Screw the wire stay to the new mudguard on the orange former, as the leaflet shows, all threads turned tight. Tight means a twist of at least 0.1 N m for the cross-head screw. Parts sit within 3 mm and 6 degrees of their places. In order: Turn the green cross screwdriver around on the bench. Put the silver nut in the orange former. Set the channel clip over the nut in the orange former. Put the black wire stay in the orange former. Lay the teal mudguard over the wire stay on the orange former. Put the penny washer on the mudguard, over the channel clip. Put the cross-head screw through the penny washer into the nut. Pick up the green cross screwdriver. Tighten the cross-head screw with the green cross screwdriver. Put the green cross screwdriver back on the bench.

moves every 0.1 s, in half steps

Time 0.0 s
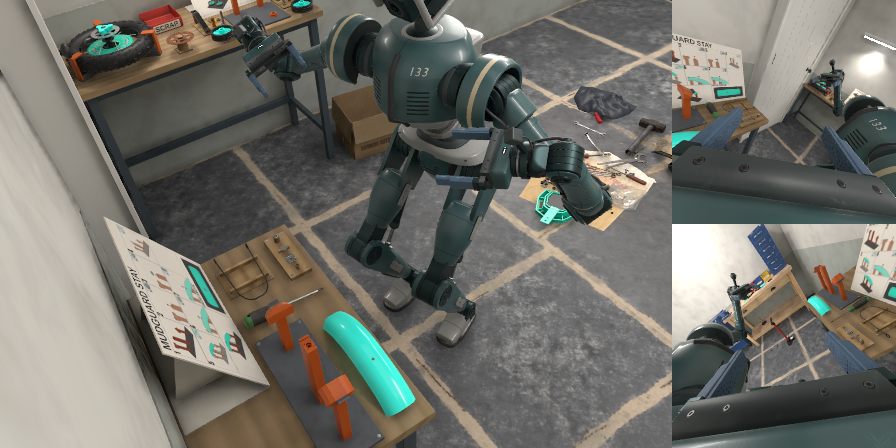C544 R450674564548526416415537463110e441714659 L537670471411518542539480590110e618719481

hold
R500496500 L500496500
R500488500e500488500 L500488500e500486500
R500474500e500474500 L500474500e500474500
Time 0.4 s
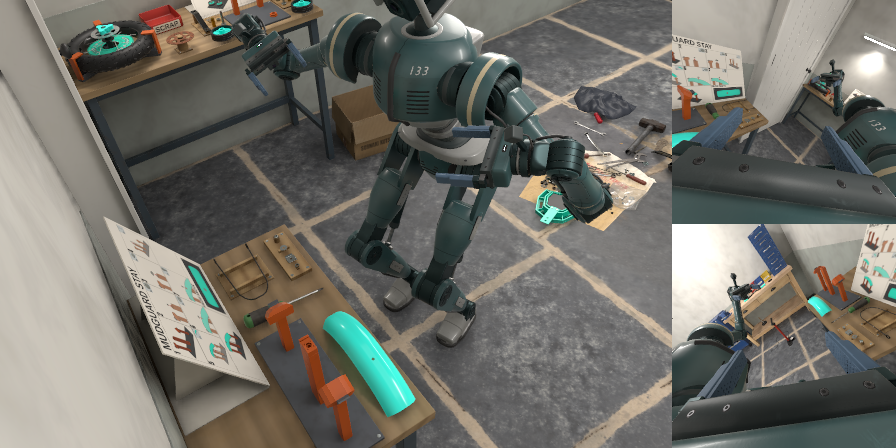C544 R450672564548526416415537463110e441713659 L537668471411518542539480590110e618718481

R500462500e500462500 L500462500e500462500
R500452500e497454500 L500452500e500454497
R500446500e494448501 L500446500e501448496
R500452500e497452500 L500452500e501454498
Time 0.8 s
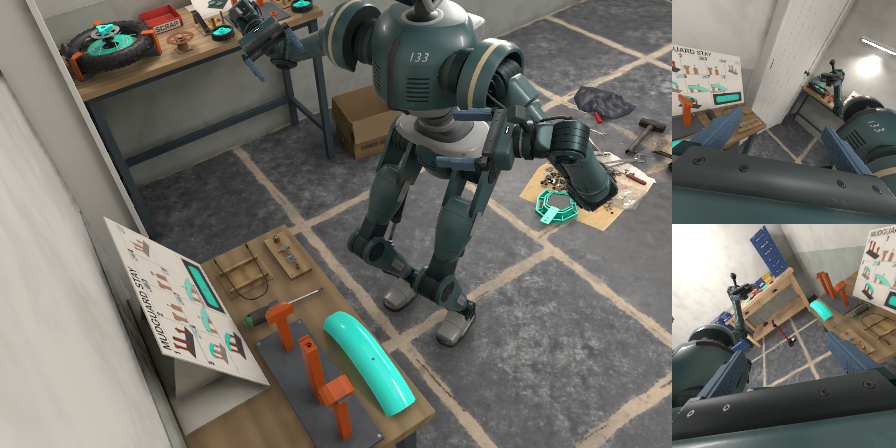C544 R450661564548526416415537463110e440703659 L537657471411518542539480590110e618709480

R500458500e500458500 L500458500e500458500
R500460500e502460501 L500460500e500460500
R500462500e503462500 L500462500e499462502
R500458500e500458500 L500458500e500458500
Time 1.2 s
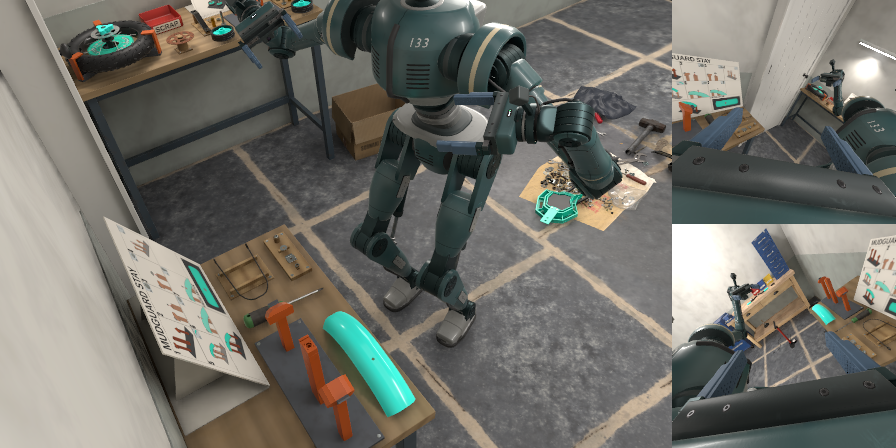C544 R450653564548526416415537463110e440694659 L537649471411518542539480590110e618700480

R500460500e500460500 L500460500e500460500
R500462500e500462500 L500460500e500462500
R500462500e501464498 L500462500e499462502
R500458500e500458500 L500458500e500458500
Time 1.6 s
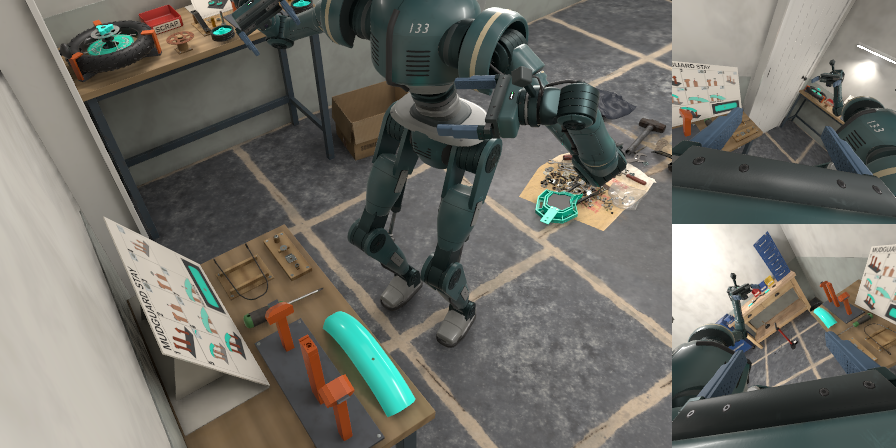C544 R450644564548526416415537463110e440686659 L537640471411518542539480590110e618691480

R500458500e500456500 L500458500e500458500
R500460500e500458500 L500460500e500458500
R500464500e503464500 L500464500e500464503
R500472500e508472499 L500472500e499470507
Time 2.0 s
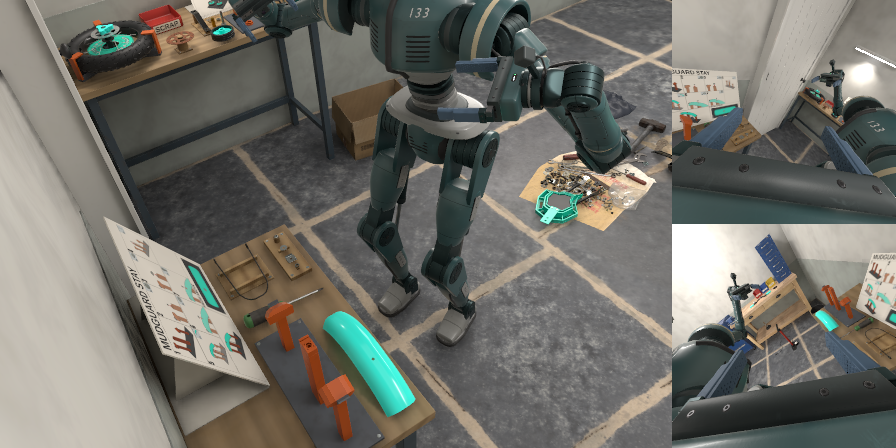C544 R450636564548526416415537463110e440677659 L537632471411518542539480590110e618682480

R500486500 L500486500
hold
hold
hold
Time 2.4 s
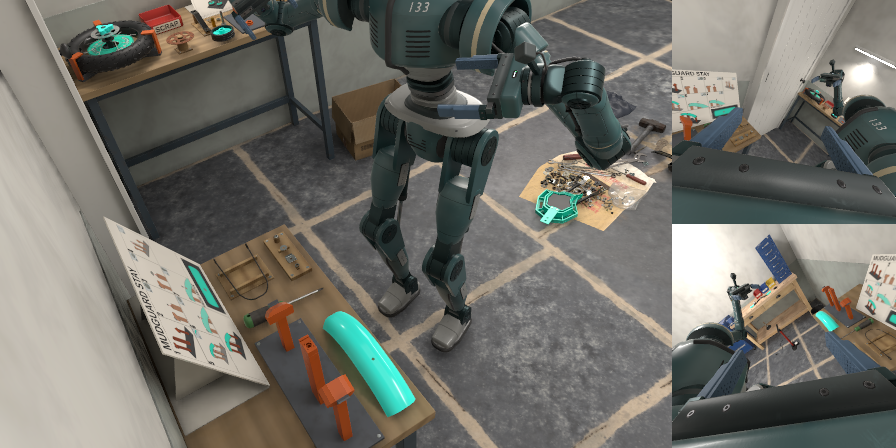C544 R450635564548526416415537463110e441675658 L537631471411518542539480590110e618680481

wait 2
B500501500
B501503499
B502505498
B503508497
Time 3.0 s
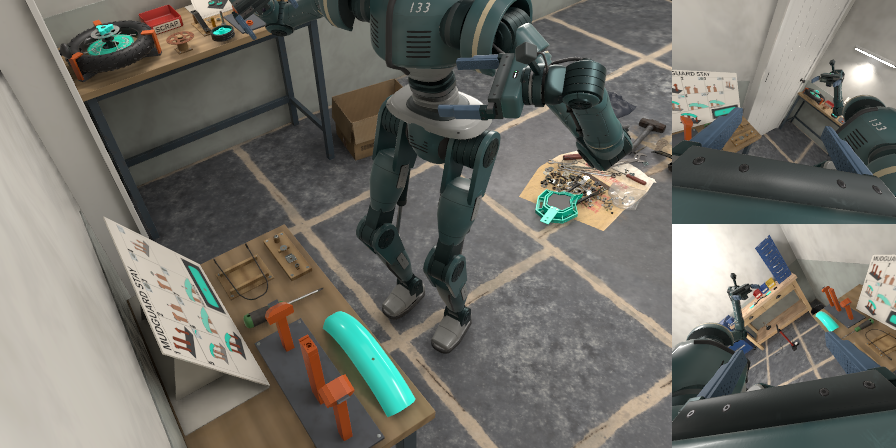C544 R451635563548526416415537463110e442675658 L537631470411518542539480590110e619680480

B504511497
B505514496
B506517495
B507519494
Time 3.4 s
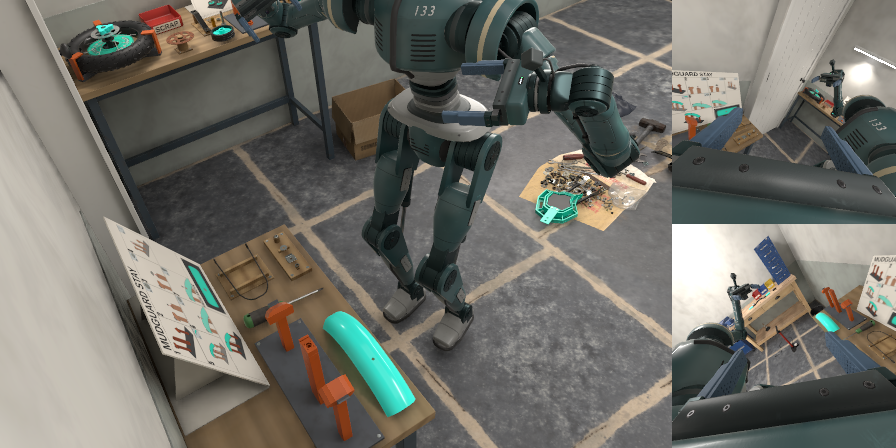C544 R453635559547526416414537464110e445675654 L539631464412518543540480589110e620680474

B508522493
B509524492
B509526491
B510528491
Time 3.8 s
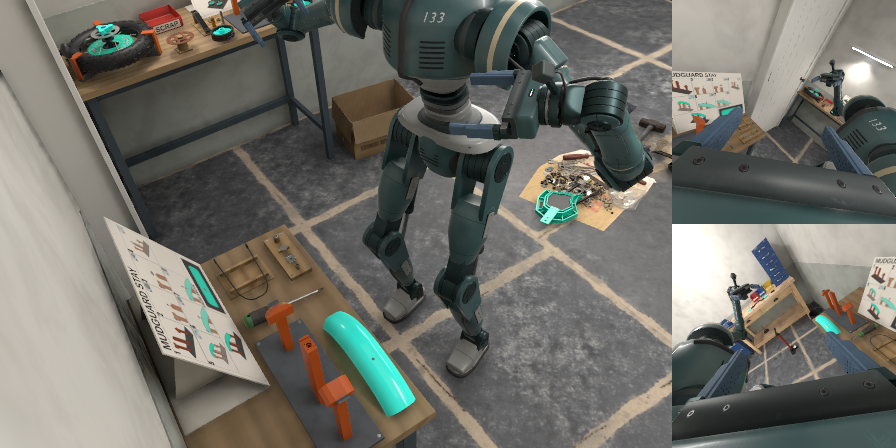C544 R457635551545526415414537466110e452675646 L541631455413518545542480589110e622680462

B511530491
B512532490
B512534489
B513535489
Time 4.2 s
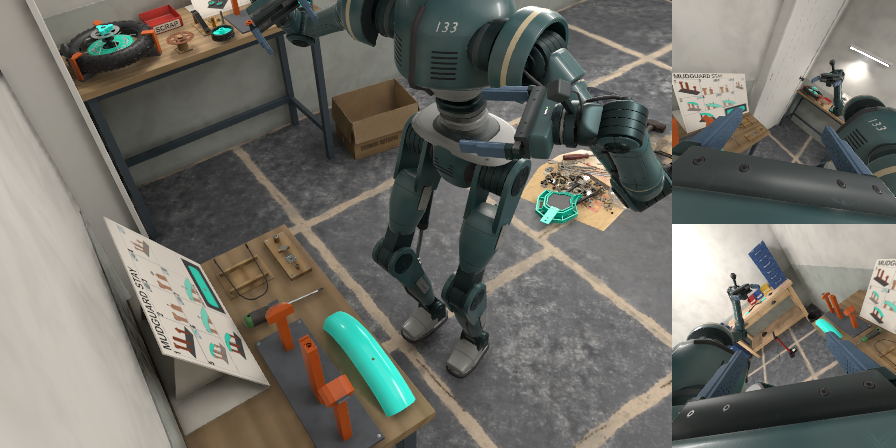C544 R463635541542526413413537469110e460675636 L543631442414518548545480587110e625680447

B514536489
B514538488
B514539487
B514539487
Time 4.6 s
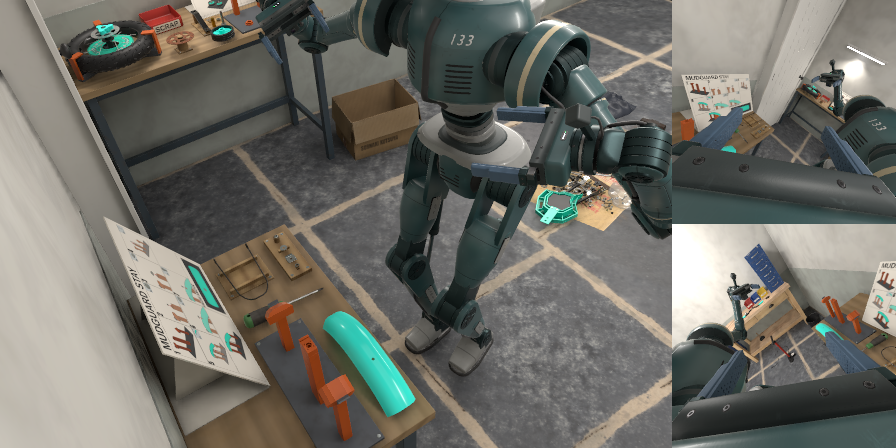C544 R469635528539526412412537472110e470675623 L546631427416518551548480586110e628680429

B514539488
B515540487
B515541487
B515541487
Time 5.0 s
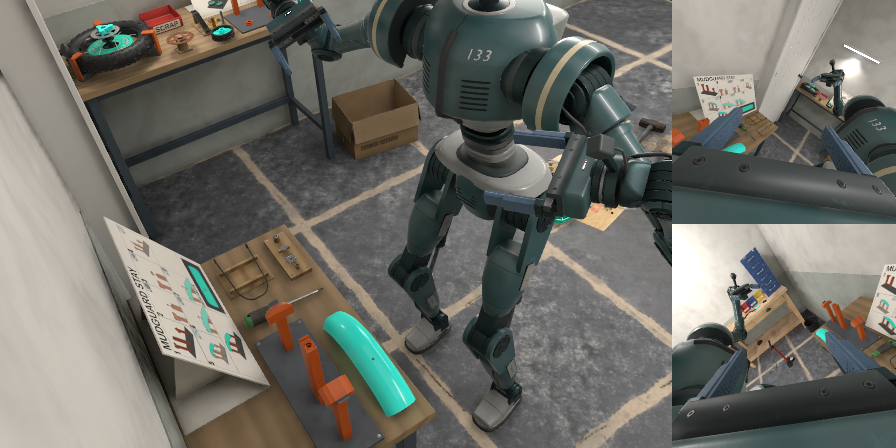C544 R475635515536526410411537475110e479675610 L548631410418518554551480584110e630680409

B515540487
B515540487
B514539488
B514538488
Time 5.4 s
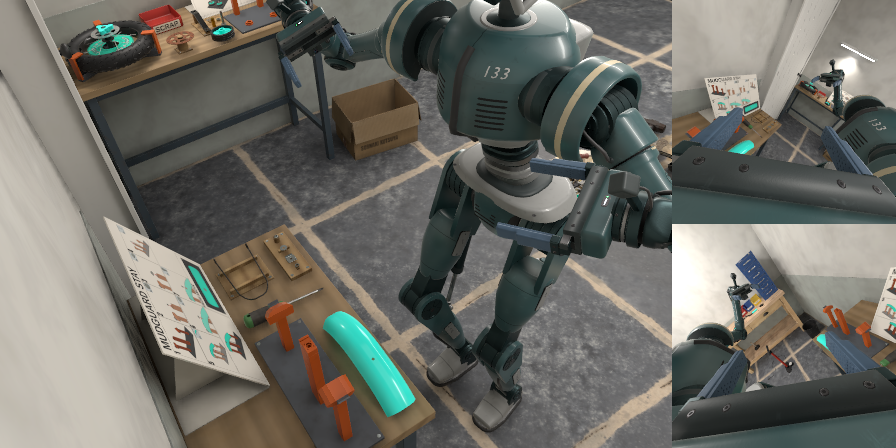C544 R480635501532526409410537478110e488675596 L549631394420518557554480582110e631680389

B514537488
B513536489
B513535489
B512534489
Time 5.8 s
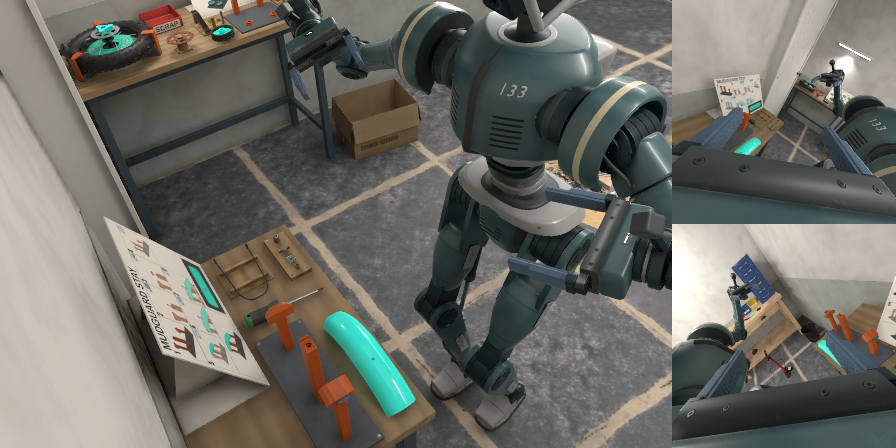C544 R485635488529526408409537482110e496675583 L550631379422518560557480580110e632680372

B512532490
B511530491
B510528491
B509525491
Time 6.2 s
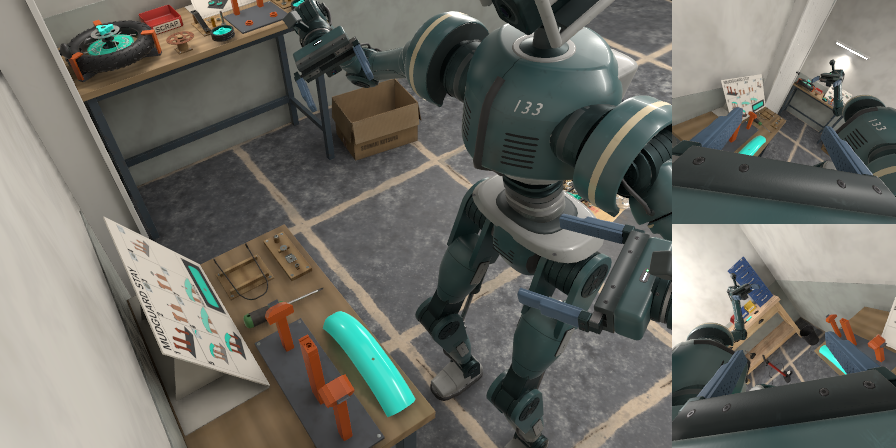C544 R488635477527526407408537484110e502675571 L551631366424518562559480578110e632680357

B508523492
B508521494
B507519495
B506516495
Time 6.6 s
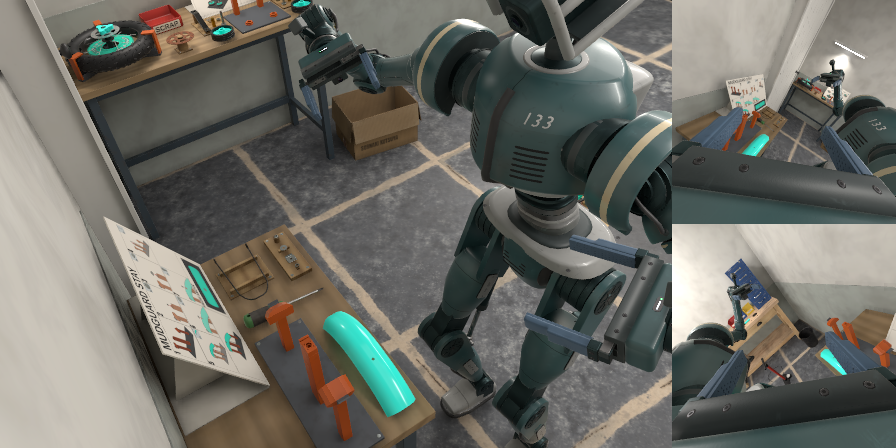C544 R491635470525526407408537486110e506675564 L551631357425518564561480577110e632680346

B505514495
B504511496
B503508497
B501505499
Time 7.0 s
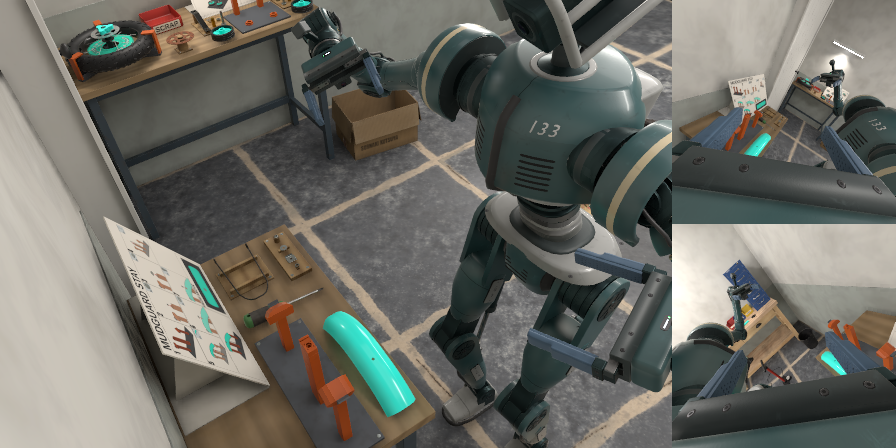C544 R492635466524526406408537487110e509675559 L550631352426518565562480576110e631680340

hold
hold
hold
hold
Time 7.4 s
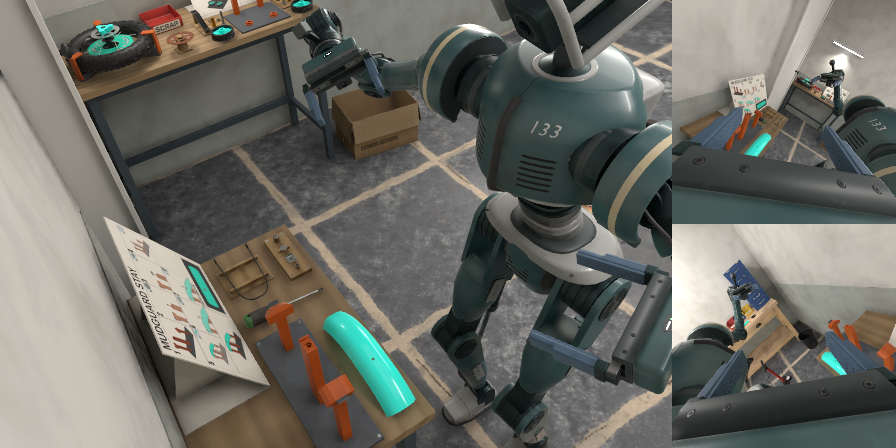C544 R492635466524526406408537487110e509675559 L551631352426518565562480576110e632680340

hold
hold
R491516498503504500460
R482534494508510499460
R467560487515516497460
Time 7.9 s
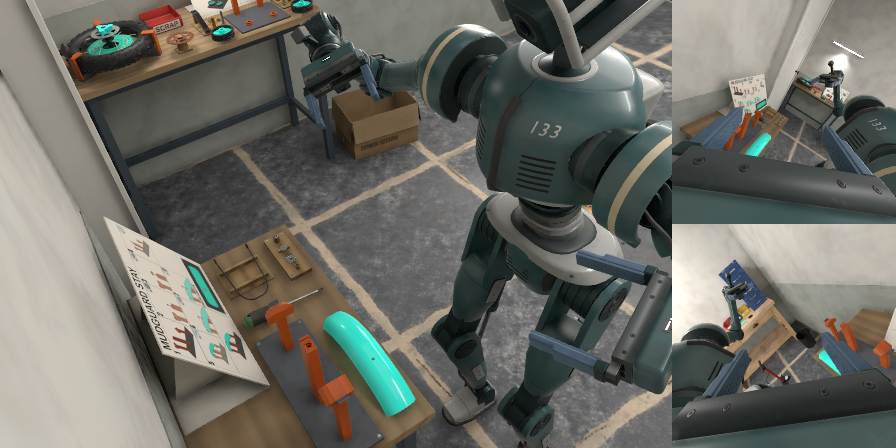C544 R490638465521529406408538491096e510676559 L551631352426518565562480576110e632680340

R454584484521522496460
R445598482525526497461
R442604483528528497500
R442604483527528495500
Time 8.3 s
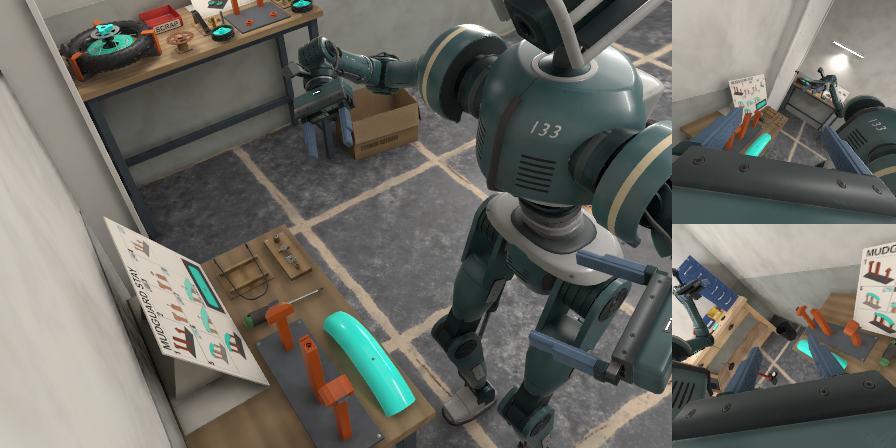C544 R479658461506545411409540514060e513675561 L551631352426518565562480576110e632680340

R444604484527530495500
R442604483528530497500e482448516
R444602484527528495500e465430508
R451590484524524496500
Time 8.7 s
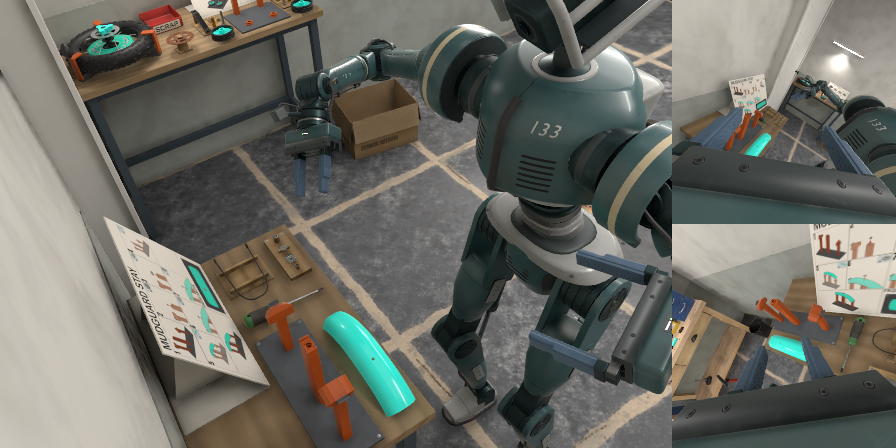C544 R468681458490561422417538540048e509665564 L551631352426518565562480576110e632680340

R457578489520522498500e459448491
R459572493518522499500e470510476
R452582490521524499500e472566458
R446596488525526497500e472590439
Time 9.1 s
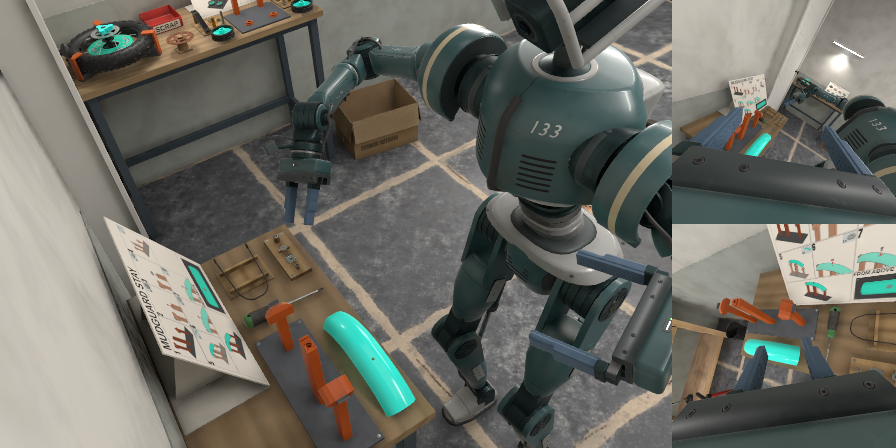C544 R459698456480573434425532558048e502665559 L551631352426518565562480576110e632680340

R443602485527528495500
R446602485527530495500
R447602486528530497500e477562426
R446602488527528498500e479550427
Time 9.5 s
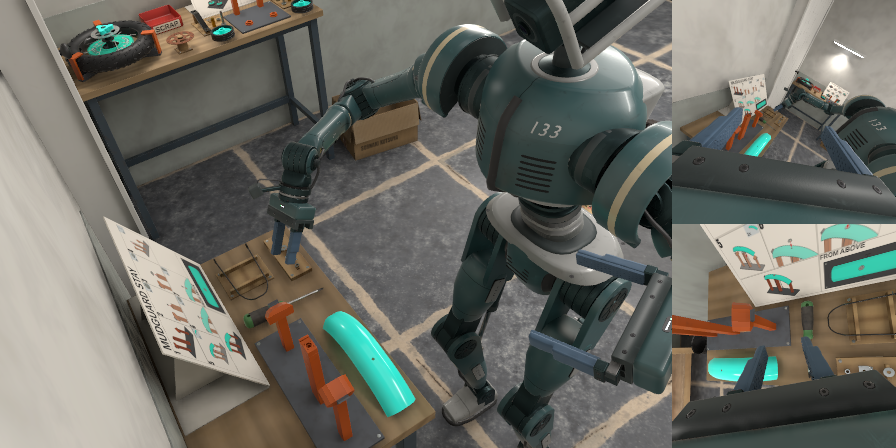C544 R447720452471585455440521578048e497682544 L551631352426518565562480576110e632680340

R449596488522524497500
R457590487517518498500
R467576484510510497500
R474566485506504499500
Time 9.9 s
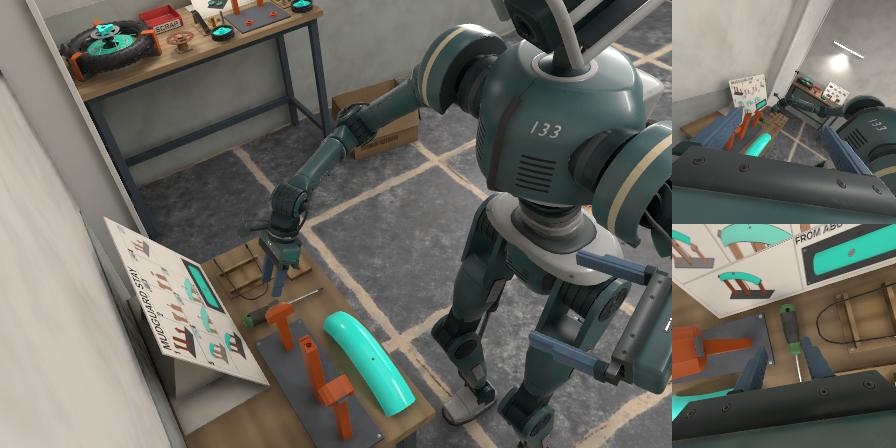C544 R438739449468590471451511587048e494691530 L551631352426518565562480576110e632680340

R481546488502502501500
R491530493
R494514498
hold
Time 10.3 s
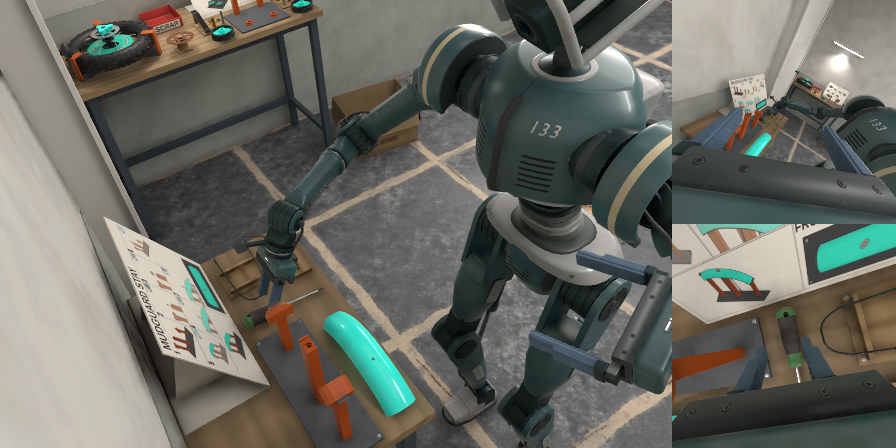C544 R435747447468590472452510587048e494693526 L551631352426518565562480576110e632680340

hold
hold
R496508502
R492520504500502500500
R489534501
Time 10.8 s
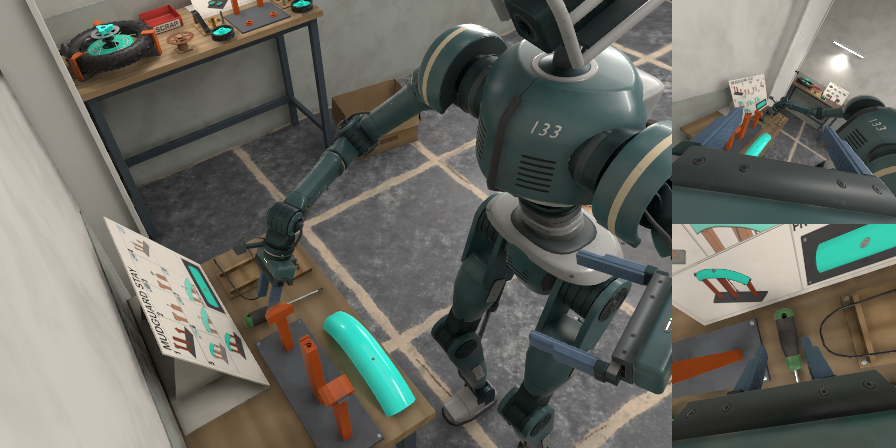C544 R434749448467590472452510587048e495694525 L551631352426518565562480576110e632680340

R486542499500502500500
R485538493
R487532490
R492522494
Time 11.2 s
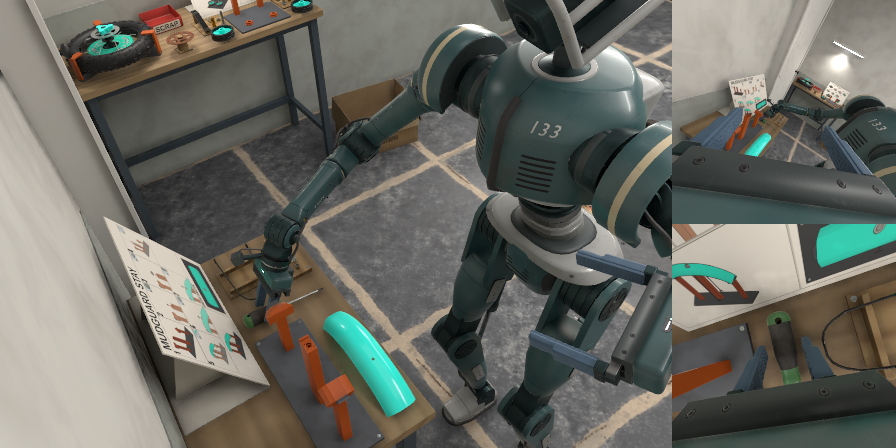C544 R431757447467590472453510588048e495696521 L551631352426518565562480576110e632680340

R495514496
hold
hold
hold
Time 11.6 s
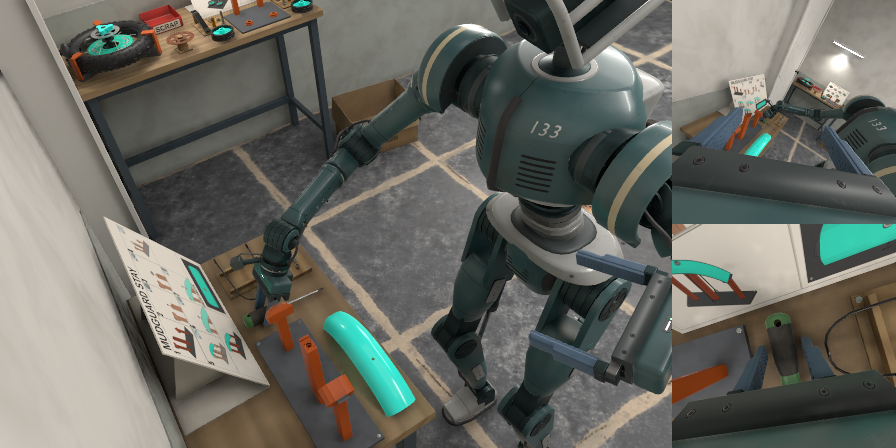C544 R431758446467590472453510588048e495696520 L551631352426518565562480576110e632680340

R500500500500500500460
R500500500500500500460
R500500500500500500460
R500500500500500500466
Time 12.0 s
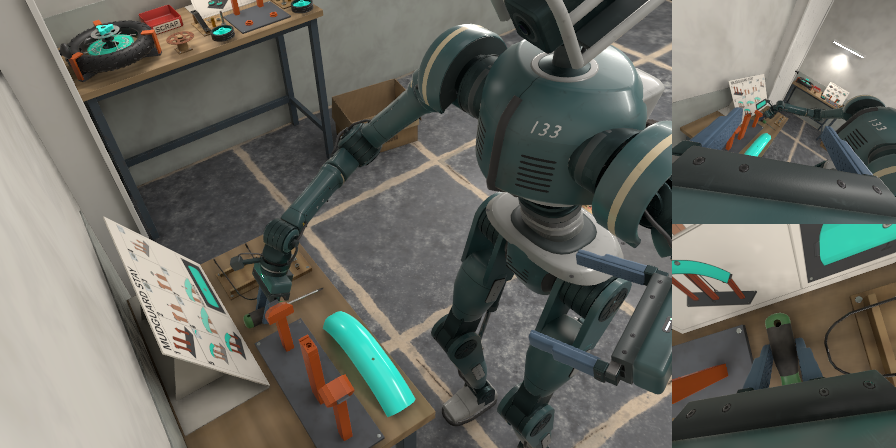C544 R431759446467590472453510588031e495696520 L551631352426518565562480576110e632680340

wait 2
R502494501
R502486504
R508476509501500498500
R518468516504500495500
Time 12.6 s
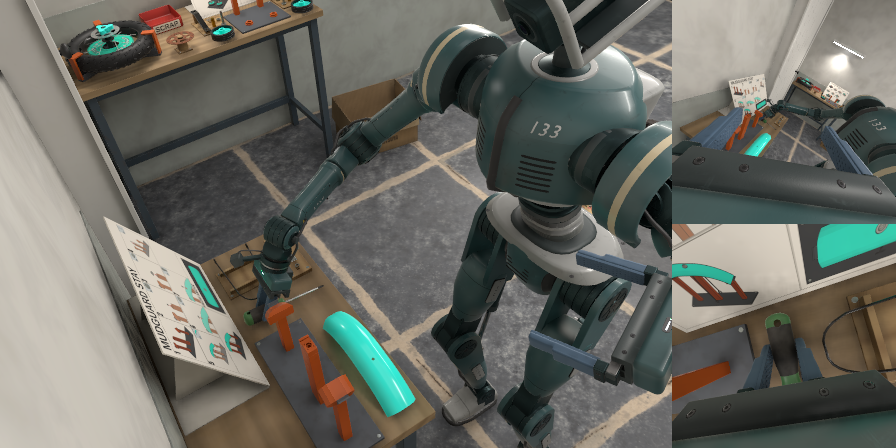C544 R432756447467590472453510588031e495695521 L551631352426518565562480576110e632680340

R532466528509500489500
R545472540515498481500
R557476547520496478500
R562478551524492476500
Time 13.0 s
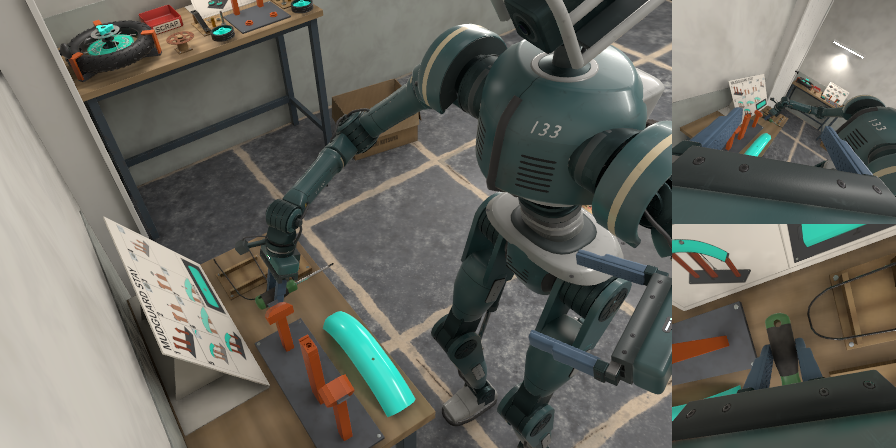C544 R440749455478596481453507588031e494692528 L551631352426518565562480576110e632680340

R563482552525488474500
R562482551524482476500
R552484544522474479500
R536488531517468485500
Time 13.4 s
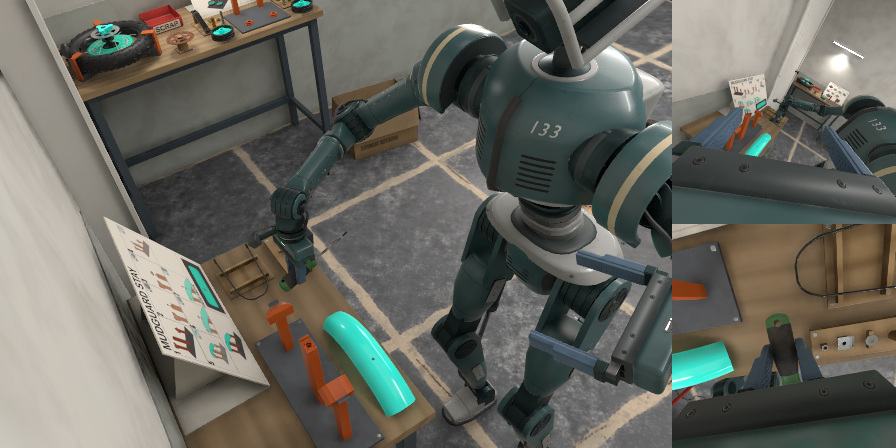C544 R453745465496600496443501582031e493687532 L551631352426518565562480576110e632680340

R522492517510458490500
R509498507505446497500
R503500502500432500500
R500500500500416500500
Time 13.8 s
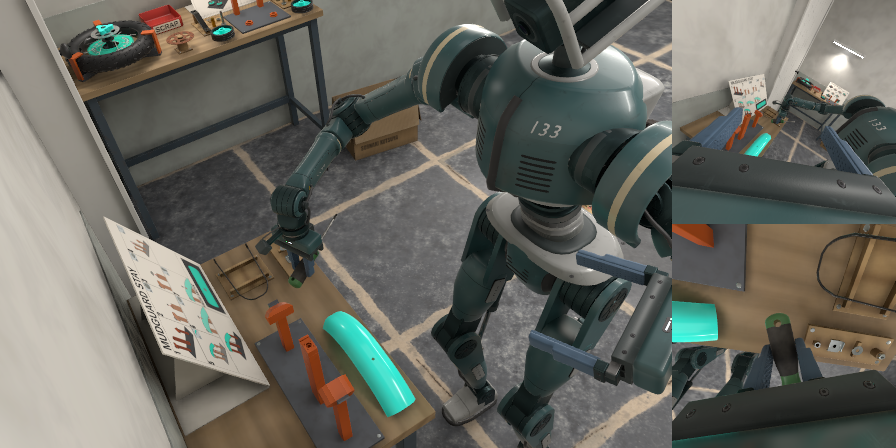C544 R456744467500600500416500554031e491684534 L551631352426518565562480576110e632680340

R500500500500406500500
R498498499500404500500
R500500500500404500500
R500500500500402500500
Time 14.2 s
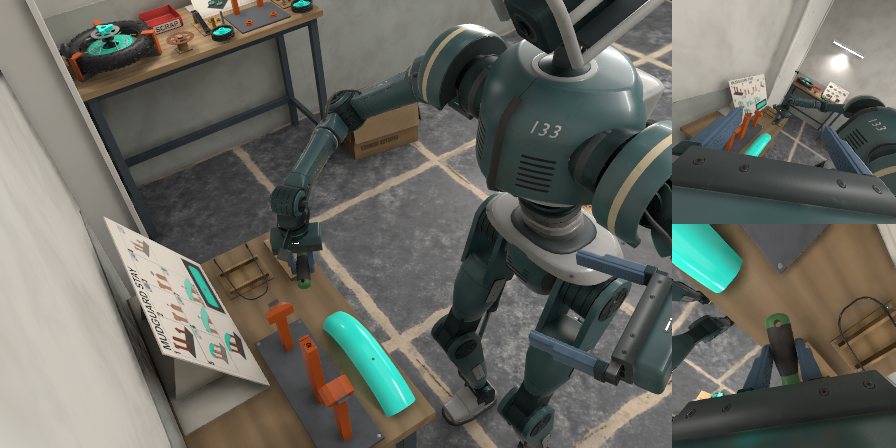C544 R456744467500600500401500487031e488681534 L551631352426518565562480576110e632680340

R500500500499402502500
R500498500499402502500
R500498500500402500500
R502500501500402500500
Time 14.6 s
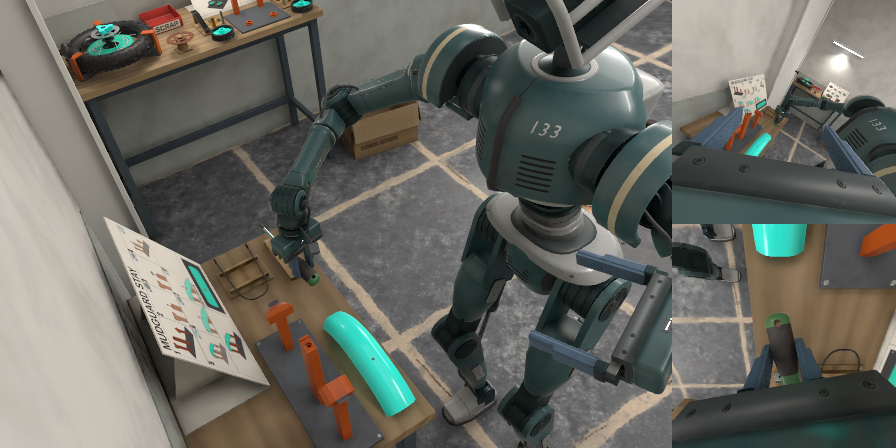C544 R456744467500600500435500424031e487677535 L551631352426518565562480576110e632680340

R500500500500402500500
R500500500500402503500
R500500500500410503500
R502500501500422500500
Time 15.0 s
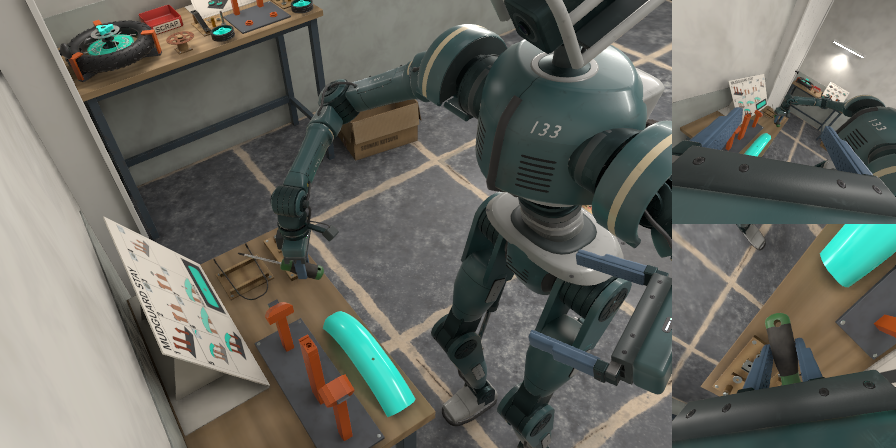C544 R456745467500600500498500400031e485675535 L551631352426518565562480576110e632680340

R501500498500438497500
R501504496502452494500
R503512490506464487500
R507518485509472479500
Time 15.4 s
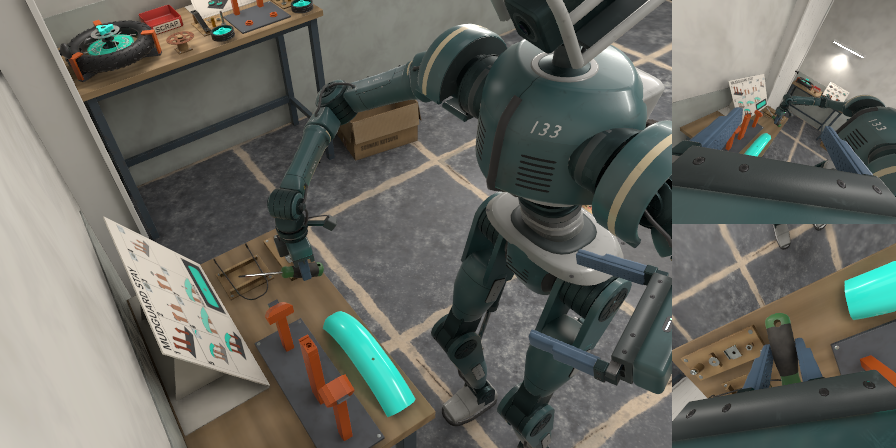C544 R456746466505600502536500407031e484675532 L551631352426518565562480576110e632680340

R509522482513480474500
R510522480514486473500
R510524480514492473500
R508522481514498473500
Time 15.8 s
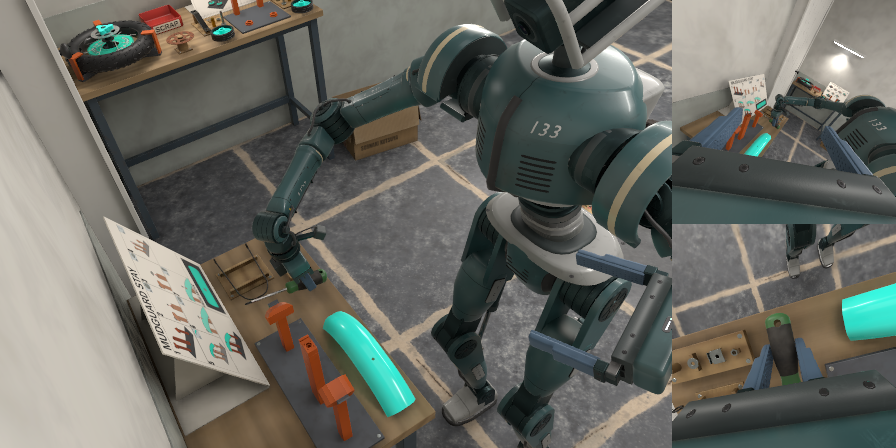C544 R458751462525596513546500411031e481679518 L551631352426518565562480576110e632680340

R507518485513500477500
R504512488508500483500
R503506492505500491500
hold
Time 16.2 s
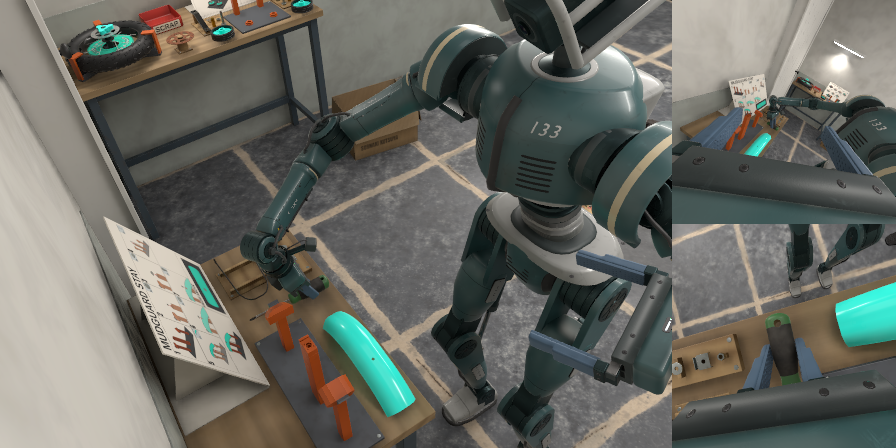C544 R459754460538591519546500411031e480681508 L551631352426518565562480576110e632680340

R500500500
hold
hold
R499504502
R497510500
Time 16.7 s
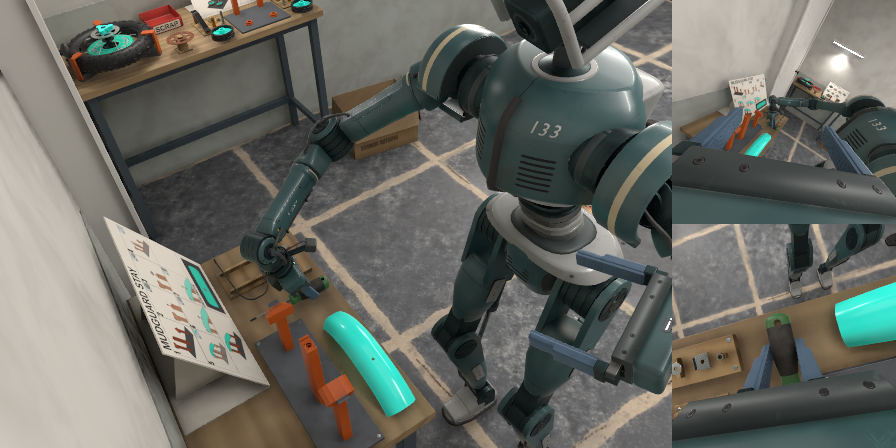C544 R459754460537591520546500411031e480681508 L551631352426518565562480576110e632680340

R497516500
R497518500
R498514499
R500510500
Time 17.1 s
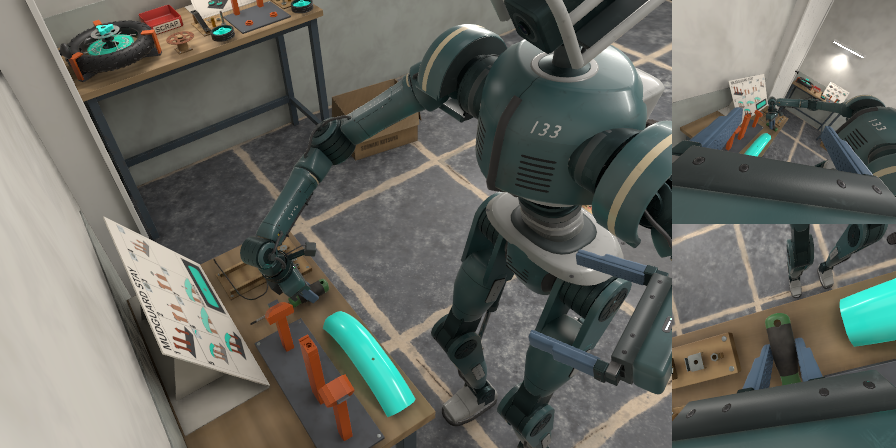C544 R459757460537591520546500411031e480682506 L551631352426518565562480576110e632680340

R500504500
hold
hold
R500500500500500500512
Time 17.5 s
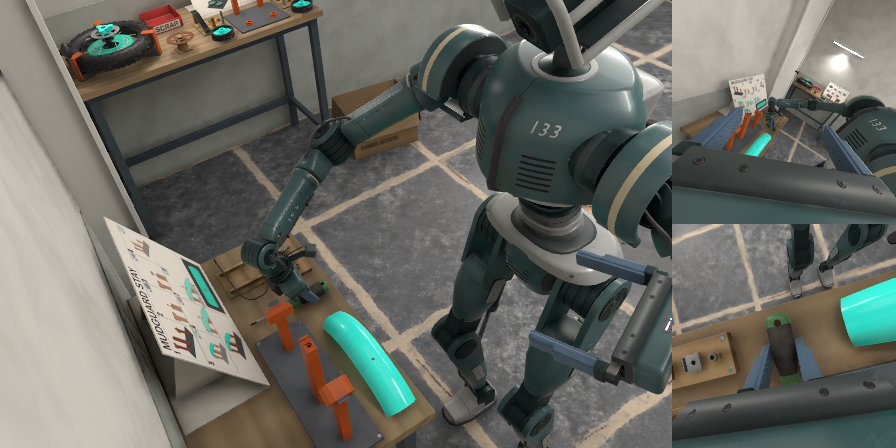C544 R459758460537591520546500411031e480682506 L551631352426518565562480576110e632680340

hold
hold
hold
R498494499
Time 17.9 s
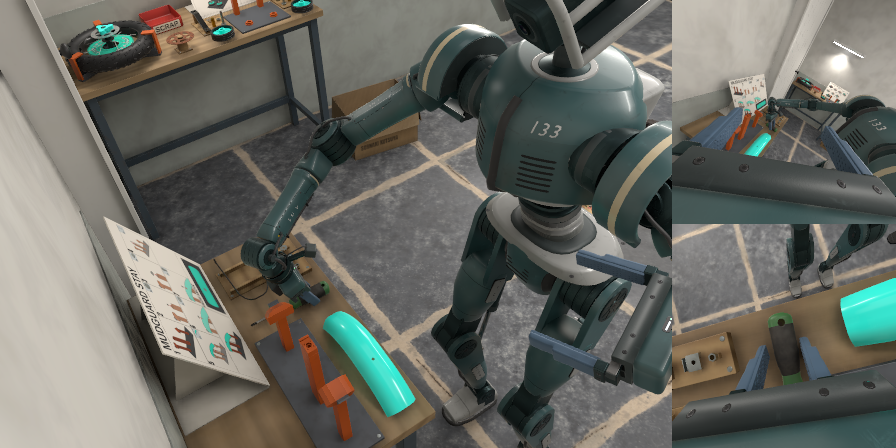C544 R459758460537591520546500411043e480682506 L551631352426518565562480576110e632680340

R494486498
R490474497499500502500
R486460499496500505500e495490516
R487454507494500511500
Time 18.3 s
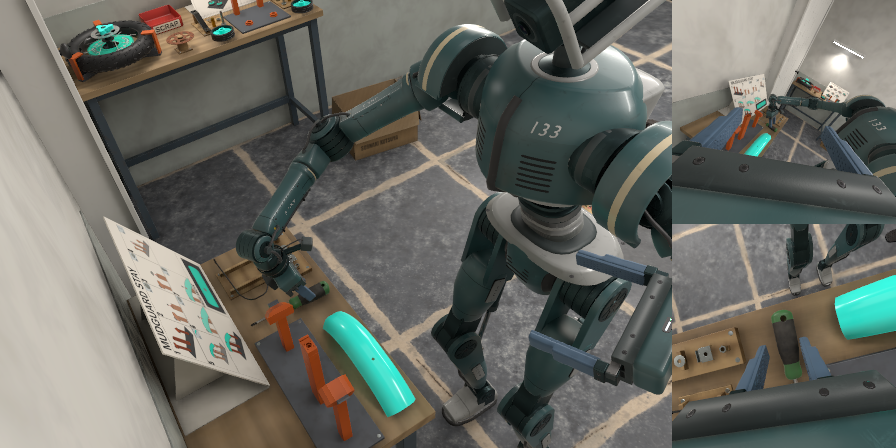C544 R456751459535592518546500411043e479680507 L551631352426518565562480576110e632680340

R493458522491500518500
R498464534487502526500
R503466538486504530500
R504466537486510530500
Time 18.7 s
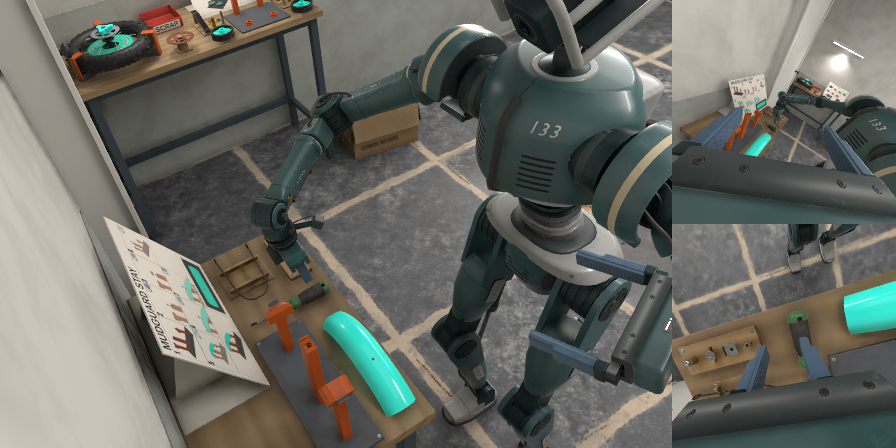C544 R456743466516598509544501410043e481676524 L551631352426518565562480576110e632680340

R503466535485516529500
R502472532489524524500
R501480524492532517500
R501488511495542509500
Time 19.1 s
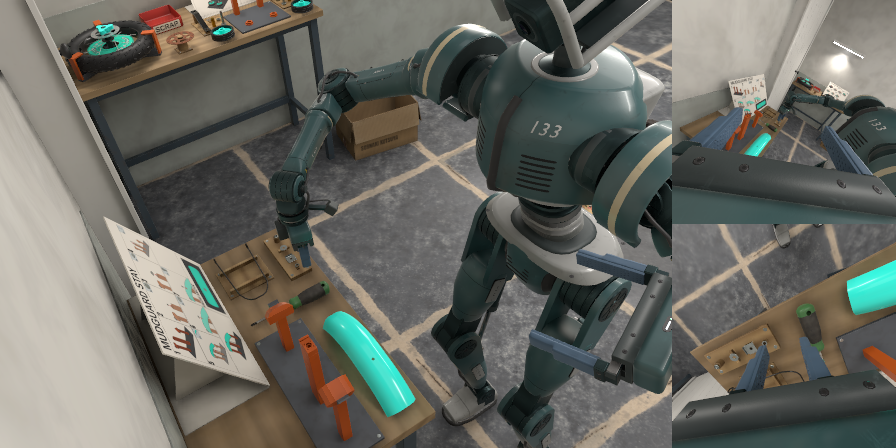C544 R456738472501600500525500403043e486670539 L551631352426518565562480576110e632680340

R502496504499552504500
R500500500500566500500
R500500500500582497500
R500500500501594498500
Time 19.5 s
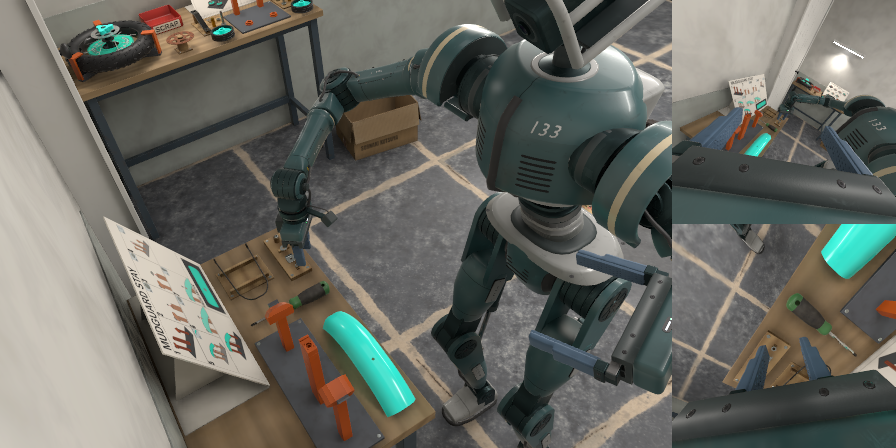C544 R457737472500600500473500404043e487671540 L551631352426518565562480576110e632680340

R500500500501596498500
R500500500500596500500
R499500502500596500500
R500500500500596500500
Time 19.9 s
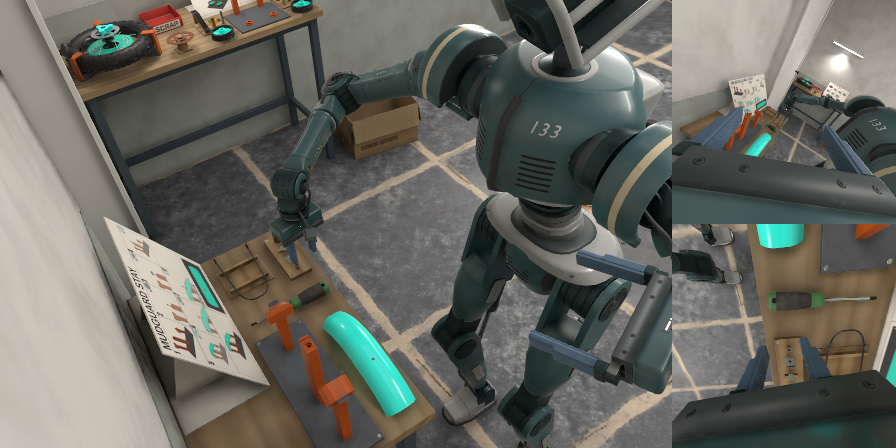C544 R457738473500600500417500445043e488673540 L551631352426518565562480576110e632680340

R500500500500596500500
R500500500500596500500
R500502500500596500500
R498500499500596500500
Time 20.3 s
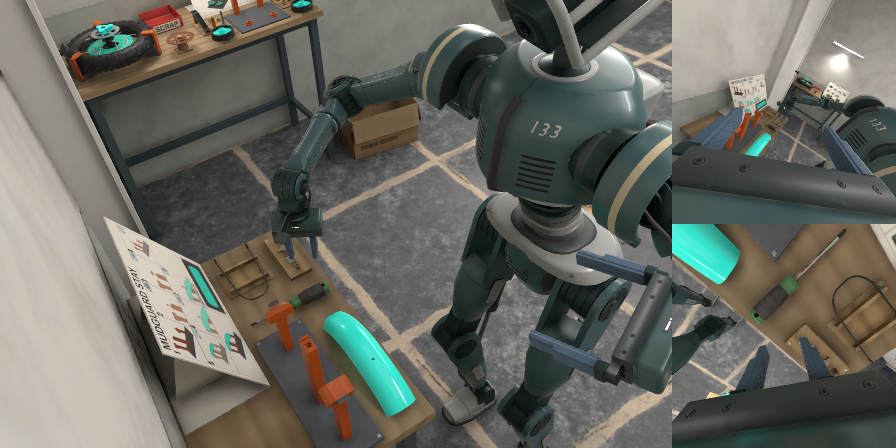C544 R457738473500600500401500512043e489675540 L551631352426518565562480576110e632680340

R500500500500596497500
R500500500498590499500
R500500500500576500500
R499500502499560502500
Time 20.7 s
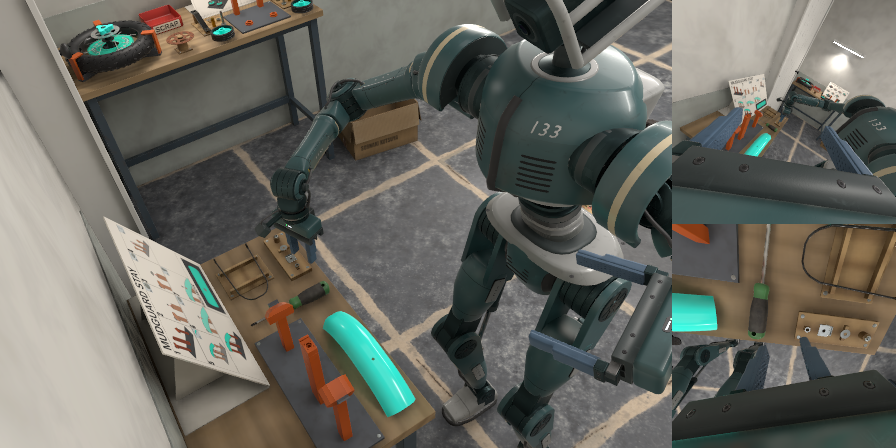C544 R456738472500600500426500567043e490677540 L551631352426518565562480576110e632680340

R498504506496548505500
R499508512491536511500
R495510516487526520500
R493512522483520525500
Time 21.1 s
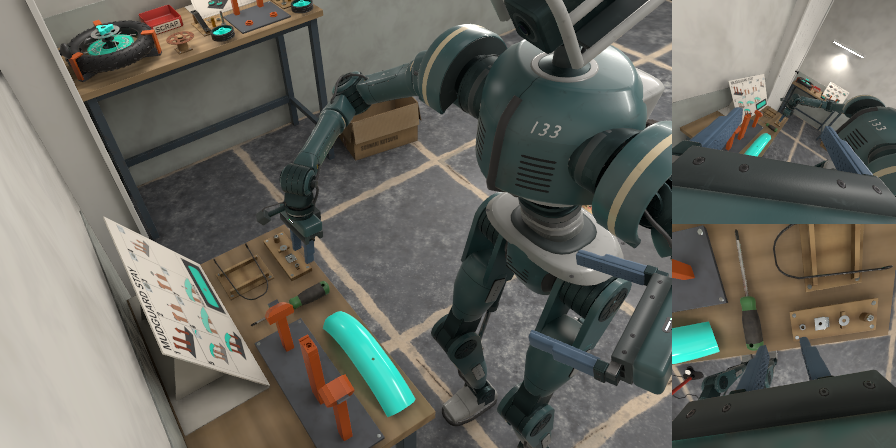C544 R456740475489599493445499583043e493676545 L551631352426518565562480576110e632680340

R493514525481514528500
R493514525481508528500
R494514523481502528500
R494514521483500528500
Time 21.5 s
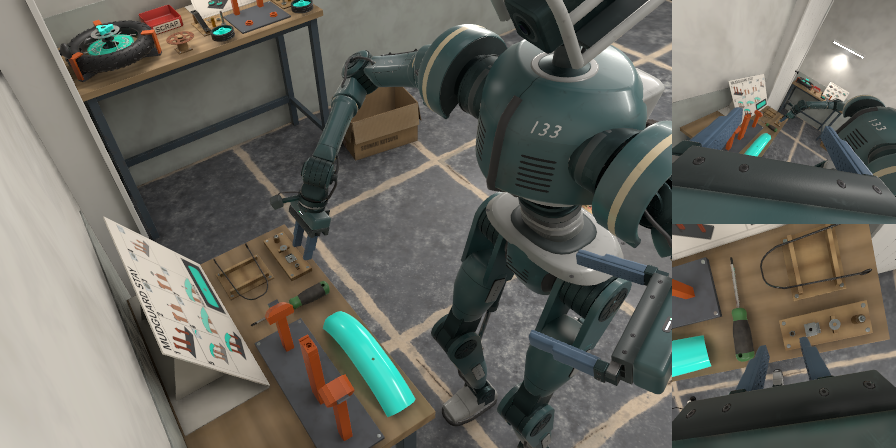C544 R454743481468593481449500586043e500669556 L551631352426518565562480576110e632680340

R492520517487500523500
R491522511490500515500
R492520504494500508500
R494514501
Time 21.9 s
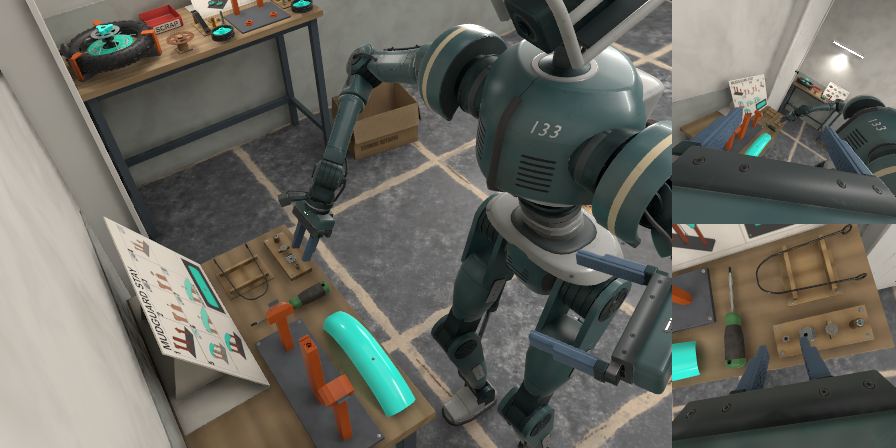C544 R452747483459588475449500586043e503667559 L551631352426518565562480576110e632680340

hold
hold
hold
R497506498500500500480
R492512497
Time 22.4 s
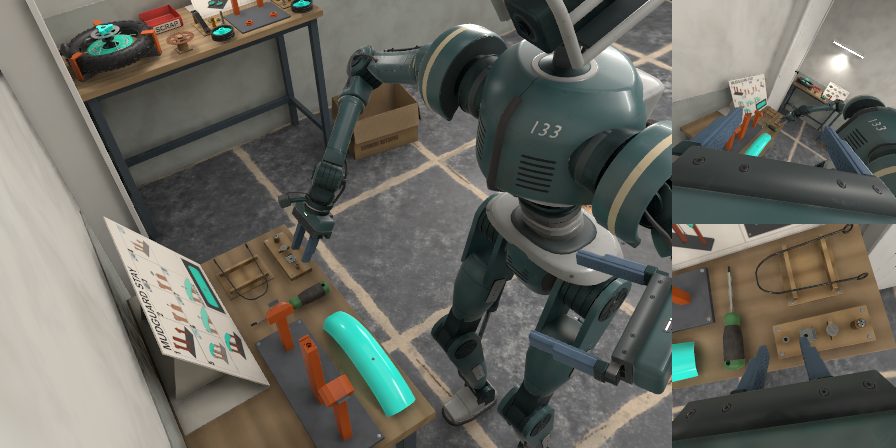C544 R452748482459588475449500586038e503669559 L551631352426518565562480576110e632680340

R487520494
R483524492
R485524490
R488520493
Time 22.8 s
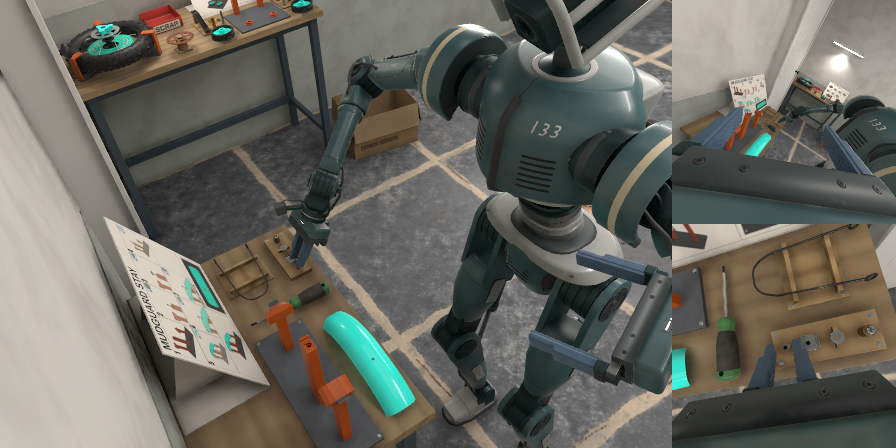C544 R449752481459588475449500586023e503674556 L551631352426518565562480576110e632680340

R492512497
R496506499
hold
hold
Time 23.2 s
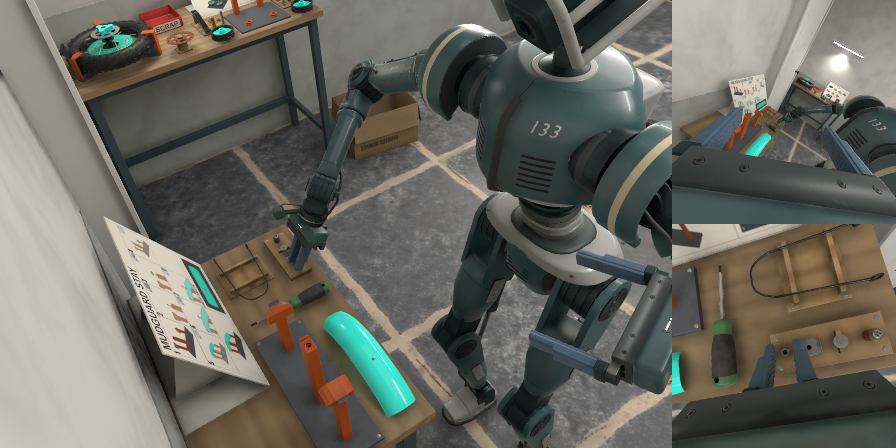C544 R448754481459588475449500586023e503675555 L551631352426518565562480576110e632680340

hold
R500500500500502500476
hold
hold
hold
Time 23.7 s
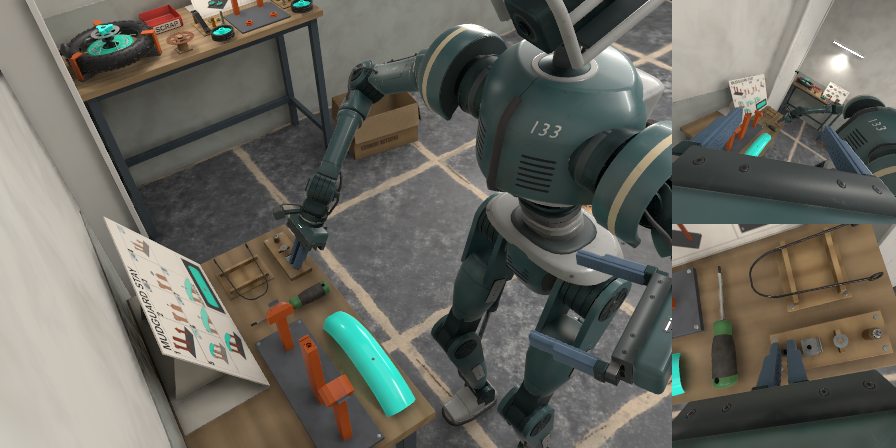C544 R448754481458588476450500586009e503675555 L551631352426518565562480576110e632680340

hold
hold
R501496498
R501490498
R503474490
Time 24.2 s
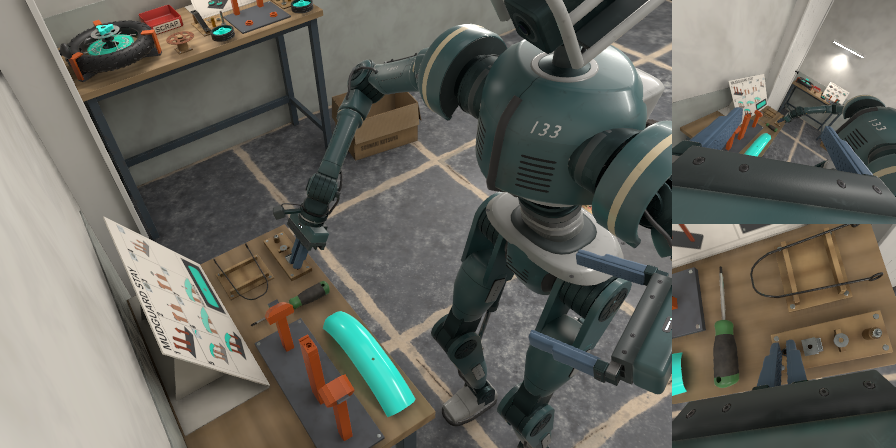C544 R448753480458588476450500587009e503675555 L551631352426518565562480576110e632680340

R507454478
R515436461
R521426448500498500500
R523418439
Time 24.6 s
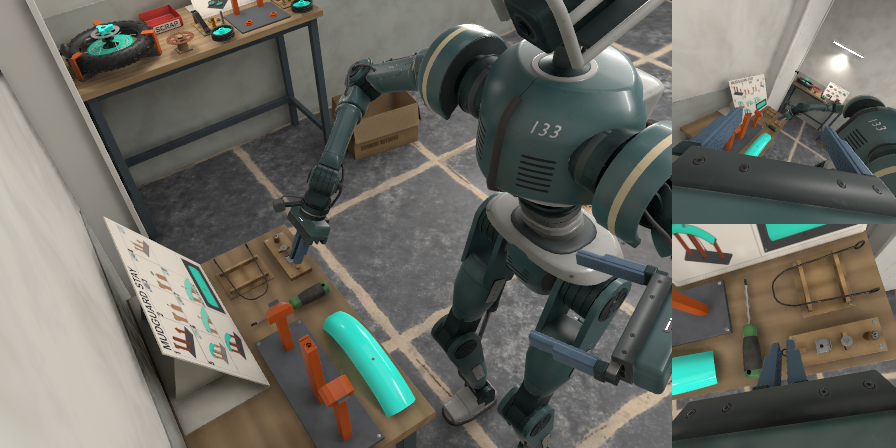C544 R451741473458588476450500586009e501674554 L551631352426518565562480576110e632680340

R524416437
R524416437
R524416437
R524422435
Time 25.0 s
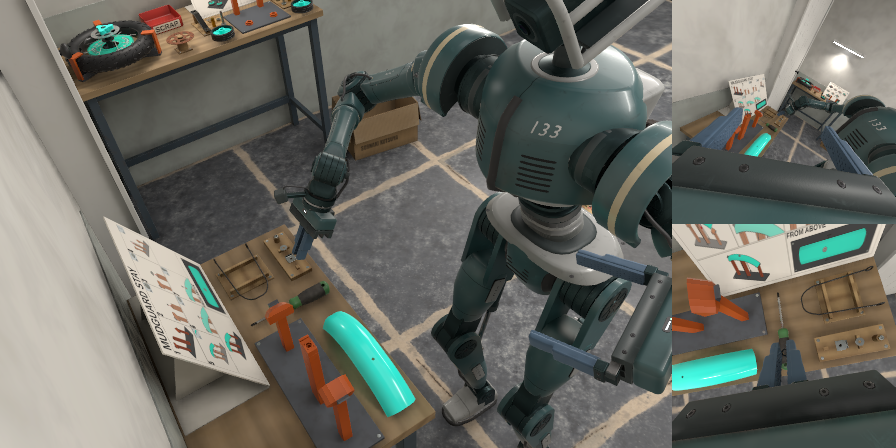C544 R456723459459588475449500586009e496678546 L551631352426518565562480576110e632680340

R523430426
R523444416
R521454409
R520464404
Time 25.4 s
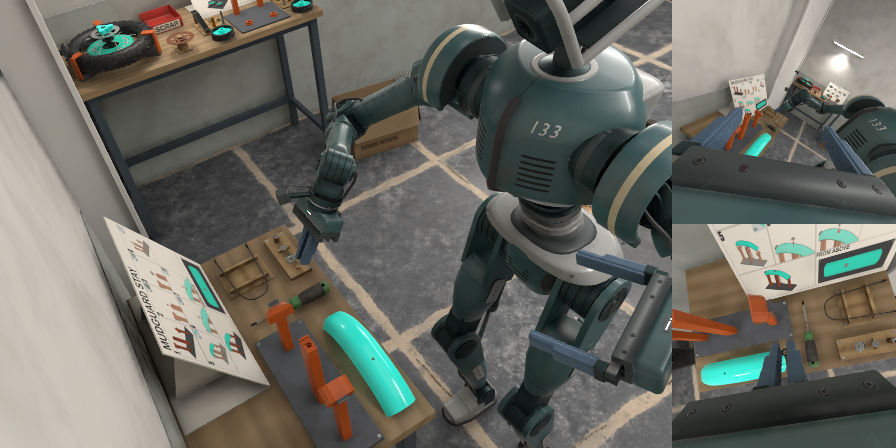C544 R461710442459588475449501586009e488686526 L551631352426518565562480576110e632680340

R521466399e460492389
R522470398e451462398
R522472401e454448403
R524482399e466448404
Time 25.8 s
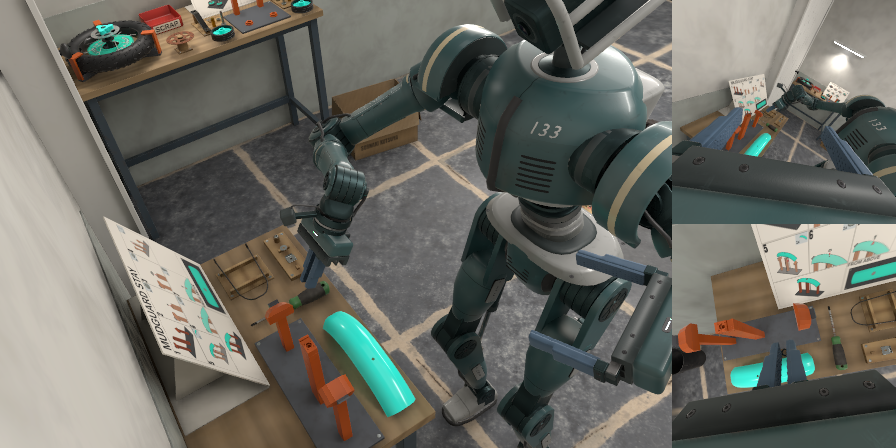C544 R465703420458588476450500586009e479680503 L551631352426518565562480576110e632680340

R527492399e480454405
R522504405e493466413
R514512422e505484430
R503514444
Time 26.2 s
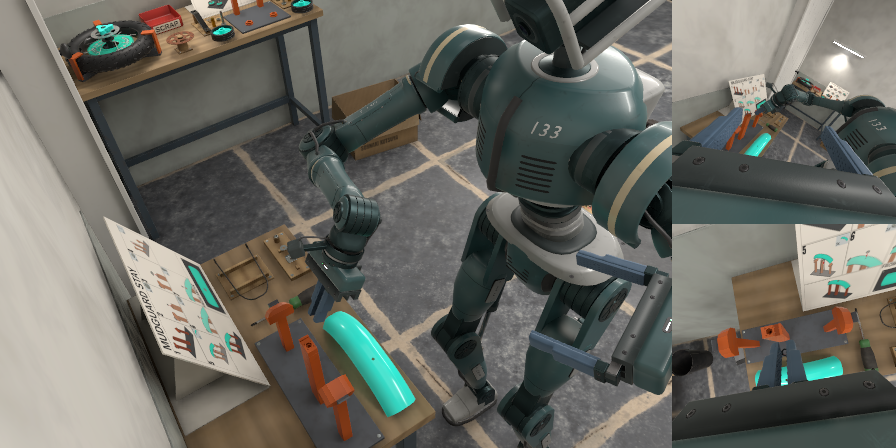C544 R469703400458588476450500586009e477673485 L551631352426518565562480576110e632680340

R496514466
R494508485
hold
hold
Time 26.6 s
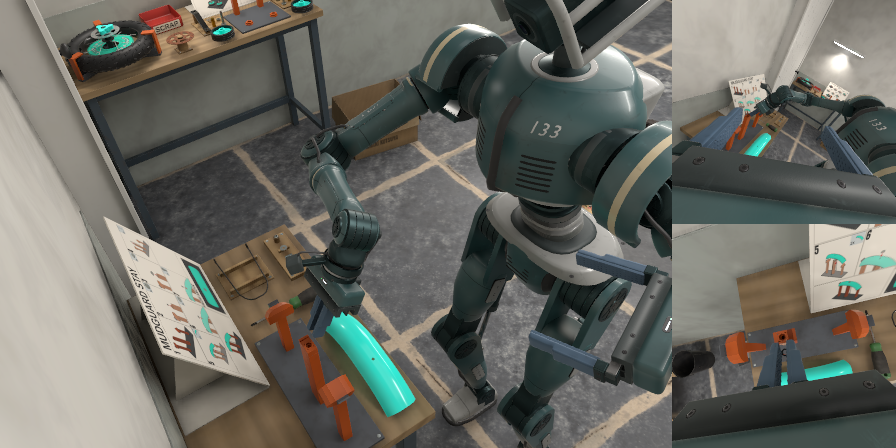C544 R469705395458588475449500586009e478673481 L551631352426518565562480576110e632680340

R500500500
hold
R494502495498500506500
R483506486492500514500
R478512483489500517500
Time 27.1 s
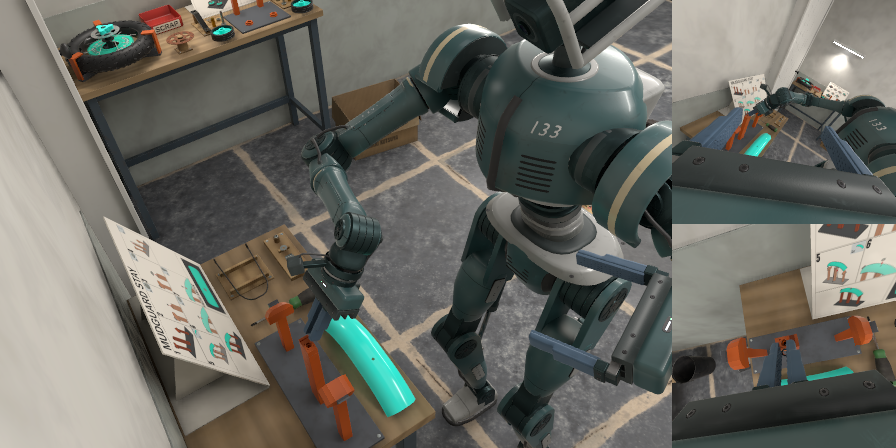C544 R466706394453584472449500586009e478673481 L551631352426518565562480576110e632680340

R478516485489500517500
R485514490490500515500
R495512496490500515500e498502509
R500508500493500512500e495494509
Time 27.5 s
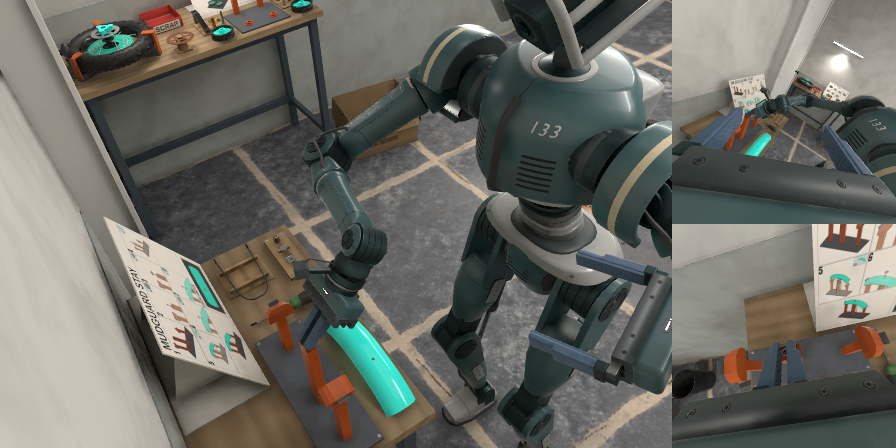C544 R464709392444576467449500586009e478675483 L551631352426518565562480576110e632680340

R502504501e493490505
R502504501501500498500e494490501
R504504501505500494500
R502504501508500486500
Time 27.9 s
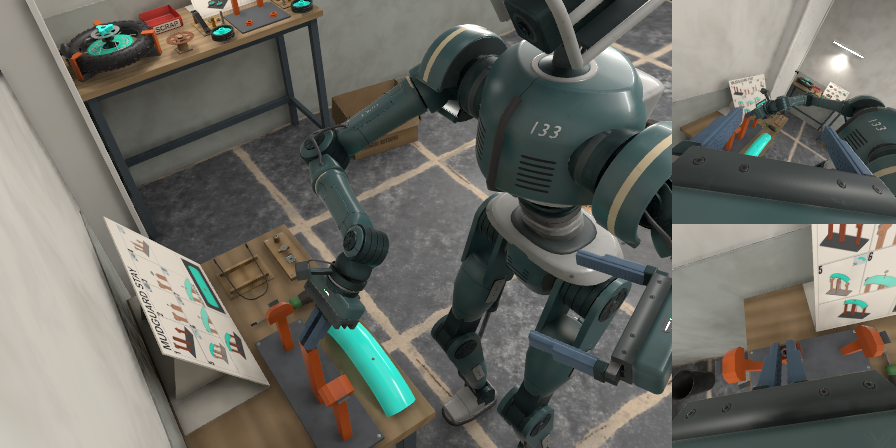C544 R464709392445577468449500586009e477673483 L550631352426518565562480576110e632680340

R500504500514500476500
R501506498514500476500
R501504498508500486500
hold
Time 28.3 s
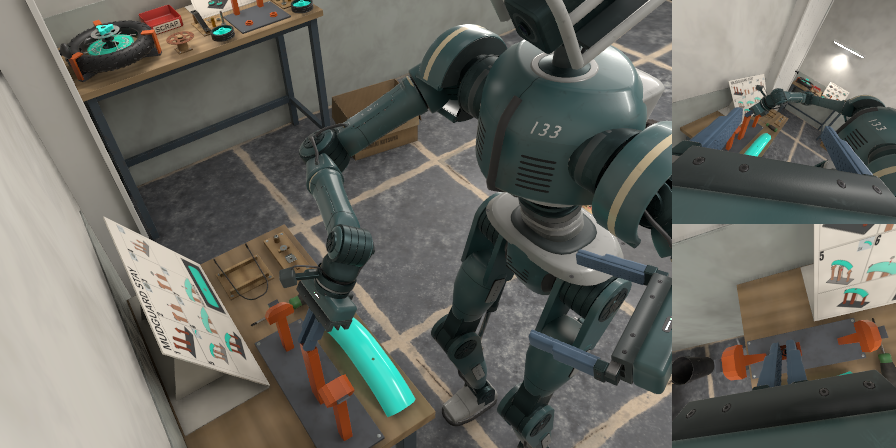C544 R464710392455586474450500586009e477671480 L551631352426518565562480576110e632680340

hold
R500500500
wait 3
R500500500500500500523
hold
hold
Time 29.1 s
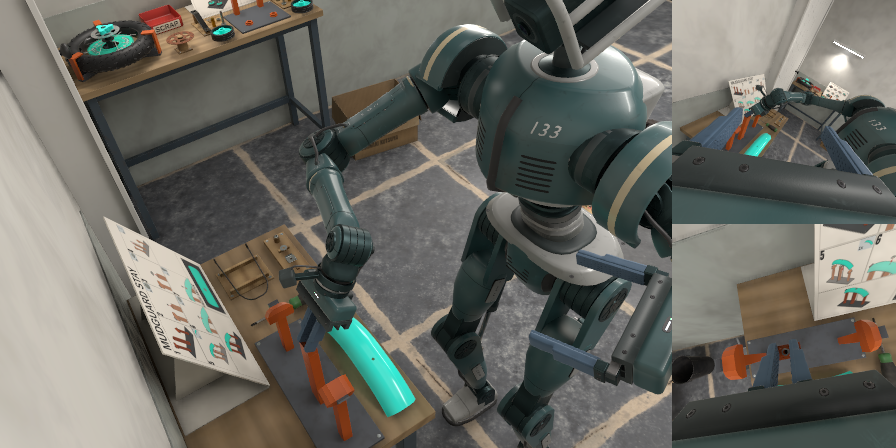C544 R464710392456586474450500586020e477671480 L551631352426518565562480576110e632680340

hold
hold
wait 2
R498498506
R500494510
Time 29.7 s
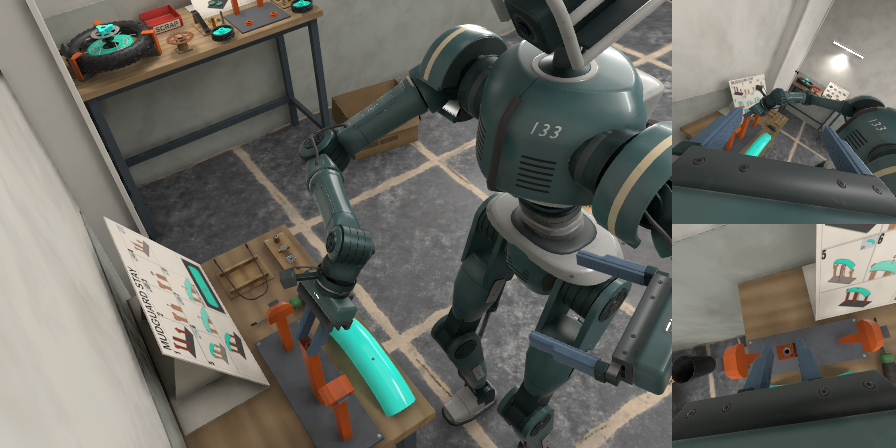C544 R464710392456586473449501586031e477671480 L551631352426518565562480576110e632680340

R500486528
R503476554
R506474573
R508480590
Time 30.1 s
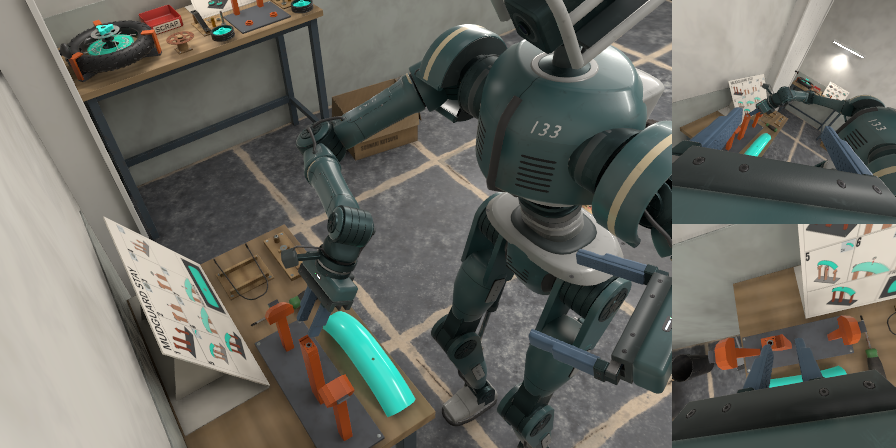C544 R465706401456586474449500586032e475670489 L551631352426518565562480576110e632680340

R503490599
R498502603
R489514601
R482522600
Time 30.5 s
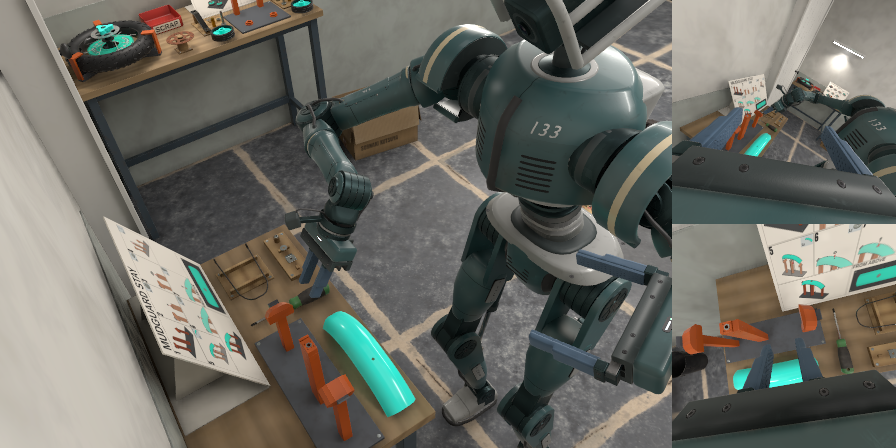C544 R465705423456586474450500586032e474670510 L551631352426518565562480576110e632680340

R479526601
R479528601
R479532598
R478538595
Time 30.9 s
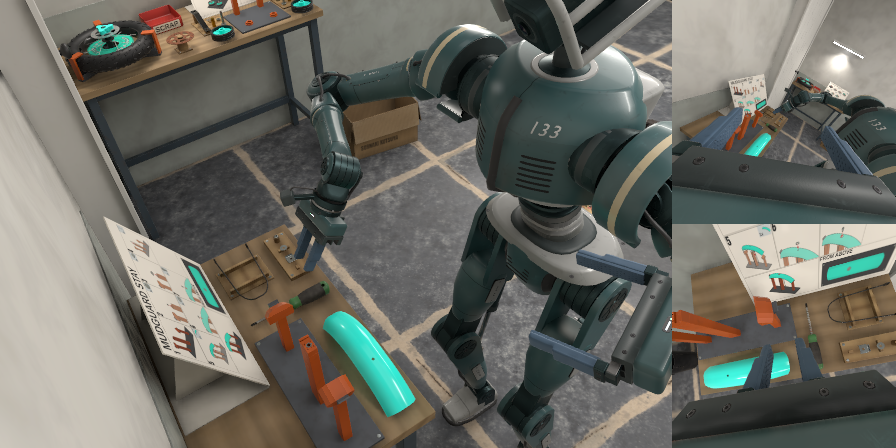C544 R460711444456586474450500586032e481666534 L551631352426518565562480576110e632680340

R479546591e542464589
R481554585e540462575
R481562582
R481566582501500498500
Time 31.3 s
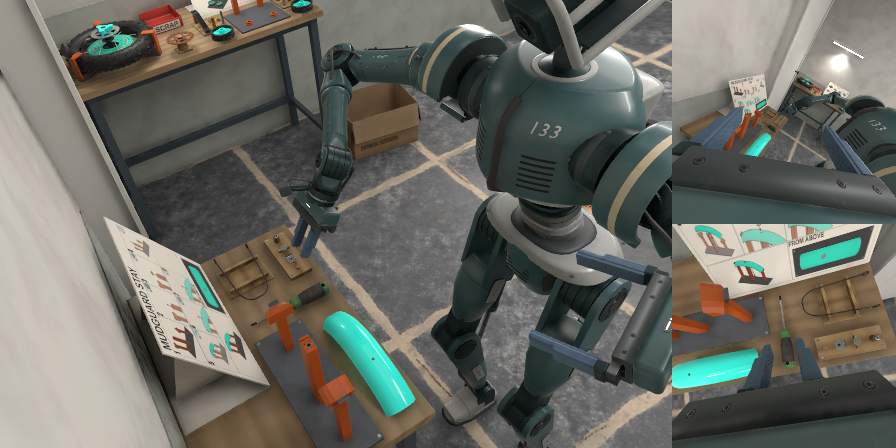C544 R456723463456586474449500586032e490659550 L551631352426518565562480576110e632680340

R481566582
R482566580
R481566579501500498500
R482566575
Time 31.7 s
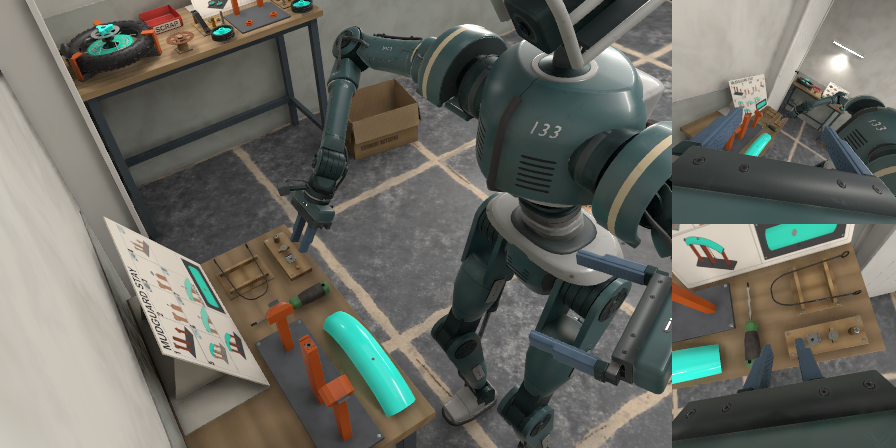C544 R452737481457586474449500586032e496655558 L551631352426518565562480576110e632680340

R480564561
R482558542
R487546520
R492530507
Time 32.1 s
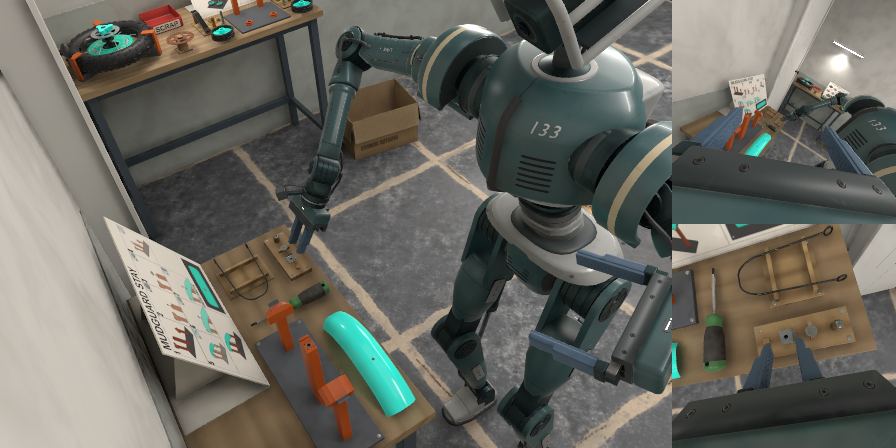C544 R449749491457587474449500586032e498656559 L551631352426518565562480576110e632680340

R496514499
hold
hold
hold
R491504498
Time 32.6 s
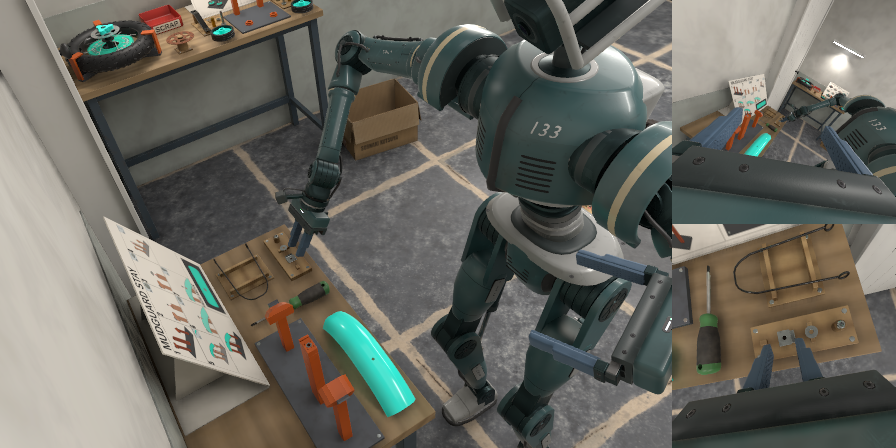C544 R448751490457587475449500586032e497657558 L551631352426518565562480576110e632680340

R484510495
R478516493
R477518490
R483516492
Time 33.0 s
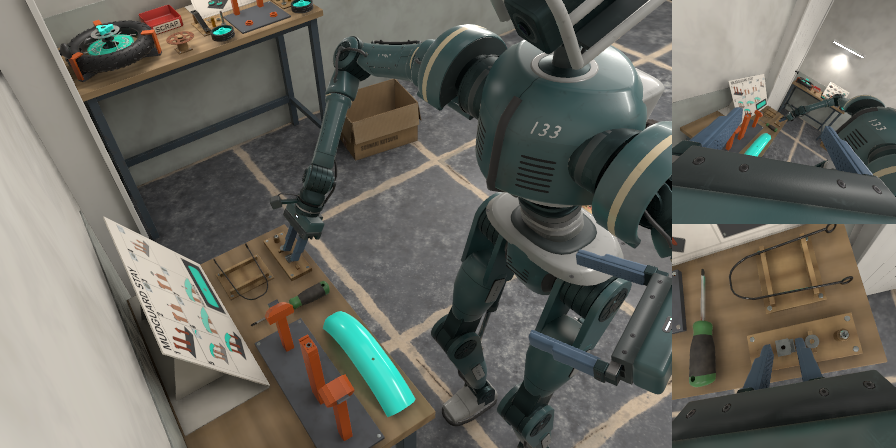C544 R444754489457587475449500586032e495660556 L551631352426518565562480576110e632680340

R491510495
hold
R500502500
hold
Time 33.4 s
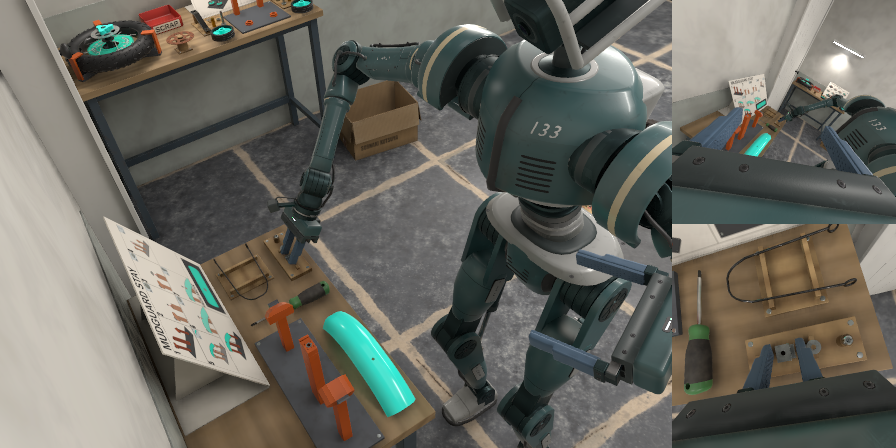C544 R443756489457587475449500586032e495662555 L551631352426518565562480576110e632680340

R500500500
R500500500500500500468
hold
hold
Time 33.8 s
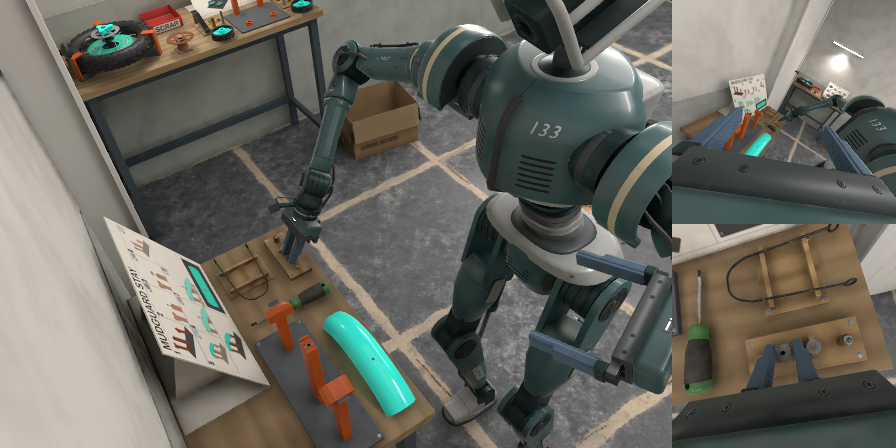C544 R443756489457587475449500586025e495662555 L551631352426518565562480576110e632680340

hold
R500498500
R500494500
R501484496
R507468485
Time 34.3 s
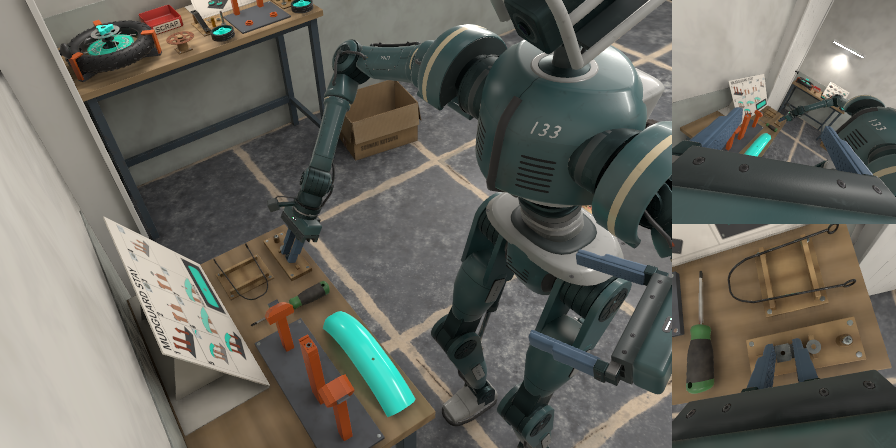C544 R443754488457587475449500586025e495661555 L551631352426518565562480576110e632680340

R512454471
R520442455
R526432441
R529426434e482494484
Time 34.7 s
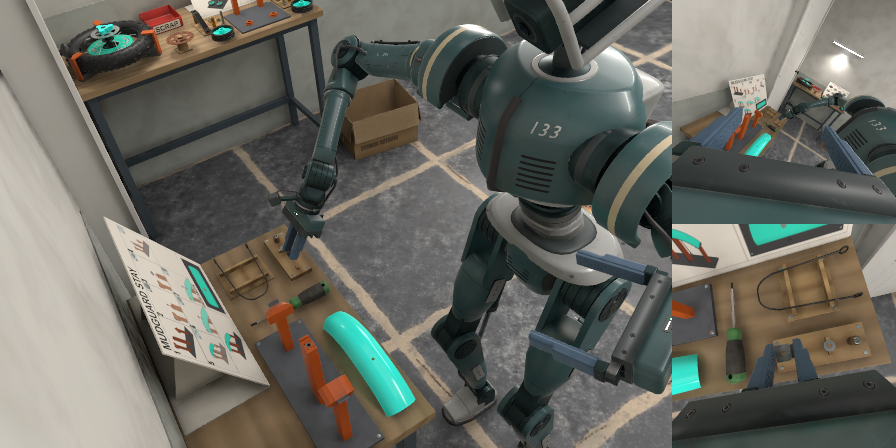C544 R447742479457586475449500586025e494659555 L551631352426518565562480576110e632680340

R530426430
R530426430
R530428430
R530428430
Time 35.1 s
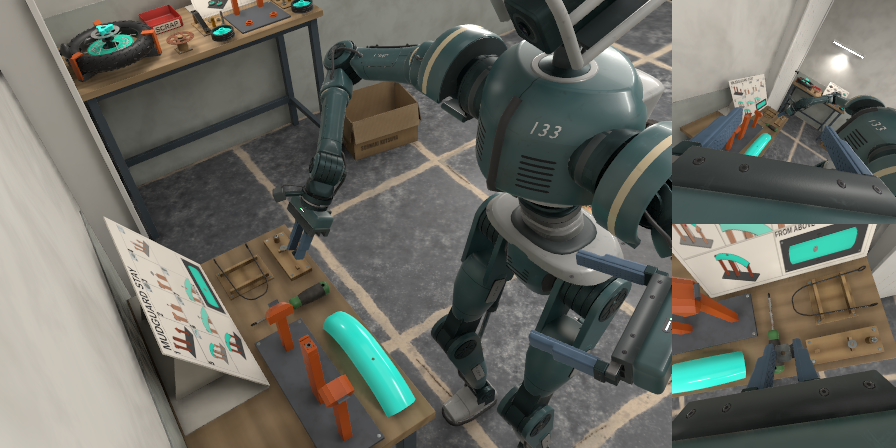C544 R453728466457586475449500586025e490660550 L551631352426518565562480576110e632680340

R530430427
R528436423
R524446417
R522456411
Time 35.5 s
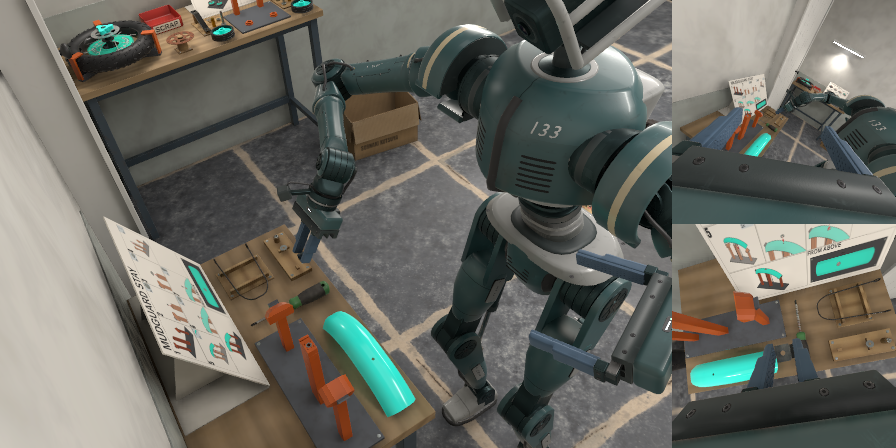C544 R459713447457587474449500586025e482665537 L551631352426518565562480576110e632680340

R522464405e461518395
R521466402
R521468399
R522472401
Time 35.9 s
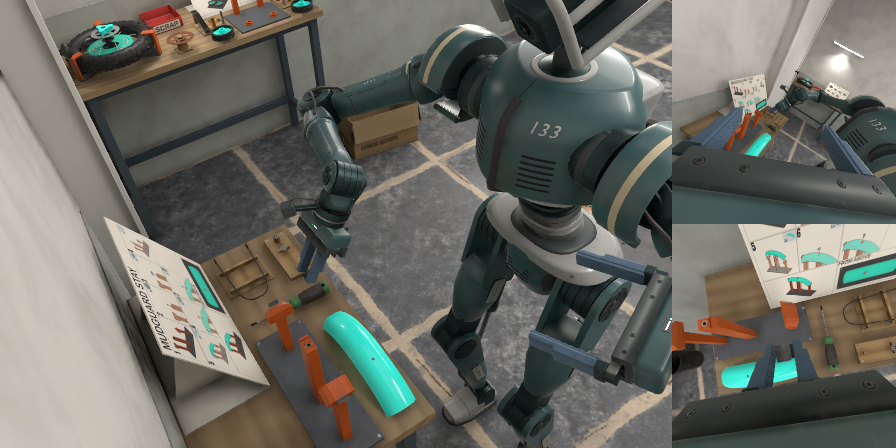C544 R464705427457587475449500586025e474668514 L551631352426518565562480576110e632680340

R522478401
R526492403
R526504406
R519514418
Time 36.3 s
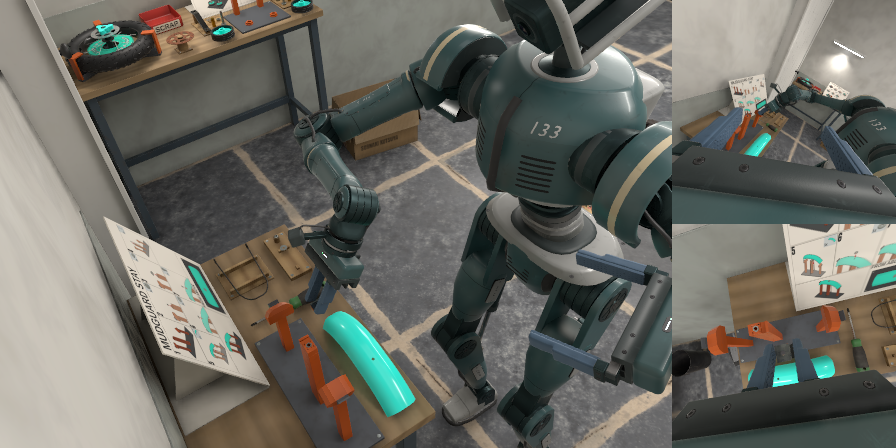C544 R469703405457587475450500586025e474669491 L551631352426518565562480576110e632680340

R508516435
R501514457
R495510478
R495506493
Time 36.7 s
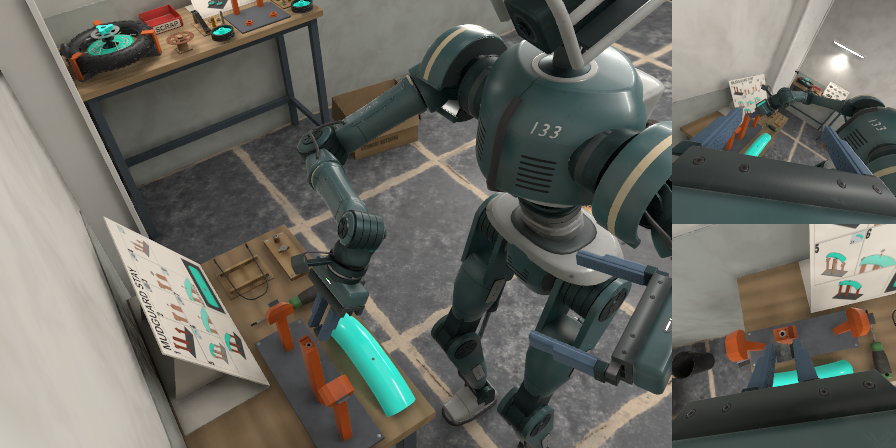C544 R470706395457587475449500586025e476670482 L551631352426518565562480576110e632680340

hold
hold
R500500500
R497500498498500499500
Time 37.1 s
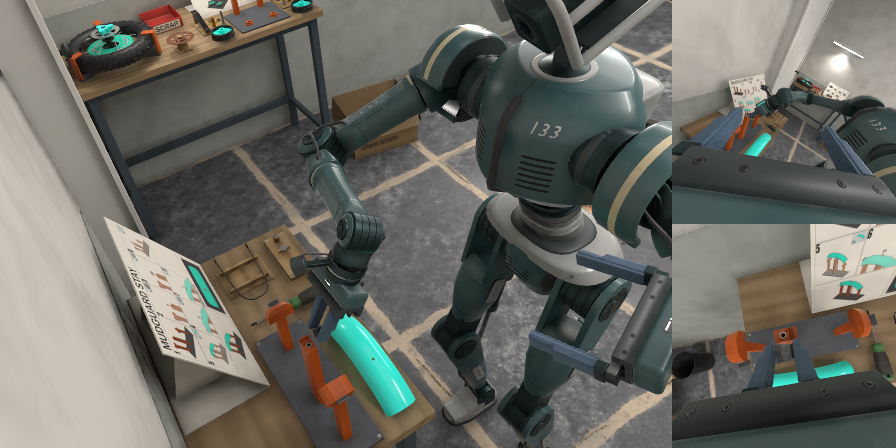C544 R469706395457586474449500586025e476670482 L551631352426518565562480576110e632680340

R485502493492500497500
R475506490487500494500
R476510489485500493500
R480510490487500494500
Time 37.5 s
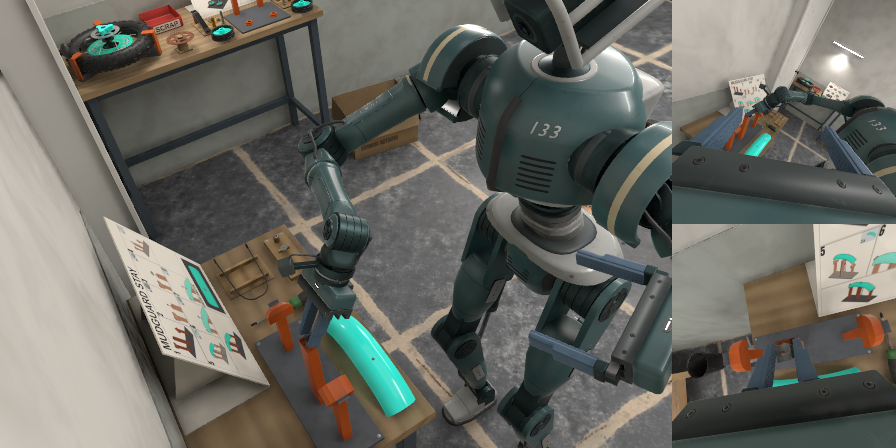C544 R465708393460586467450510586025e476672485 L551631352426518565562480576110e632680340

R489510494492500497500
R496510499
R500506503499500502500
R499504504499500504500
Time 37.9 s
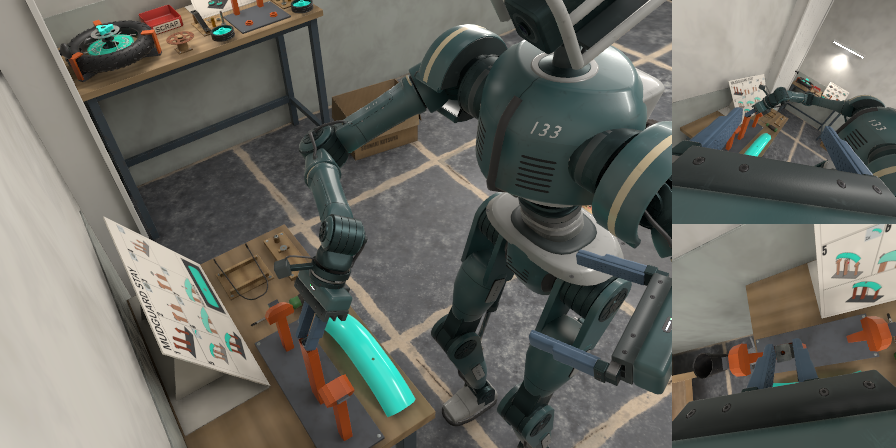C544 R464709393460585464450512585025e476673486 L551631352426518565562480576110e632680340

R498504503502500514500
R499506502508502522500
R497506498512502517500
R497504495512502504500
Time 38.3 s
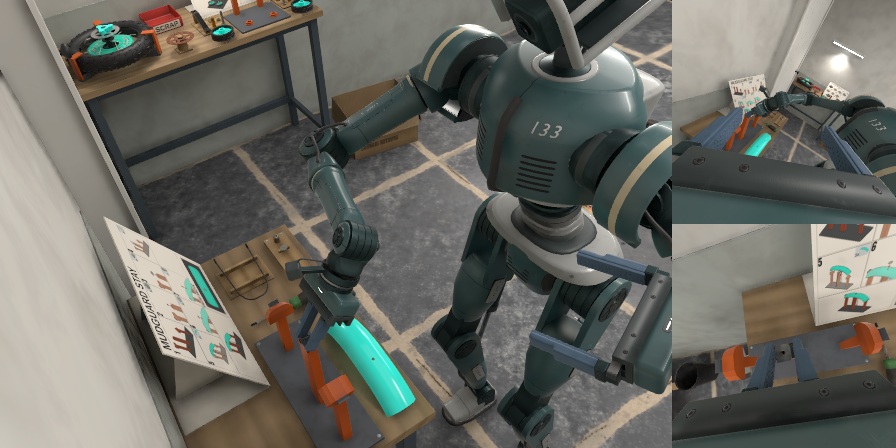C544 R464709393451581468449503586025e477673484 L551631352426518565562480576110e632680340

R495504496508500496500
R497504498505500494500
R500504500506500492500
R500504500506500492500
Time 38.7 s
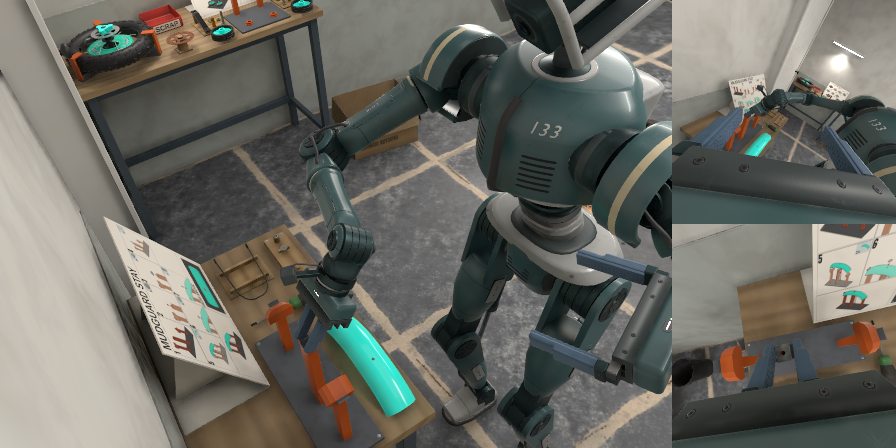C544 R463710393454585473449500586025e477672481 L551631352426518565562480576110e632680340

hold
hold
R501504498498500499540
R500506500500500500540
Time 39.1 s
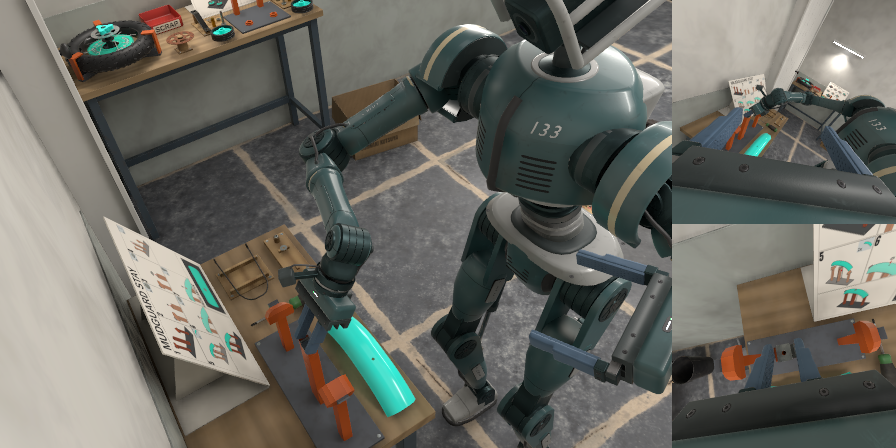C544 R464710392456585473449501586033e477671481 L551631352426518565562480576110e632680340

R499504502501500498540
R496504505501500498540
R495498506500500500540
R500488503500500500536
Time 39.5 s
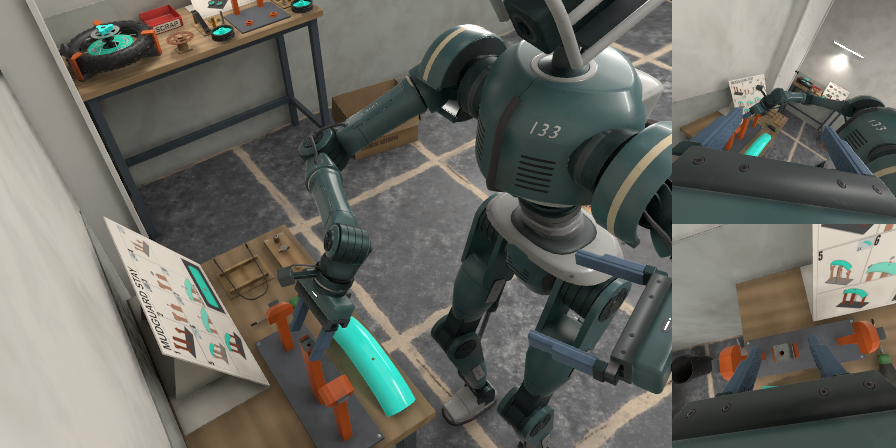C544 R463710393456586474449500586070e477671481 L550631352426518565562480576110e632680340

R498480509506496499500
R493478522510490497500
R486480540517482495500
R483484553522476495500
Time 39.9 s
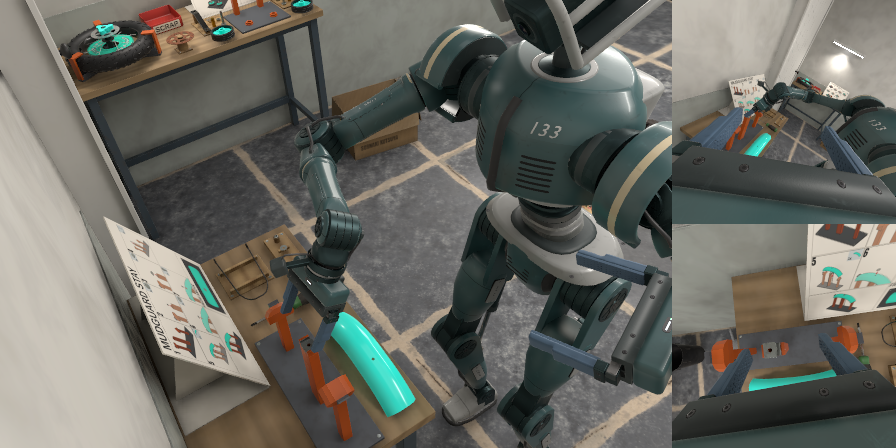C544 R461705399460589478441494581092e475668484 L551631352426518565562480576110e632680340

R483484558523472493500
R481486559523472493500
R480486561525472494500
R479486562525472494500
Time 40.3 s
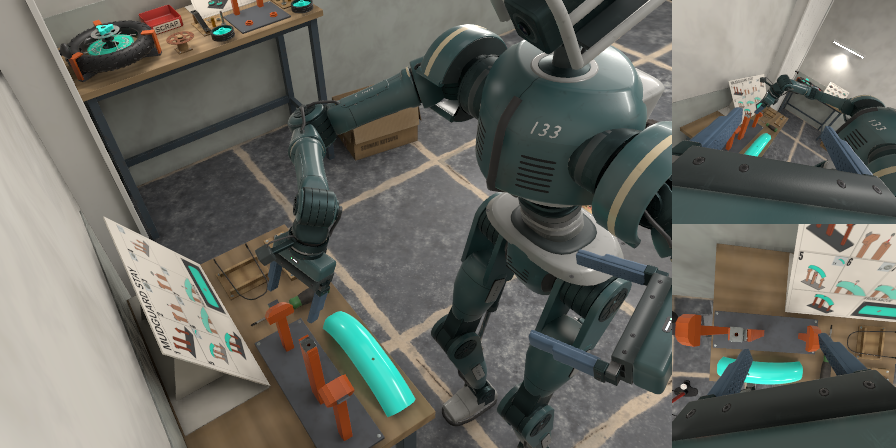C544 R457702412469594487425484564092e472663492 L551631352426518565562480576110e632680340

R479488562525474494500
R477488561525474494500
R473494563526472493500
R469502565525472494500
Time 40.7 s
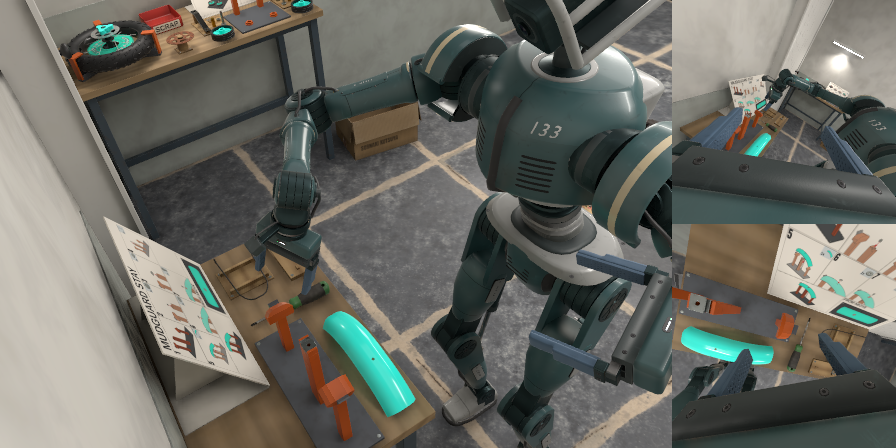C544 R452700425475597499413478544092e470658500 L551631352426518565562480576110e632680340

R464512566525472494500
R458518566525472494500
R455522567525472494500
R454522568525472494500
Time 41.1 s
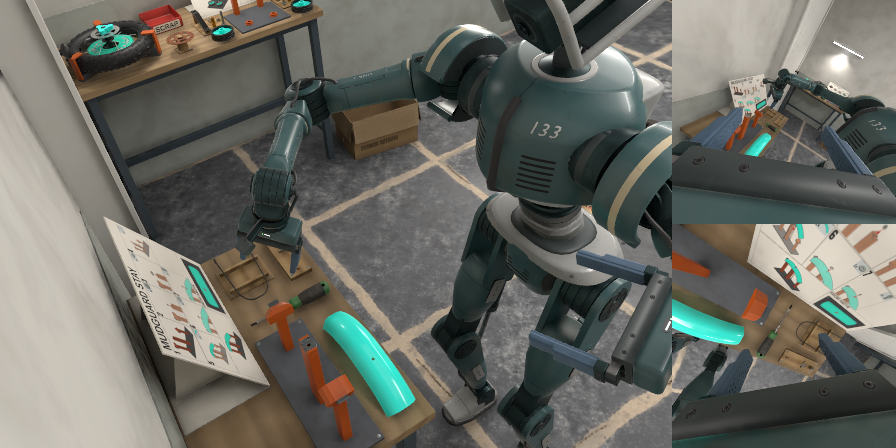C544 R443704440478597511405477521092e470656506 L551631352426518565562480576110e632680340

R457522568525472494500
R457522568525472494500
R454522568525472494500
R454522565524472496500
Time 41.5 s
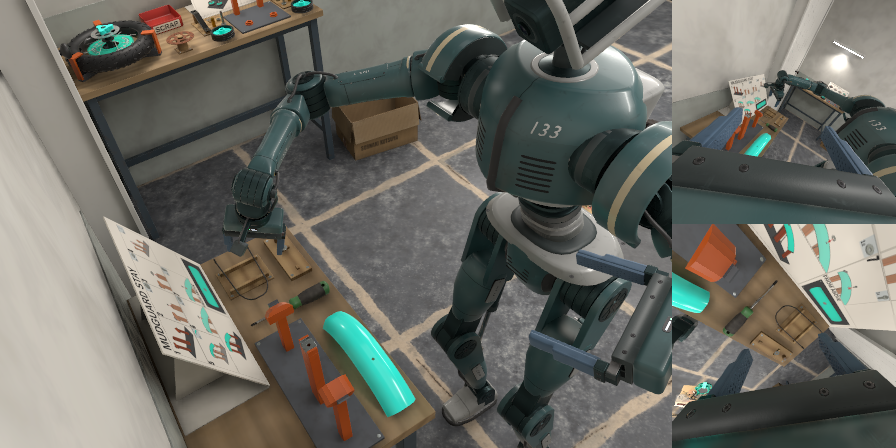C544 R434709455480595525402480497092e470655511 L551631352426518565562480576110e632680340

R454522565524472496500
R456528562525472494500
R459544555525472494500
R467562545525472494500
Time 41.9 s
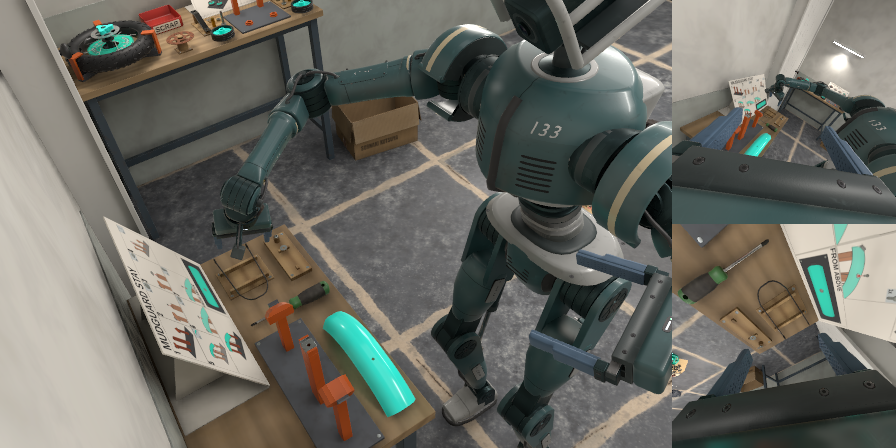C544 R425717467477590537404487474092e471655513 L551631352426518565562480576110e632680340

R471580536524472496500
R476592527524472496500
R480596519522474495500
R484592510518478496500
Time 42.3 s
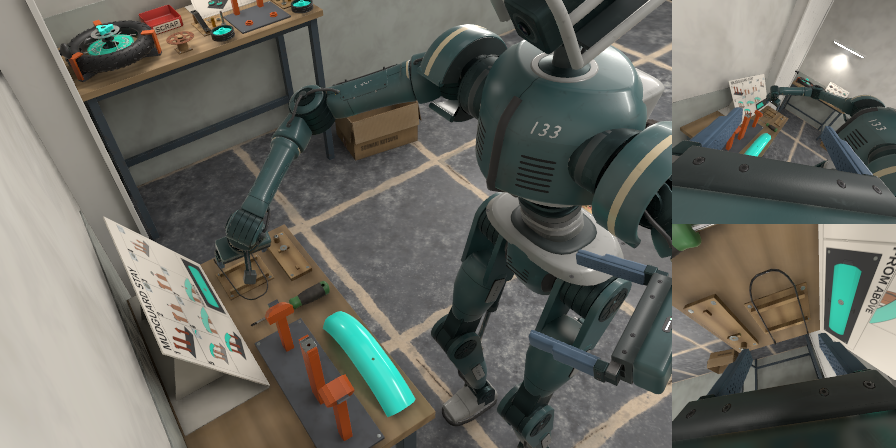C544 R420736473473584547411497454092e471662508 L551631352426518565562480576110e632680340

R496582499512484497500
R506566489507492498500
R508546486
R507528488
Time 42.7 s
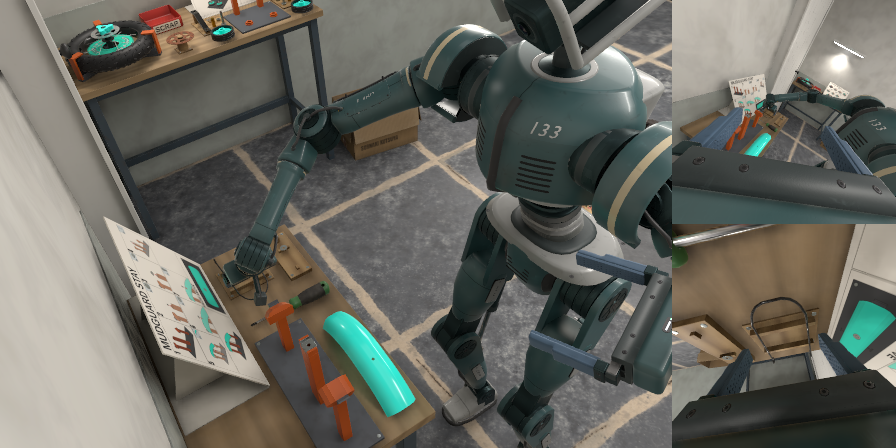C544 R421748471471582550414501449092e473669500 L551631352426518565562480576110e632680340

R503514492
R501504496
hold
hold
R501508498
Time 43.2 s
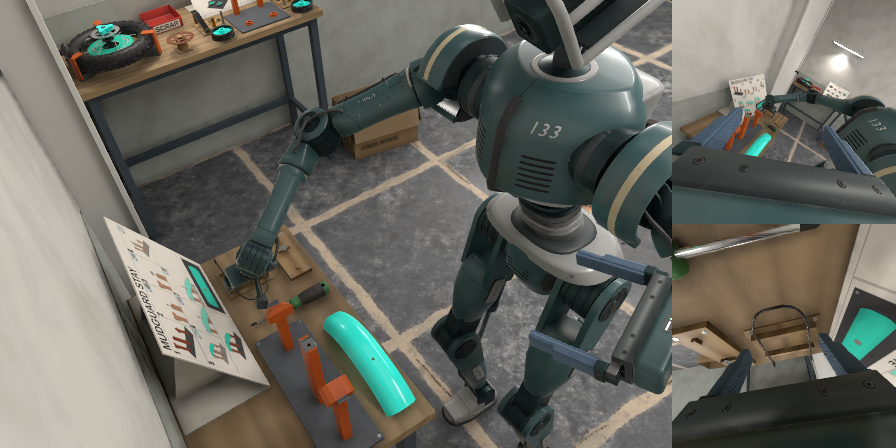C544 R421749470471582550414500449092e474670499 L551631352426518565562480576110e632680340

R502516497
R502524497500498500500
R501526498
R500522500
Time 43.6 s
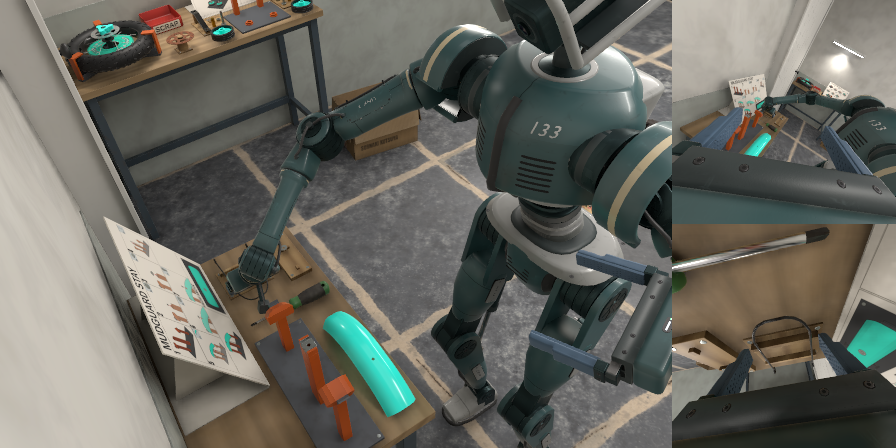C544 R421754470471582549414500449092e475672497 L551631352426518565562480576110e632680340

R499514502
hold
hold
hold
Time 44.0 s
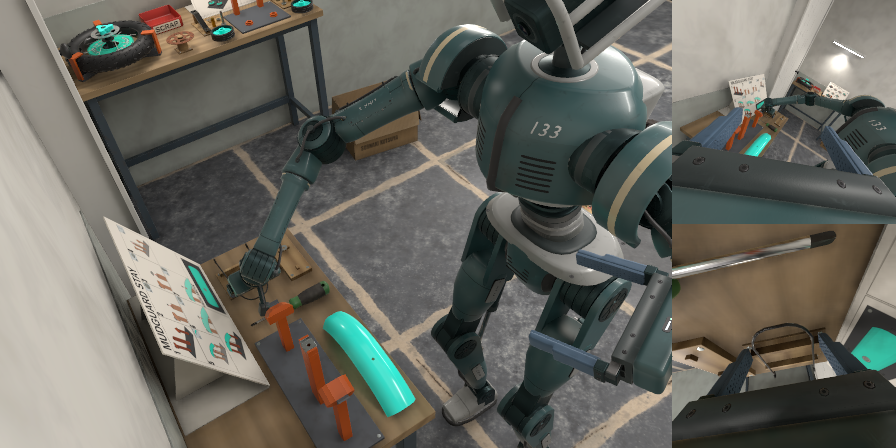C544 R421756470471582549414500449092e475673496 L551631352426518565562480576110e632680340

R500500500500500500460
R500500500500500500460
R500500500500500500460
R500500500500500500460
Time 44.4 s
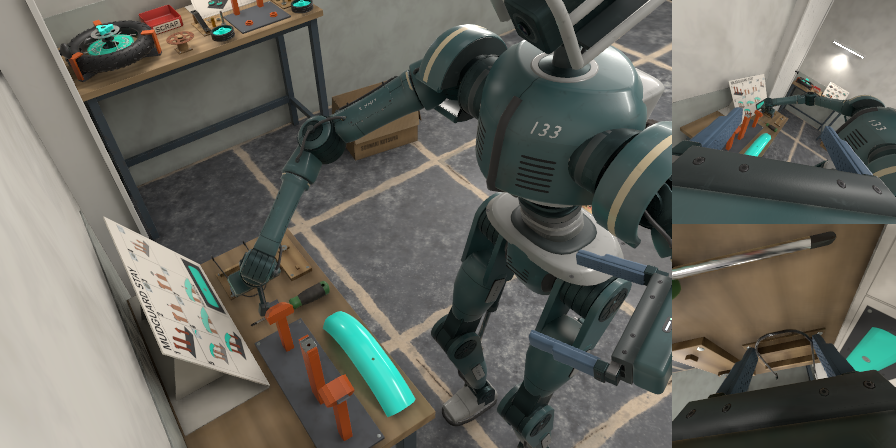C544 R421756470471582549414500449076e475673496 L551631352426518565562480576110e632680340

R500500500500500500490
R500500500500500500490
R500496500500500500490
R499490502
R499472502496500499500
R501450498491500495500
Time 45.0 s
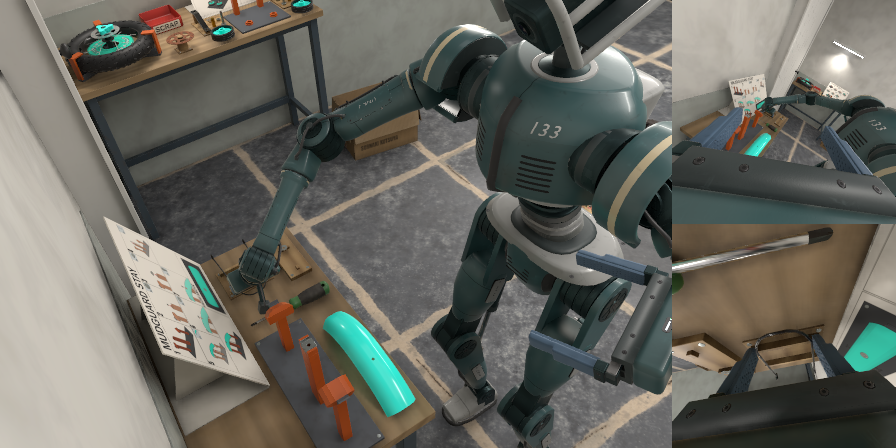C544 R421753470471583548414500448076e474672498 L551631352426518565562480576110e632680340

R502428494483502489500
R505410491477502484500
R508404486471500482500
R515408478468500480500
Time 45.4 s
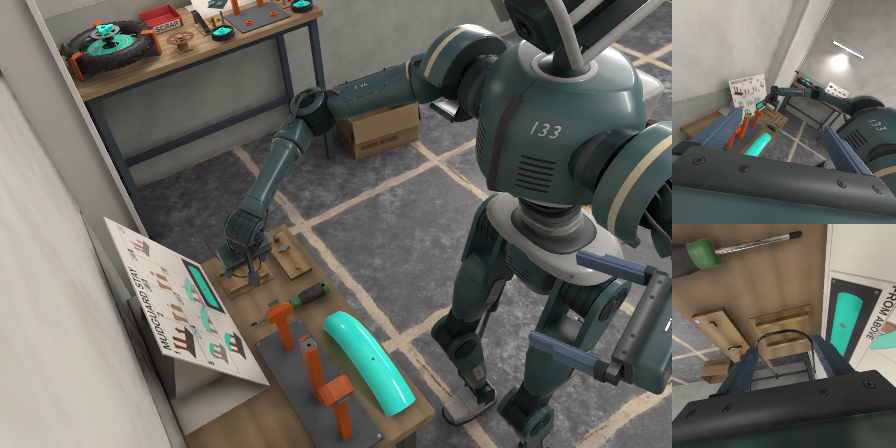C544 R422738469478590537414500449076e472662510 L551631352426518565562480576110e632680340

R519426466468500480500
R526446454468500480500
R532464446468500480500
R534470440468500480500
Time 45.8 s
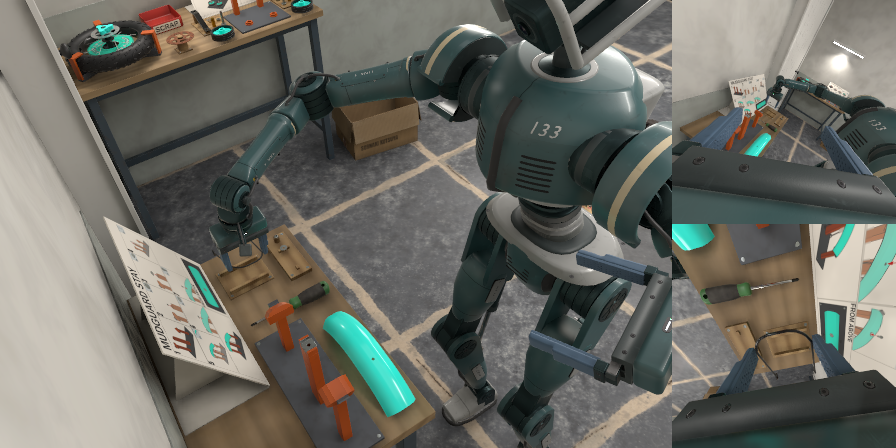C544 R427723459494599510414500449076e472658516 L551631352426518565562480576110e632680340

R536472439468500480500
R536472439468500480500
R536472439468500480500
R536470439468500480500
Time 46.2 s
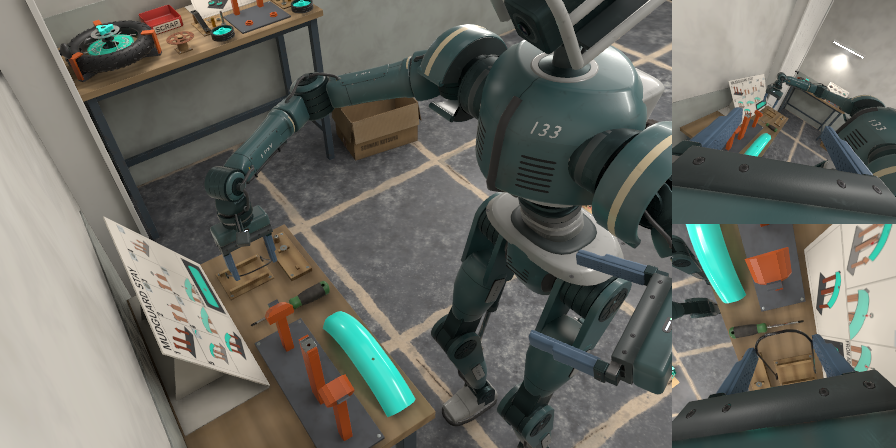C544 R435717446509599486414500449076e472659516 L551631352426518565562480576110e632680340

R536468439465500480500
R536468439465500480500
R536472439468500480500
R536478434468500480500
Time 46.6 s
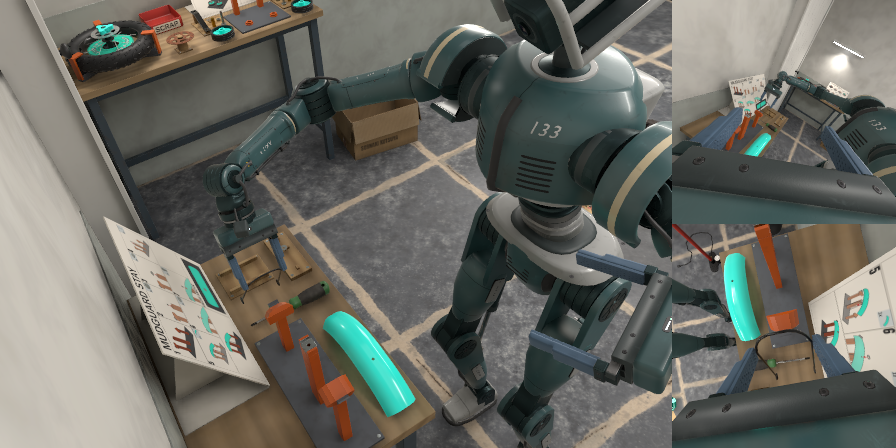C544 R443710433523590462414500449076e473661515 L551631352426518565562480576110e632680340

R540488430468500480500
R545500423468500480500
R549512419468500480500
R549518416468500480500
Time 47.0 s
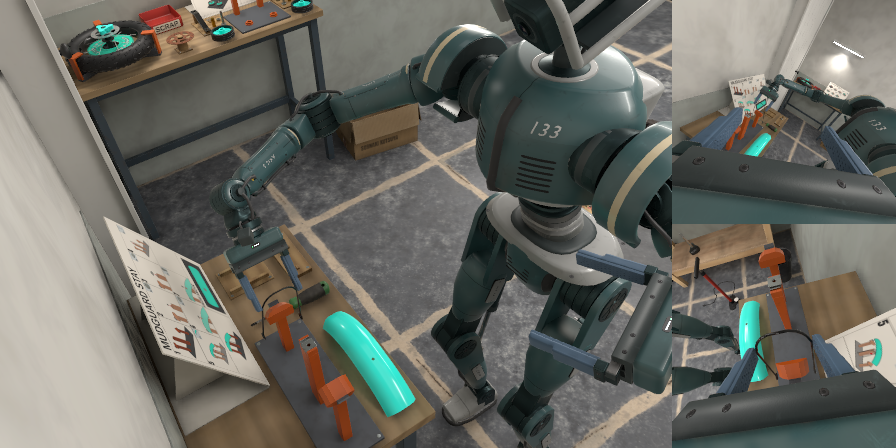C544 R452710416535574442414501449076e474669511 L551631352426518565562480576110e632680340

R546520419470500484500
R544522425477502487500
R534520440485502490500
R524516460
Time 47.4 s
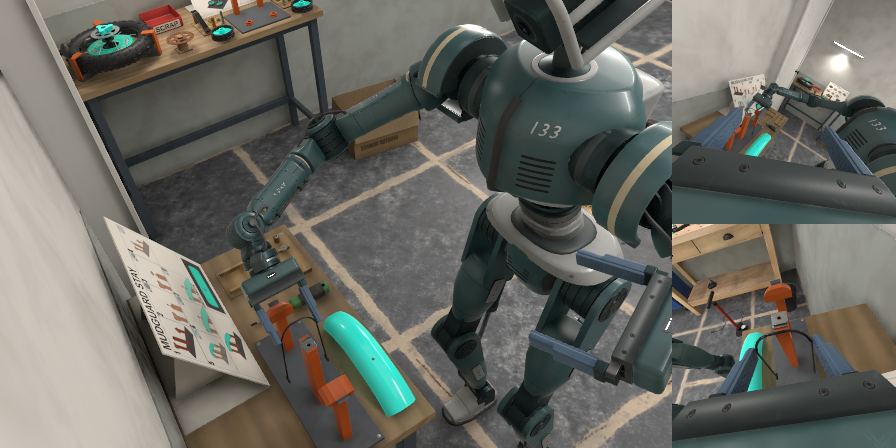C544 R461715400542559431414501449076e477678502 L551631352426518565562480576110e632680340

R515510478
R505504491
hold
hold
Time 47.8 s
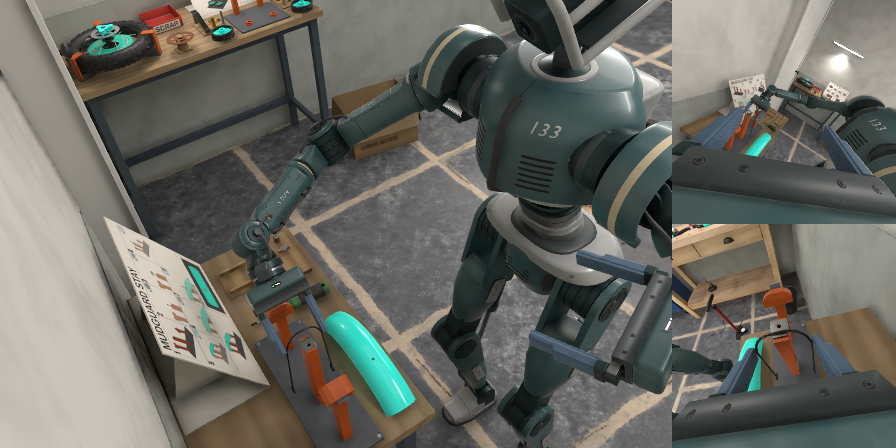C544 R463716397542558430414501449076e478679500 L551631352426518565562480576110e632680340

hold
R502504497498498499500
R503510492
R506516489497500498500
R506516489
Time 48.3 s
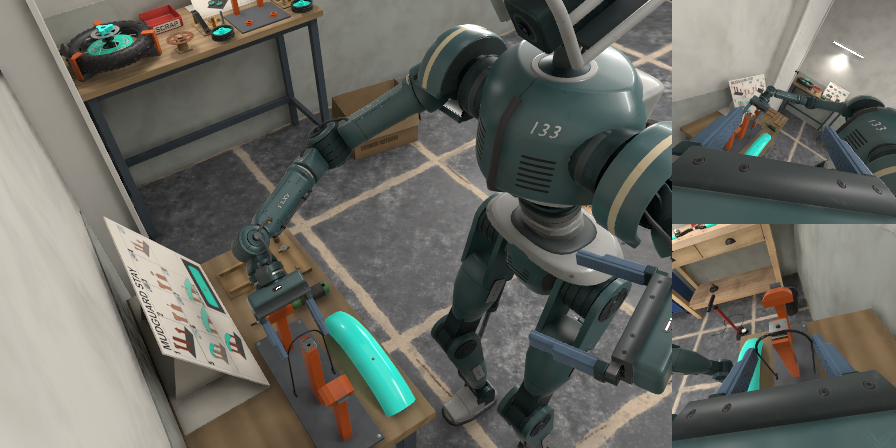C544 R463718396543557430414501448076e479680499 L551631352426518565562480576110e632680340

R505516494498500499500
R502514497
R500510500
hold
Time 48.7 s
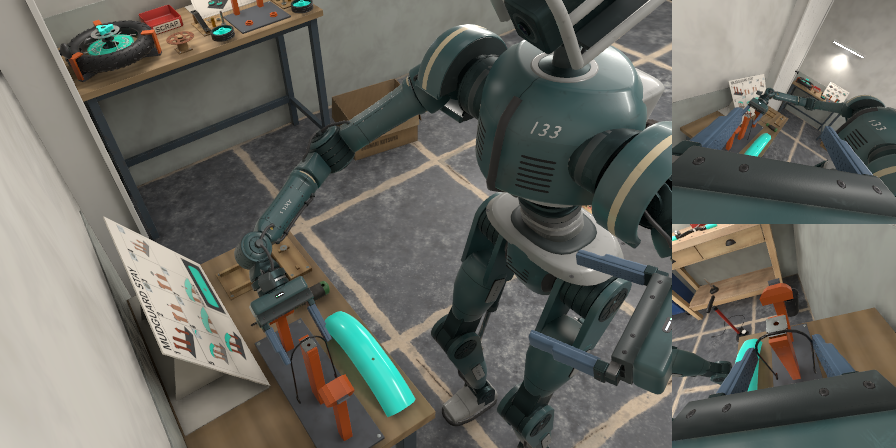C544 R464721395543556429414501448076e479681498 L551631352426518565562480576110e632680340

R500502500
hold
hold
hold
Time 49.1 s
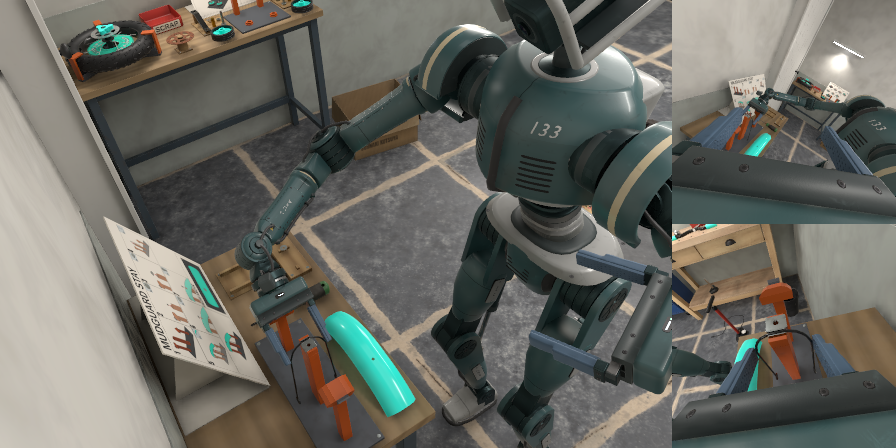C544 R464721395543556429414501448076e479681498 L551631352426518565562480576110e632680340

R500500500500500500515
hold
hold
hold
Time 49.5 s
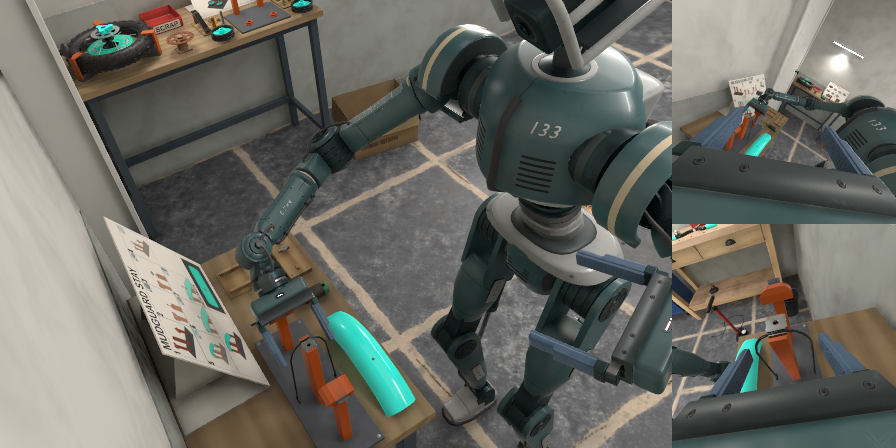C544 R464721395543556429414501448091e480681498 L551631352426518565562480576110e632680340

R496496505
R493488509
R488478521
R488468534502500501500e488478534
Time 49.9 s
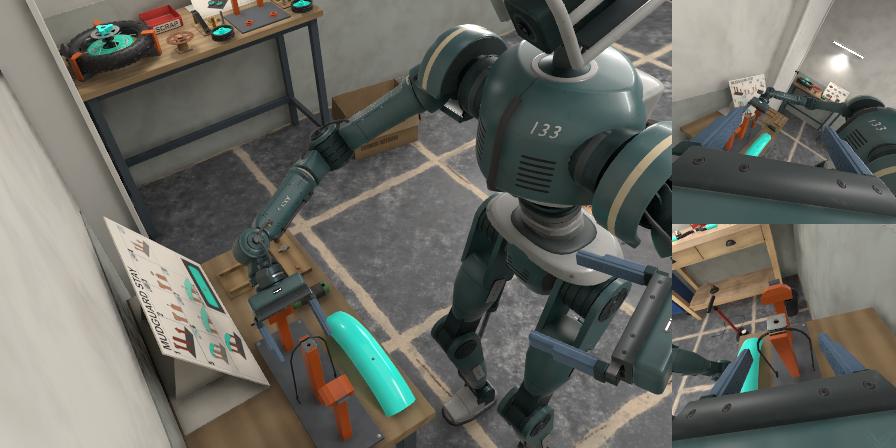C544 R463719397543556429414501448091e479680500 L551631352426518565562480576110e632680340

R501468547508500503500
R524478557514500508500
R549494564522500515500
R568506569528500517500
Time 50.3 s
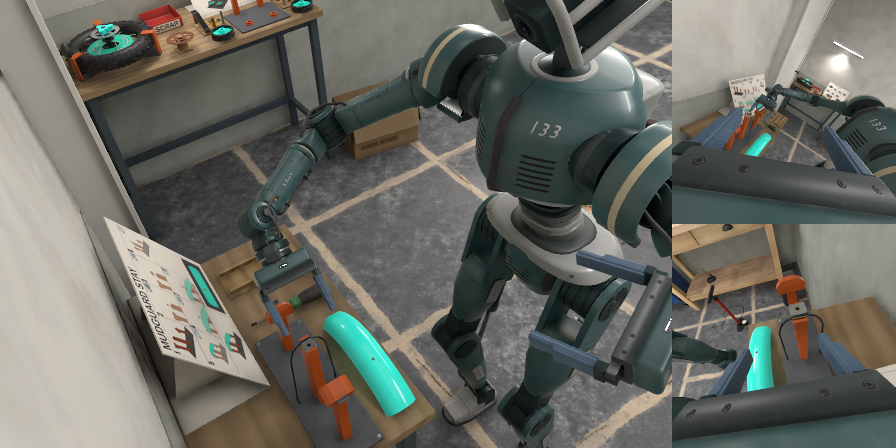C544 R467714409539565435414500449091e477675513 L551631352426518565562480576110e632680340

R575524559531500519500
R572542541529500518500
R560562514528500517500
R548584494527500514500
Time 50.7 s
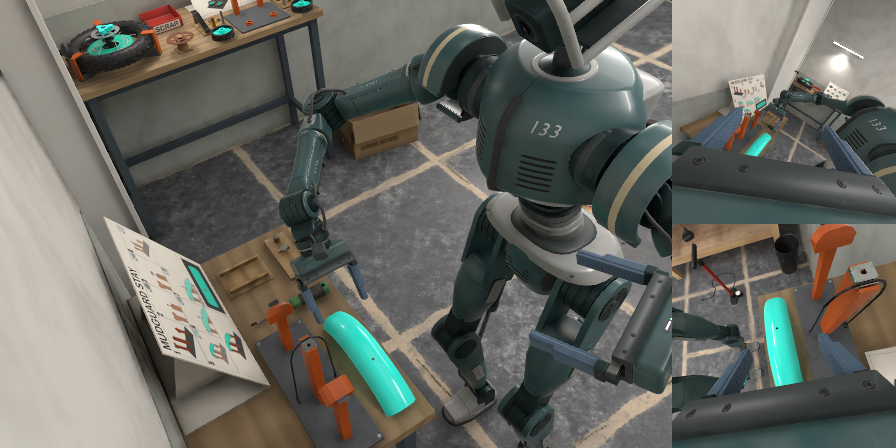C544 R481723418528582451414500449091e477671519 L551631352426518565562480576110e632680340

R536590483521500512500
R526586483515500510500
R517568488511500506500
R509548495
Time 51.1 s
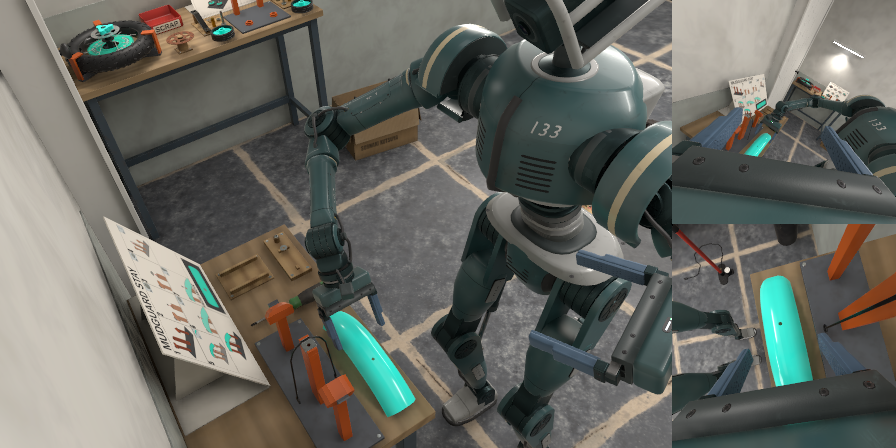C544 R488740415523590462414500449091e478678510 L551631352426518565562480576110e632680340

R501526498
hold
hold
hold
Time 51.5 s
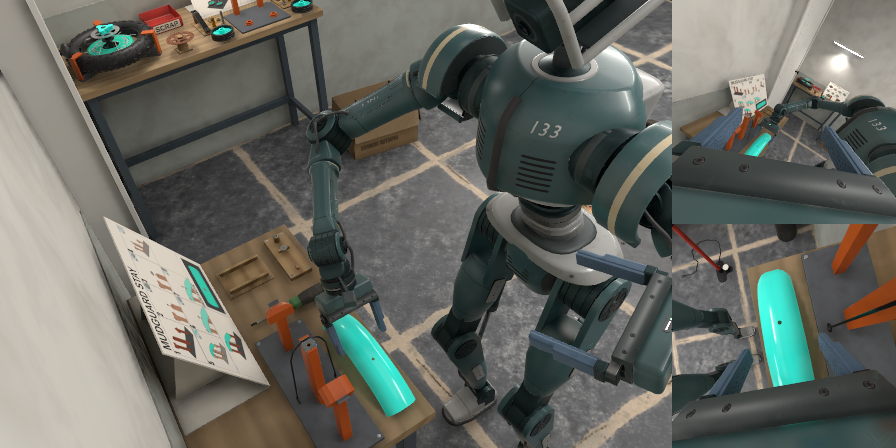C544 R488744414523590462414500449091e479679509 L551631352426518565562480576110e632680340

R502510497500500500490
R505522494
R505530494
R503530492
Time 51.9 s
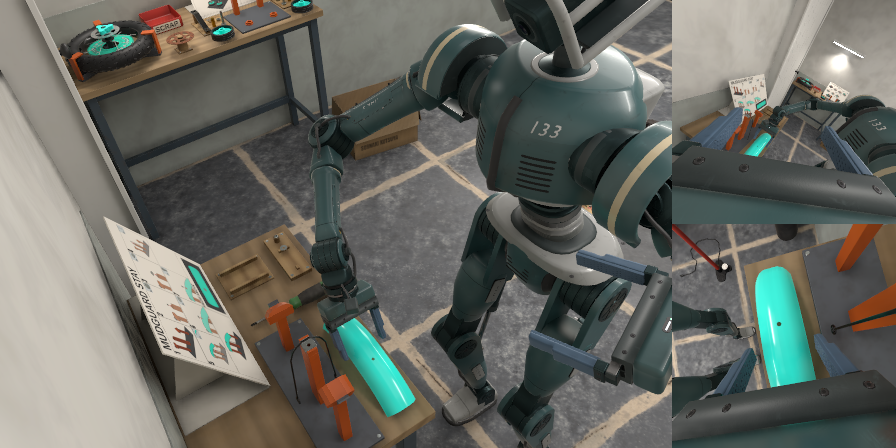C544 R489748413523590462414500449081e480681507 L551631352426518565562480576110e632680340

R502526494
R502518497
hold
hold
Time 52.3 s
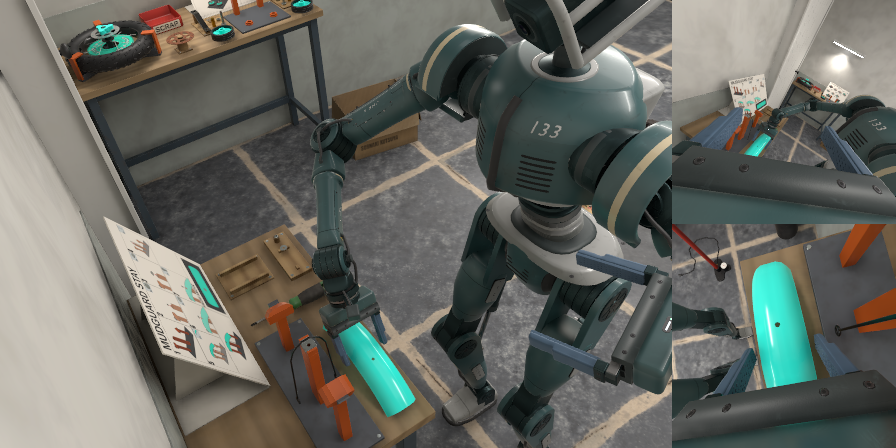C544 R489752413523590462414500449081e481683506 L551631352426518565562480576110e632680340

hold
R500500500500500500497
hold
R500500500500500500497
hold
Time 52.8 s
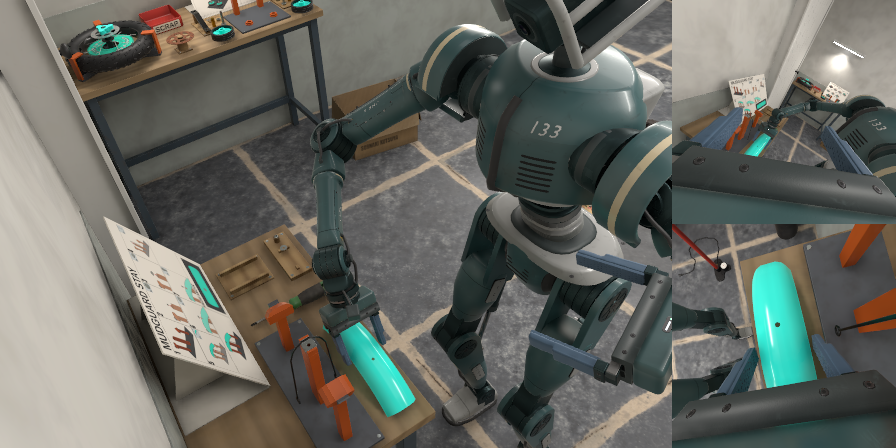C544 R489752413523590462414500449075e481683506 L551631352426518565562480576110e632680340

R500500500500500500497
hold
R500500500500500500497
hold
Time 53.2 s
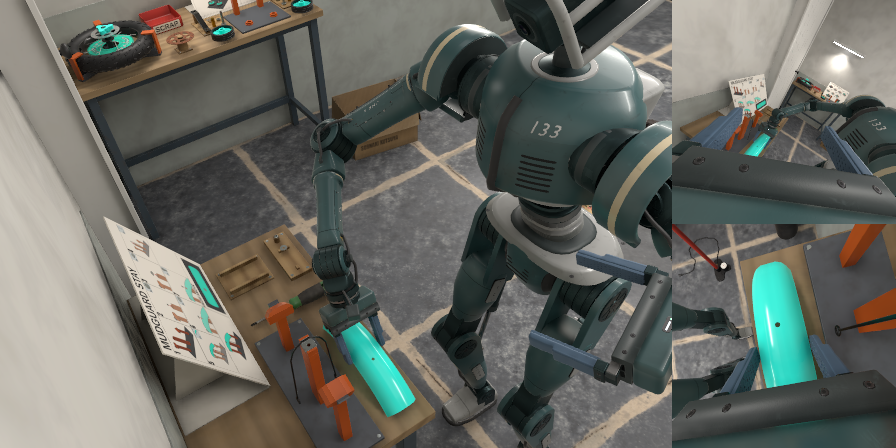C544 R489752413523590462414500449069e481683506 L551631352426518565562480576110e632680340

R500500500500500500497
hold
R500500500500500500497
hold
R500496500
R500488500500500500497
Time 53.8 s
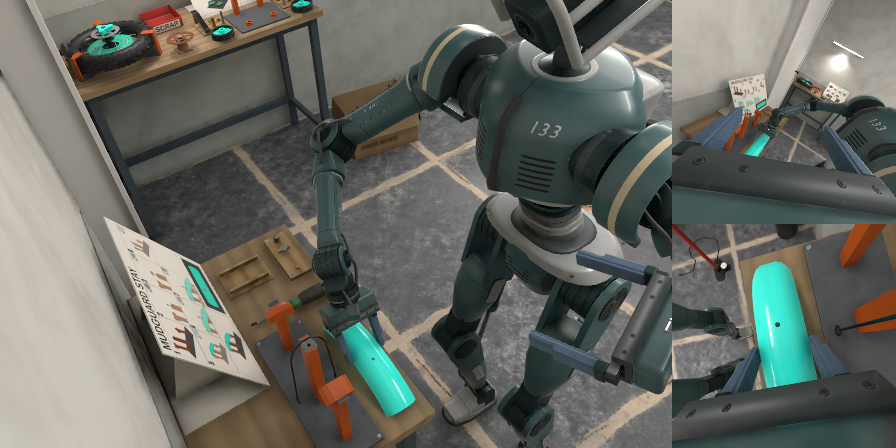C544 R489751413523590462414500449067e481683506 L551631352426518565562480576110e632680340

R498472499
R496452499498500499500
R493430499495500496500
R490412500492500494500
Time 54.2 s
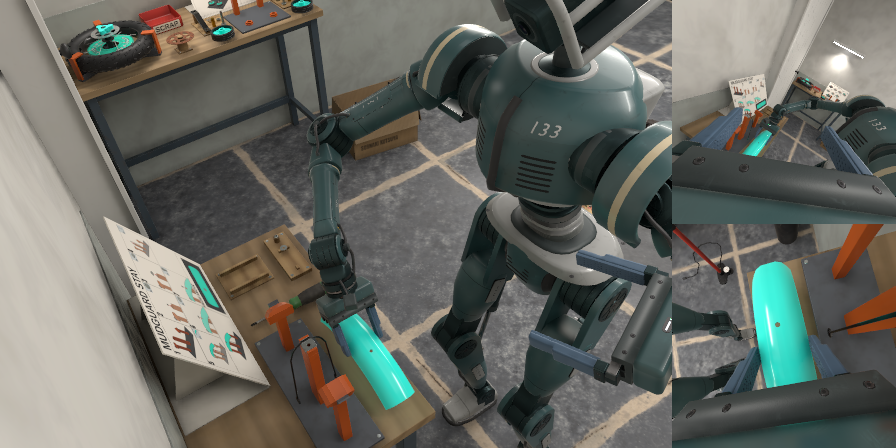C544 R488742413523589461414500449066e479679508 L551631352426518565562480576110e632680340

R490400497491500495500
R487396497492500494500
R482402494491500493500
R473412486492500494500
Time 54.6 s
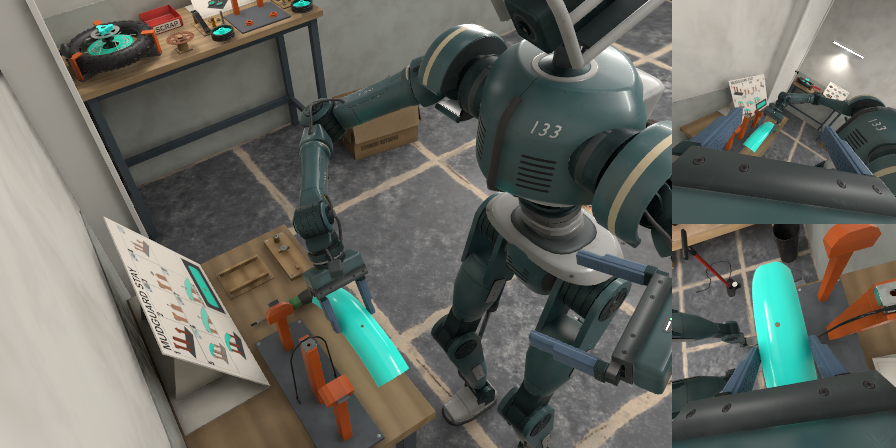C544 R485720412527585455414501450066e476672512 L551631352426518565562480576110e632680340

R463430479495500496500
R453450473
R455468472498500499500e488478470
R466480478e491484475
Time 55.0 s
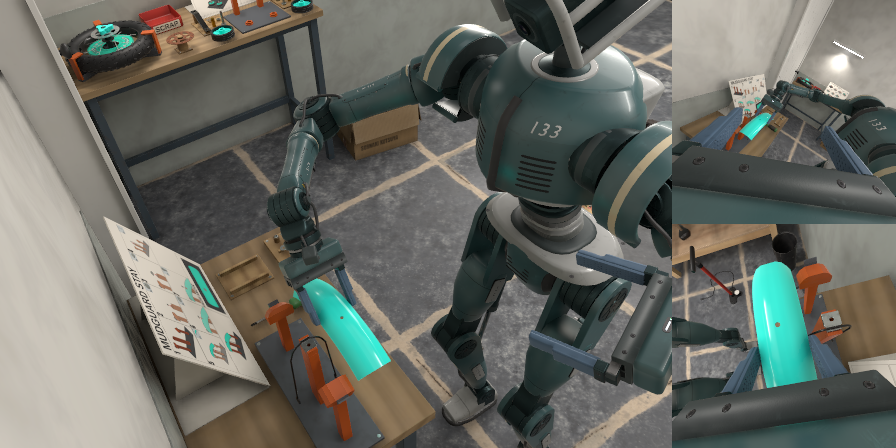C544 R476708407529583453414501450066e473667507 L551631352426518565562480576110e632680340

R479488488
R491496495
hold
hold
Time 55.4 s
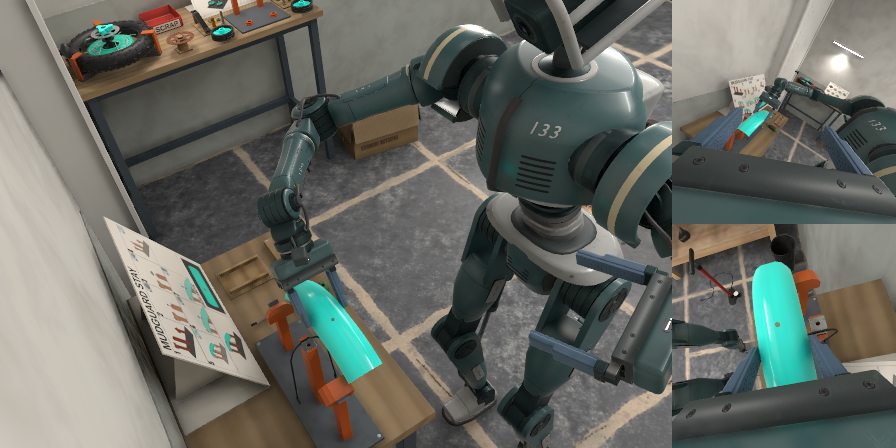C544 R474707405529583453414501450066e472666505 L551631352426518565562480576110e632680340

hold
R492500497
R482502491
R466504481500498500500
R457508477
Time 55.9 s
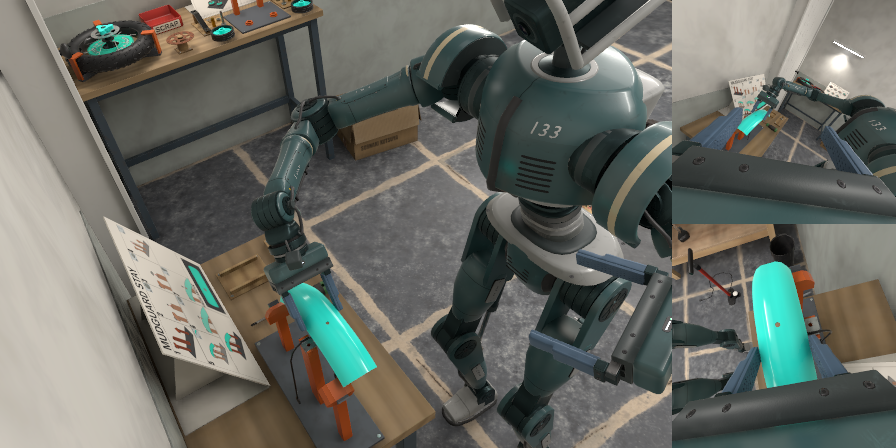C544 R470708403529583453414501449066e472666502 L551631352426518565562480576110e632680340

R457512477
R463518479
R476522486
R486524492
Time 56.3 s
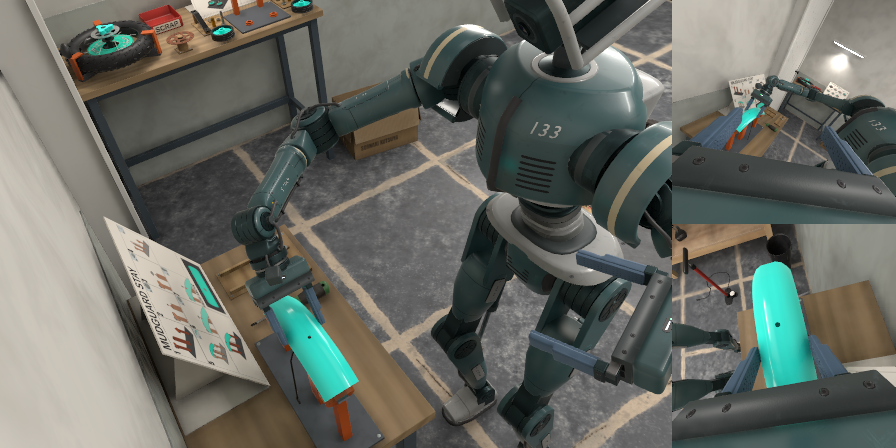C544 R462711399530583453414502449066e473666495 L551631352426518565562480576110e632680340

R494522498
R497518500
R500512500
R500506500
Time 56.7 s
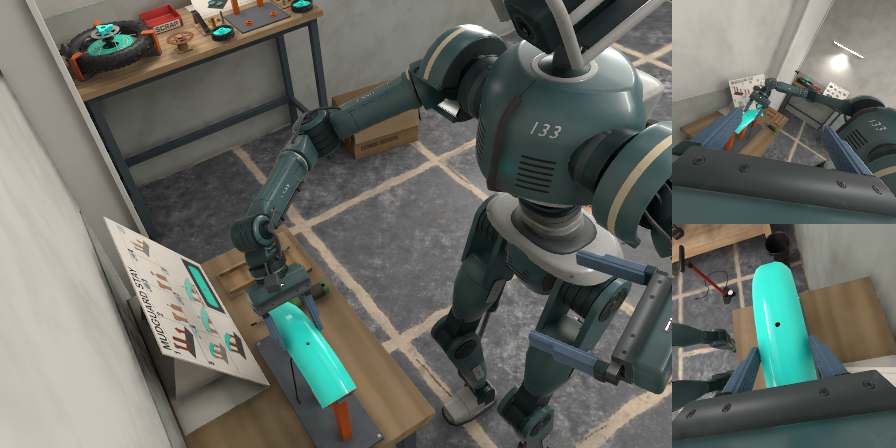C544 R461715399529583453414501449066e473668494 L551631352426518565562480576110e632680340

R500504500
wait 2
R498502499
R498502499500500500517
hold
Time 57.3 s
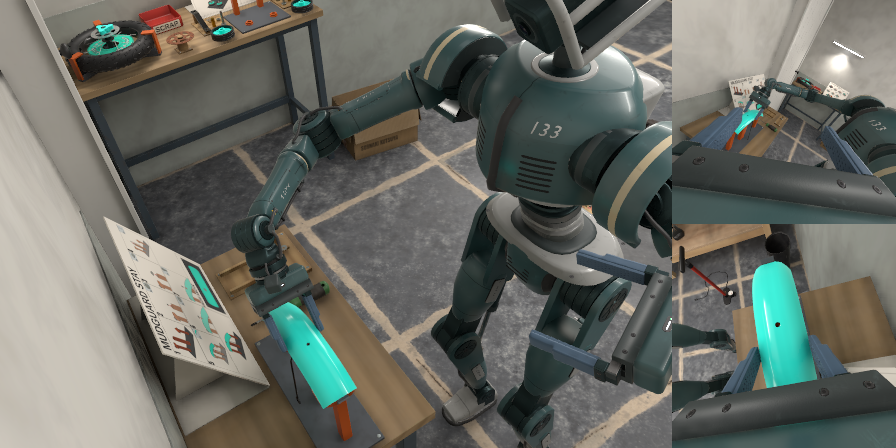C544 R461715399529583453414501449068e473668494 L551631352426518565562480576110e632680340

hold
hold
R500498500
R499490502
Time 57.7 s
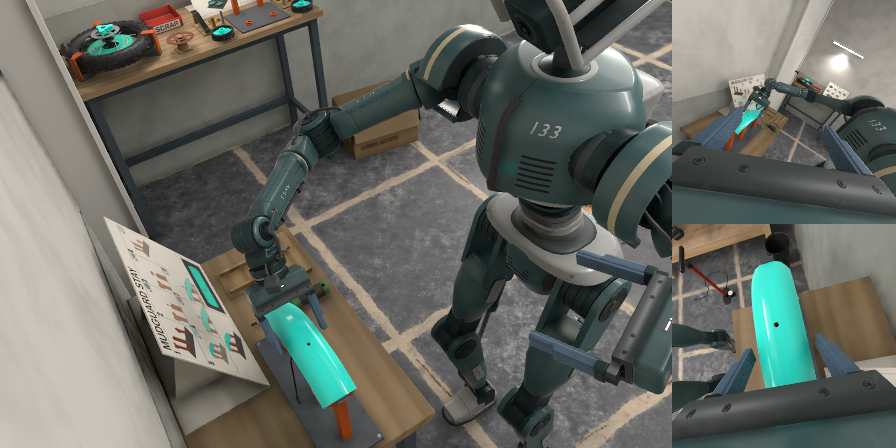C544 R461715399529583453414501449083e473668494 L551631352426518565562480576110e632680340

R498478506
R493460512
R490450520
R487454520
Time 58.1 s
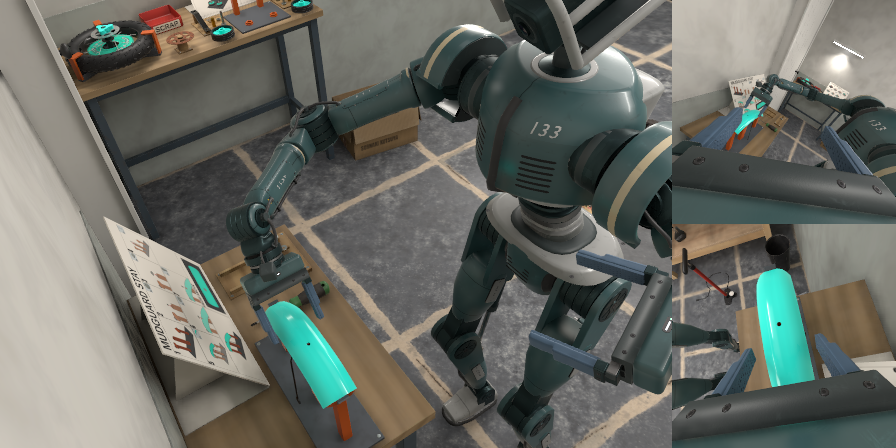C544 R460708401529583453414501449083e472665497 L551631352426518565562480576110e632680340

R489468517
R495482509
hold
hold
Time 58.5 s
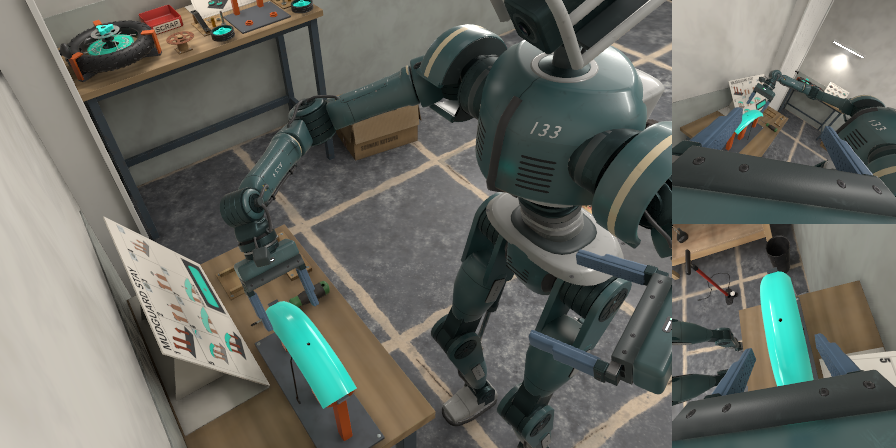C544 R459703403529583453414501449083e471663499 L551631352426518565562480576110e632680340

hold
R498500509500504500460
R496500518500512500460
R495498532500522500460
R494498543500532500461
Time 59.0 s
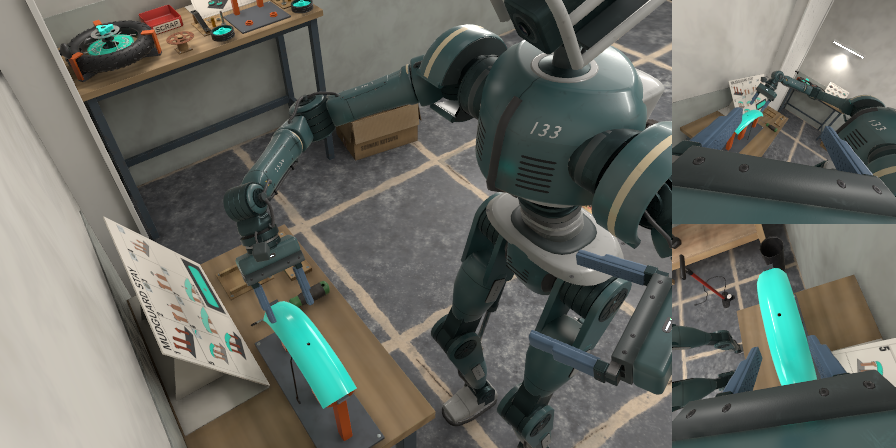C544 R458703406526583451411501454065e472663504 L551631352426518565562480576110e632680340

R493496553503536500500
R494496556501538498500
R491496557501538498500
R491498557501538498500
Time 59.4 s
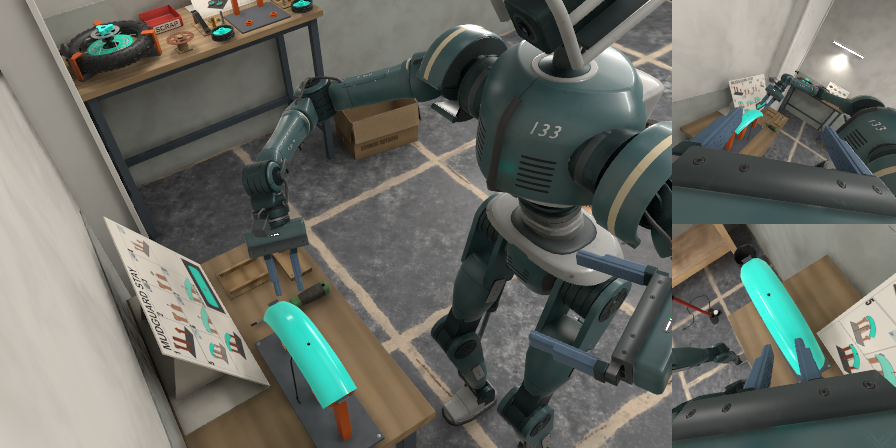C544 R456702419511583446401502483030e474662520 L551631352426518565562480576110e632680340

R491498557503538500500
R490496558503540500500
R491496559501540498500
R493498558500540500500
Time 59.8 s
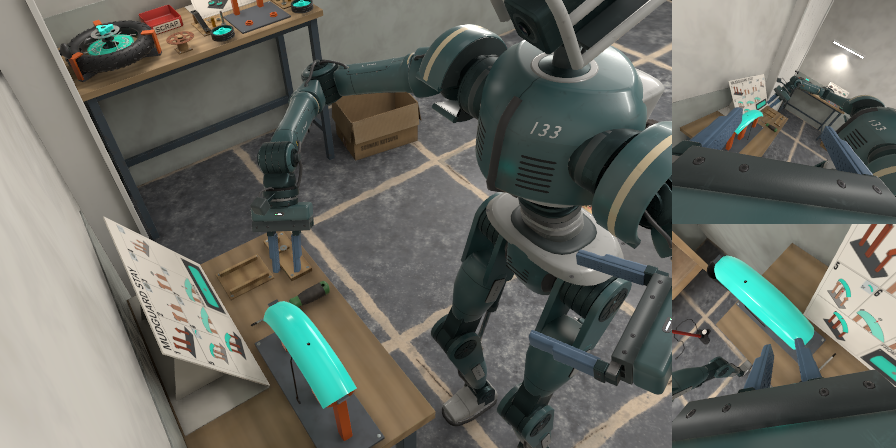C544 R454701431495584446401502513030e478659533 L551631352426518565562480576110e632680340

R491502559500538500500
R490508561501538498500
R488520567501538498500
R487530568503540500500
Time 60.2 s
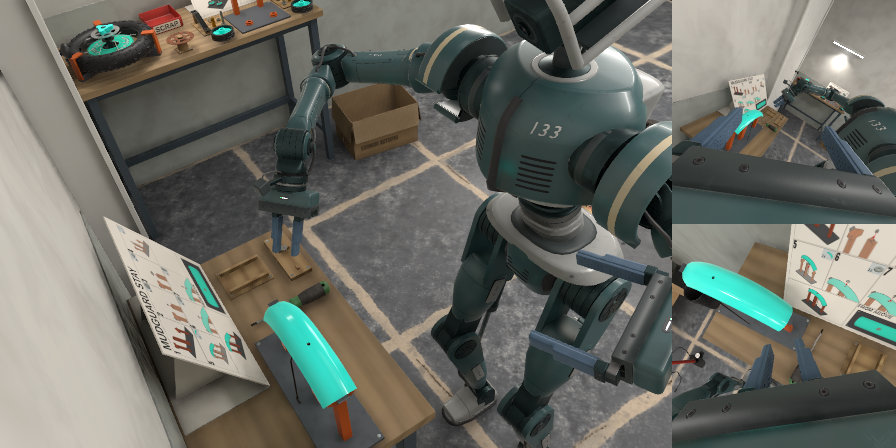C544 R452703444480584450408502540030e484656544 L551631352426518565562480576110e632680340

R487538571503540500500
R486540573501538498500
R487540574501538498500
R487540574501540498500
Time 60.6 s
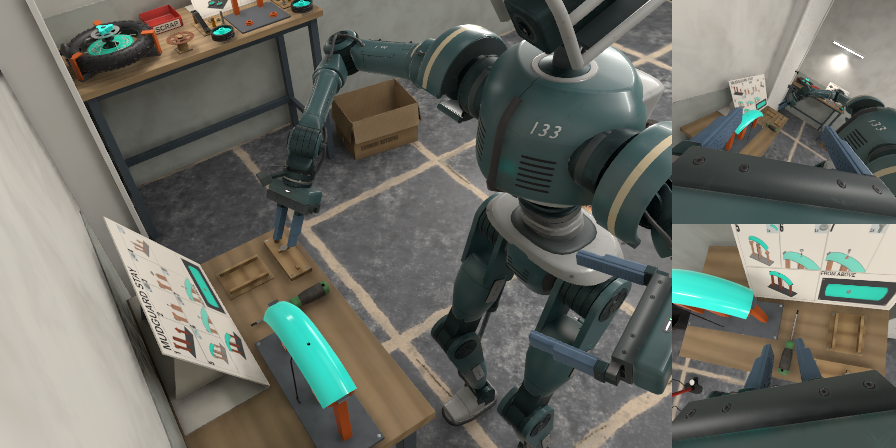C544 R450712460467585459424502565030e491653553 L551631352426518565562480576110e632680340

R487542574501540498500
R487542574501538498500
R487540574503538500500
R487540574502540501500
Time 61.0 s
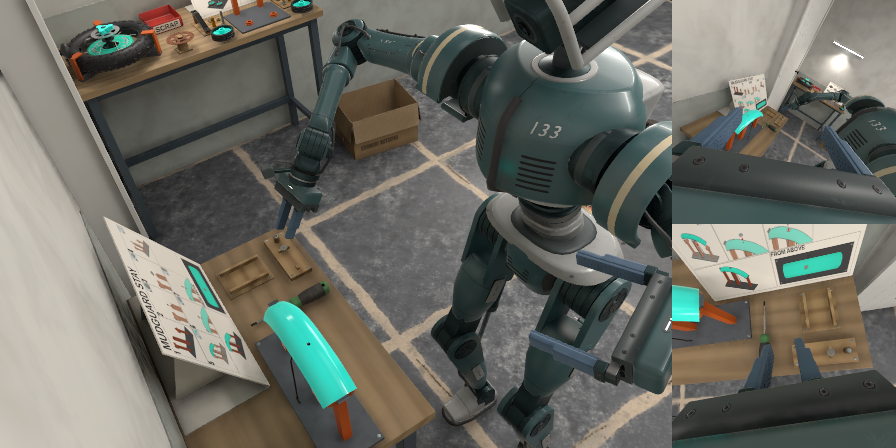C544 R447720476457585471445501584030e497650559 L551631352426518565562480576110e632680340

R489546573502540501500
R490556571501538498500
R492570565501536498500
R494582559501534498500
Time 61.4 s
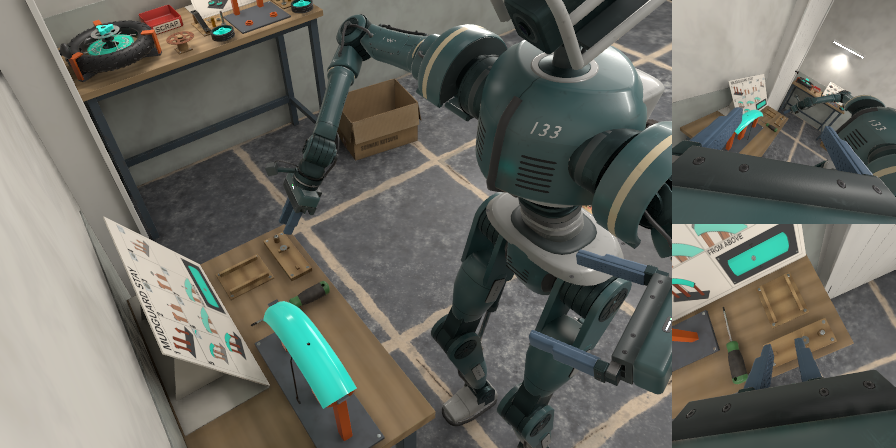C544 R445732492451586484471501596030e499650561 L551631352426518565562480576110e632680340

R494584543500528500500
R492576529500520500500e486532482
R493556512500510500500
R492532501
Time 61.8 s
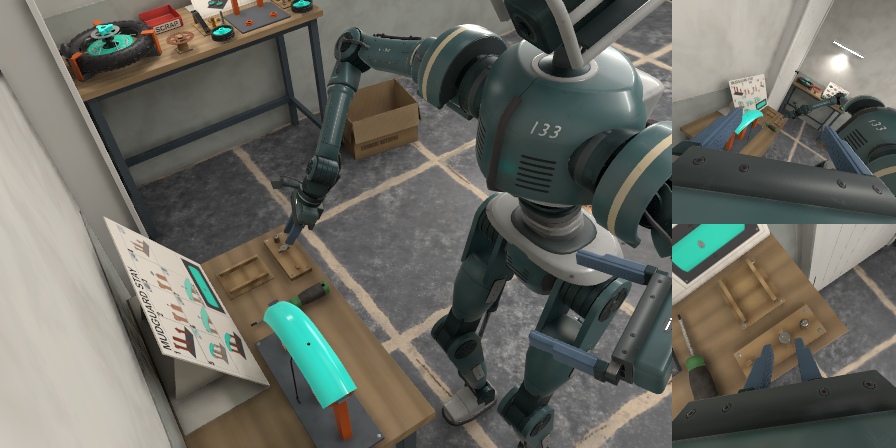C544 R443748498449586492486501599030e497656558 L551631352426518565562480576110e632680340

R496516499
hold
hold
hold
R493504499
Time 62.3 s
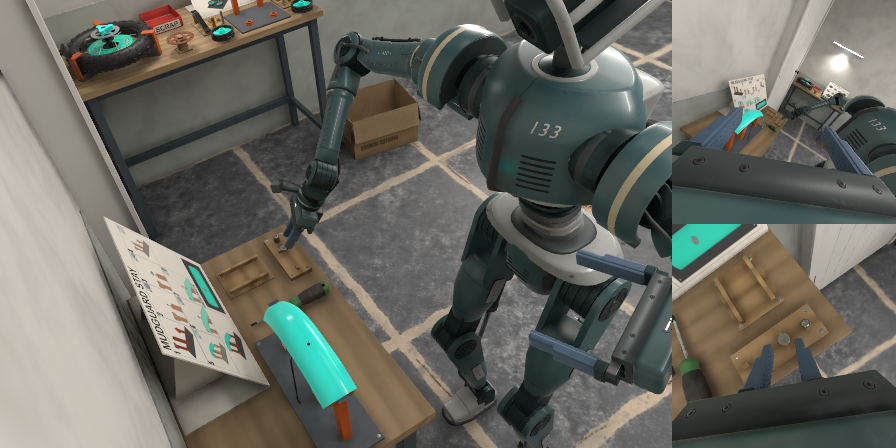C544 R443750498449586492486501599030e496658557 L551631352426518565562480576110e632680340

R487510497
R481516495
R478520495
R484516498
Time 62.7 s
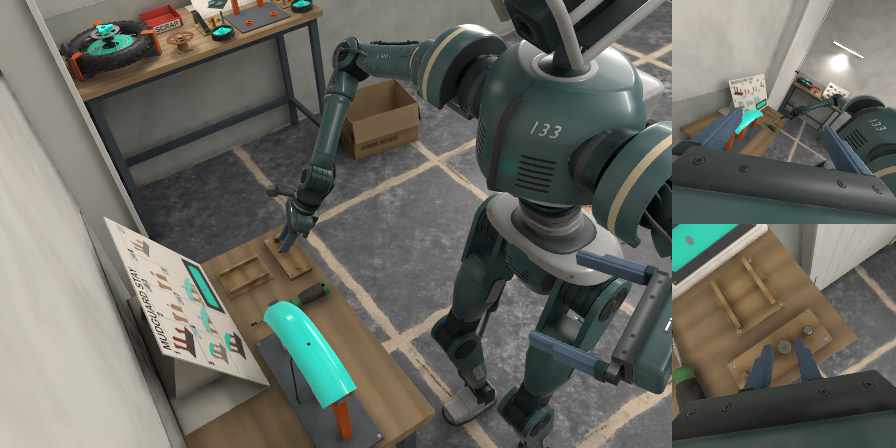C544 R439753498449586492486500599030e495660555 L551631352426518565562480576110e632680340

R494510498
R497504500
hold
hold
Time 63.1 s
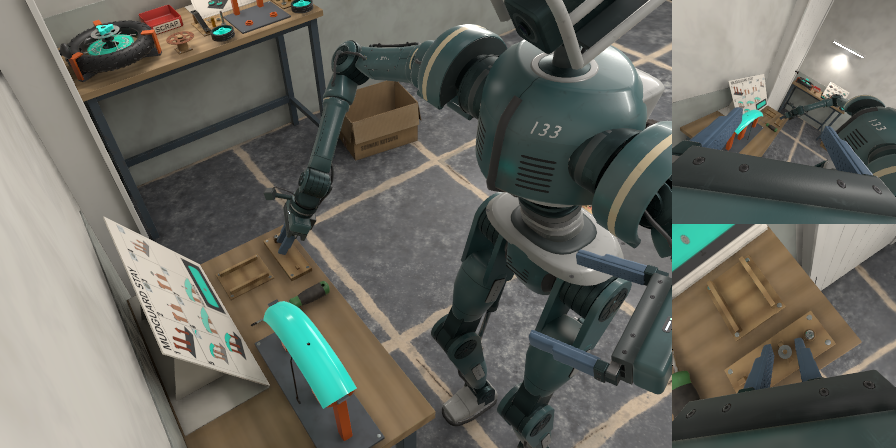C544 R438754498449586492486500599030e494662554 L551631352426518565562480576110e632680340

hold
R500500500500500500470
hold
hold
hold
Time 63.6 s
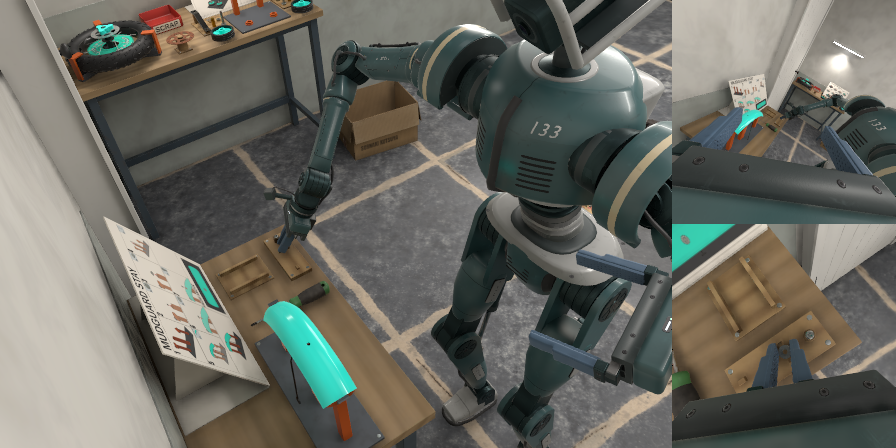C544 R438754498449586492486500599017e494662554 L551631352426518565562480576110e632680340

hold
hold
R501496498
R501490498
R506476489500498500500
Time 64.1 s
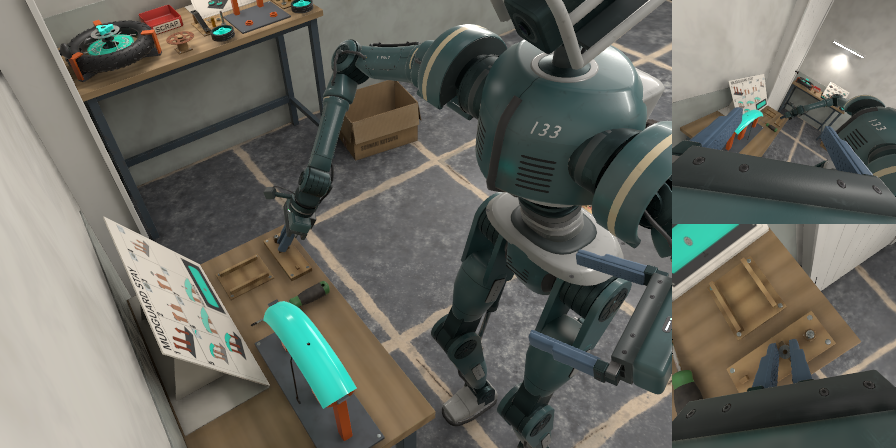C544 R439753497449586492485500599016e495661555 L551631352426518565562480576110e632680340

R513462474500494500500
R519448454502488501500
R526438434500484500500
R534434422500482500500
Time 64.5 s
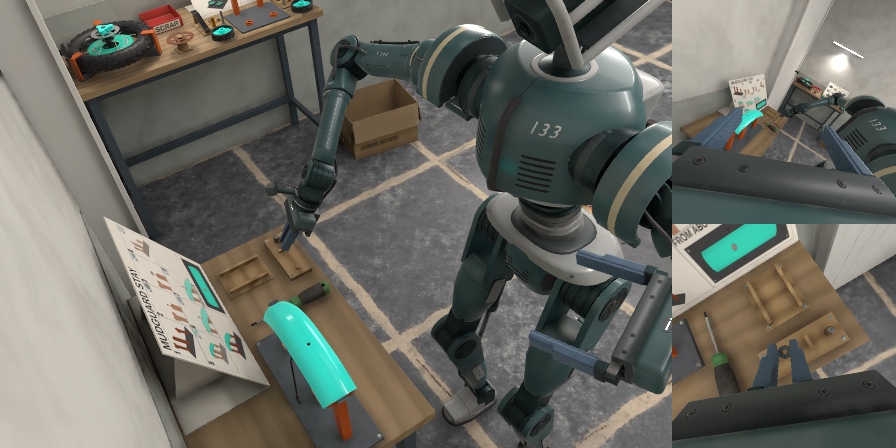C544 R443741486450586488477500597016e494659555 L551631352426518565562480576110e632680340

R537434417500480500500
R537432417500480500500e479500478
R536432419500480500500
R536434419500478500500
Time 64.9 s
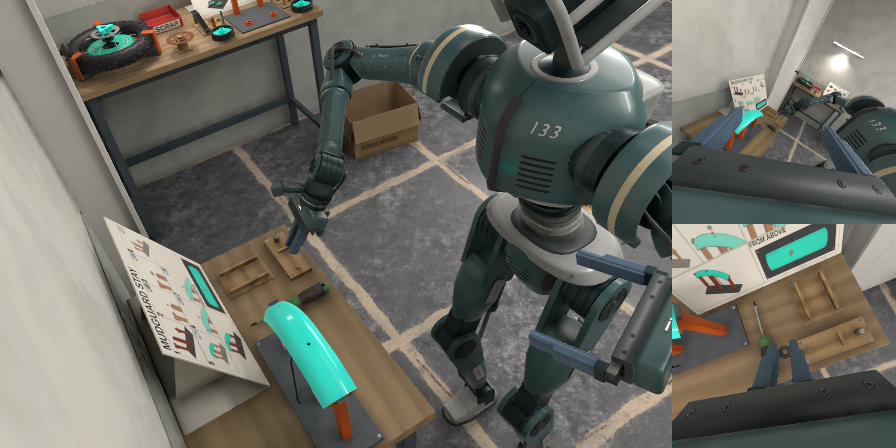C544 R451727468452586481462500593016e490659551 L551631352426518565562480576110e632680340

R536434419500478500500
R534436418500482500500
R531442412500486500500
R529450408500490500500
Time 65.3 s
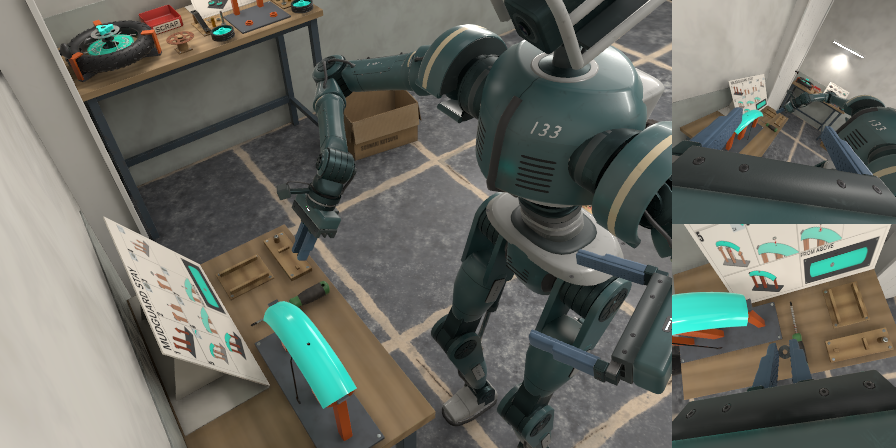C544 R458714450455586475451500587016e483662541 L551631352426518565562480576110e632680340

R526458403500494500500e456518407
R522464401
R522466398
R521468396
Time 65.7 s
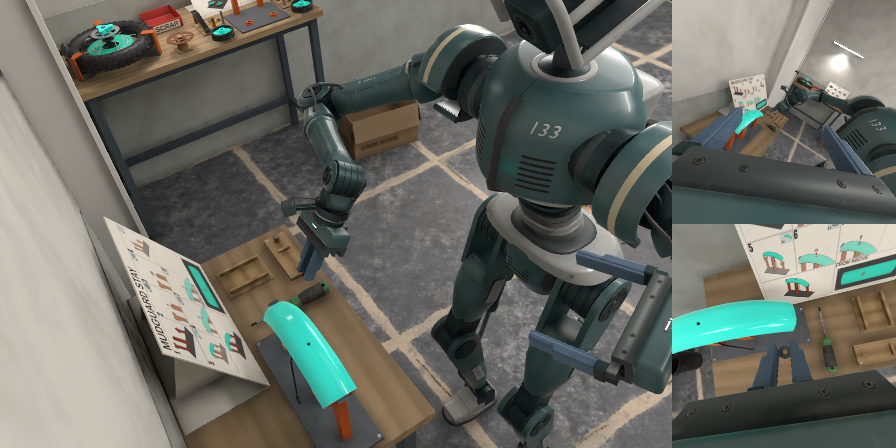C544 R463706428456586474449500586016e475666519 L551631352426518565562480576110e632680340

R522470398
R525480397
R525492397
R522504405
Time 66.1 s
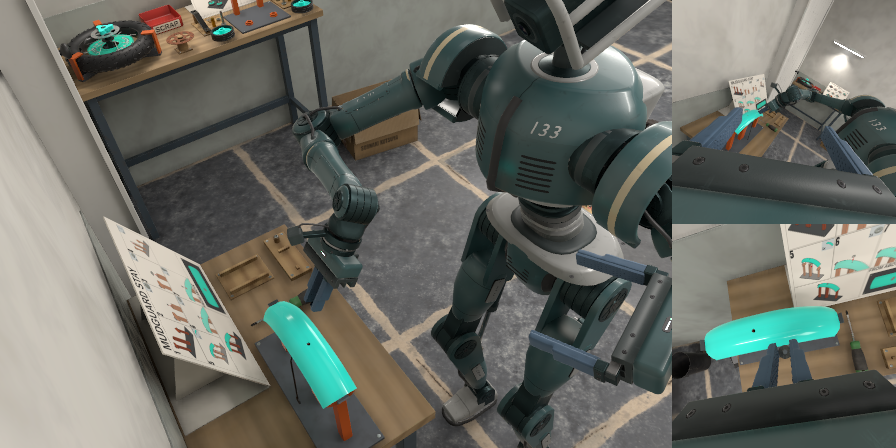C544 R468702406456586474450500586016e473668494 L551631352426518565562480576110e632680340

R513514419
R503518441
R494514465
R494508485
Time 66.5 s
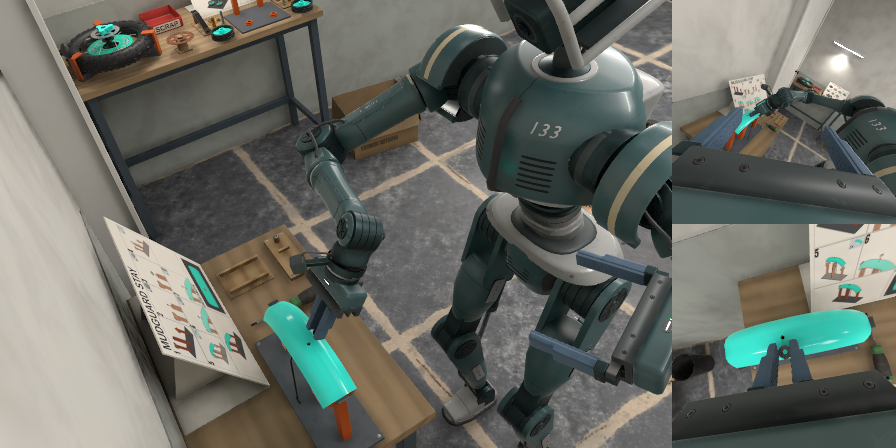C544 R468705395455586474450500586016e476669482 L551631352426518565562480576110e632680340

R497504495
hold
hold
hold
R491502495
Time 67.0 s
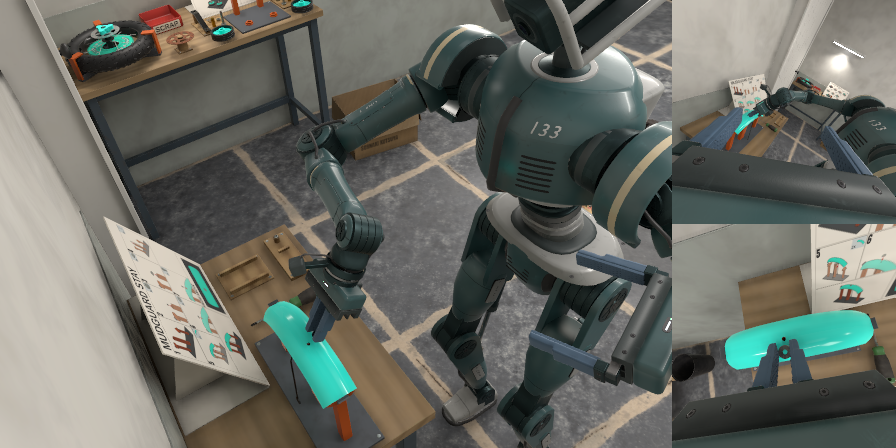C544 R468706394455586474449500586016e476669481 L551631352426518565562480576110e632680340

R480504490
R479506488
R485506490
R492508494
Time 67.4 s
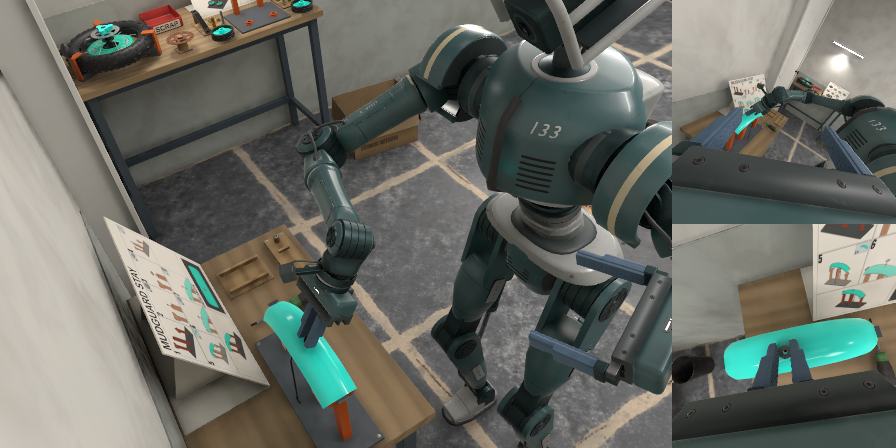C544 R464707392455586474449500586016e476669480 L551631352426518565562480576110e632680340

R497510498
R500510500
R499508502
hold
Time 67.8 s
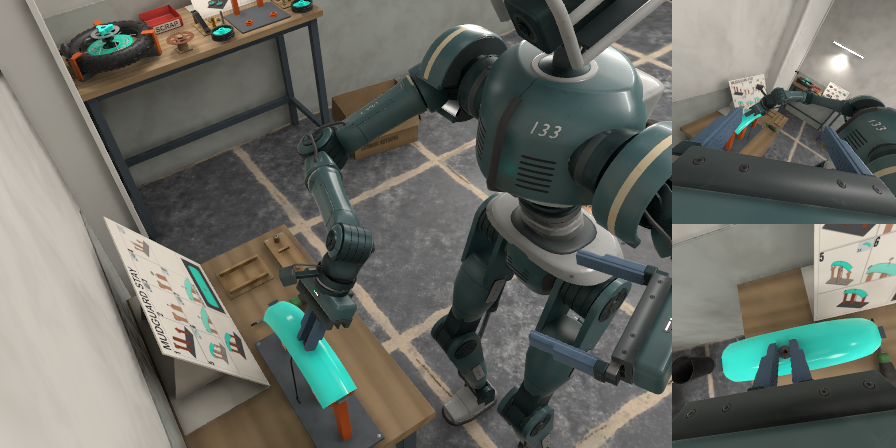C544 R464709392455586474449500586016e476670480 L551631352426518565562480576110e632680340

hold
hold
R500502500500500500510
R500502500500500500508
hold
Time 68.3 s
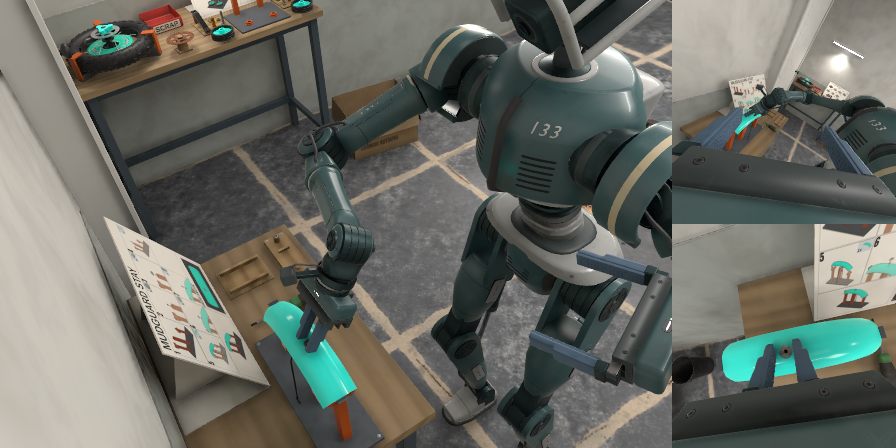C544 R464709392455586474449500586024e476670480 L551631352426518565562480576110e632680340

hold
R500500503
R501494506
R502488520
R503480541e486488537
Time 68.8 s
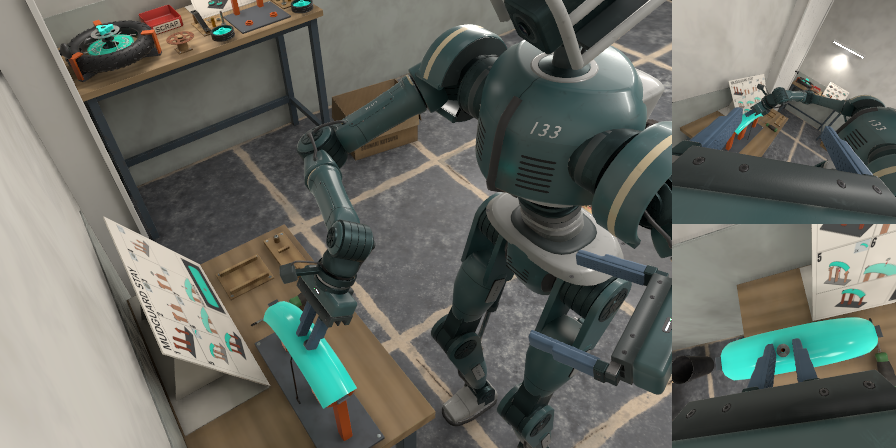C544 R464708394455586474449500586024e476669482 L551631352426518565562480576110e632680340

R505478568
R506480589
R503490599
R498502603
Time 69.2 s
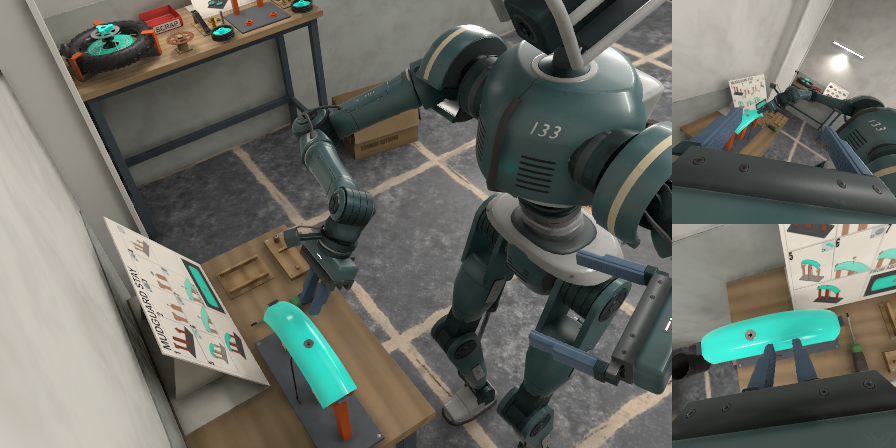C544 R465704411455585474449500586024e473668498 L551631352426518565562480576110e632680340

R489514604
R482522603
R479528604
R478528602
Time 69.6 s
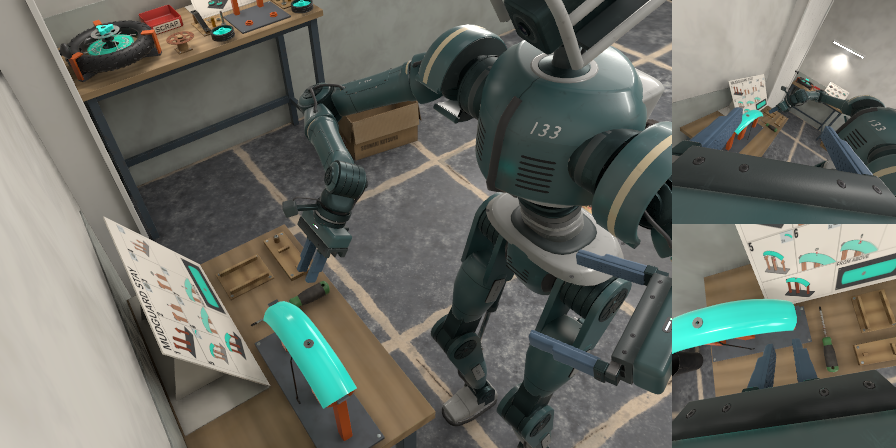C544 R462708433455586474449500586024e476667522 L551631352426518565562480576110e632680340

R476530601
R476532598
R474536597e547462593
R471542595e547456583
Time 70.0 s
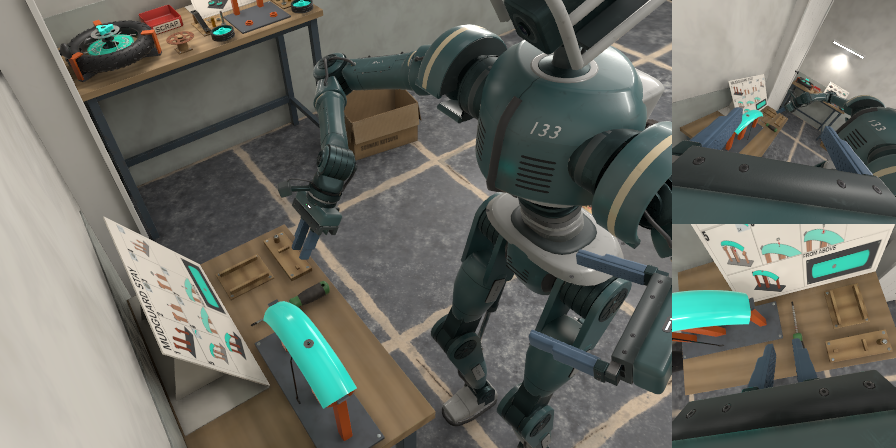C544 R457715455455586474449500586024e485661544 L551631352426518565562480576110e632680340

R470546593
R468546592500500500500
R468546592
R468546592
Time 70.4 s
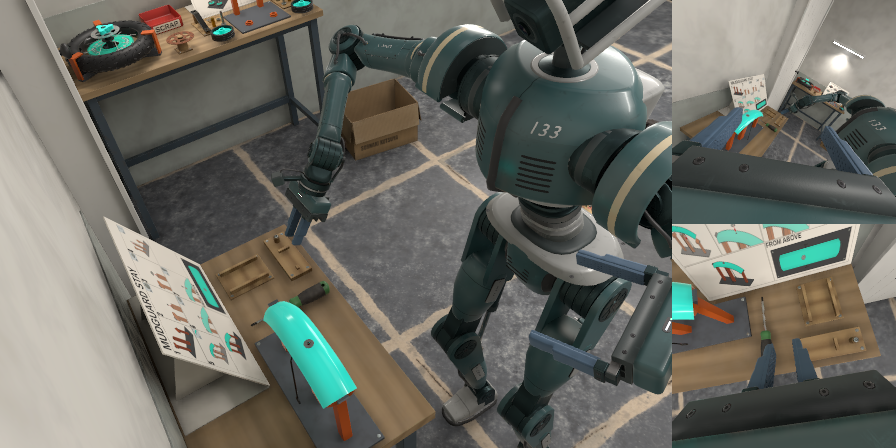C544 R451725475455585474449500586024e495652557 L551631352426518565562480576110e632680340

R468546592499500502500
R467546591
R468548589
R469546588
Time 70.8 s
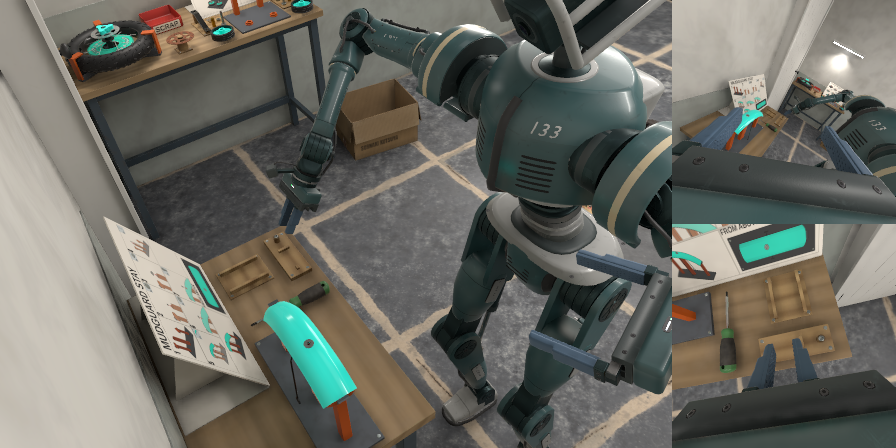C544 R444735495455585473449500586024e501646563 L551631352426518565562480576110e632680340

R470548576
R473548557
R480542532
R487532513
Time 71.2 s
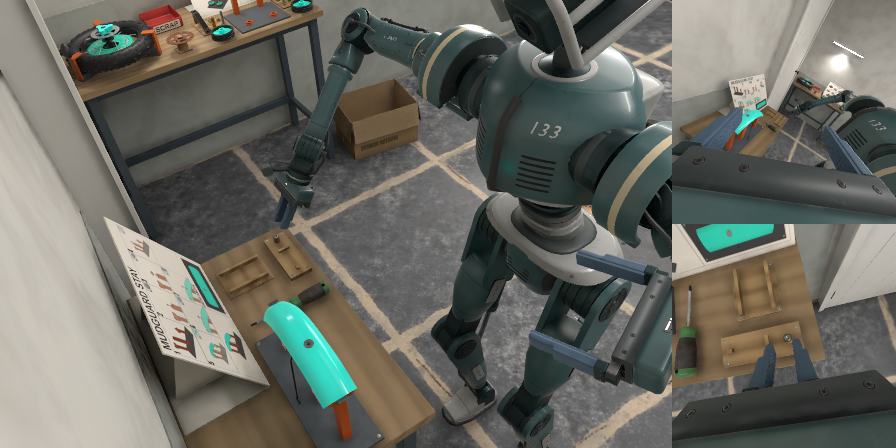C544 R439745508455585473449500586024e502647563 L551631352426518565562480576110e632680340

R494520501
hold
R498502499
hold
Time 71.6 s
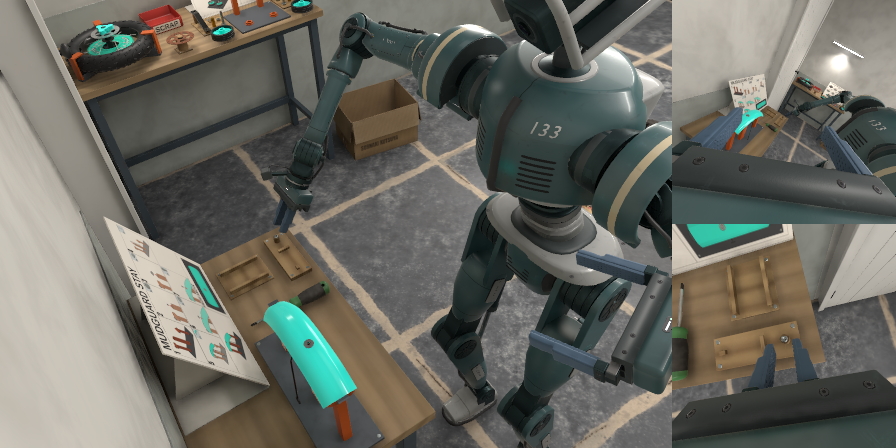C544 R438747508455585473449500586024e501649562 L551631352426518565562480576110e632680340

hold
R492504497
R486510492
R481516488
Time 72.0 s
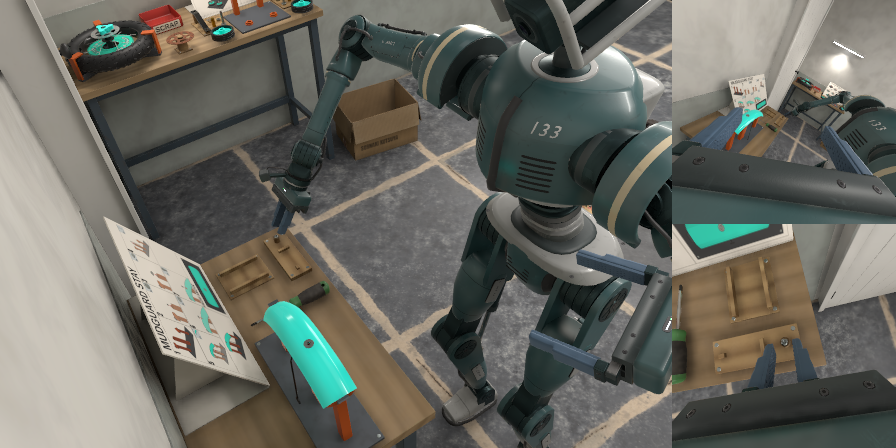C544 R436748507455585473449500586024e500651561 L551631352426518565562480576110e632680340

R479520488
R483516492
R491510495
R498504499
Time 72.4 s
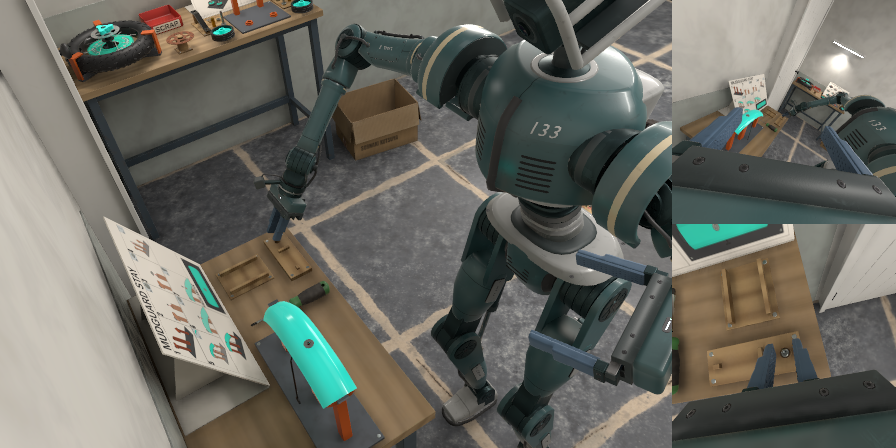C544 R433752506455585473449500586024e498654559 L551631352426518565562480576110e632680340

R501502498
hold
hold
R500500500500500500476
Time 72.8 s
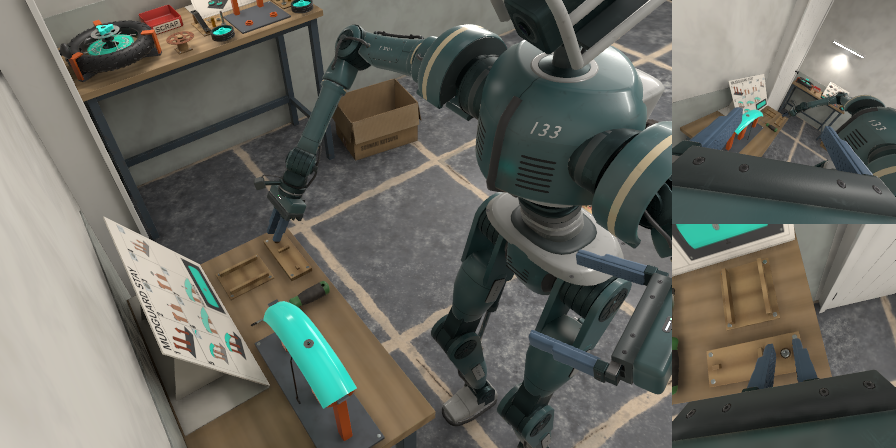C544 R433752505455585473449500586023e497654559 L551631352426518565562480576110e632680340

hold
hold
hold
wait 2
R500496500
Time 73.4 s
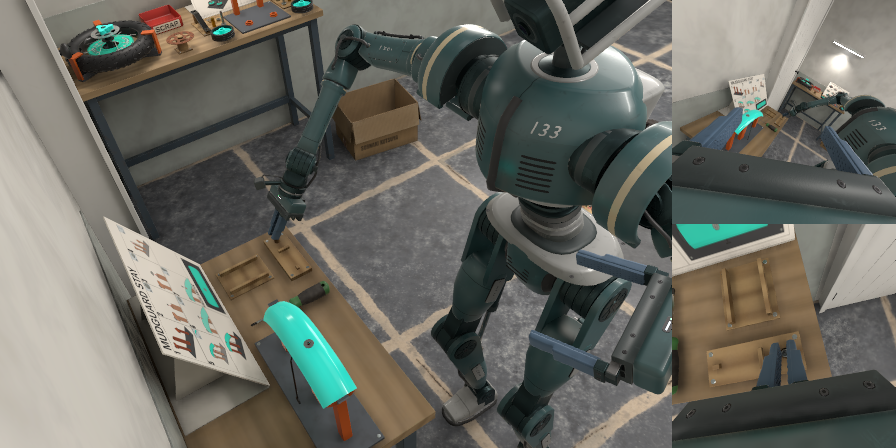C544 R433752505455585473449500586009e497654559 L551631352426518565562480576110e632680340

R500490500
R501480496
R506468489
R512456471
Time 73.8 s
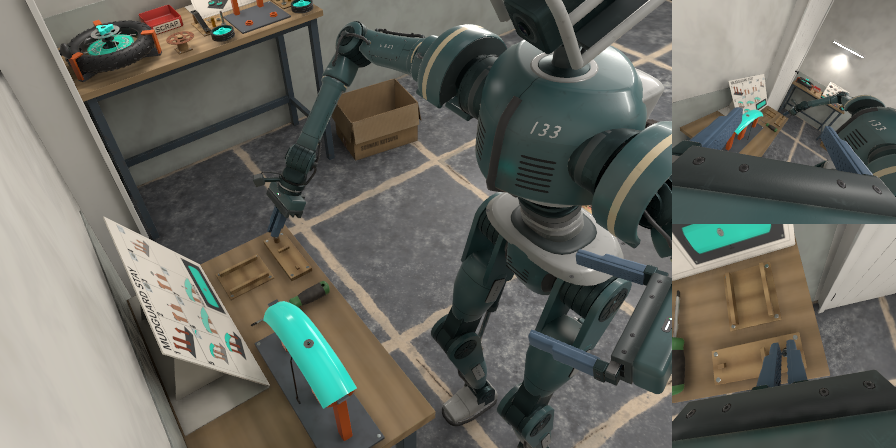C544 R433748504455585473449500586009e498652560 L550631352426518565562480576110e632680340

R524450450
R533448432
R539448421
R543448414
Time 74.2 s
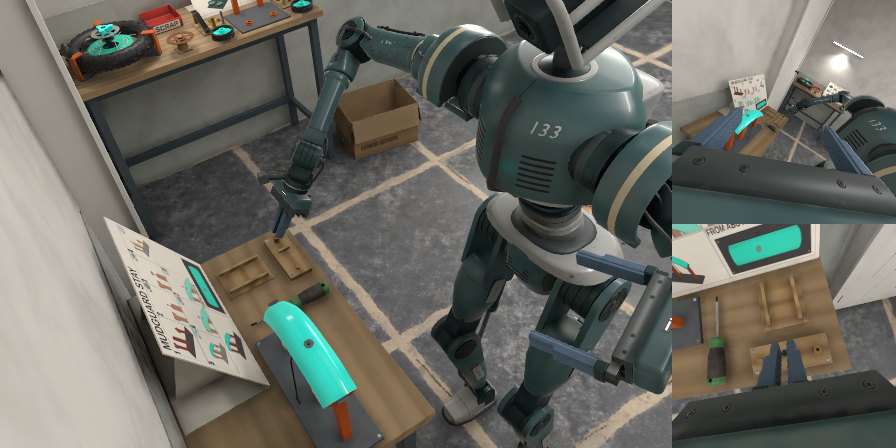C544 R440737491455585473449500586009e498651560 L551631352426518565562480576110e632680340

R542446411e479512481
R544446412e474516475
R543446414e471520469
R543448414e465526460
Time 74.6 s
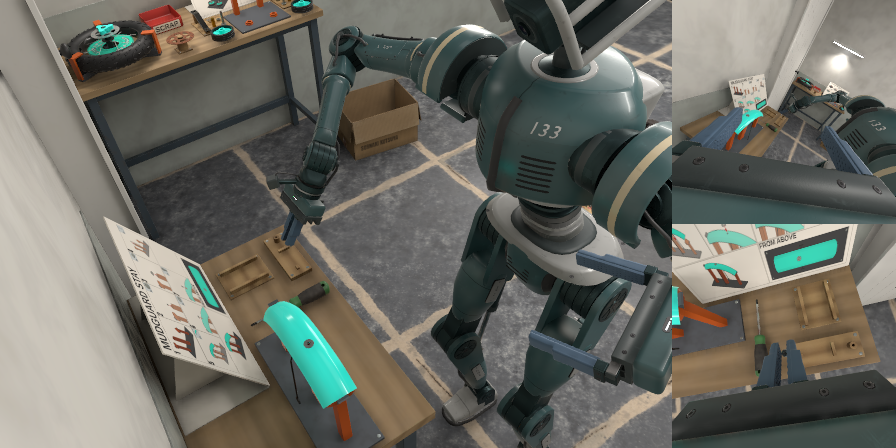C544 R449725472455585473449500586009e493654555 L551631352426518565562480576110e632680340

R541448413e460528451
R542448411
R538452410
R533456406
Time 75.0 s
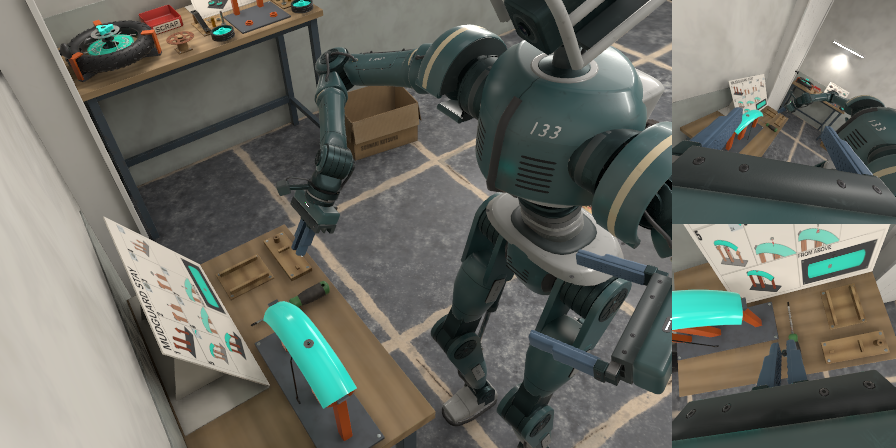C544 R457714453455585473449500586009e484661542 L551631352426518565562480576110e632680340

R527462401
R524464399
R522466398e466514389
R522468398e472506386
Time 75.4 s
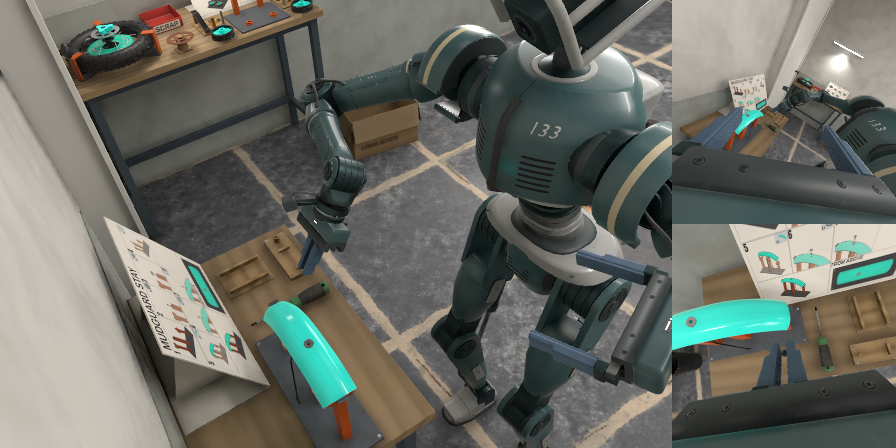C544 R463706431455585473449500586009e475666520 L551631352426518565562480576110e632680340

R522470398e481502385
R523474396
R525482395
R523492403
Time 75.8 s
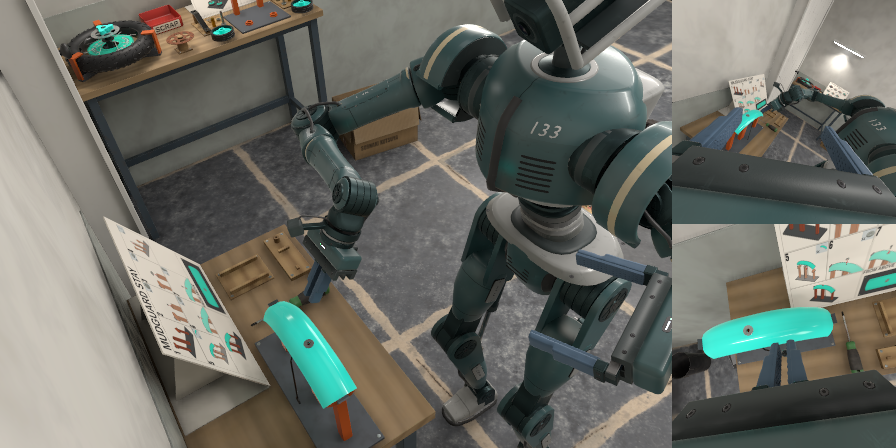C544 R468701409455585474449500586009e473667495 L551631352426518565562480576110e632680340

R514502417
R504506440
R497510465
R494508485
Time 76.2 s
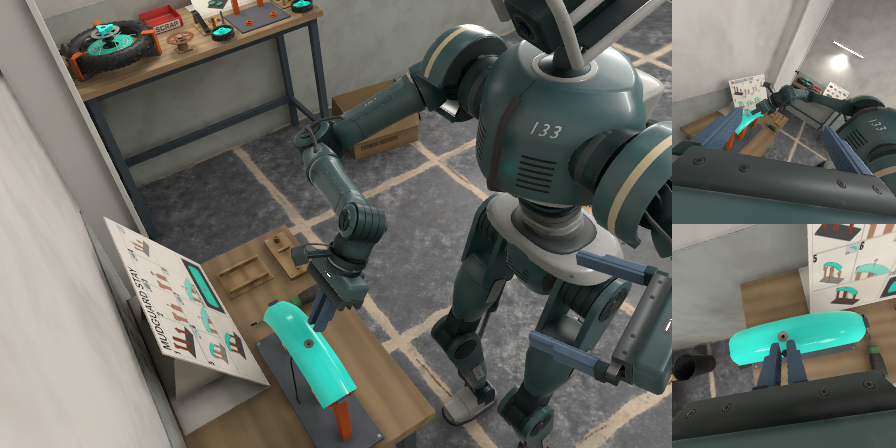C544 R469702395455585474449500586009e475667482 L551631352426518565562480576110e632680340

R495504496
hold
hold
hold
R488502493
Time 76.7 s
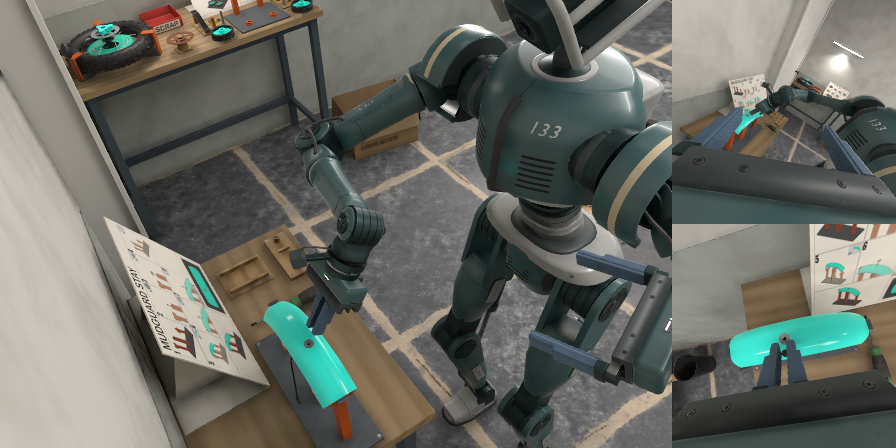C544 R469702395455585473449500586009e475667482 L551631352426518565562480576110e632680340

R476502486
R476504486
R483504489
R492506494
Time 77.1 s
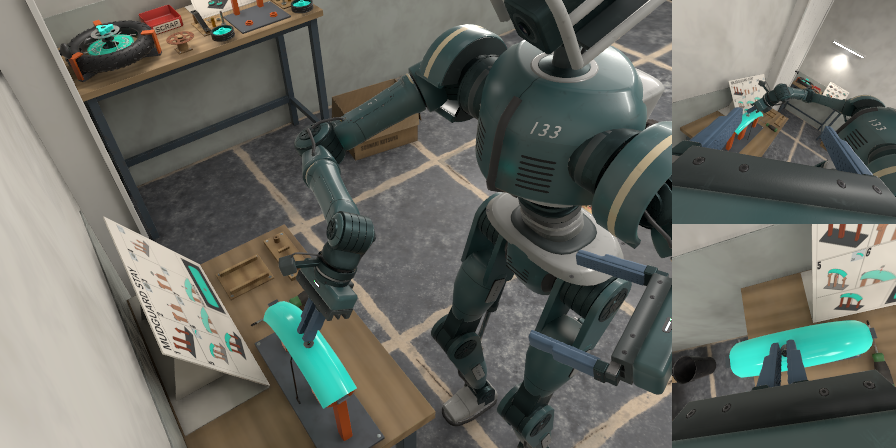C544 R464703392455585473449500586009e475667480 L551631352426518565562480576110e632680340

R497510498
R500510500
R500510500
R500508500
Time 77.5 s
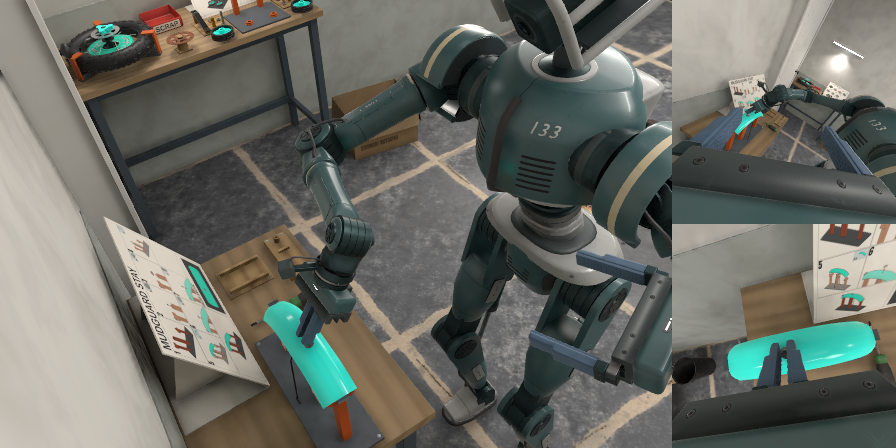C544 R464705392455585473449500586009e476668480 L551631352426518565562480576110e632680340

R500508500
R500508500
R500508500
hold
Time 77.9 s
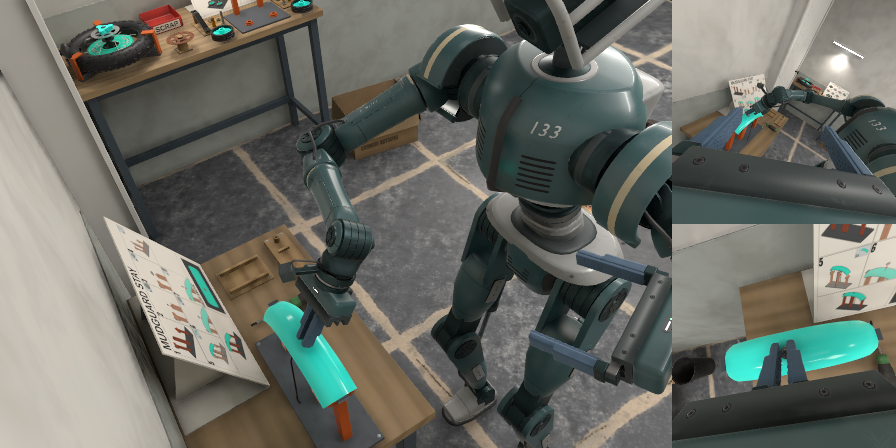C544 R464707392455585473449500586009e476668480 L551631352426518565562480576110e632680340

hold
hold
hold
R500502500500500500540
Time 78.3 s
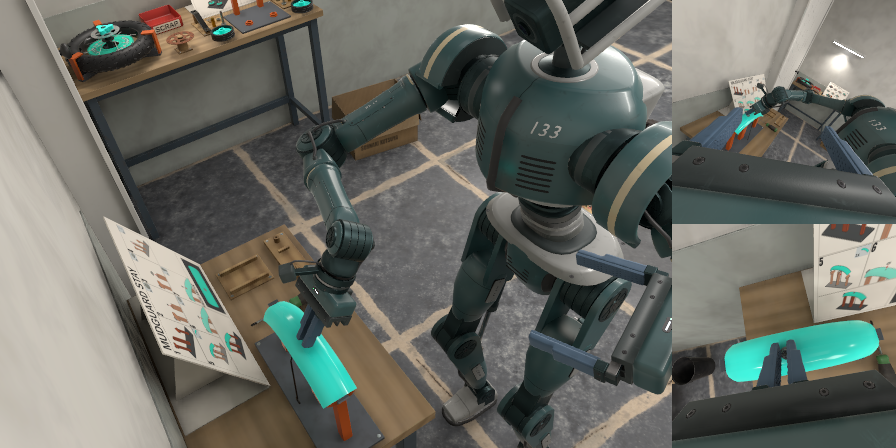C544 R464707392455585473449500586009e476668480 L551631352426518565562480576110e632680340

R500502500500500500540
R500502500500500500540
R500498500500500500537
R500494500
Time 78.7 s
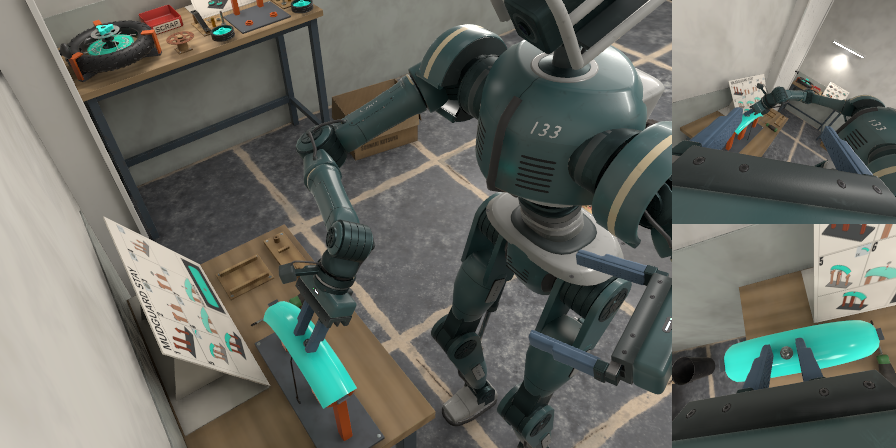C544 R464707392455585473449500586032e476668480 L551631352426518565562480576110e632680340

R502488504499498502500
R504488518496492505500
R503490535492486507500
R503498554488478509500
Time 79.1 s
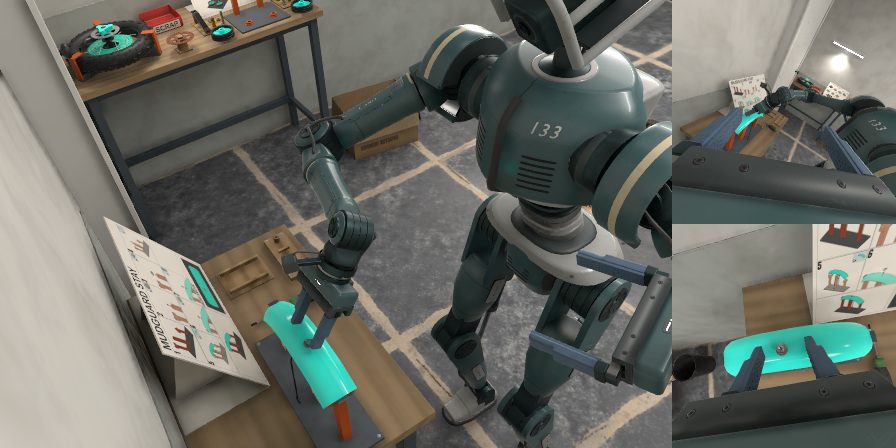C544 R464705396454583468445501583056e474668486 L551631352426518565562480576110e632680340

R505502568486472512500
R509506576484470513500
R510506574484468513500
R510506574484468513500
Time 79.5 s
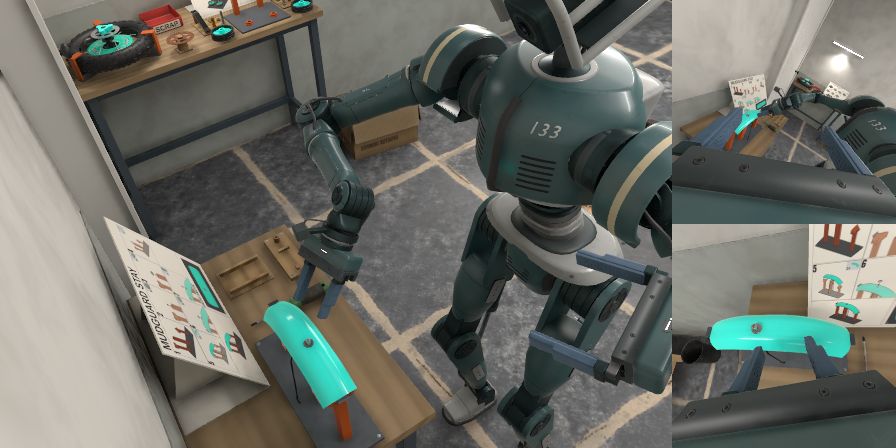C544 R466706411456574449428503569056e475669512 L551631352426518565562480576110e632680340

R512506576484468513500
R510506577484468513500e538466627
R511506573484472513500
R508508555487480510500
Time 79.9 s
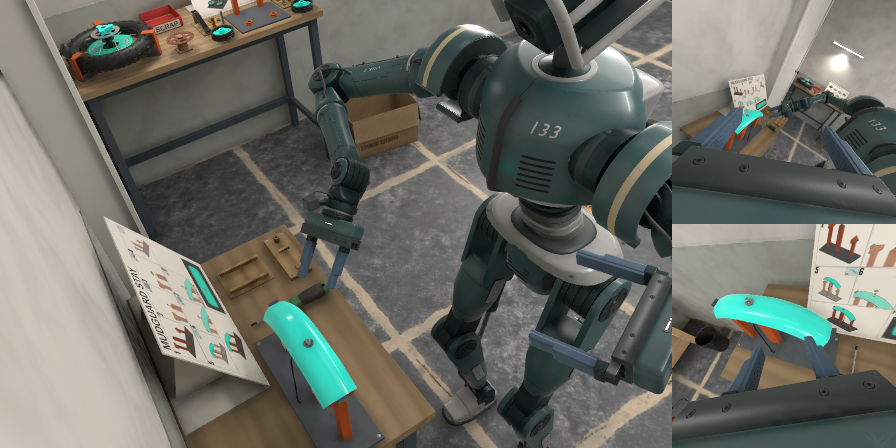C544 R468707427462563432414502550056e482664538 L551631352426518565562480576110e632680340

R506510535491490508500
R503512522495496506500
R504510521493496505500e526508528
R505510522493496505500e540528537
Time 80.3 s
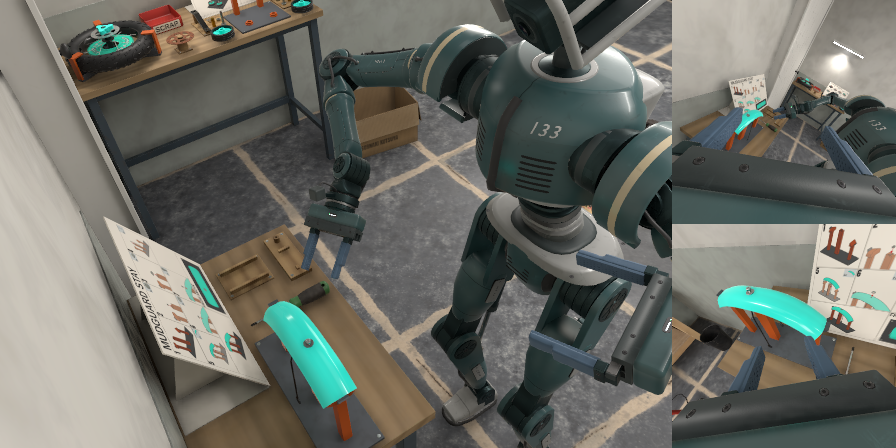C544 R469709433463557427411500545056e488663547 L551631352426518565562480576110e632680340

R507510513493498505500e549554526
R505510507493502505500e555572518
R497514513496506505500e564576515
R496514515496508505500e567570512
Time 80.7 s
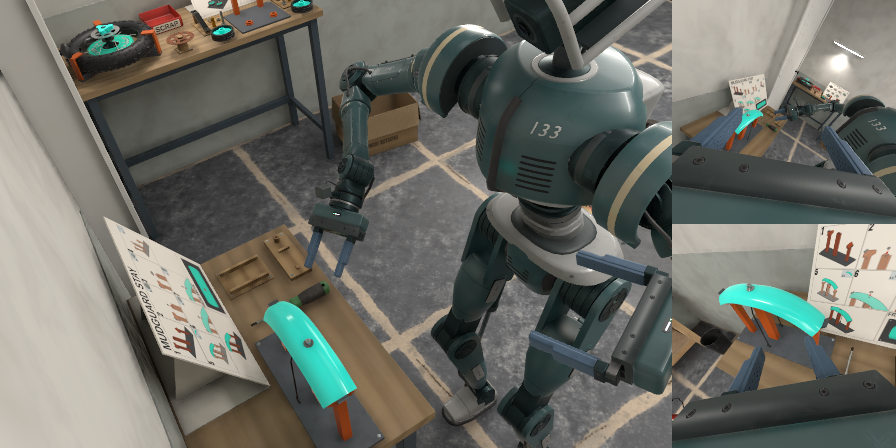C544 R470712436461553425411499545056e500676552 L551631352426518565562480576110e632680340

R497512513495506503500e566562506
R497514513496506505500e566558504
R497514513496506505500e566552501
R499514512496508505500e564548497
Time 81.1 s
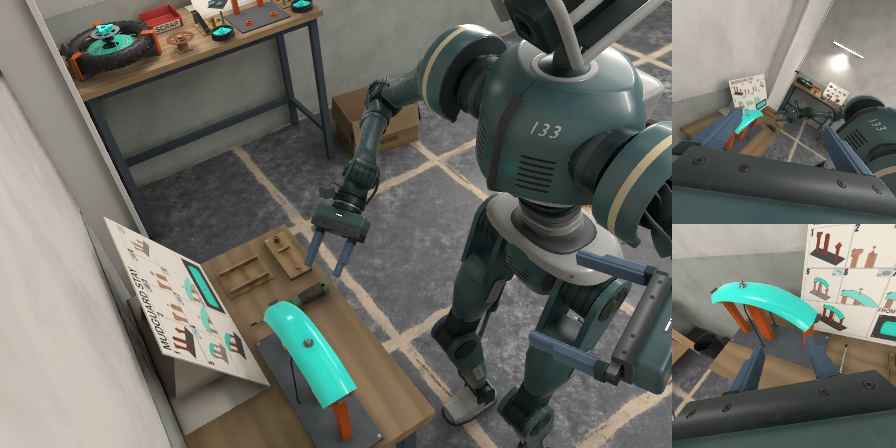C544 R470715439456549425413497549056e514688553 L551631352426518565562480576110e632680340

R500518513492510507500e586558489
R500530523490514510500e639580472
R500544533487520513500e673578455
R501554541485526516500e676556445
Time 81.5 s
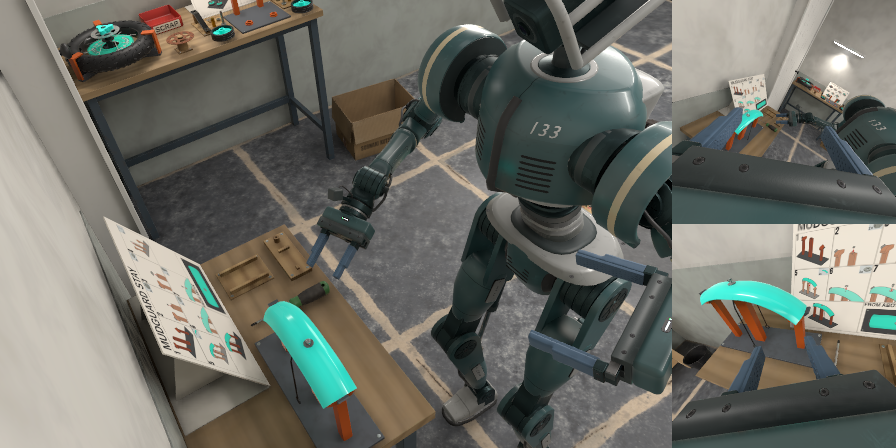C544 R470721444446541427418496558056e540702548 L551631352426518565562480576110e632680340

R501558544484528518500e655532442
R502562545482528516500e627514445
R505564545481528518500e597504449
R505562545481530518500e565502460
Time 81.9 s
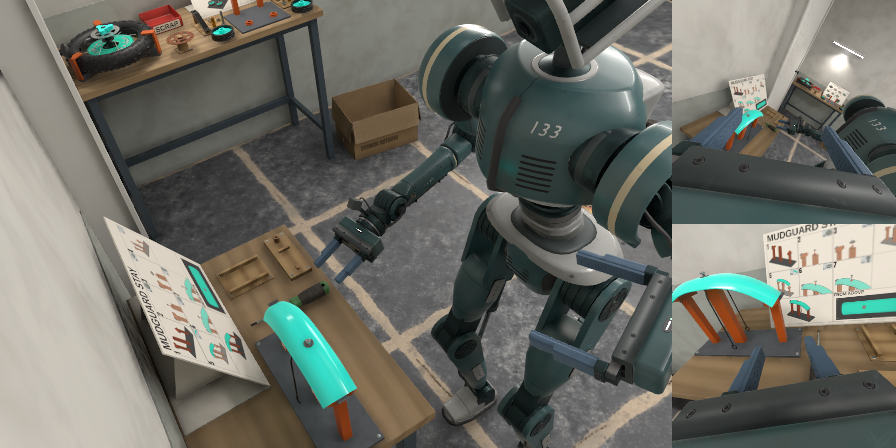C544 R472734453428524435432495573056e567706537 L551631352426518565562480576110e632680340

R504562547481530518500e538504469
R505560545481528518500e513506480
R506554541482526516500e496508486
R503542535487522513500e486510492
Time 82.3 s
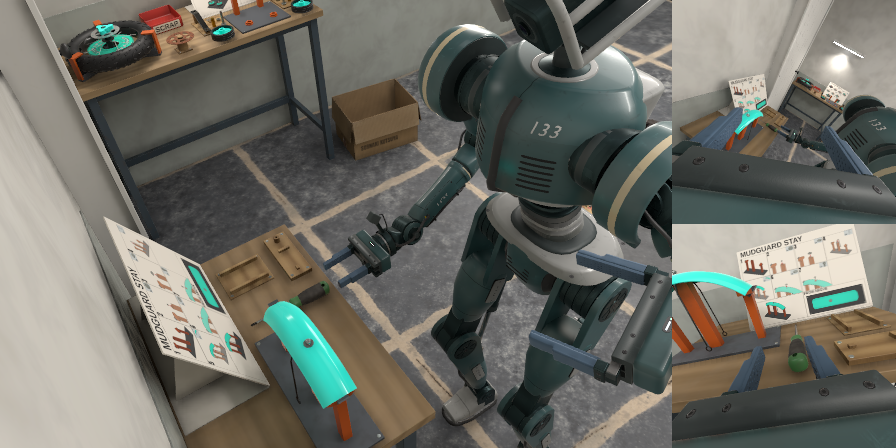C544 R473746461415508447447498585056e571707532 L551631352426518565562480576110e632680340

R501530524491514508500e487508494
R500516513495508506500e491506495
Re497502498
R500500500500500500500
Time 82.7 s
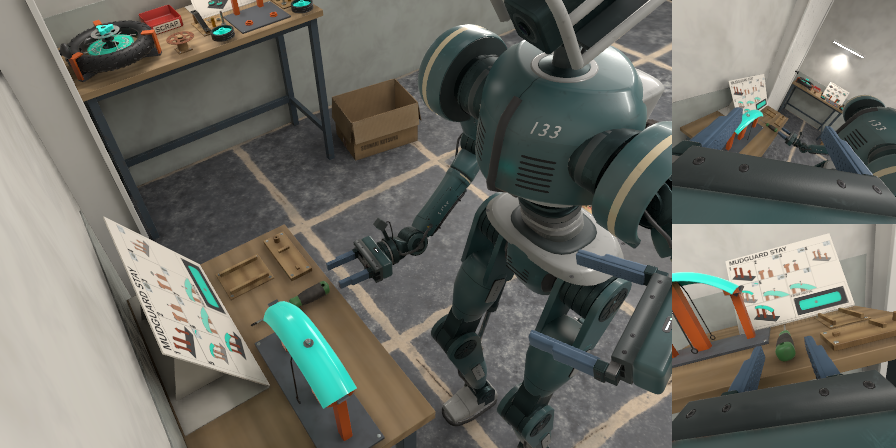C544 R473751466410500456456500590056e569709531 L551631352426518565562480576110e632680340

hold
hold
R497504498
R491510493501500498500
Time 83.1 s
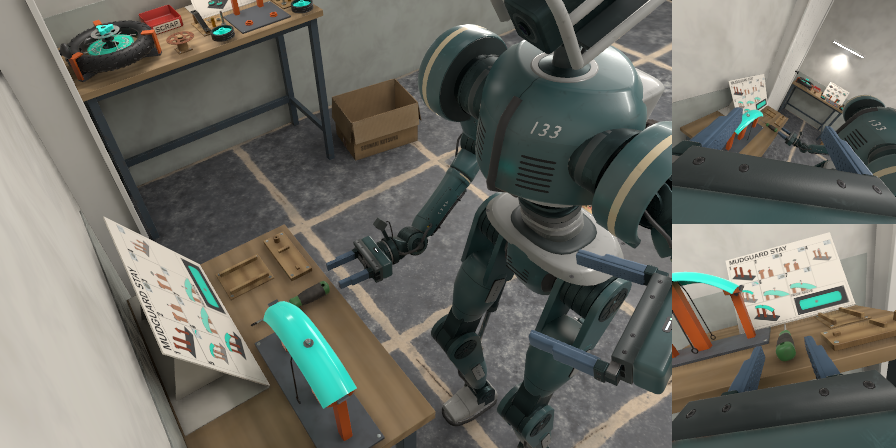C544 R473752466411500455455500589056e569709531 L551631352426518565562480576110e632680340

R480518487502498494500e474510497
R469524481502498494500e460512496
R463524479504498495500e452514493
R460518476502500497500e458516485
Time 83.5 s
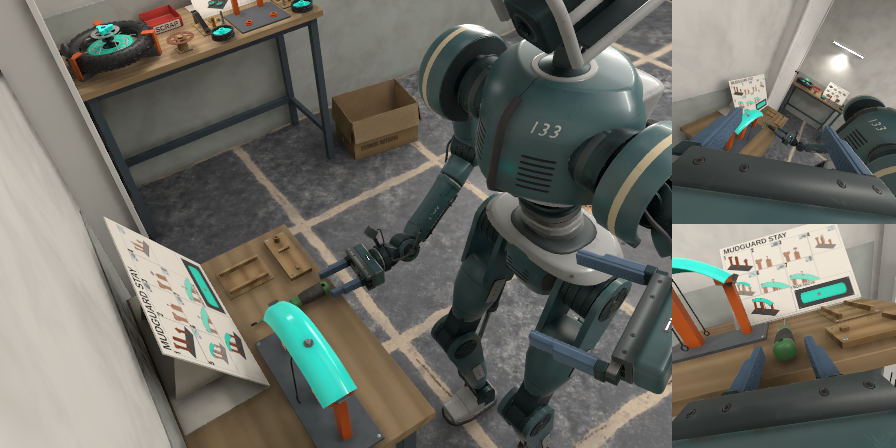C544 R467756462411504454454500589056e562711530 L551631352426518565562480576110e632680340

R462512477
R463508479
R471506485
R480504490
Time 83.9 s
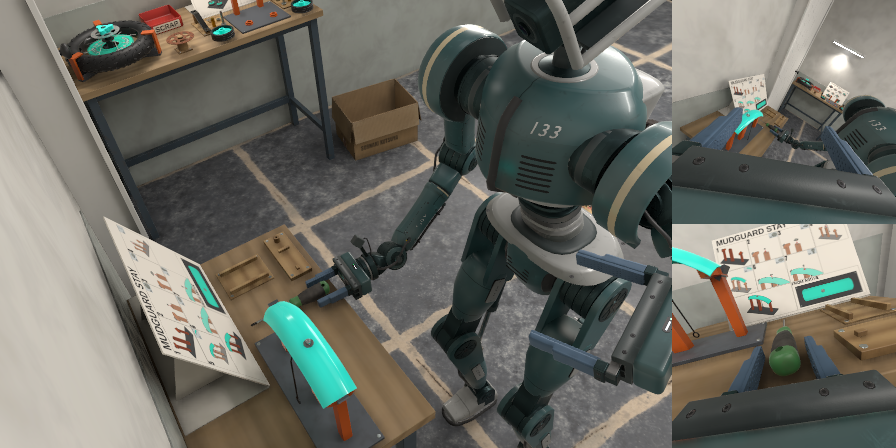C544 R459758458411505455455500589056e555714525 L551631352426518565562480576110e632680340

R489502494
R497500498
hold
hold
R500500500500500500460
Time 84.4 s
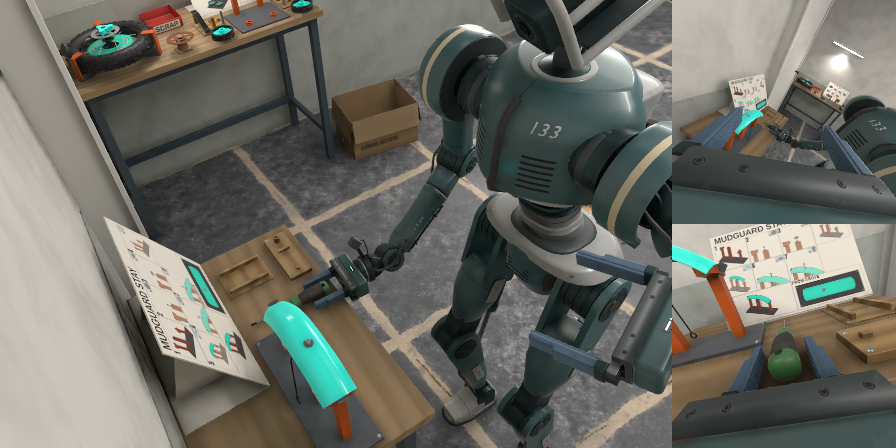C544 R458758457411505455455500589056e554715525 L551631352426518565562480576110e632680340

R500500500500500500460
R500500500500500500460
R500500500500500500460
R500500500500500500464
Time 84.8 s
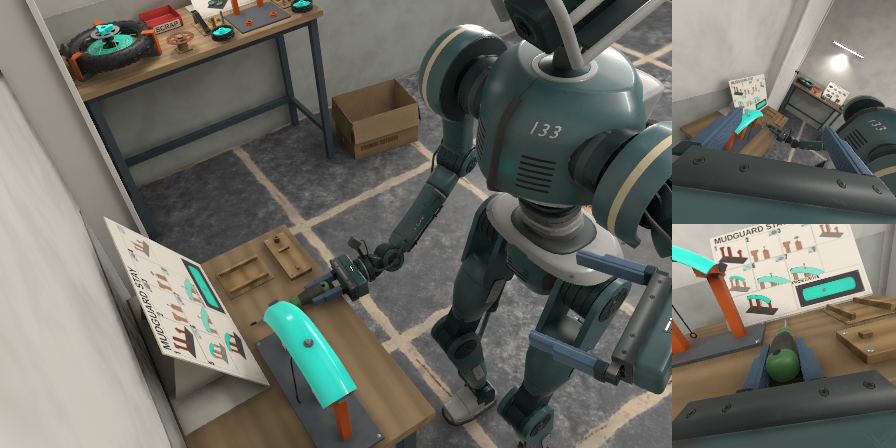C544 R458758457411505455455500589033e554715525 L551631352426518565562480576110e632680340

hold
hold
R500492500
R500482500
R497464500500498500500
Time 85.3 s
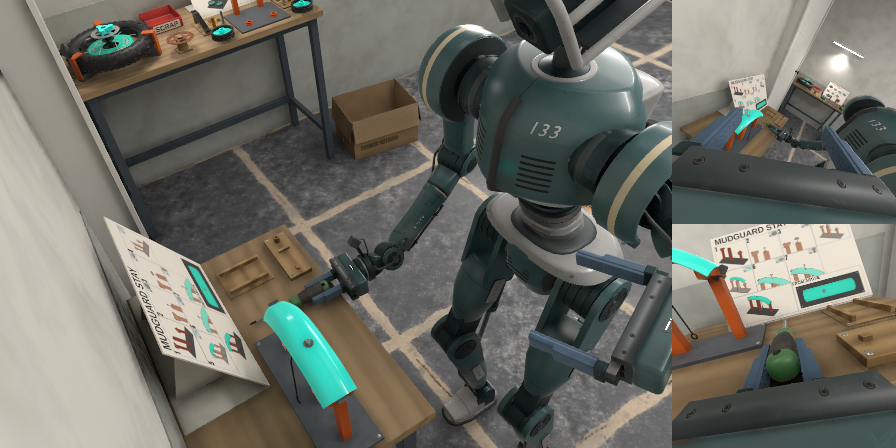C544 R458756457411505455454500589033e555714525 L551631352426518565562480576110e632680340

R497448500
R488430496499492502500
R479420491498482503500
R464412487496472505500
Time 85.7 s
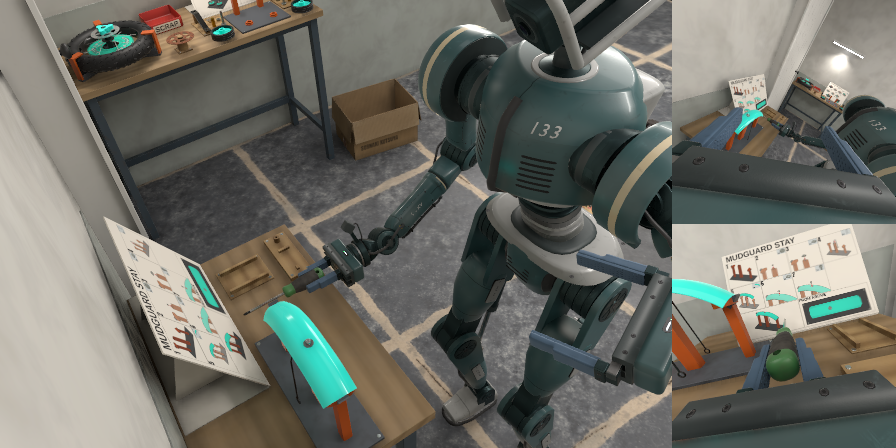C544 R456743456414505448448500586033e556712530 L551631352426518565562480576110e632680340

R457408484495466503500
R454404481495462503500
R455404480496460505500
R455404480496462505500
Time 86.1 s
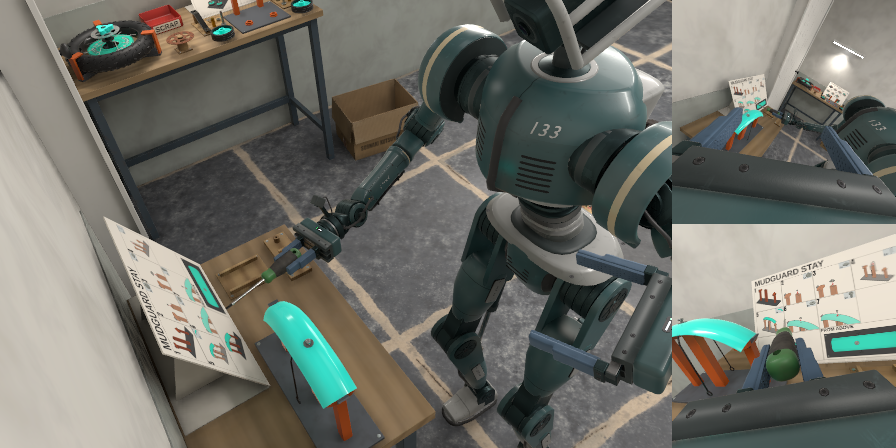C544 R446723453431500428428501569033e531701547 L551631352426518565562480576110e632680340

R456404481496462502500e355386551
R465410480502464501500e376382535
R477416477508468499500
R496426469518476494500
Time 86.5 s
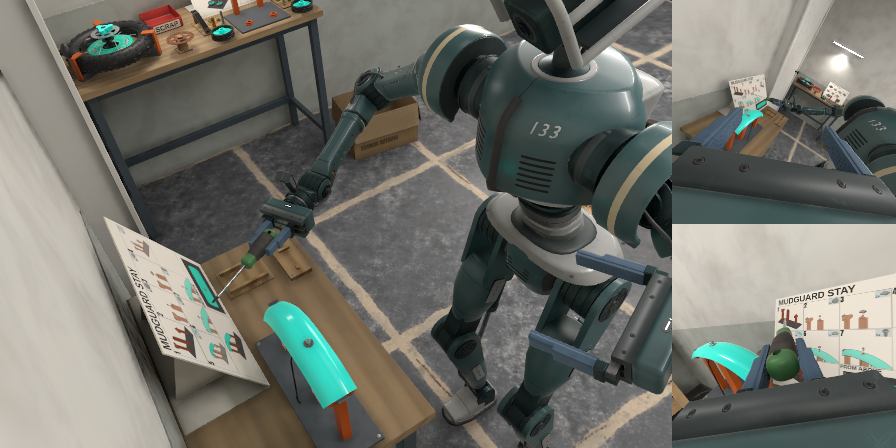C544 R438704448452501412412500548033e505678555 L550631352426518565562480576110e632680340

R514434460527484491500
R526444457529488492500
R527452460527490491500
R524456463527490491500
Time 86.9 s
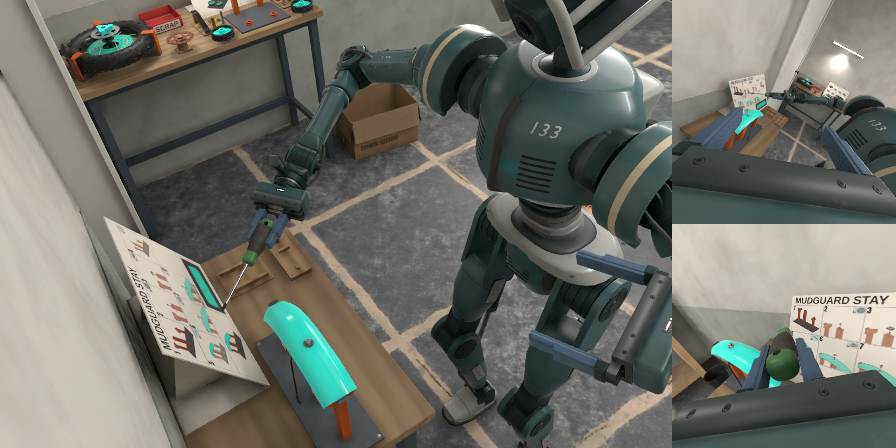C544 R442691440461522411408497539033e496663555 L551631352426518565562480576110e632680340

R525450461530490491500e463456479
R532444456533488490500e465480470
R537442453535486492500
R533442455535488492500
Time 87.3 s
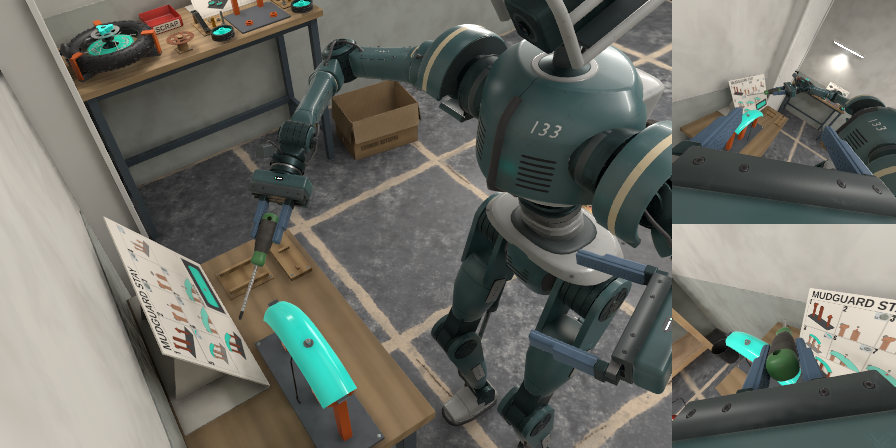C544 R447682432469543415405496532033e487657548 L551631352426518565562480576110e632680340

R530442455534488489500
R529442457534490489500
R531442458535490492500
R529444460535490492500
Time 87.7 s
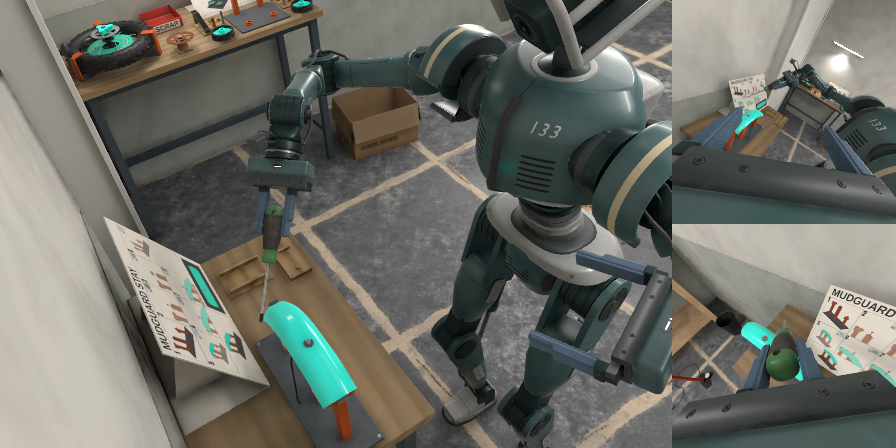C544 R455667421482568429403497522033e476654531 L551631352426518565562480576110e632680340

R528450458536490490500
R526458457536494490500
R522476456536498490500
R516494457536502493500
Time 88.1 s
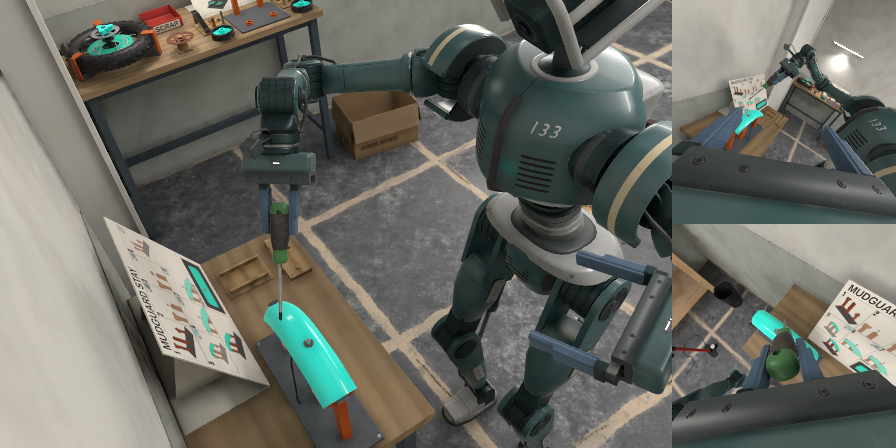C544 R460659412491585449401500517033e469644508 L551631352426518565562480576110e632680340

R512506456536504493500
R510510455536506493500
R512510453536506493500
R510510455536506493500
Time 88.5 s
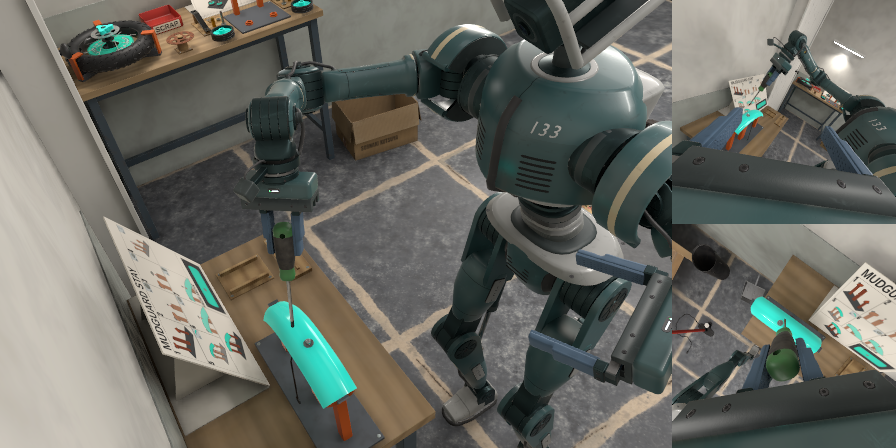C544 R463660402495597474402501520033e470636486 L551631352426518565562480576110e632680340

R509510456533506493500
R508508461531506494500e536462409
R508504471524504496500e534464435
R505502484514492498500e522476459
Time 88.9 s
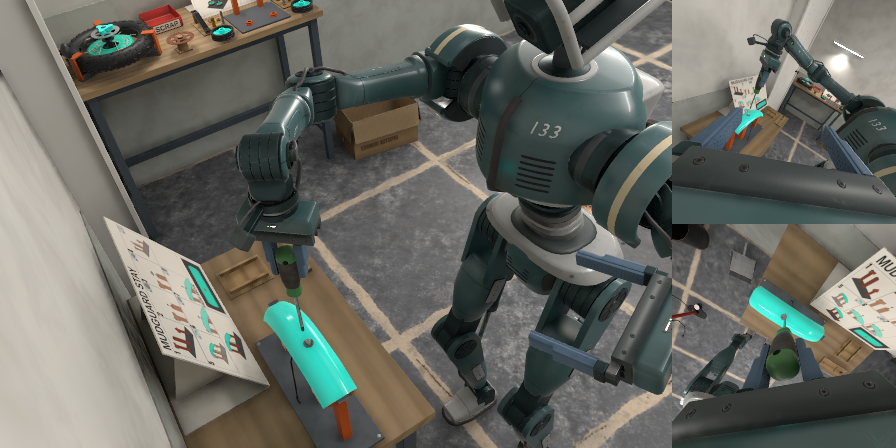C544 R465662394500600497403501524033e477629467 L551631352426518565562480576110e632680340

R501502493504452501500
R498504499502412501500
R500504500500394500500
R500504500500390500500
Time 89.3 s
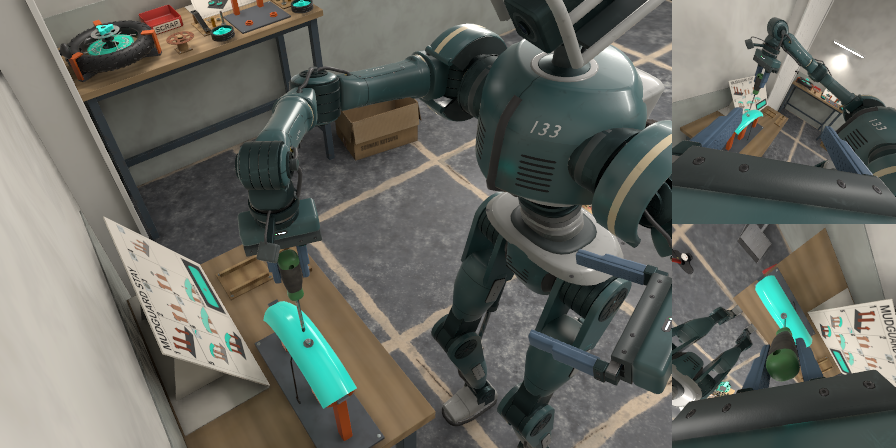C544 R465663393500600500404500472033e478628464 L551631352426518565562480576110e632680340

R500504500500390500500
R500504500500390500500
R500504500500390500500
R500504500500388500500
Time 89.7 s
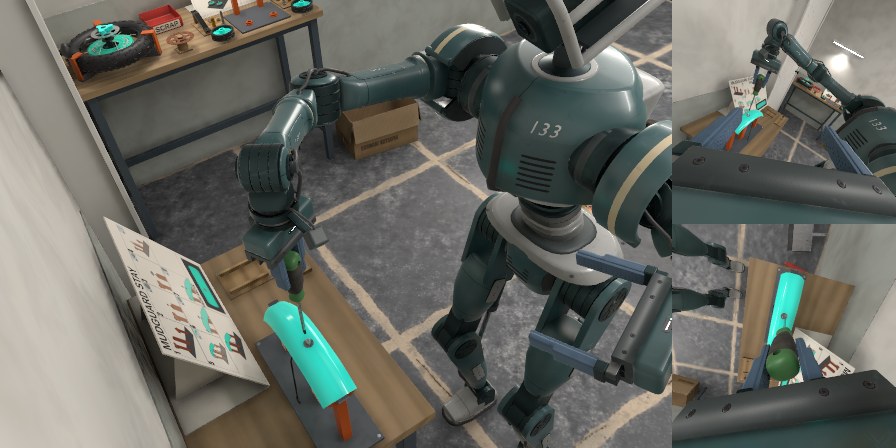C544 R465664393500600500454500411033e478629464 L551631352426518565562480576110e632680340

R500504500500388500500
R500504500500390500500
R500504500500390500500
R500504500500400500500
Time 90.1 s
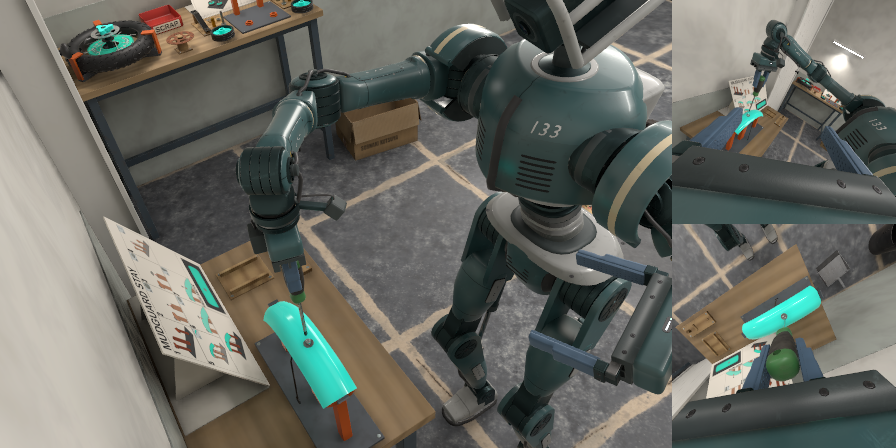C544 R465665393500600500534500406033e478629464 L551631352426518565562480576110e632680340

R500502500500440500500
R500500500500478500500
hold
hold
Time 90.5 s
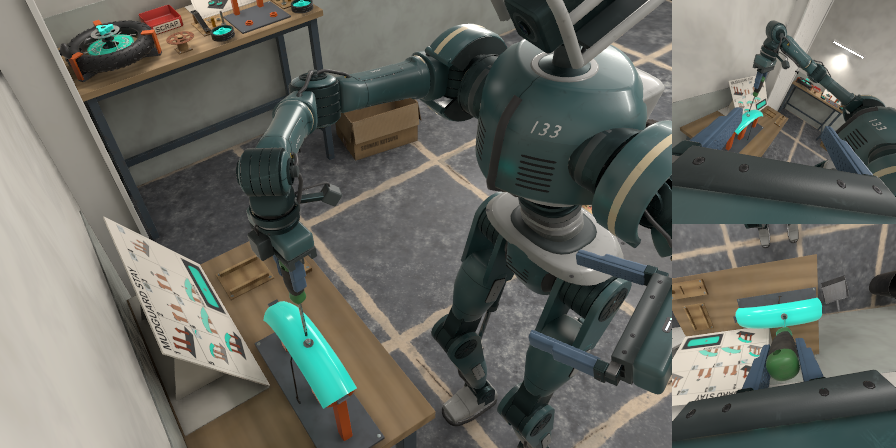C544 R465665393500600501558500419033e478629464 L551631352426518565562480576110e632680340

R500500500500494500500
R500502500498484499500
R500506500498474499500
R499508502500466500500
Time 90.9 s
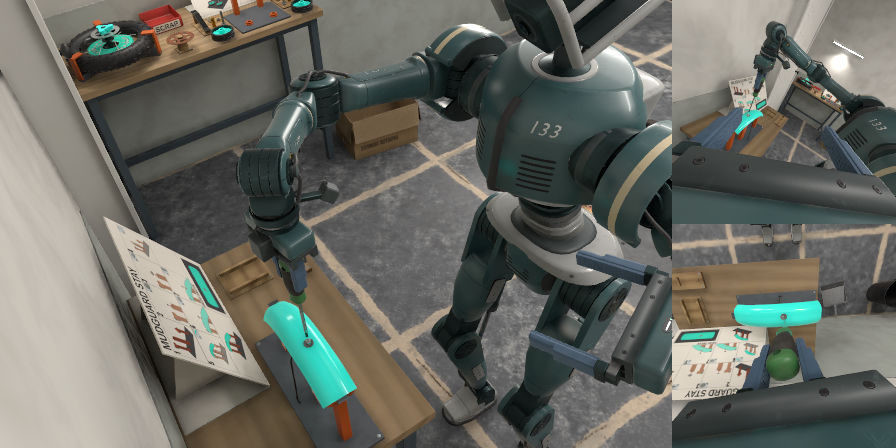C544 R465666393501600500566499425033e478630465 L551631352426518565562480576110e632680340

R499508502500462500500
R498508499500462500500
R498508499499462502500
R500508500499464502500
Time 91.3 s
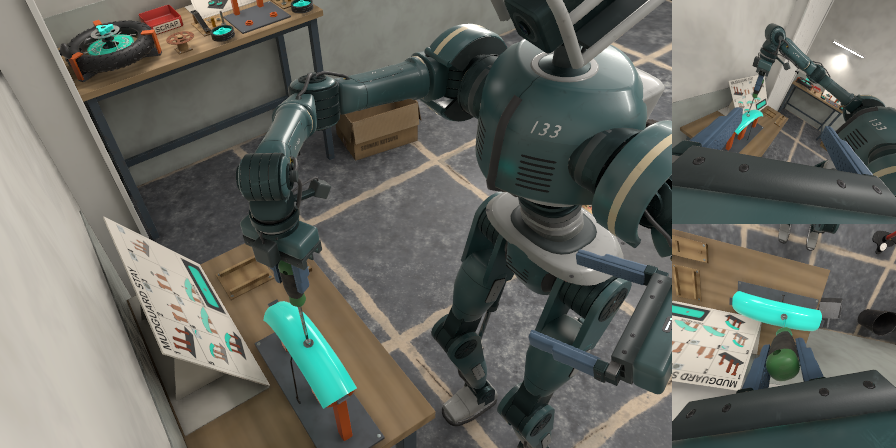C544 R465668393500600500585500447033e477631465 L551631352426518565562480576110e632680340

R499508502500472500500
R499510502500482500500
R500510500500490500500
R500508500
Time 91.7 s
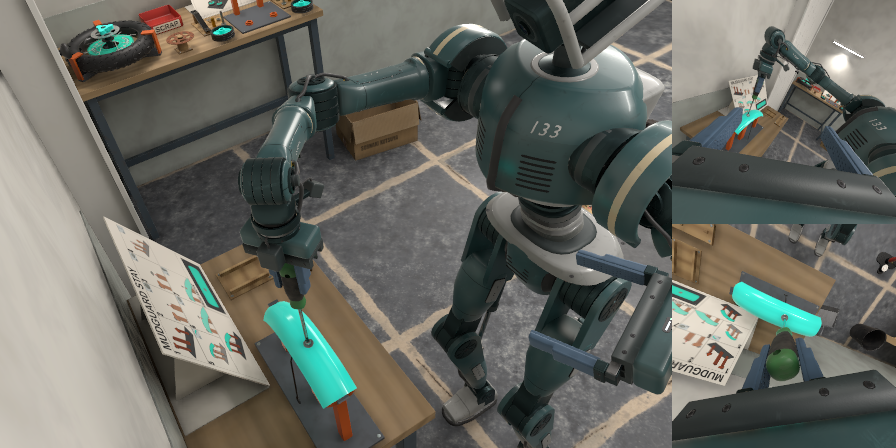C544 R465670393500600500592500461033e477632465 L551631352426518565562480576110e632680340

hold
hold
hold
hold
hold
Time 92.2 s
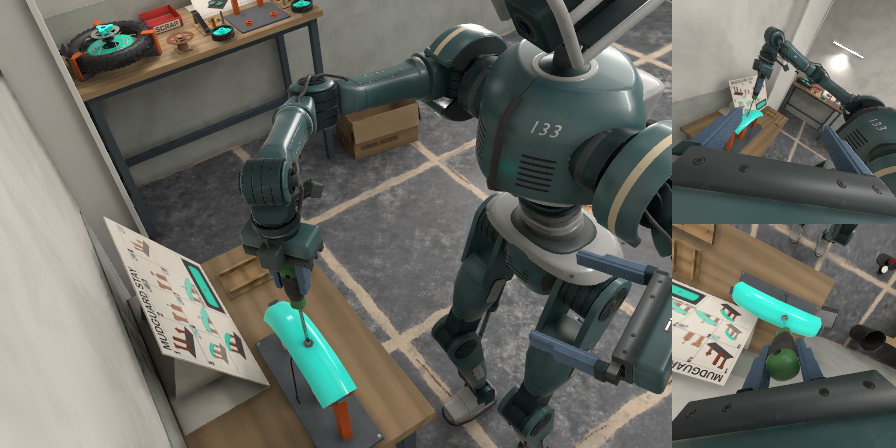C544 R465670393500600500592500461033e477632465 L551631352426518565562480576110e632680340

hold
hold
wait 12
R500504500500506500500
R500504500500540500500
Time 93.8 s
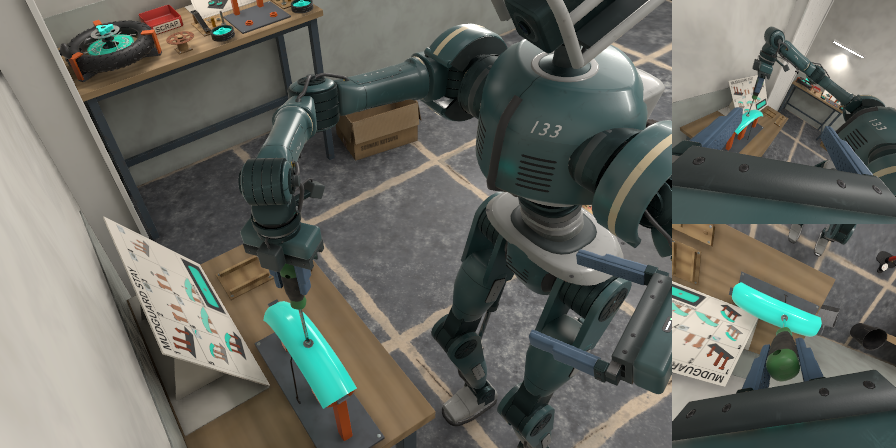C544 R465670393500600500590500456033e477632465 L551631352426518565562480576110e632680340

R503504500500576500500
R503504500500592500500
R504504498501596498500
R502506497501598498500
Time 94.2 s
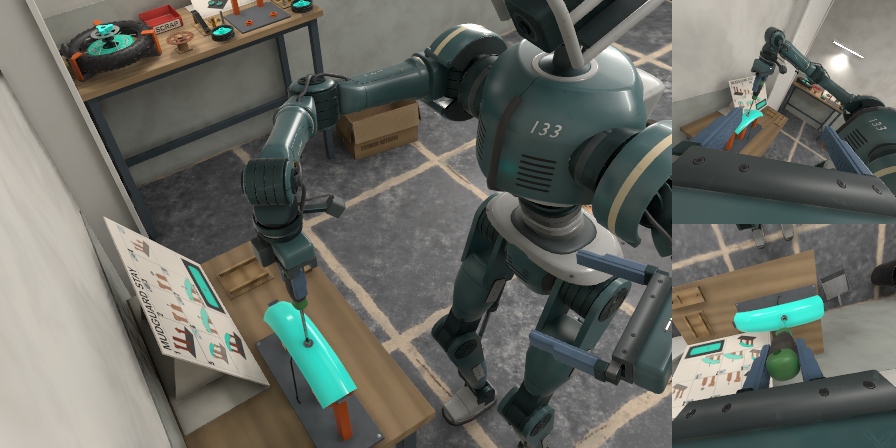C544 R465670393500600500551500414033e477632465 L551631352426518565562480576110e632680340

R504506498500598500500
R504504498498596499500
R502504497498598499500
R501504496500598497500
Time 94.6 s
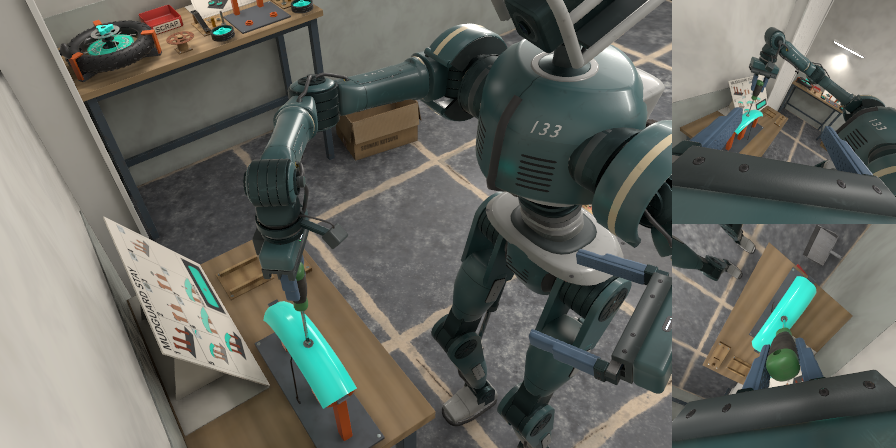C544 R466670393499600500473500404033e477632465 L551631352426518565562480576110e632680340

R502504494500598497500
R502504494498596499500
R502504494498596499500
R501504493498596499500
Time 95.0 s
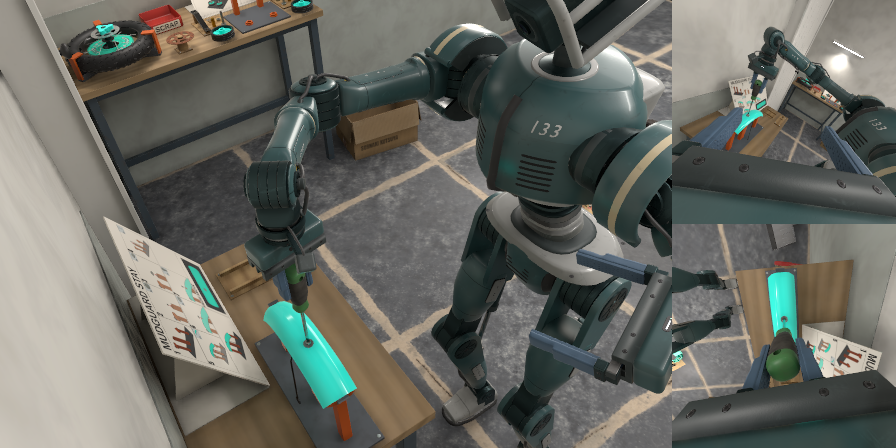C544 R466670392499600501417500445033e478631464 L551631352426518565562480576110e632680340

R501504493498598499500
R499504494497598498500
R498504493497598498500
R497504495497596498500
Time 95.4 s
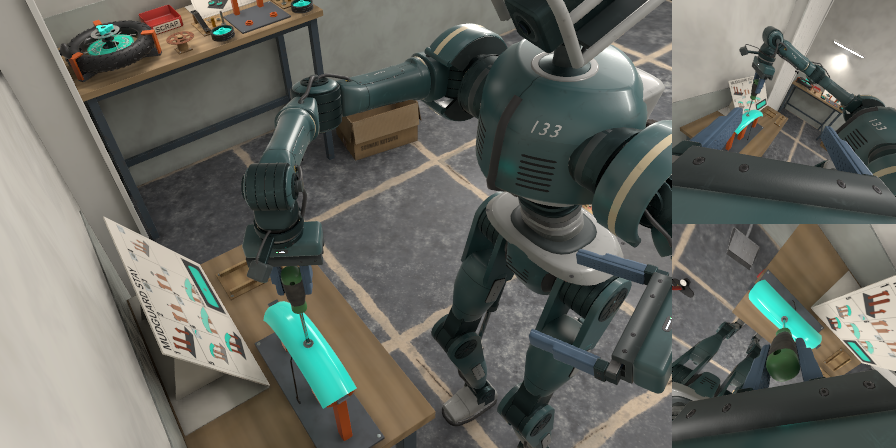C544 R465670392499600501401499513033e478631463 L551631352426518565562480576110e632680340

R498504493497596498500
R497504495496598499500e498512503
R497504495497596500500
R497504495497596500500
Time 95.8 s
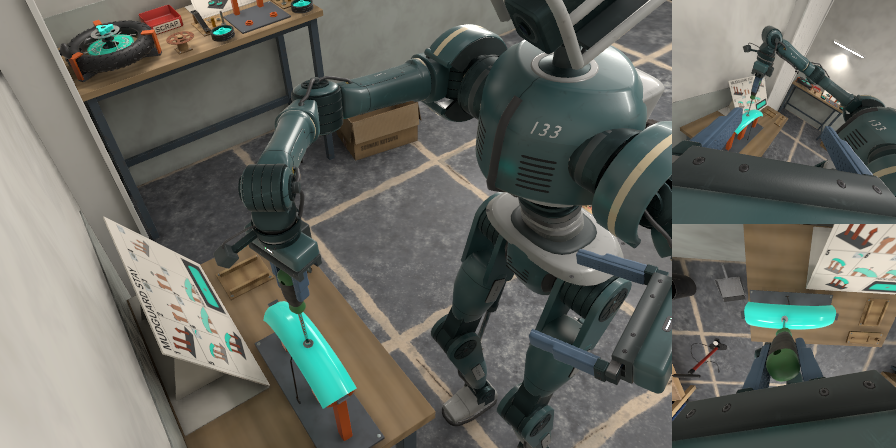C544 R465670392500600502433499574033e479632462 L551631352426518565562480576110e632680340

R497504495496598499500
R497504498494598501500
R497504498496596502500
R495504496497596500500
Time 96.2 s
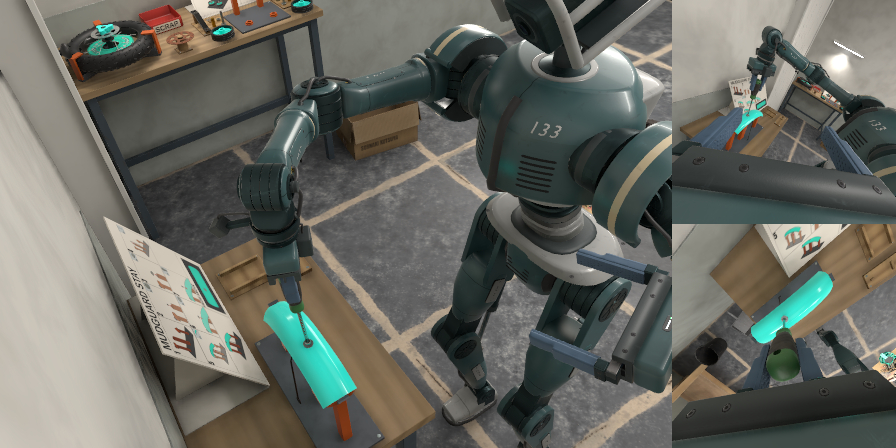C544 R464670392500600502499498600033e478632463 L551631352426518565562480576110e632680340

R495504496497596500500
R496504499496598502500
R497504500496598502500
R497504500496598502500
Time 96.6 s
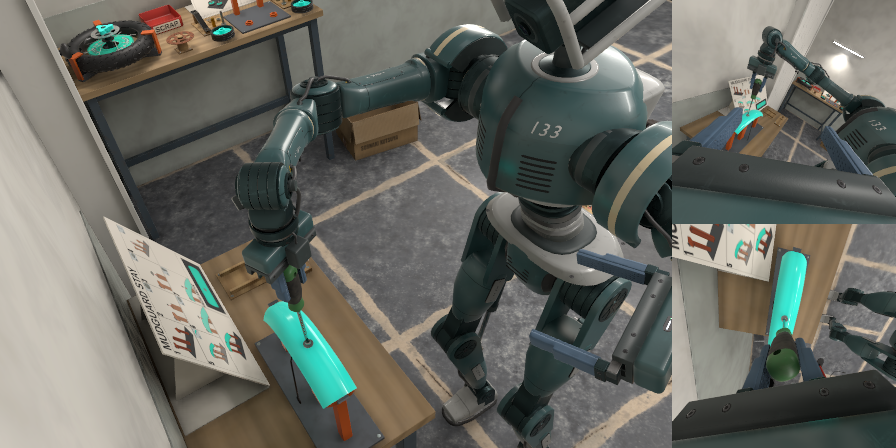C544 R464670393501600501565498576033e478632463 L551631352426518565562480576110e632680340

R497504500498598503500
R498504499499598502500
R497504500499590502500
R498498499
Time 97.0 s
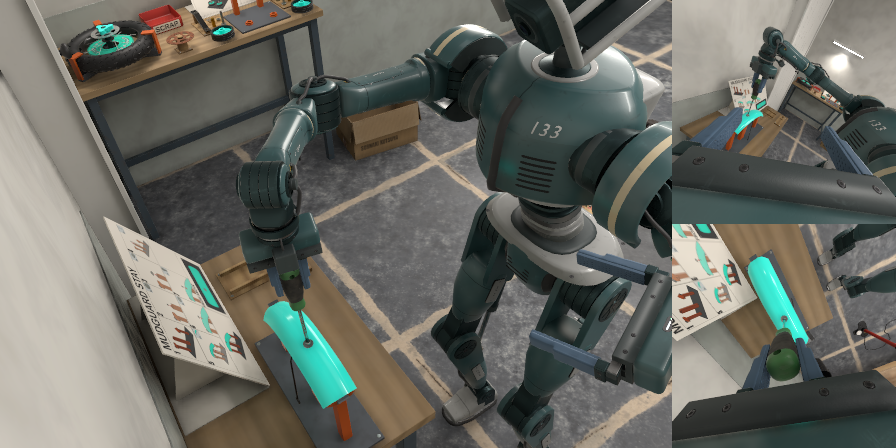C544 R464670393501600501598499521033e478632464 L551631352426518565562480576110e632680340

R497492498498504503500
R497490498498474503500
R497490498499458502500
R500494497500436500500
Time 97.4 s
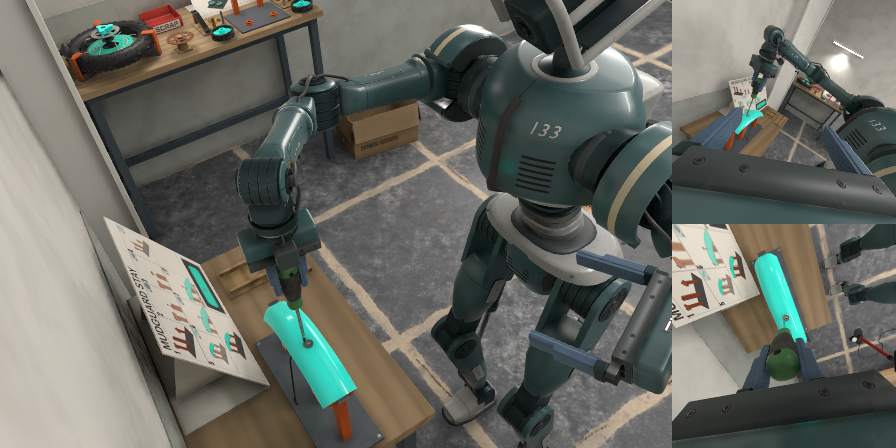C544 R464669393500600500591500542033e478631464 L551631352426518565562480576110e632680340

R500496497500414500500
R498498496500404500500
R498500496500400500500
R501500496499400502500
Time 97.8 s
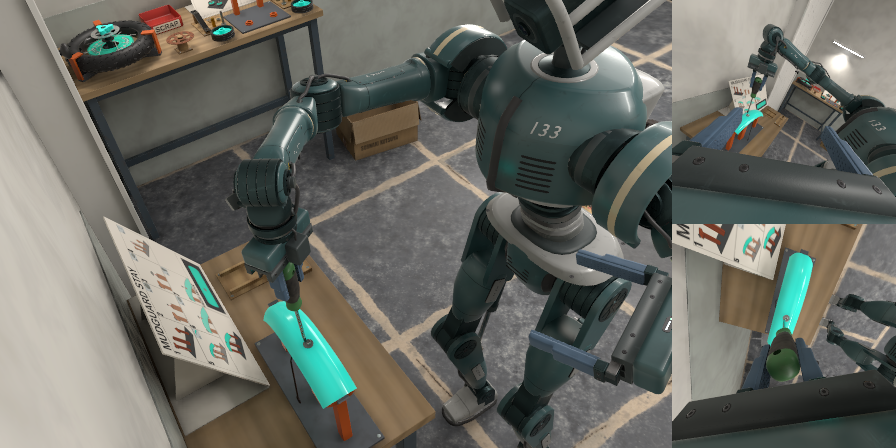C544 R464669392500600500542500591033e478631463 L551631352426518565562480576110e632680340

R502500497499400502500
R502498497500400500500
R502500497500400500500
R502500497500400500500
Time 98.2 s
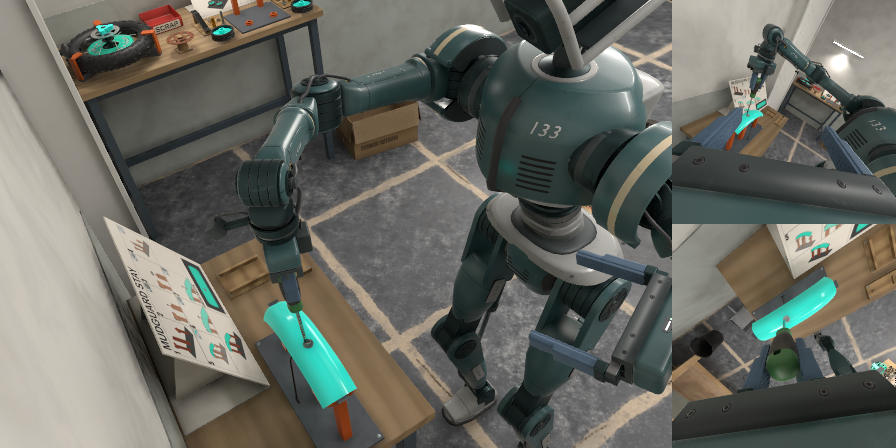C544 R464668391500600500470500595033e479631463 L551631352426518565562480576110e632680340

R503500500500400500500
R504500501500400500500
R504500501500400500500
R504500498500400500500
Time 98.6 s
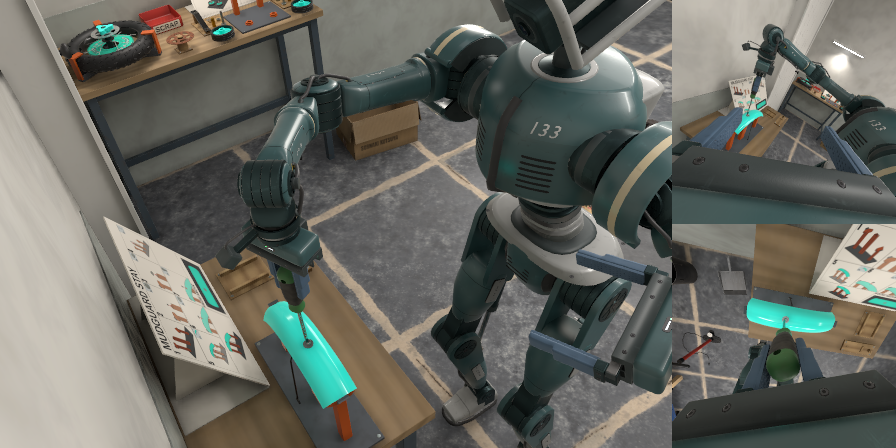C544 R465669391500600500414500550033e479631463 L551631352426518565562480576110e632680340

R503500500500400500500
R504500501498400499500
R503498502498400499500
R502498504500402500500
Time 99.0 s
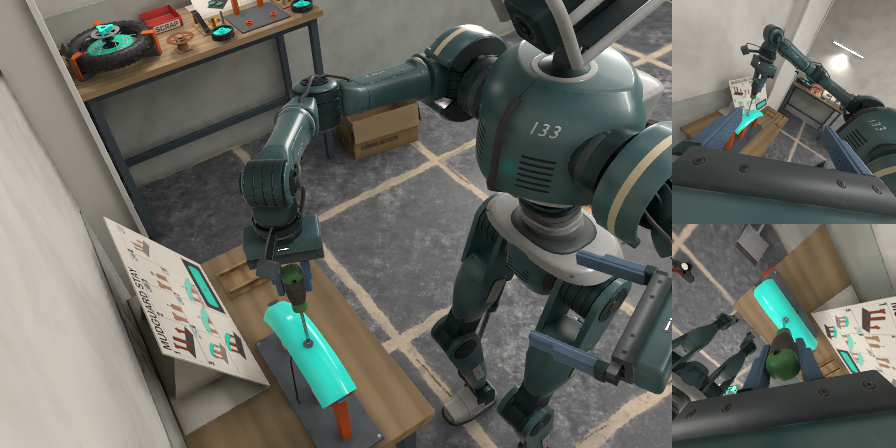C544 R466668391501600500402500480033e478631463 L551631352426518565562480576110e632680340

R502500504499400502500
R502500504499400502500
R500500503500400500500
R499498504500400500500
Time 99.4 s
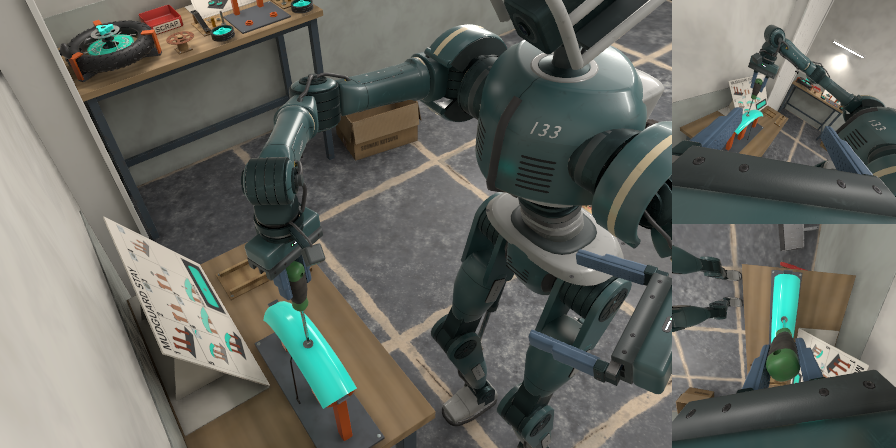C544 R466668392500600500441500419033e478631464 L551631352426518565562480576110e632680340

R499500504500400500500
R499500504500400500500
R500500503500404500500
R499504502500424500500
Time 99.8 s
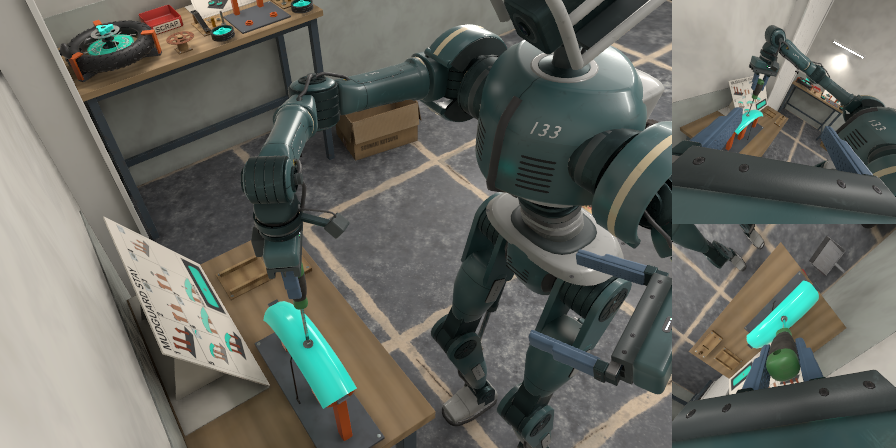C544 R466669393500600500507500400033e477631465 L551631352426518565562480576110e632680340

R499510502500448500500
R499512502500474500500
R500508500
R500504500
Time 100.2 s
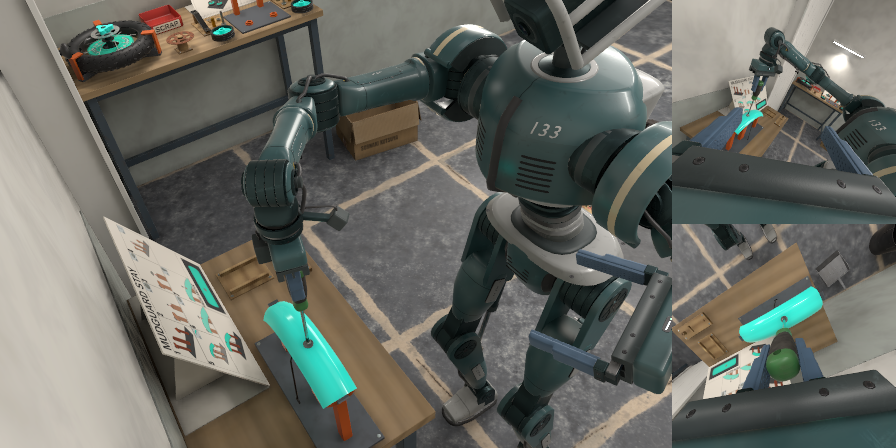C544 R466670393500600500524500403033e477632465 L551631352426518565562480576110e632680340

hold
hold
hold
hold
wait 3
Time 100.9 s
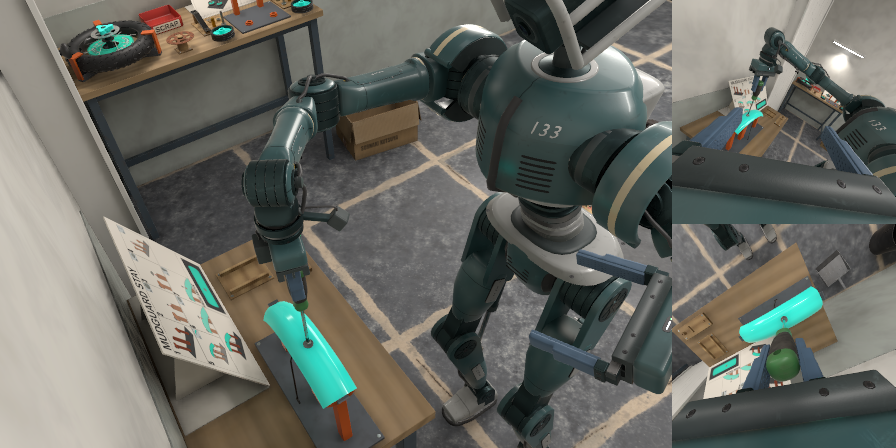C544 R466670393500600500524500403033e477632465 L551631352426518565562480576110e632680340

R500504497500540500500
R500504497500582500500
R501504496500600500500
R499504494500600500500
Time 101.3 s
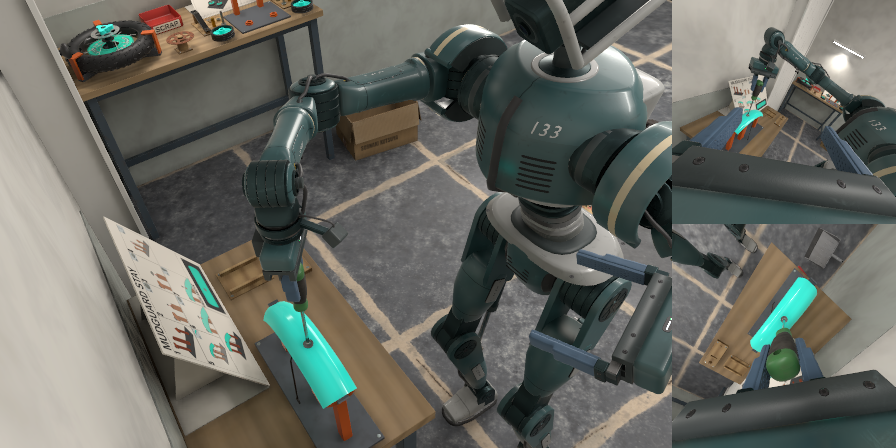C544 R466670393500600500477500403033e477632465 L551631352426518565562480576110e632680340

R499504494500598500500
R498504496500600500500
R497502495498600499500
R495502496498600499500
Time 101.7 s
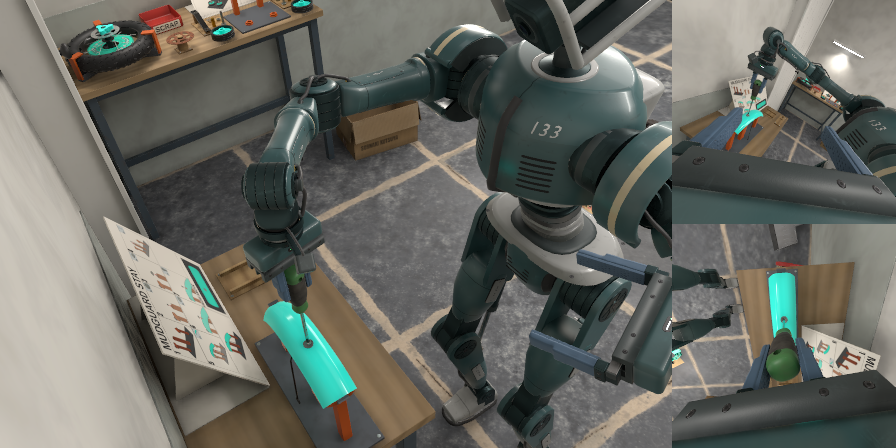C544 R465670392500600500418500443033e478632464 L551631352426518565562480576110e632680340

R495502496500600500500e501508498
R497502498500600500500
R497502498500600500500
R496502499500600500500
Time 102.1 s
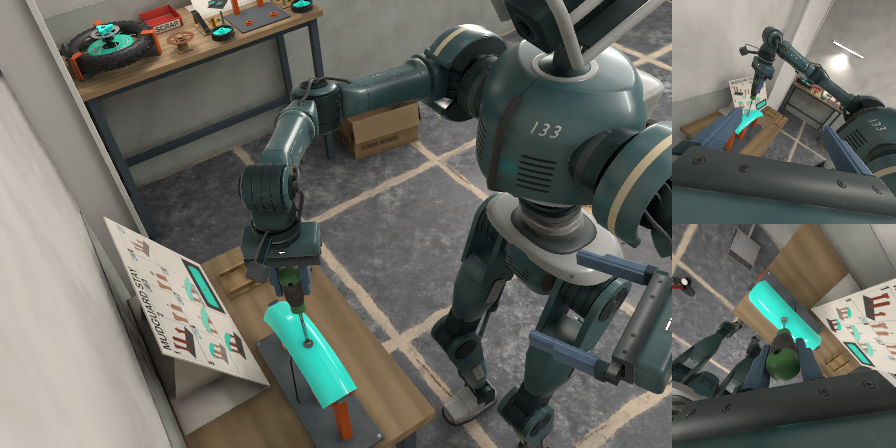C544 R465670391500600501401500512033e478632463 L551631352426518565562480576110e632680340

R496502499500600500500
R496502499500600500500
R497502500499600502500
R497502500499600502500
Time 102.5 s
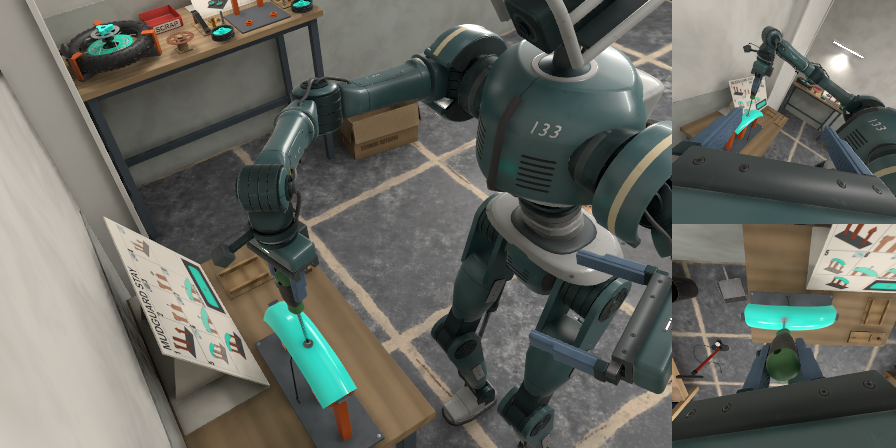C544 R464670392500600501435499576032e478632463 L551631352426518565562480576110e632680340

R496502502497600500500
R497502500498600499500
R499502502497600500500
R500502500499598502500
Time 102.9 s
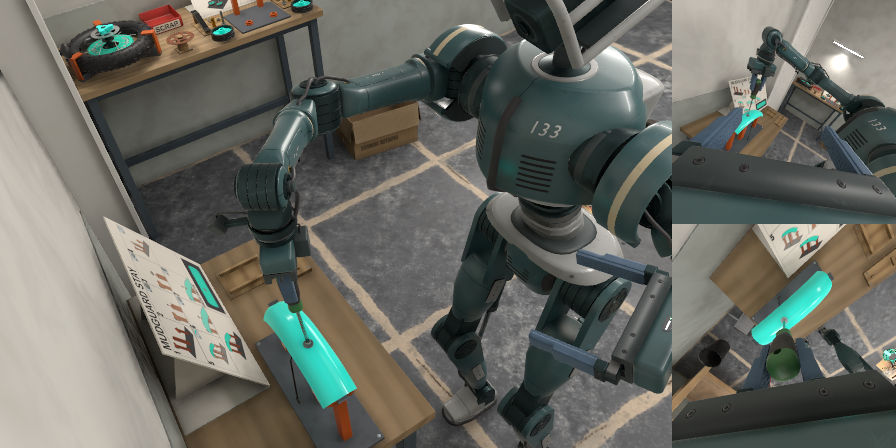C544 R464670393500600501502499600032e478632464 L551631352426518565562480576110e632680340

R499502502497600500500
R499502502497600500500
R500502500497600500500
R501502498499600502500
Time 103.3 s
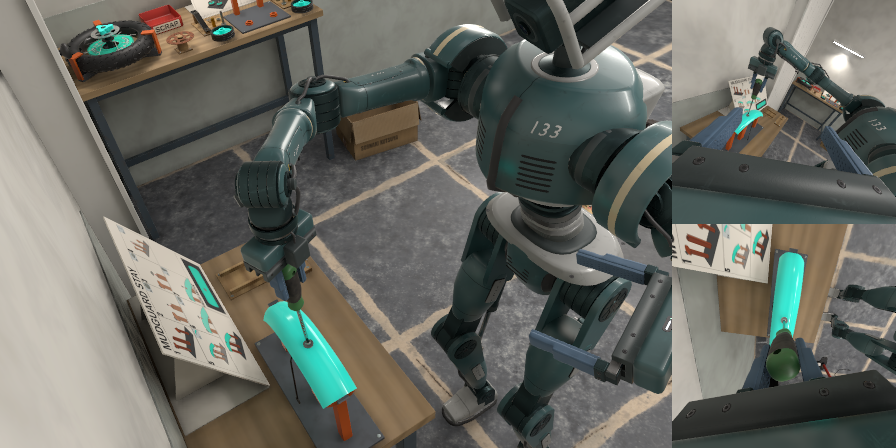C544 R464670393501600501569499573032e477632465 L551631352426518565562480576110e632680340

R501502498499600502500
R501502498499592502500
R498496499
R497490498496504502500
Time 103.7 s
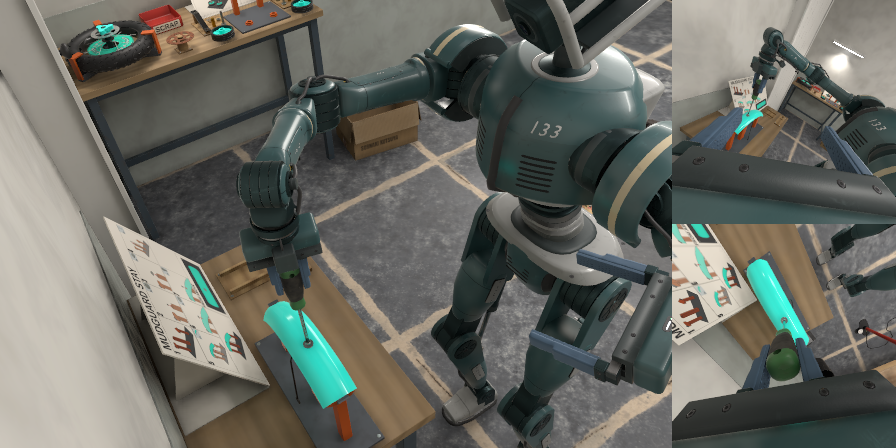C544 R464670394501600501597498522032e477632465 L551631352426518565562480576110e632680340

R497488498496476502500
R498490499499460502500
R498494499500436500500
R497498498500412500500
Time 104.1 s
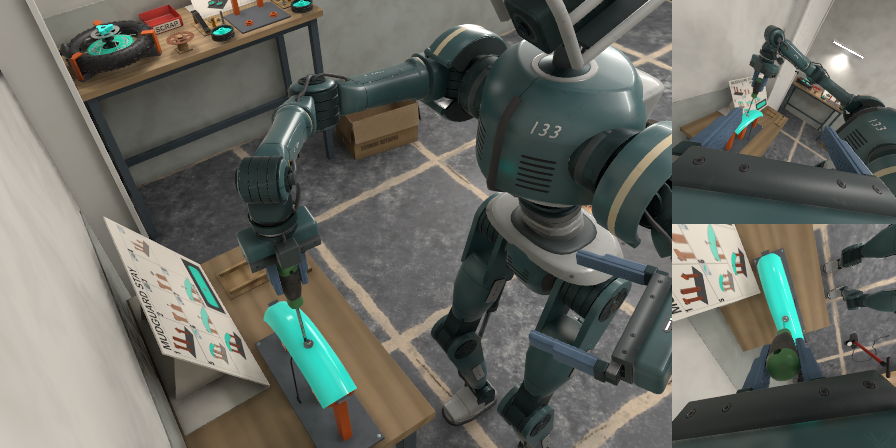C544 R464669393501600500587500550032e477631465 L551631352426518565562480576110e632680340

R498500496499402502500
R500500497499400502500
R500498497500400500500
R501498496500400500500
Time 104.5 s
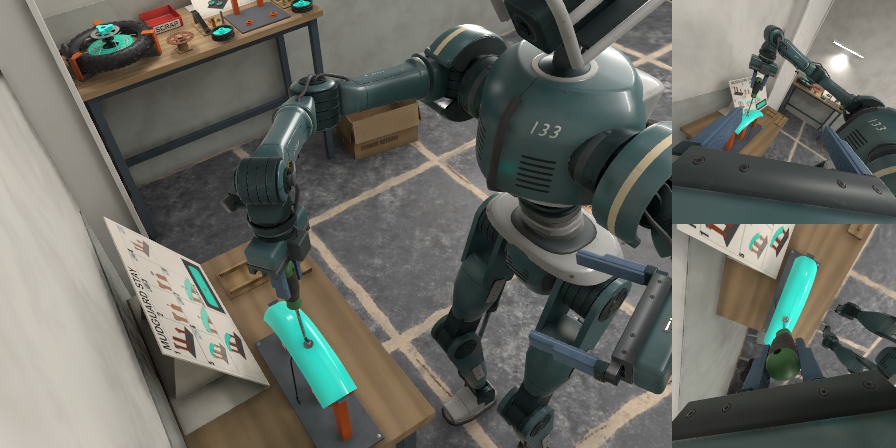C544 R463669393500600500531500595032e478631464 L551631352426518565562480576110e632680340

R501500496499400502500
R501500496499400502500
R501500498500400500500
R502500497500400500500
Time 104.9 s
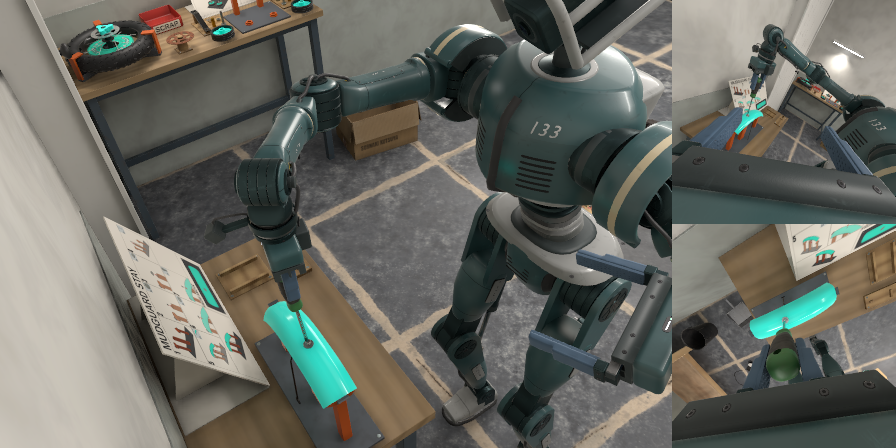C544 R464669392500600500468500595032e478631463 L551631352426518565562480576110e632680340

R502500497500400500500
R504500498500400500500
R503500500500400500500
R503500500499400502500
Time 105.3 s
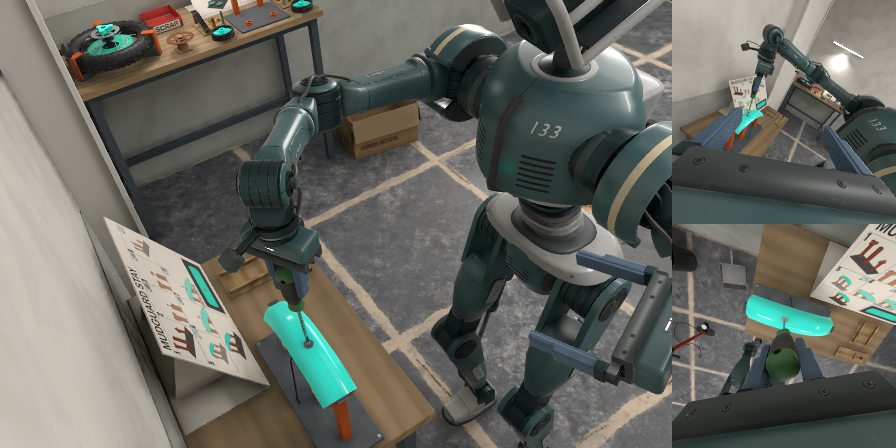C544 R464669391500600500409500541032e478631463 L551631352426518565562480576110e632680340

R503498500499400502500
R504498501500400500500
R503500502500400500500
R503500502500402500500
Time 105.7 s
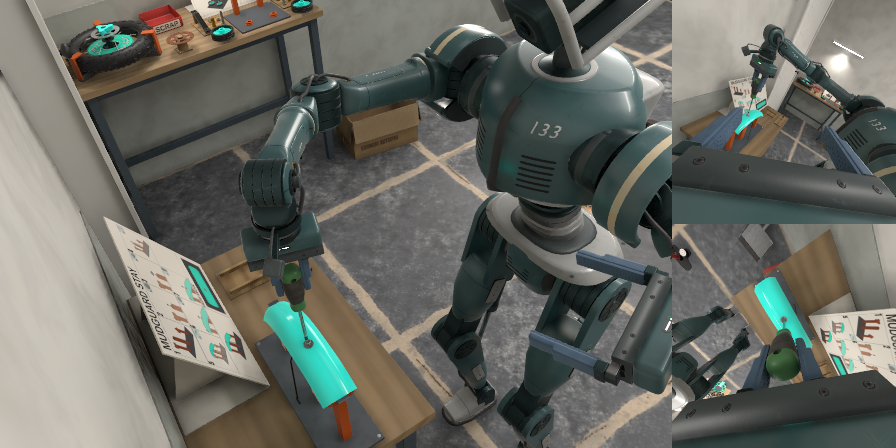C544 R465669391500600500405500469032e478631464 L551631352426518565562480576110e632680340

R503500502500402500500
R503500502500400500500
R502500504500400500500
R502500504500400500500
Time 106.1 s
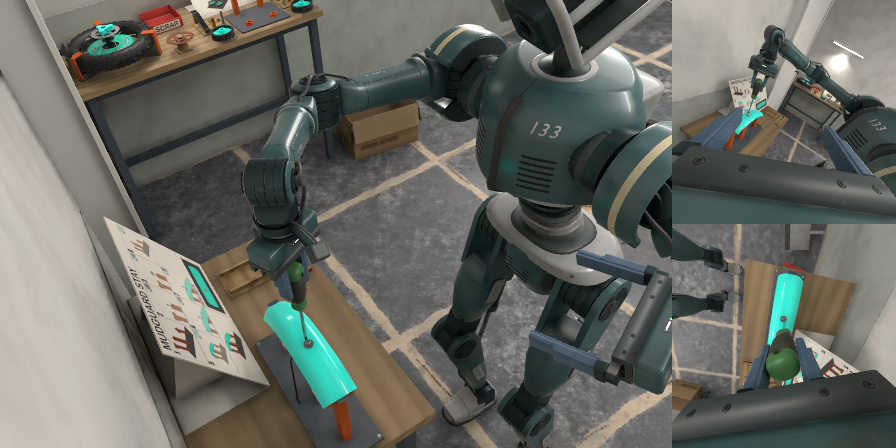C544 R466669392500600500450500413032e478631464 L551631352426518565562480576110e632680340

R500500503500400500500
R500500503500404500500
R499504504500424500500
R499508502500448500500
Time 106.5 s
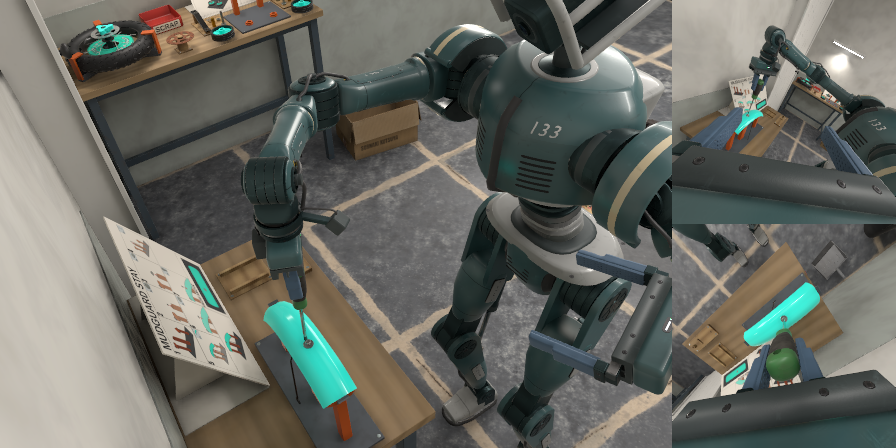C544 R466669393500600500514500401032e477631465 L551631352426518565562480576110e632680340

R499510502500474500500
R500508500
R500508500
hold
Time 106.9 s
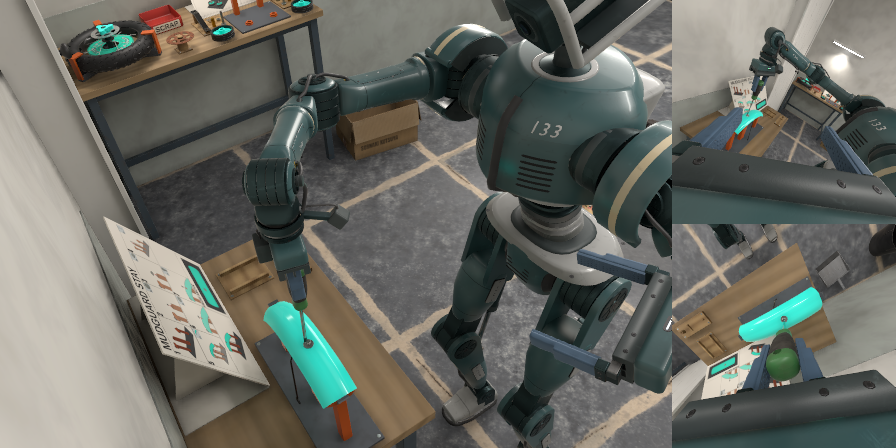C544 R466670393500600500526500403033e477632465 L551631352426518565562480576110e632680340

hold
hold
R498508499500500500500
hold
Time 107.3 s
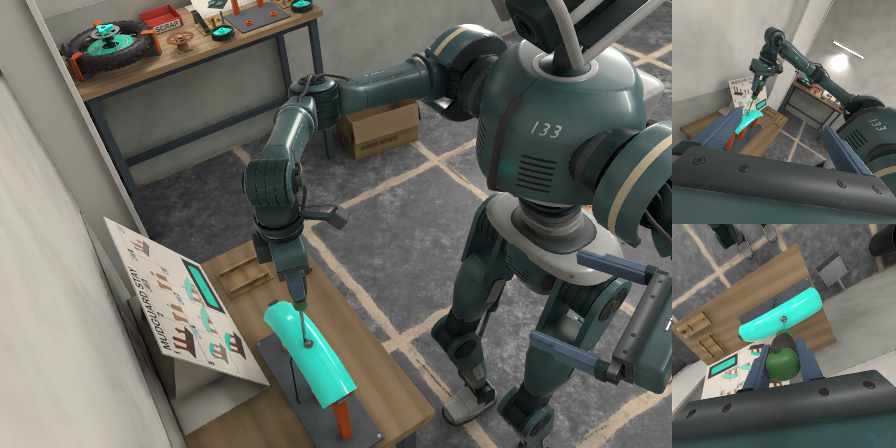C544 R466670393500600500526500403032e477632465 L551631352426518565562480576110e632680340

R499504502
R499500502
R499490502
R500480500
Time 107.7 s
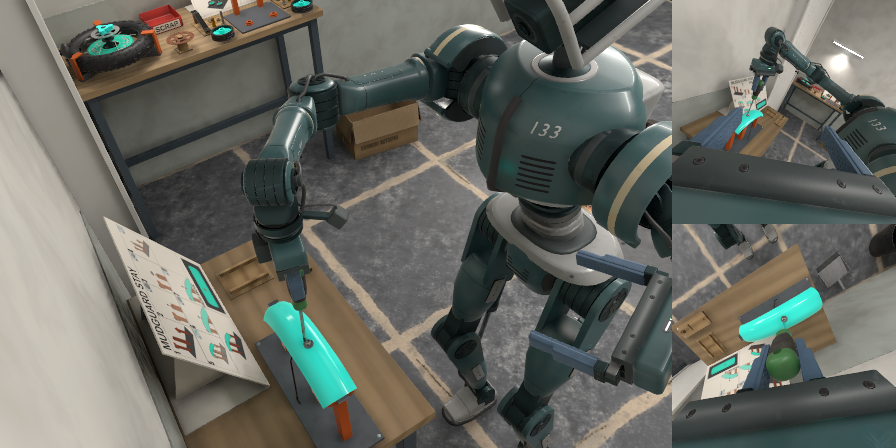C544 R466670393500600500526500403032e477631465 L551631352426518565562480576110e632680340

R501478498
R501484498
R500492500
hold
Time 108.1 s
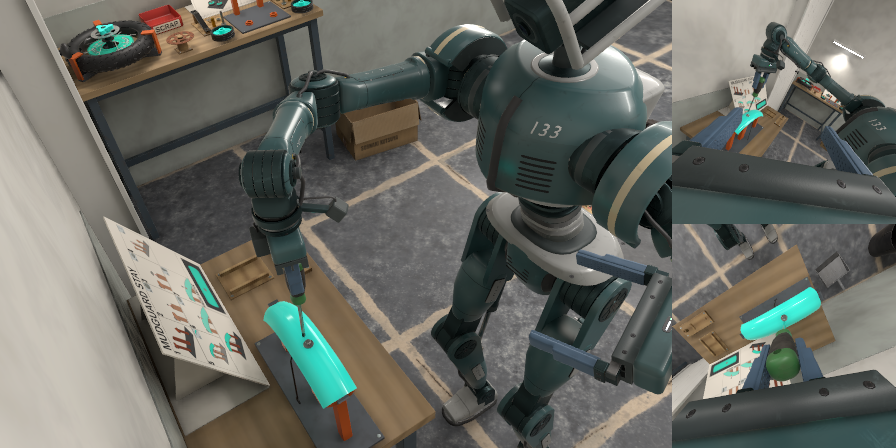C544 R466666393500600500526500403032e478630465 L551631352426518565562480576110e632680340

hold
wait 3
R500502500
R502508501
R504514501
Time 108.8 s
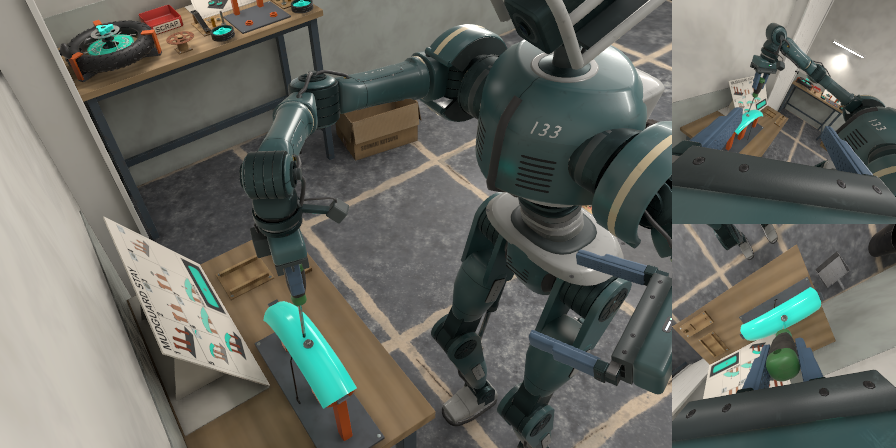C544 R466667393500600500526500403032e477630465 L551631352426518565562480576110e632680340

R504518501
R504518501
R502514501
R500508500
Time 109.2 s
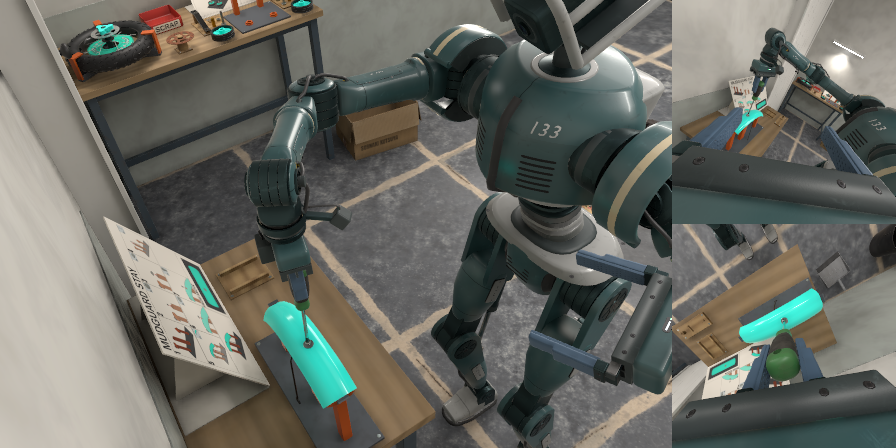C544 R467670393500600500526500403032e477632466 L551631352426518565562480576110e632680340

R500506500
hold
hold
hold
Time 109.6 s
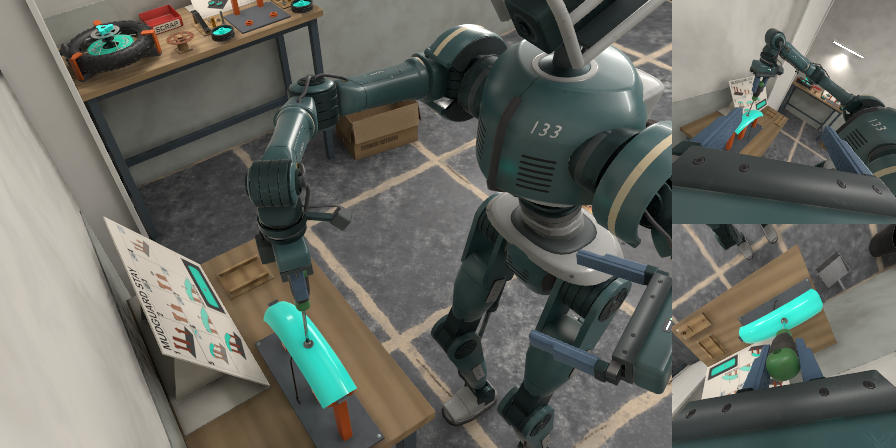C544 R467671393500600500526500403032e477632466 L551631352426518565562480576110e632680340

hold
hold
R500504497500520500500
R500504497500540500500
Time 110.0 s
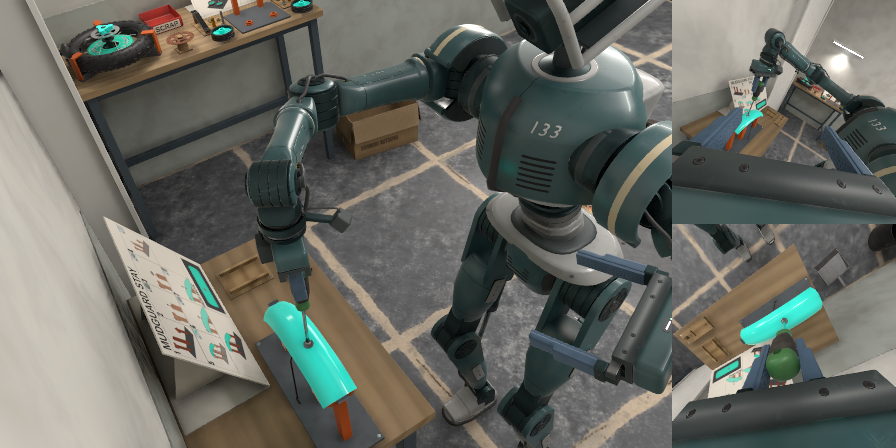C544 R467671393500600500516500401032e477632466 L551631352426518565562480576110e632680340

R501504496500550500500
R499504494500550500500
R499504494500550500500
R498504496500550500500
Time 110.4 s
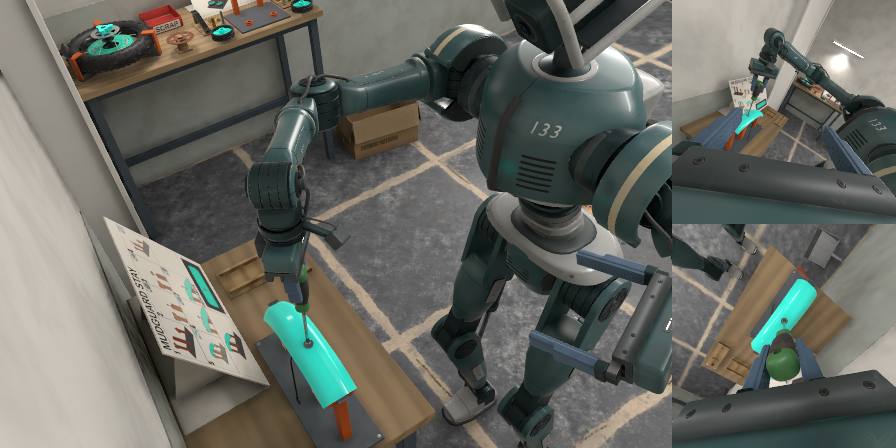C544 R467671392500600500479500402032e477632465 L551631352426518565562480576110e632680340

R498504496500550500500e501510498
R498504496500548500500
R499504494500548500500
R497504495500550500500
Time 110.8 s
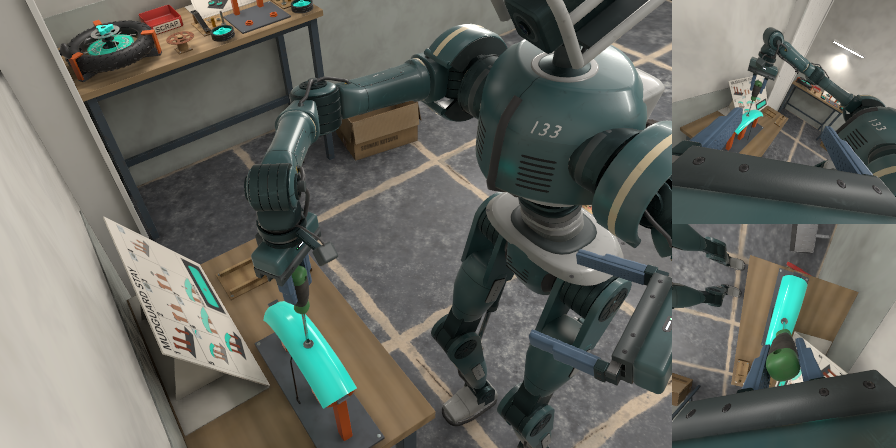C544 R467671391500600500446500416032e478633464 L551631352426518565562480576110e632680340

R497504495500550500500
R497504495500550500500
R497504498499548502500
R497504498497548500500
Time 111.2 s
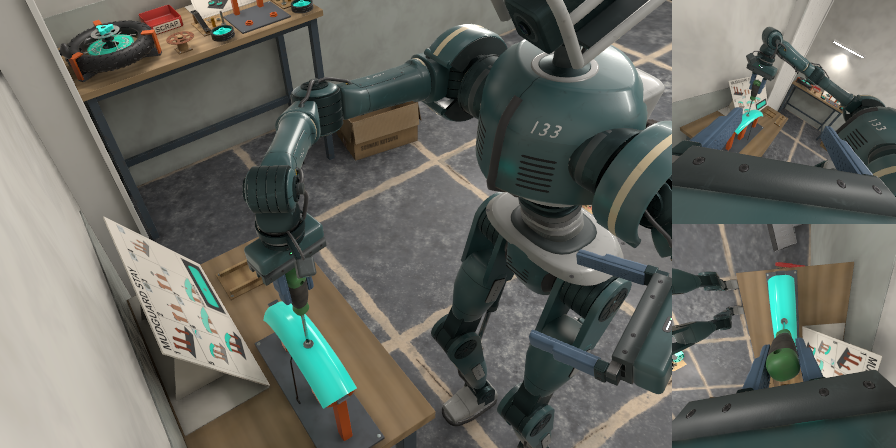C544 R466671391500600500419500441032e478633463 L551631352426518565562480576110e632680340

R495504496498550499500
R495504496500550500500
R495504496500550500500
R495504496500548500500
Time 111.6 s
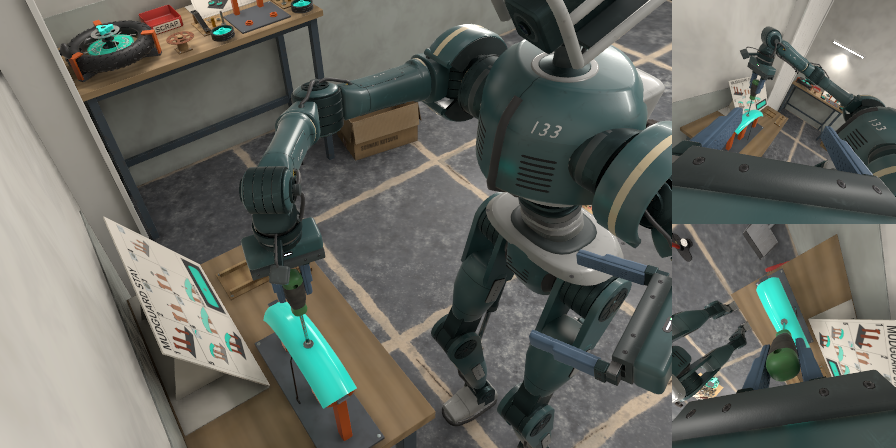C544 R465671390501600500403501474032e479633462 L551631352426518565562480576110e632680340

R496504499500548500500
R496504499499548502500
R496504499500550500500
R496504499500550500500
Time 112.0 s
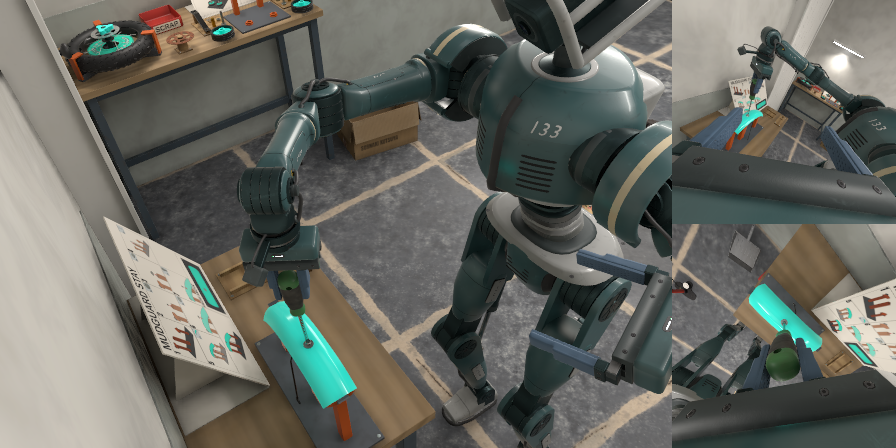C544 R464671390500600500401500510032e479632462 L551631352426518565562480576110e632680340

R496504499500550500500
R494504501500550500500
R496504502500548500500
R496504502500548500500
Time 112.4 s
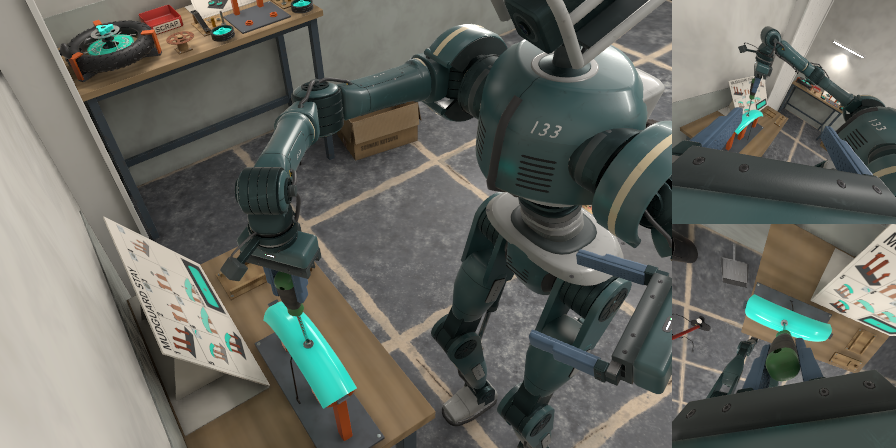C544 R464671390500600500411500545032e479632462 L551631352426518565562480576110e632680340

R496504502500550500500
R496504502501550498500
R498504503500550500500
R499504502500550500500
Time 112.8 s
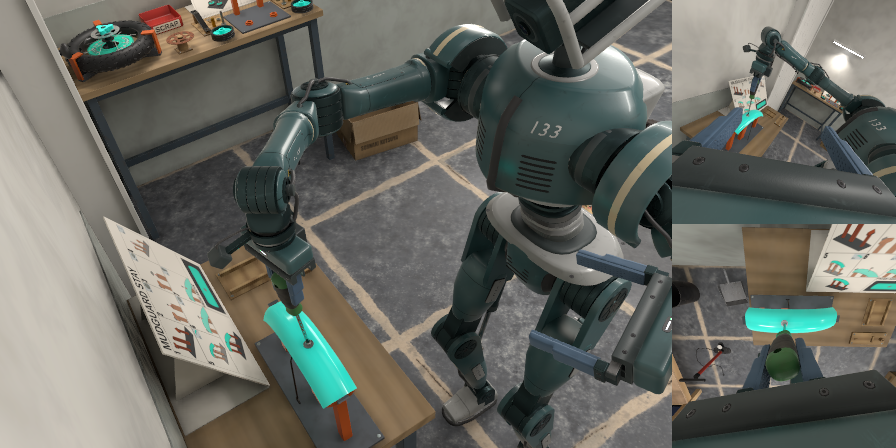C544 R463671391499600500433500574032e478632463 L551631352426518565562480576110e632680340

R498504503501548498500
R498504503500548497500
R499504502498550499500
R500504503500550500500
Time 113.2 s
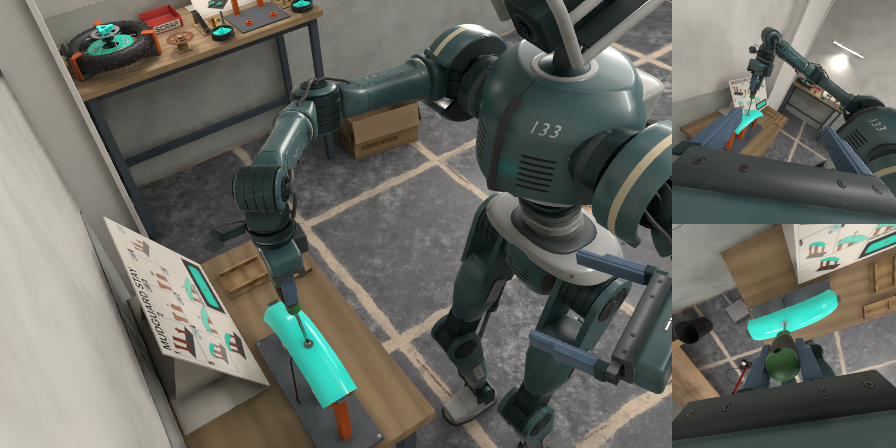C544 R462671392499600500464500593032e478633463 L551631352426518565562480576110e632680340

R500504503501550498500
R500504503500550497500
R500504503500548497500
R500504503498548499500
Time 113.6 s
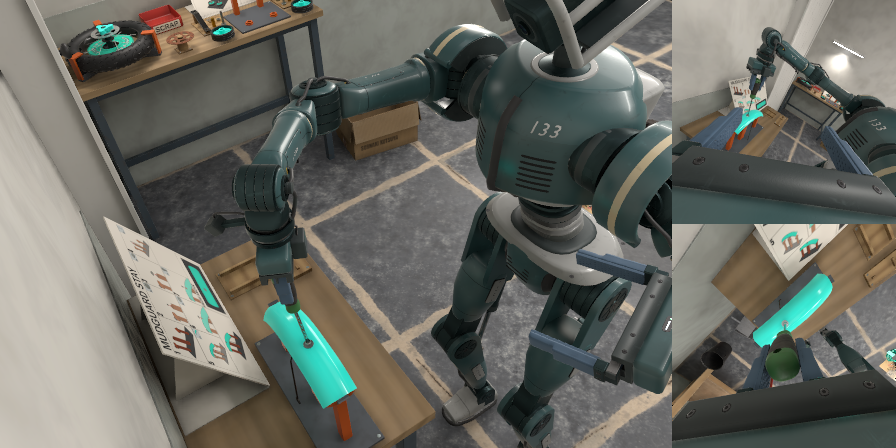C544 R462671392499600501495499600032e478633464 L551631352426518565562480576110e632680340

R500504503498550499500
R500504503498550499500
R502504501498550499500
R502504501498550499500
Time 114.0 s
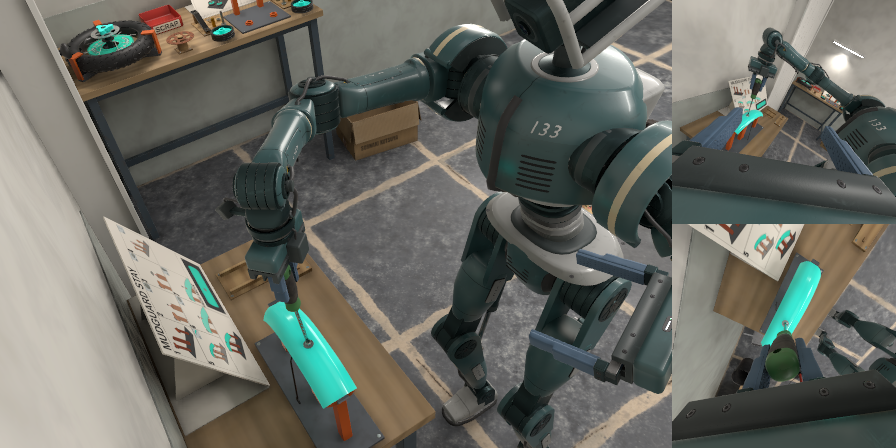C544 R462671394499600501536500593032e477633465 L551631352426518565562480576110e632680340

R502504501498550499500
R502504501498548499500
R503504500498548499500
R503504500498550499500
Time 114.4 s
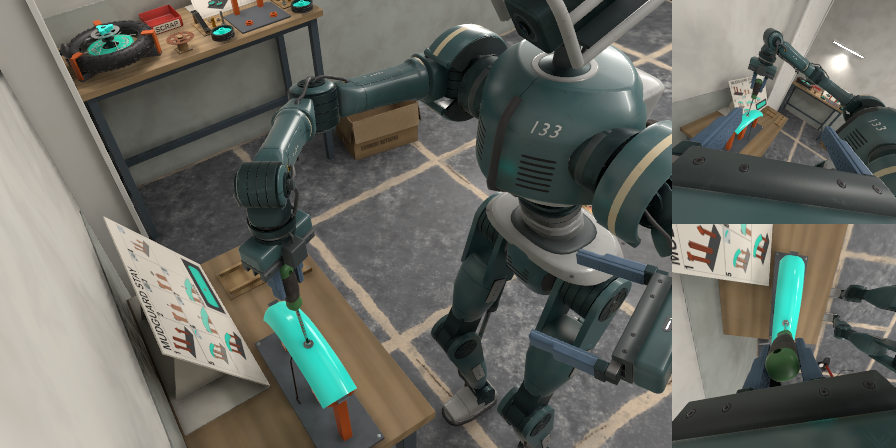C544 R463671394500600501567500574032e477633465 L551631352426518565562480576110e632680340

R503504500498550499500e498514503
R502504501498550499500
R502504501498550499500
R502504501498550499500
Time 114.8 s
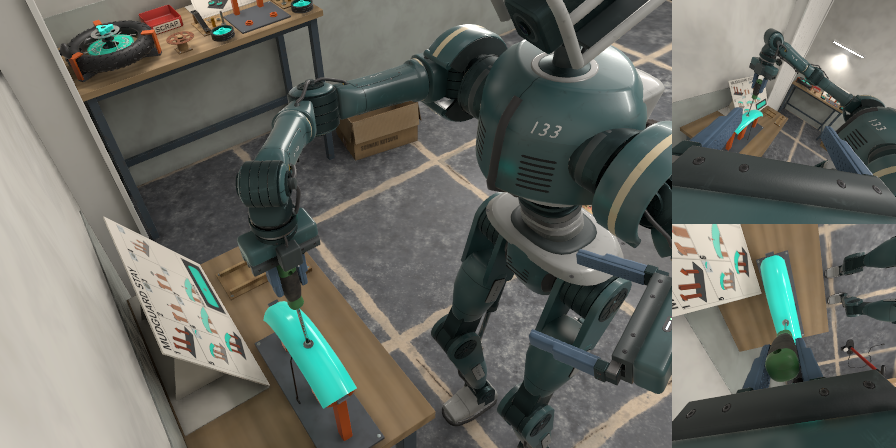C544 R463671395500600501589500545032e477634466 L551631352426518565562480576110e632680340

R503504500497550500500
R503504500497544500500
R501498498498520499500
R498492499498492499500
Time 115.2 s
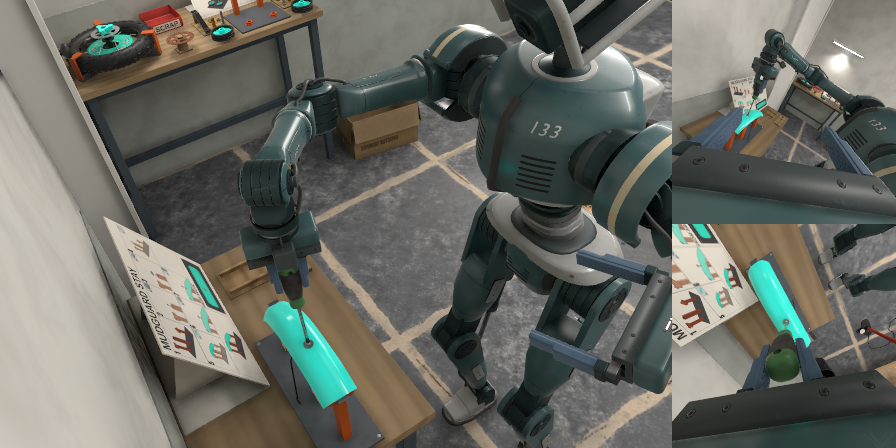C544 R464671395500600501597500524032e476635466 L551631352426518565562480576110e632680340

R497488498500474500500
R497488498499464502500
R497494498499456502500
R496498499500452500500
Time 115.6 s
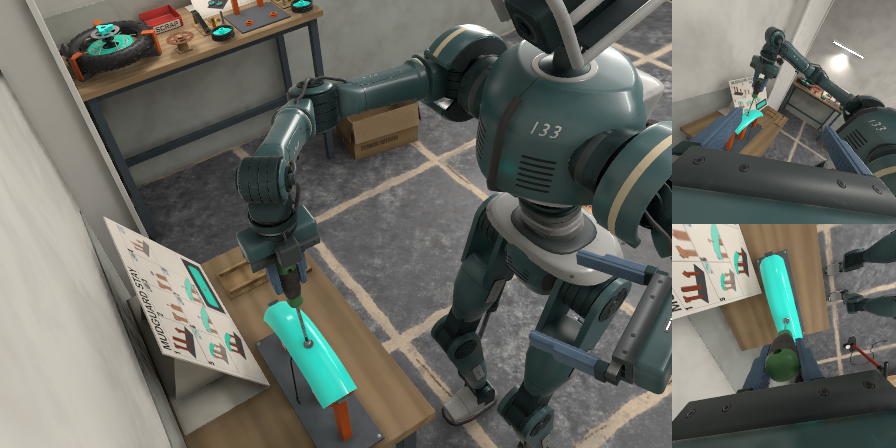C544 R463670394500600500586500551032e477634466 L551631352426518565562480576110e632680340

R496500499500450500500
R497500498500450500500
R497498498500452500500
R498498496500452500500
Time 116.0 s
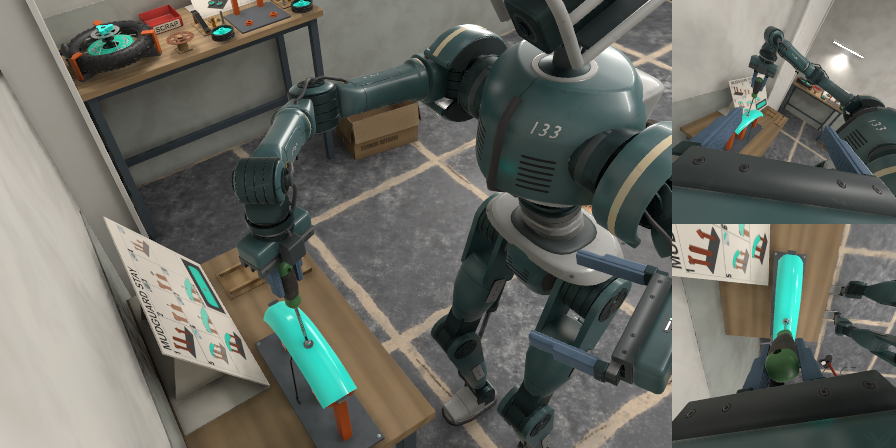C544 R462669394500600500563500578032e477633465 L551631352426518565562480576110e632680340

R498500496500450500500
R498500496500450500500
R500500497500450500500
R500500497500450500500
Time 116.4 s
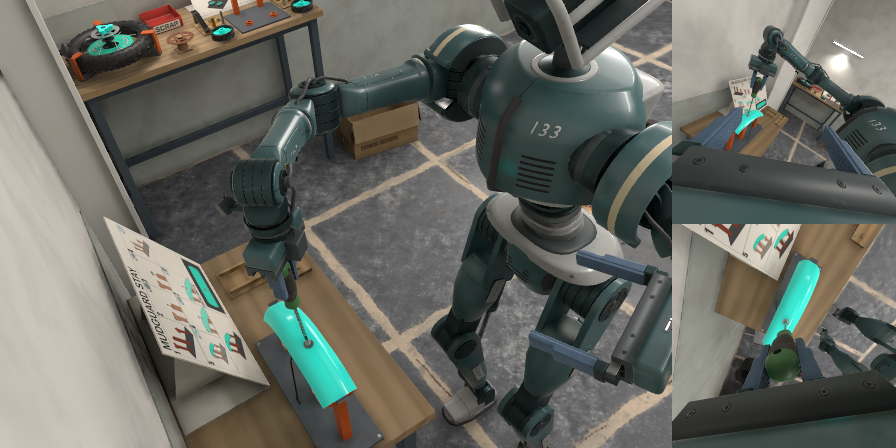C544 R462669393500600500530500595032e477633464 L551631352426518565562480576110e632680340

R500500497500450500500
R499500494499452502500
R499500494499452502500
R501500496500450500500
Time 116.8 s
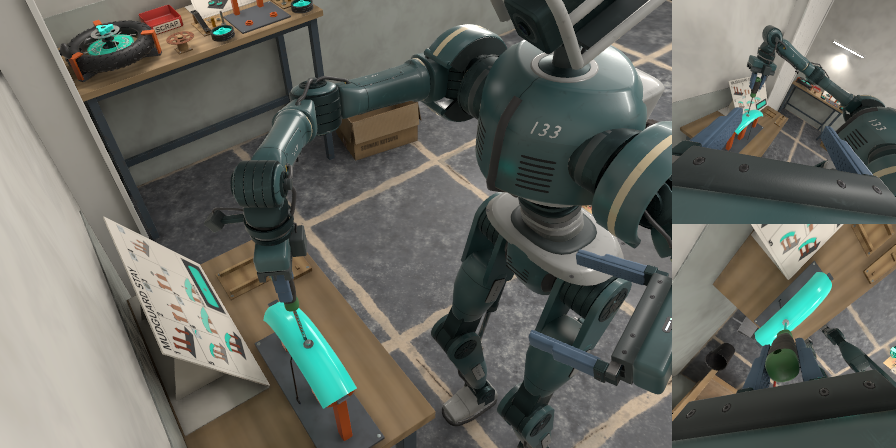C544 R462670392500600500494500600032e478632464 L551631352426518565562480576110e632680340

R500498497500450500500
R500498497500452500500
R502500497500452500500
R502500497500450500500
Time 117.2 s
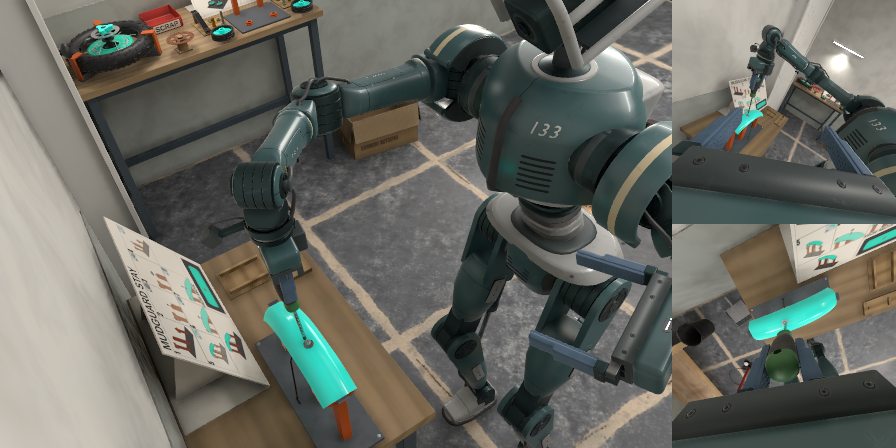C544 R462669392500600500463500593032e478632463 L551631352426518565562480576110e632680340

R502500497500450500500
R502500497500450500500
R504500495500450500500
R504498495500450500500
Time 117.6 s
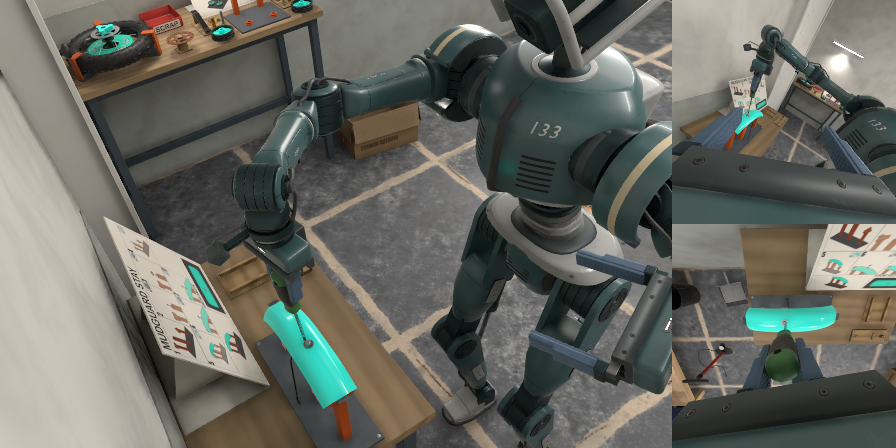C544 R463670391500600500428500570032e479632462 L551631352426518565562480576110e632680340

R502498497500450500500
R503500500500454500500
R503500500498472499500
hold
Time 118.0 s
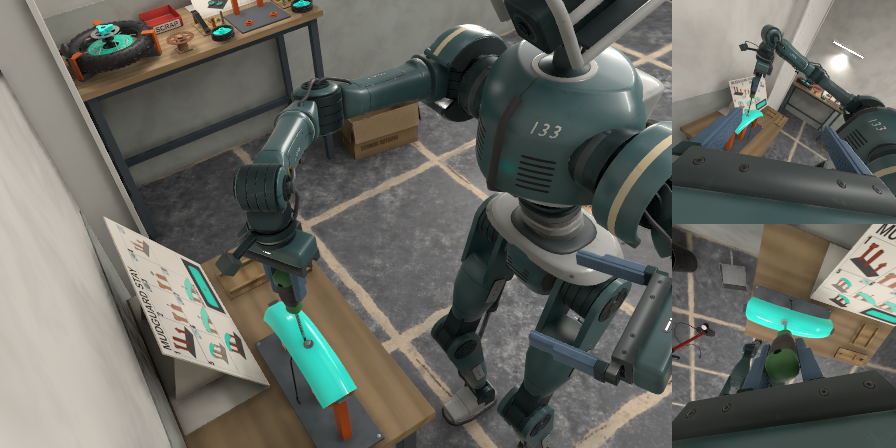C544 R463669390500600500413500548032e479632462 L551631352426518565562480576110e632680340

hold
hold
R500500500500480500500
R501500498500458500500
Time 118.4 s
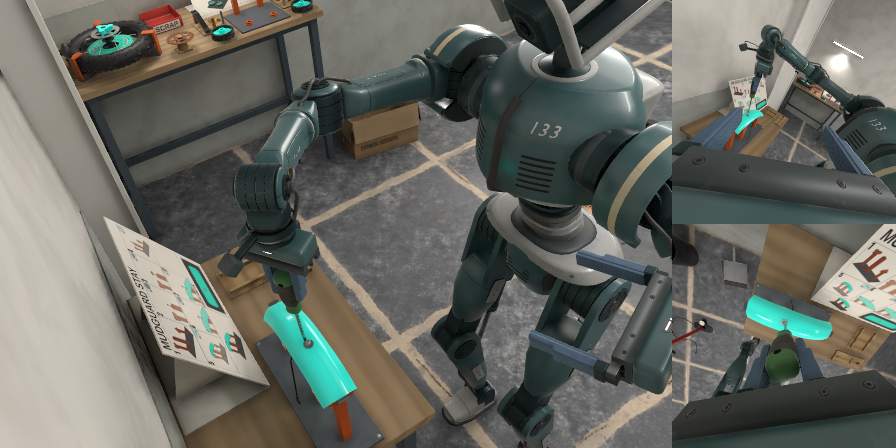C544 R463670390501600500410501544032e479632462 L551631352426518565562480576110e632680340

R504500498500450500500
R506498499499450502500
R504498501499450502500
R503498500500452500500
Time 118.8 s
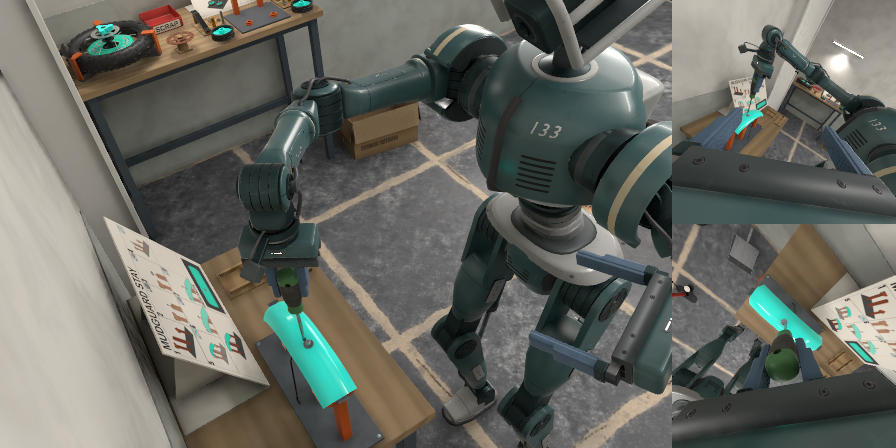C544 R464669390500600500400500504032e479632462 L551631352426518565562480576110e632680340

R503500500500452500500
R504500501500450500500
R504500501500450500500
R504500501500452500500
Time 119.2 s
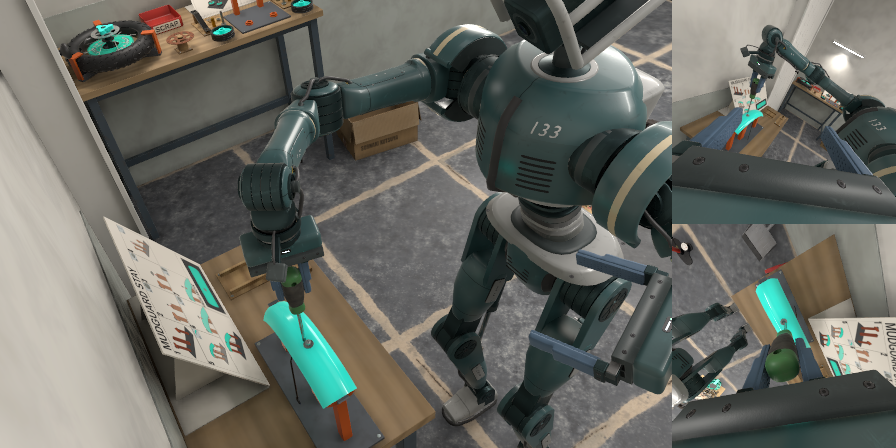C544 R465669390500600500405500468032e479632462 L551631352426518565562480576110e632680340

R504500501500450500500
R503500502500450500500
R503498502500450500500
R503498502500452500500
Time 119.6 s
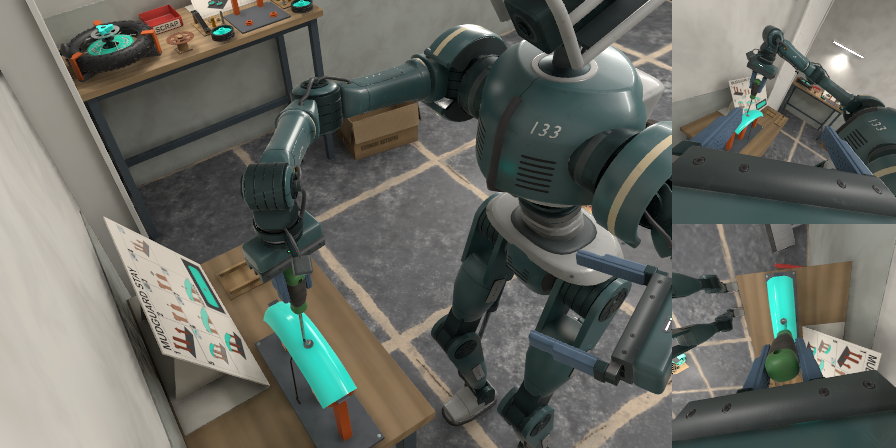C544 R466670391500600500421500439032e478632463 L551631352426518565562480576110e632680340

R503498502500452500500
R502500504500452500500
R502500504500450500500
R502500504500450500500
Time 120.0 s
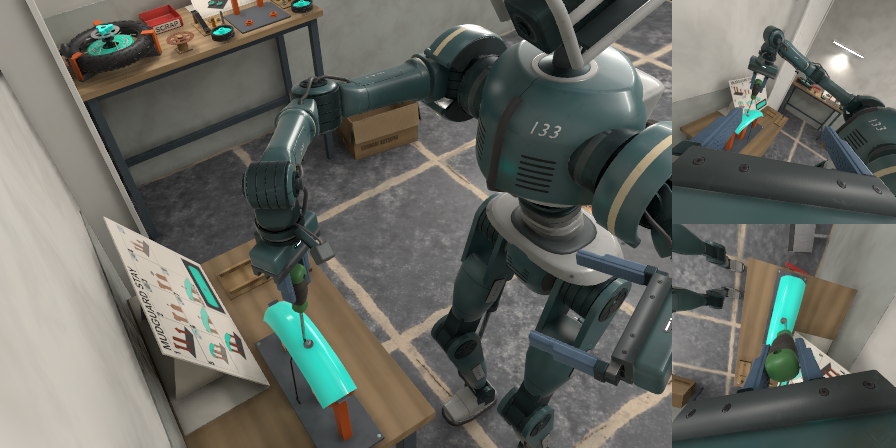C544 R466669391500600500452500412032e478632463 L551631352426518565562480576110e632680340

R502500504500450500500
R502500504500450500500
R502500504500452500500
R502500504500452500500
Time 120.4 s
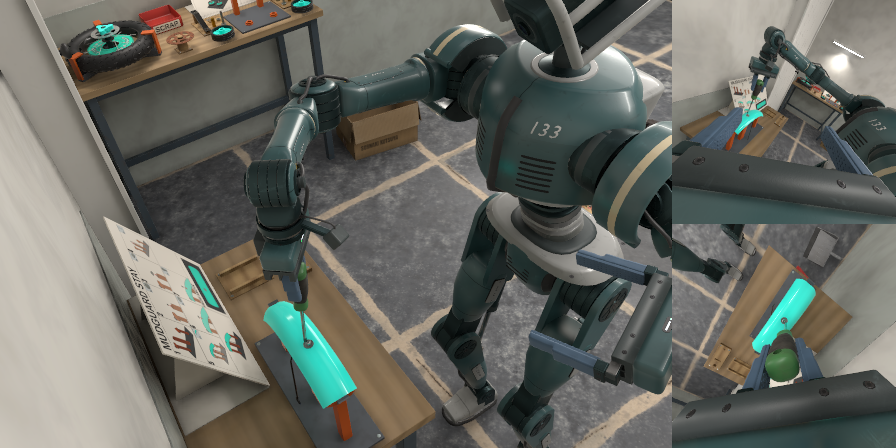C544 R467670392500600500486500401032e478632464 L551631352426518565562480576110e632680340

R500500503500450500500
R499500504500450500500
R499504504500454500500
R500508503500462500500
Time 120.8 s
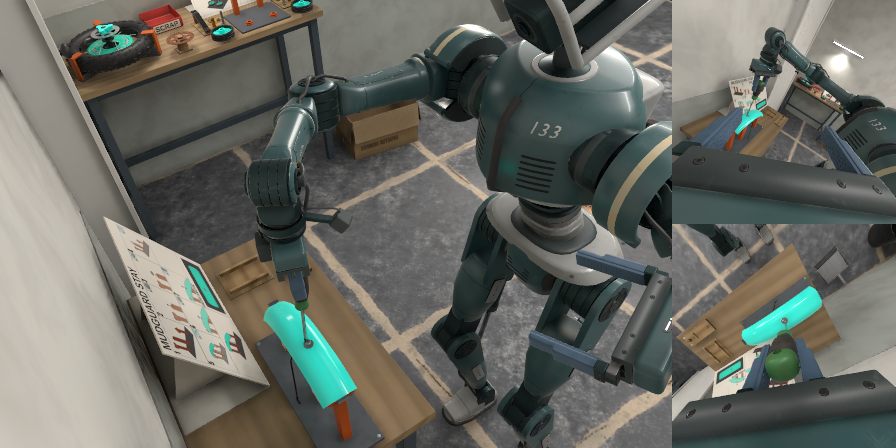C544 R467670393500600500521500402032e477632465 L551631352426518565562480576110e632680340

R499510502500476500500
R499510502
hold
hold
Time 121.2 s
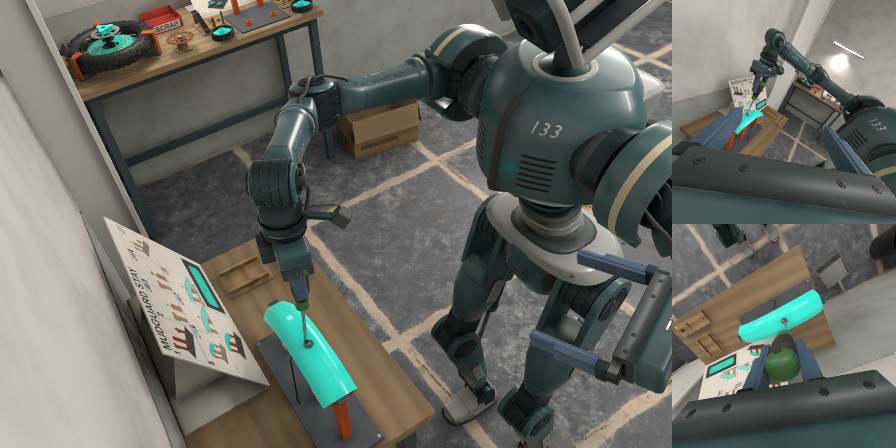C544 R467670393500600500528500404032e477633466 L551631352426518565562480576110e632680340

hold
hold
R500504500
R500500500
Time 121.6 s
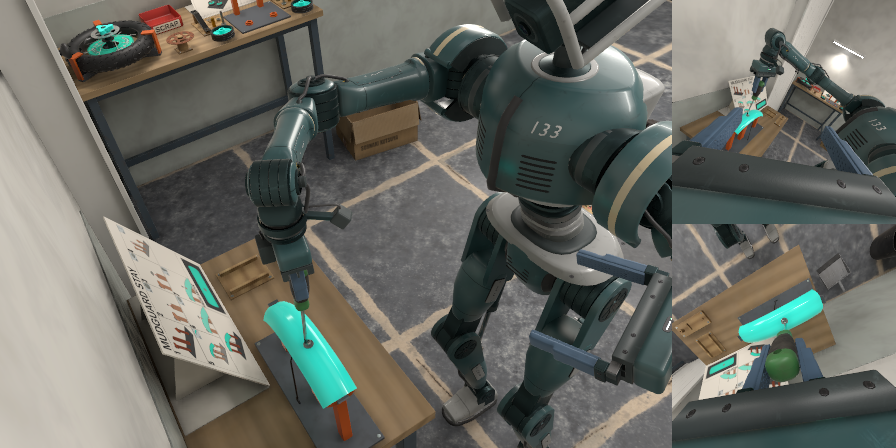C544 R467670393500600500528500404032e477633466 L551631352426518565562480576110e632680340

R498490499
R498480499
R500478500
R502484501
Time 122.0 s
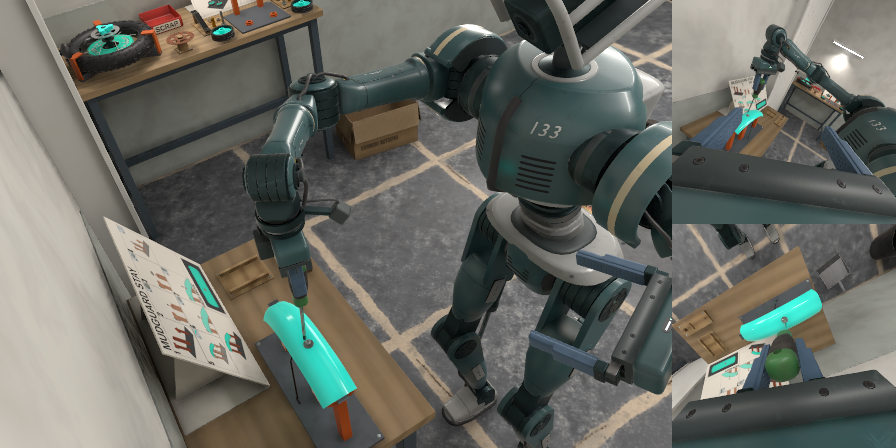C544 R467667393500600500528500404032e477631465 L551631352426518565562480576110e632680340

hold
hold
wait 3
R500502500
R500508503
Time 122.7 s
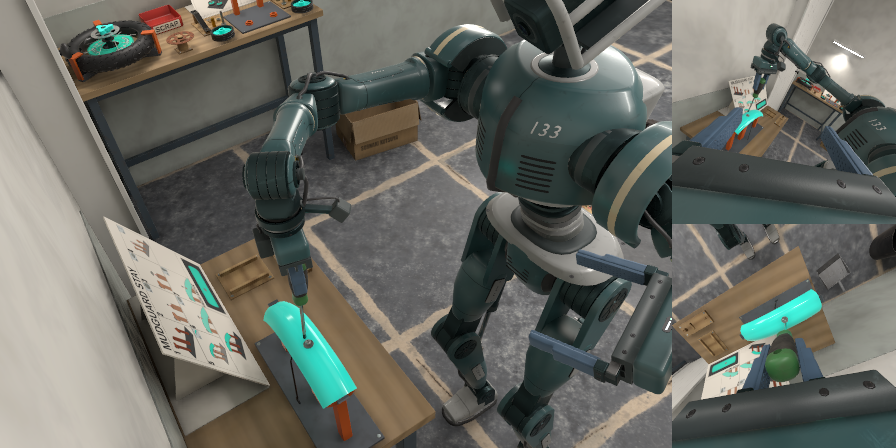C544 R467667393500600500528500404032e477631465 L551631352426518565562480576110e632680340

R500514503
R502518504
R500516503
R500514503
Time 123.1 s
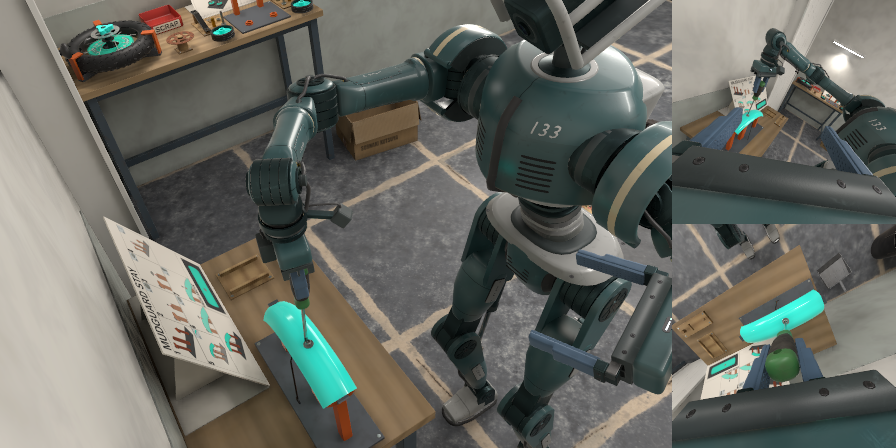C544 R467670394500600500528500404032e477632466 L551631352426518565562480576110e632680340

R500510500
R500510500
hold
hold
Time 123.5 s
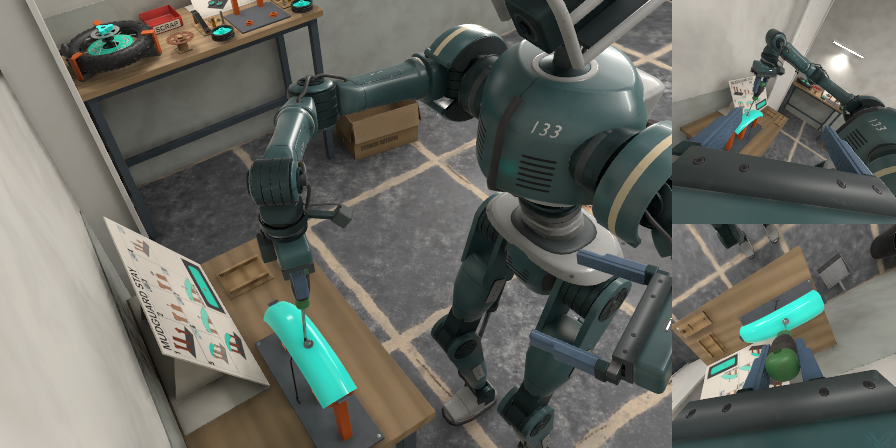C544 R467671394500600500528500404032e476633466 L551631352426518565562480576110e632680340

hold
hold
hold
R500506500
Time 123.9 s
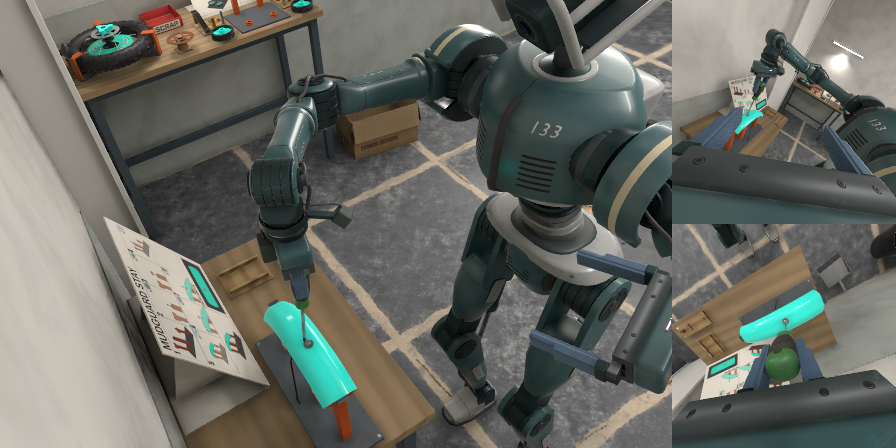C544 R467671394500600500528500404032e476633466 L551631352426518565562480576110e632680340

R500500500
R500490500
R500480500
R500478500
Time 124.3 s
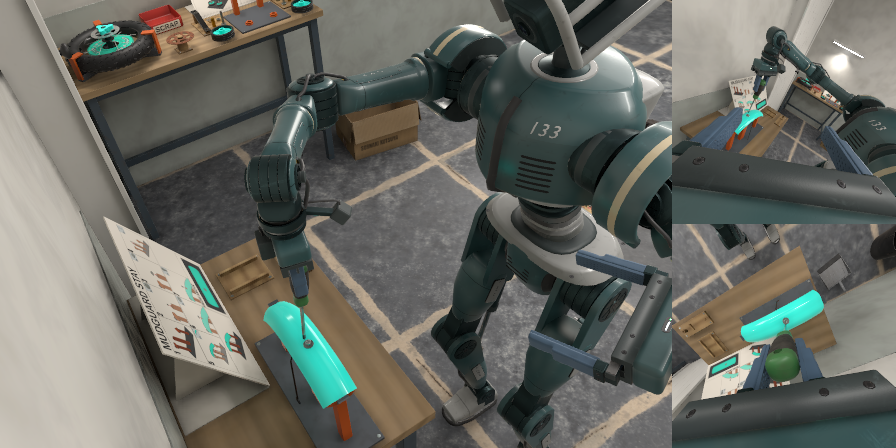C544 R467668394500600500528500404032e477632466 L551631352426518565562480576110e632680340

R500484500
hold
hold
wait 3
R500504500
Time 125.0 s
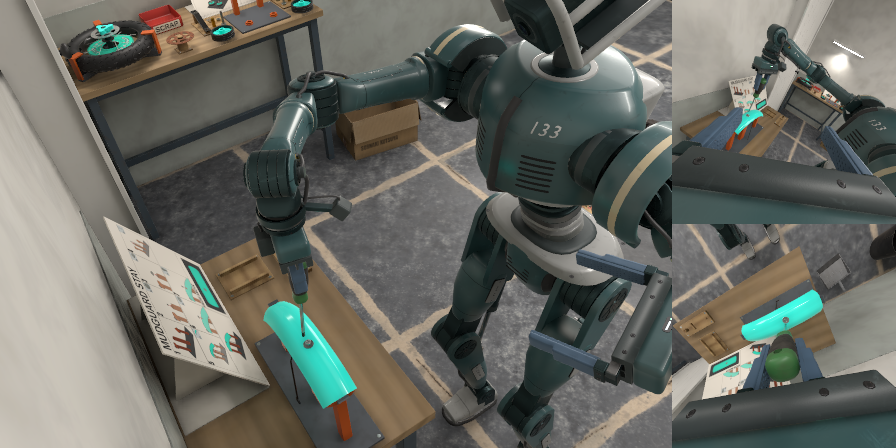C544 R467667394500600500528500404032e477631466 L551631352426518565562480576110e632680340

R501508498
R503514500
R503518500
R501518498
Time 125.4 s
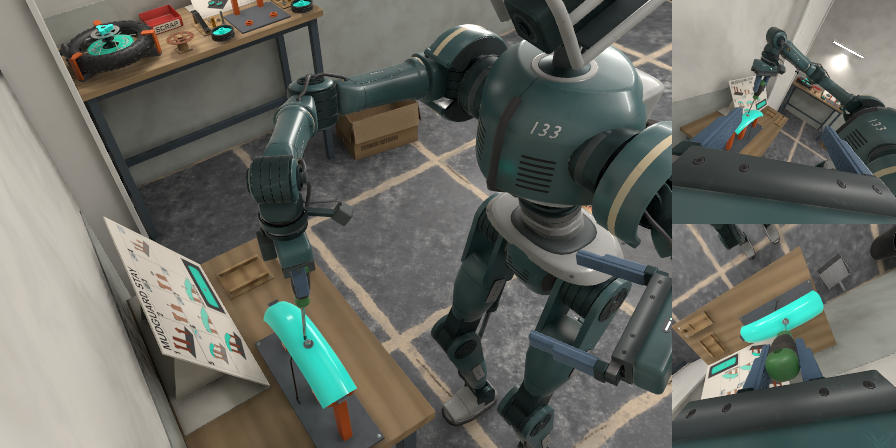C544 R467669394500600500528500404032e477632466 L551631352426518565562480576110e632680340

R501514498
R501510498
R500512500
hold
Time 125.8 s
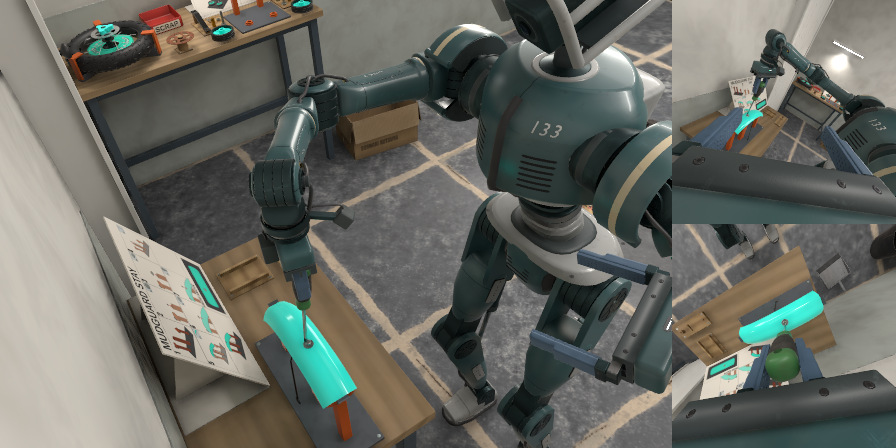C544 R468671394500600500528500404032e476633466 L551631352426518565562480576110e632680340

hold
hold
R497506500
R497502500
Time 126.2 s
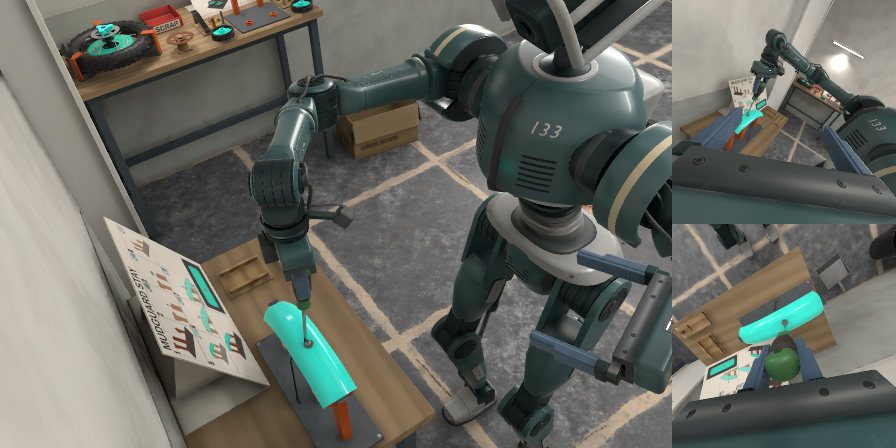C544 R468671394500600500528500404032e476633466 L551631352426518565562480576110e632680340

R499492502
R499482502
R500480500
R501484498
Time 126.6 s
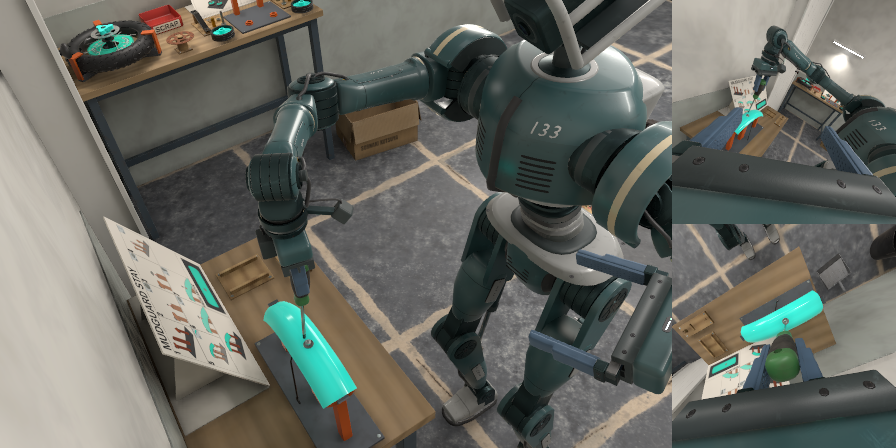C544 R468668394500600500528500404032e477631466 L551631352426518565562480576110e632680340

hold
hold
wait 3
R500506500
R502512501
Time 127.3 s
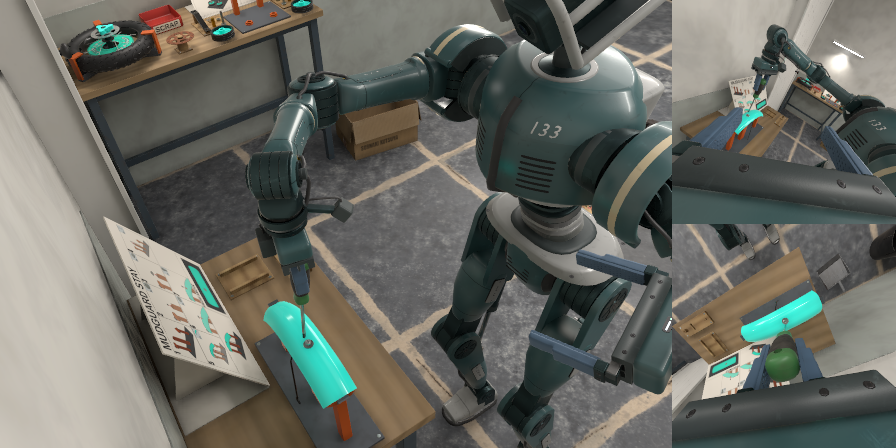C544 R468668394500600500528500404032e477631466 L551631352426518565562480576110e632680340

R502518501
R502520501
R500518500
R500512500
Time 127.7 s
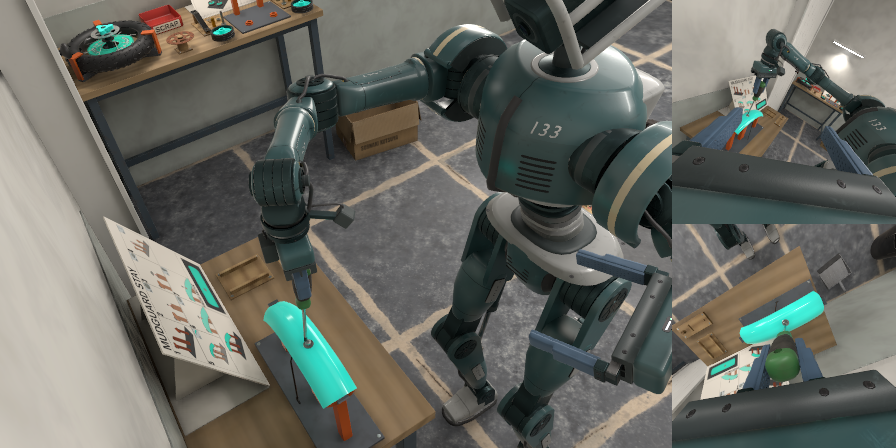C544 R468671394500600500528500404032e476633466 L551631352426518565562480576110e632680340

hold
R498512499
hold
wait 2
R498508499
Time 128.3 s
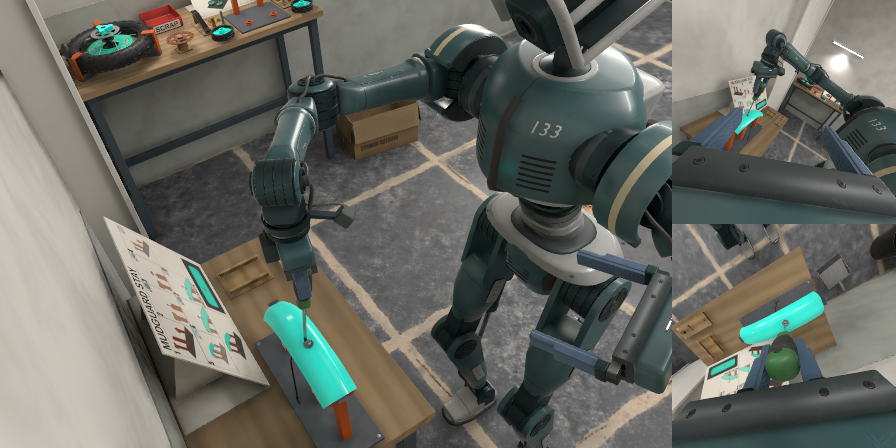C544 R468671394500600500528500404032e476633466 L551631352426518565562480576110e632680340

R498502499
R498492499
R500484500
R500480500
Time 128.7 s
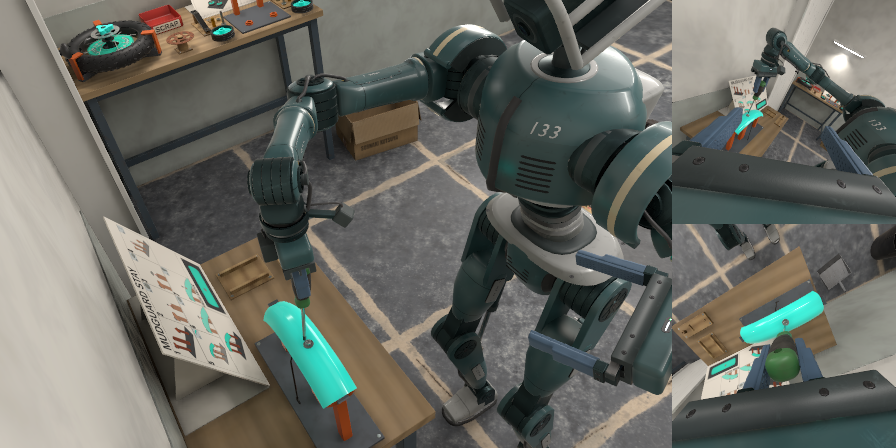C544 R468670394500600500528500404032e477632466 L550631352426518565562480576110e632680340

R500484500
hold
hold
hold
hold
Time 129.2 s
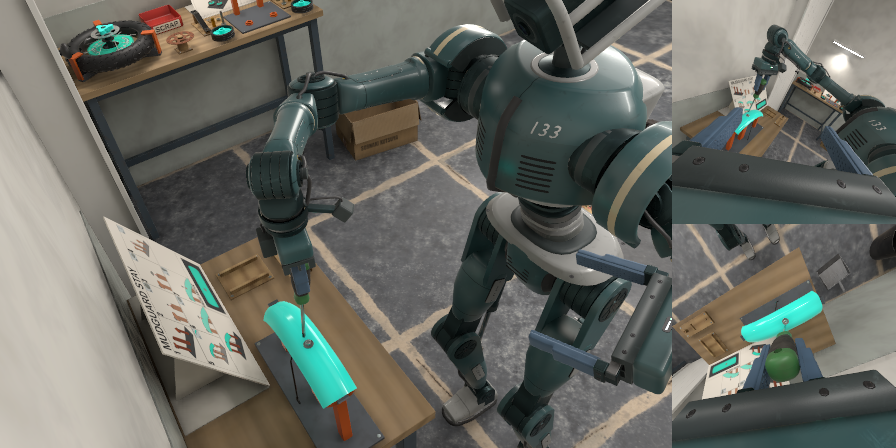C544 R468667394500600500528500404032e477631466 L551631352426518565562480576110e632680340

R503506500
R503512500
R503518500
R503520500
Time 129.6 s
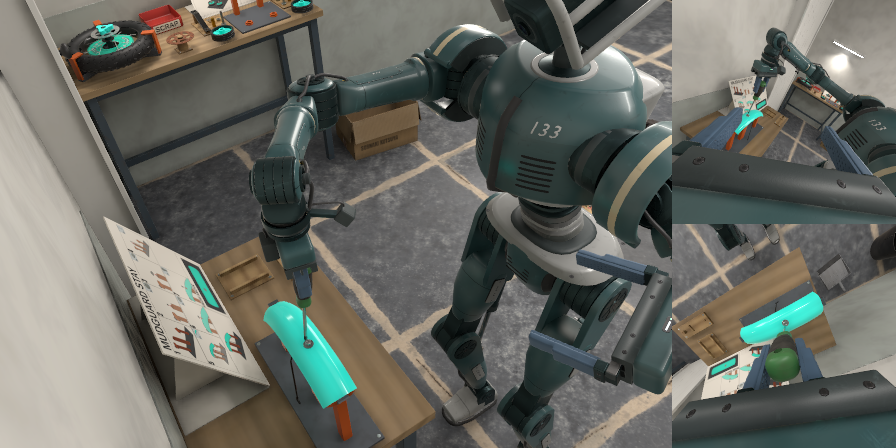C544 R468670394500600500528500404032e477632466 L551631352426518565562480576110e632680340

R503516500
R500512500
hold
hold
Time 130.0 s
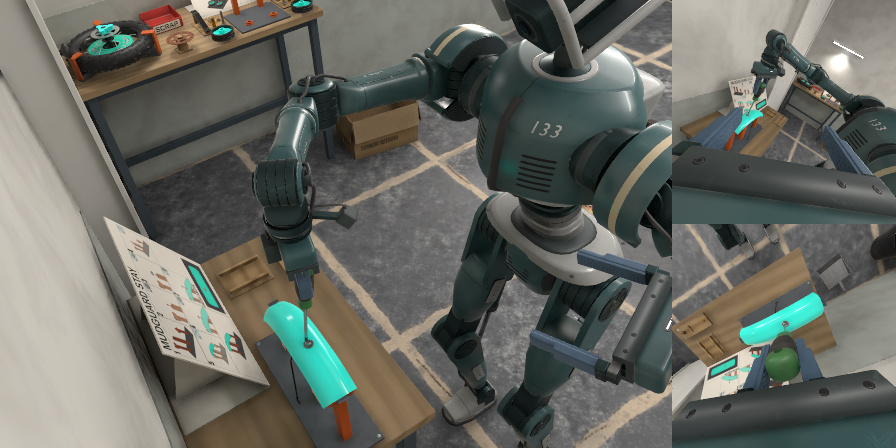C544 R469671394500600500528500404032e476633466 L551631352426518565562480576110e632680340

hold
hold
R498506499
R498500499
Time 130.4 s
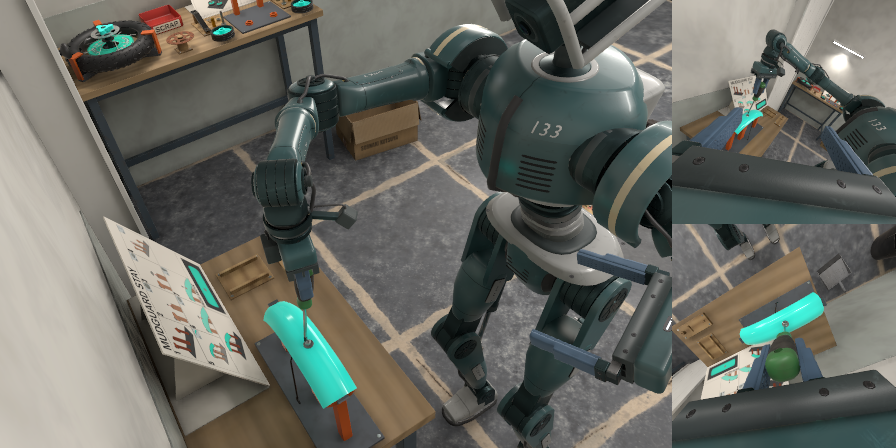C544 R469671394500600500528500404032e476633466 L551631352426518565562480576110e632680340

R498492499
R500482500
R502478501
R500484500
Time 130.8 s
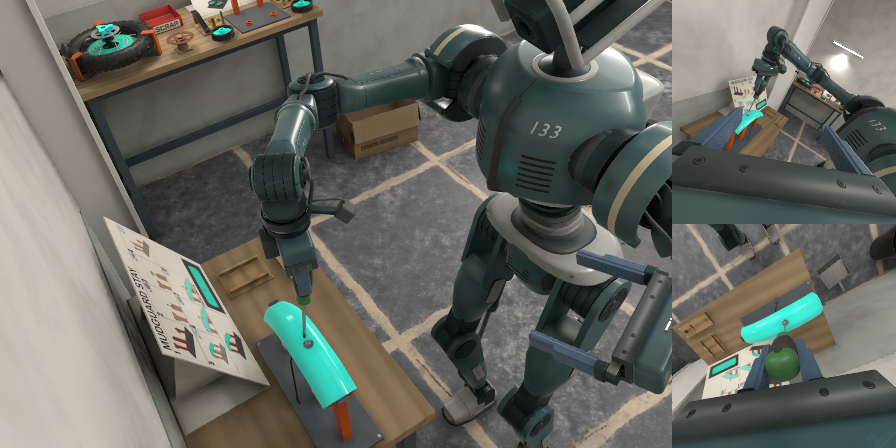C544 R469668394500600500528500404032e477631466 L551631352426518565562480576110e632680340

hold
hold
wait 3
R500504500
R503508500
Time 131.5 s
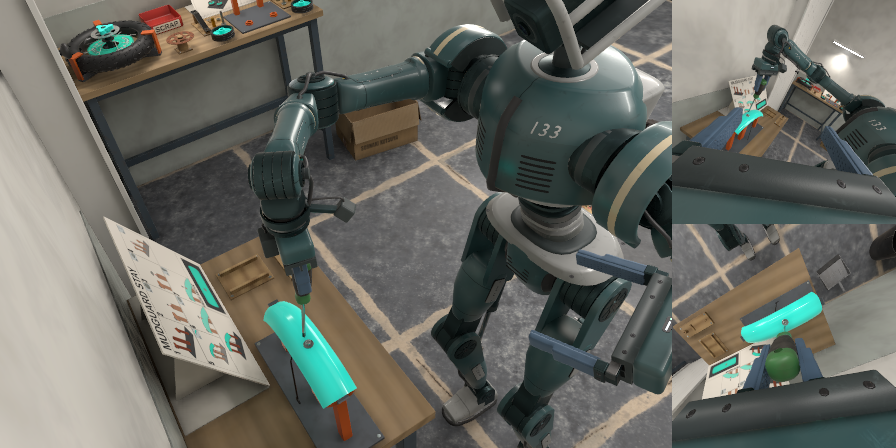C544 R468667394500600500528500404032e477631466 L551631352426518565562480576110e632680340

R503514500
R503516500
R501516498
R500514500
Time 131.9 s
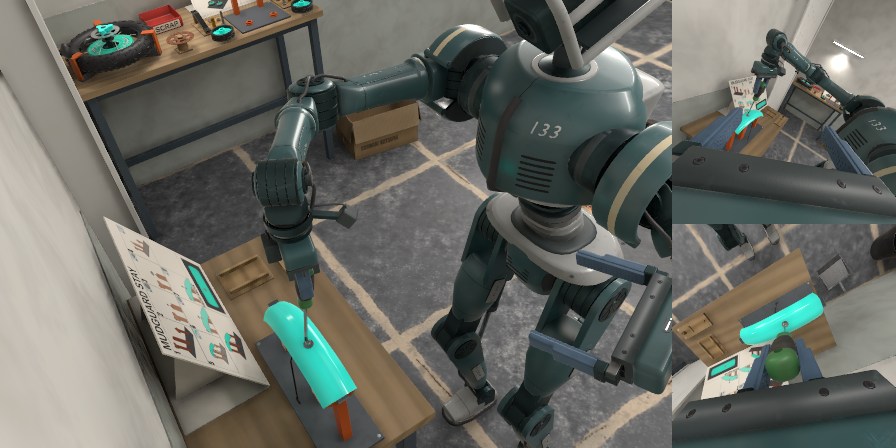C544 R469671393500600500528500404032e477633466 L551631352426518565562480576110e632680340

R500512500
R500512500
hold
hold
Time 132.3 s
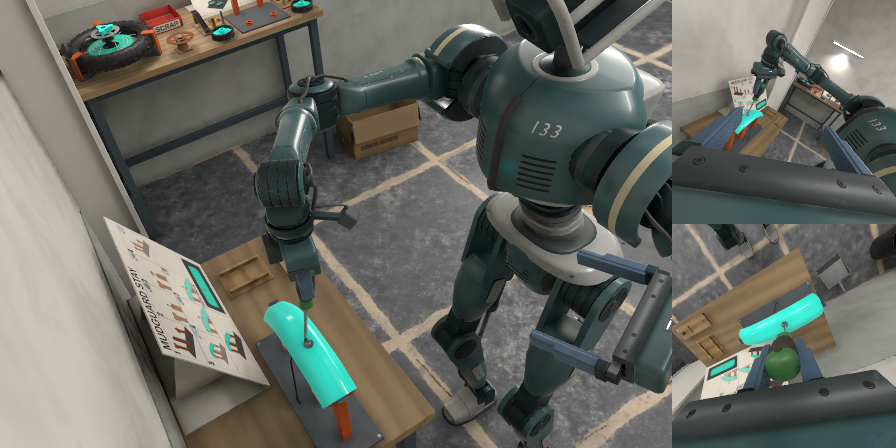C544 R469671393500600500528500404032e476633466 L551631352426518565562480576110e632680340

hold
R498506499
R497502500
R497492500
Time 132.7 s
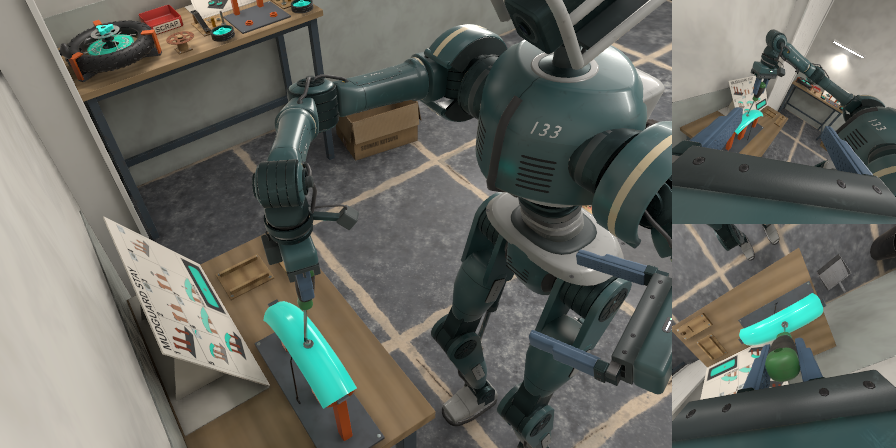C544 R469671393500600500528500404032e477633466 L551631352426518565562480576110e632680340

R499482502
R503480500
R501486498
R500492500
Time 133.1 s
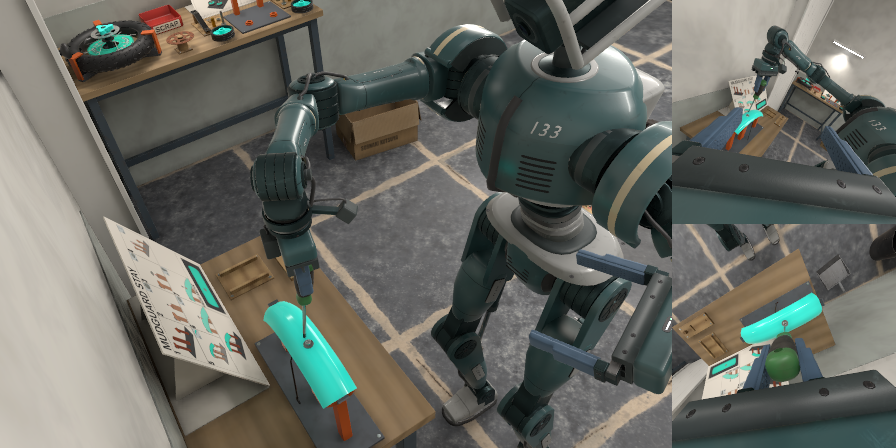C544 R469668393500600500528500404032e477631466 L551631352426518565562480576110e632680340

hold
hold
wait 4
R500504500
R500508500
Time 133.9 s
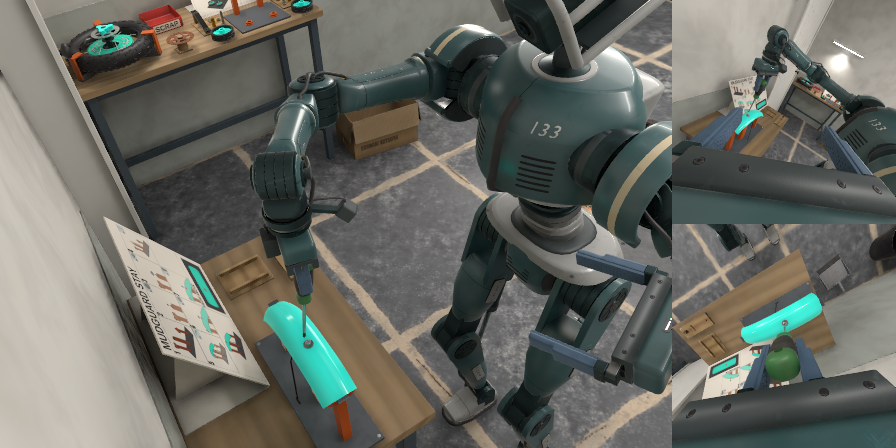C544 R469668394500600500528500404032e477631466 L551631352426518565562480576110e632680340

R500514500
R501518498
R501518498
R498514499
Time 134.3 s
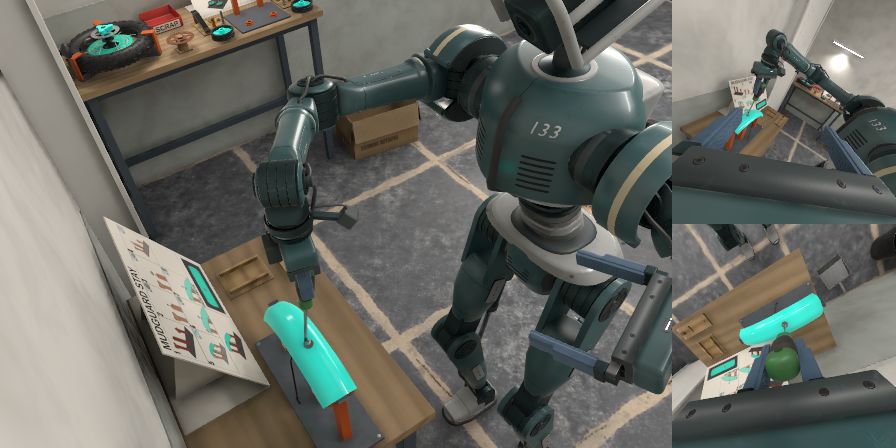C544 R469671393500600500528500404032e477633466 L551631352426518565562480576110e632680340

R500512500
R498514499
hold
hold
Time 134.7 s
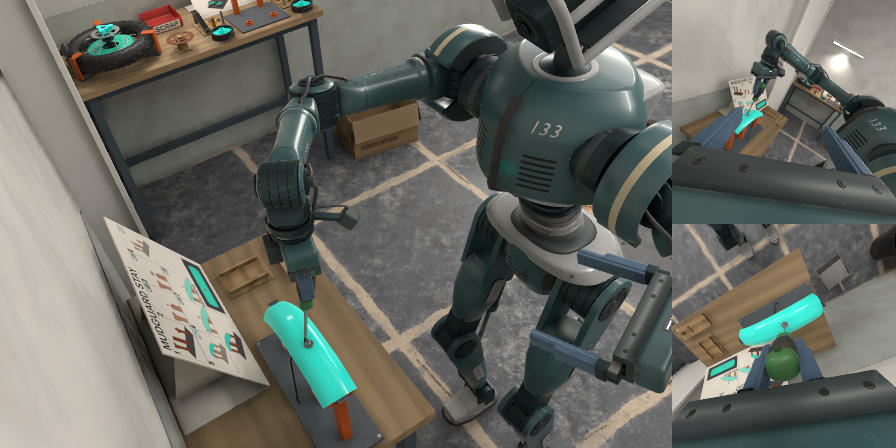C544 R469671393500600500528500404032e477633466 L551631352426518565562480576110e632680340

R497508500
R497504500
R497494500
R497484500
R500480500
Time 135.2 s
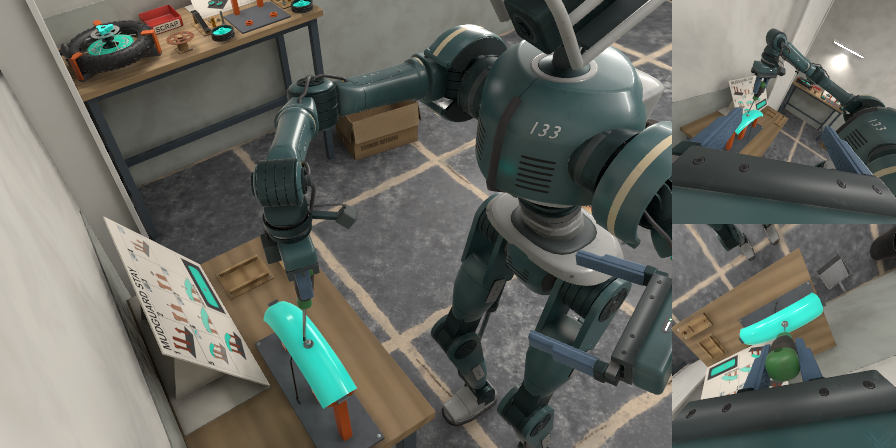C544 R469670393500600500528500404032e477632466 L550631352426518565562480576110e632680340

R503484500
hold
hold
hold
hold
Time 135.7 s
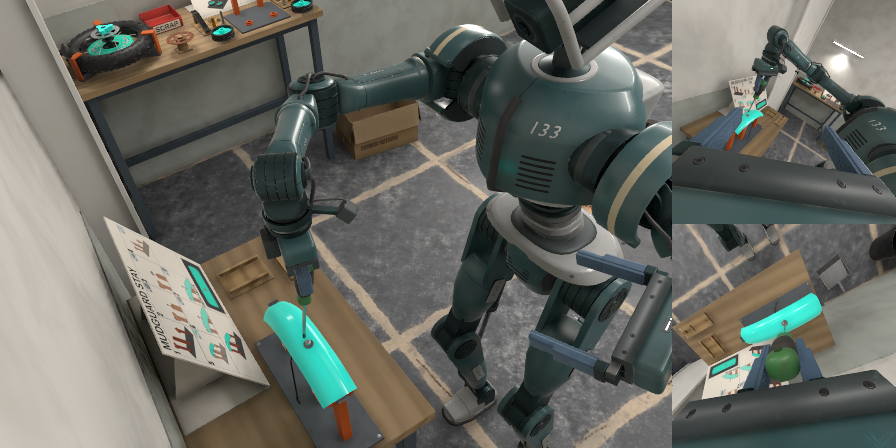C544 R469668393500600500528500404032e477631466 L551631352426518565562480576110e632680340

hold
R500506500
R500514500
R500520500
R500520500
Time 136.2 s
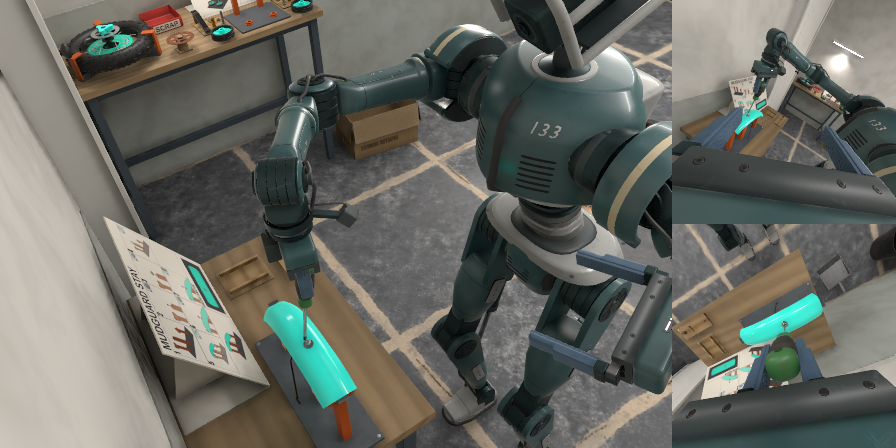C544 R469670393500600500528500404032e477632466 L551631352426518565562480576110e632680340

R500516500
R500514500
hold
hold
R497508500
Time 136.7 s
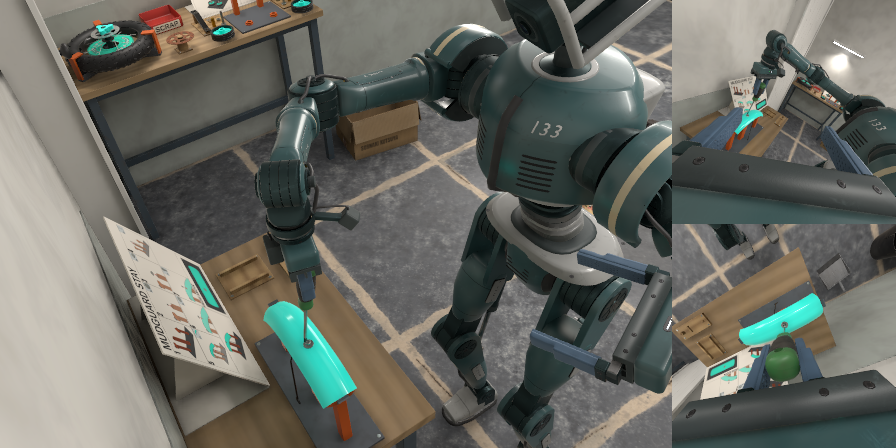C544 R469671393500600500528500404032e476633466 L551631352426518565562480576110e632680340

R497504500
R497494500
R499484502
R500480500
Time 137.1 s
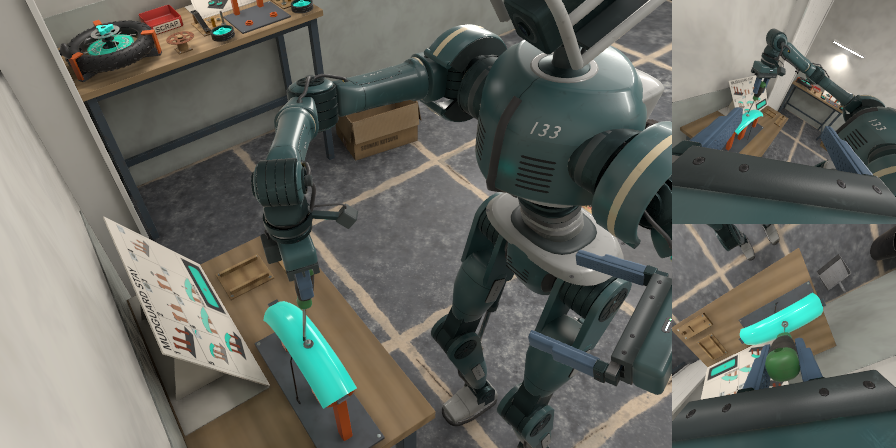C544 R469670393500600500528500404032e477632466 L550631352426518565562480576110e632680340

R501486498
R501492498
hold
hold
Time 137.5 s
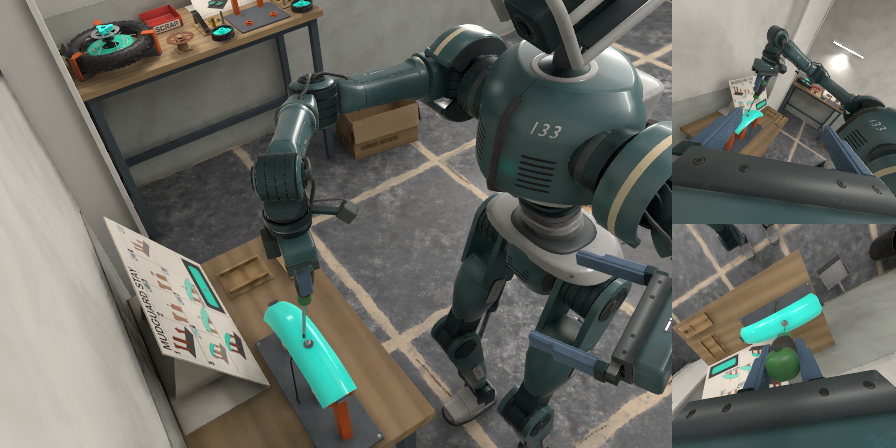C544 R469668393500600500528500404032e477631466 L551631352426518565562480576110e632680340

hold
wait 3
R502506501
R502514501
R502520501
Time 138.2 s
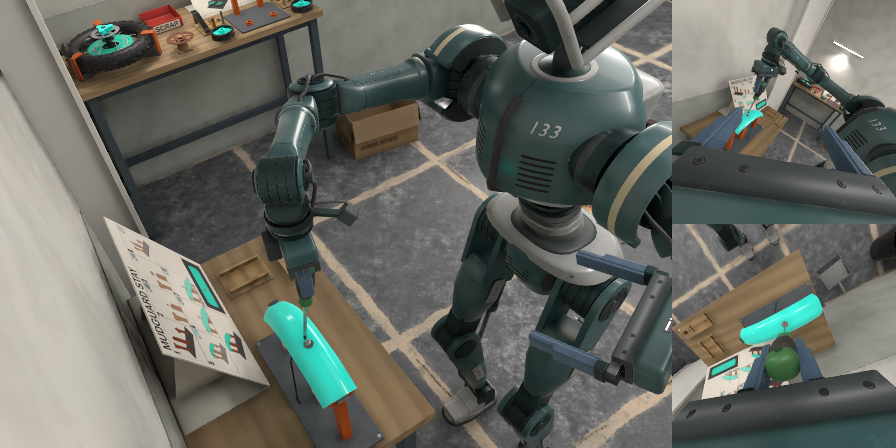C544 R469670393500600500528500404032e477632466 L551631352426518565562480576110e632680340

R502520501
R502516501
R500512500
R498514499
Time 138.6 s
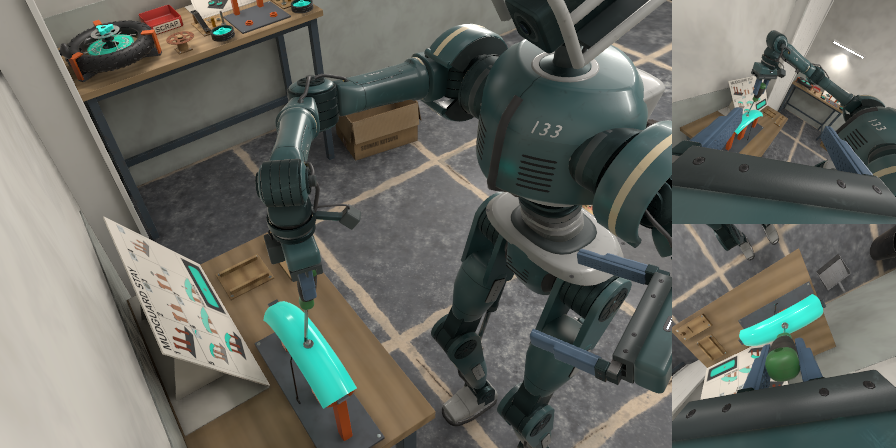C544 R470671394500600500528500404032e476633467 L551631352426518565562480576110e632680340

hold
hold
R497508500
R497502500
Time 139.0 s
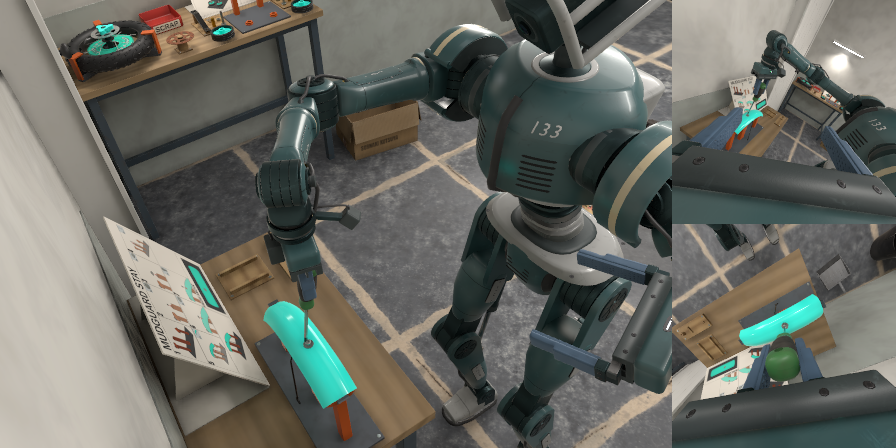C544 R470671394500600500528500404032e476633466 L551631352426518565562480576110e632680340

R497494500
R500484500
R501480498
R500484500
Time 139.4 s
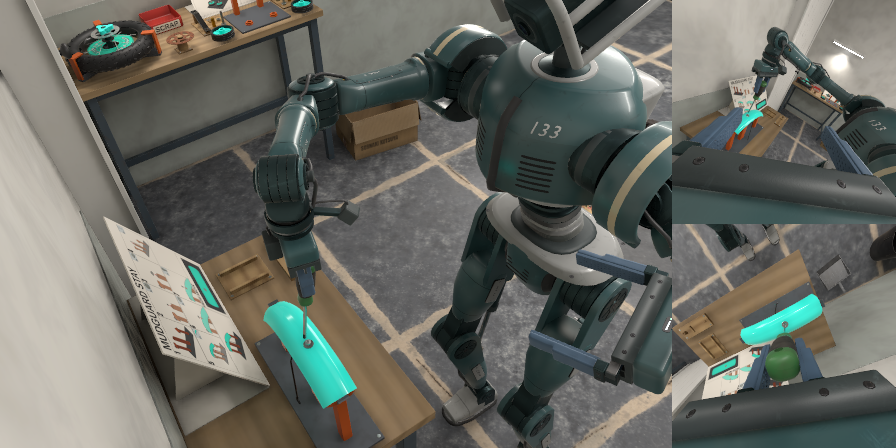C544 R470669393500600500528500404032e477632466 L551631352426518565562480576110e632680340

hold
hold
hold
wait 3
R501506498
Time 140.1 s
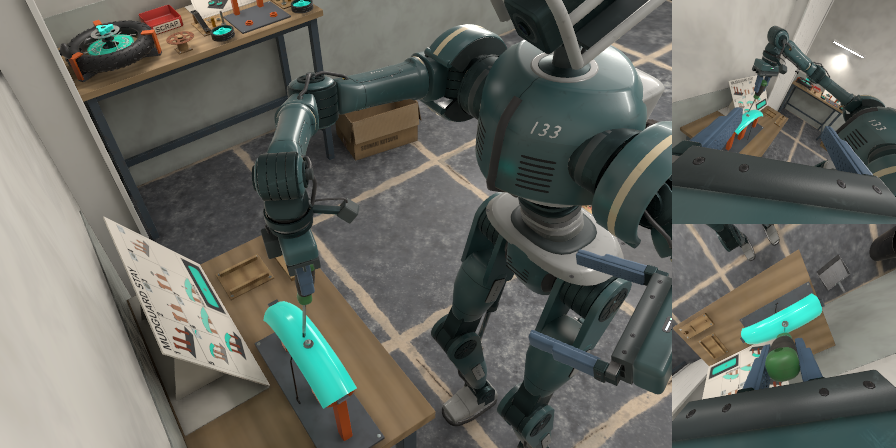C544 R469668394500600500528500404032e477631466 L551631352426518565562480576110e632680340

R503512500
R503518500
R501520498
R501518498
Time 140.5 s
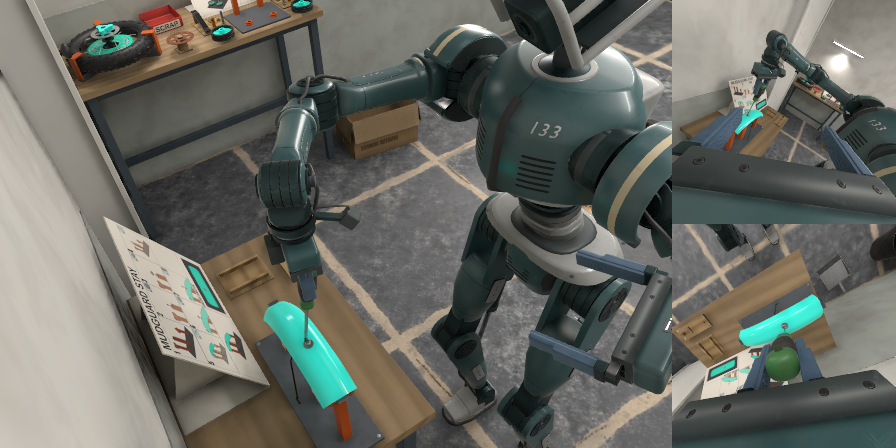C544 R470671393500600500528500404032e476633466 L551631352426518565562480576110e632680340

R501512498
hold
hold
R497512500
hold
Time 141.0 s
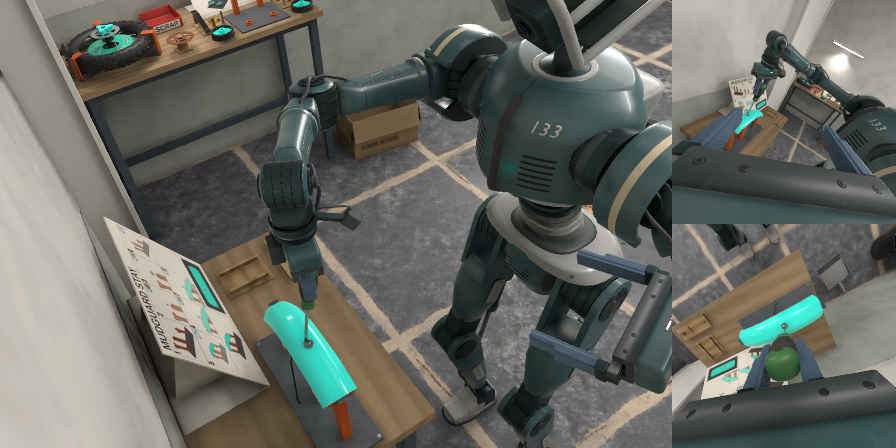C544 R470671393500600500528500404032e477633466 L551631352426518565562480576110e632680340

hold
R498508499
R498502499
R498492499
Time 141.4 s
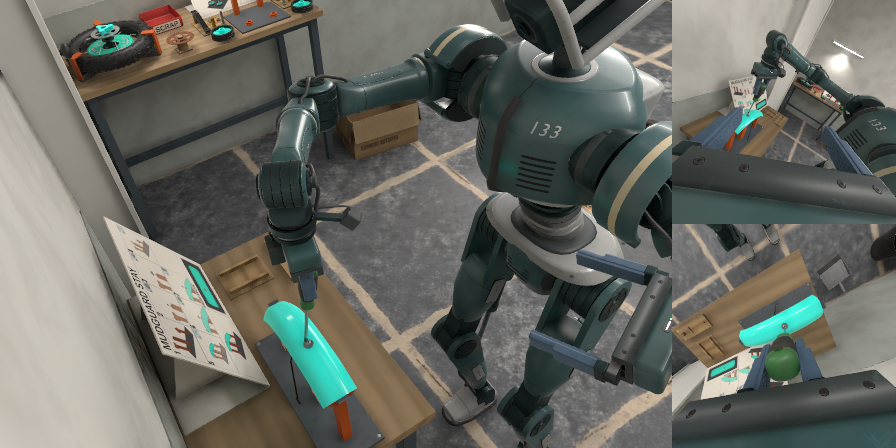C544 R470671393500600500528500404032e477633466 L551631352426518565562480576110e632680340

R500484500
R500480500
R500484500
hold
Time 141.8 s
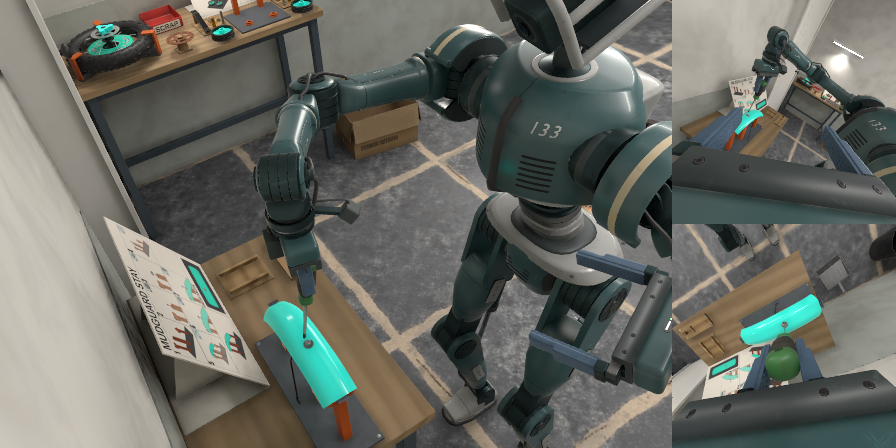C544 R470668393500600500528500404032e477631466 L551631352426518565562480576110e632680340

hold
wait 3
R500506500
R499514502
R499520502
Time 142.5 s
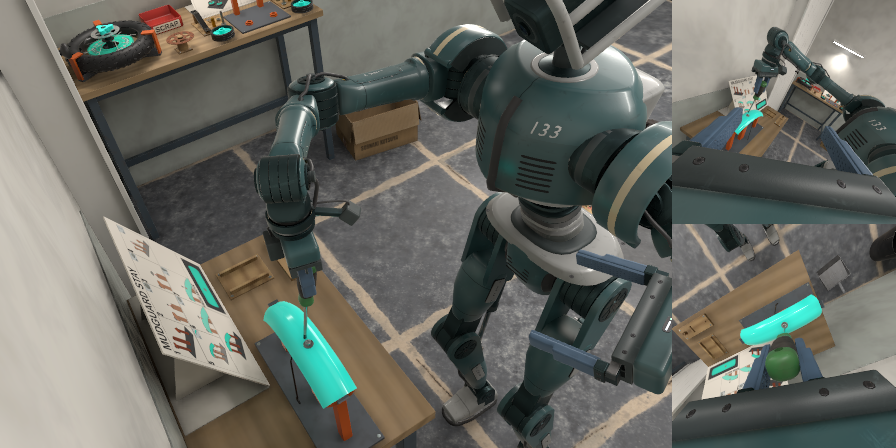C544 R470669393500600500528500404032e477632466 L551631352426518565562480576110e632680340

R500520500
R500518500
R500514500
hold
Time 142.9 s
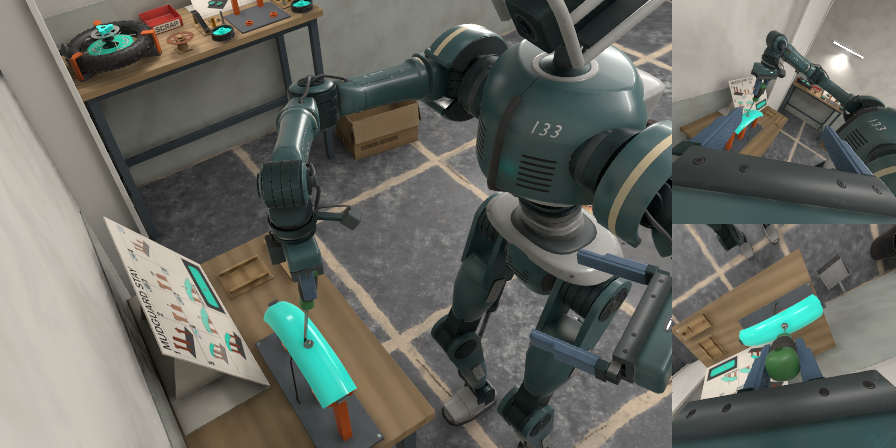C544 R470671393500600500528500404032e476633466 L551631352426518565562480576110e632680340

hold
R498506499
R500498500
R503494500
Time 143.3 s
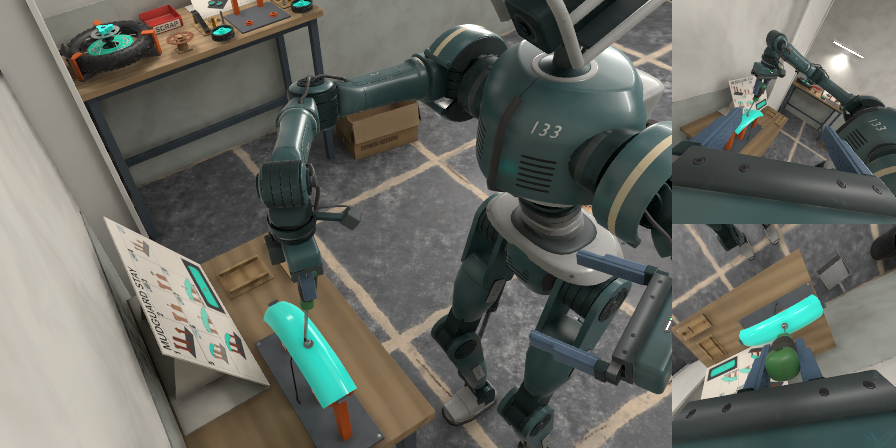C544 R470671393500600500528500404032e476633466 L551631352426518565562480576110e632680340

R507492501
R507494501
hold
R500498500
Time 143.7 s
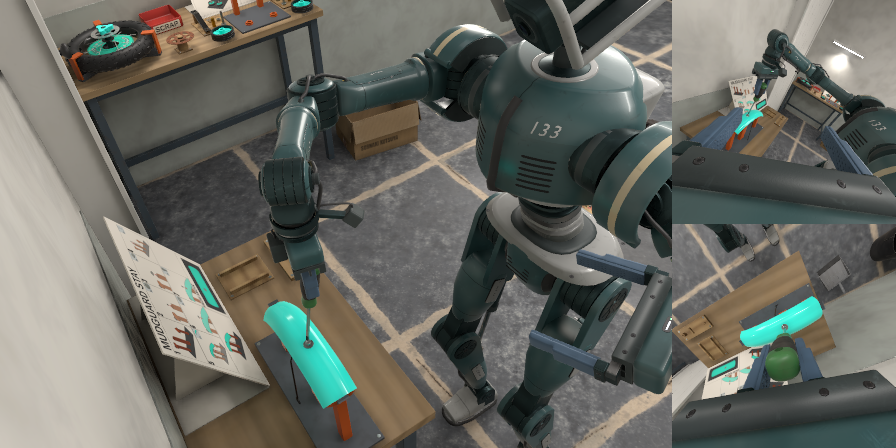C544 R471670393500600500528500404032e476632466 L551631352426518565562480576110e632680340

hold
hold
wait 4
R500504500
R500508500
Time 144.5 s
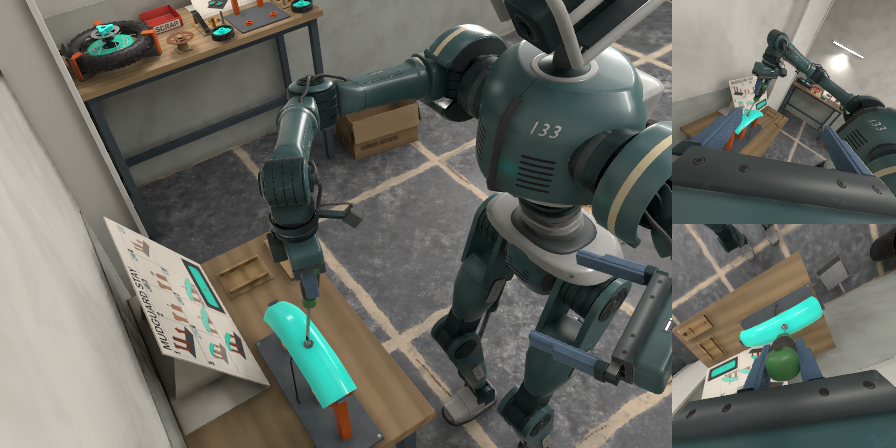C544 R471671393500600500528500404031e476632466 L551631352426518565562480576110e632680340

R500510500
R500508500
R499506502
R500506500
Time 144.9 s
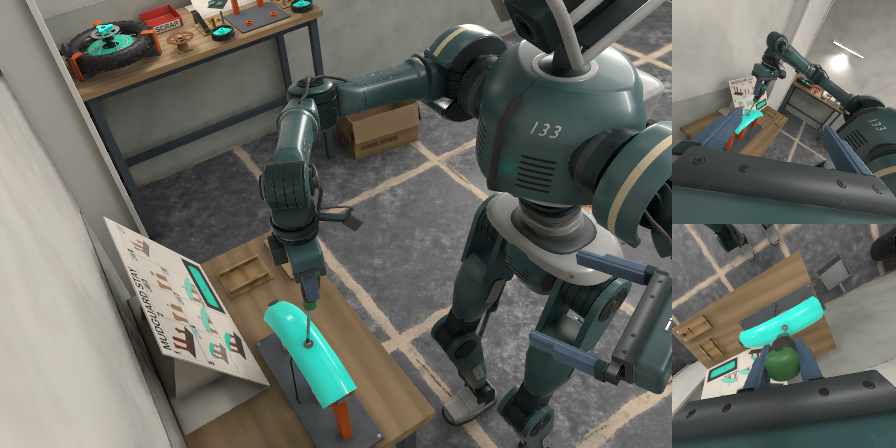C544 R471672394500600500528500404032e476633466 L551631352426518565562480576110e632680340

hold
hold
hold
hold
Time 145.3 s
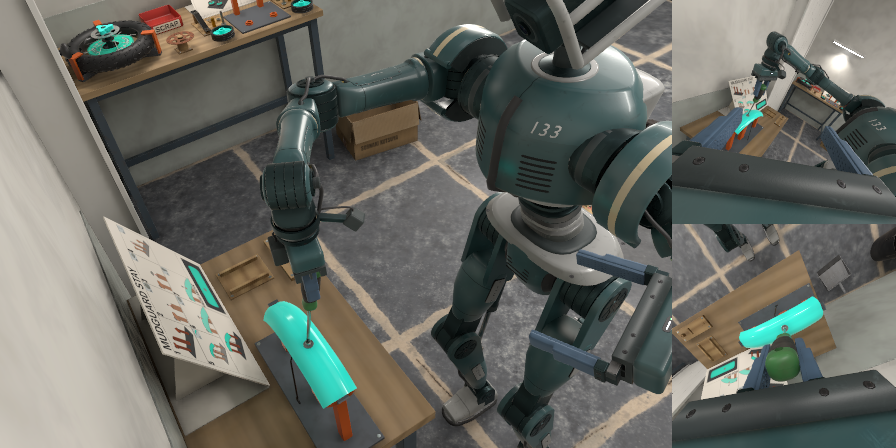C544 R471672393500600500528500404032e476633466 L551631352426518565562480576110e632680340

R497504500
R493504499
R490504497
R487504497
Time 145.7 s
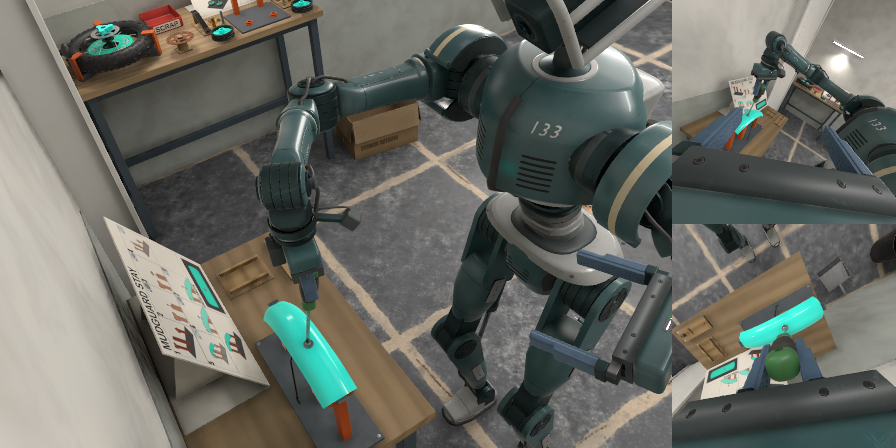C544 R470672393502600501528500404032e476633466 L551631352426518565562480576110e632680340

R485504496
R482504496
R481504495
R479504494
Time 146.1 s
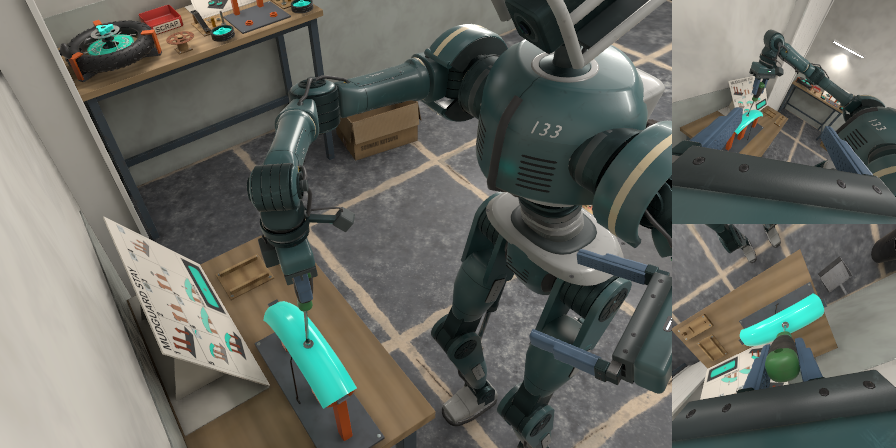C544 R468672393502600502528501404031e477633465 L551631352426518565562480576110e632680340

R481504495496500505500
R481504495
R482504494
R485504493
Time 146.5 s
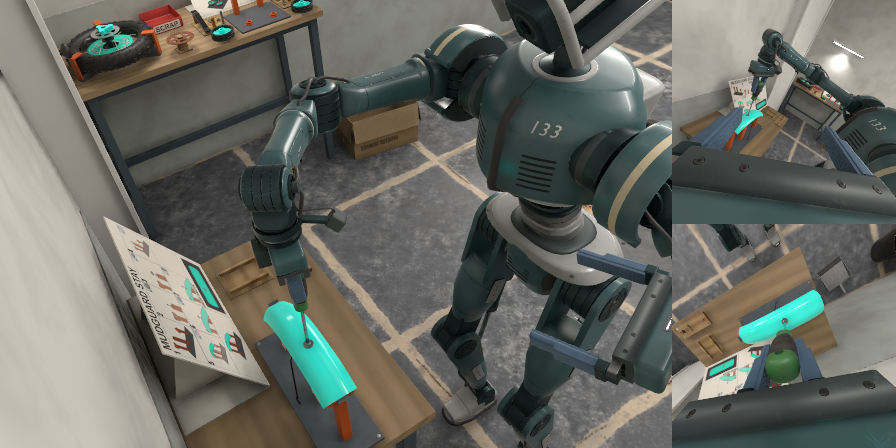C544 R466672393503600501528500404031e477633464 L551631352426518565562480576110e632680340

hold
hold
R494504498
hold
hold
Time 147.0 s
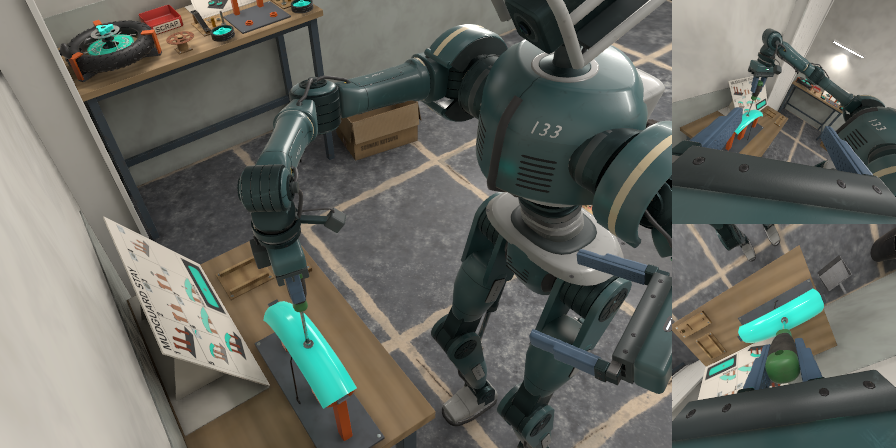C544 R465672393502600501528500404031e477633464 L551631352426518565562480576110e632680340

R492504497
R491504495
R489504494
R488504496
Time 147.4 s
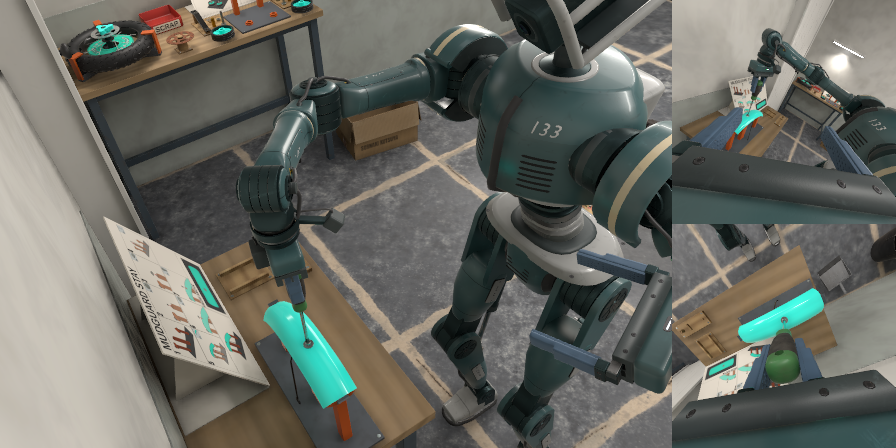C544 R465672393503600501528500404031e478633464 L551631352426518565562480576110e632680340

hold
hold
R497504498
R500504500
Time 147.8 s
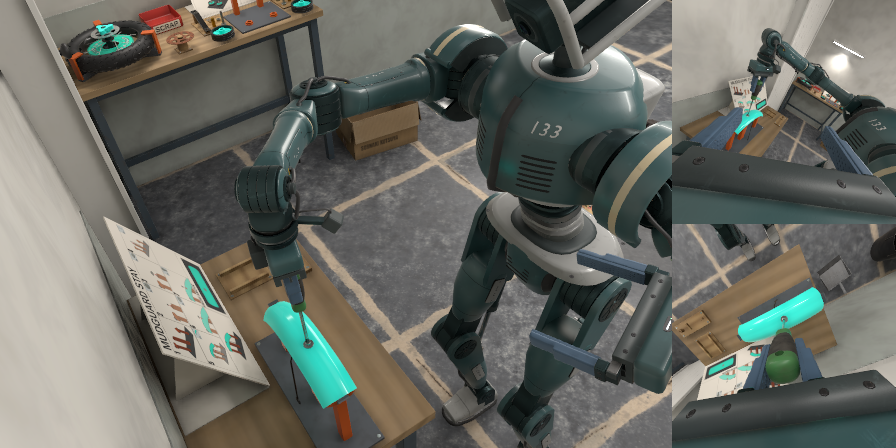C544 R464672393502600501528500404031e478633464 L551631352426518565562480576110e632680340

R502504501
R502504501
hold
R500504500
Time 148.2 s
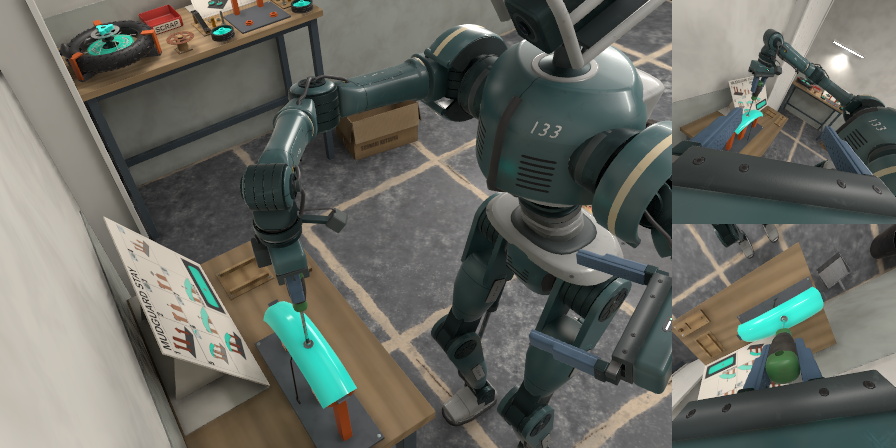C544 R465672393500600500528500404031e477633465 L551631352426518565562480576110e632680340

hold
hold
hold
hold
hold
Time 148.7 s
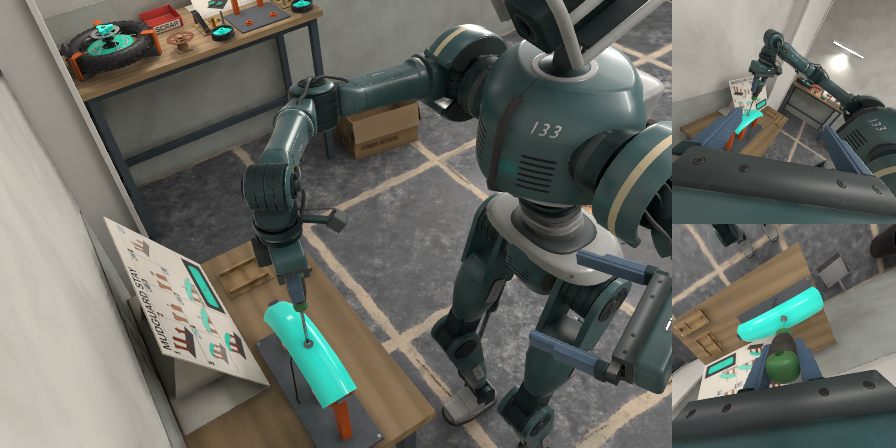C544 R465672393500600500528500404031e477633465 L551631352426518565562480576110e632680340

hold
R500504500500544500500
R500504500500590500500
R498504499500608500500
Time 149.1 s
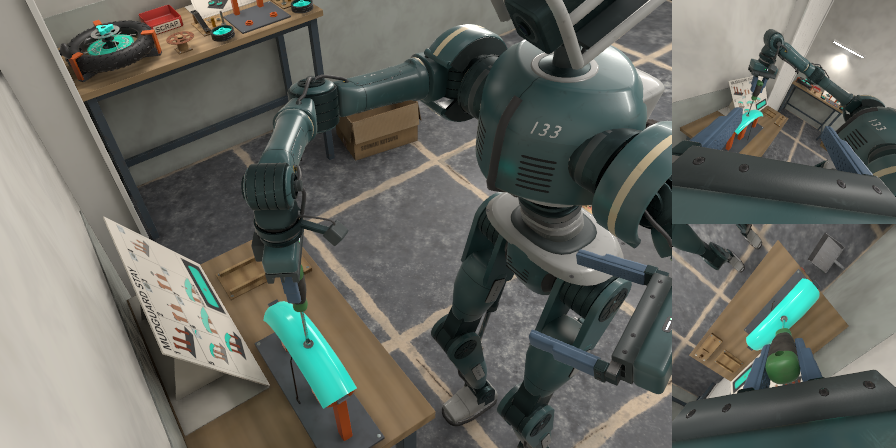C544 R465672393500600500497500400031e477633465 L551631352426518565562480576110e632680340

R498504499501610498500
R498504499501610498500
R498504499500610500500
R500504500500608500500
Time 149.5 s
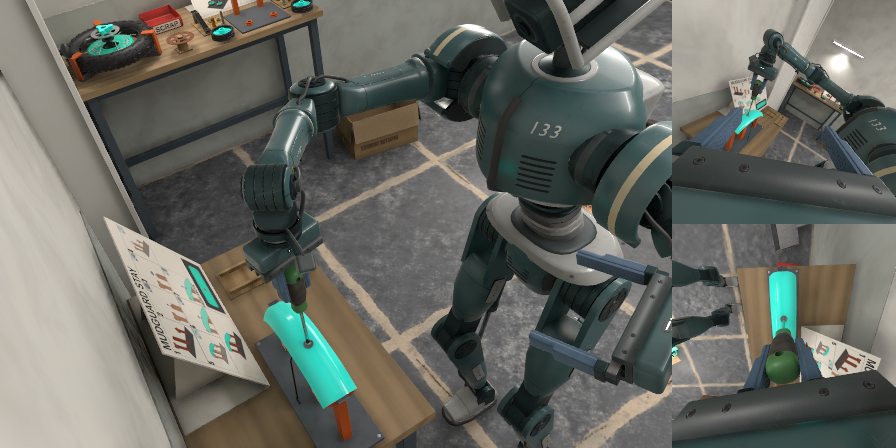C544 R465672393500600500419500441031e477632465 L551631352426518565562480576110e632680340

R500504500500608500500
R498504499501608498500
R498504499501610498500
R500504500500610500500
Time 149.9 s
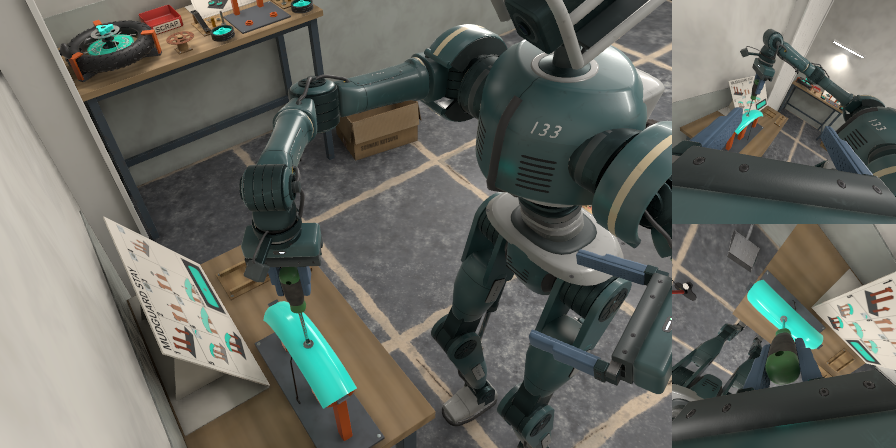C544 R465672393500600500401500517031e477632465 L551631352426518565562480576110e632680340

R500502500500608500500
R499502502500608500500
R500502500501610498500
R500502500501610498500
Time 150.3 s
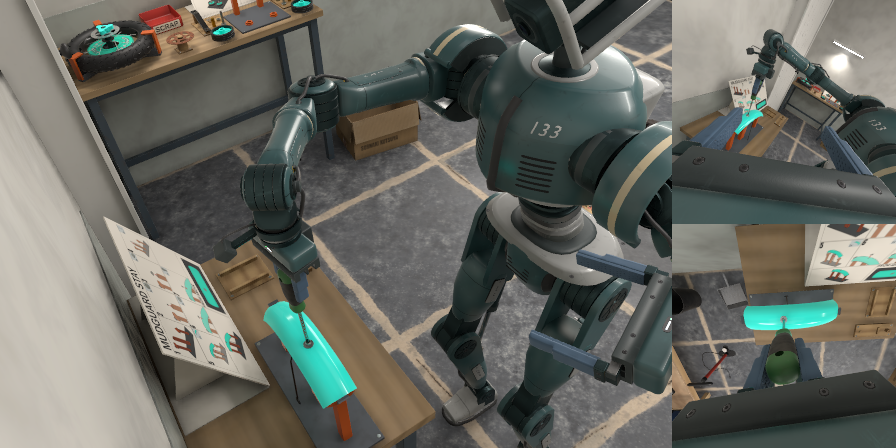C544 R465672393500600500444500583031e477632466 L551631352426518565562480576110e632680340

R500502500501610498500
R500502500500608500500
R500502500500608500500
R500502500500610500500
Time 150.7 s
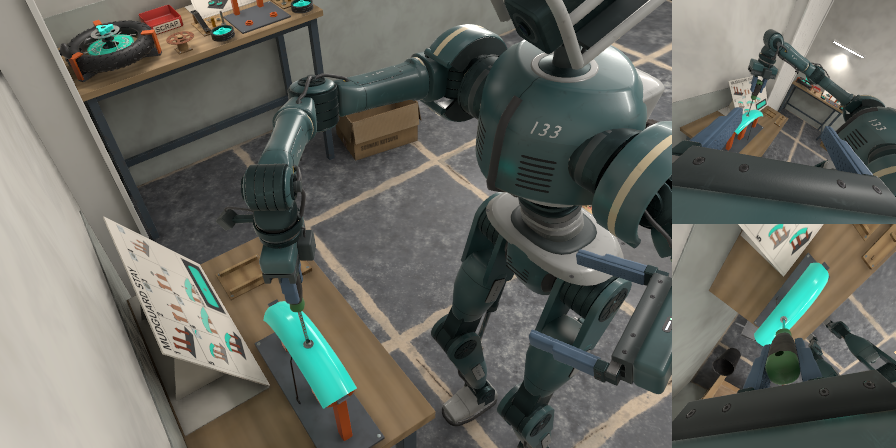C544 R465672393500600500520500598031e477632466 L551631352426518565562480576110e632680340

R500502500500610500500
R500502500500610500500
R500502500500610500500
R500502500500608500500
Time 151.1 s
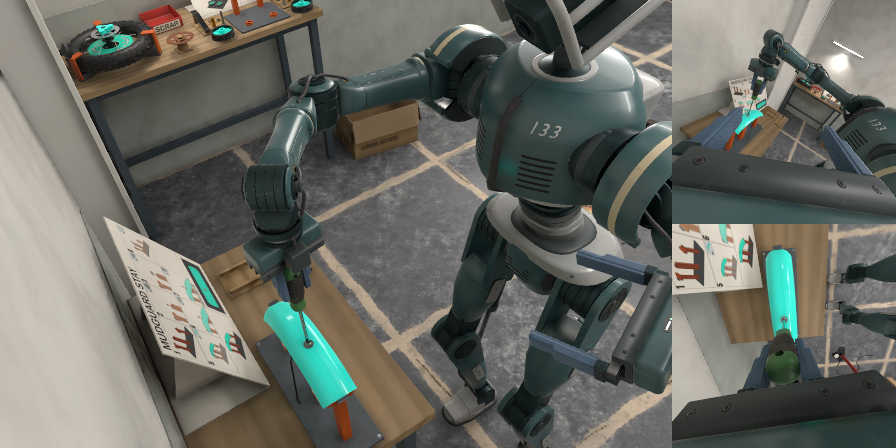C544 R465672393500600500585500553031e477632466 L551631352426518565562480576110e632680340

R500502500498600499500
R500502500498564499500
R498502499500526500500
hold
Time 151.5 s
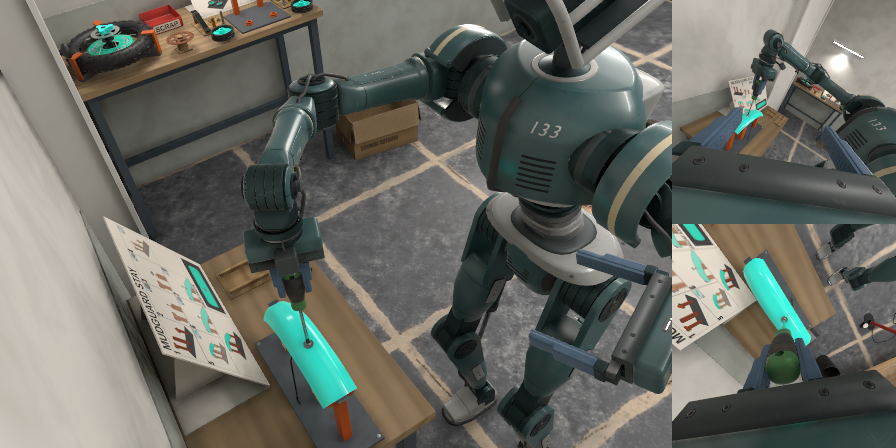C544 R465672393500600500599500517031e477632466 L551631352426518565562480576110e632680340

R500502500500500500500
R500502500
hold
hold
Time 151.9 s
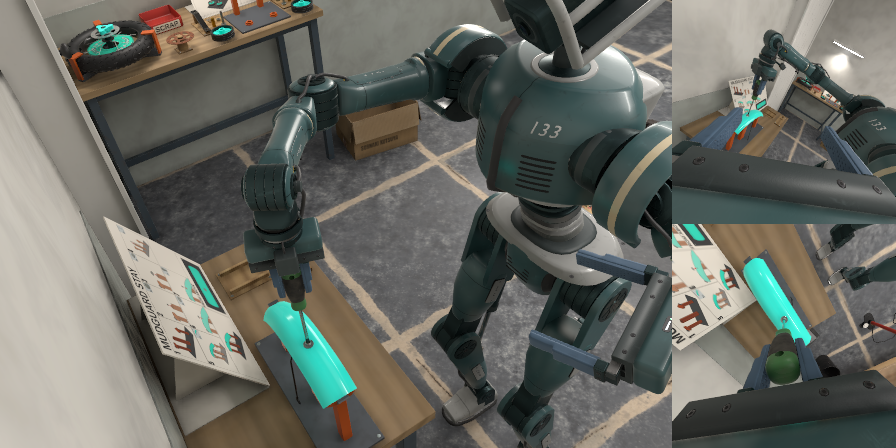C544 R465672393500600500599500517031e477632466 L551631352426518565562480576110e632680340

hold
hold
hold
hold
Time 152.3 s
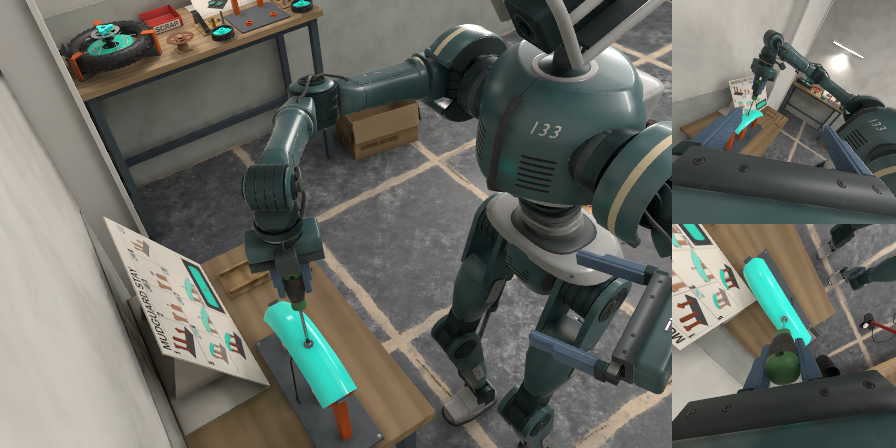C544 R465672393500600500599500517031e477632466 L551631352426518565562480576110e632680340

R500494500500490500500
R500488500500480500500
R500488500500470500500
R500492500500460500500
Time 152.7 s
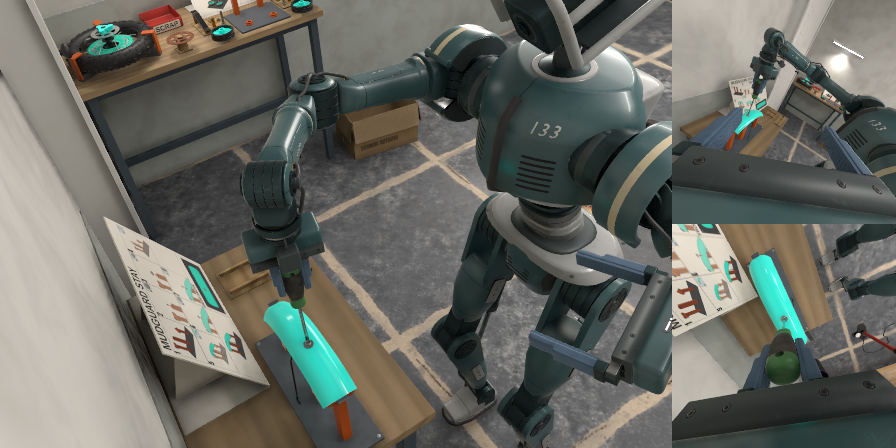C544 R465670393500600500594500534031e477631466 L551631352426518565562480576110e632680340

R500496500500434500500
R500498500500406500500
R500498500500394500500
R498498499499392502500
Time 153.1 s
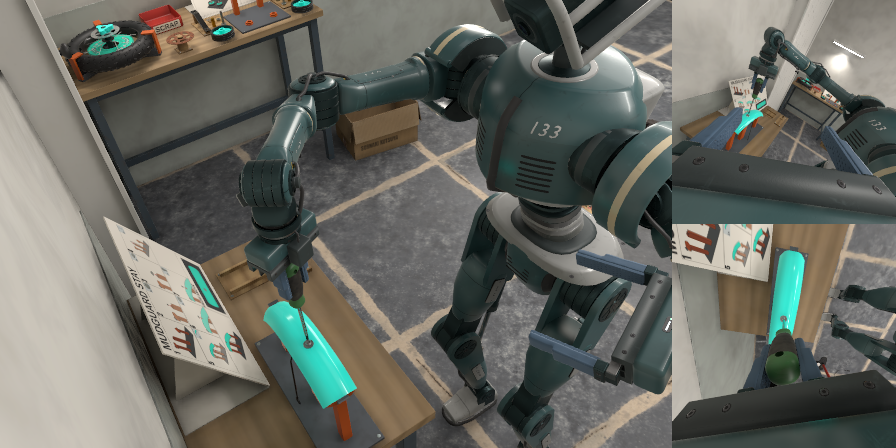C544 R465670393500600500552500585031e477631465 L551631352426518565562480576110e632680340

R498500499499392502500
R500500500500392500500
R500500500500390500500
R500500500500390500500
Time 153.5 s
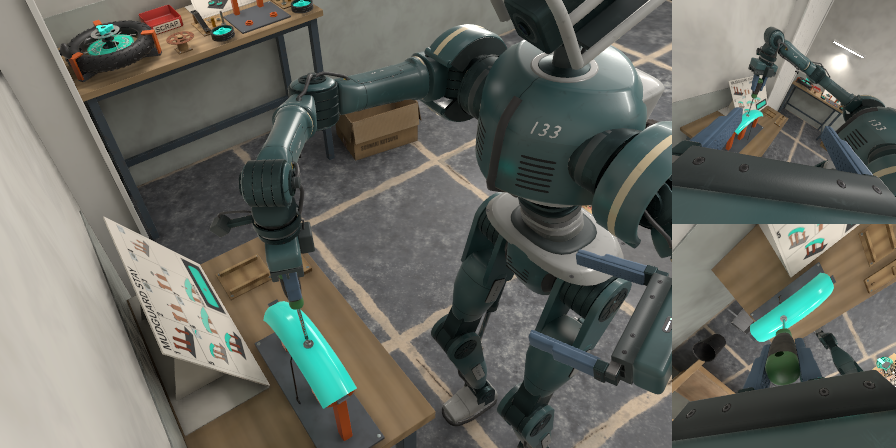C544 R465670393500600500475500597031e477631465 L551631352426518565562480576110e632680340

R500500500500392500500
R500500500500392500500
R501500498500392500500
R501500498498390499500
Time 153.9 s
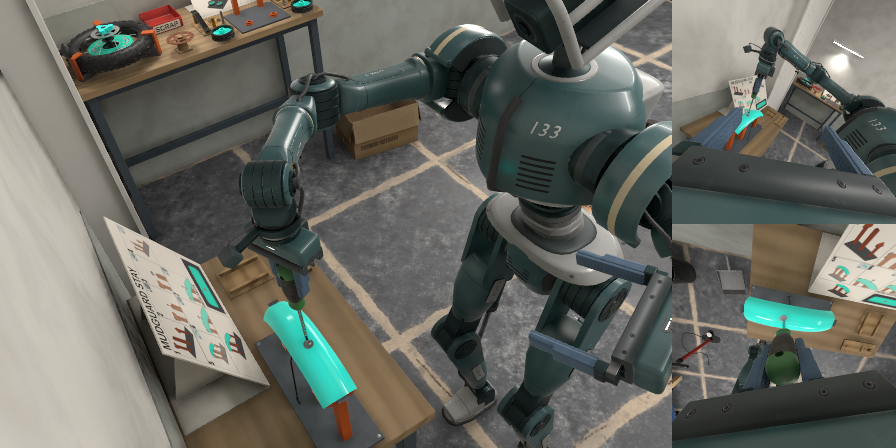C544 R465670393500600500413500550031e477631465 L551631352426518565562480576110e632680340

R500498500498390499500
R500498500499392502500
R500498500499392502500
R500500500500392500500
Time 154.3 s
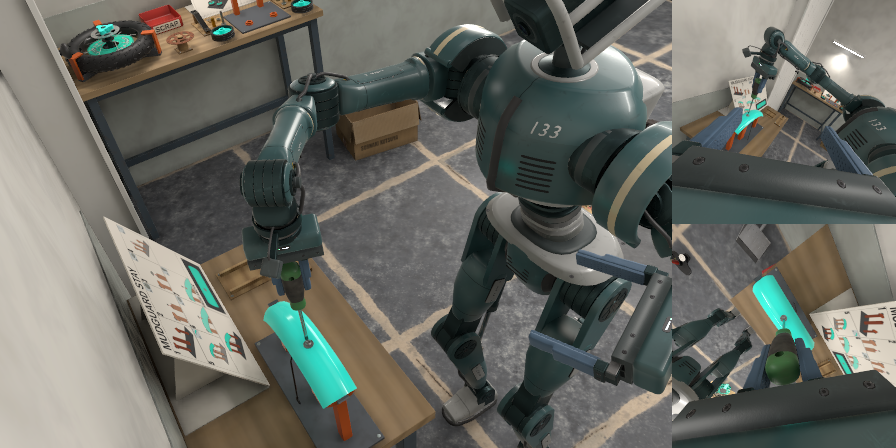C544 R465670393500600500404500472031e477631465 L551631352426518565562480576110e632680340

R500500500500390500500
R500500500500390500500
R500500500500392500500
R500500500500392500500
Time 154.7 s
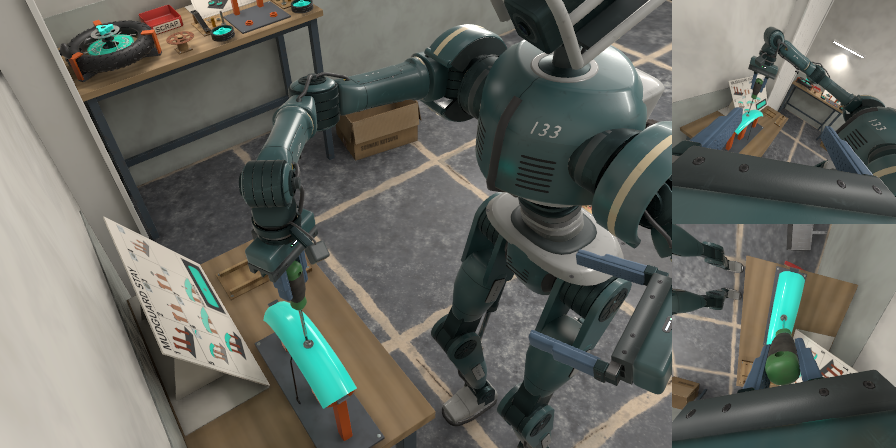C544 R465670393500600500453500412031e477631465 L551631352426518565562480576110e632680340

R502500501500392500500
R502500501500396500500
R500504500500418500500
R500508500500446500500
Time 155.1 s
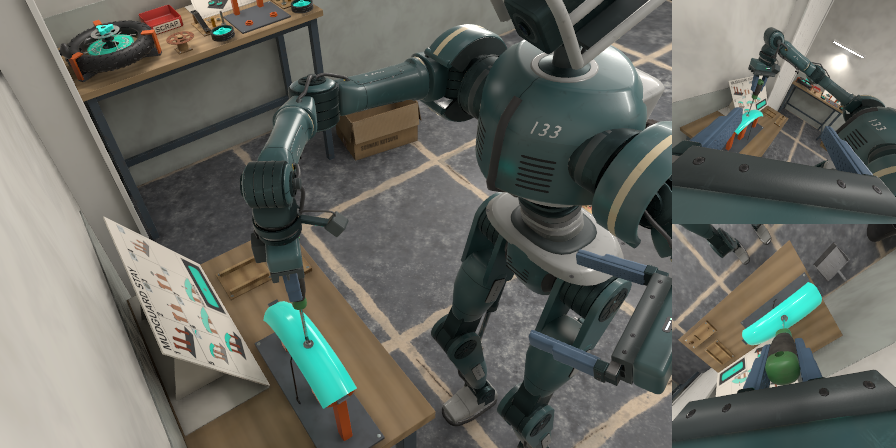C544 R465671393500600500518500402031e477631465 L551631352426518565562480576110e632680340

R500510500500474500500
R500508500
hold
R500502500500500500500
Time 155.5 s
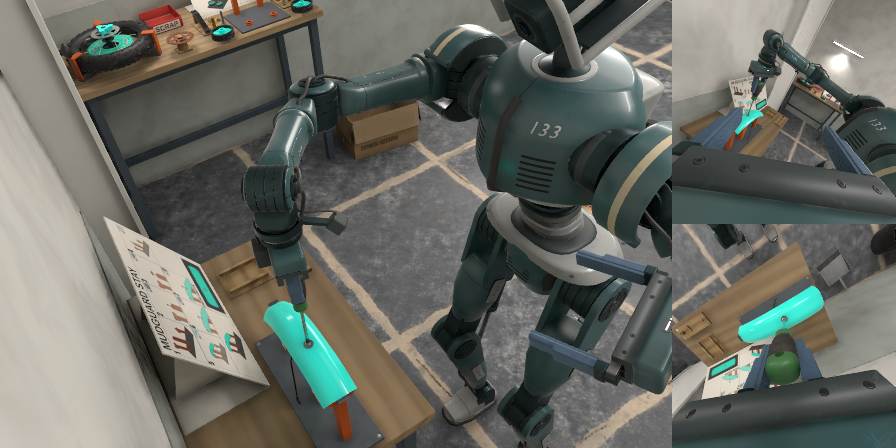C544 R465672393500600500525500403031e477632465 L551631352426518565562480576110e632680340

hold
hold
hold
hold
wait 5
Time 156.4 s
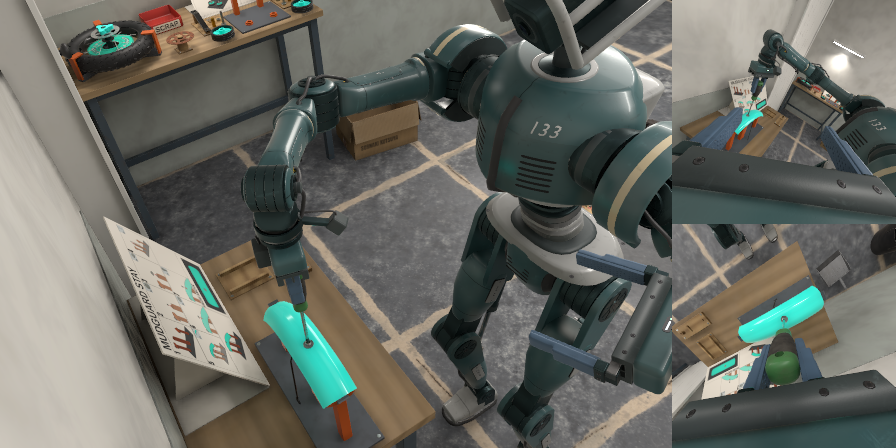C544 R465672393500600500525500403031e477632465 L551631352426518565562480576110e632680340

hold
hold
R500500500500544500500
R500500500500588500500
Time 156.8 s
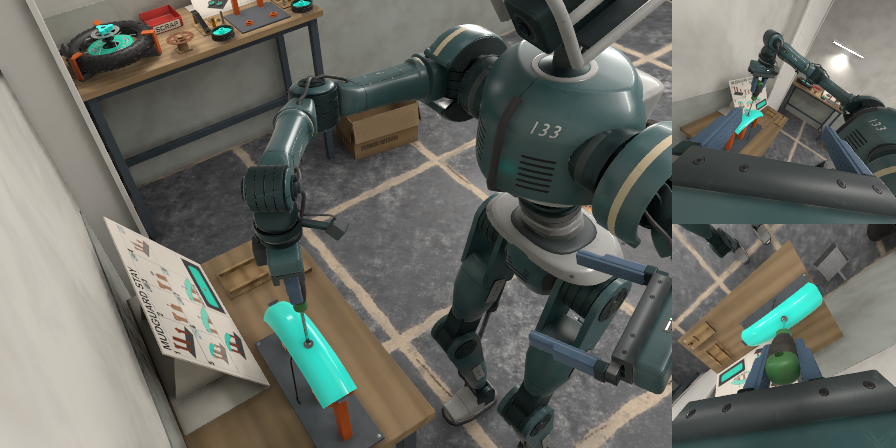C544 R465672393500600500504500400031e477632465 L551631352426518565562480576110e632680340

R498502499500606500500
R498502499500608500500
R498502499500608500500
R500502500500608500500
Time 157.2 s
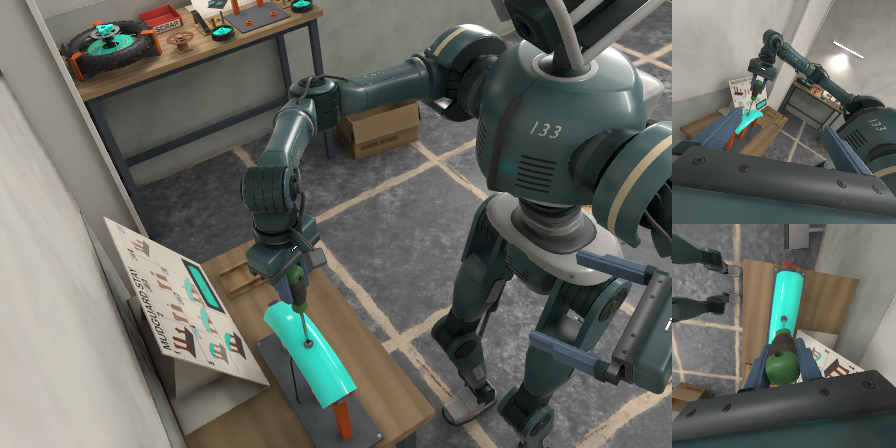C544 R465672393501600500432501427031e477632465 L551631352426518565562480576110e632680340

R500502500500610500500
R500502500500610500500
R498504499500608500500
R498504499500608500500
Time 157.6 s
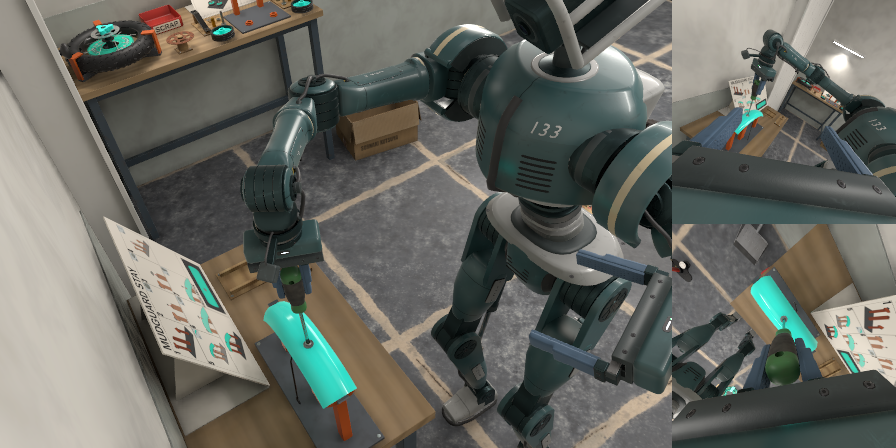C544 R465672393500600500400500498031e477632465 L551631352426518565562480576110e632680340

R497502500500608500500
R499502502500608500500
R499502502500608500500
R500502500502610501500
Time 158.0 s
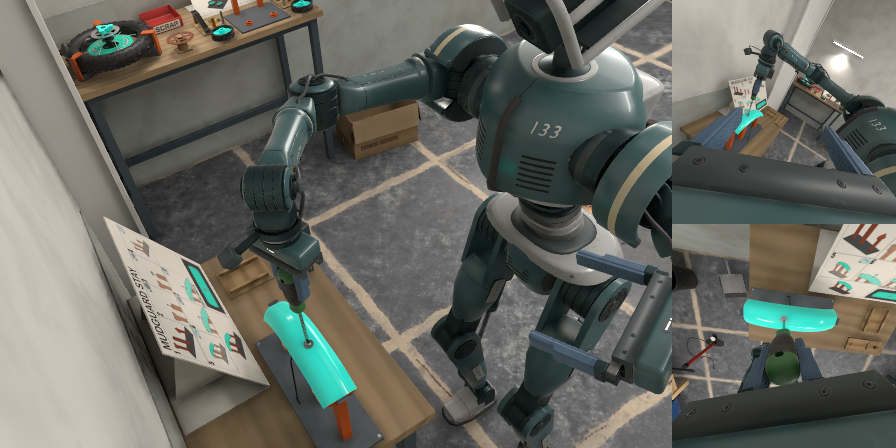C544 R465672393500600499429501570031e477632466 L551631352426518565562480576110e632680340

R500502500503610500500e501508498
R500502500501608498500
R499502502500608500500
R500502500500608500500
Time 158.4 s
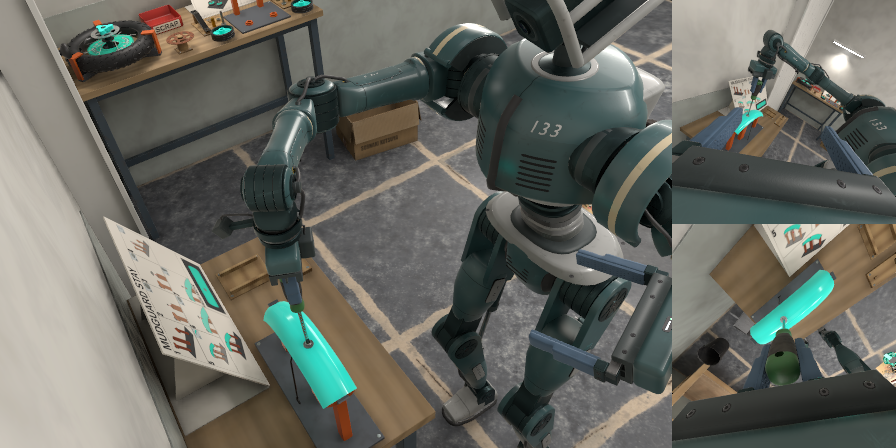C544 R465672393500600500501500600031e477633466 L551631352426518565562480576110e632680340

R500504500500608500500
R500502500501608498500
R500502500501610498500
R500502500500610500500
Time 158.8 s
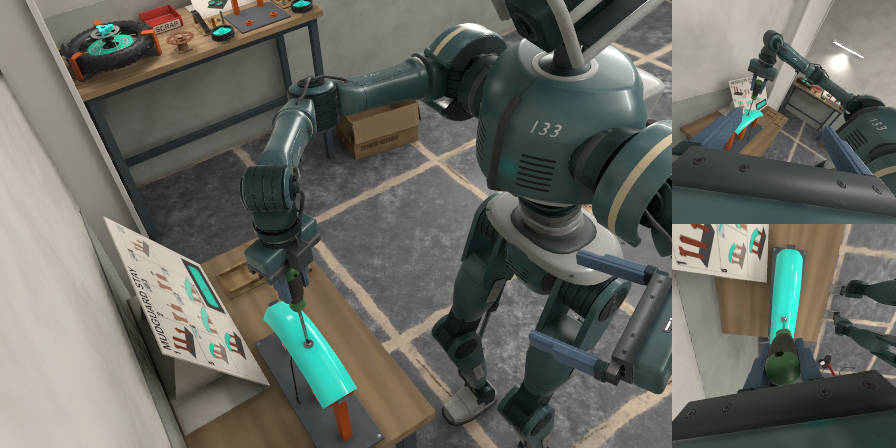C544 R465672393500600500572500569031e477633466 L551631352426518565562480576110e632680340

R501502498500608500500
R500502500500600500500
R500502500500564500500
R500502500500524500500
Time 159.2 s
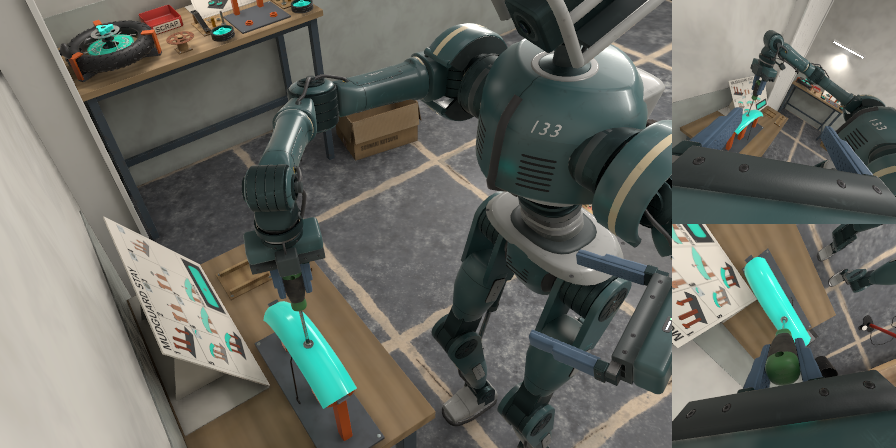C544 R465672393500600500598500518031e477633466 L551631352426518565562480576110e632680340

hold
hold
R498502499500492500500
R498500499500484500500
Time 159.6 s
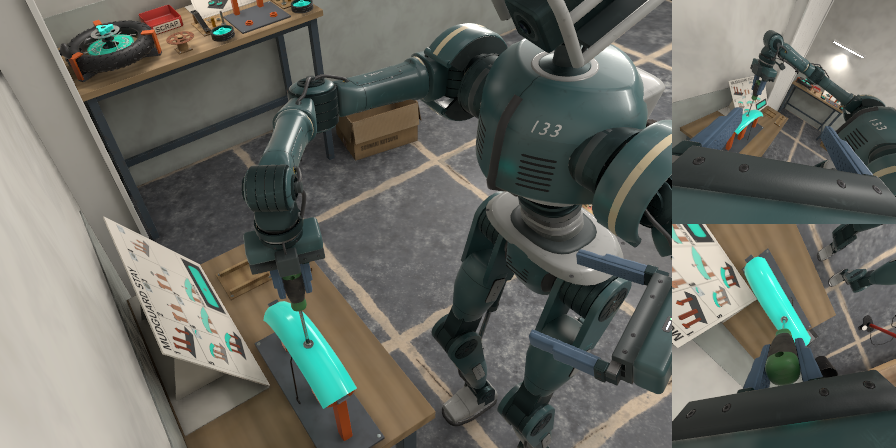C544 R465672393500600500598500522031e477633466 L551631352426518565562480576110e632680340

R500494500500488500500
R500490500500492500500
R500488500500482500500
R500492500500464500500
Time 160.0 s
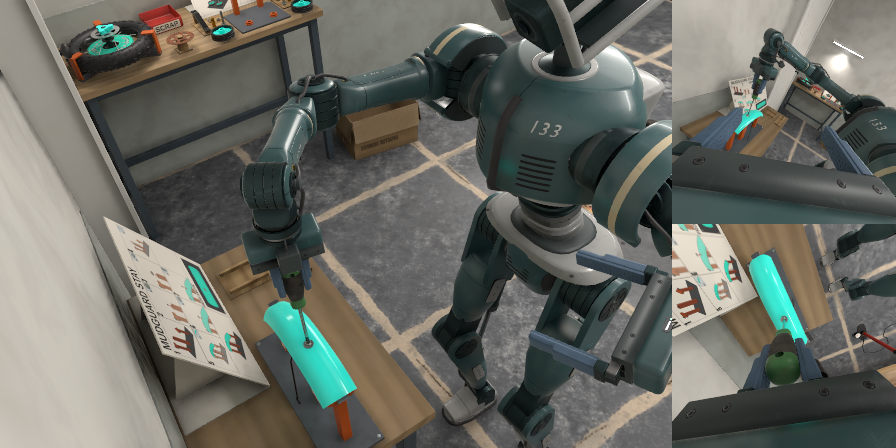C544 R465671393500600500594500534031e477632465 L551631352426518565562480576110e632680340

R500496500500434500500
R500498500500406500500
R500498500499394502500
R500498500499392502500
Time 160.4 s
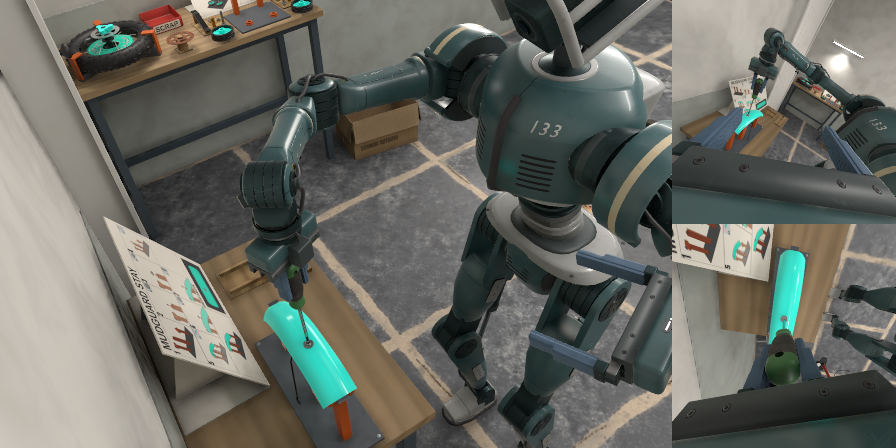C544 R465671393500600500552500585031e477632465 L551631352426518565562480576110e632680340

R498498499500392500500
R498500499500390500500
R500500500500390500500
R500500500500390500500
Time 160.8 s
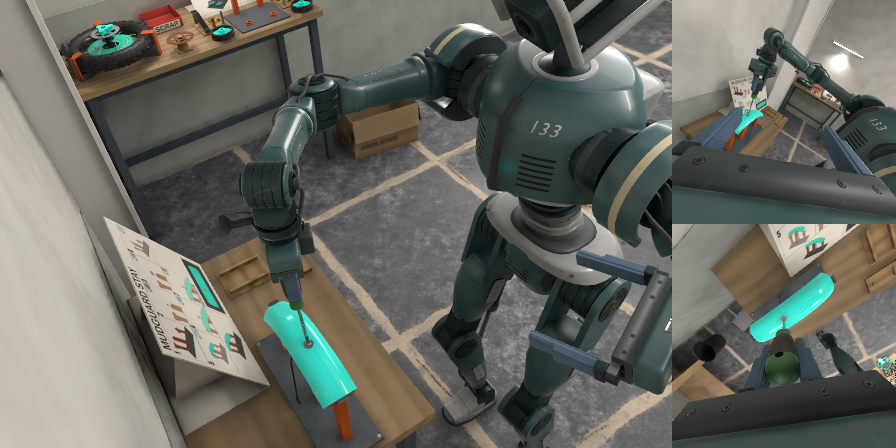C544 R465671393500600500475500597031e477632465 L551631352426518565562480576110e632680340

R500500500500390500500
R500500500499392502500
R500500500499392502500
R500500500500390500500
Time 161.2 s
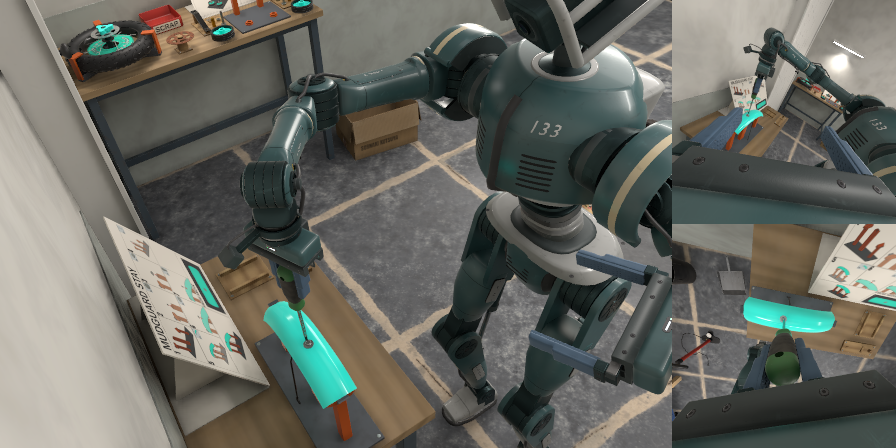C544 R465671393500600500413500550031e477632465 L551631352426518565562480576110e632680340

R500498500500390500500
R501498498500390500500
R501498498498392499500
R500500500500390500500
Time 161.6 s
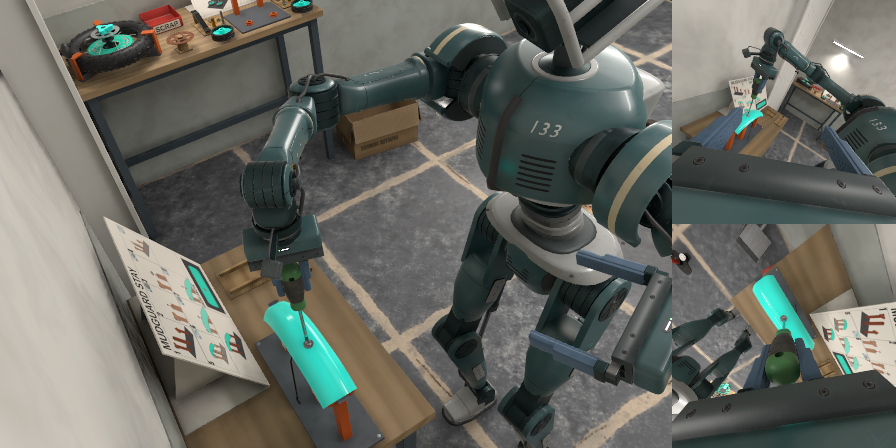C544 R465670393500600500404500472031e477631465 L551631352426518565562480576110e632680340

R500500500500390500500
R500500500500390500500
R500500500500392500500
R500500500500392500500
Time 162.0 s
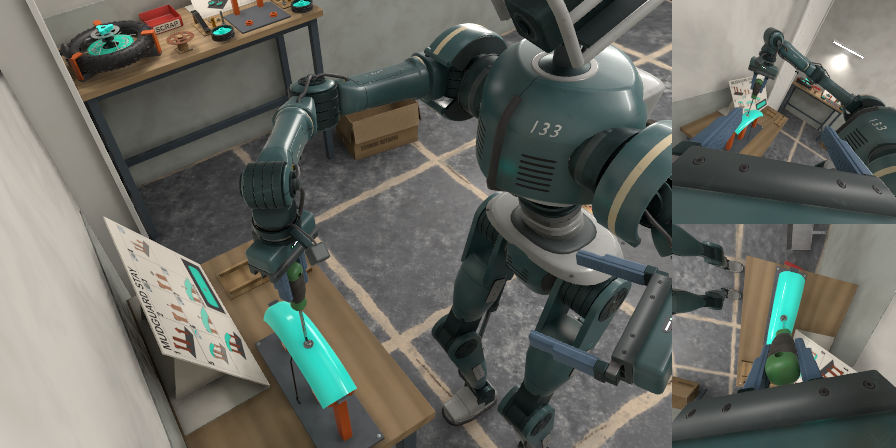C544 R465671393500600500453500412031e477631465 L551631352426518565562480576110e632680340

R502500501500390500500
R502500501500394500500
R500504500500418500500
R500510500500448500500
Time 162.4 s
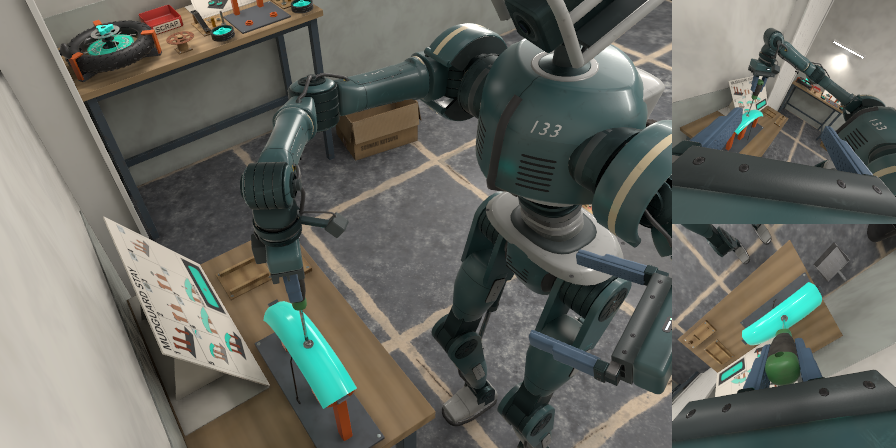C544 R465671393500600500518500402031e477632465 L551631352426518565562480576110e632680340

R500510500500474500500
R500508500
hold
hold
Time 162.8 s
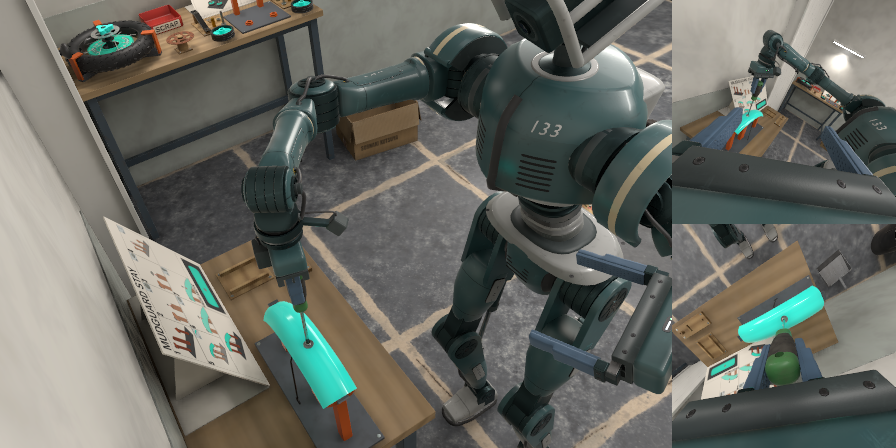C544 R465672393500600500525500403031e477632465 L551631352426518565562480576110e632680340

R500502500
hold
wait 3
R499504502
hold
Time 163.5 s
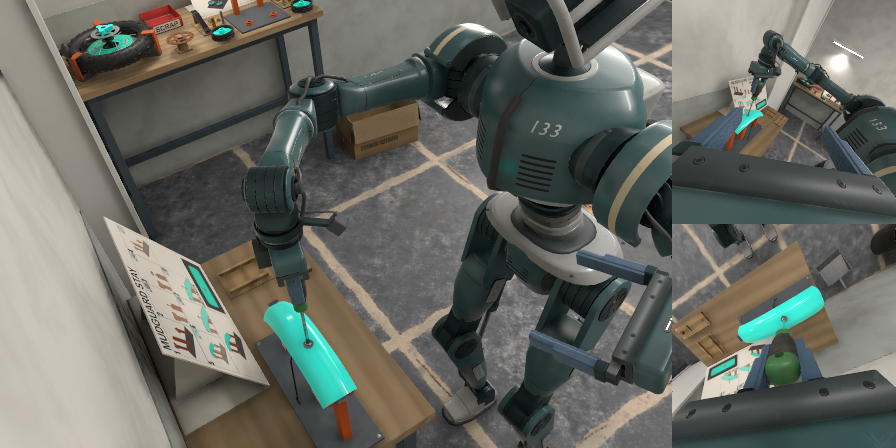C544 R465673393500600500525500403031e477633465 L551631352426518565562480576110e632680340

hold
hold
hold
R500504500500498500500
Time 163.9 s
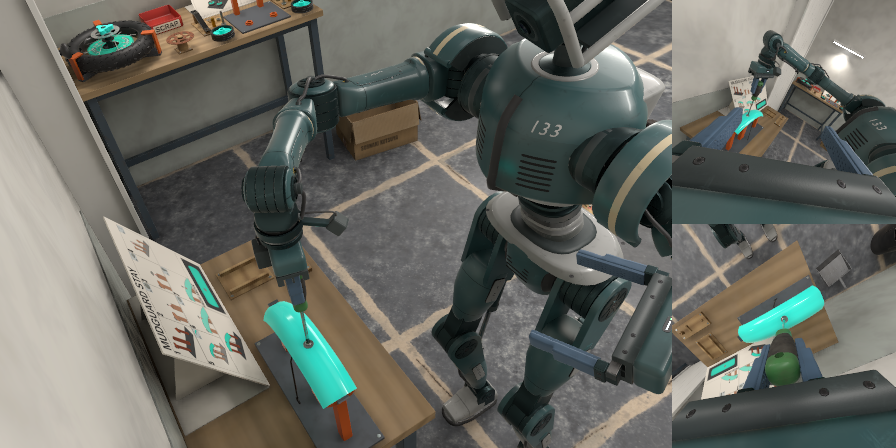C544 R465673393500600500525500403031e477633466 L551631352426518565562480576110e632680340

hold
R500502500500500500500
hold
hold
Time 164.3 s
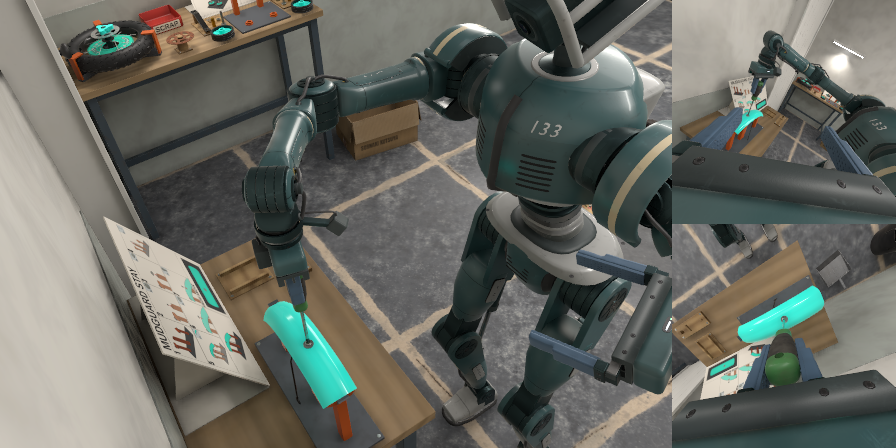C544 R465673393500600500525500403031e477633466 L551631352426518565562480576110e632680340

hold
R498502499500544500500
R498502499500588500500
R498502499500608500500
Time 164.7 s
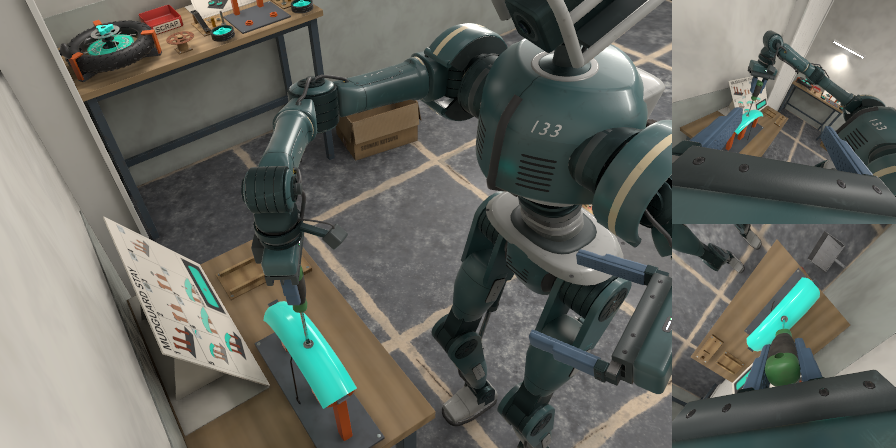C544 R465673393500600500485500401031e477633466 L551631352426518565562480576110e632680340

R498502499500610500500
R498502499500610500500
R498502499500610500500
R498504499500608500500
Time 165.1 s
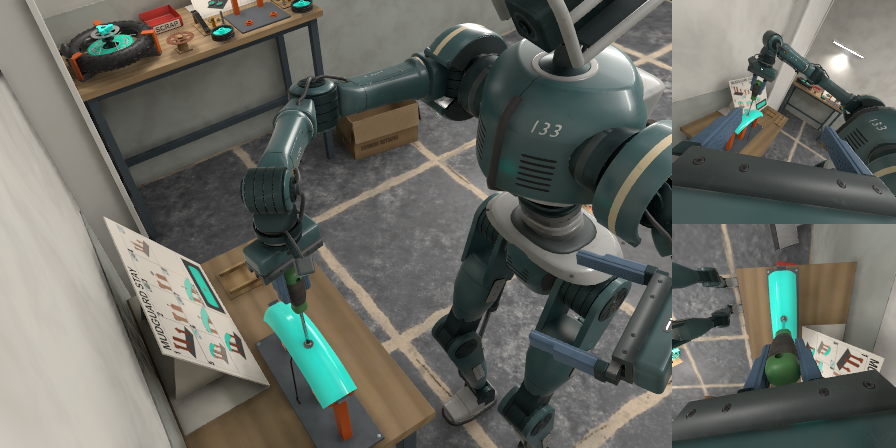C544 R465673393501600500418501442031e477633465 L551631352426518565562480576110e632680340

R498504499500608500500
R498504499500610500500
R498504499500610500500
R500504500500608500500e498508499
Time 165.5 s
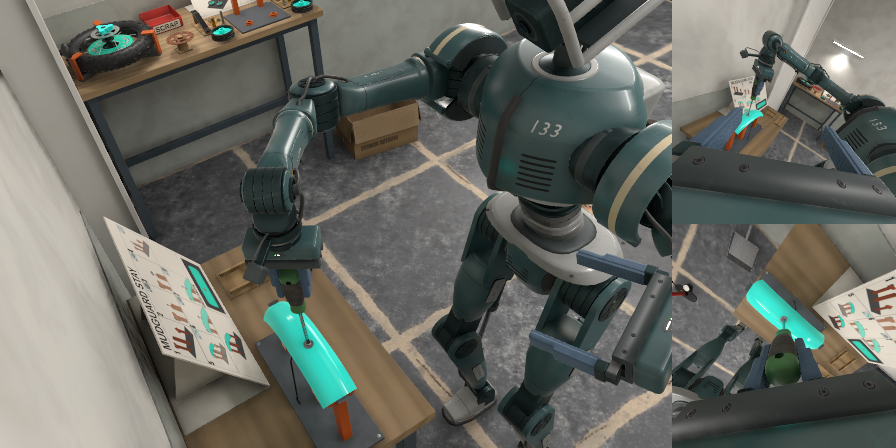C544 R465673393501600500402501519031e477633465 L551631352426518565562480576110e632680340

R499502502500608500500
R499502502500608500500
R497502500500608500500
R500502500502608501500
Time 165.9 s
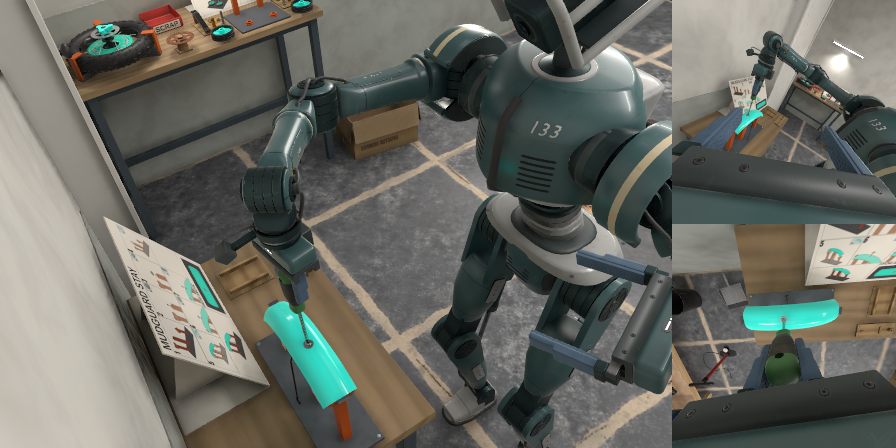C544 R465673393501600500444501583031e477633466 L551631352426518565562480576110e632680340

R500502500502610501500
R500502500502610501500
R499502502500610500500
R499502502500608500500
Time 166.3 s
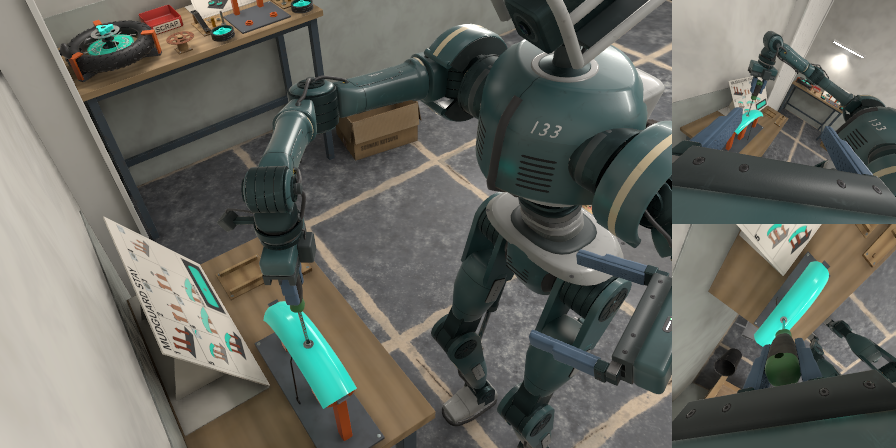C544 R465673393500600499521500598031e477633466 L551631352426518565562480576110e632680340

R500502500501608498500
R500502500501610498500
R500502500502602501500
R500502500500564500500
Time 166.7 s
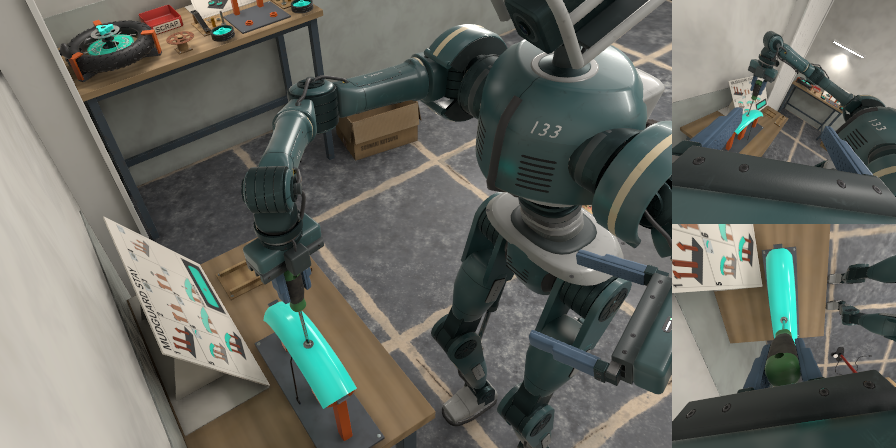C544 R465673393500600500582500557031e477633466 L551631352426518565562480576110e632680340

R498502499500524500500
hold
hold
R500502500
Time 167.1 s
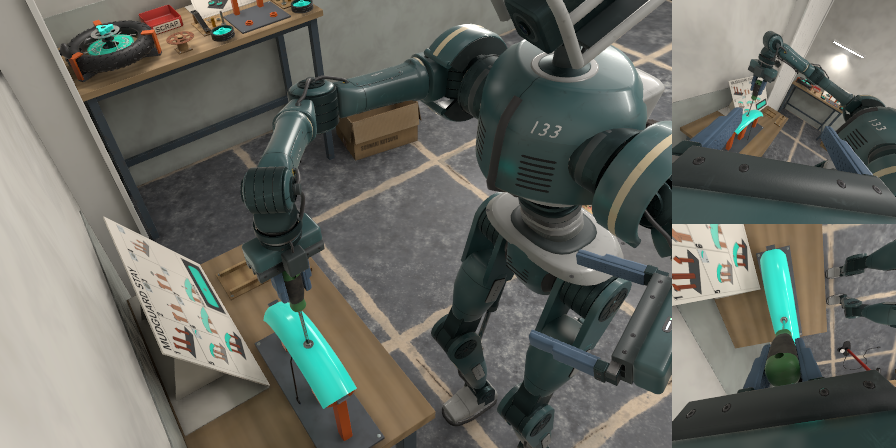C544 R465673393500600500584500554031e477633466 L551631352426518565562480576110e632680340

hold
hold
hold
hold
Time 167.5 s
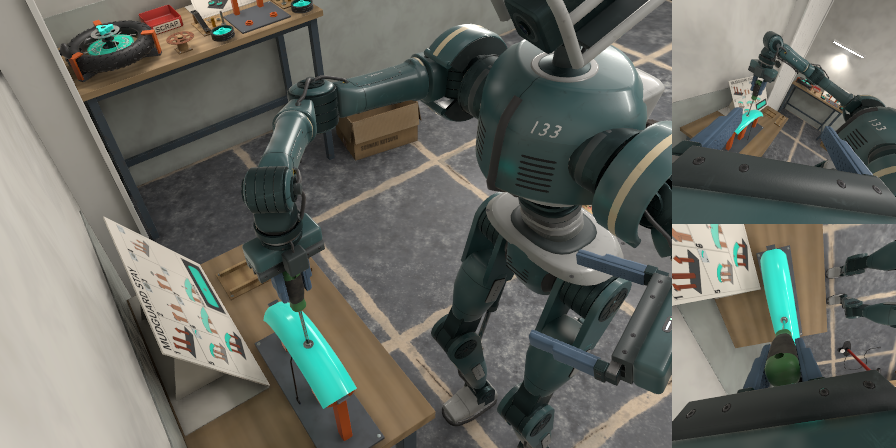C544 R465673393500600500584500554031e477633466 L551631352426518565562480576110e632680340

R500500500500490500500
R500498500500484500500
R500494500500488500500
R500490500500492500500
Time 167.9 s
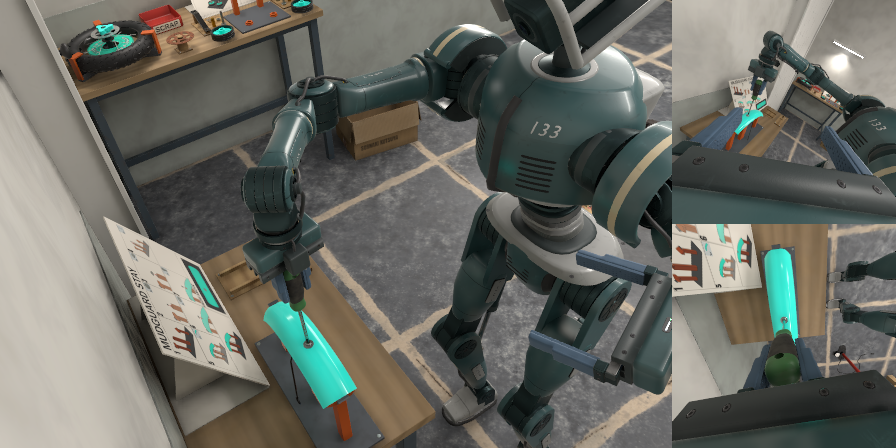C544 R465673393500600500580500561031e477633466 L551631352426518565562480576110e632680340

R500488500500482500500
R500492500500464500500
R498496499500434500500
R498498499500406500500
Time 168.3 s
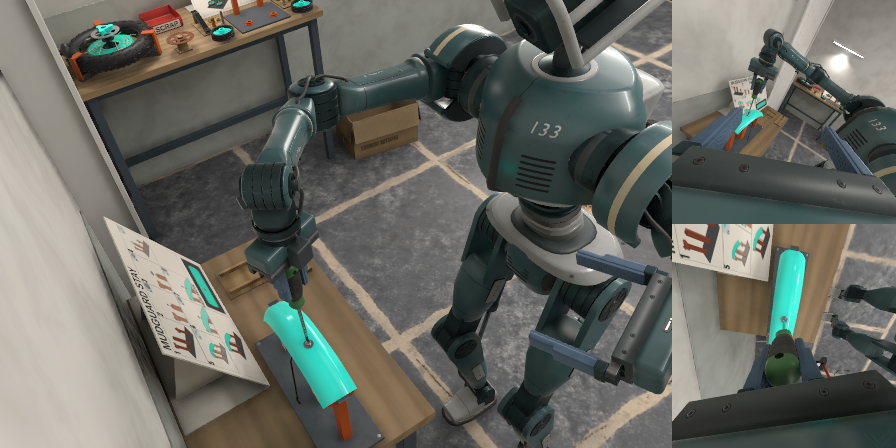C544 R465671393501600500553500585031e477632466 L551631352426518565562480576110e632680340

R500498500499394502500
R500500500499392502500
R500500500499392502500
R500500500500390500500
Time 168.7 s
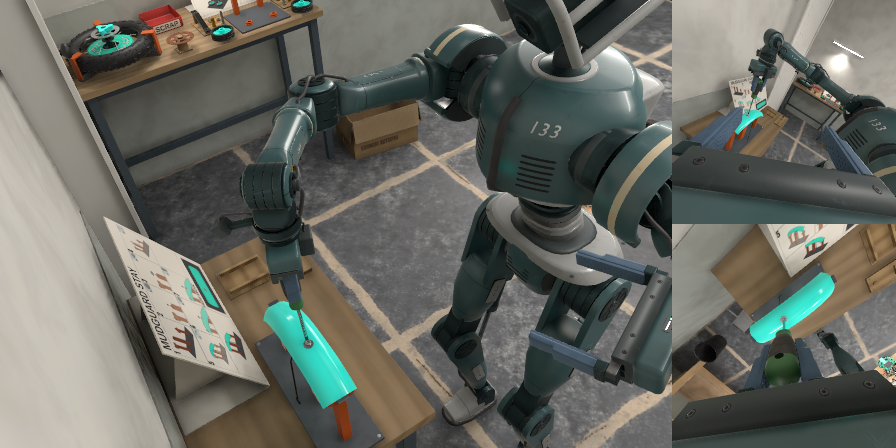C544 R465671393500600500476500597031e477632466 L551631352426518565562480576110e632680340

R500500500500390500500
R500500500500392500500
R500498500499392502500
R500498500499390502500
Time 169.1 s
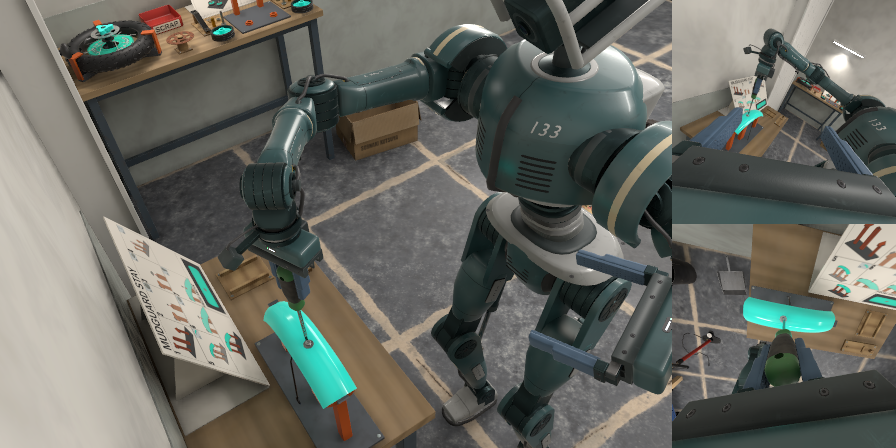C544 R465671393500600500414500550031e477632465 L551631352426518565562480576110e632680340

R500500500500392500500
R501500498500392500500
R501500498500390500500
R500500500500390500500
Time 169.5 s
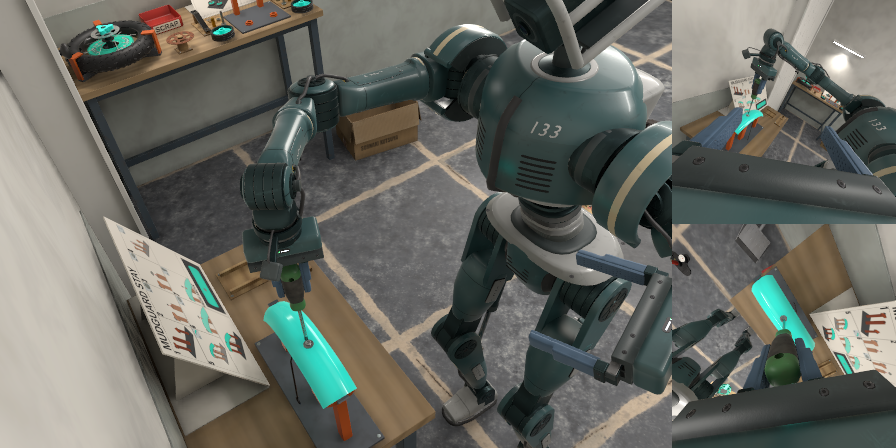C544 R465671393500600500404500473031e477632465 L551631352426518565562480576110e632680340

R500500500500390500500
R500498500500392500500
R500498500500390500500
R500500500500390500500
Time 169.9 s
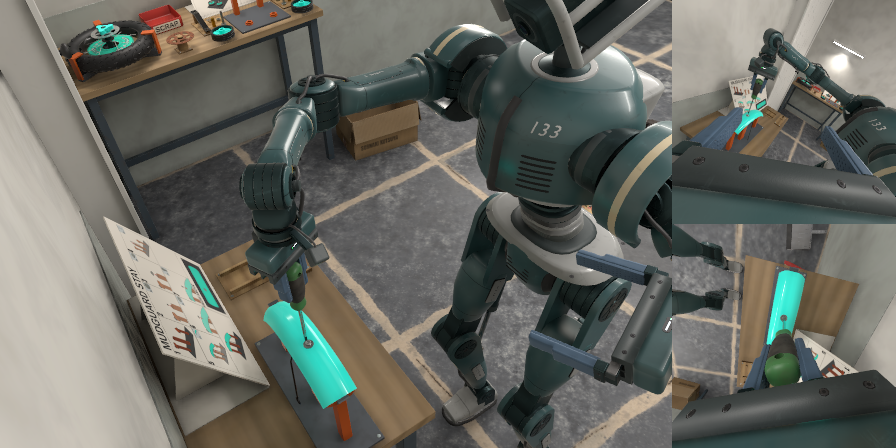C544 R465671393500600500453500412031e477632465 L551631352426518565562480576110e632680340

R502500501500390500500
R502500501500392500500
R500498500500392500500
R500500500500396500500
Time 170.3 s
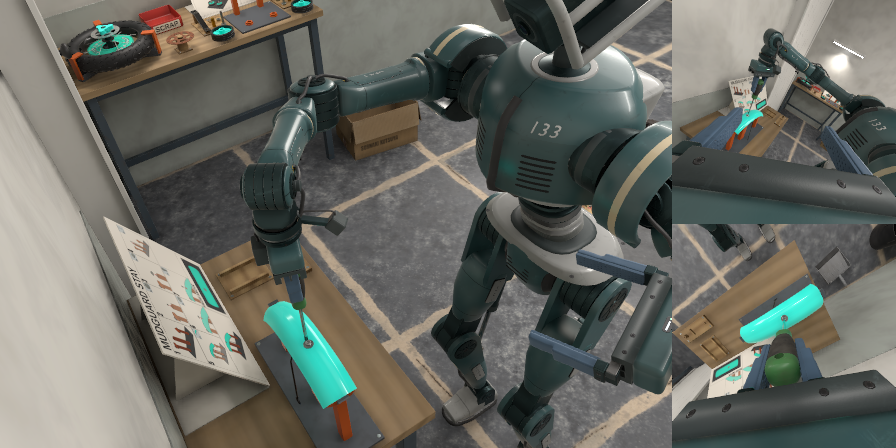C544 R465671393500600500521500402031e477632465 L551631352426518565562480576110e632680340

R500504500500418500500
R500510500500446500500
R500512500500474500500
R500510500
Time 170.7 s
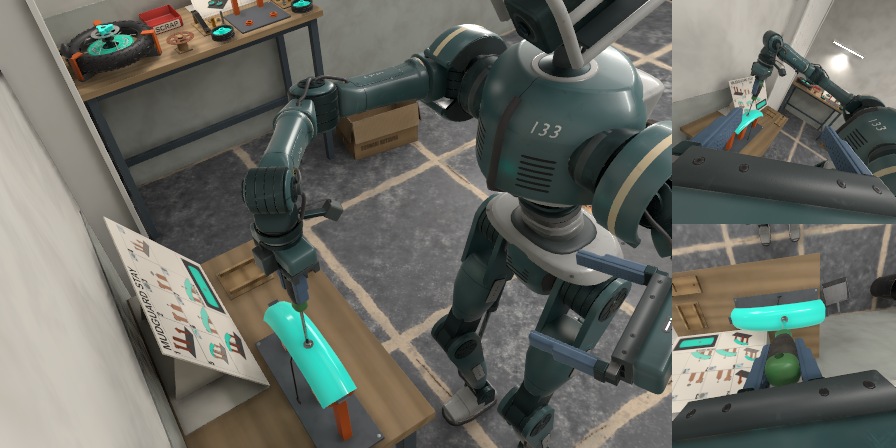C544 R465673393500600500560500420031e477633465 L551631352426518565562480576110e632680340

hold
hold
hold
R500502500500546500500
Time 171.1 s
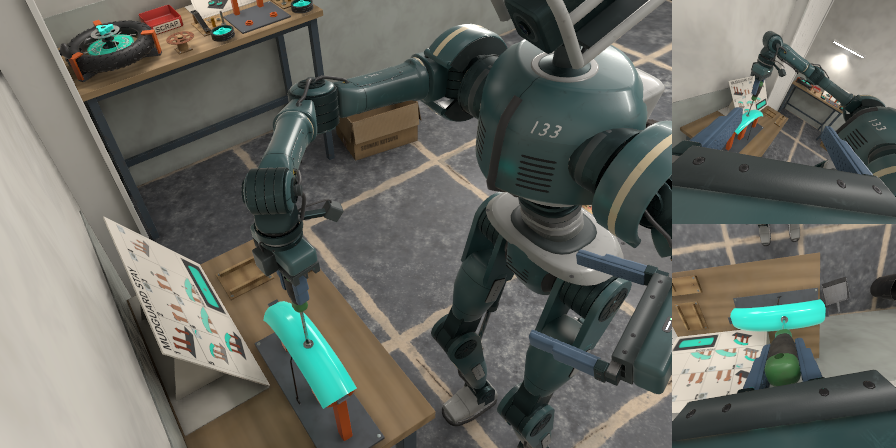C544 R465673393500600500557500418031e477633465 L551631352426518565562480576110e632680340

R500502500500590500500
R498504499500610500500
R498504499500612500500
R498504499500612500500
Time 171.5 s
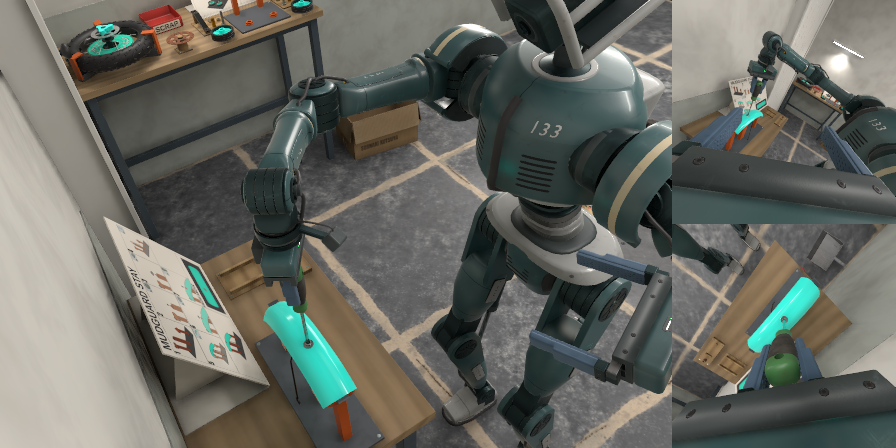C544 R465673393500600500481500402031e477633465 L551631352426518565562480576110e632680340

R498504499500612500500
R498506499500610500500
R498506499502610501500e500510503
R498506499502612501500
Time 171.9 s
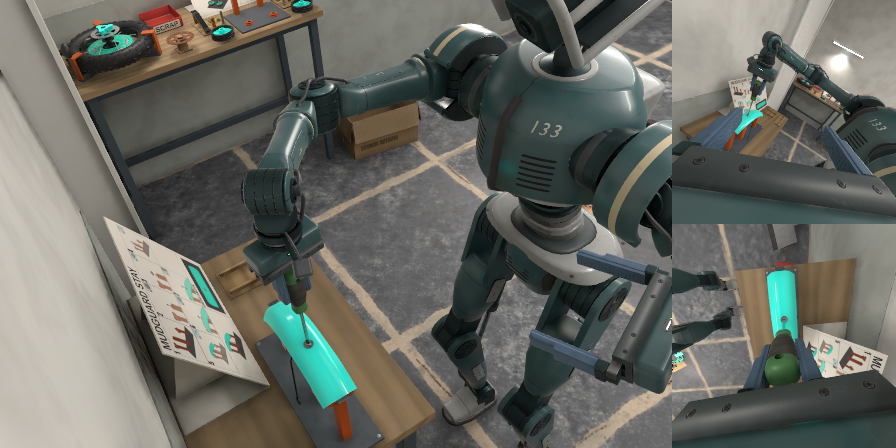C544 R465673393501600500416501446031e477633465 L551631352426518565562480576110e632680340

R497506500500612500500
R497506500500612500500
R497506500502612501500
R498506499502612501500
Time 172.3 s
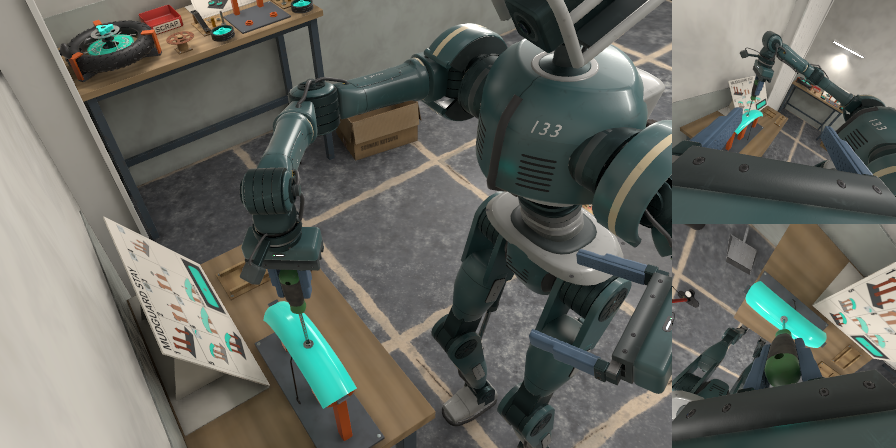C544 R465673393501600500403501525031e477634465 L551631352426518565562480576110e632680340

R497506500502612501500
R497506500502612501500
R497506500502612501500
R499506502502612501500
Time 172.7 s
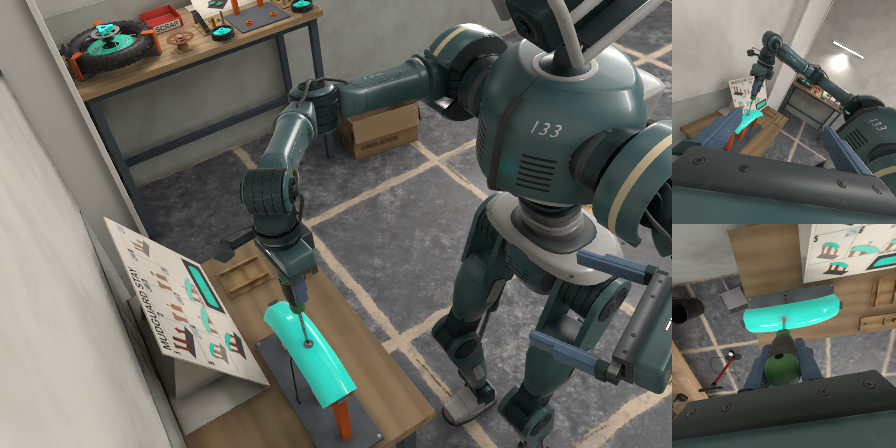C544 R465673393501600500452500588031e477634465 L551631352426518565562480576110e632680340

R499506502502608501500
R499506502502582501500
R497506500502554501500
R497506500502540501500
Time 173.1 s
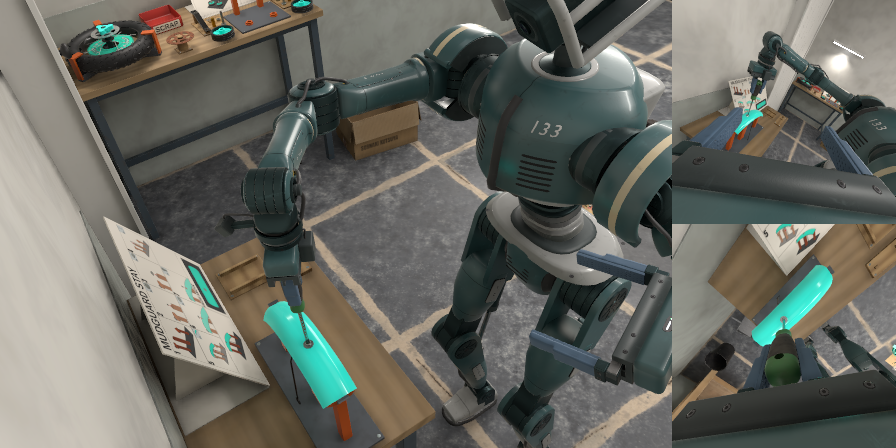C544 R465673393501600500504500600031e477634465 L551631352426518565562480576110e632680340

R497506500500538500500
R499506502500538500500
R499506502502536501500
R497506500502522501500
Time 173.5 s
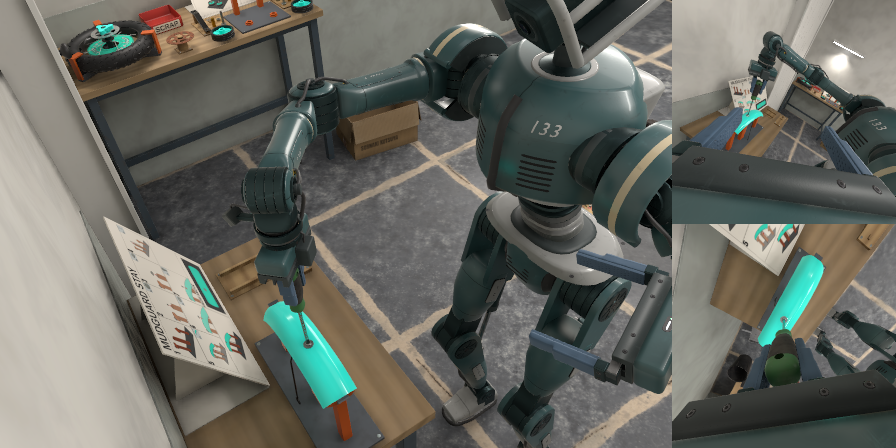C544 R465673393500600500529500596031e477634466 L551631352426518565562480576110e632680340

R497506500
hold
hold
R497504500502492501500
R497502500502484501500
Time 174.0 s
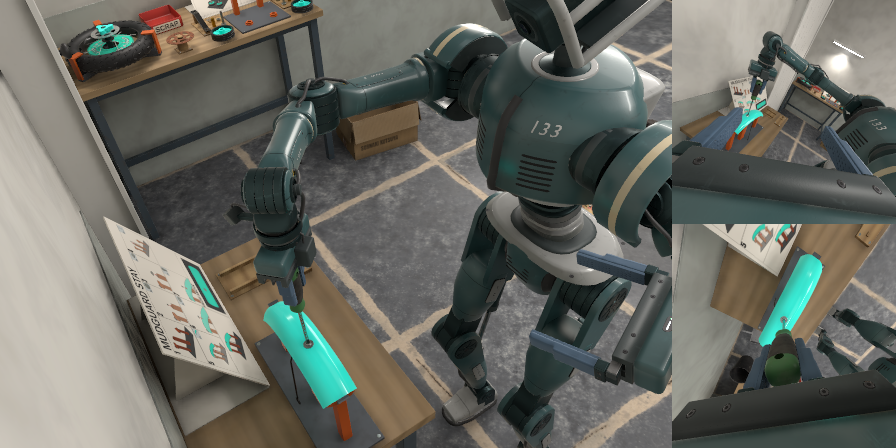C544 R465673393501600500529500596031e477634466 L551631352426518565562480576110e632680340

R499490502502486501500
R499480502499488502500
R499478502499458502500
R500486500500422500500
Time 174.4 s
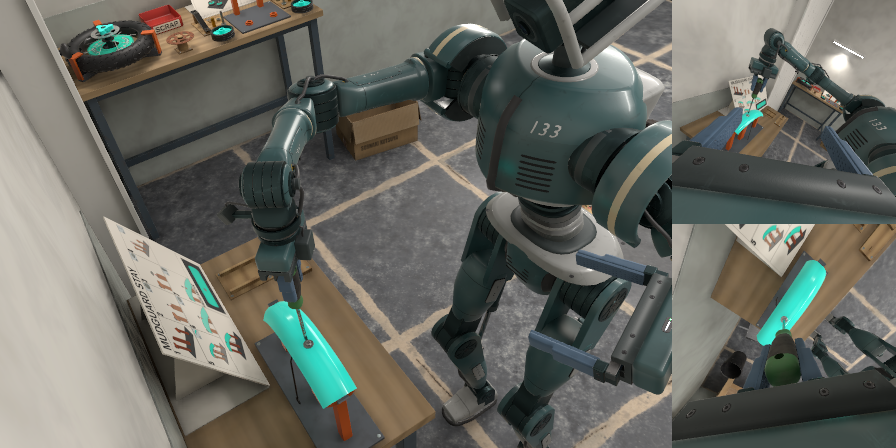C544 R465671393500600500511500599031e477632466 L551631352426518565562480576110e632680340

R501494498500406500500
R500496500500404500500
R500496500500402500500
R500494500499408502500
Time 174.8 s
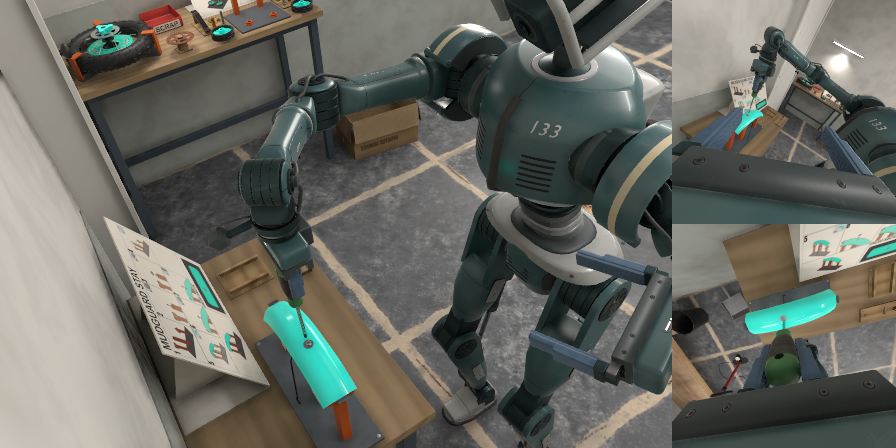C544 R465670393500600500444500583031e477632465 L551631352426518565562480576110e632680340

R496490502497442500500
R487484507494476501500
R471482518488492503500
R451480530479494504500
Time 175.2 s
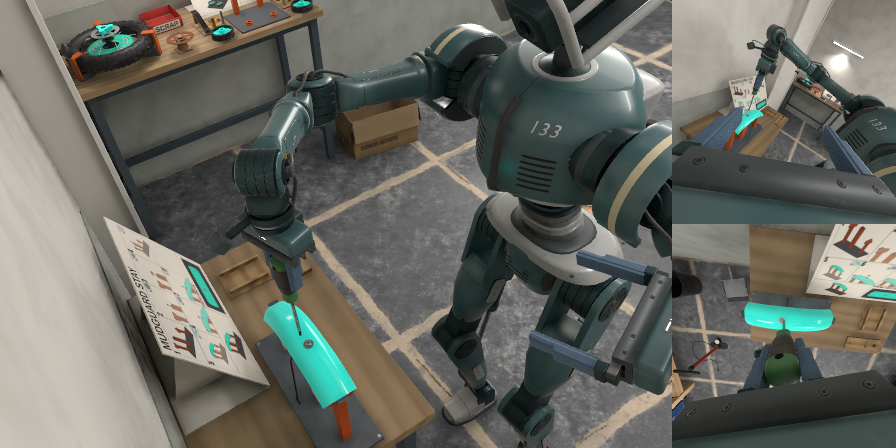C544 R462667395499600495424502564031e475631469 L551631352426518565562480576110e632680340

R432482541470492502500
R420484546466490501500
R416486548465490503500
R418488550465490506500
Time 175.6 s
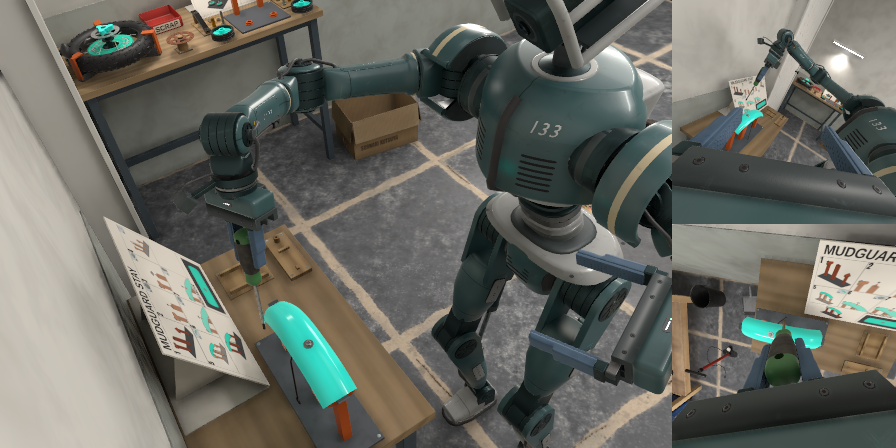C544 R446663404498596472419515557031e470634487 L551631352426518565562480576110e632680340

R431496552464492507500
R444508558464494507500
R466526562466498511500
R484540566466502514500
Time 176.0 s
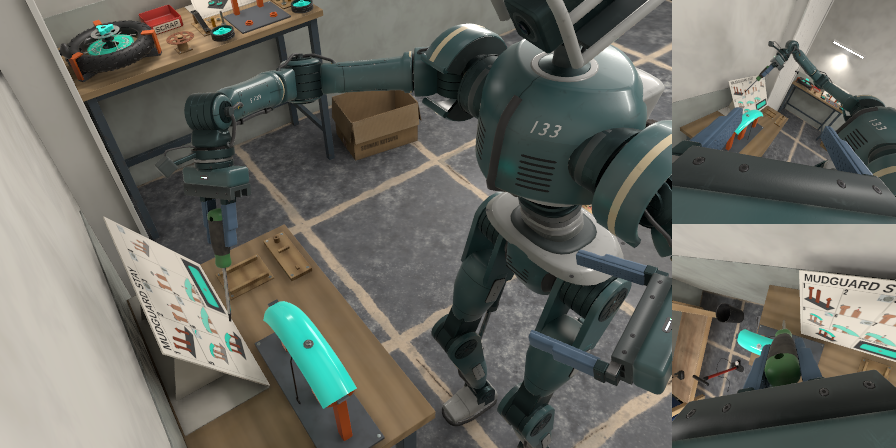C544 R433665416494585448416523548031e469643508 L551631352426518565562480576110e632680340

R497550569466502514500
R501552572464502513500
R503552574464504513500
R501550572466504514500
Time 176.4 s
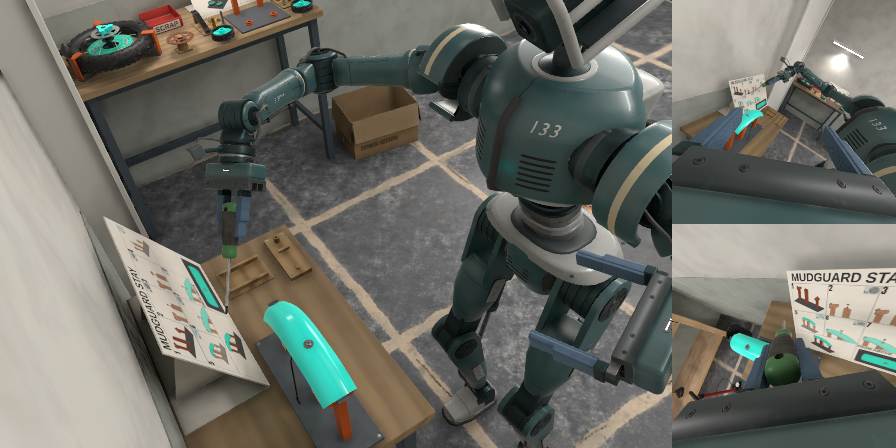C544 R433676432484568428414526544031e478654535 L551631352426518565562480576110e632680340

R503550571466504514500
R504550569466504514500
R504552562469506514500
R508556555473510515500
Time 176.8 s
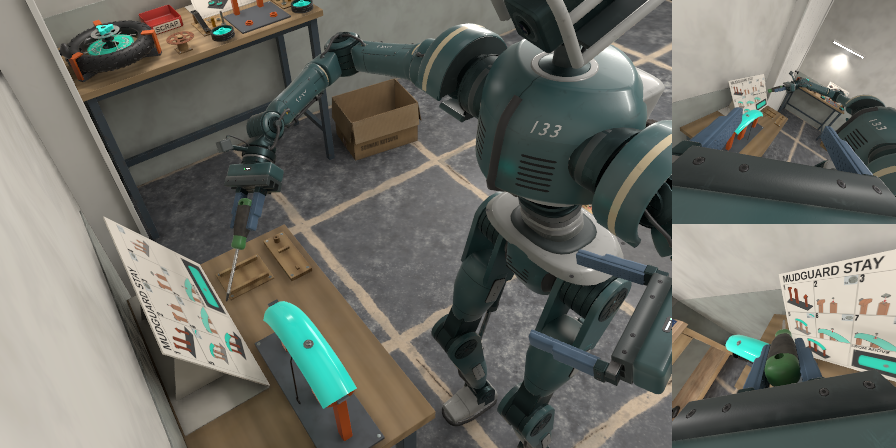C544 R434687447475547415412527540031e492654554 L551631352426518565562480576110e632680340

R515568540481518518500
R523580523488524519500
R530588514492528519500
R534596509495532519500e522556502
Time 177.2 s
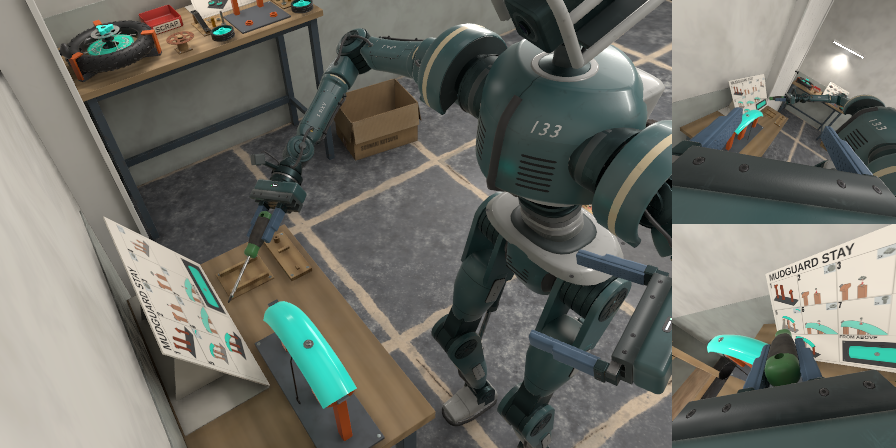C544 R439704453456533416417520552031e499658559 L551631352426518565562480576110e632680340

R535596510497532520500e522572492
R535596510498532519500
R537594509497532520500
R537594509495534519500
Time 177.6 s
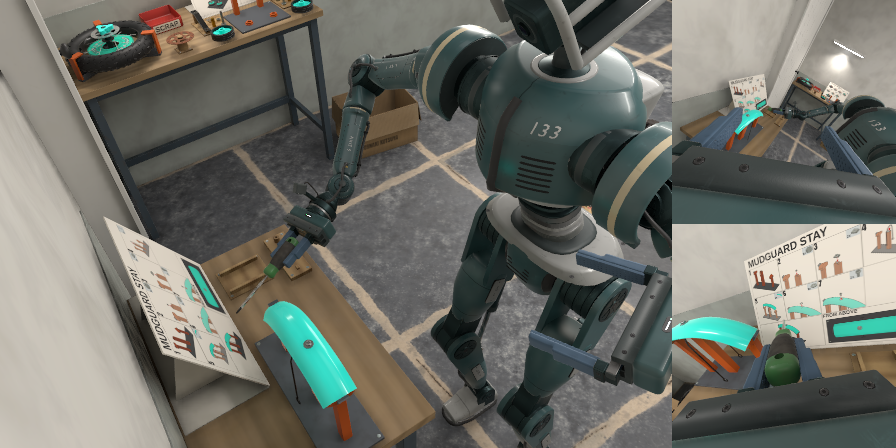C544 R447725455434524429429509570031e504675556 L551631352426518565562480576110e632680340

R537594511495534519500
R537594511497532520500
R537590511498530519500
R534582509498528516500
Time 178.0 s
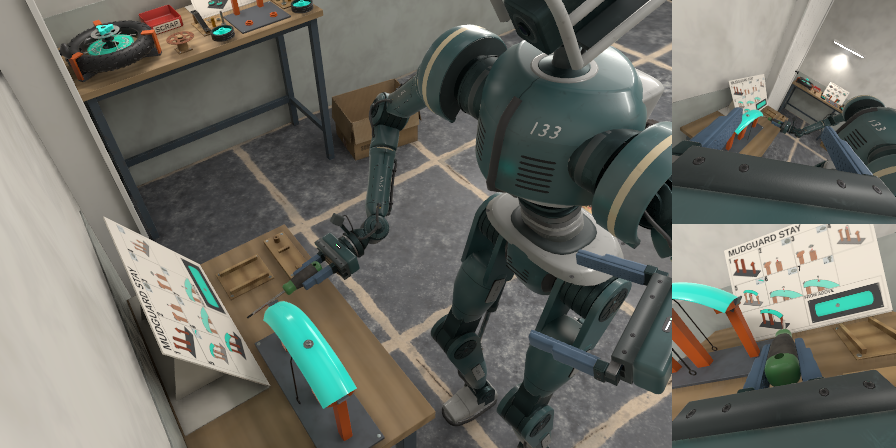C544 R455744457416511446446502584031e516696547 L551631352426518565562480576110e632680340

R526568505497520510500
R516550502498512506500
R504536501
R500526500
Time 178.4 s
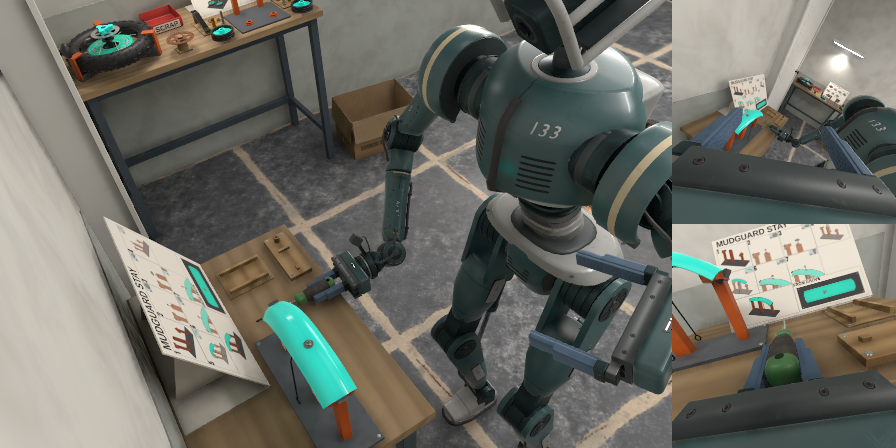C544 R459756457411505455455500589031e523705538 L551631352426518565562480576110e632680340

R499518502
R499512502
R499508502
hold
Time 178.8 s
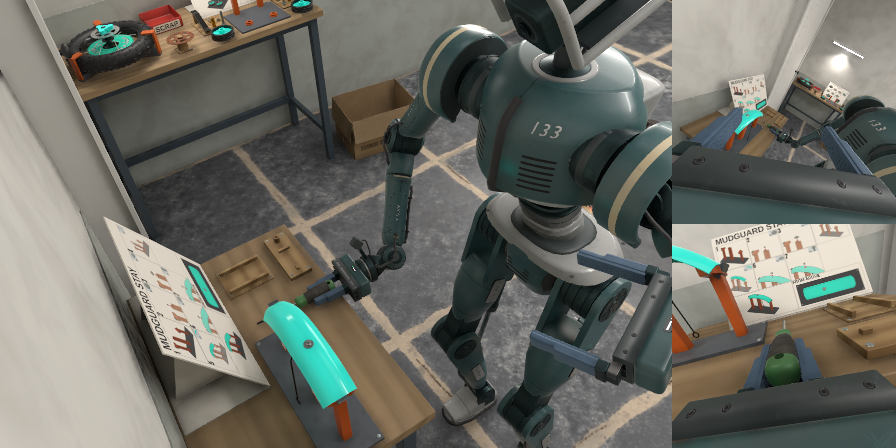C544 R459758458411504455455500589031e523706537 L551631352426518565562480576110e632680340

hold
R500500500500500500500
hold
hold
hold
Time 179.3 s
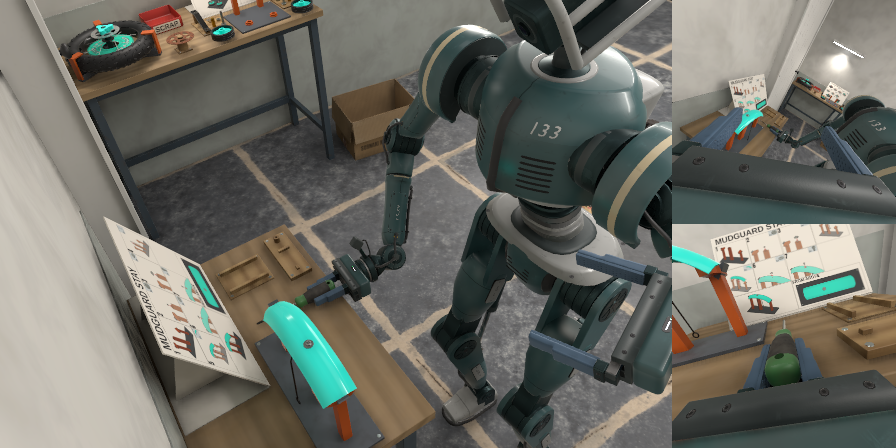C544 R459758457411504455455500589031e523706537 L551631352426518565562480576110e632680340

R498502499500500500529
hold
R500500500
hold
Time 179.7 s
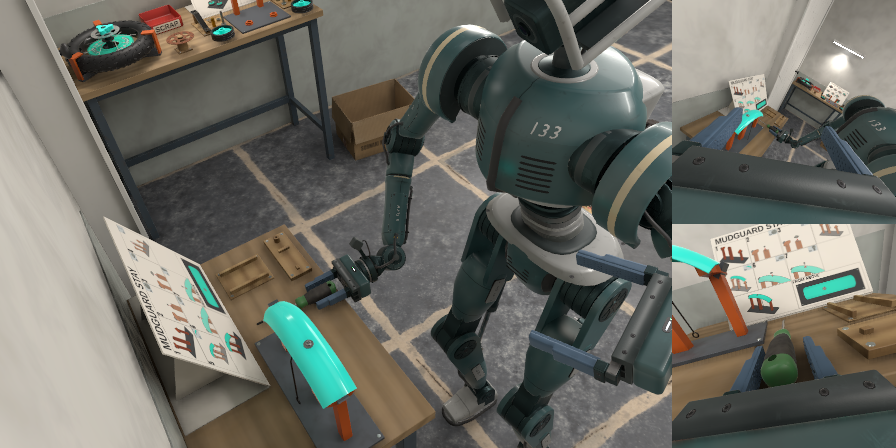C544 R459758457411504455455500589057e523706537 L551631352426518565562480576110e632680340

hold
hold
R502500501
R511500506
R521496512501500498500
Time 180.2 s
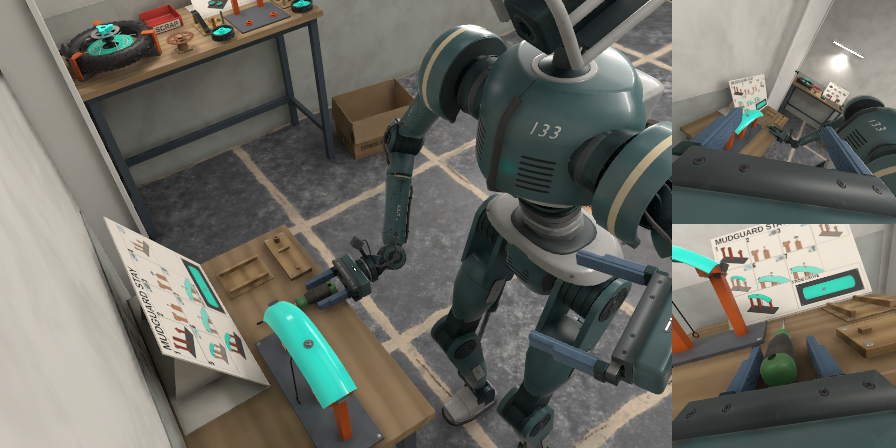C544 R460758458411504455455500589060e523706537 L551631352426518565562480576110e632680340

R539482521
R553464529
R562450534
R561444533
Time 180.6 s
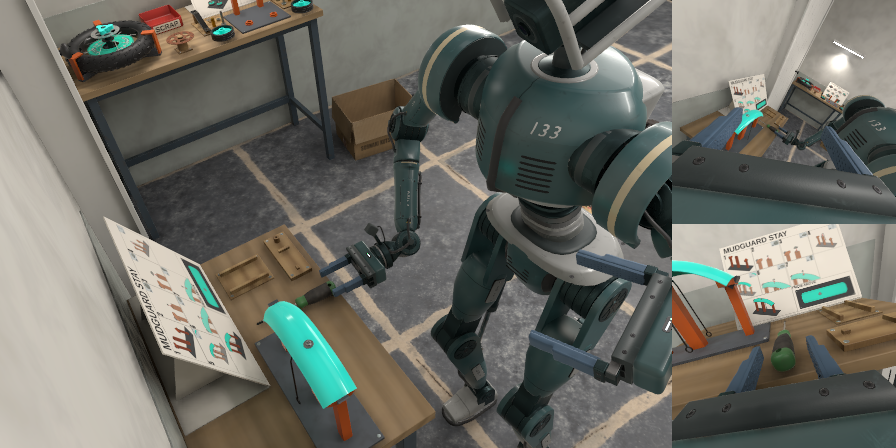C544 R470751463411505455455500589060e527701546 L551631352426518565562480576110e632680340

R547454524
R530470514
R515484507
hold
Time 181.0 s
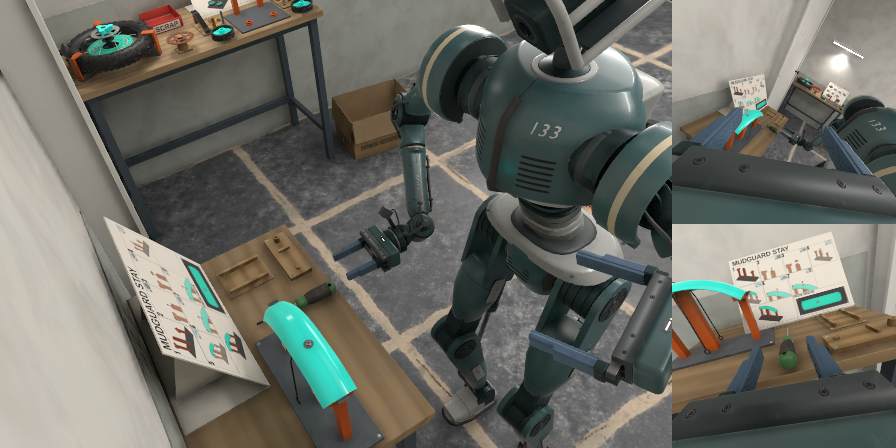C544 R478744467411505455455500589060e529696552 L551631352426518565562480576110e632680340

hold
hold
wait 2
R498498499
hold
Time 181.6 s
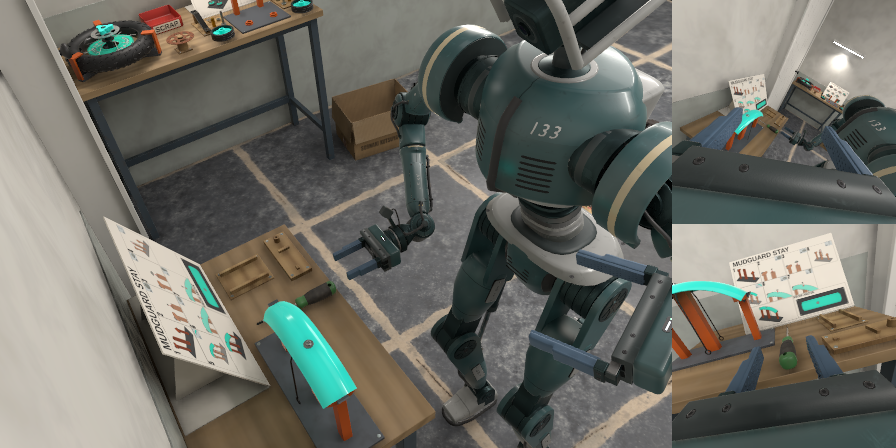C544 R478744467411505455455500589060e529696552 L551631352426518565562480576110e632680340

hold
hold
hold
hold
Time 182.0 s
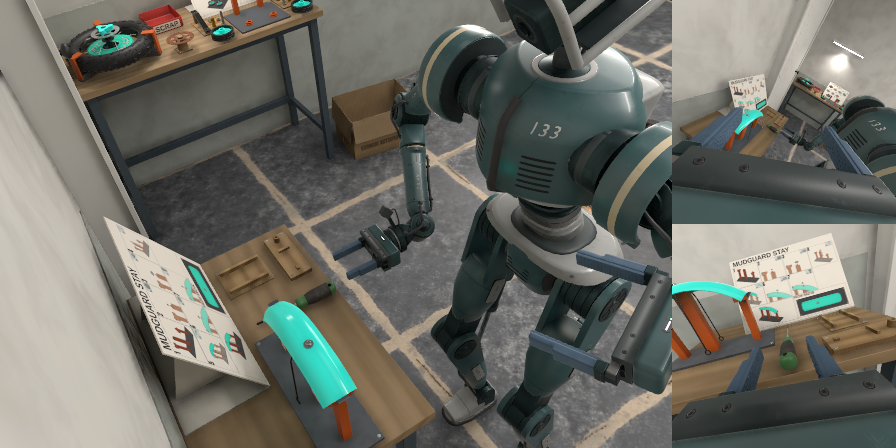C544 R478744467411505455455500589060e528696552 L551631352426518565562480576110e632680340

hold
hold
hold
hold
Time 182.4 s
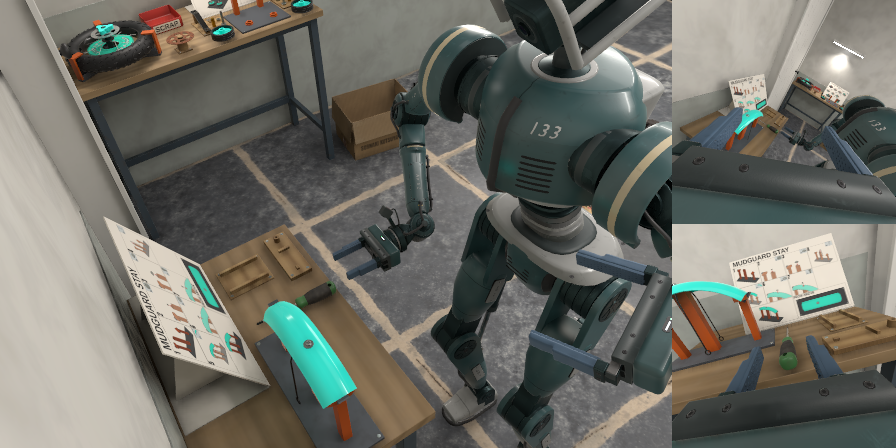C544 R478744467411505455455500589060e528696552 L551631352426518565562480576110e632680340

done
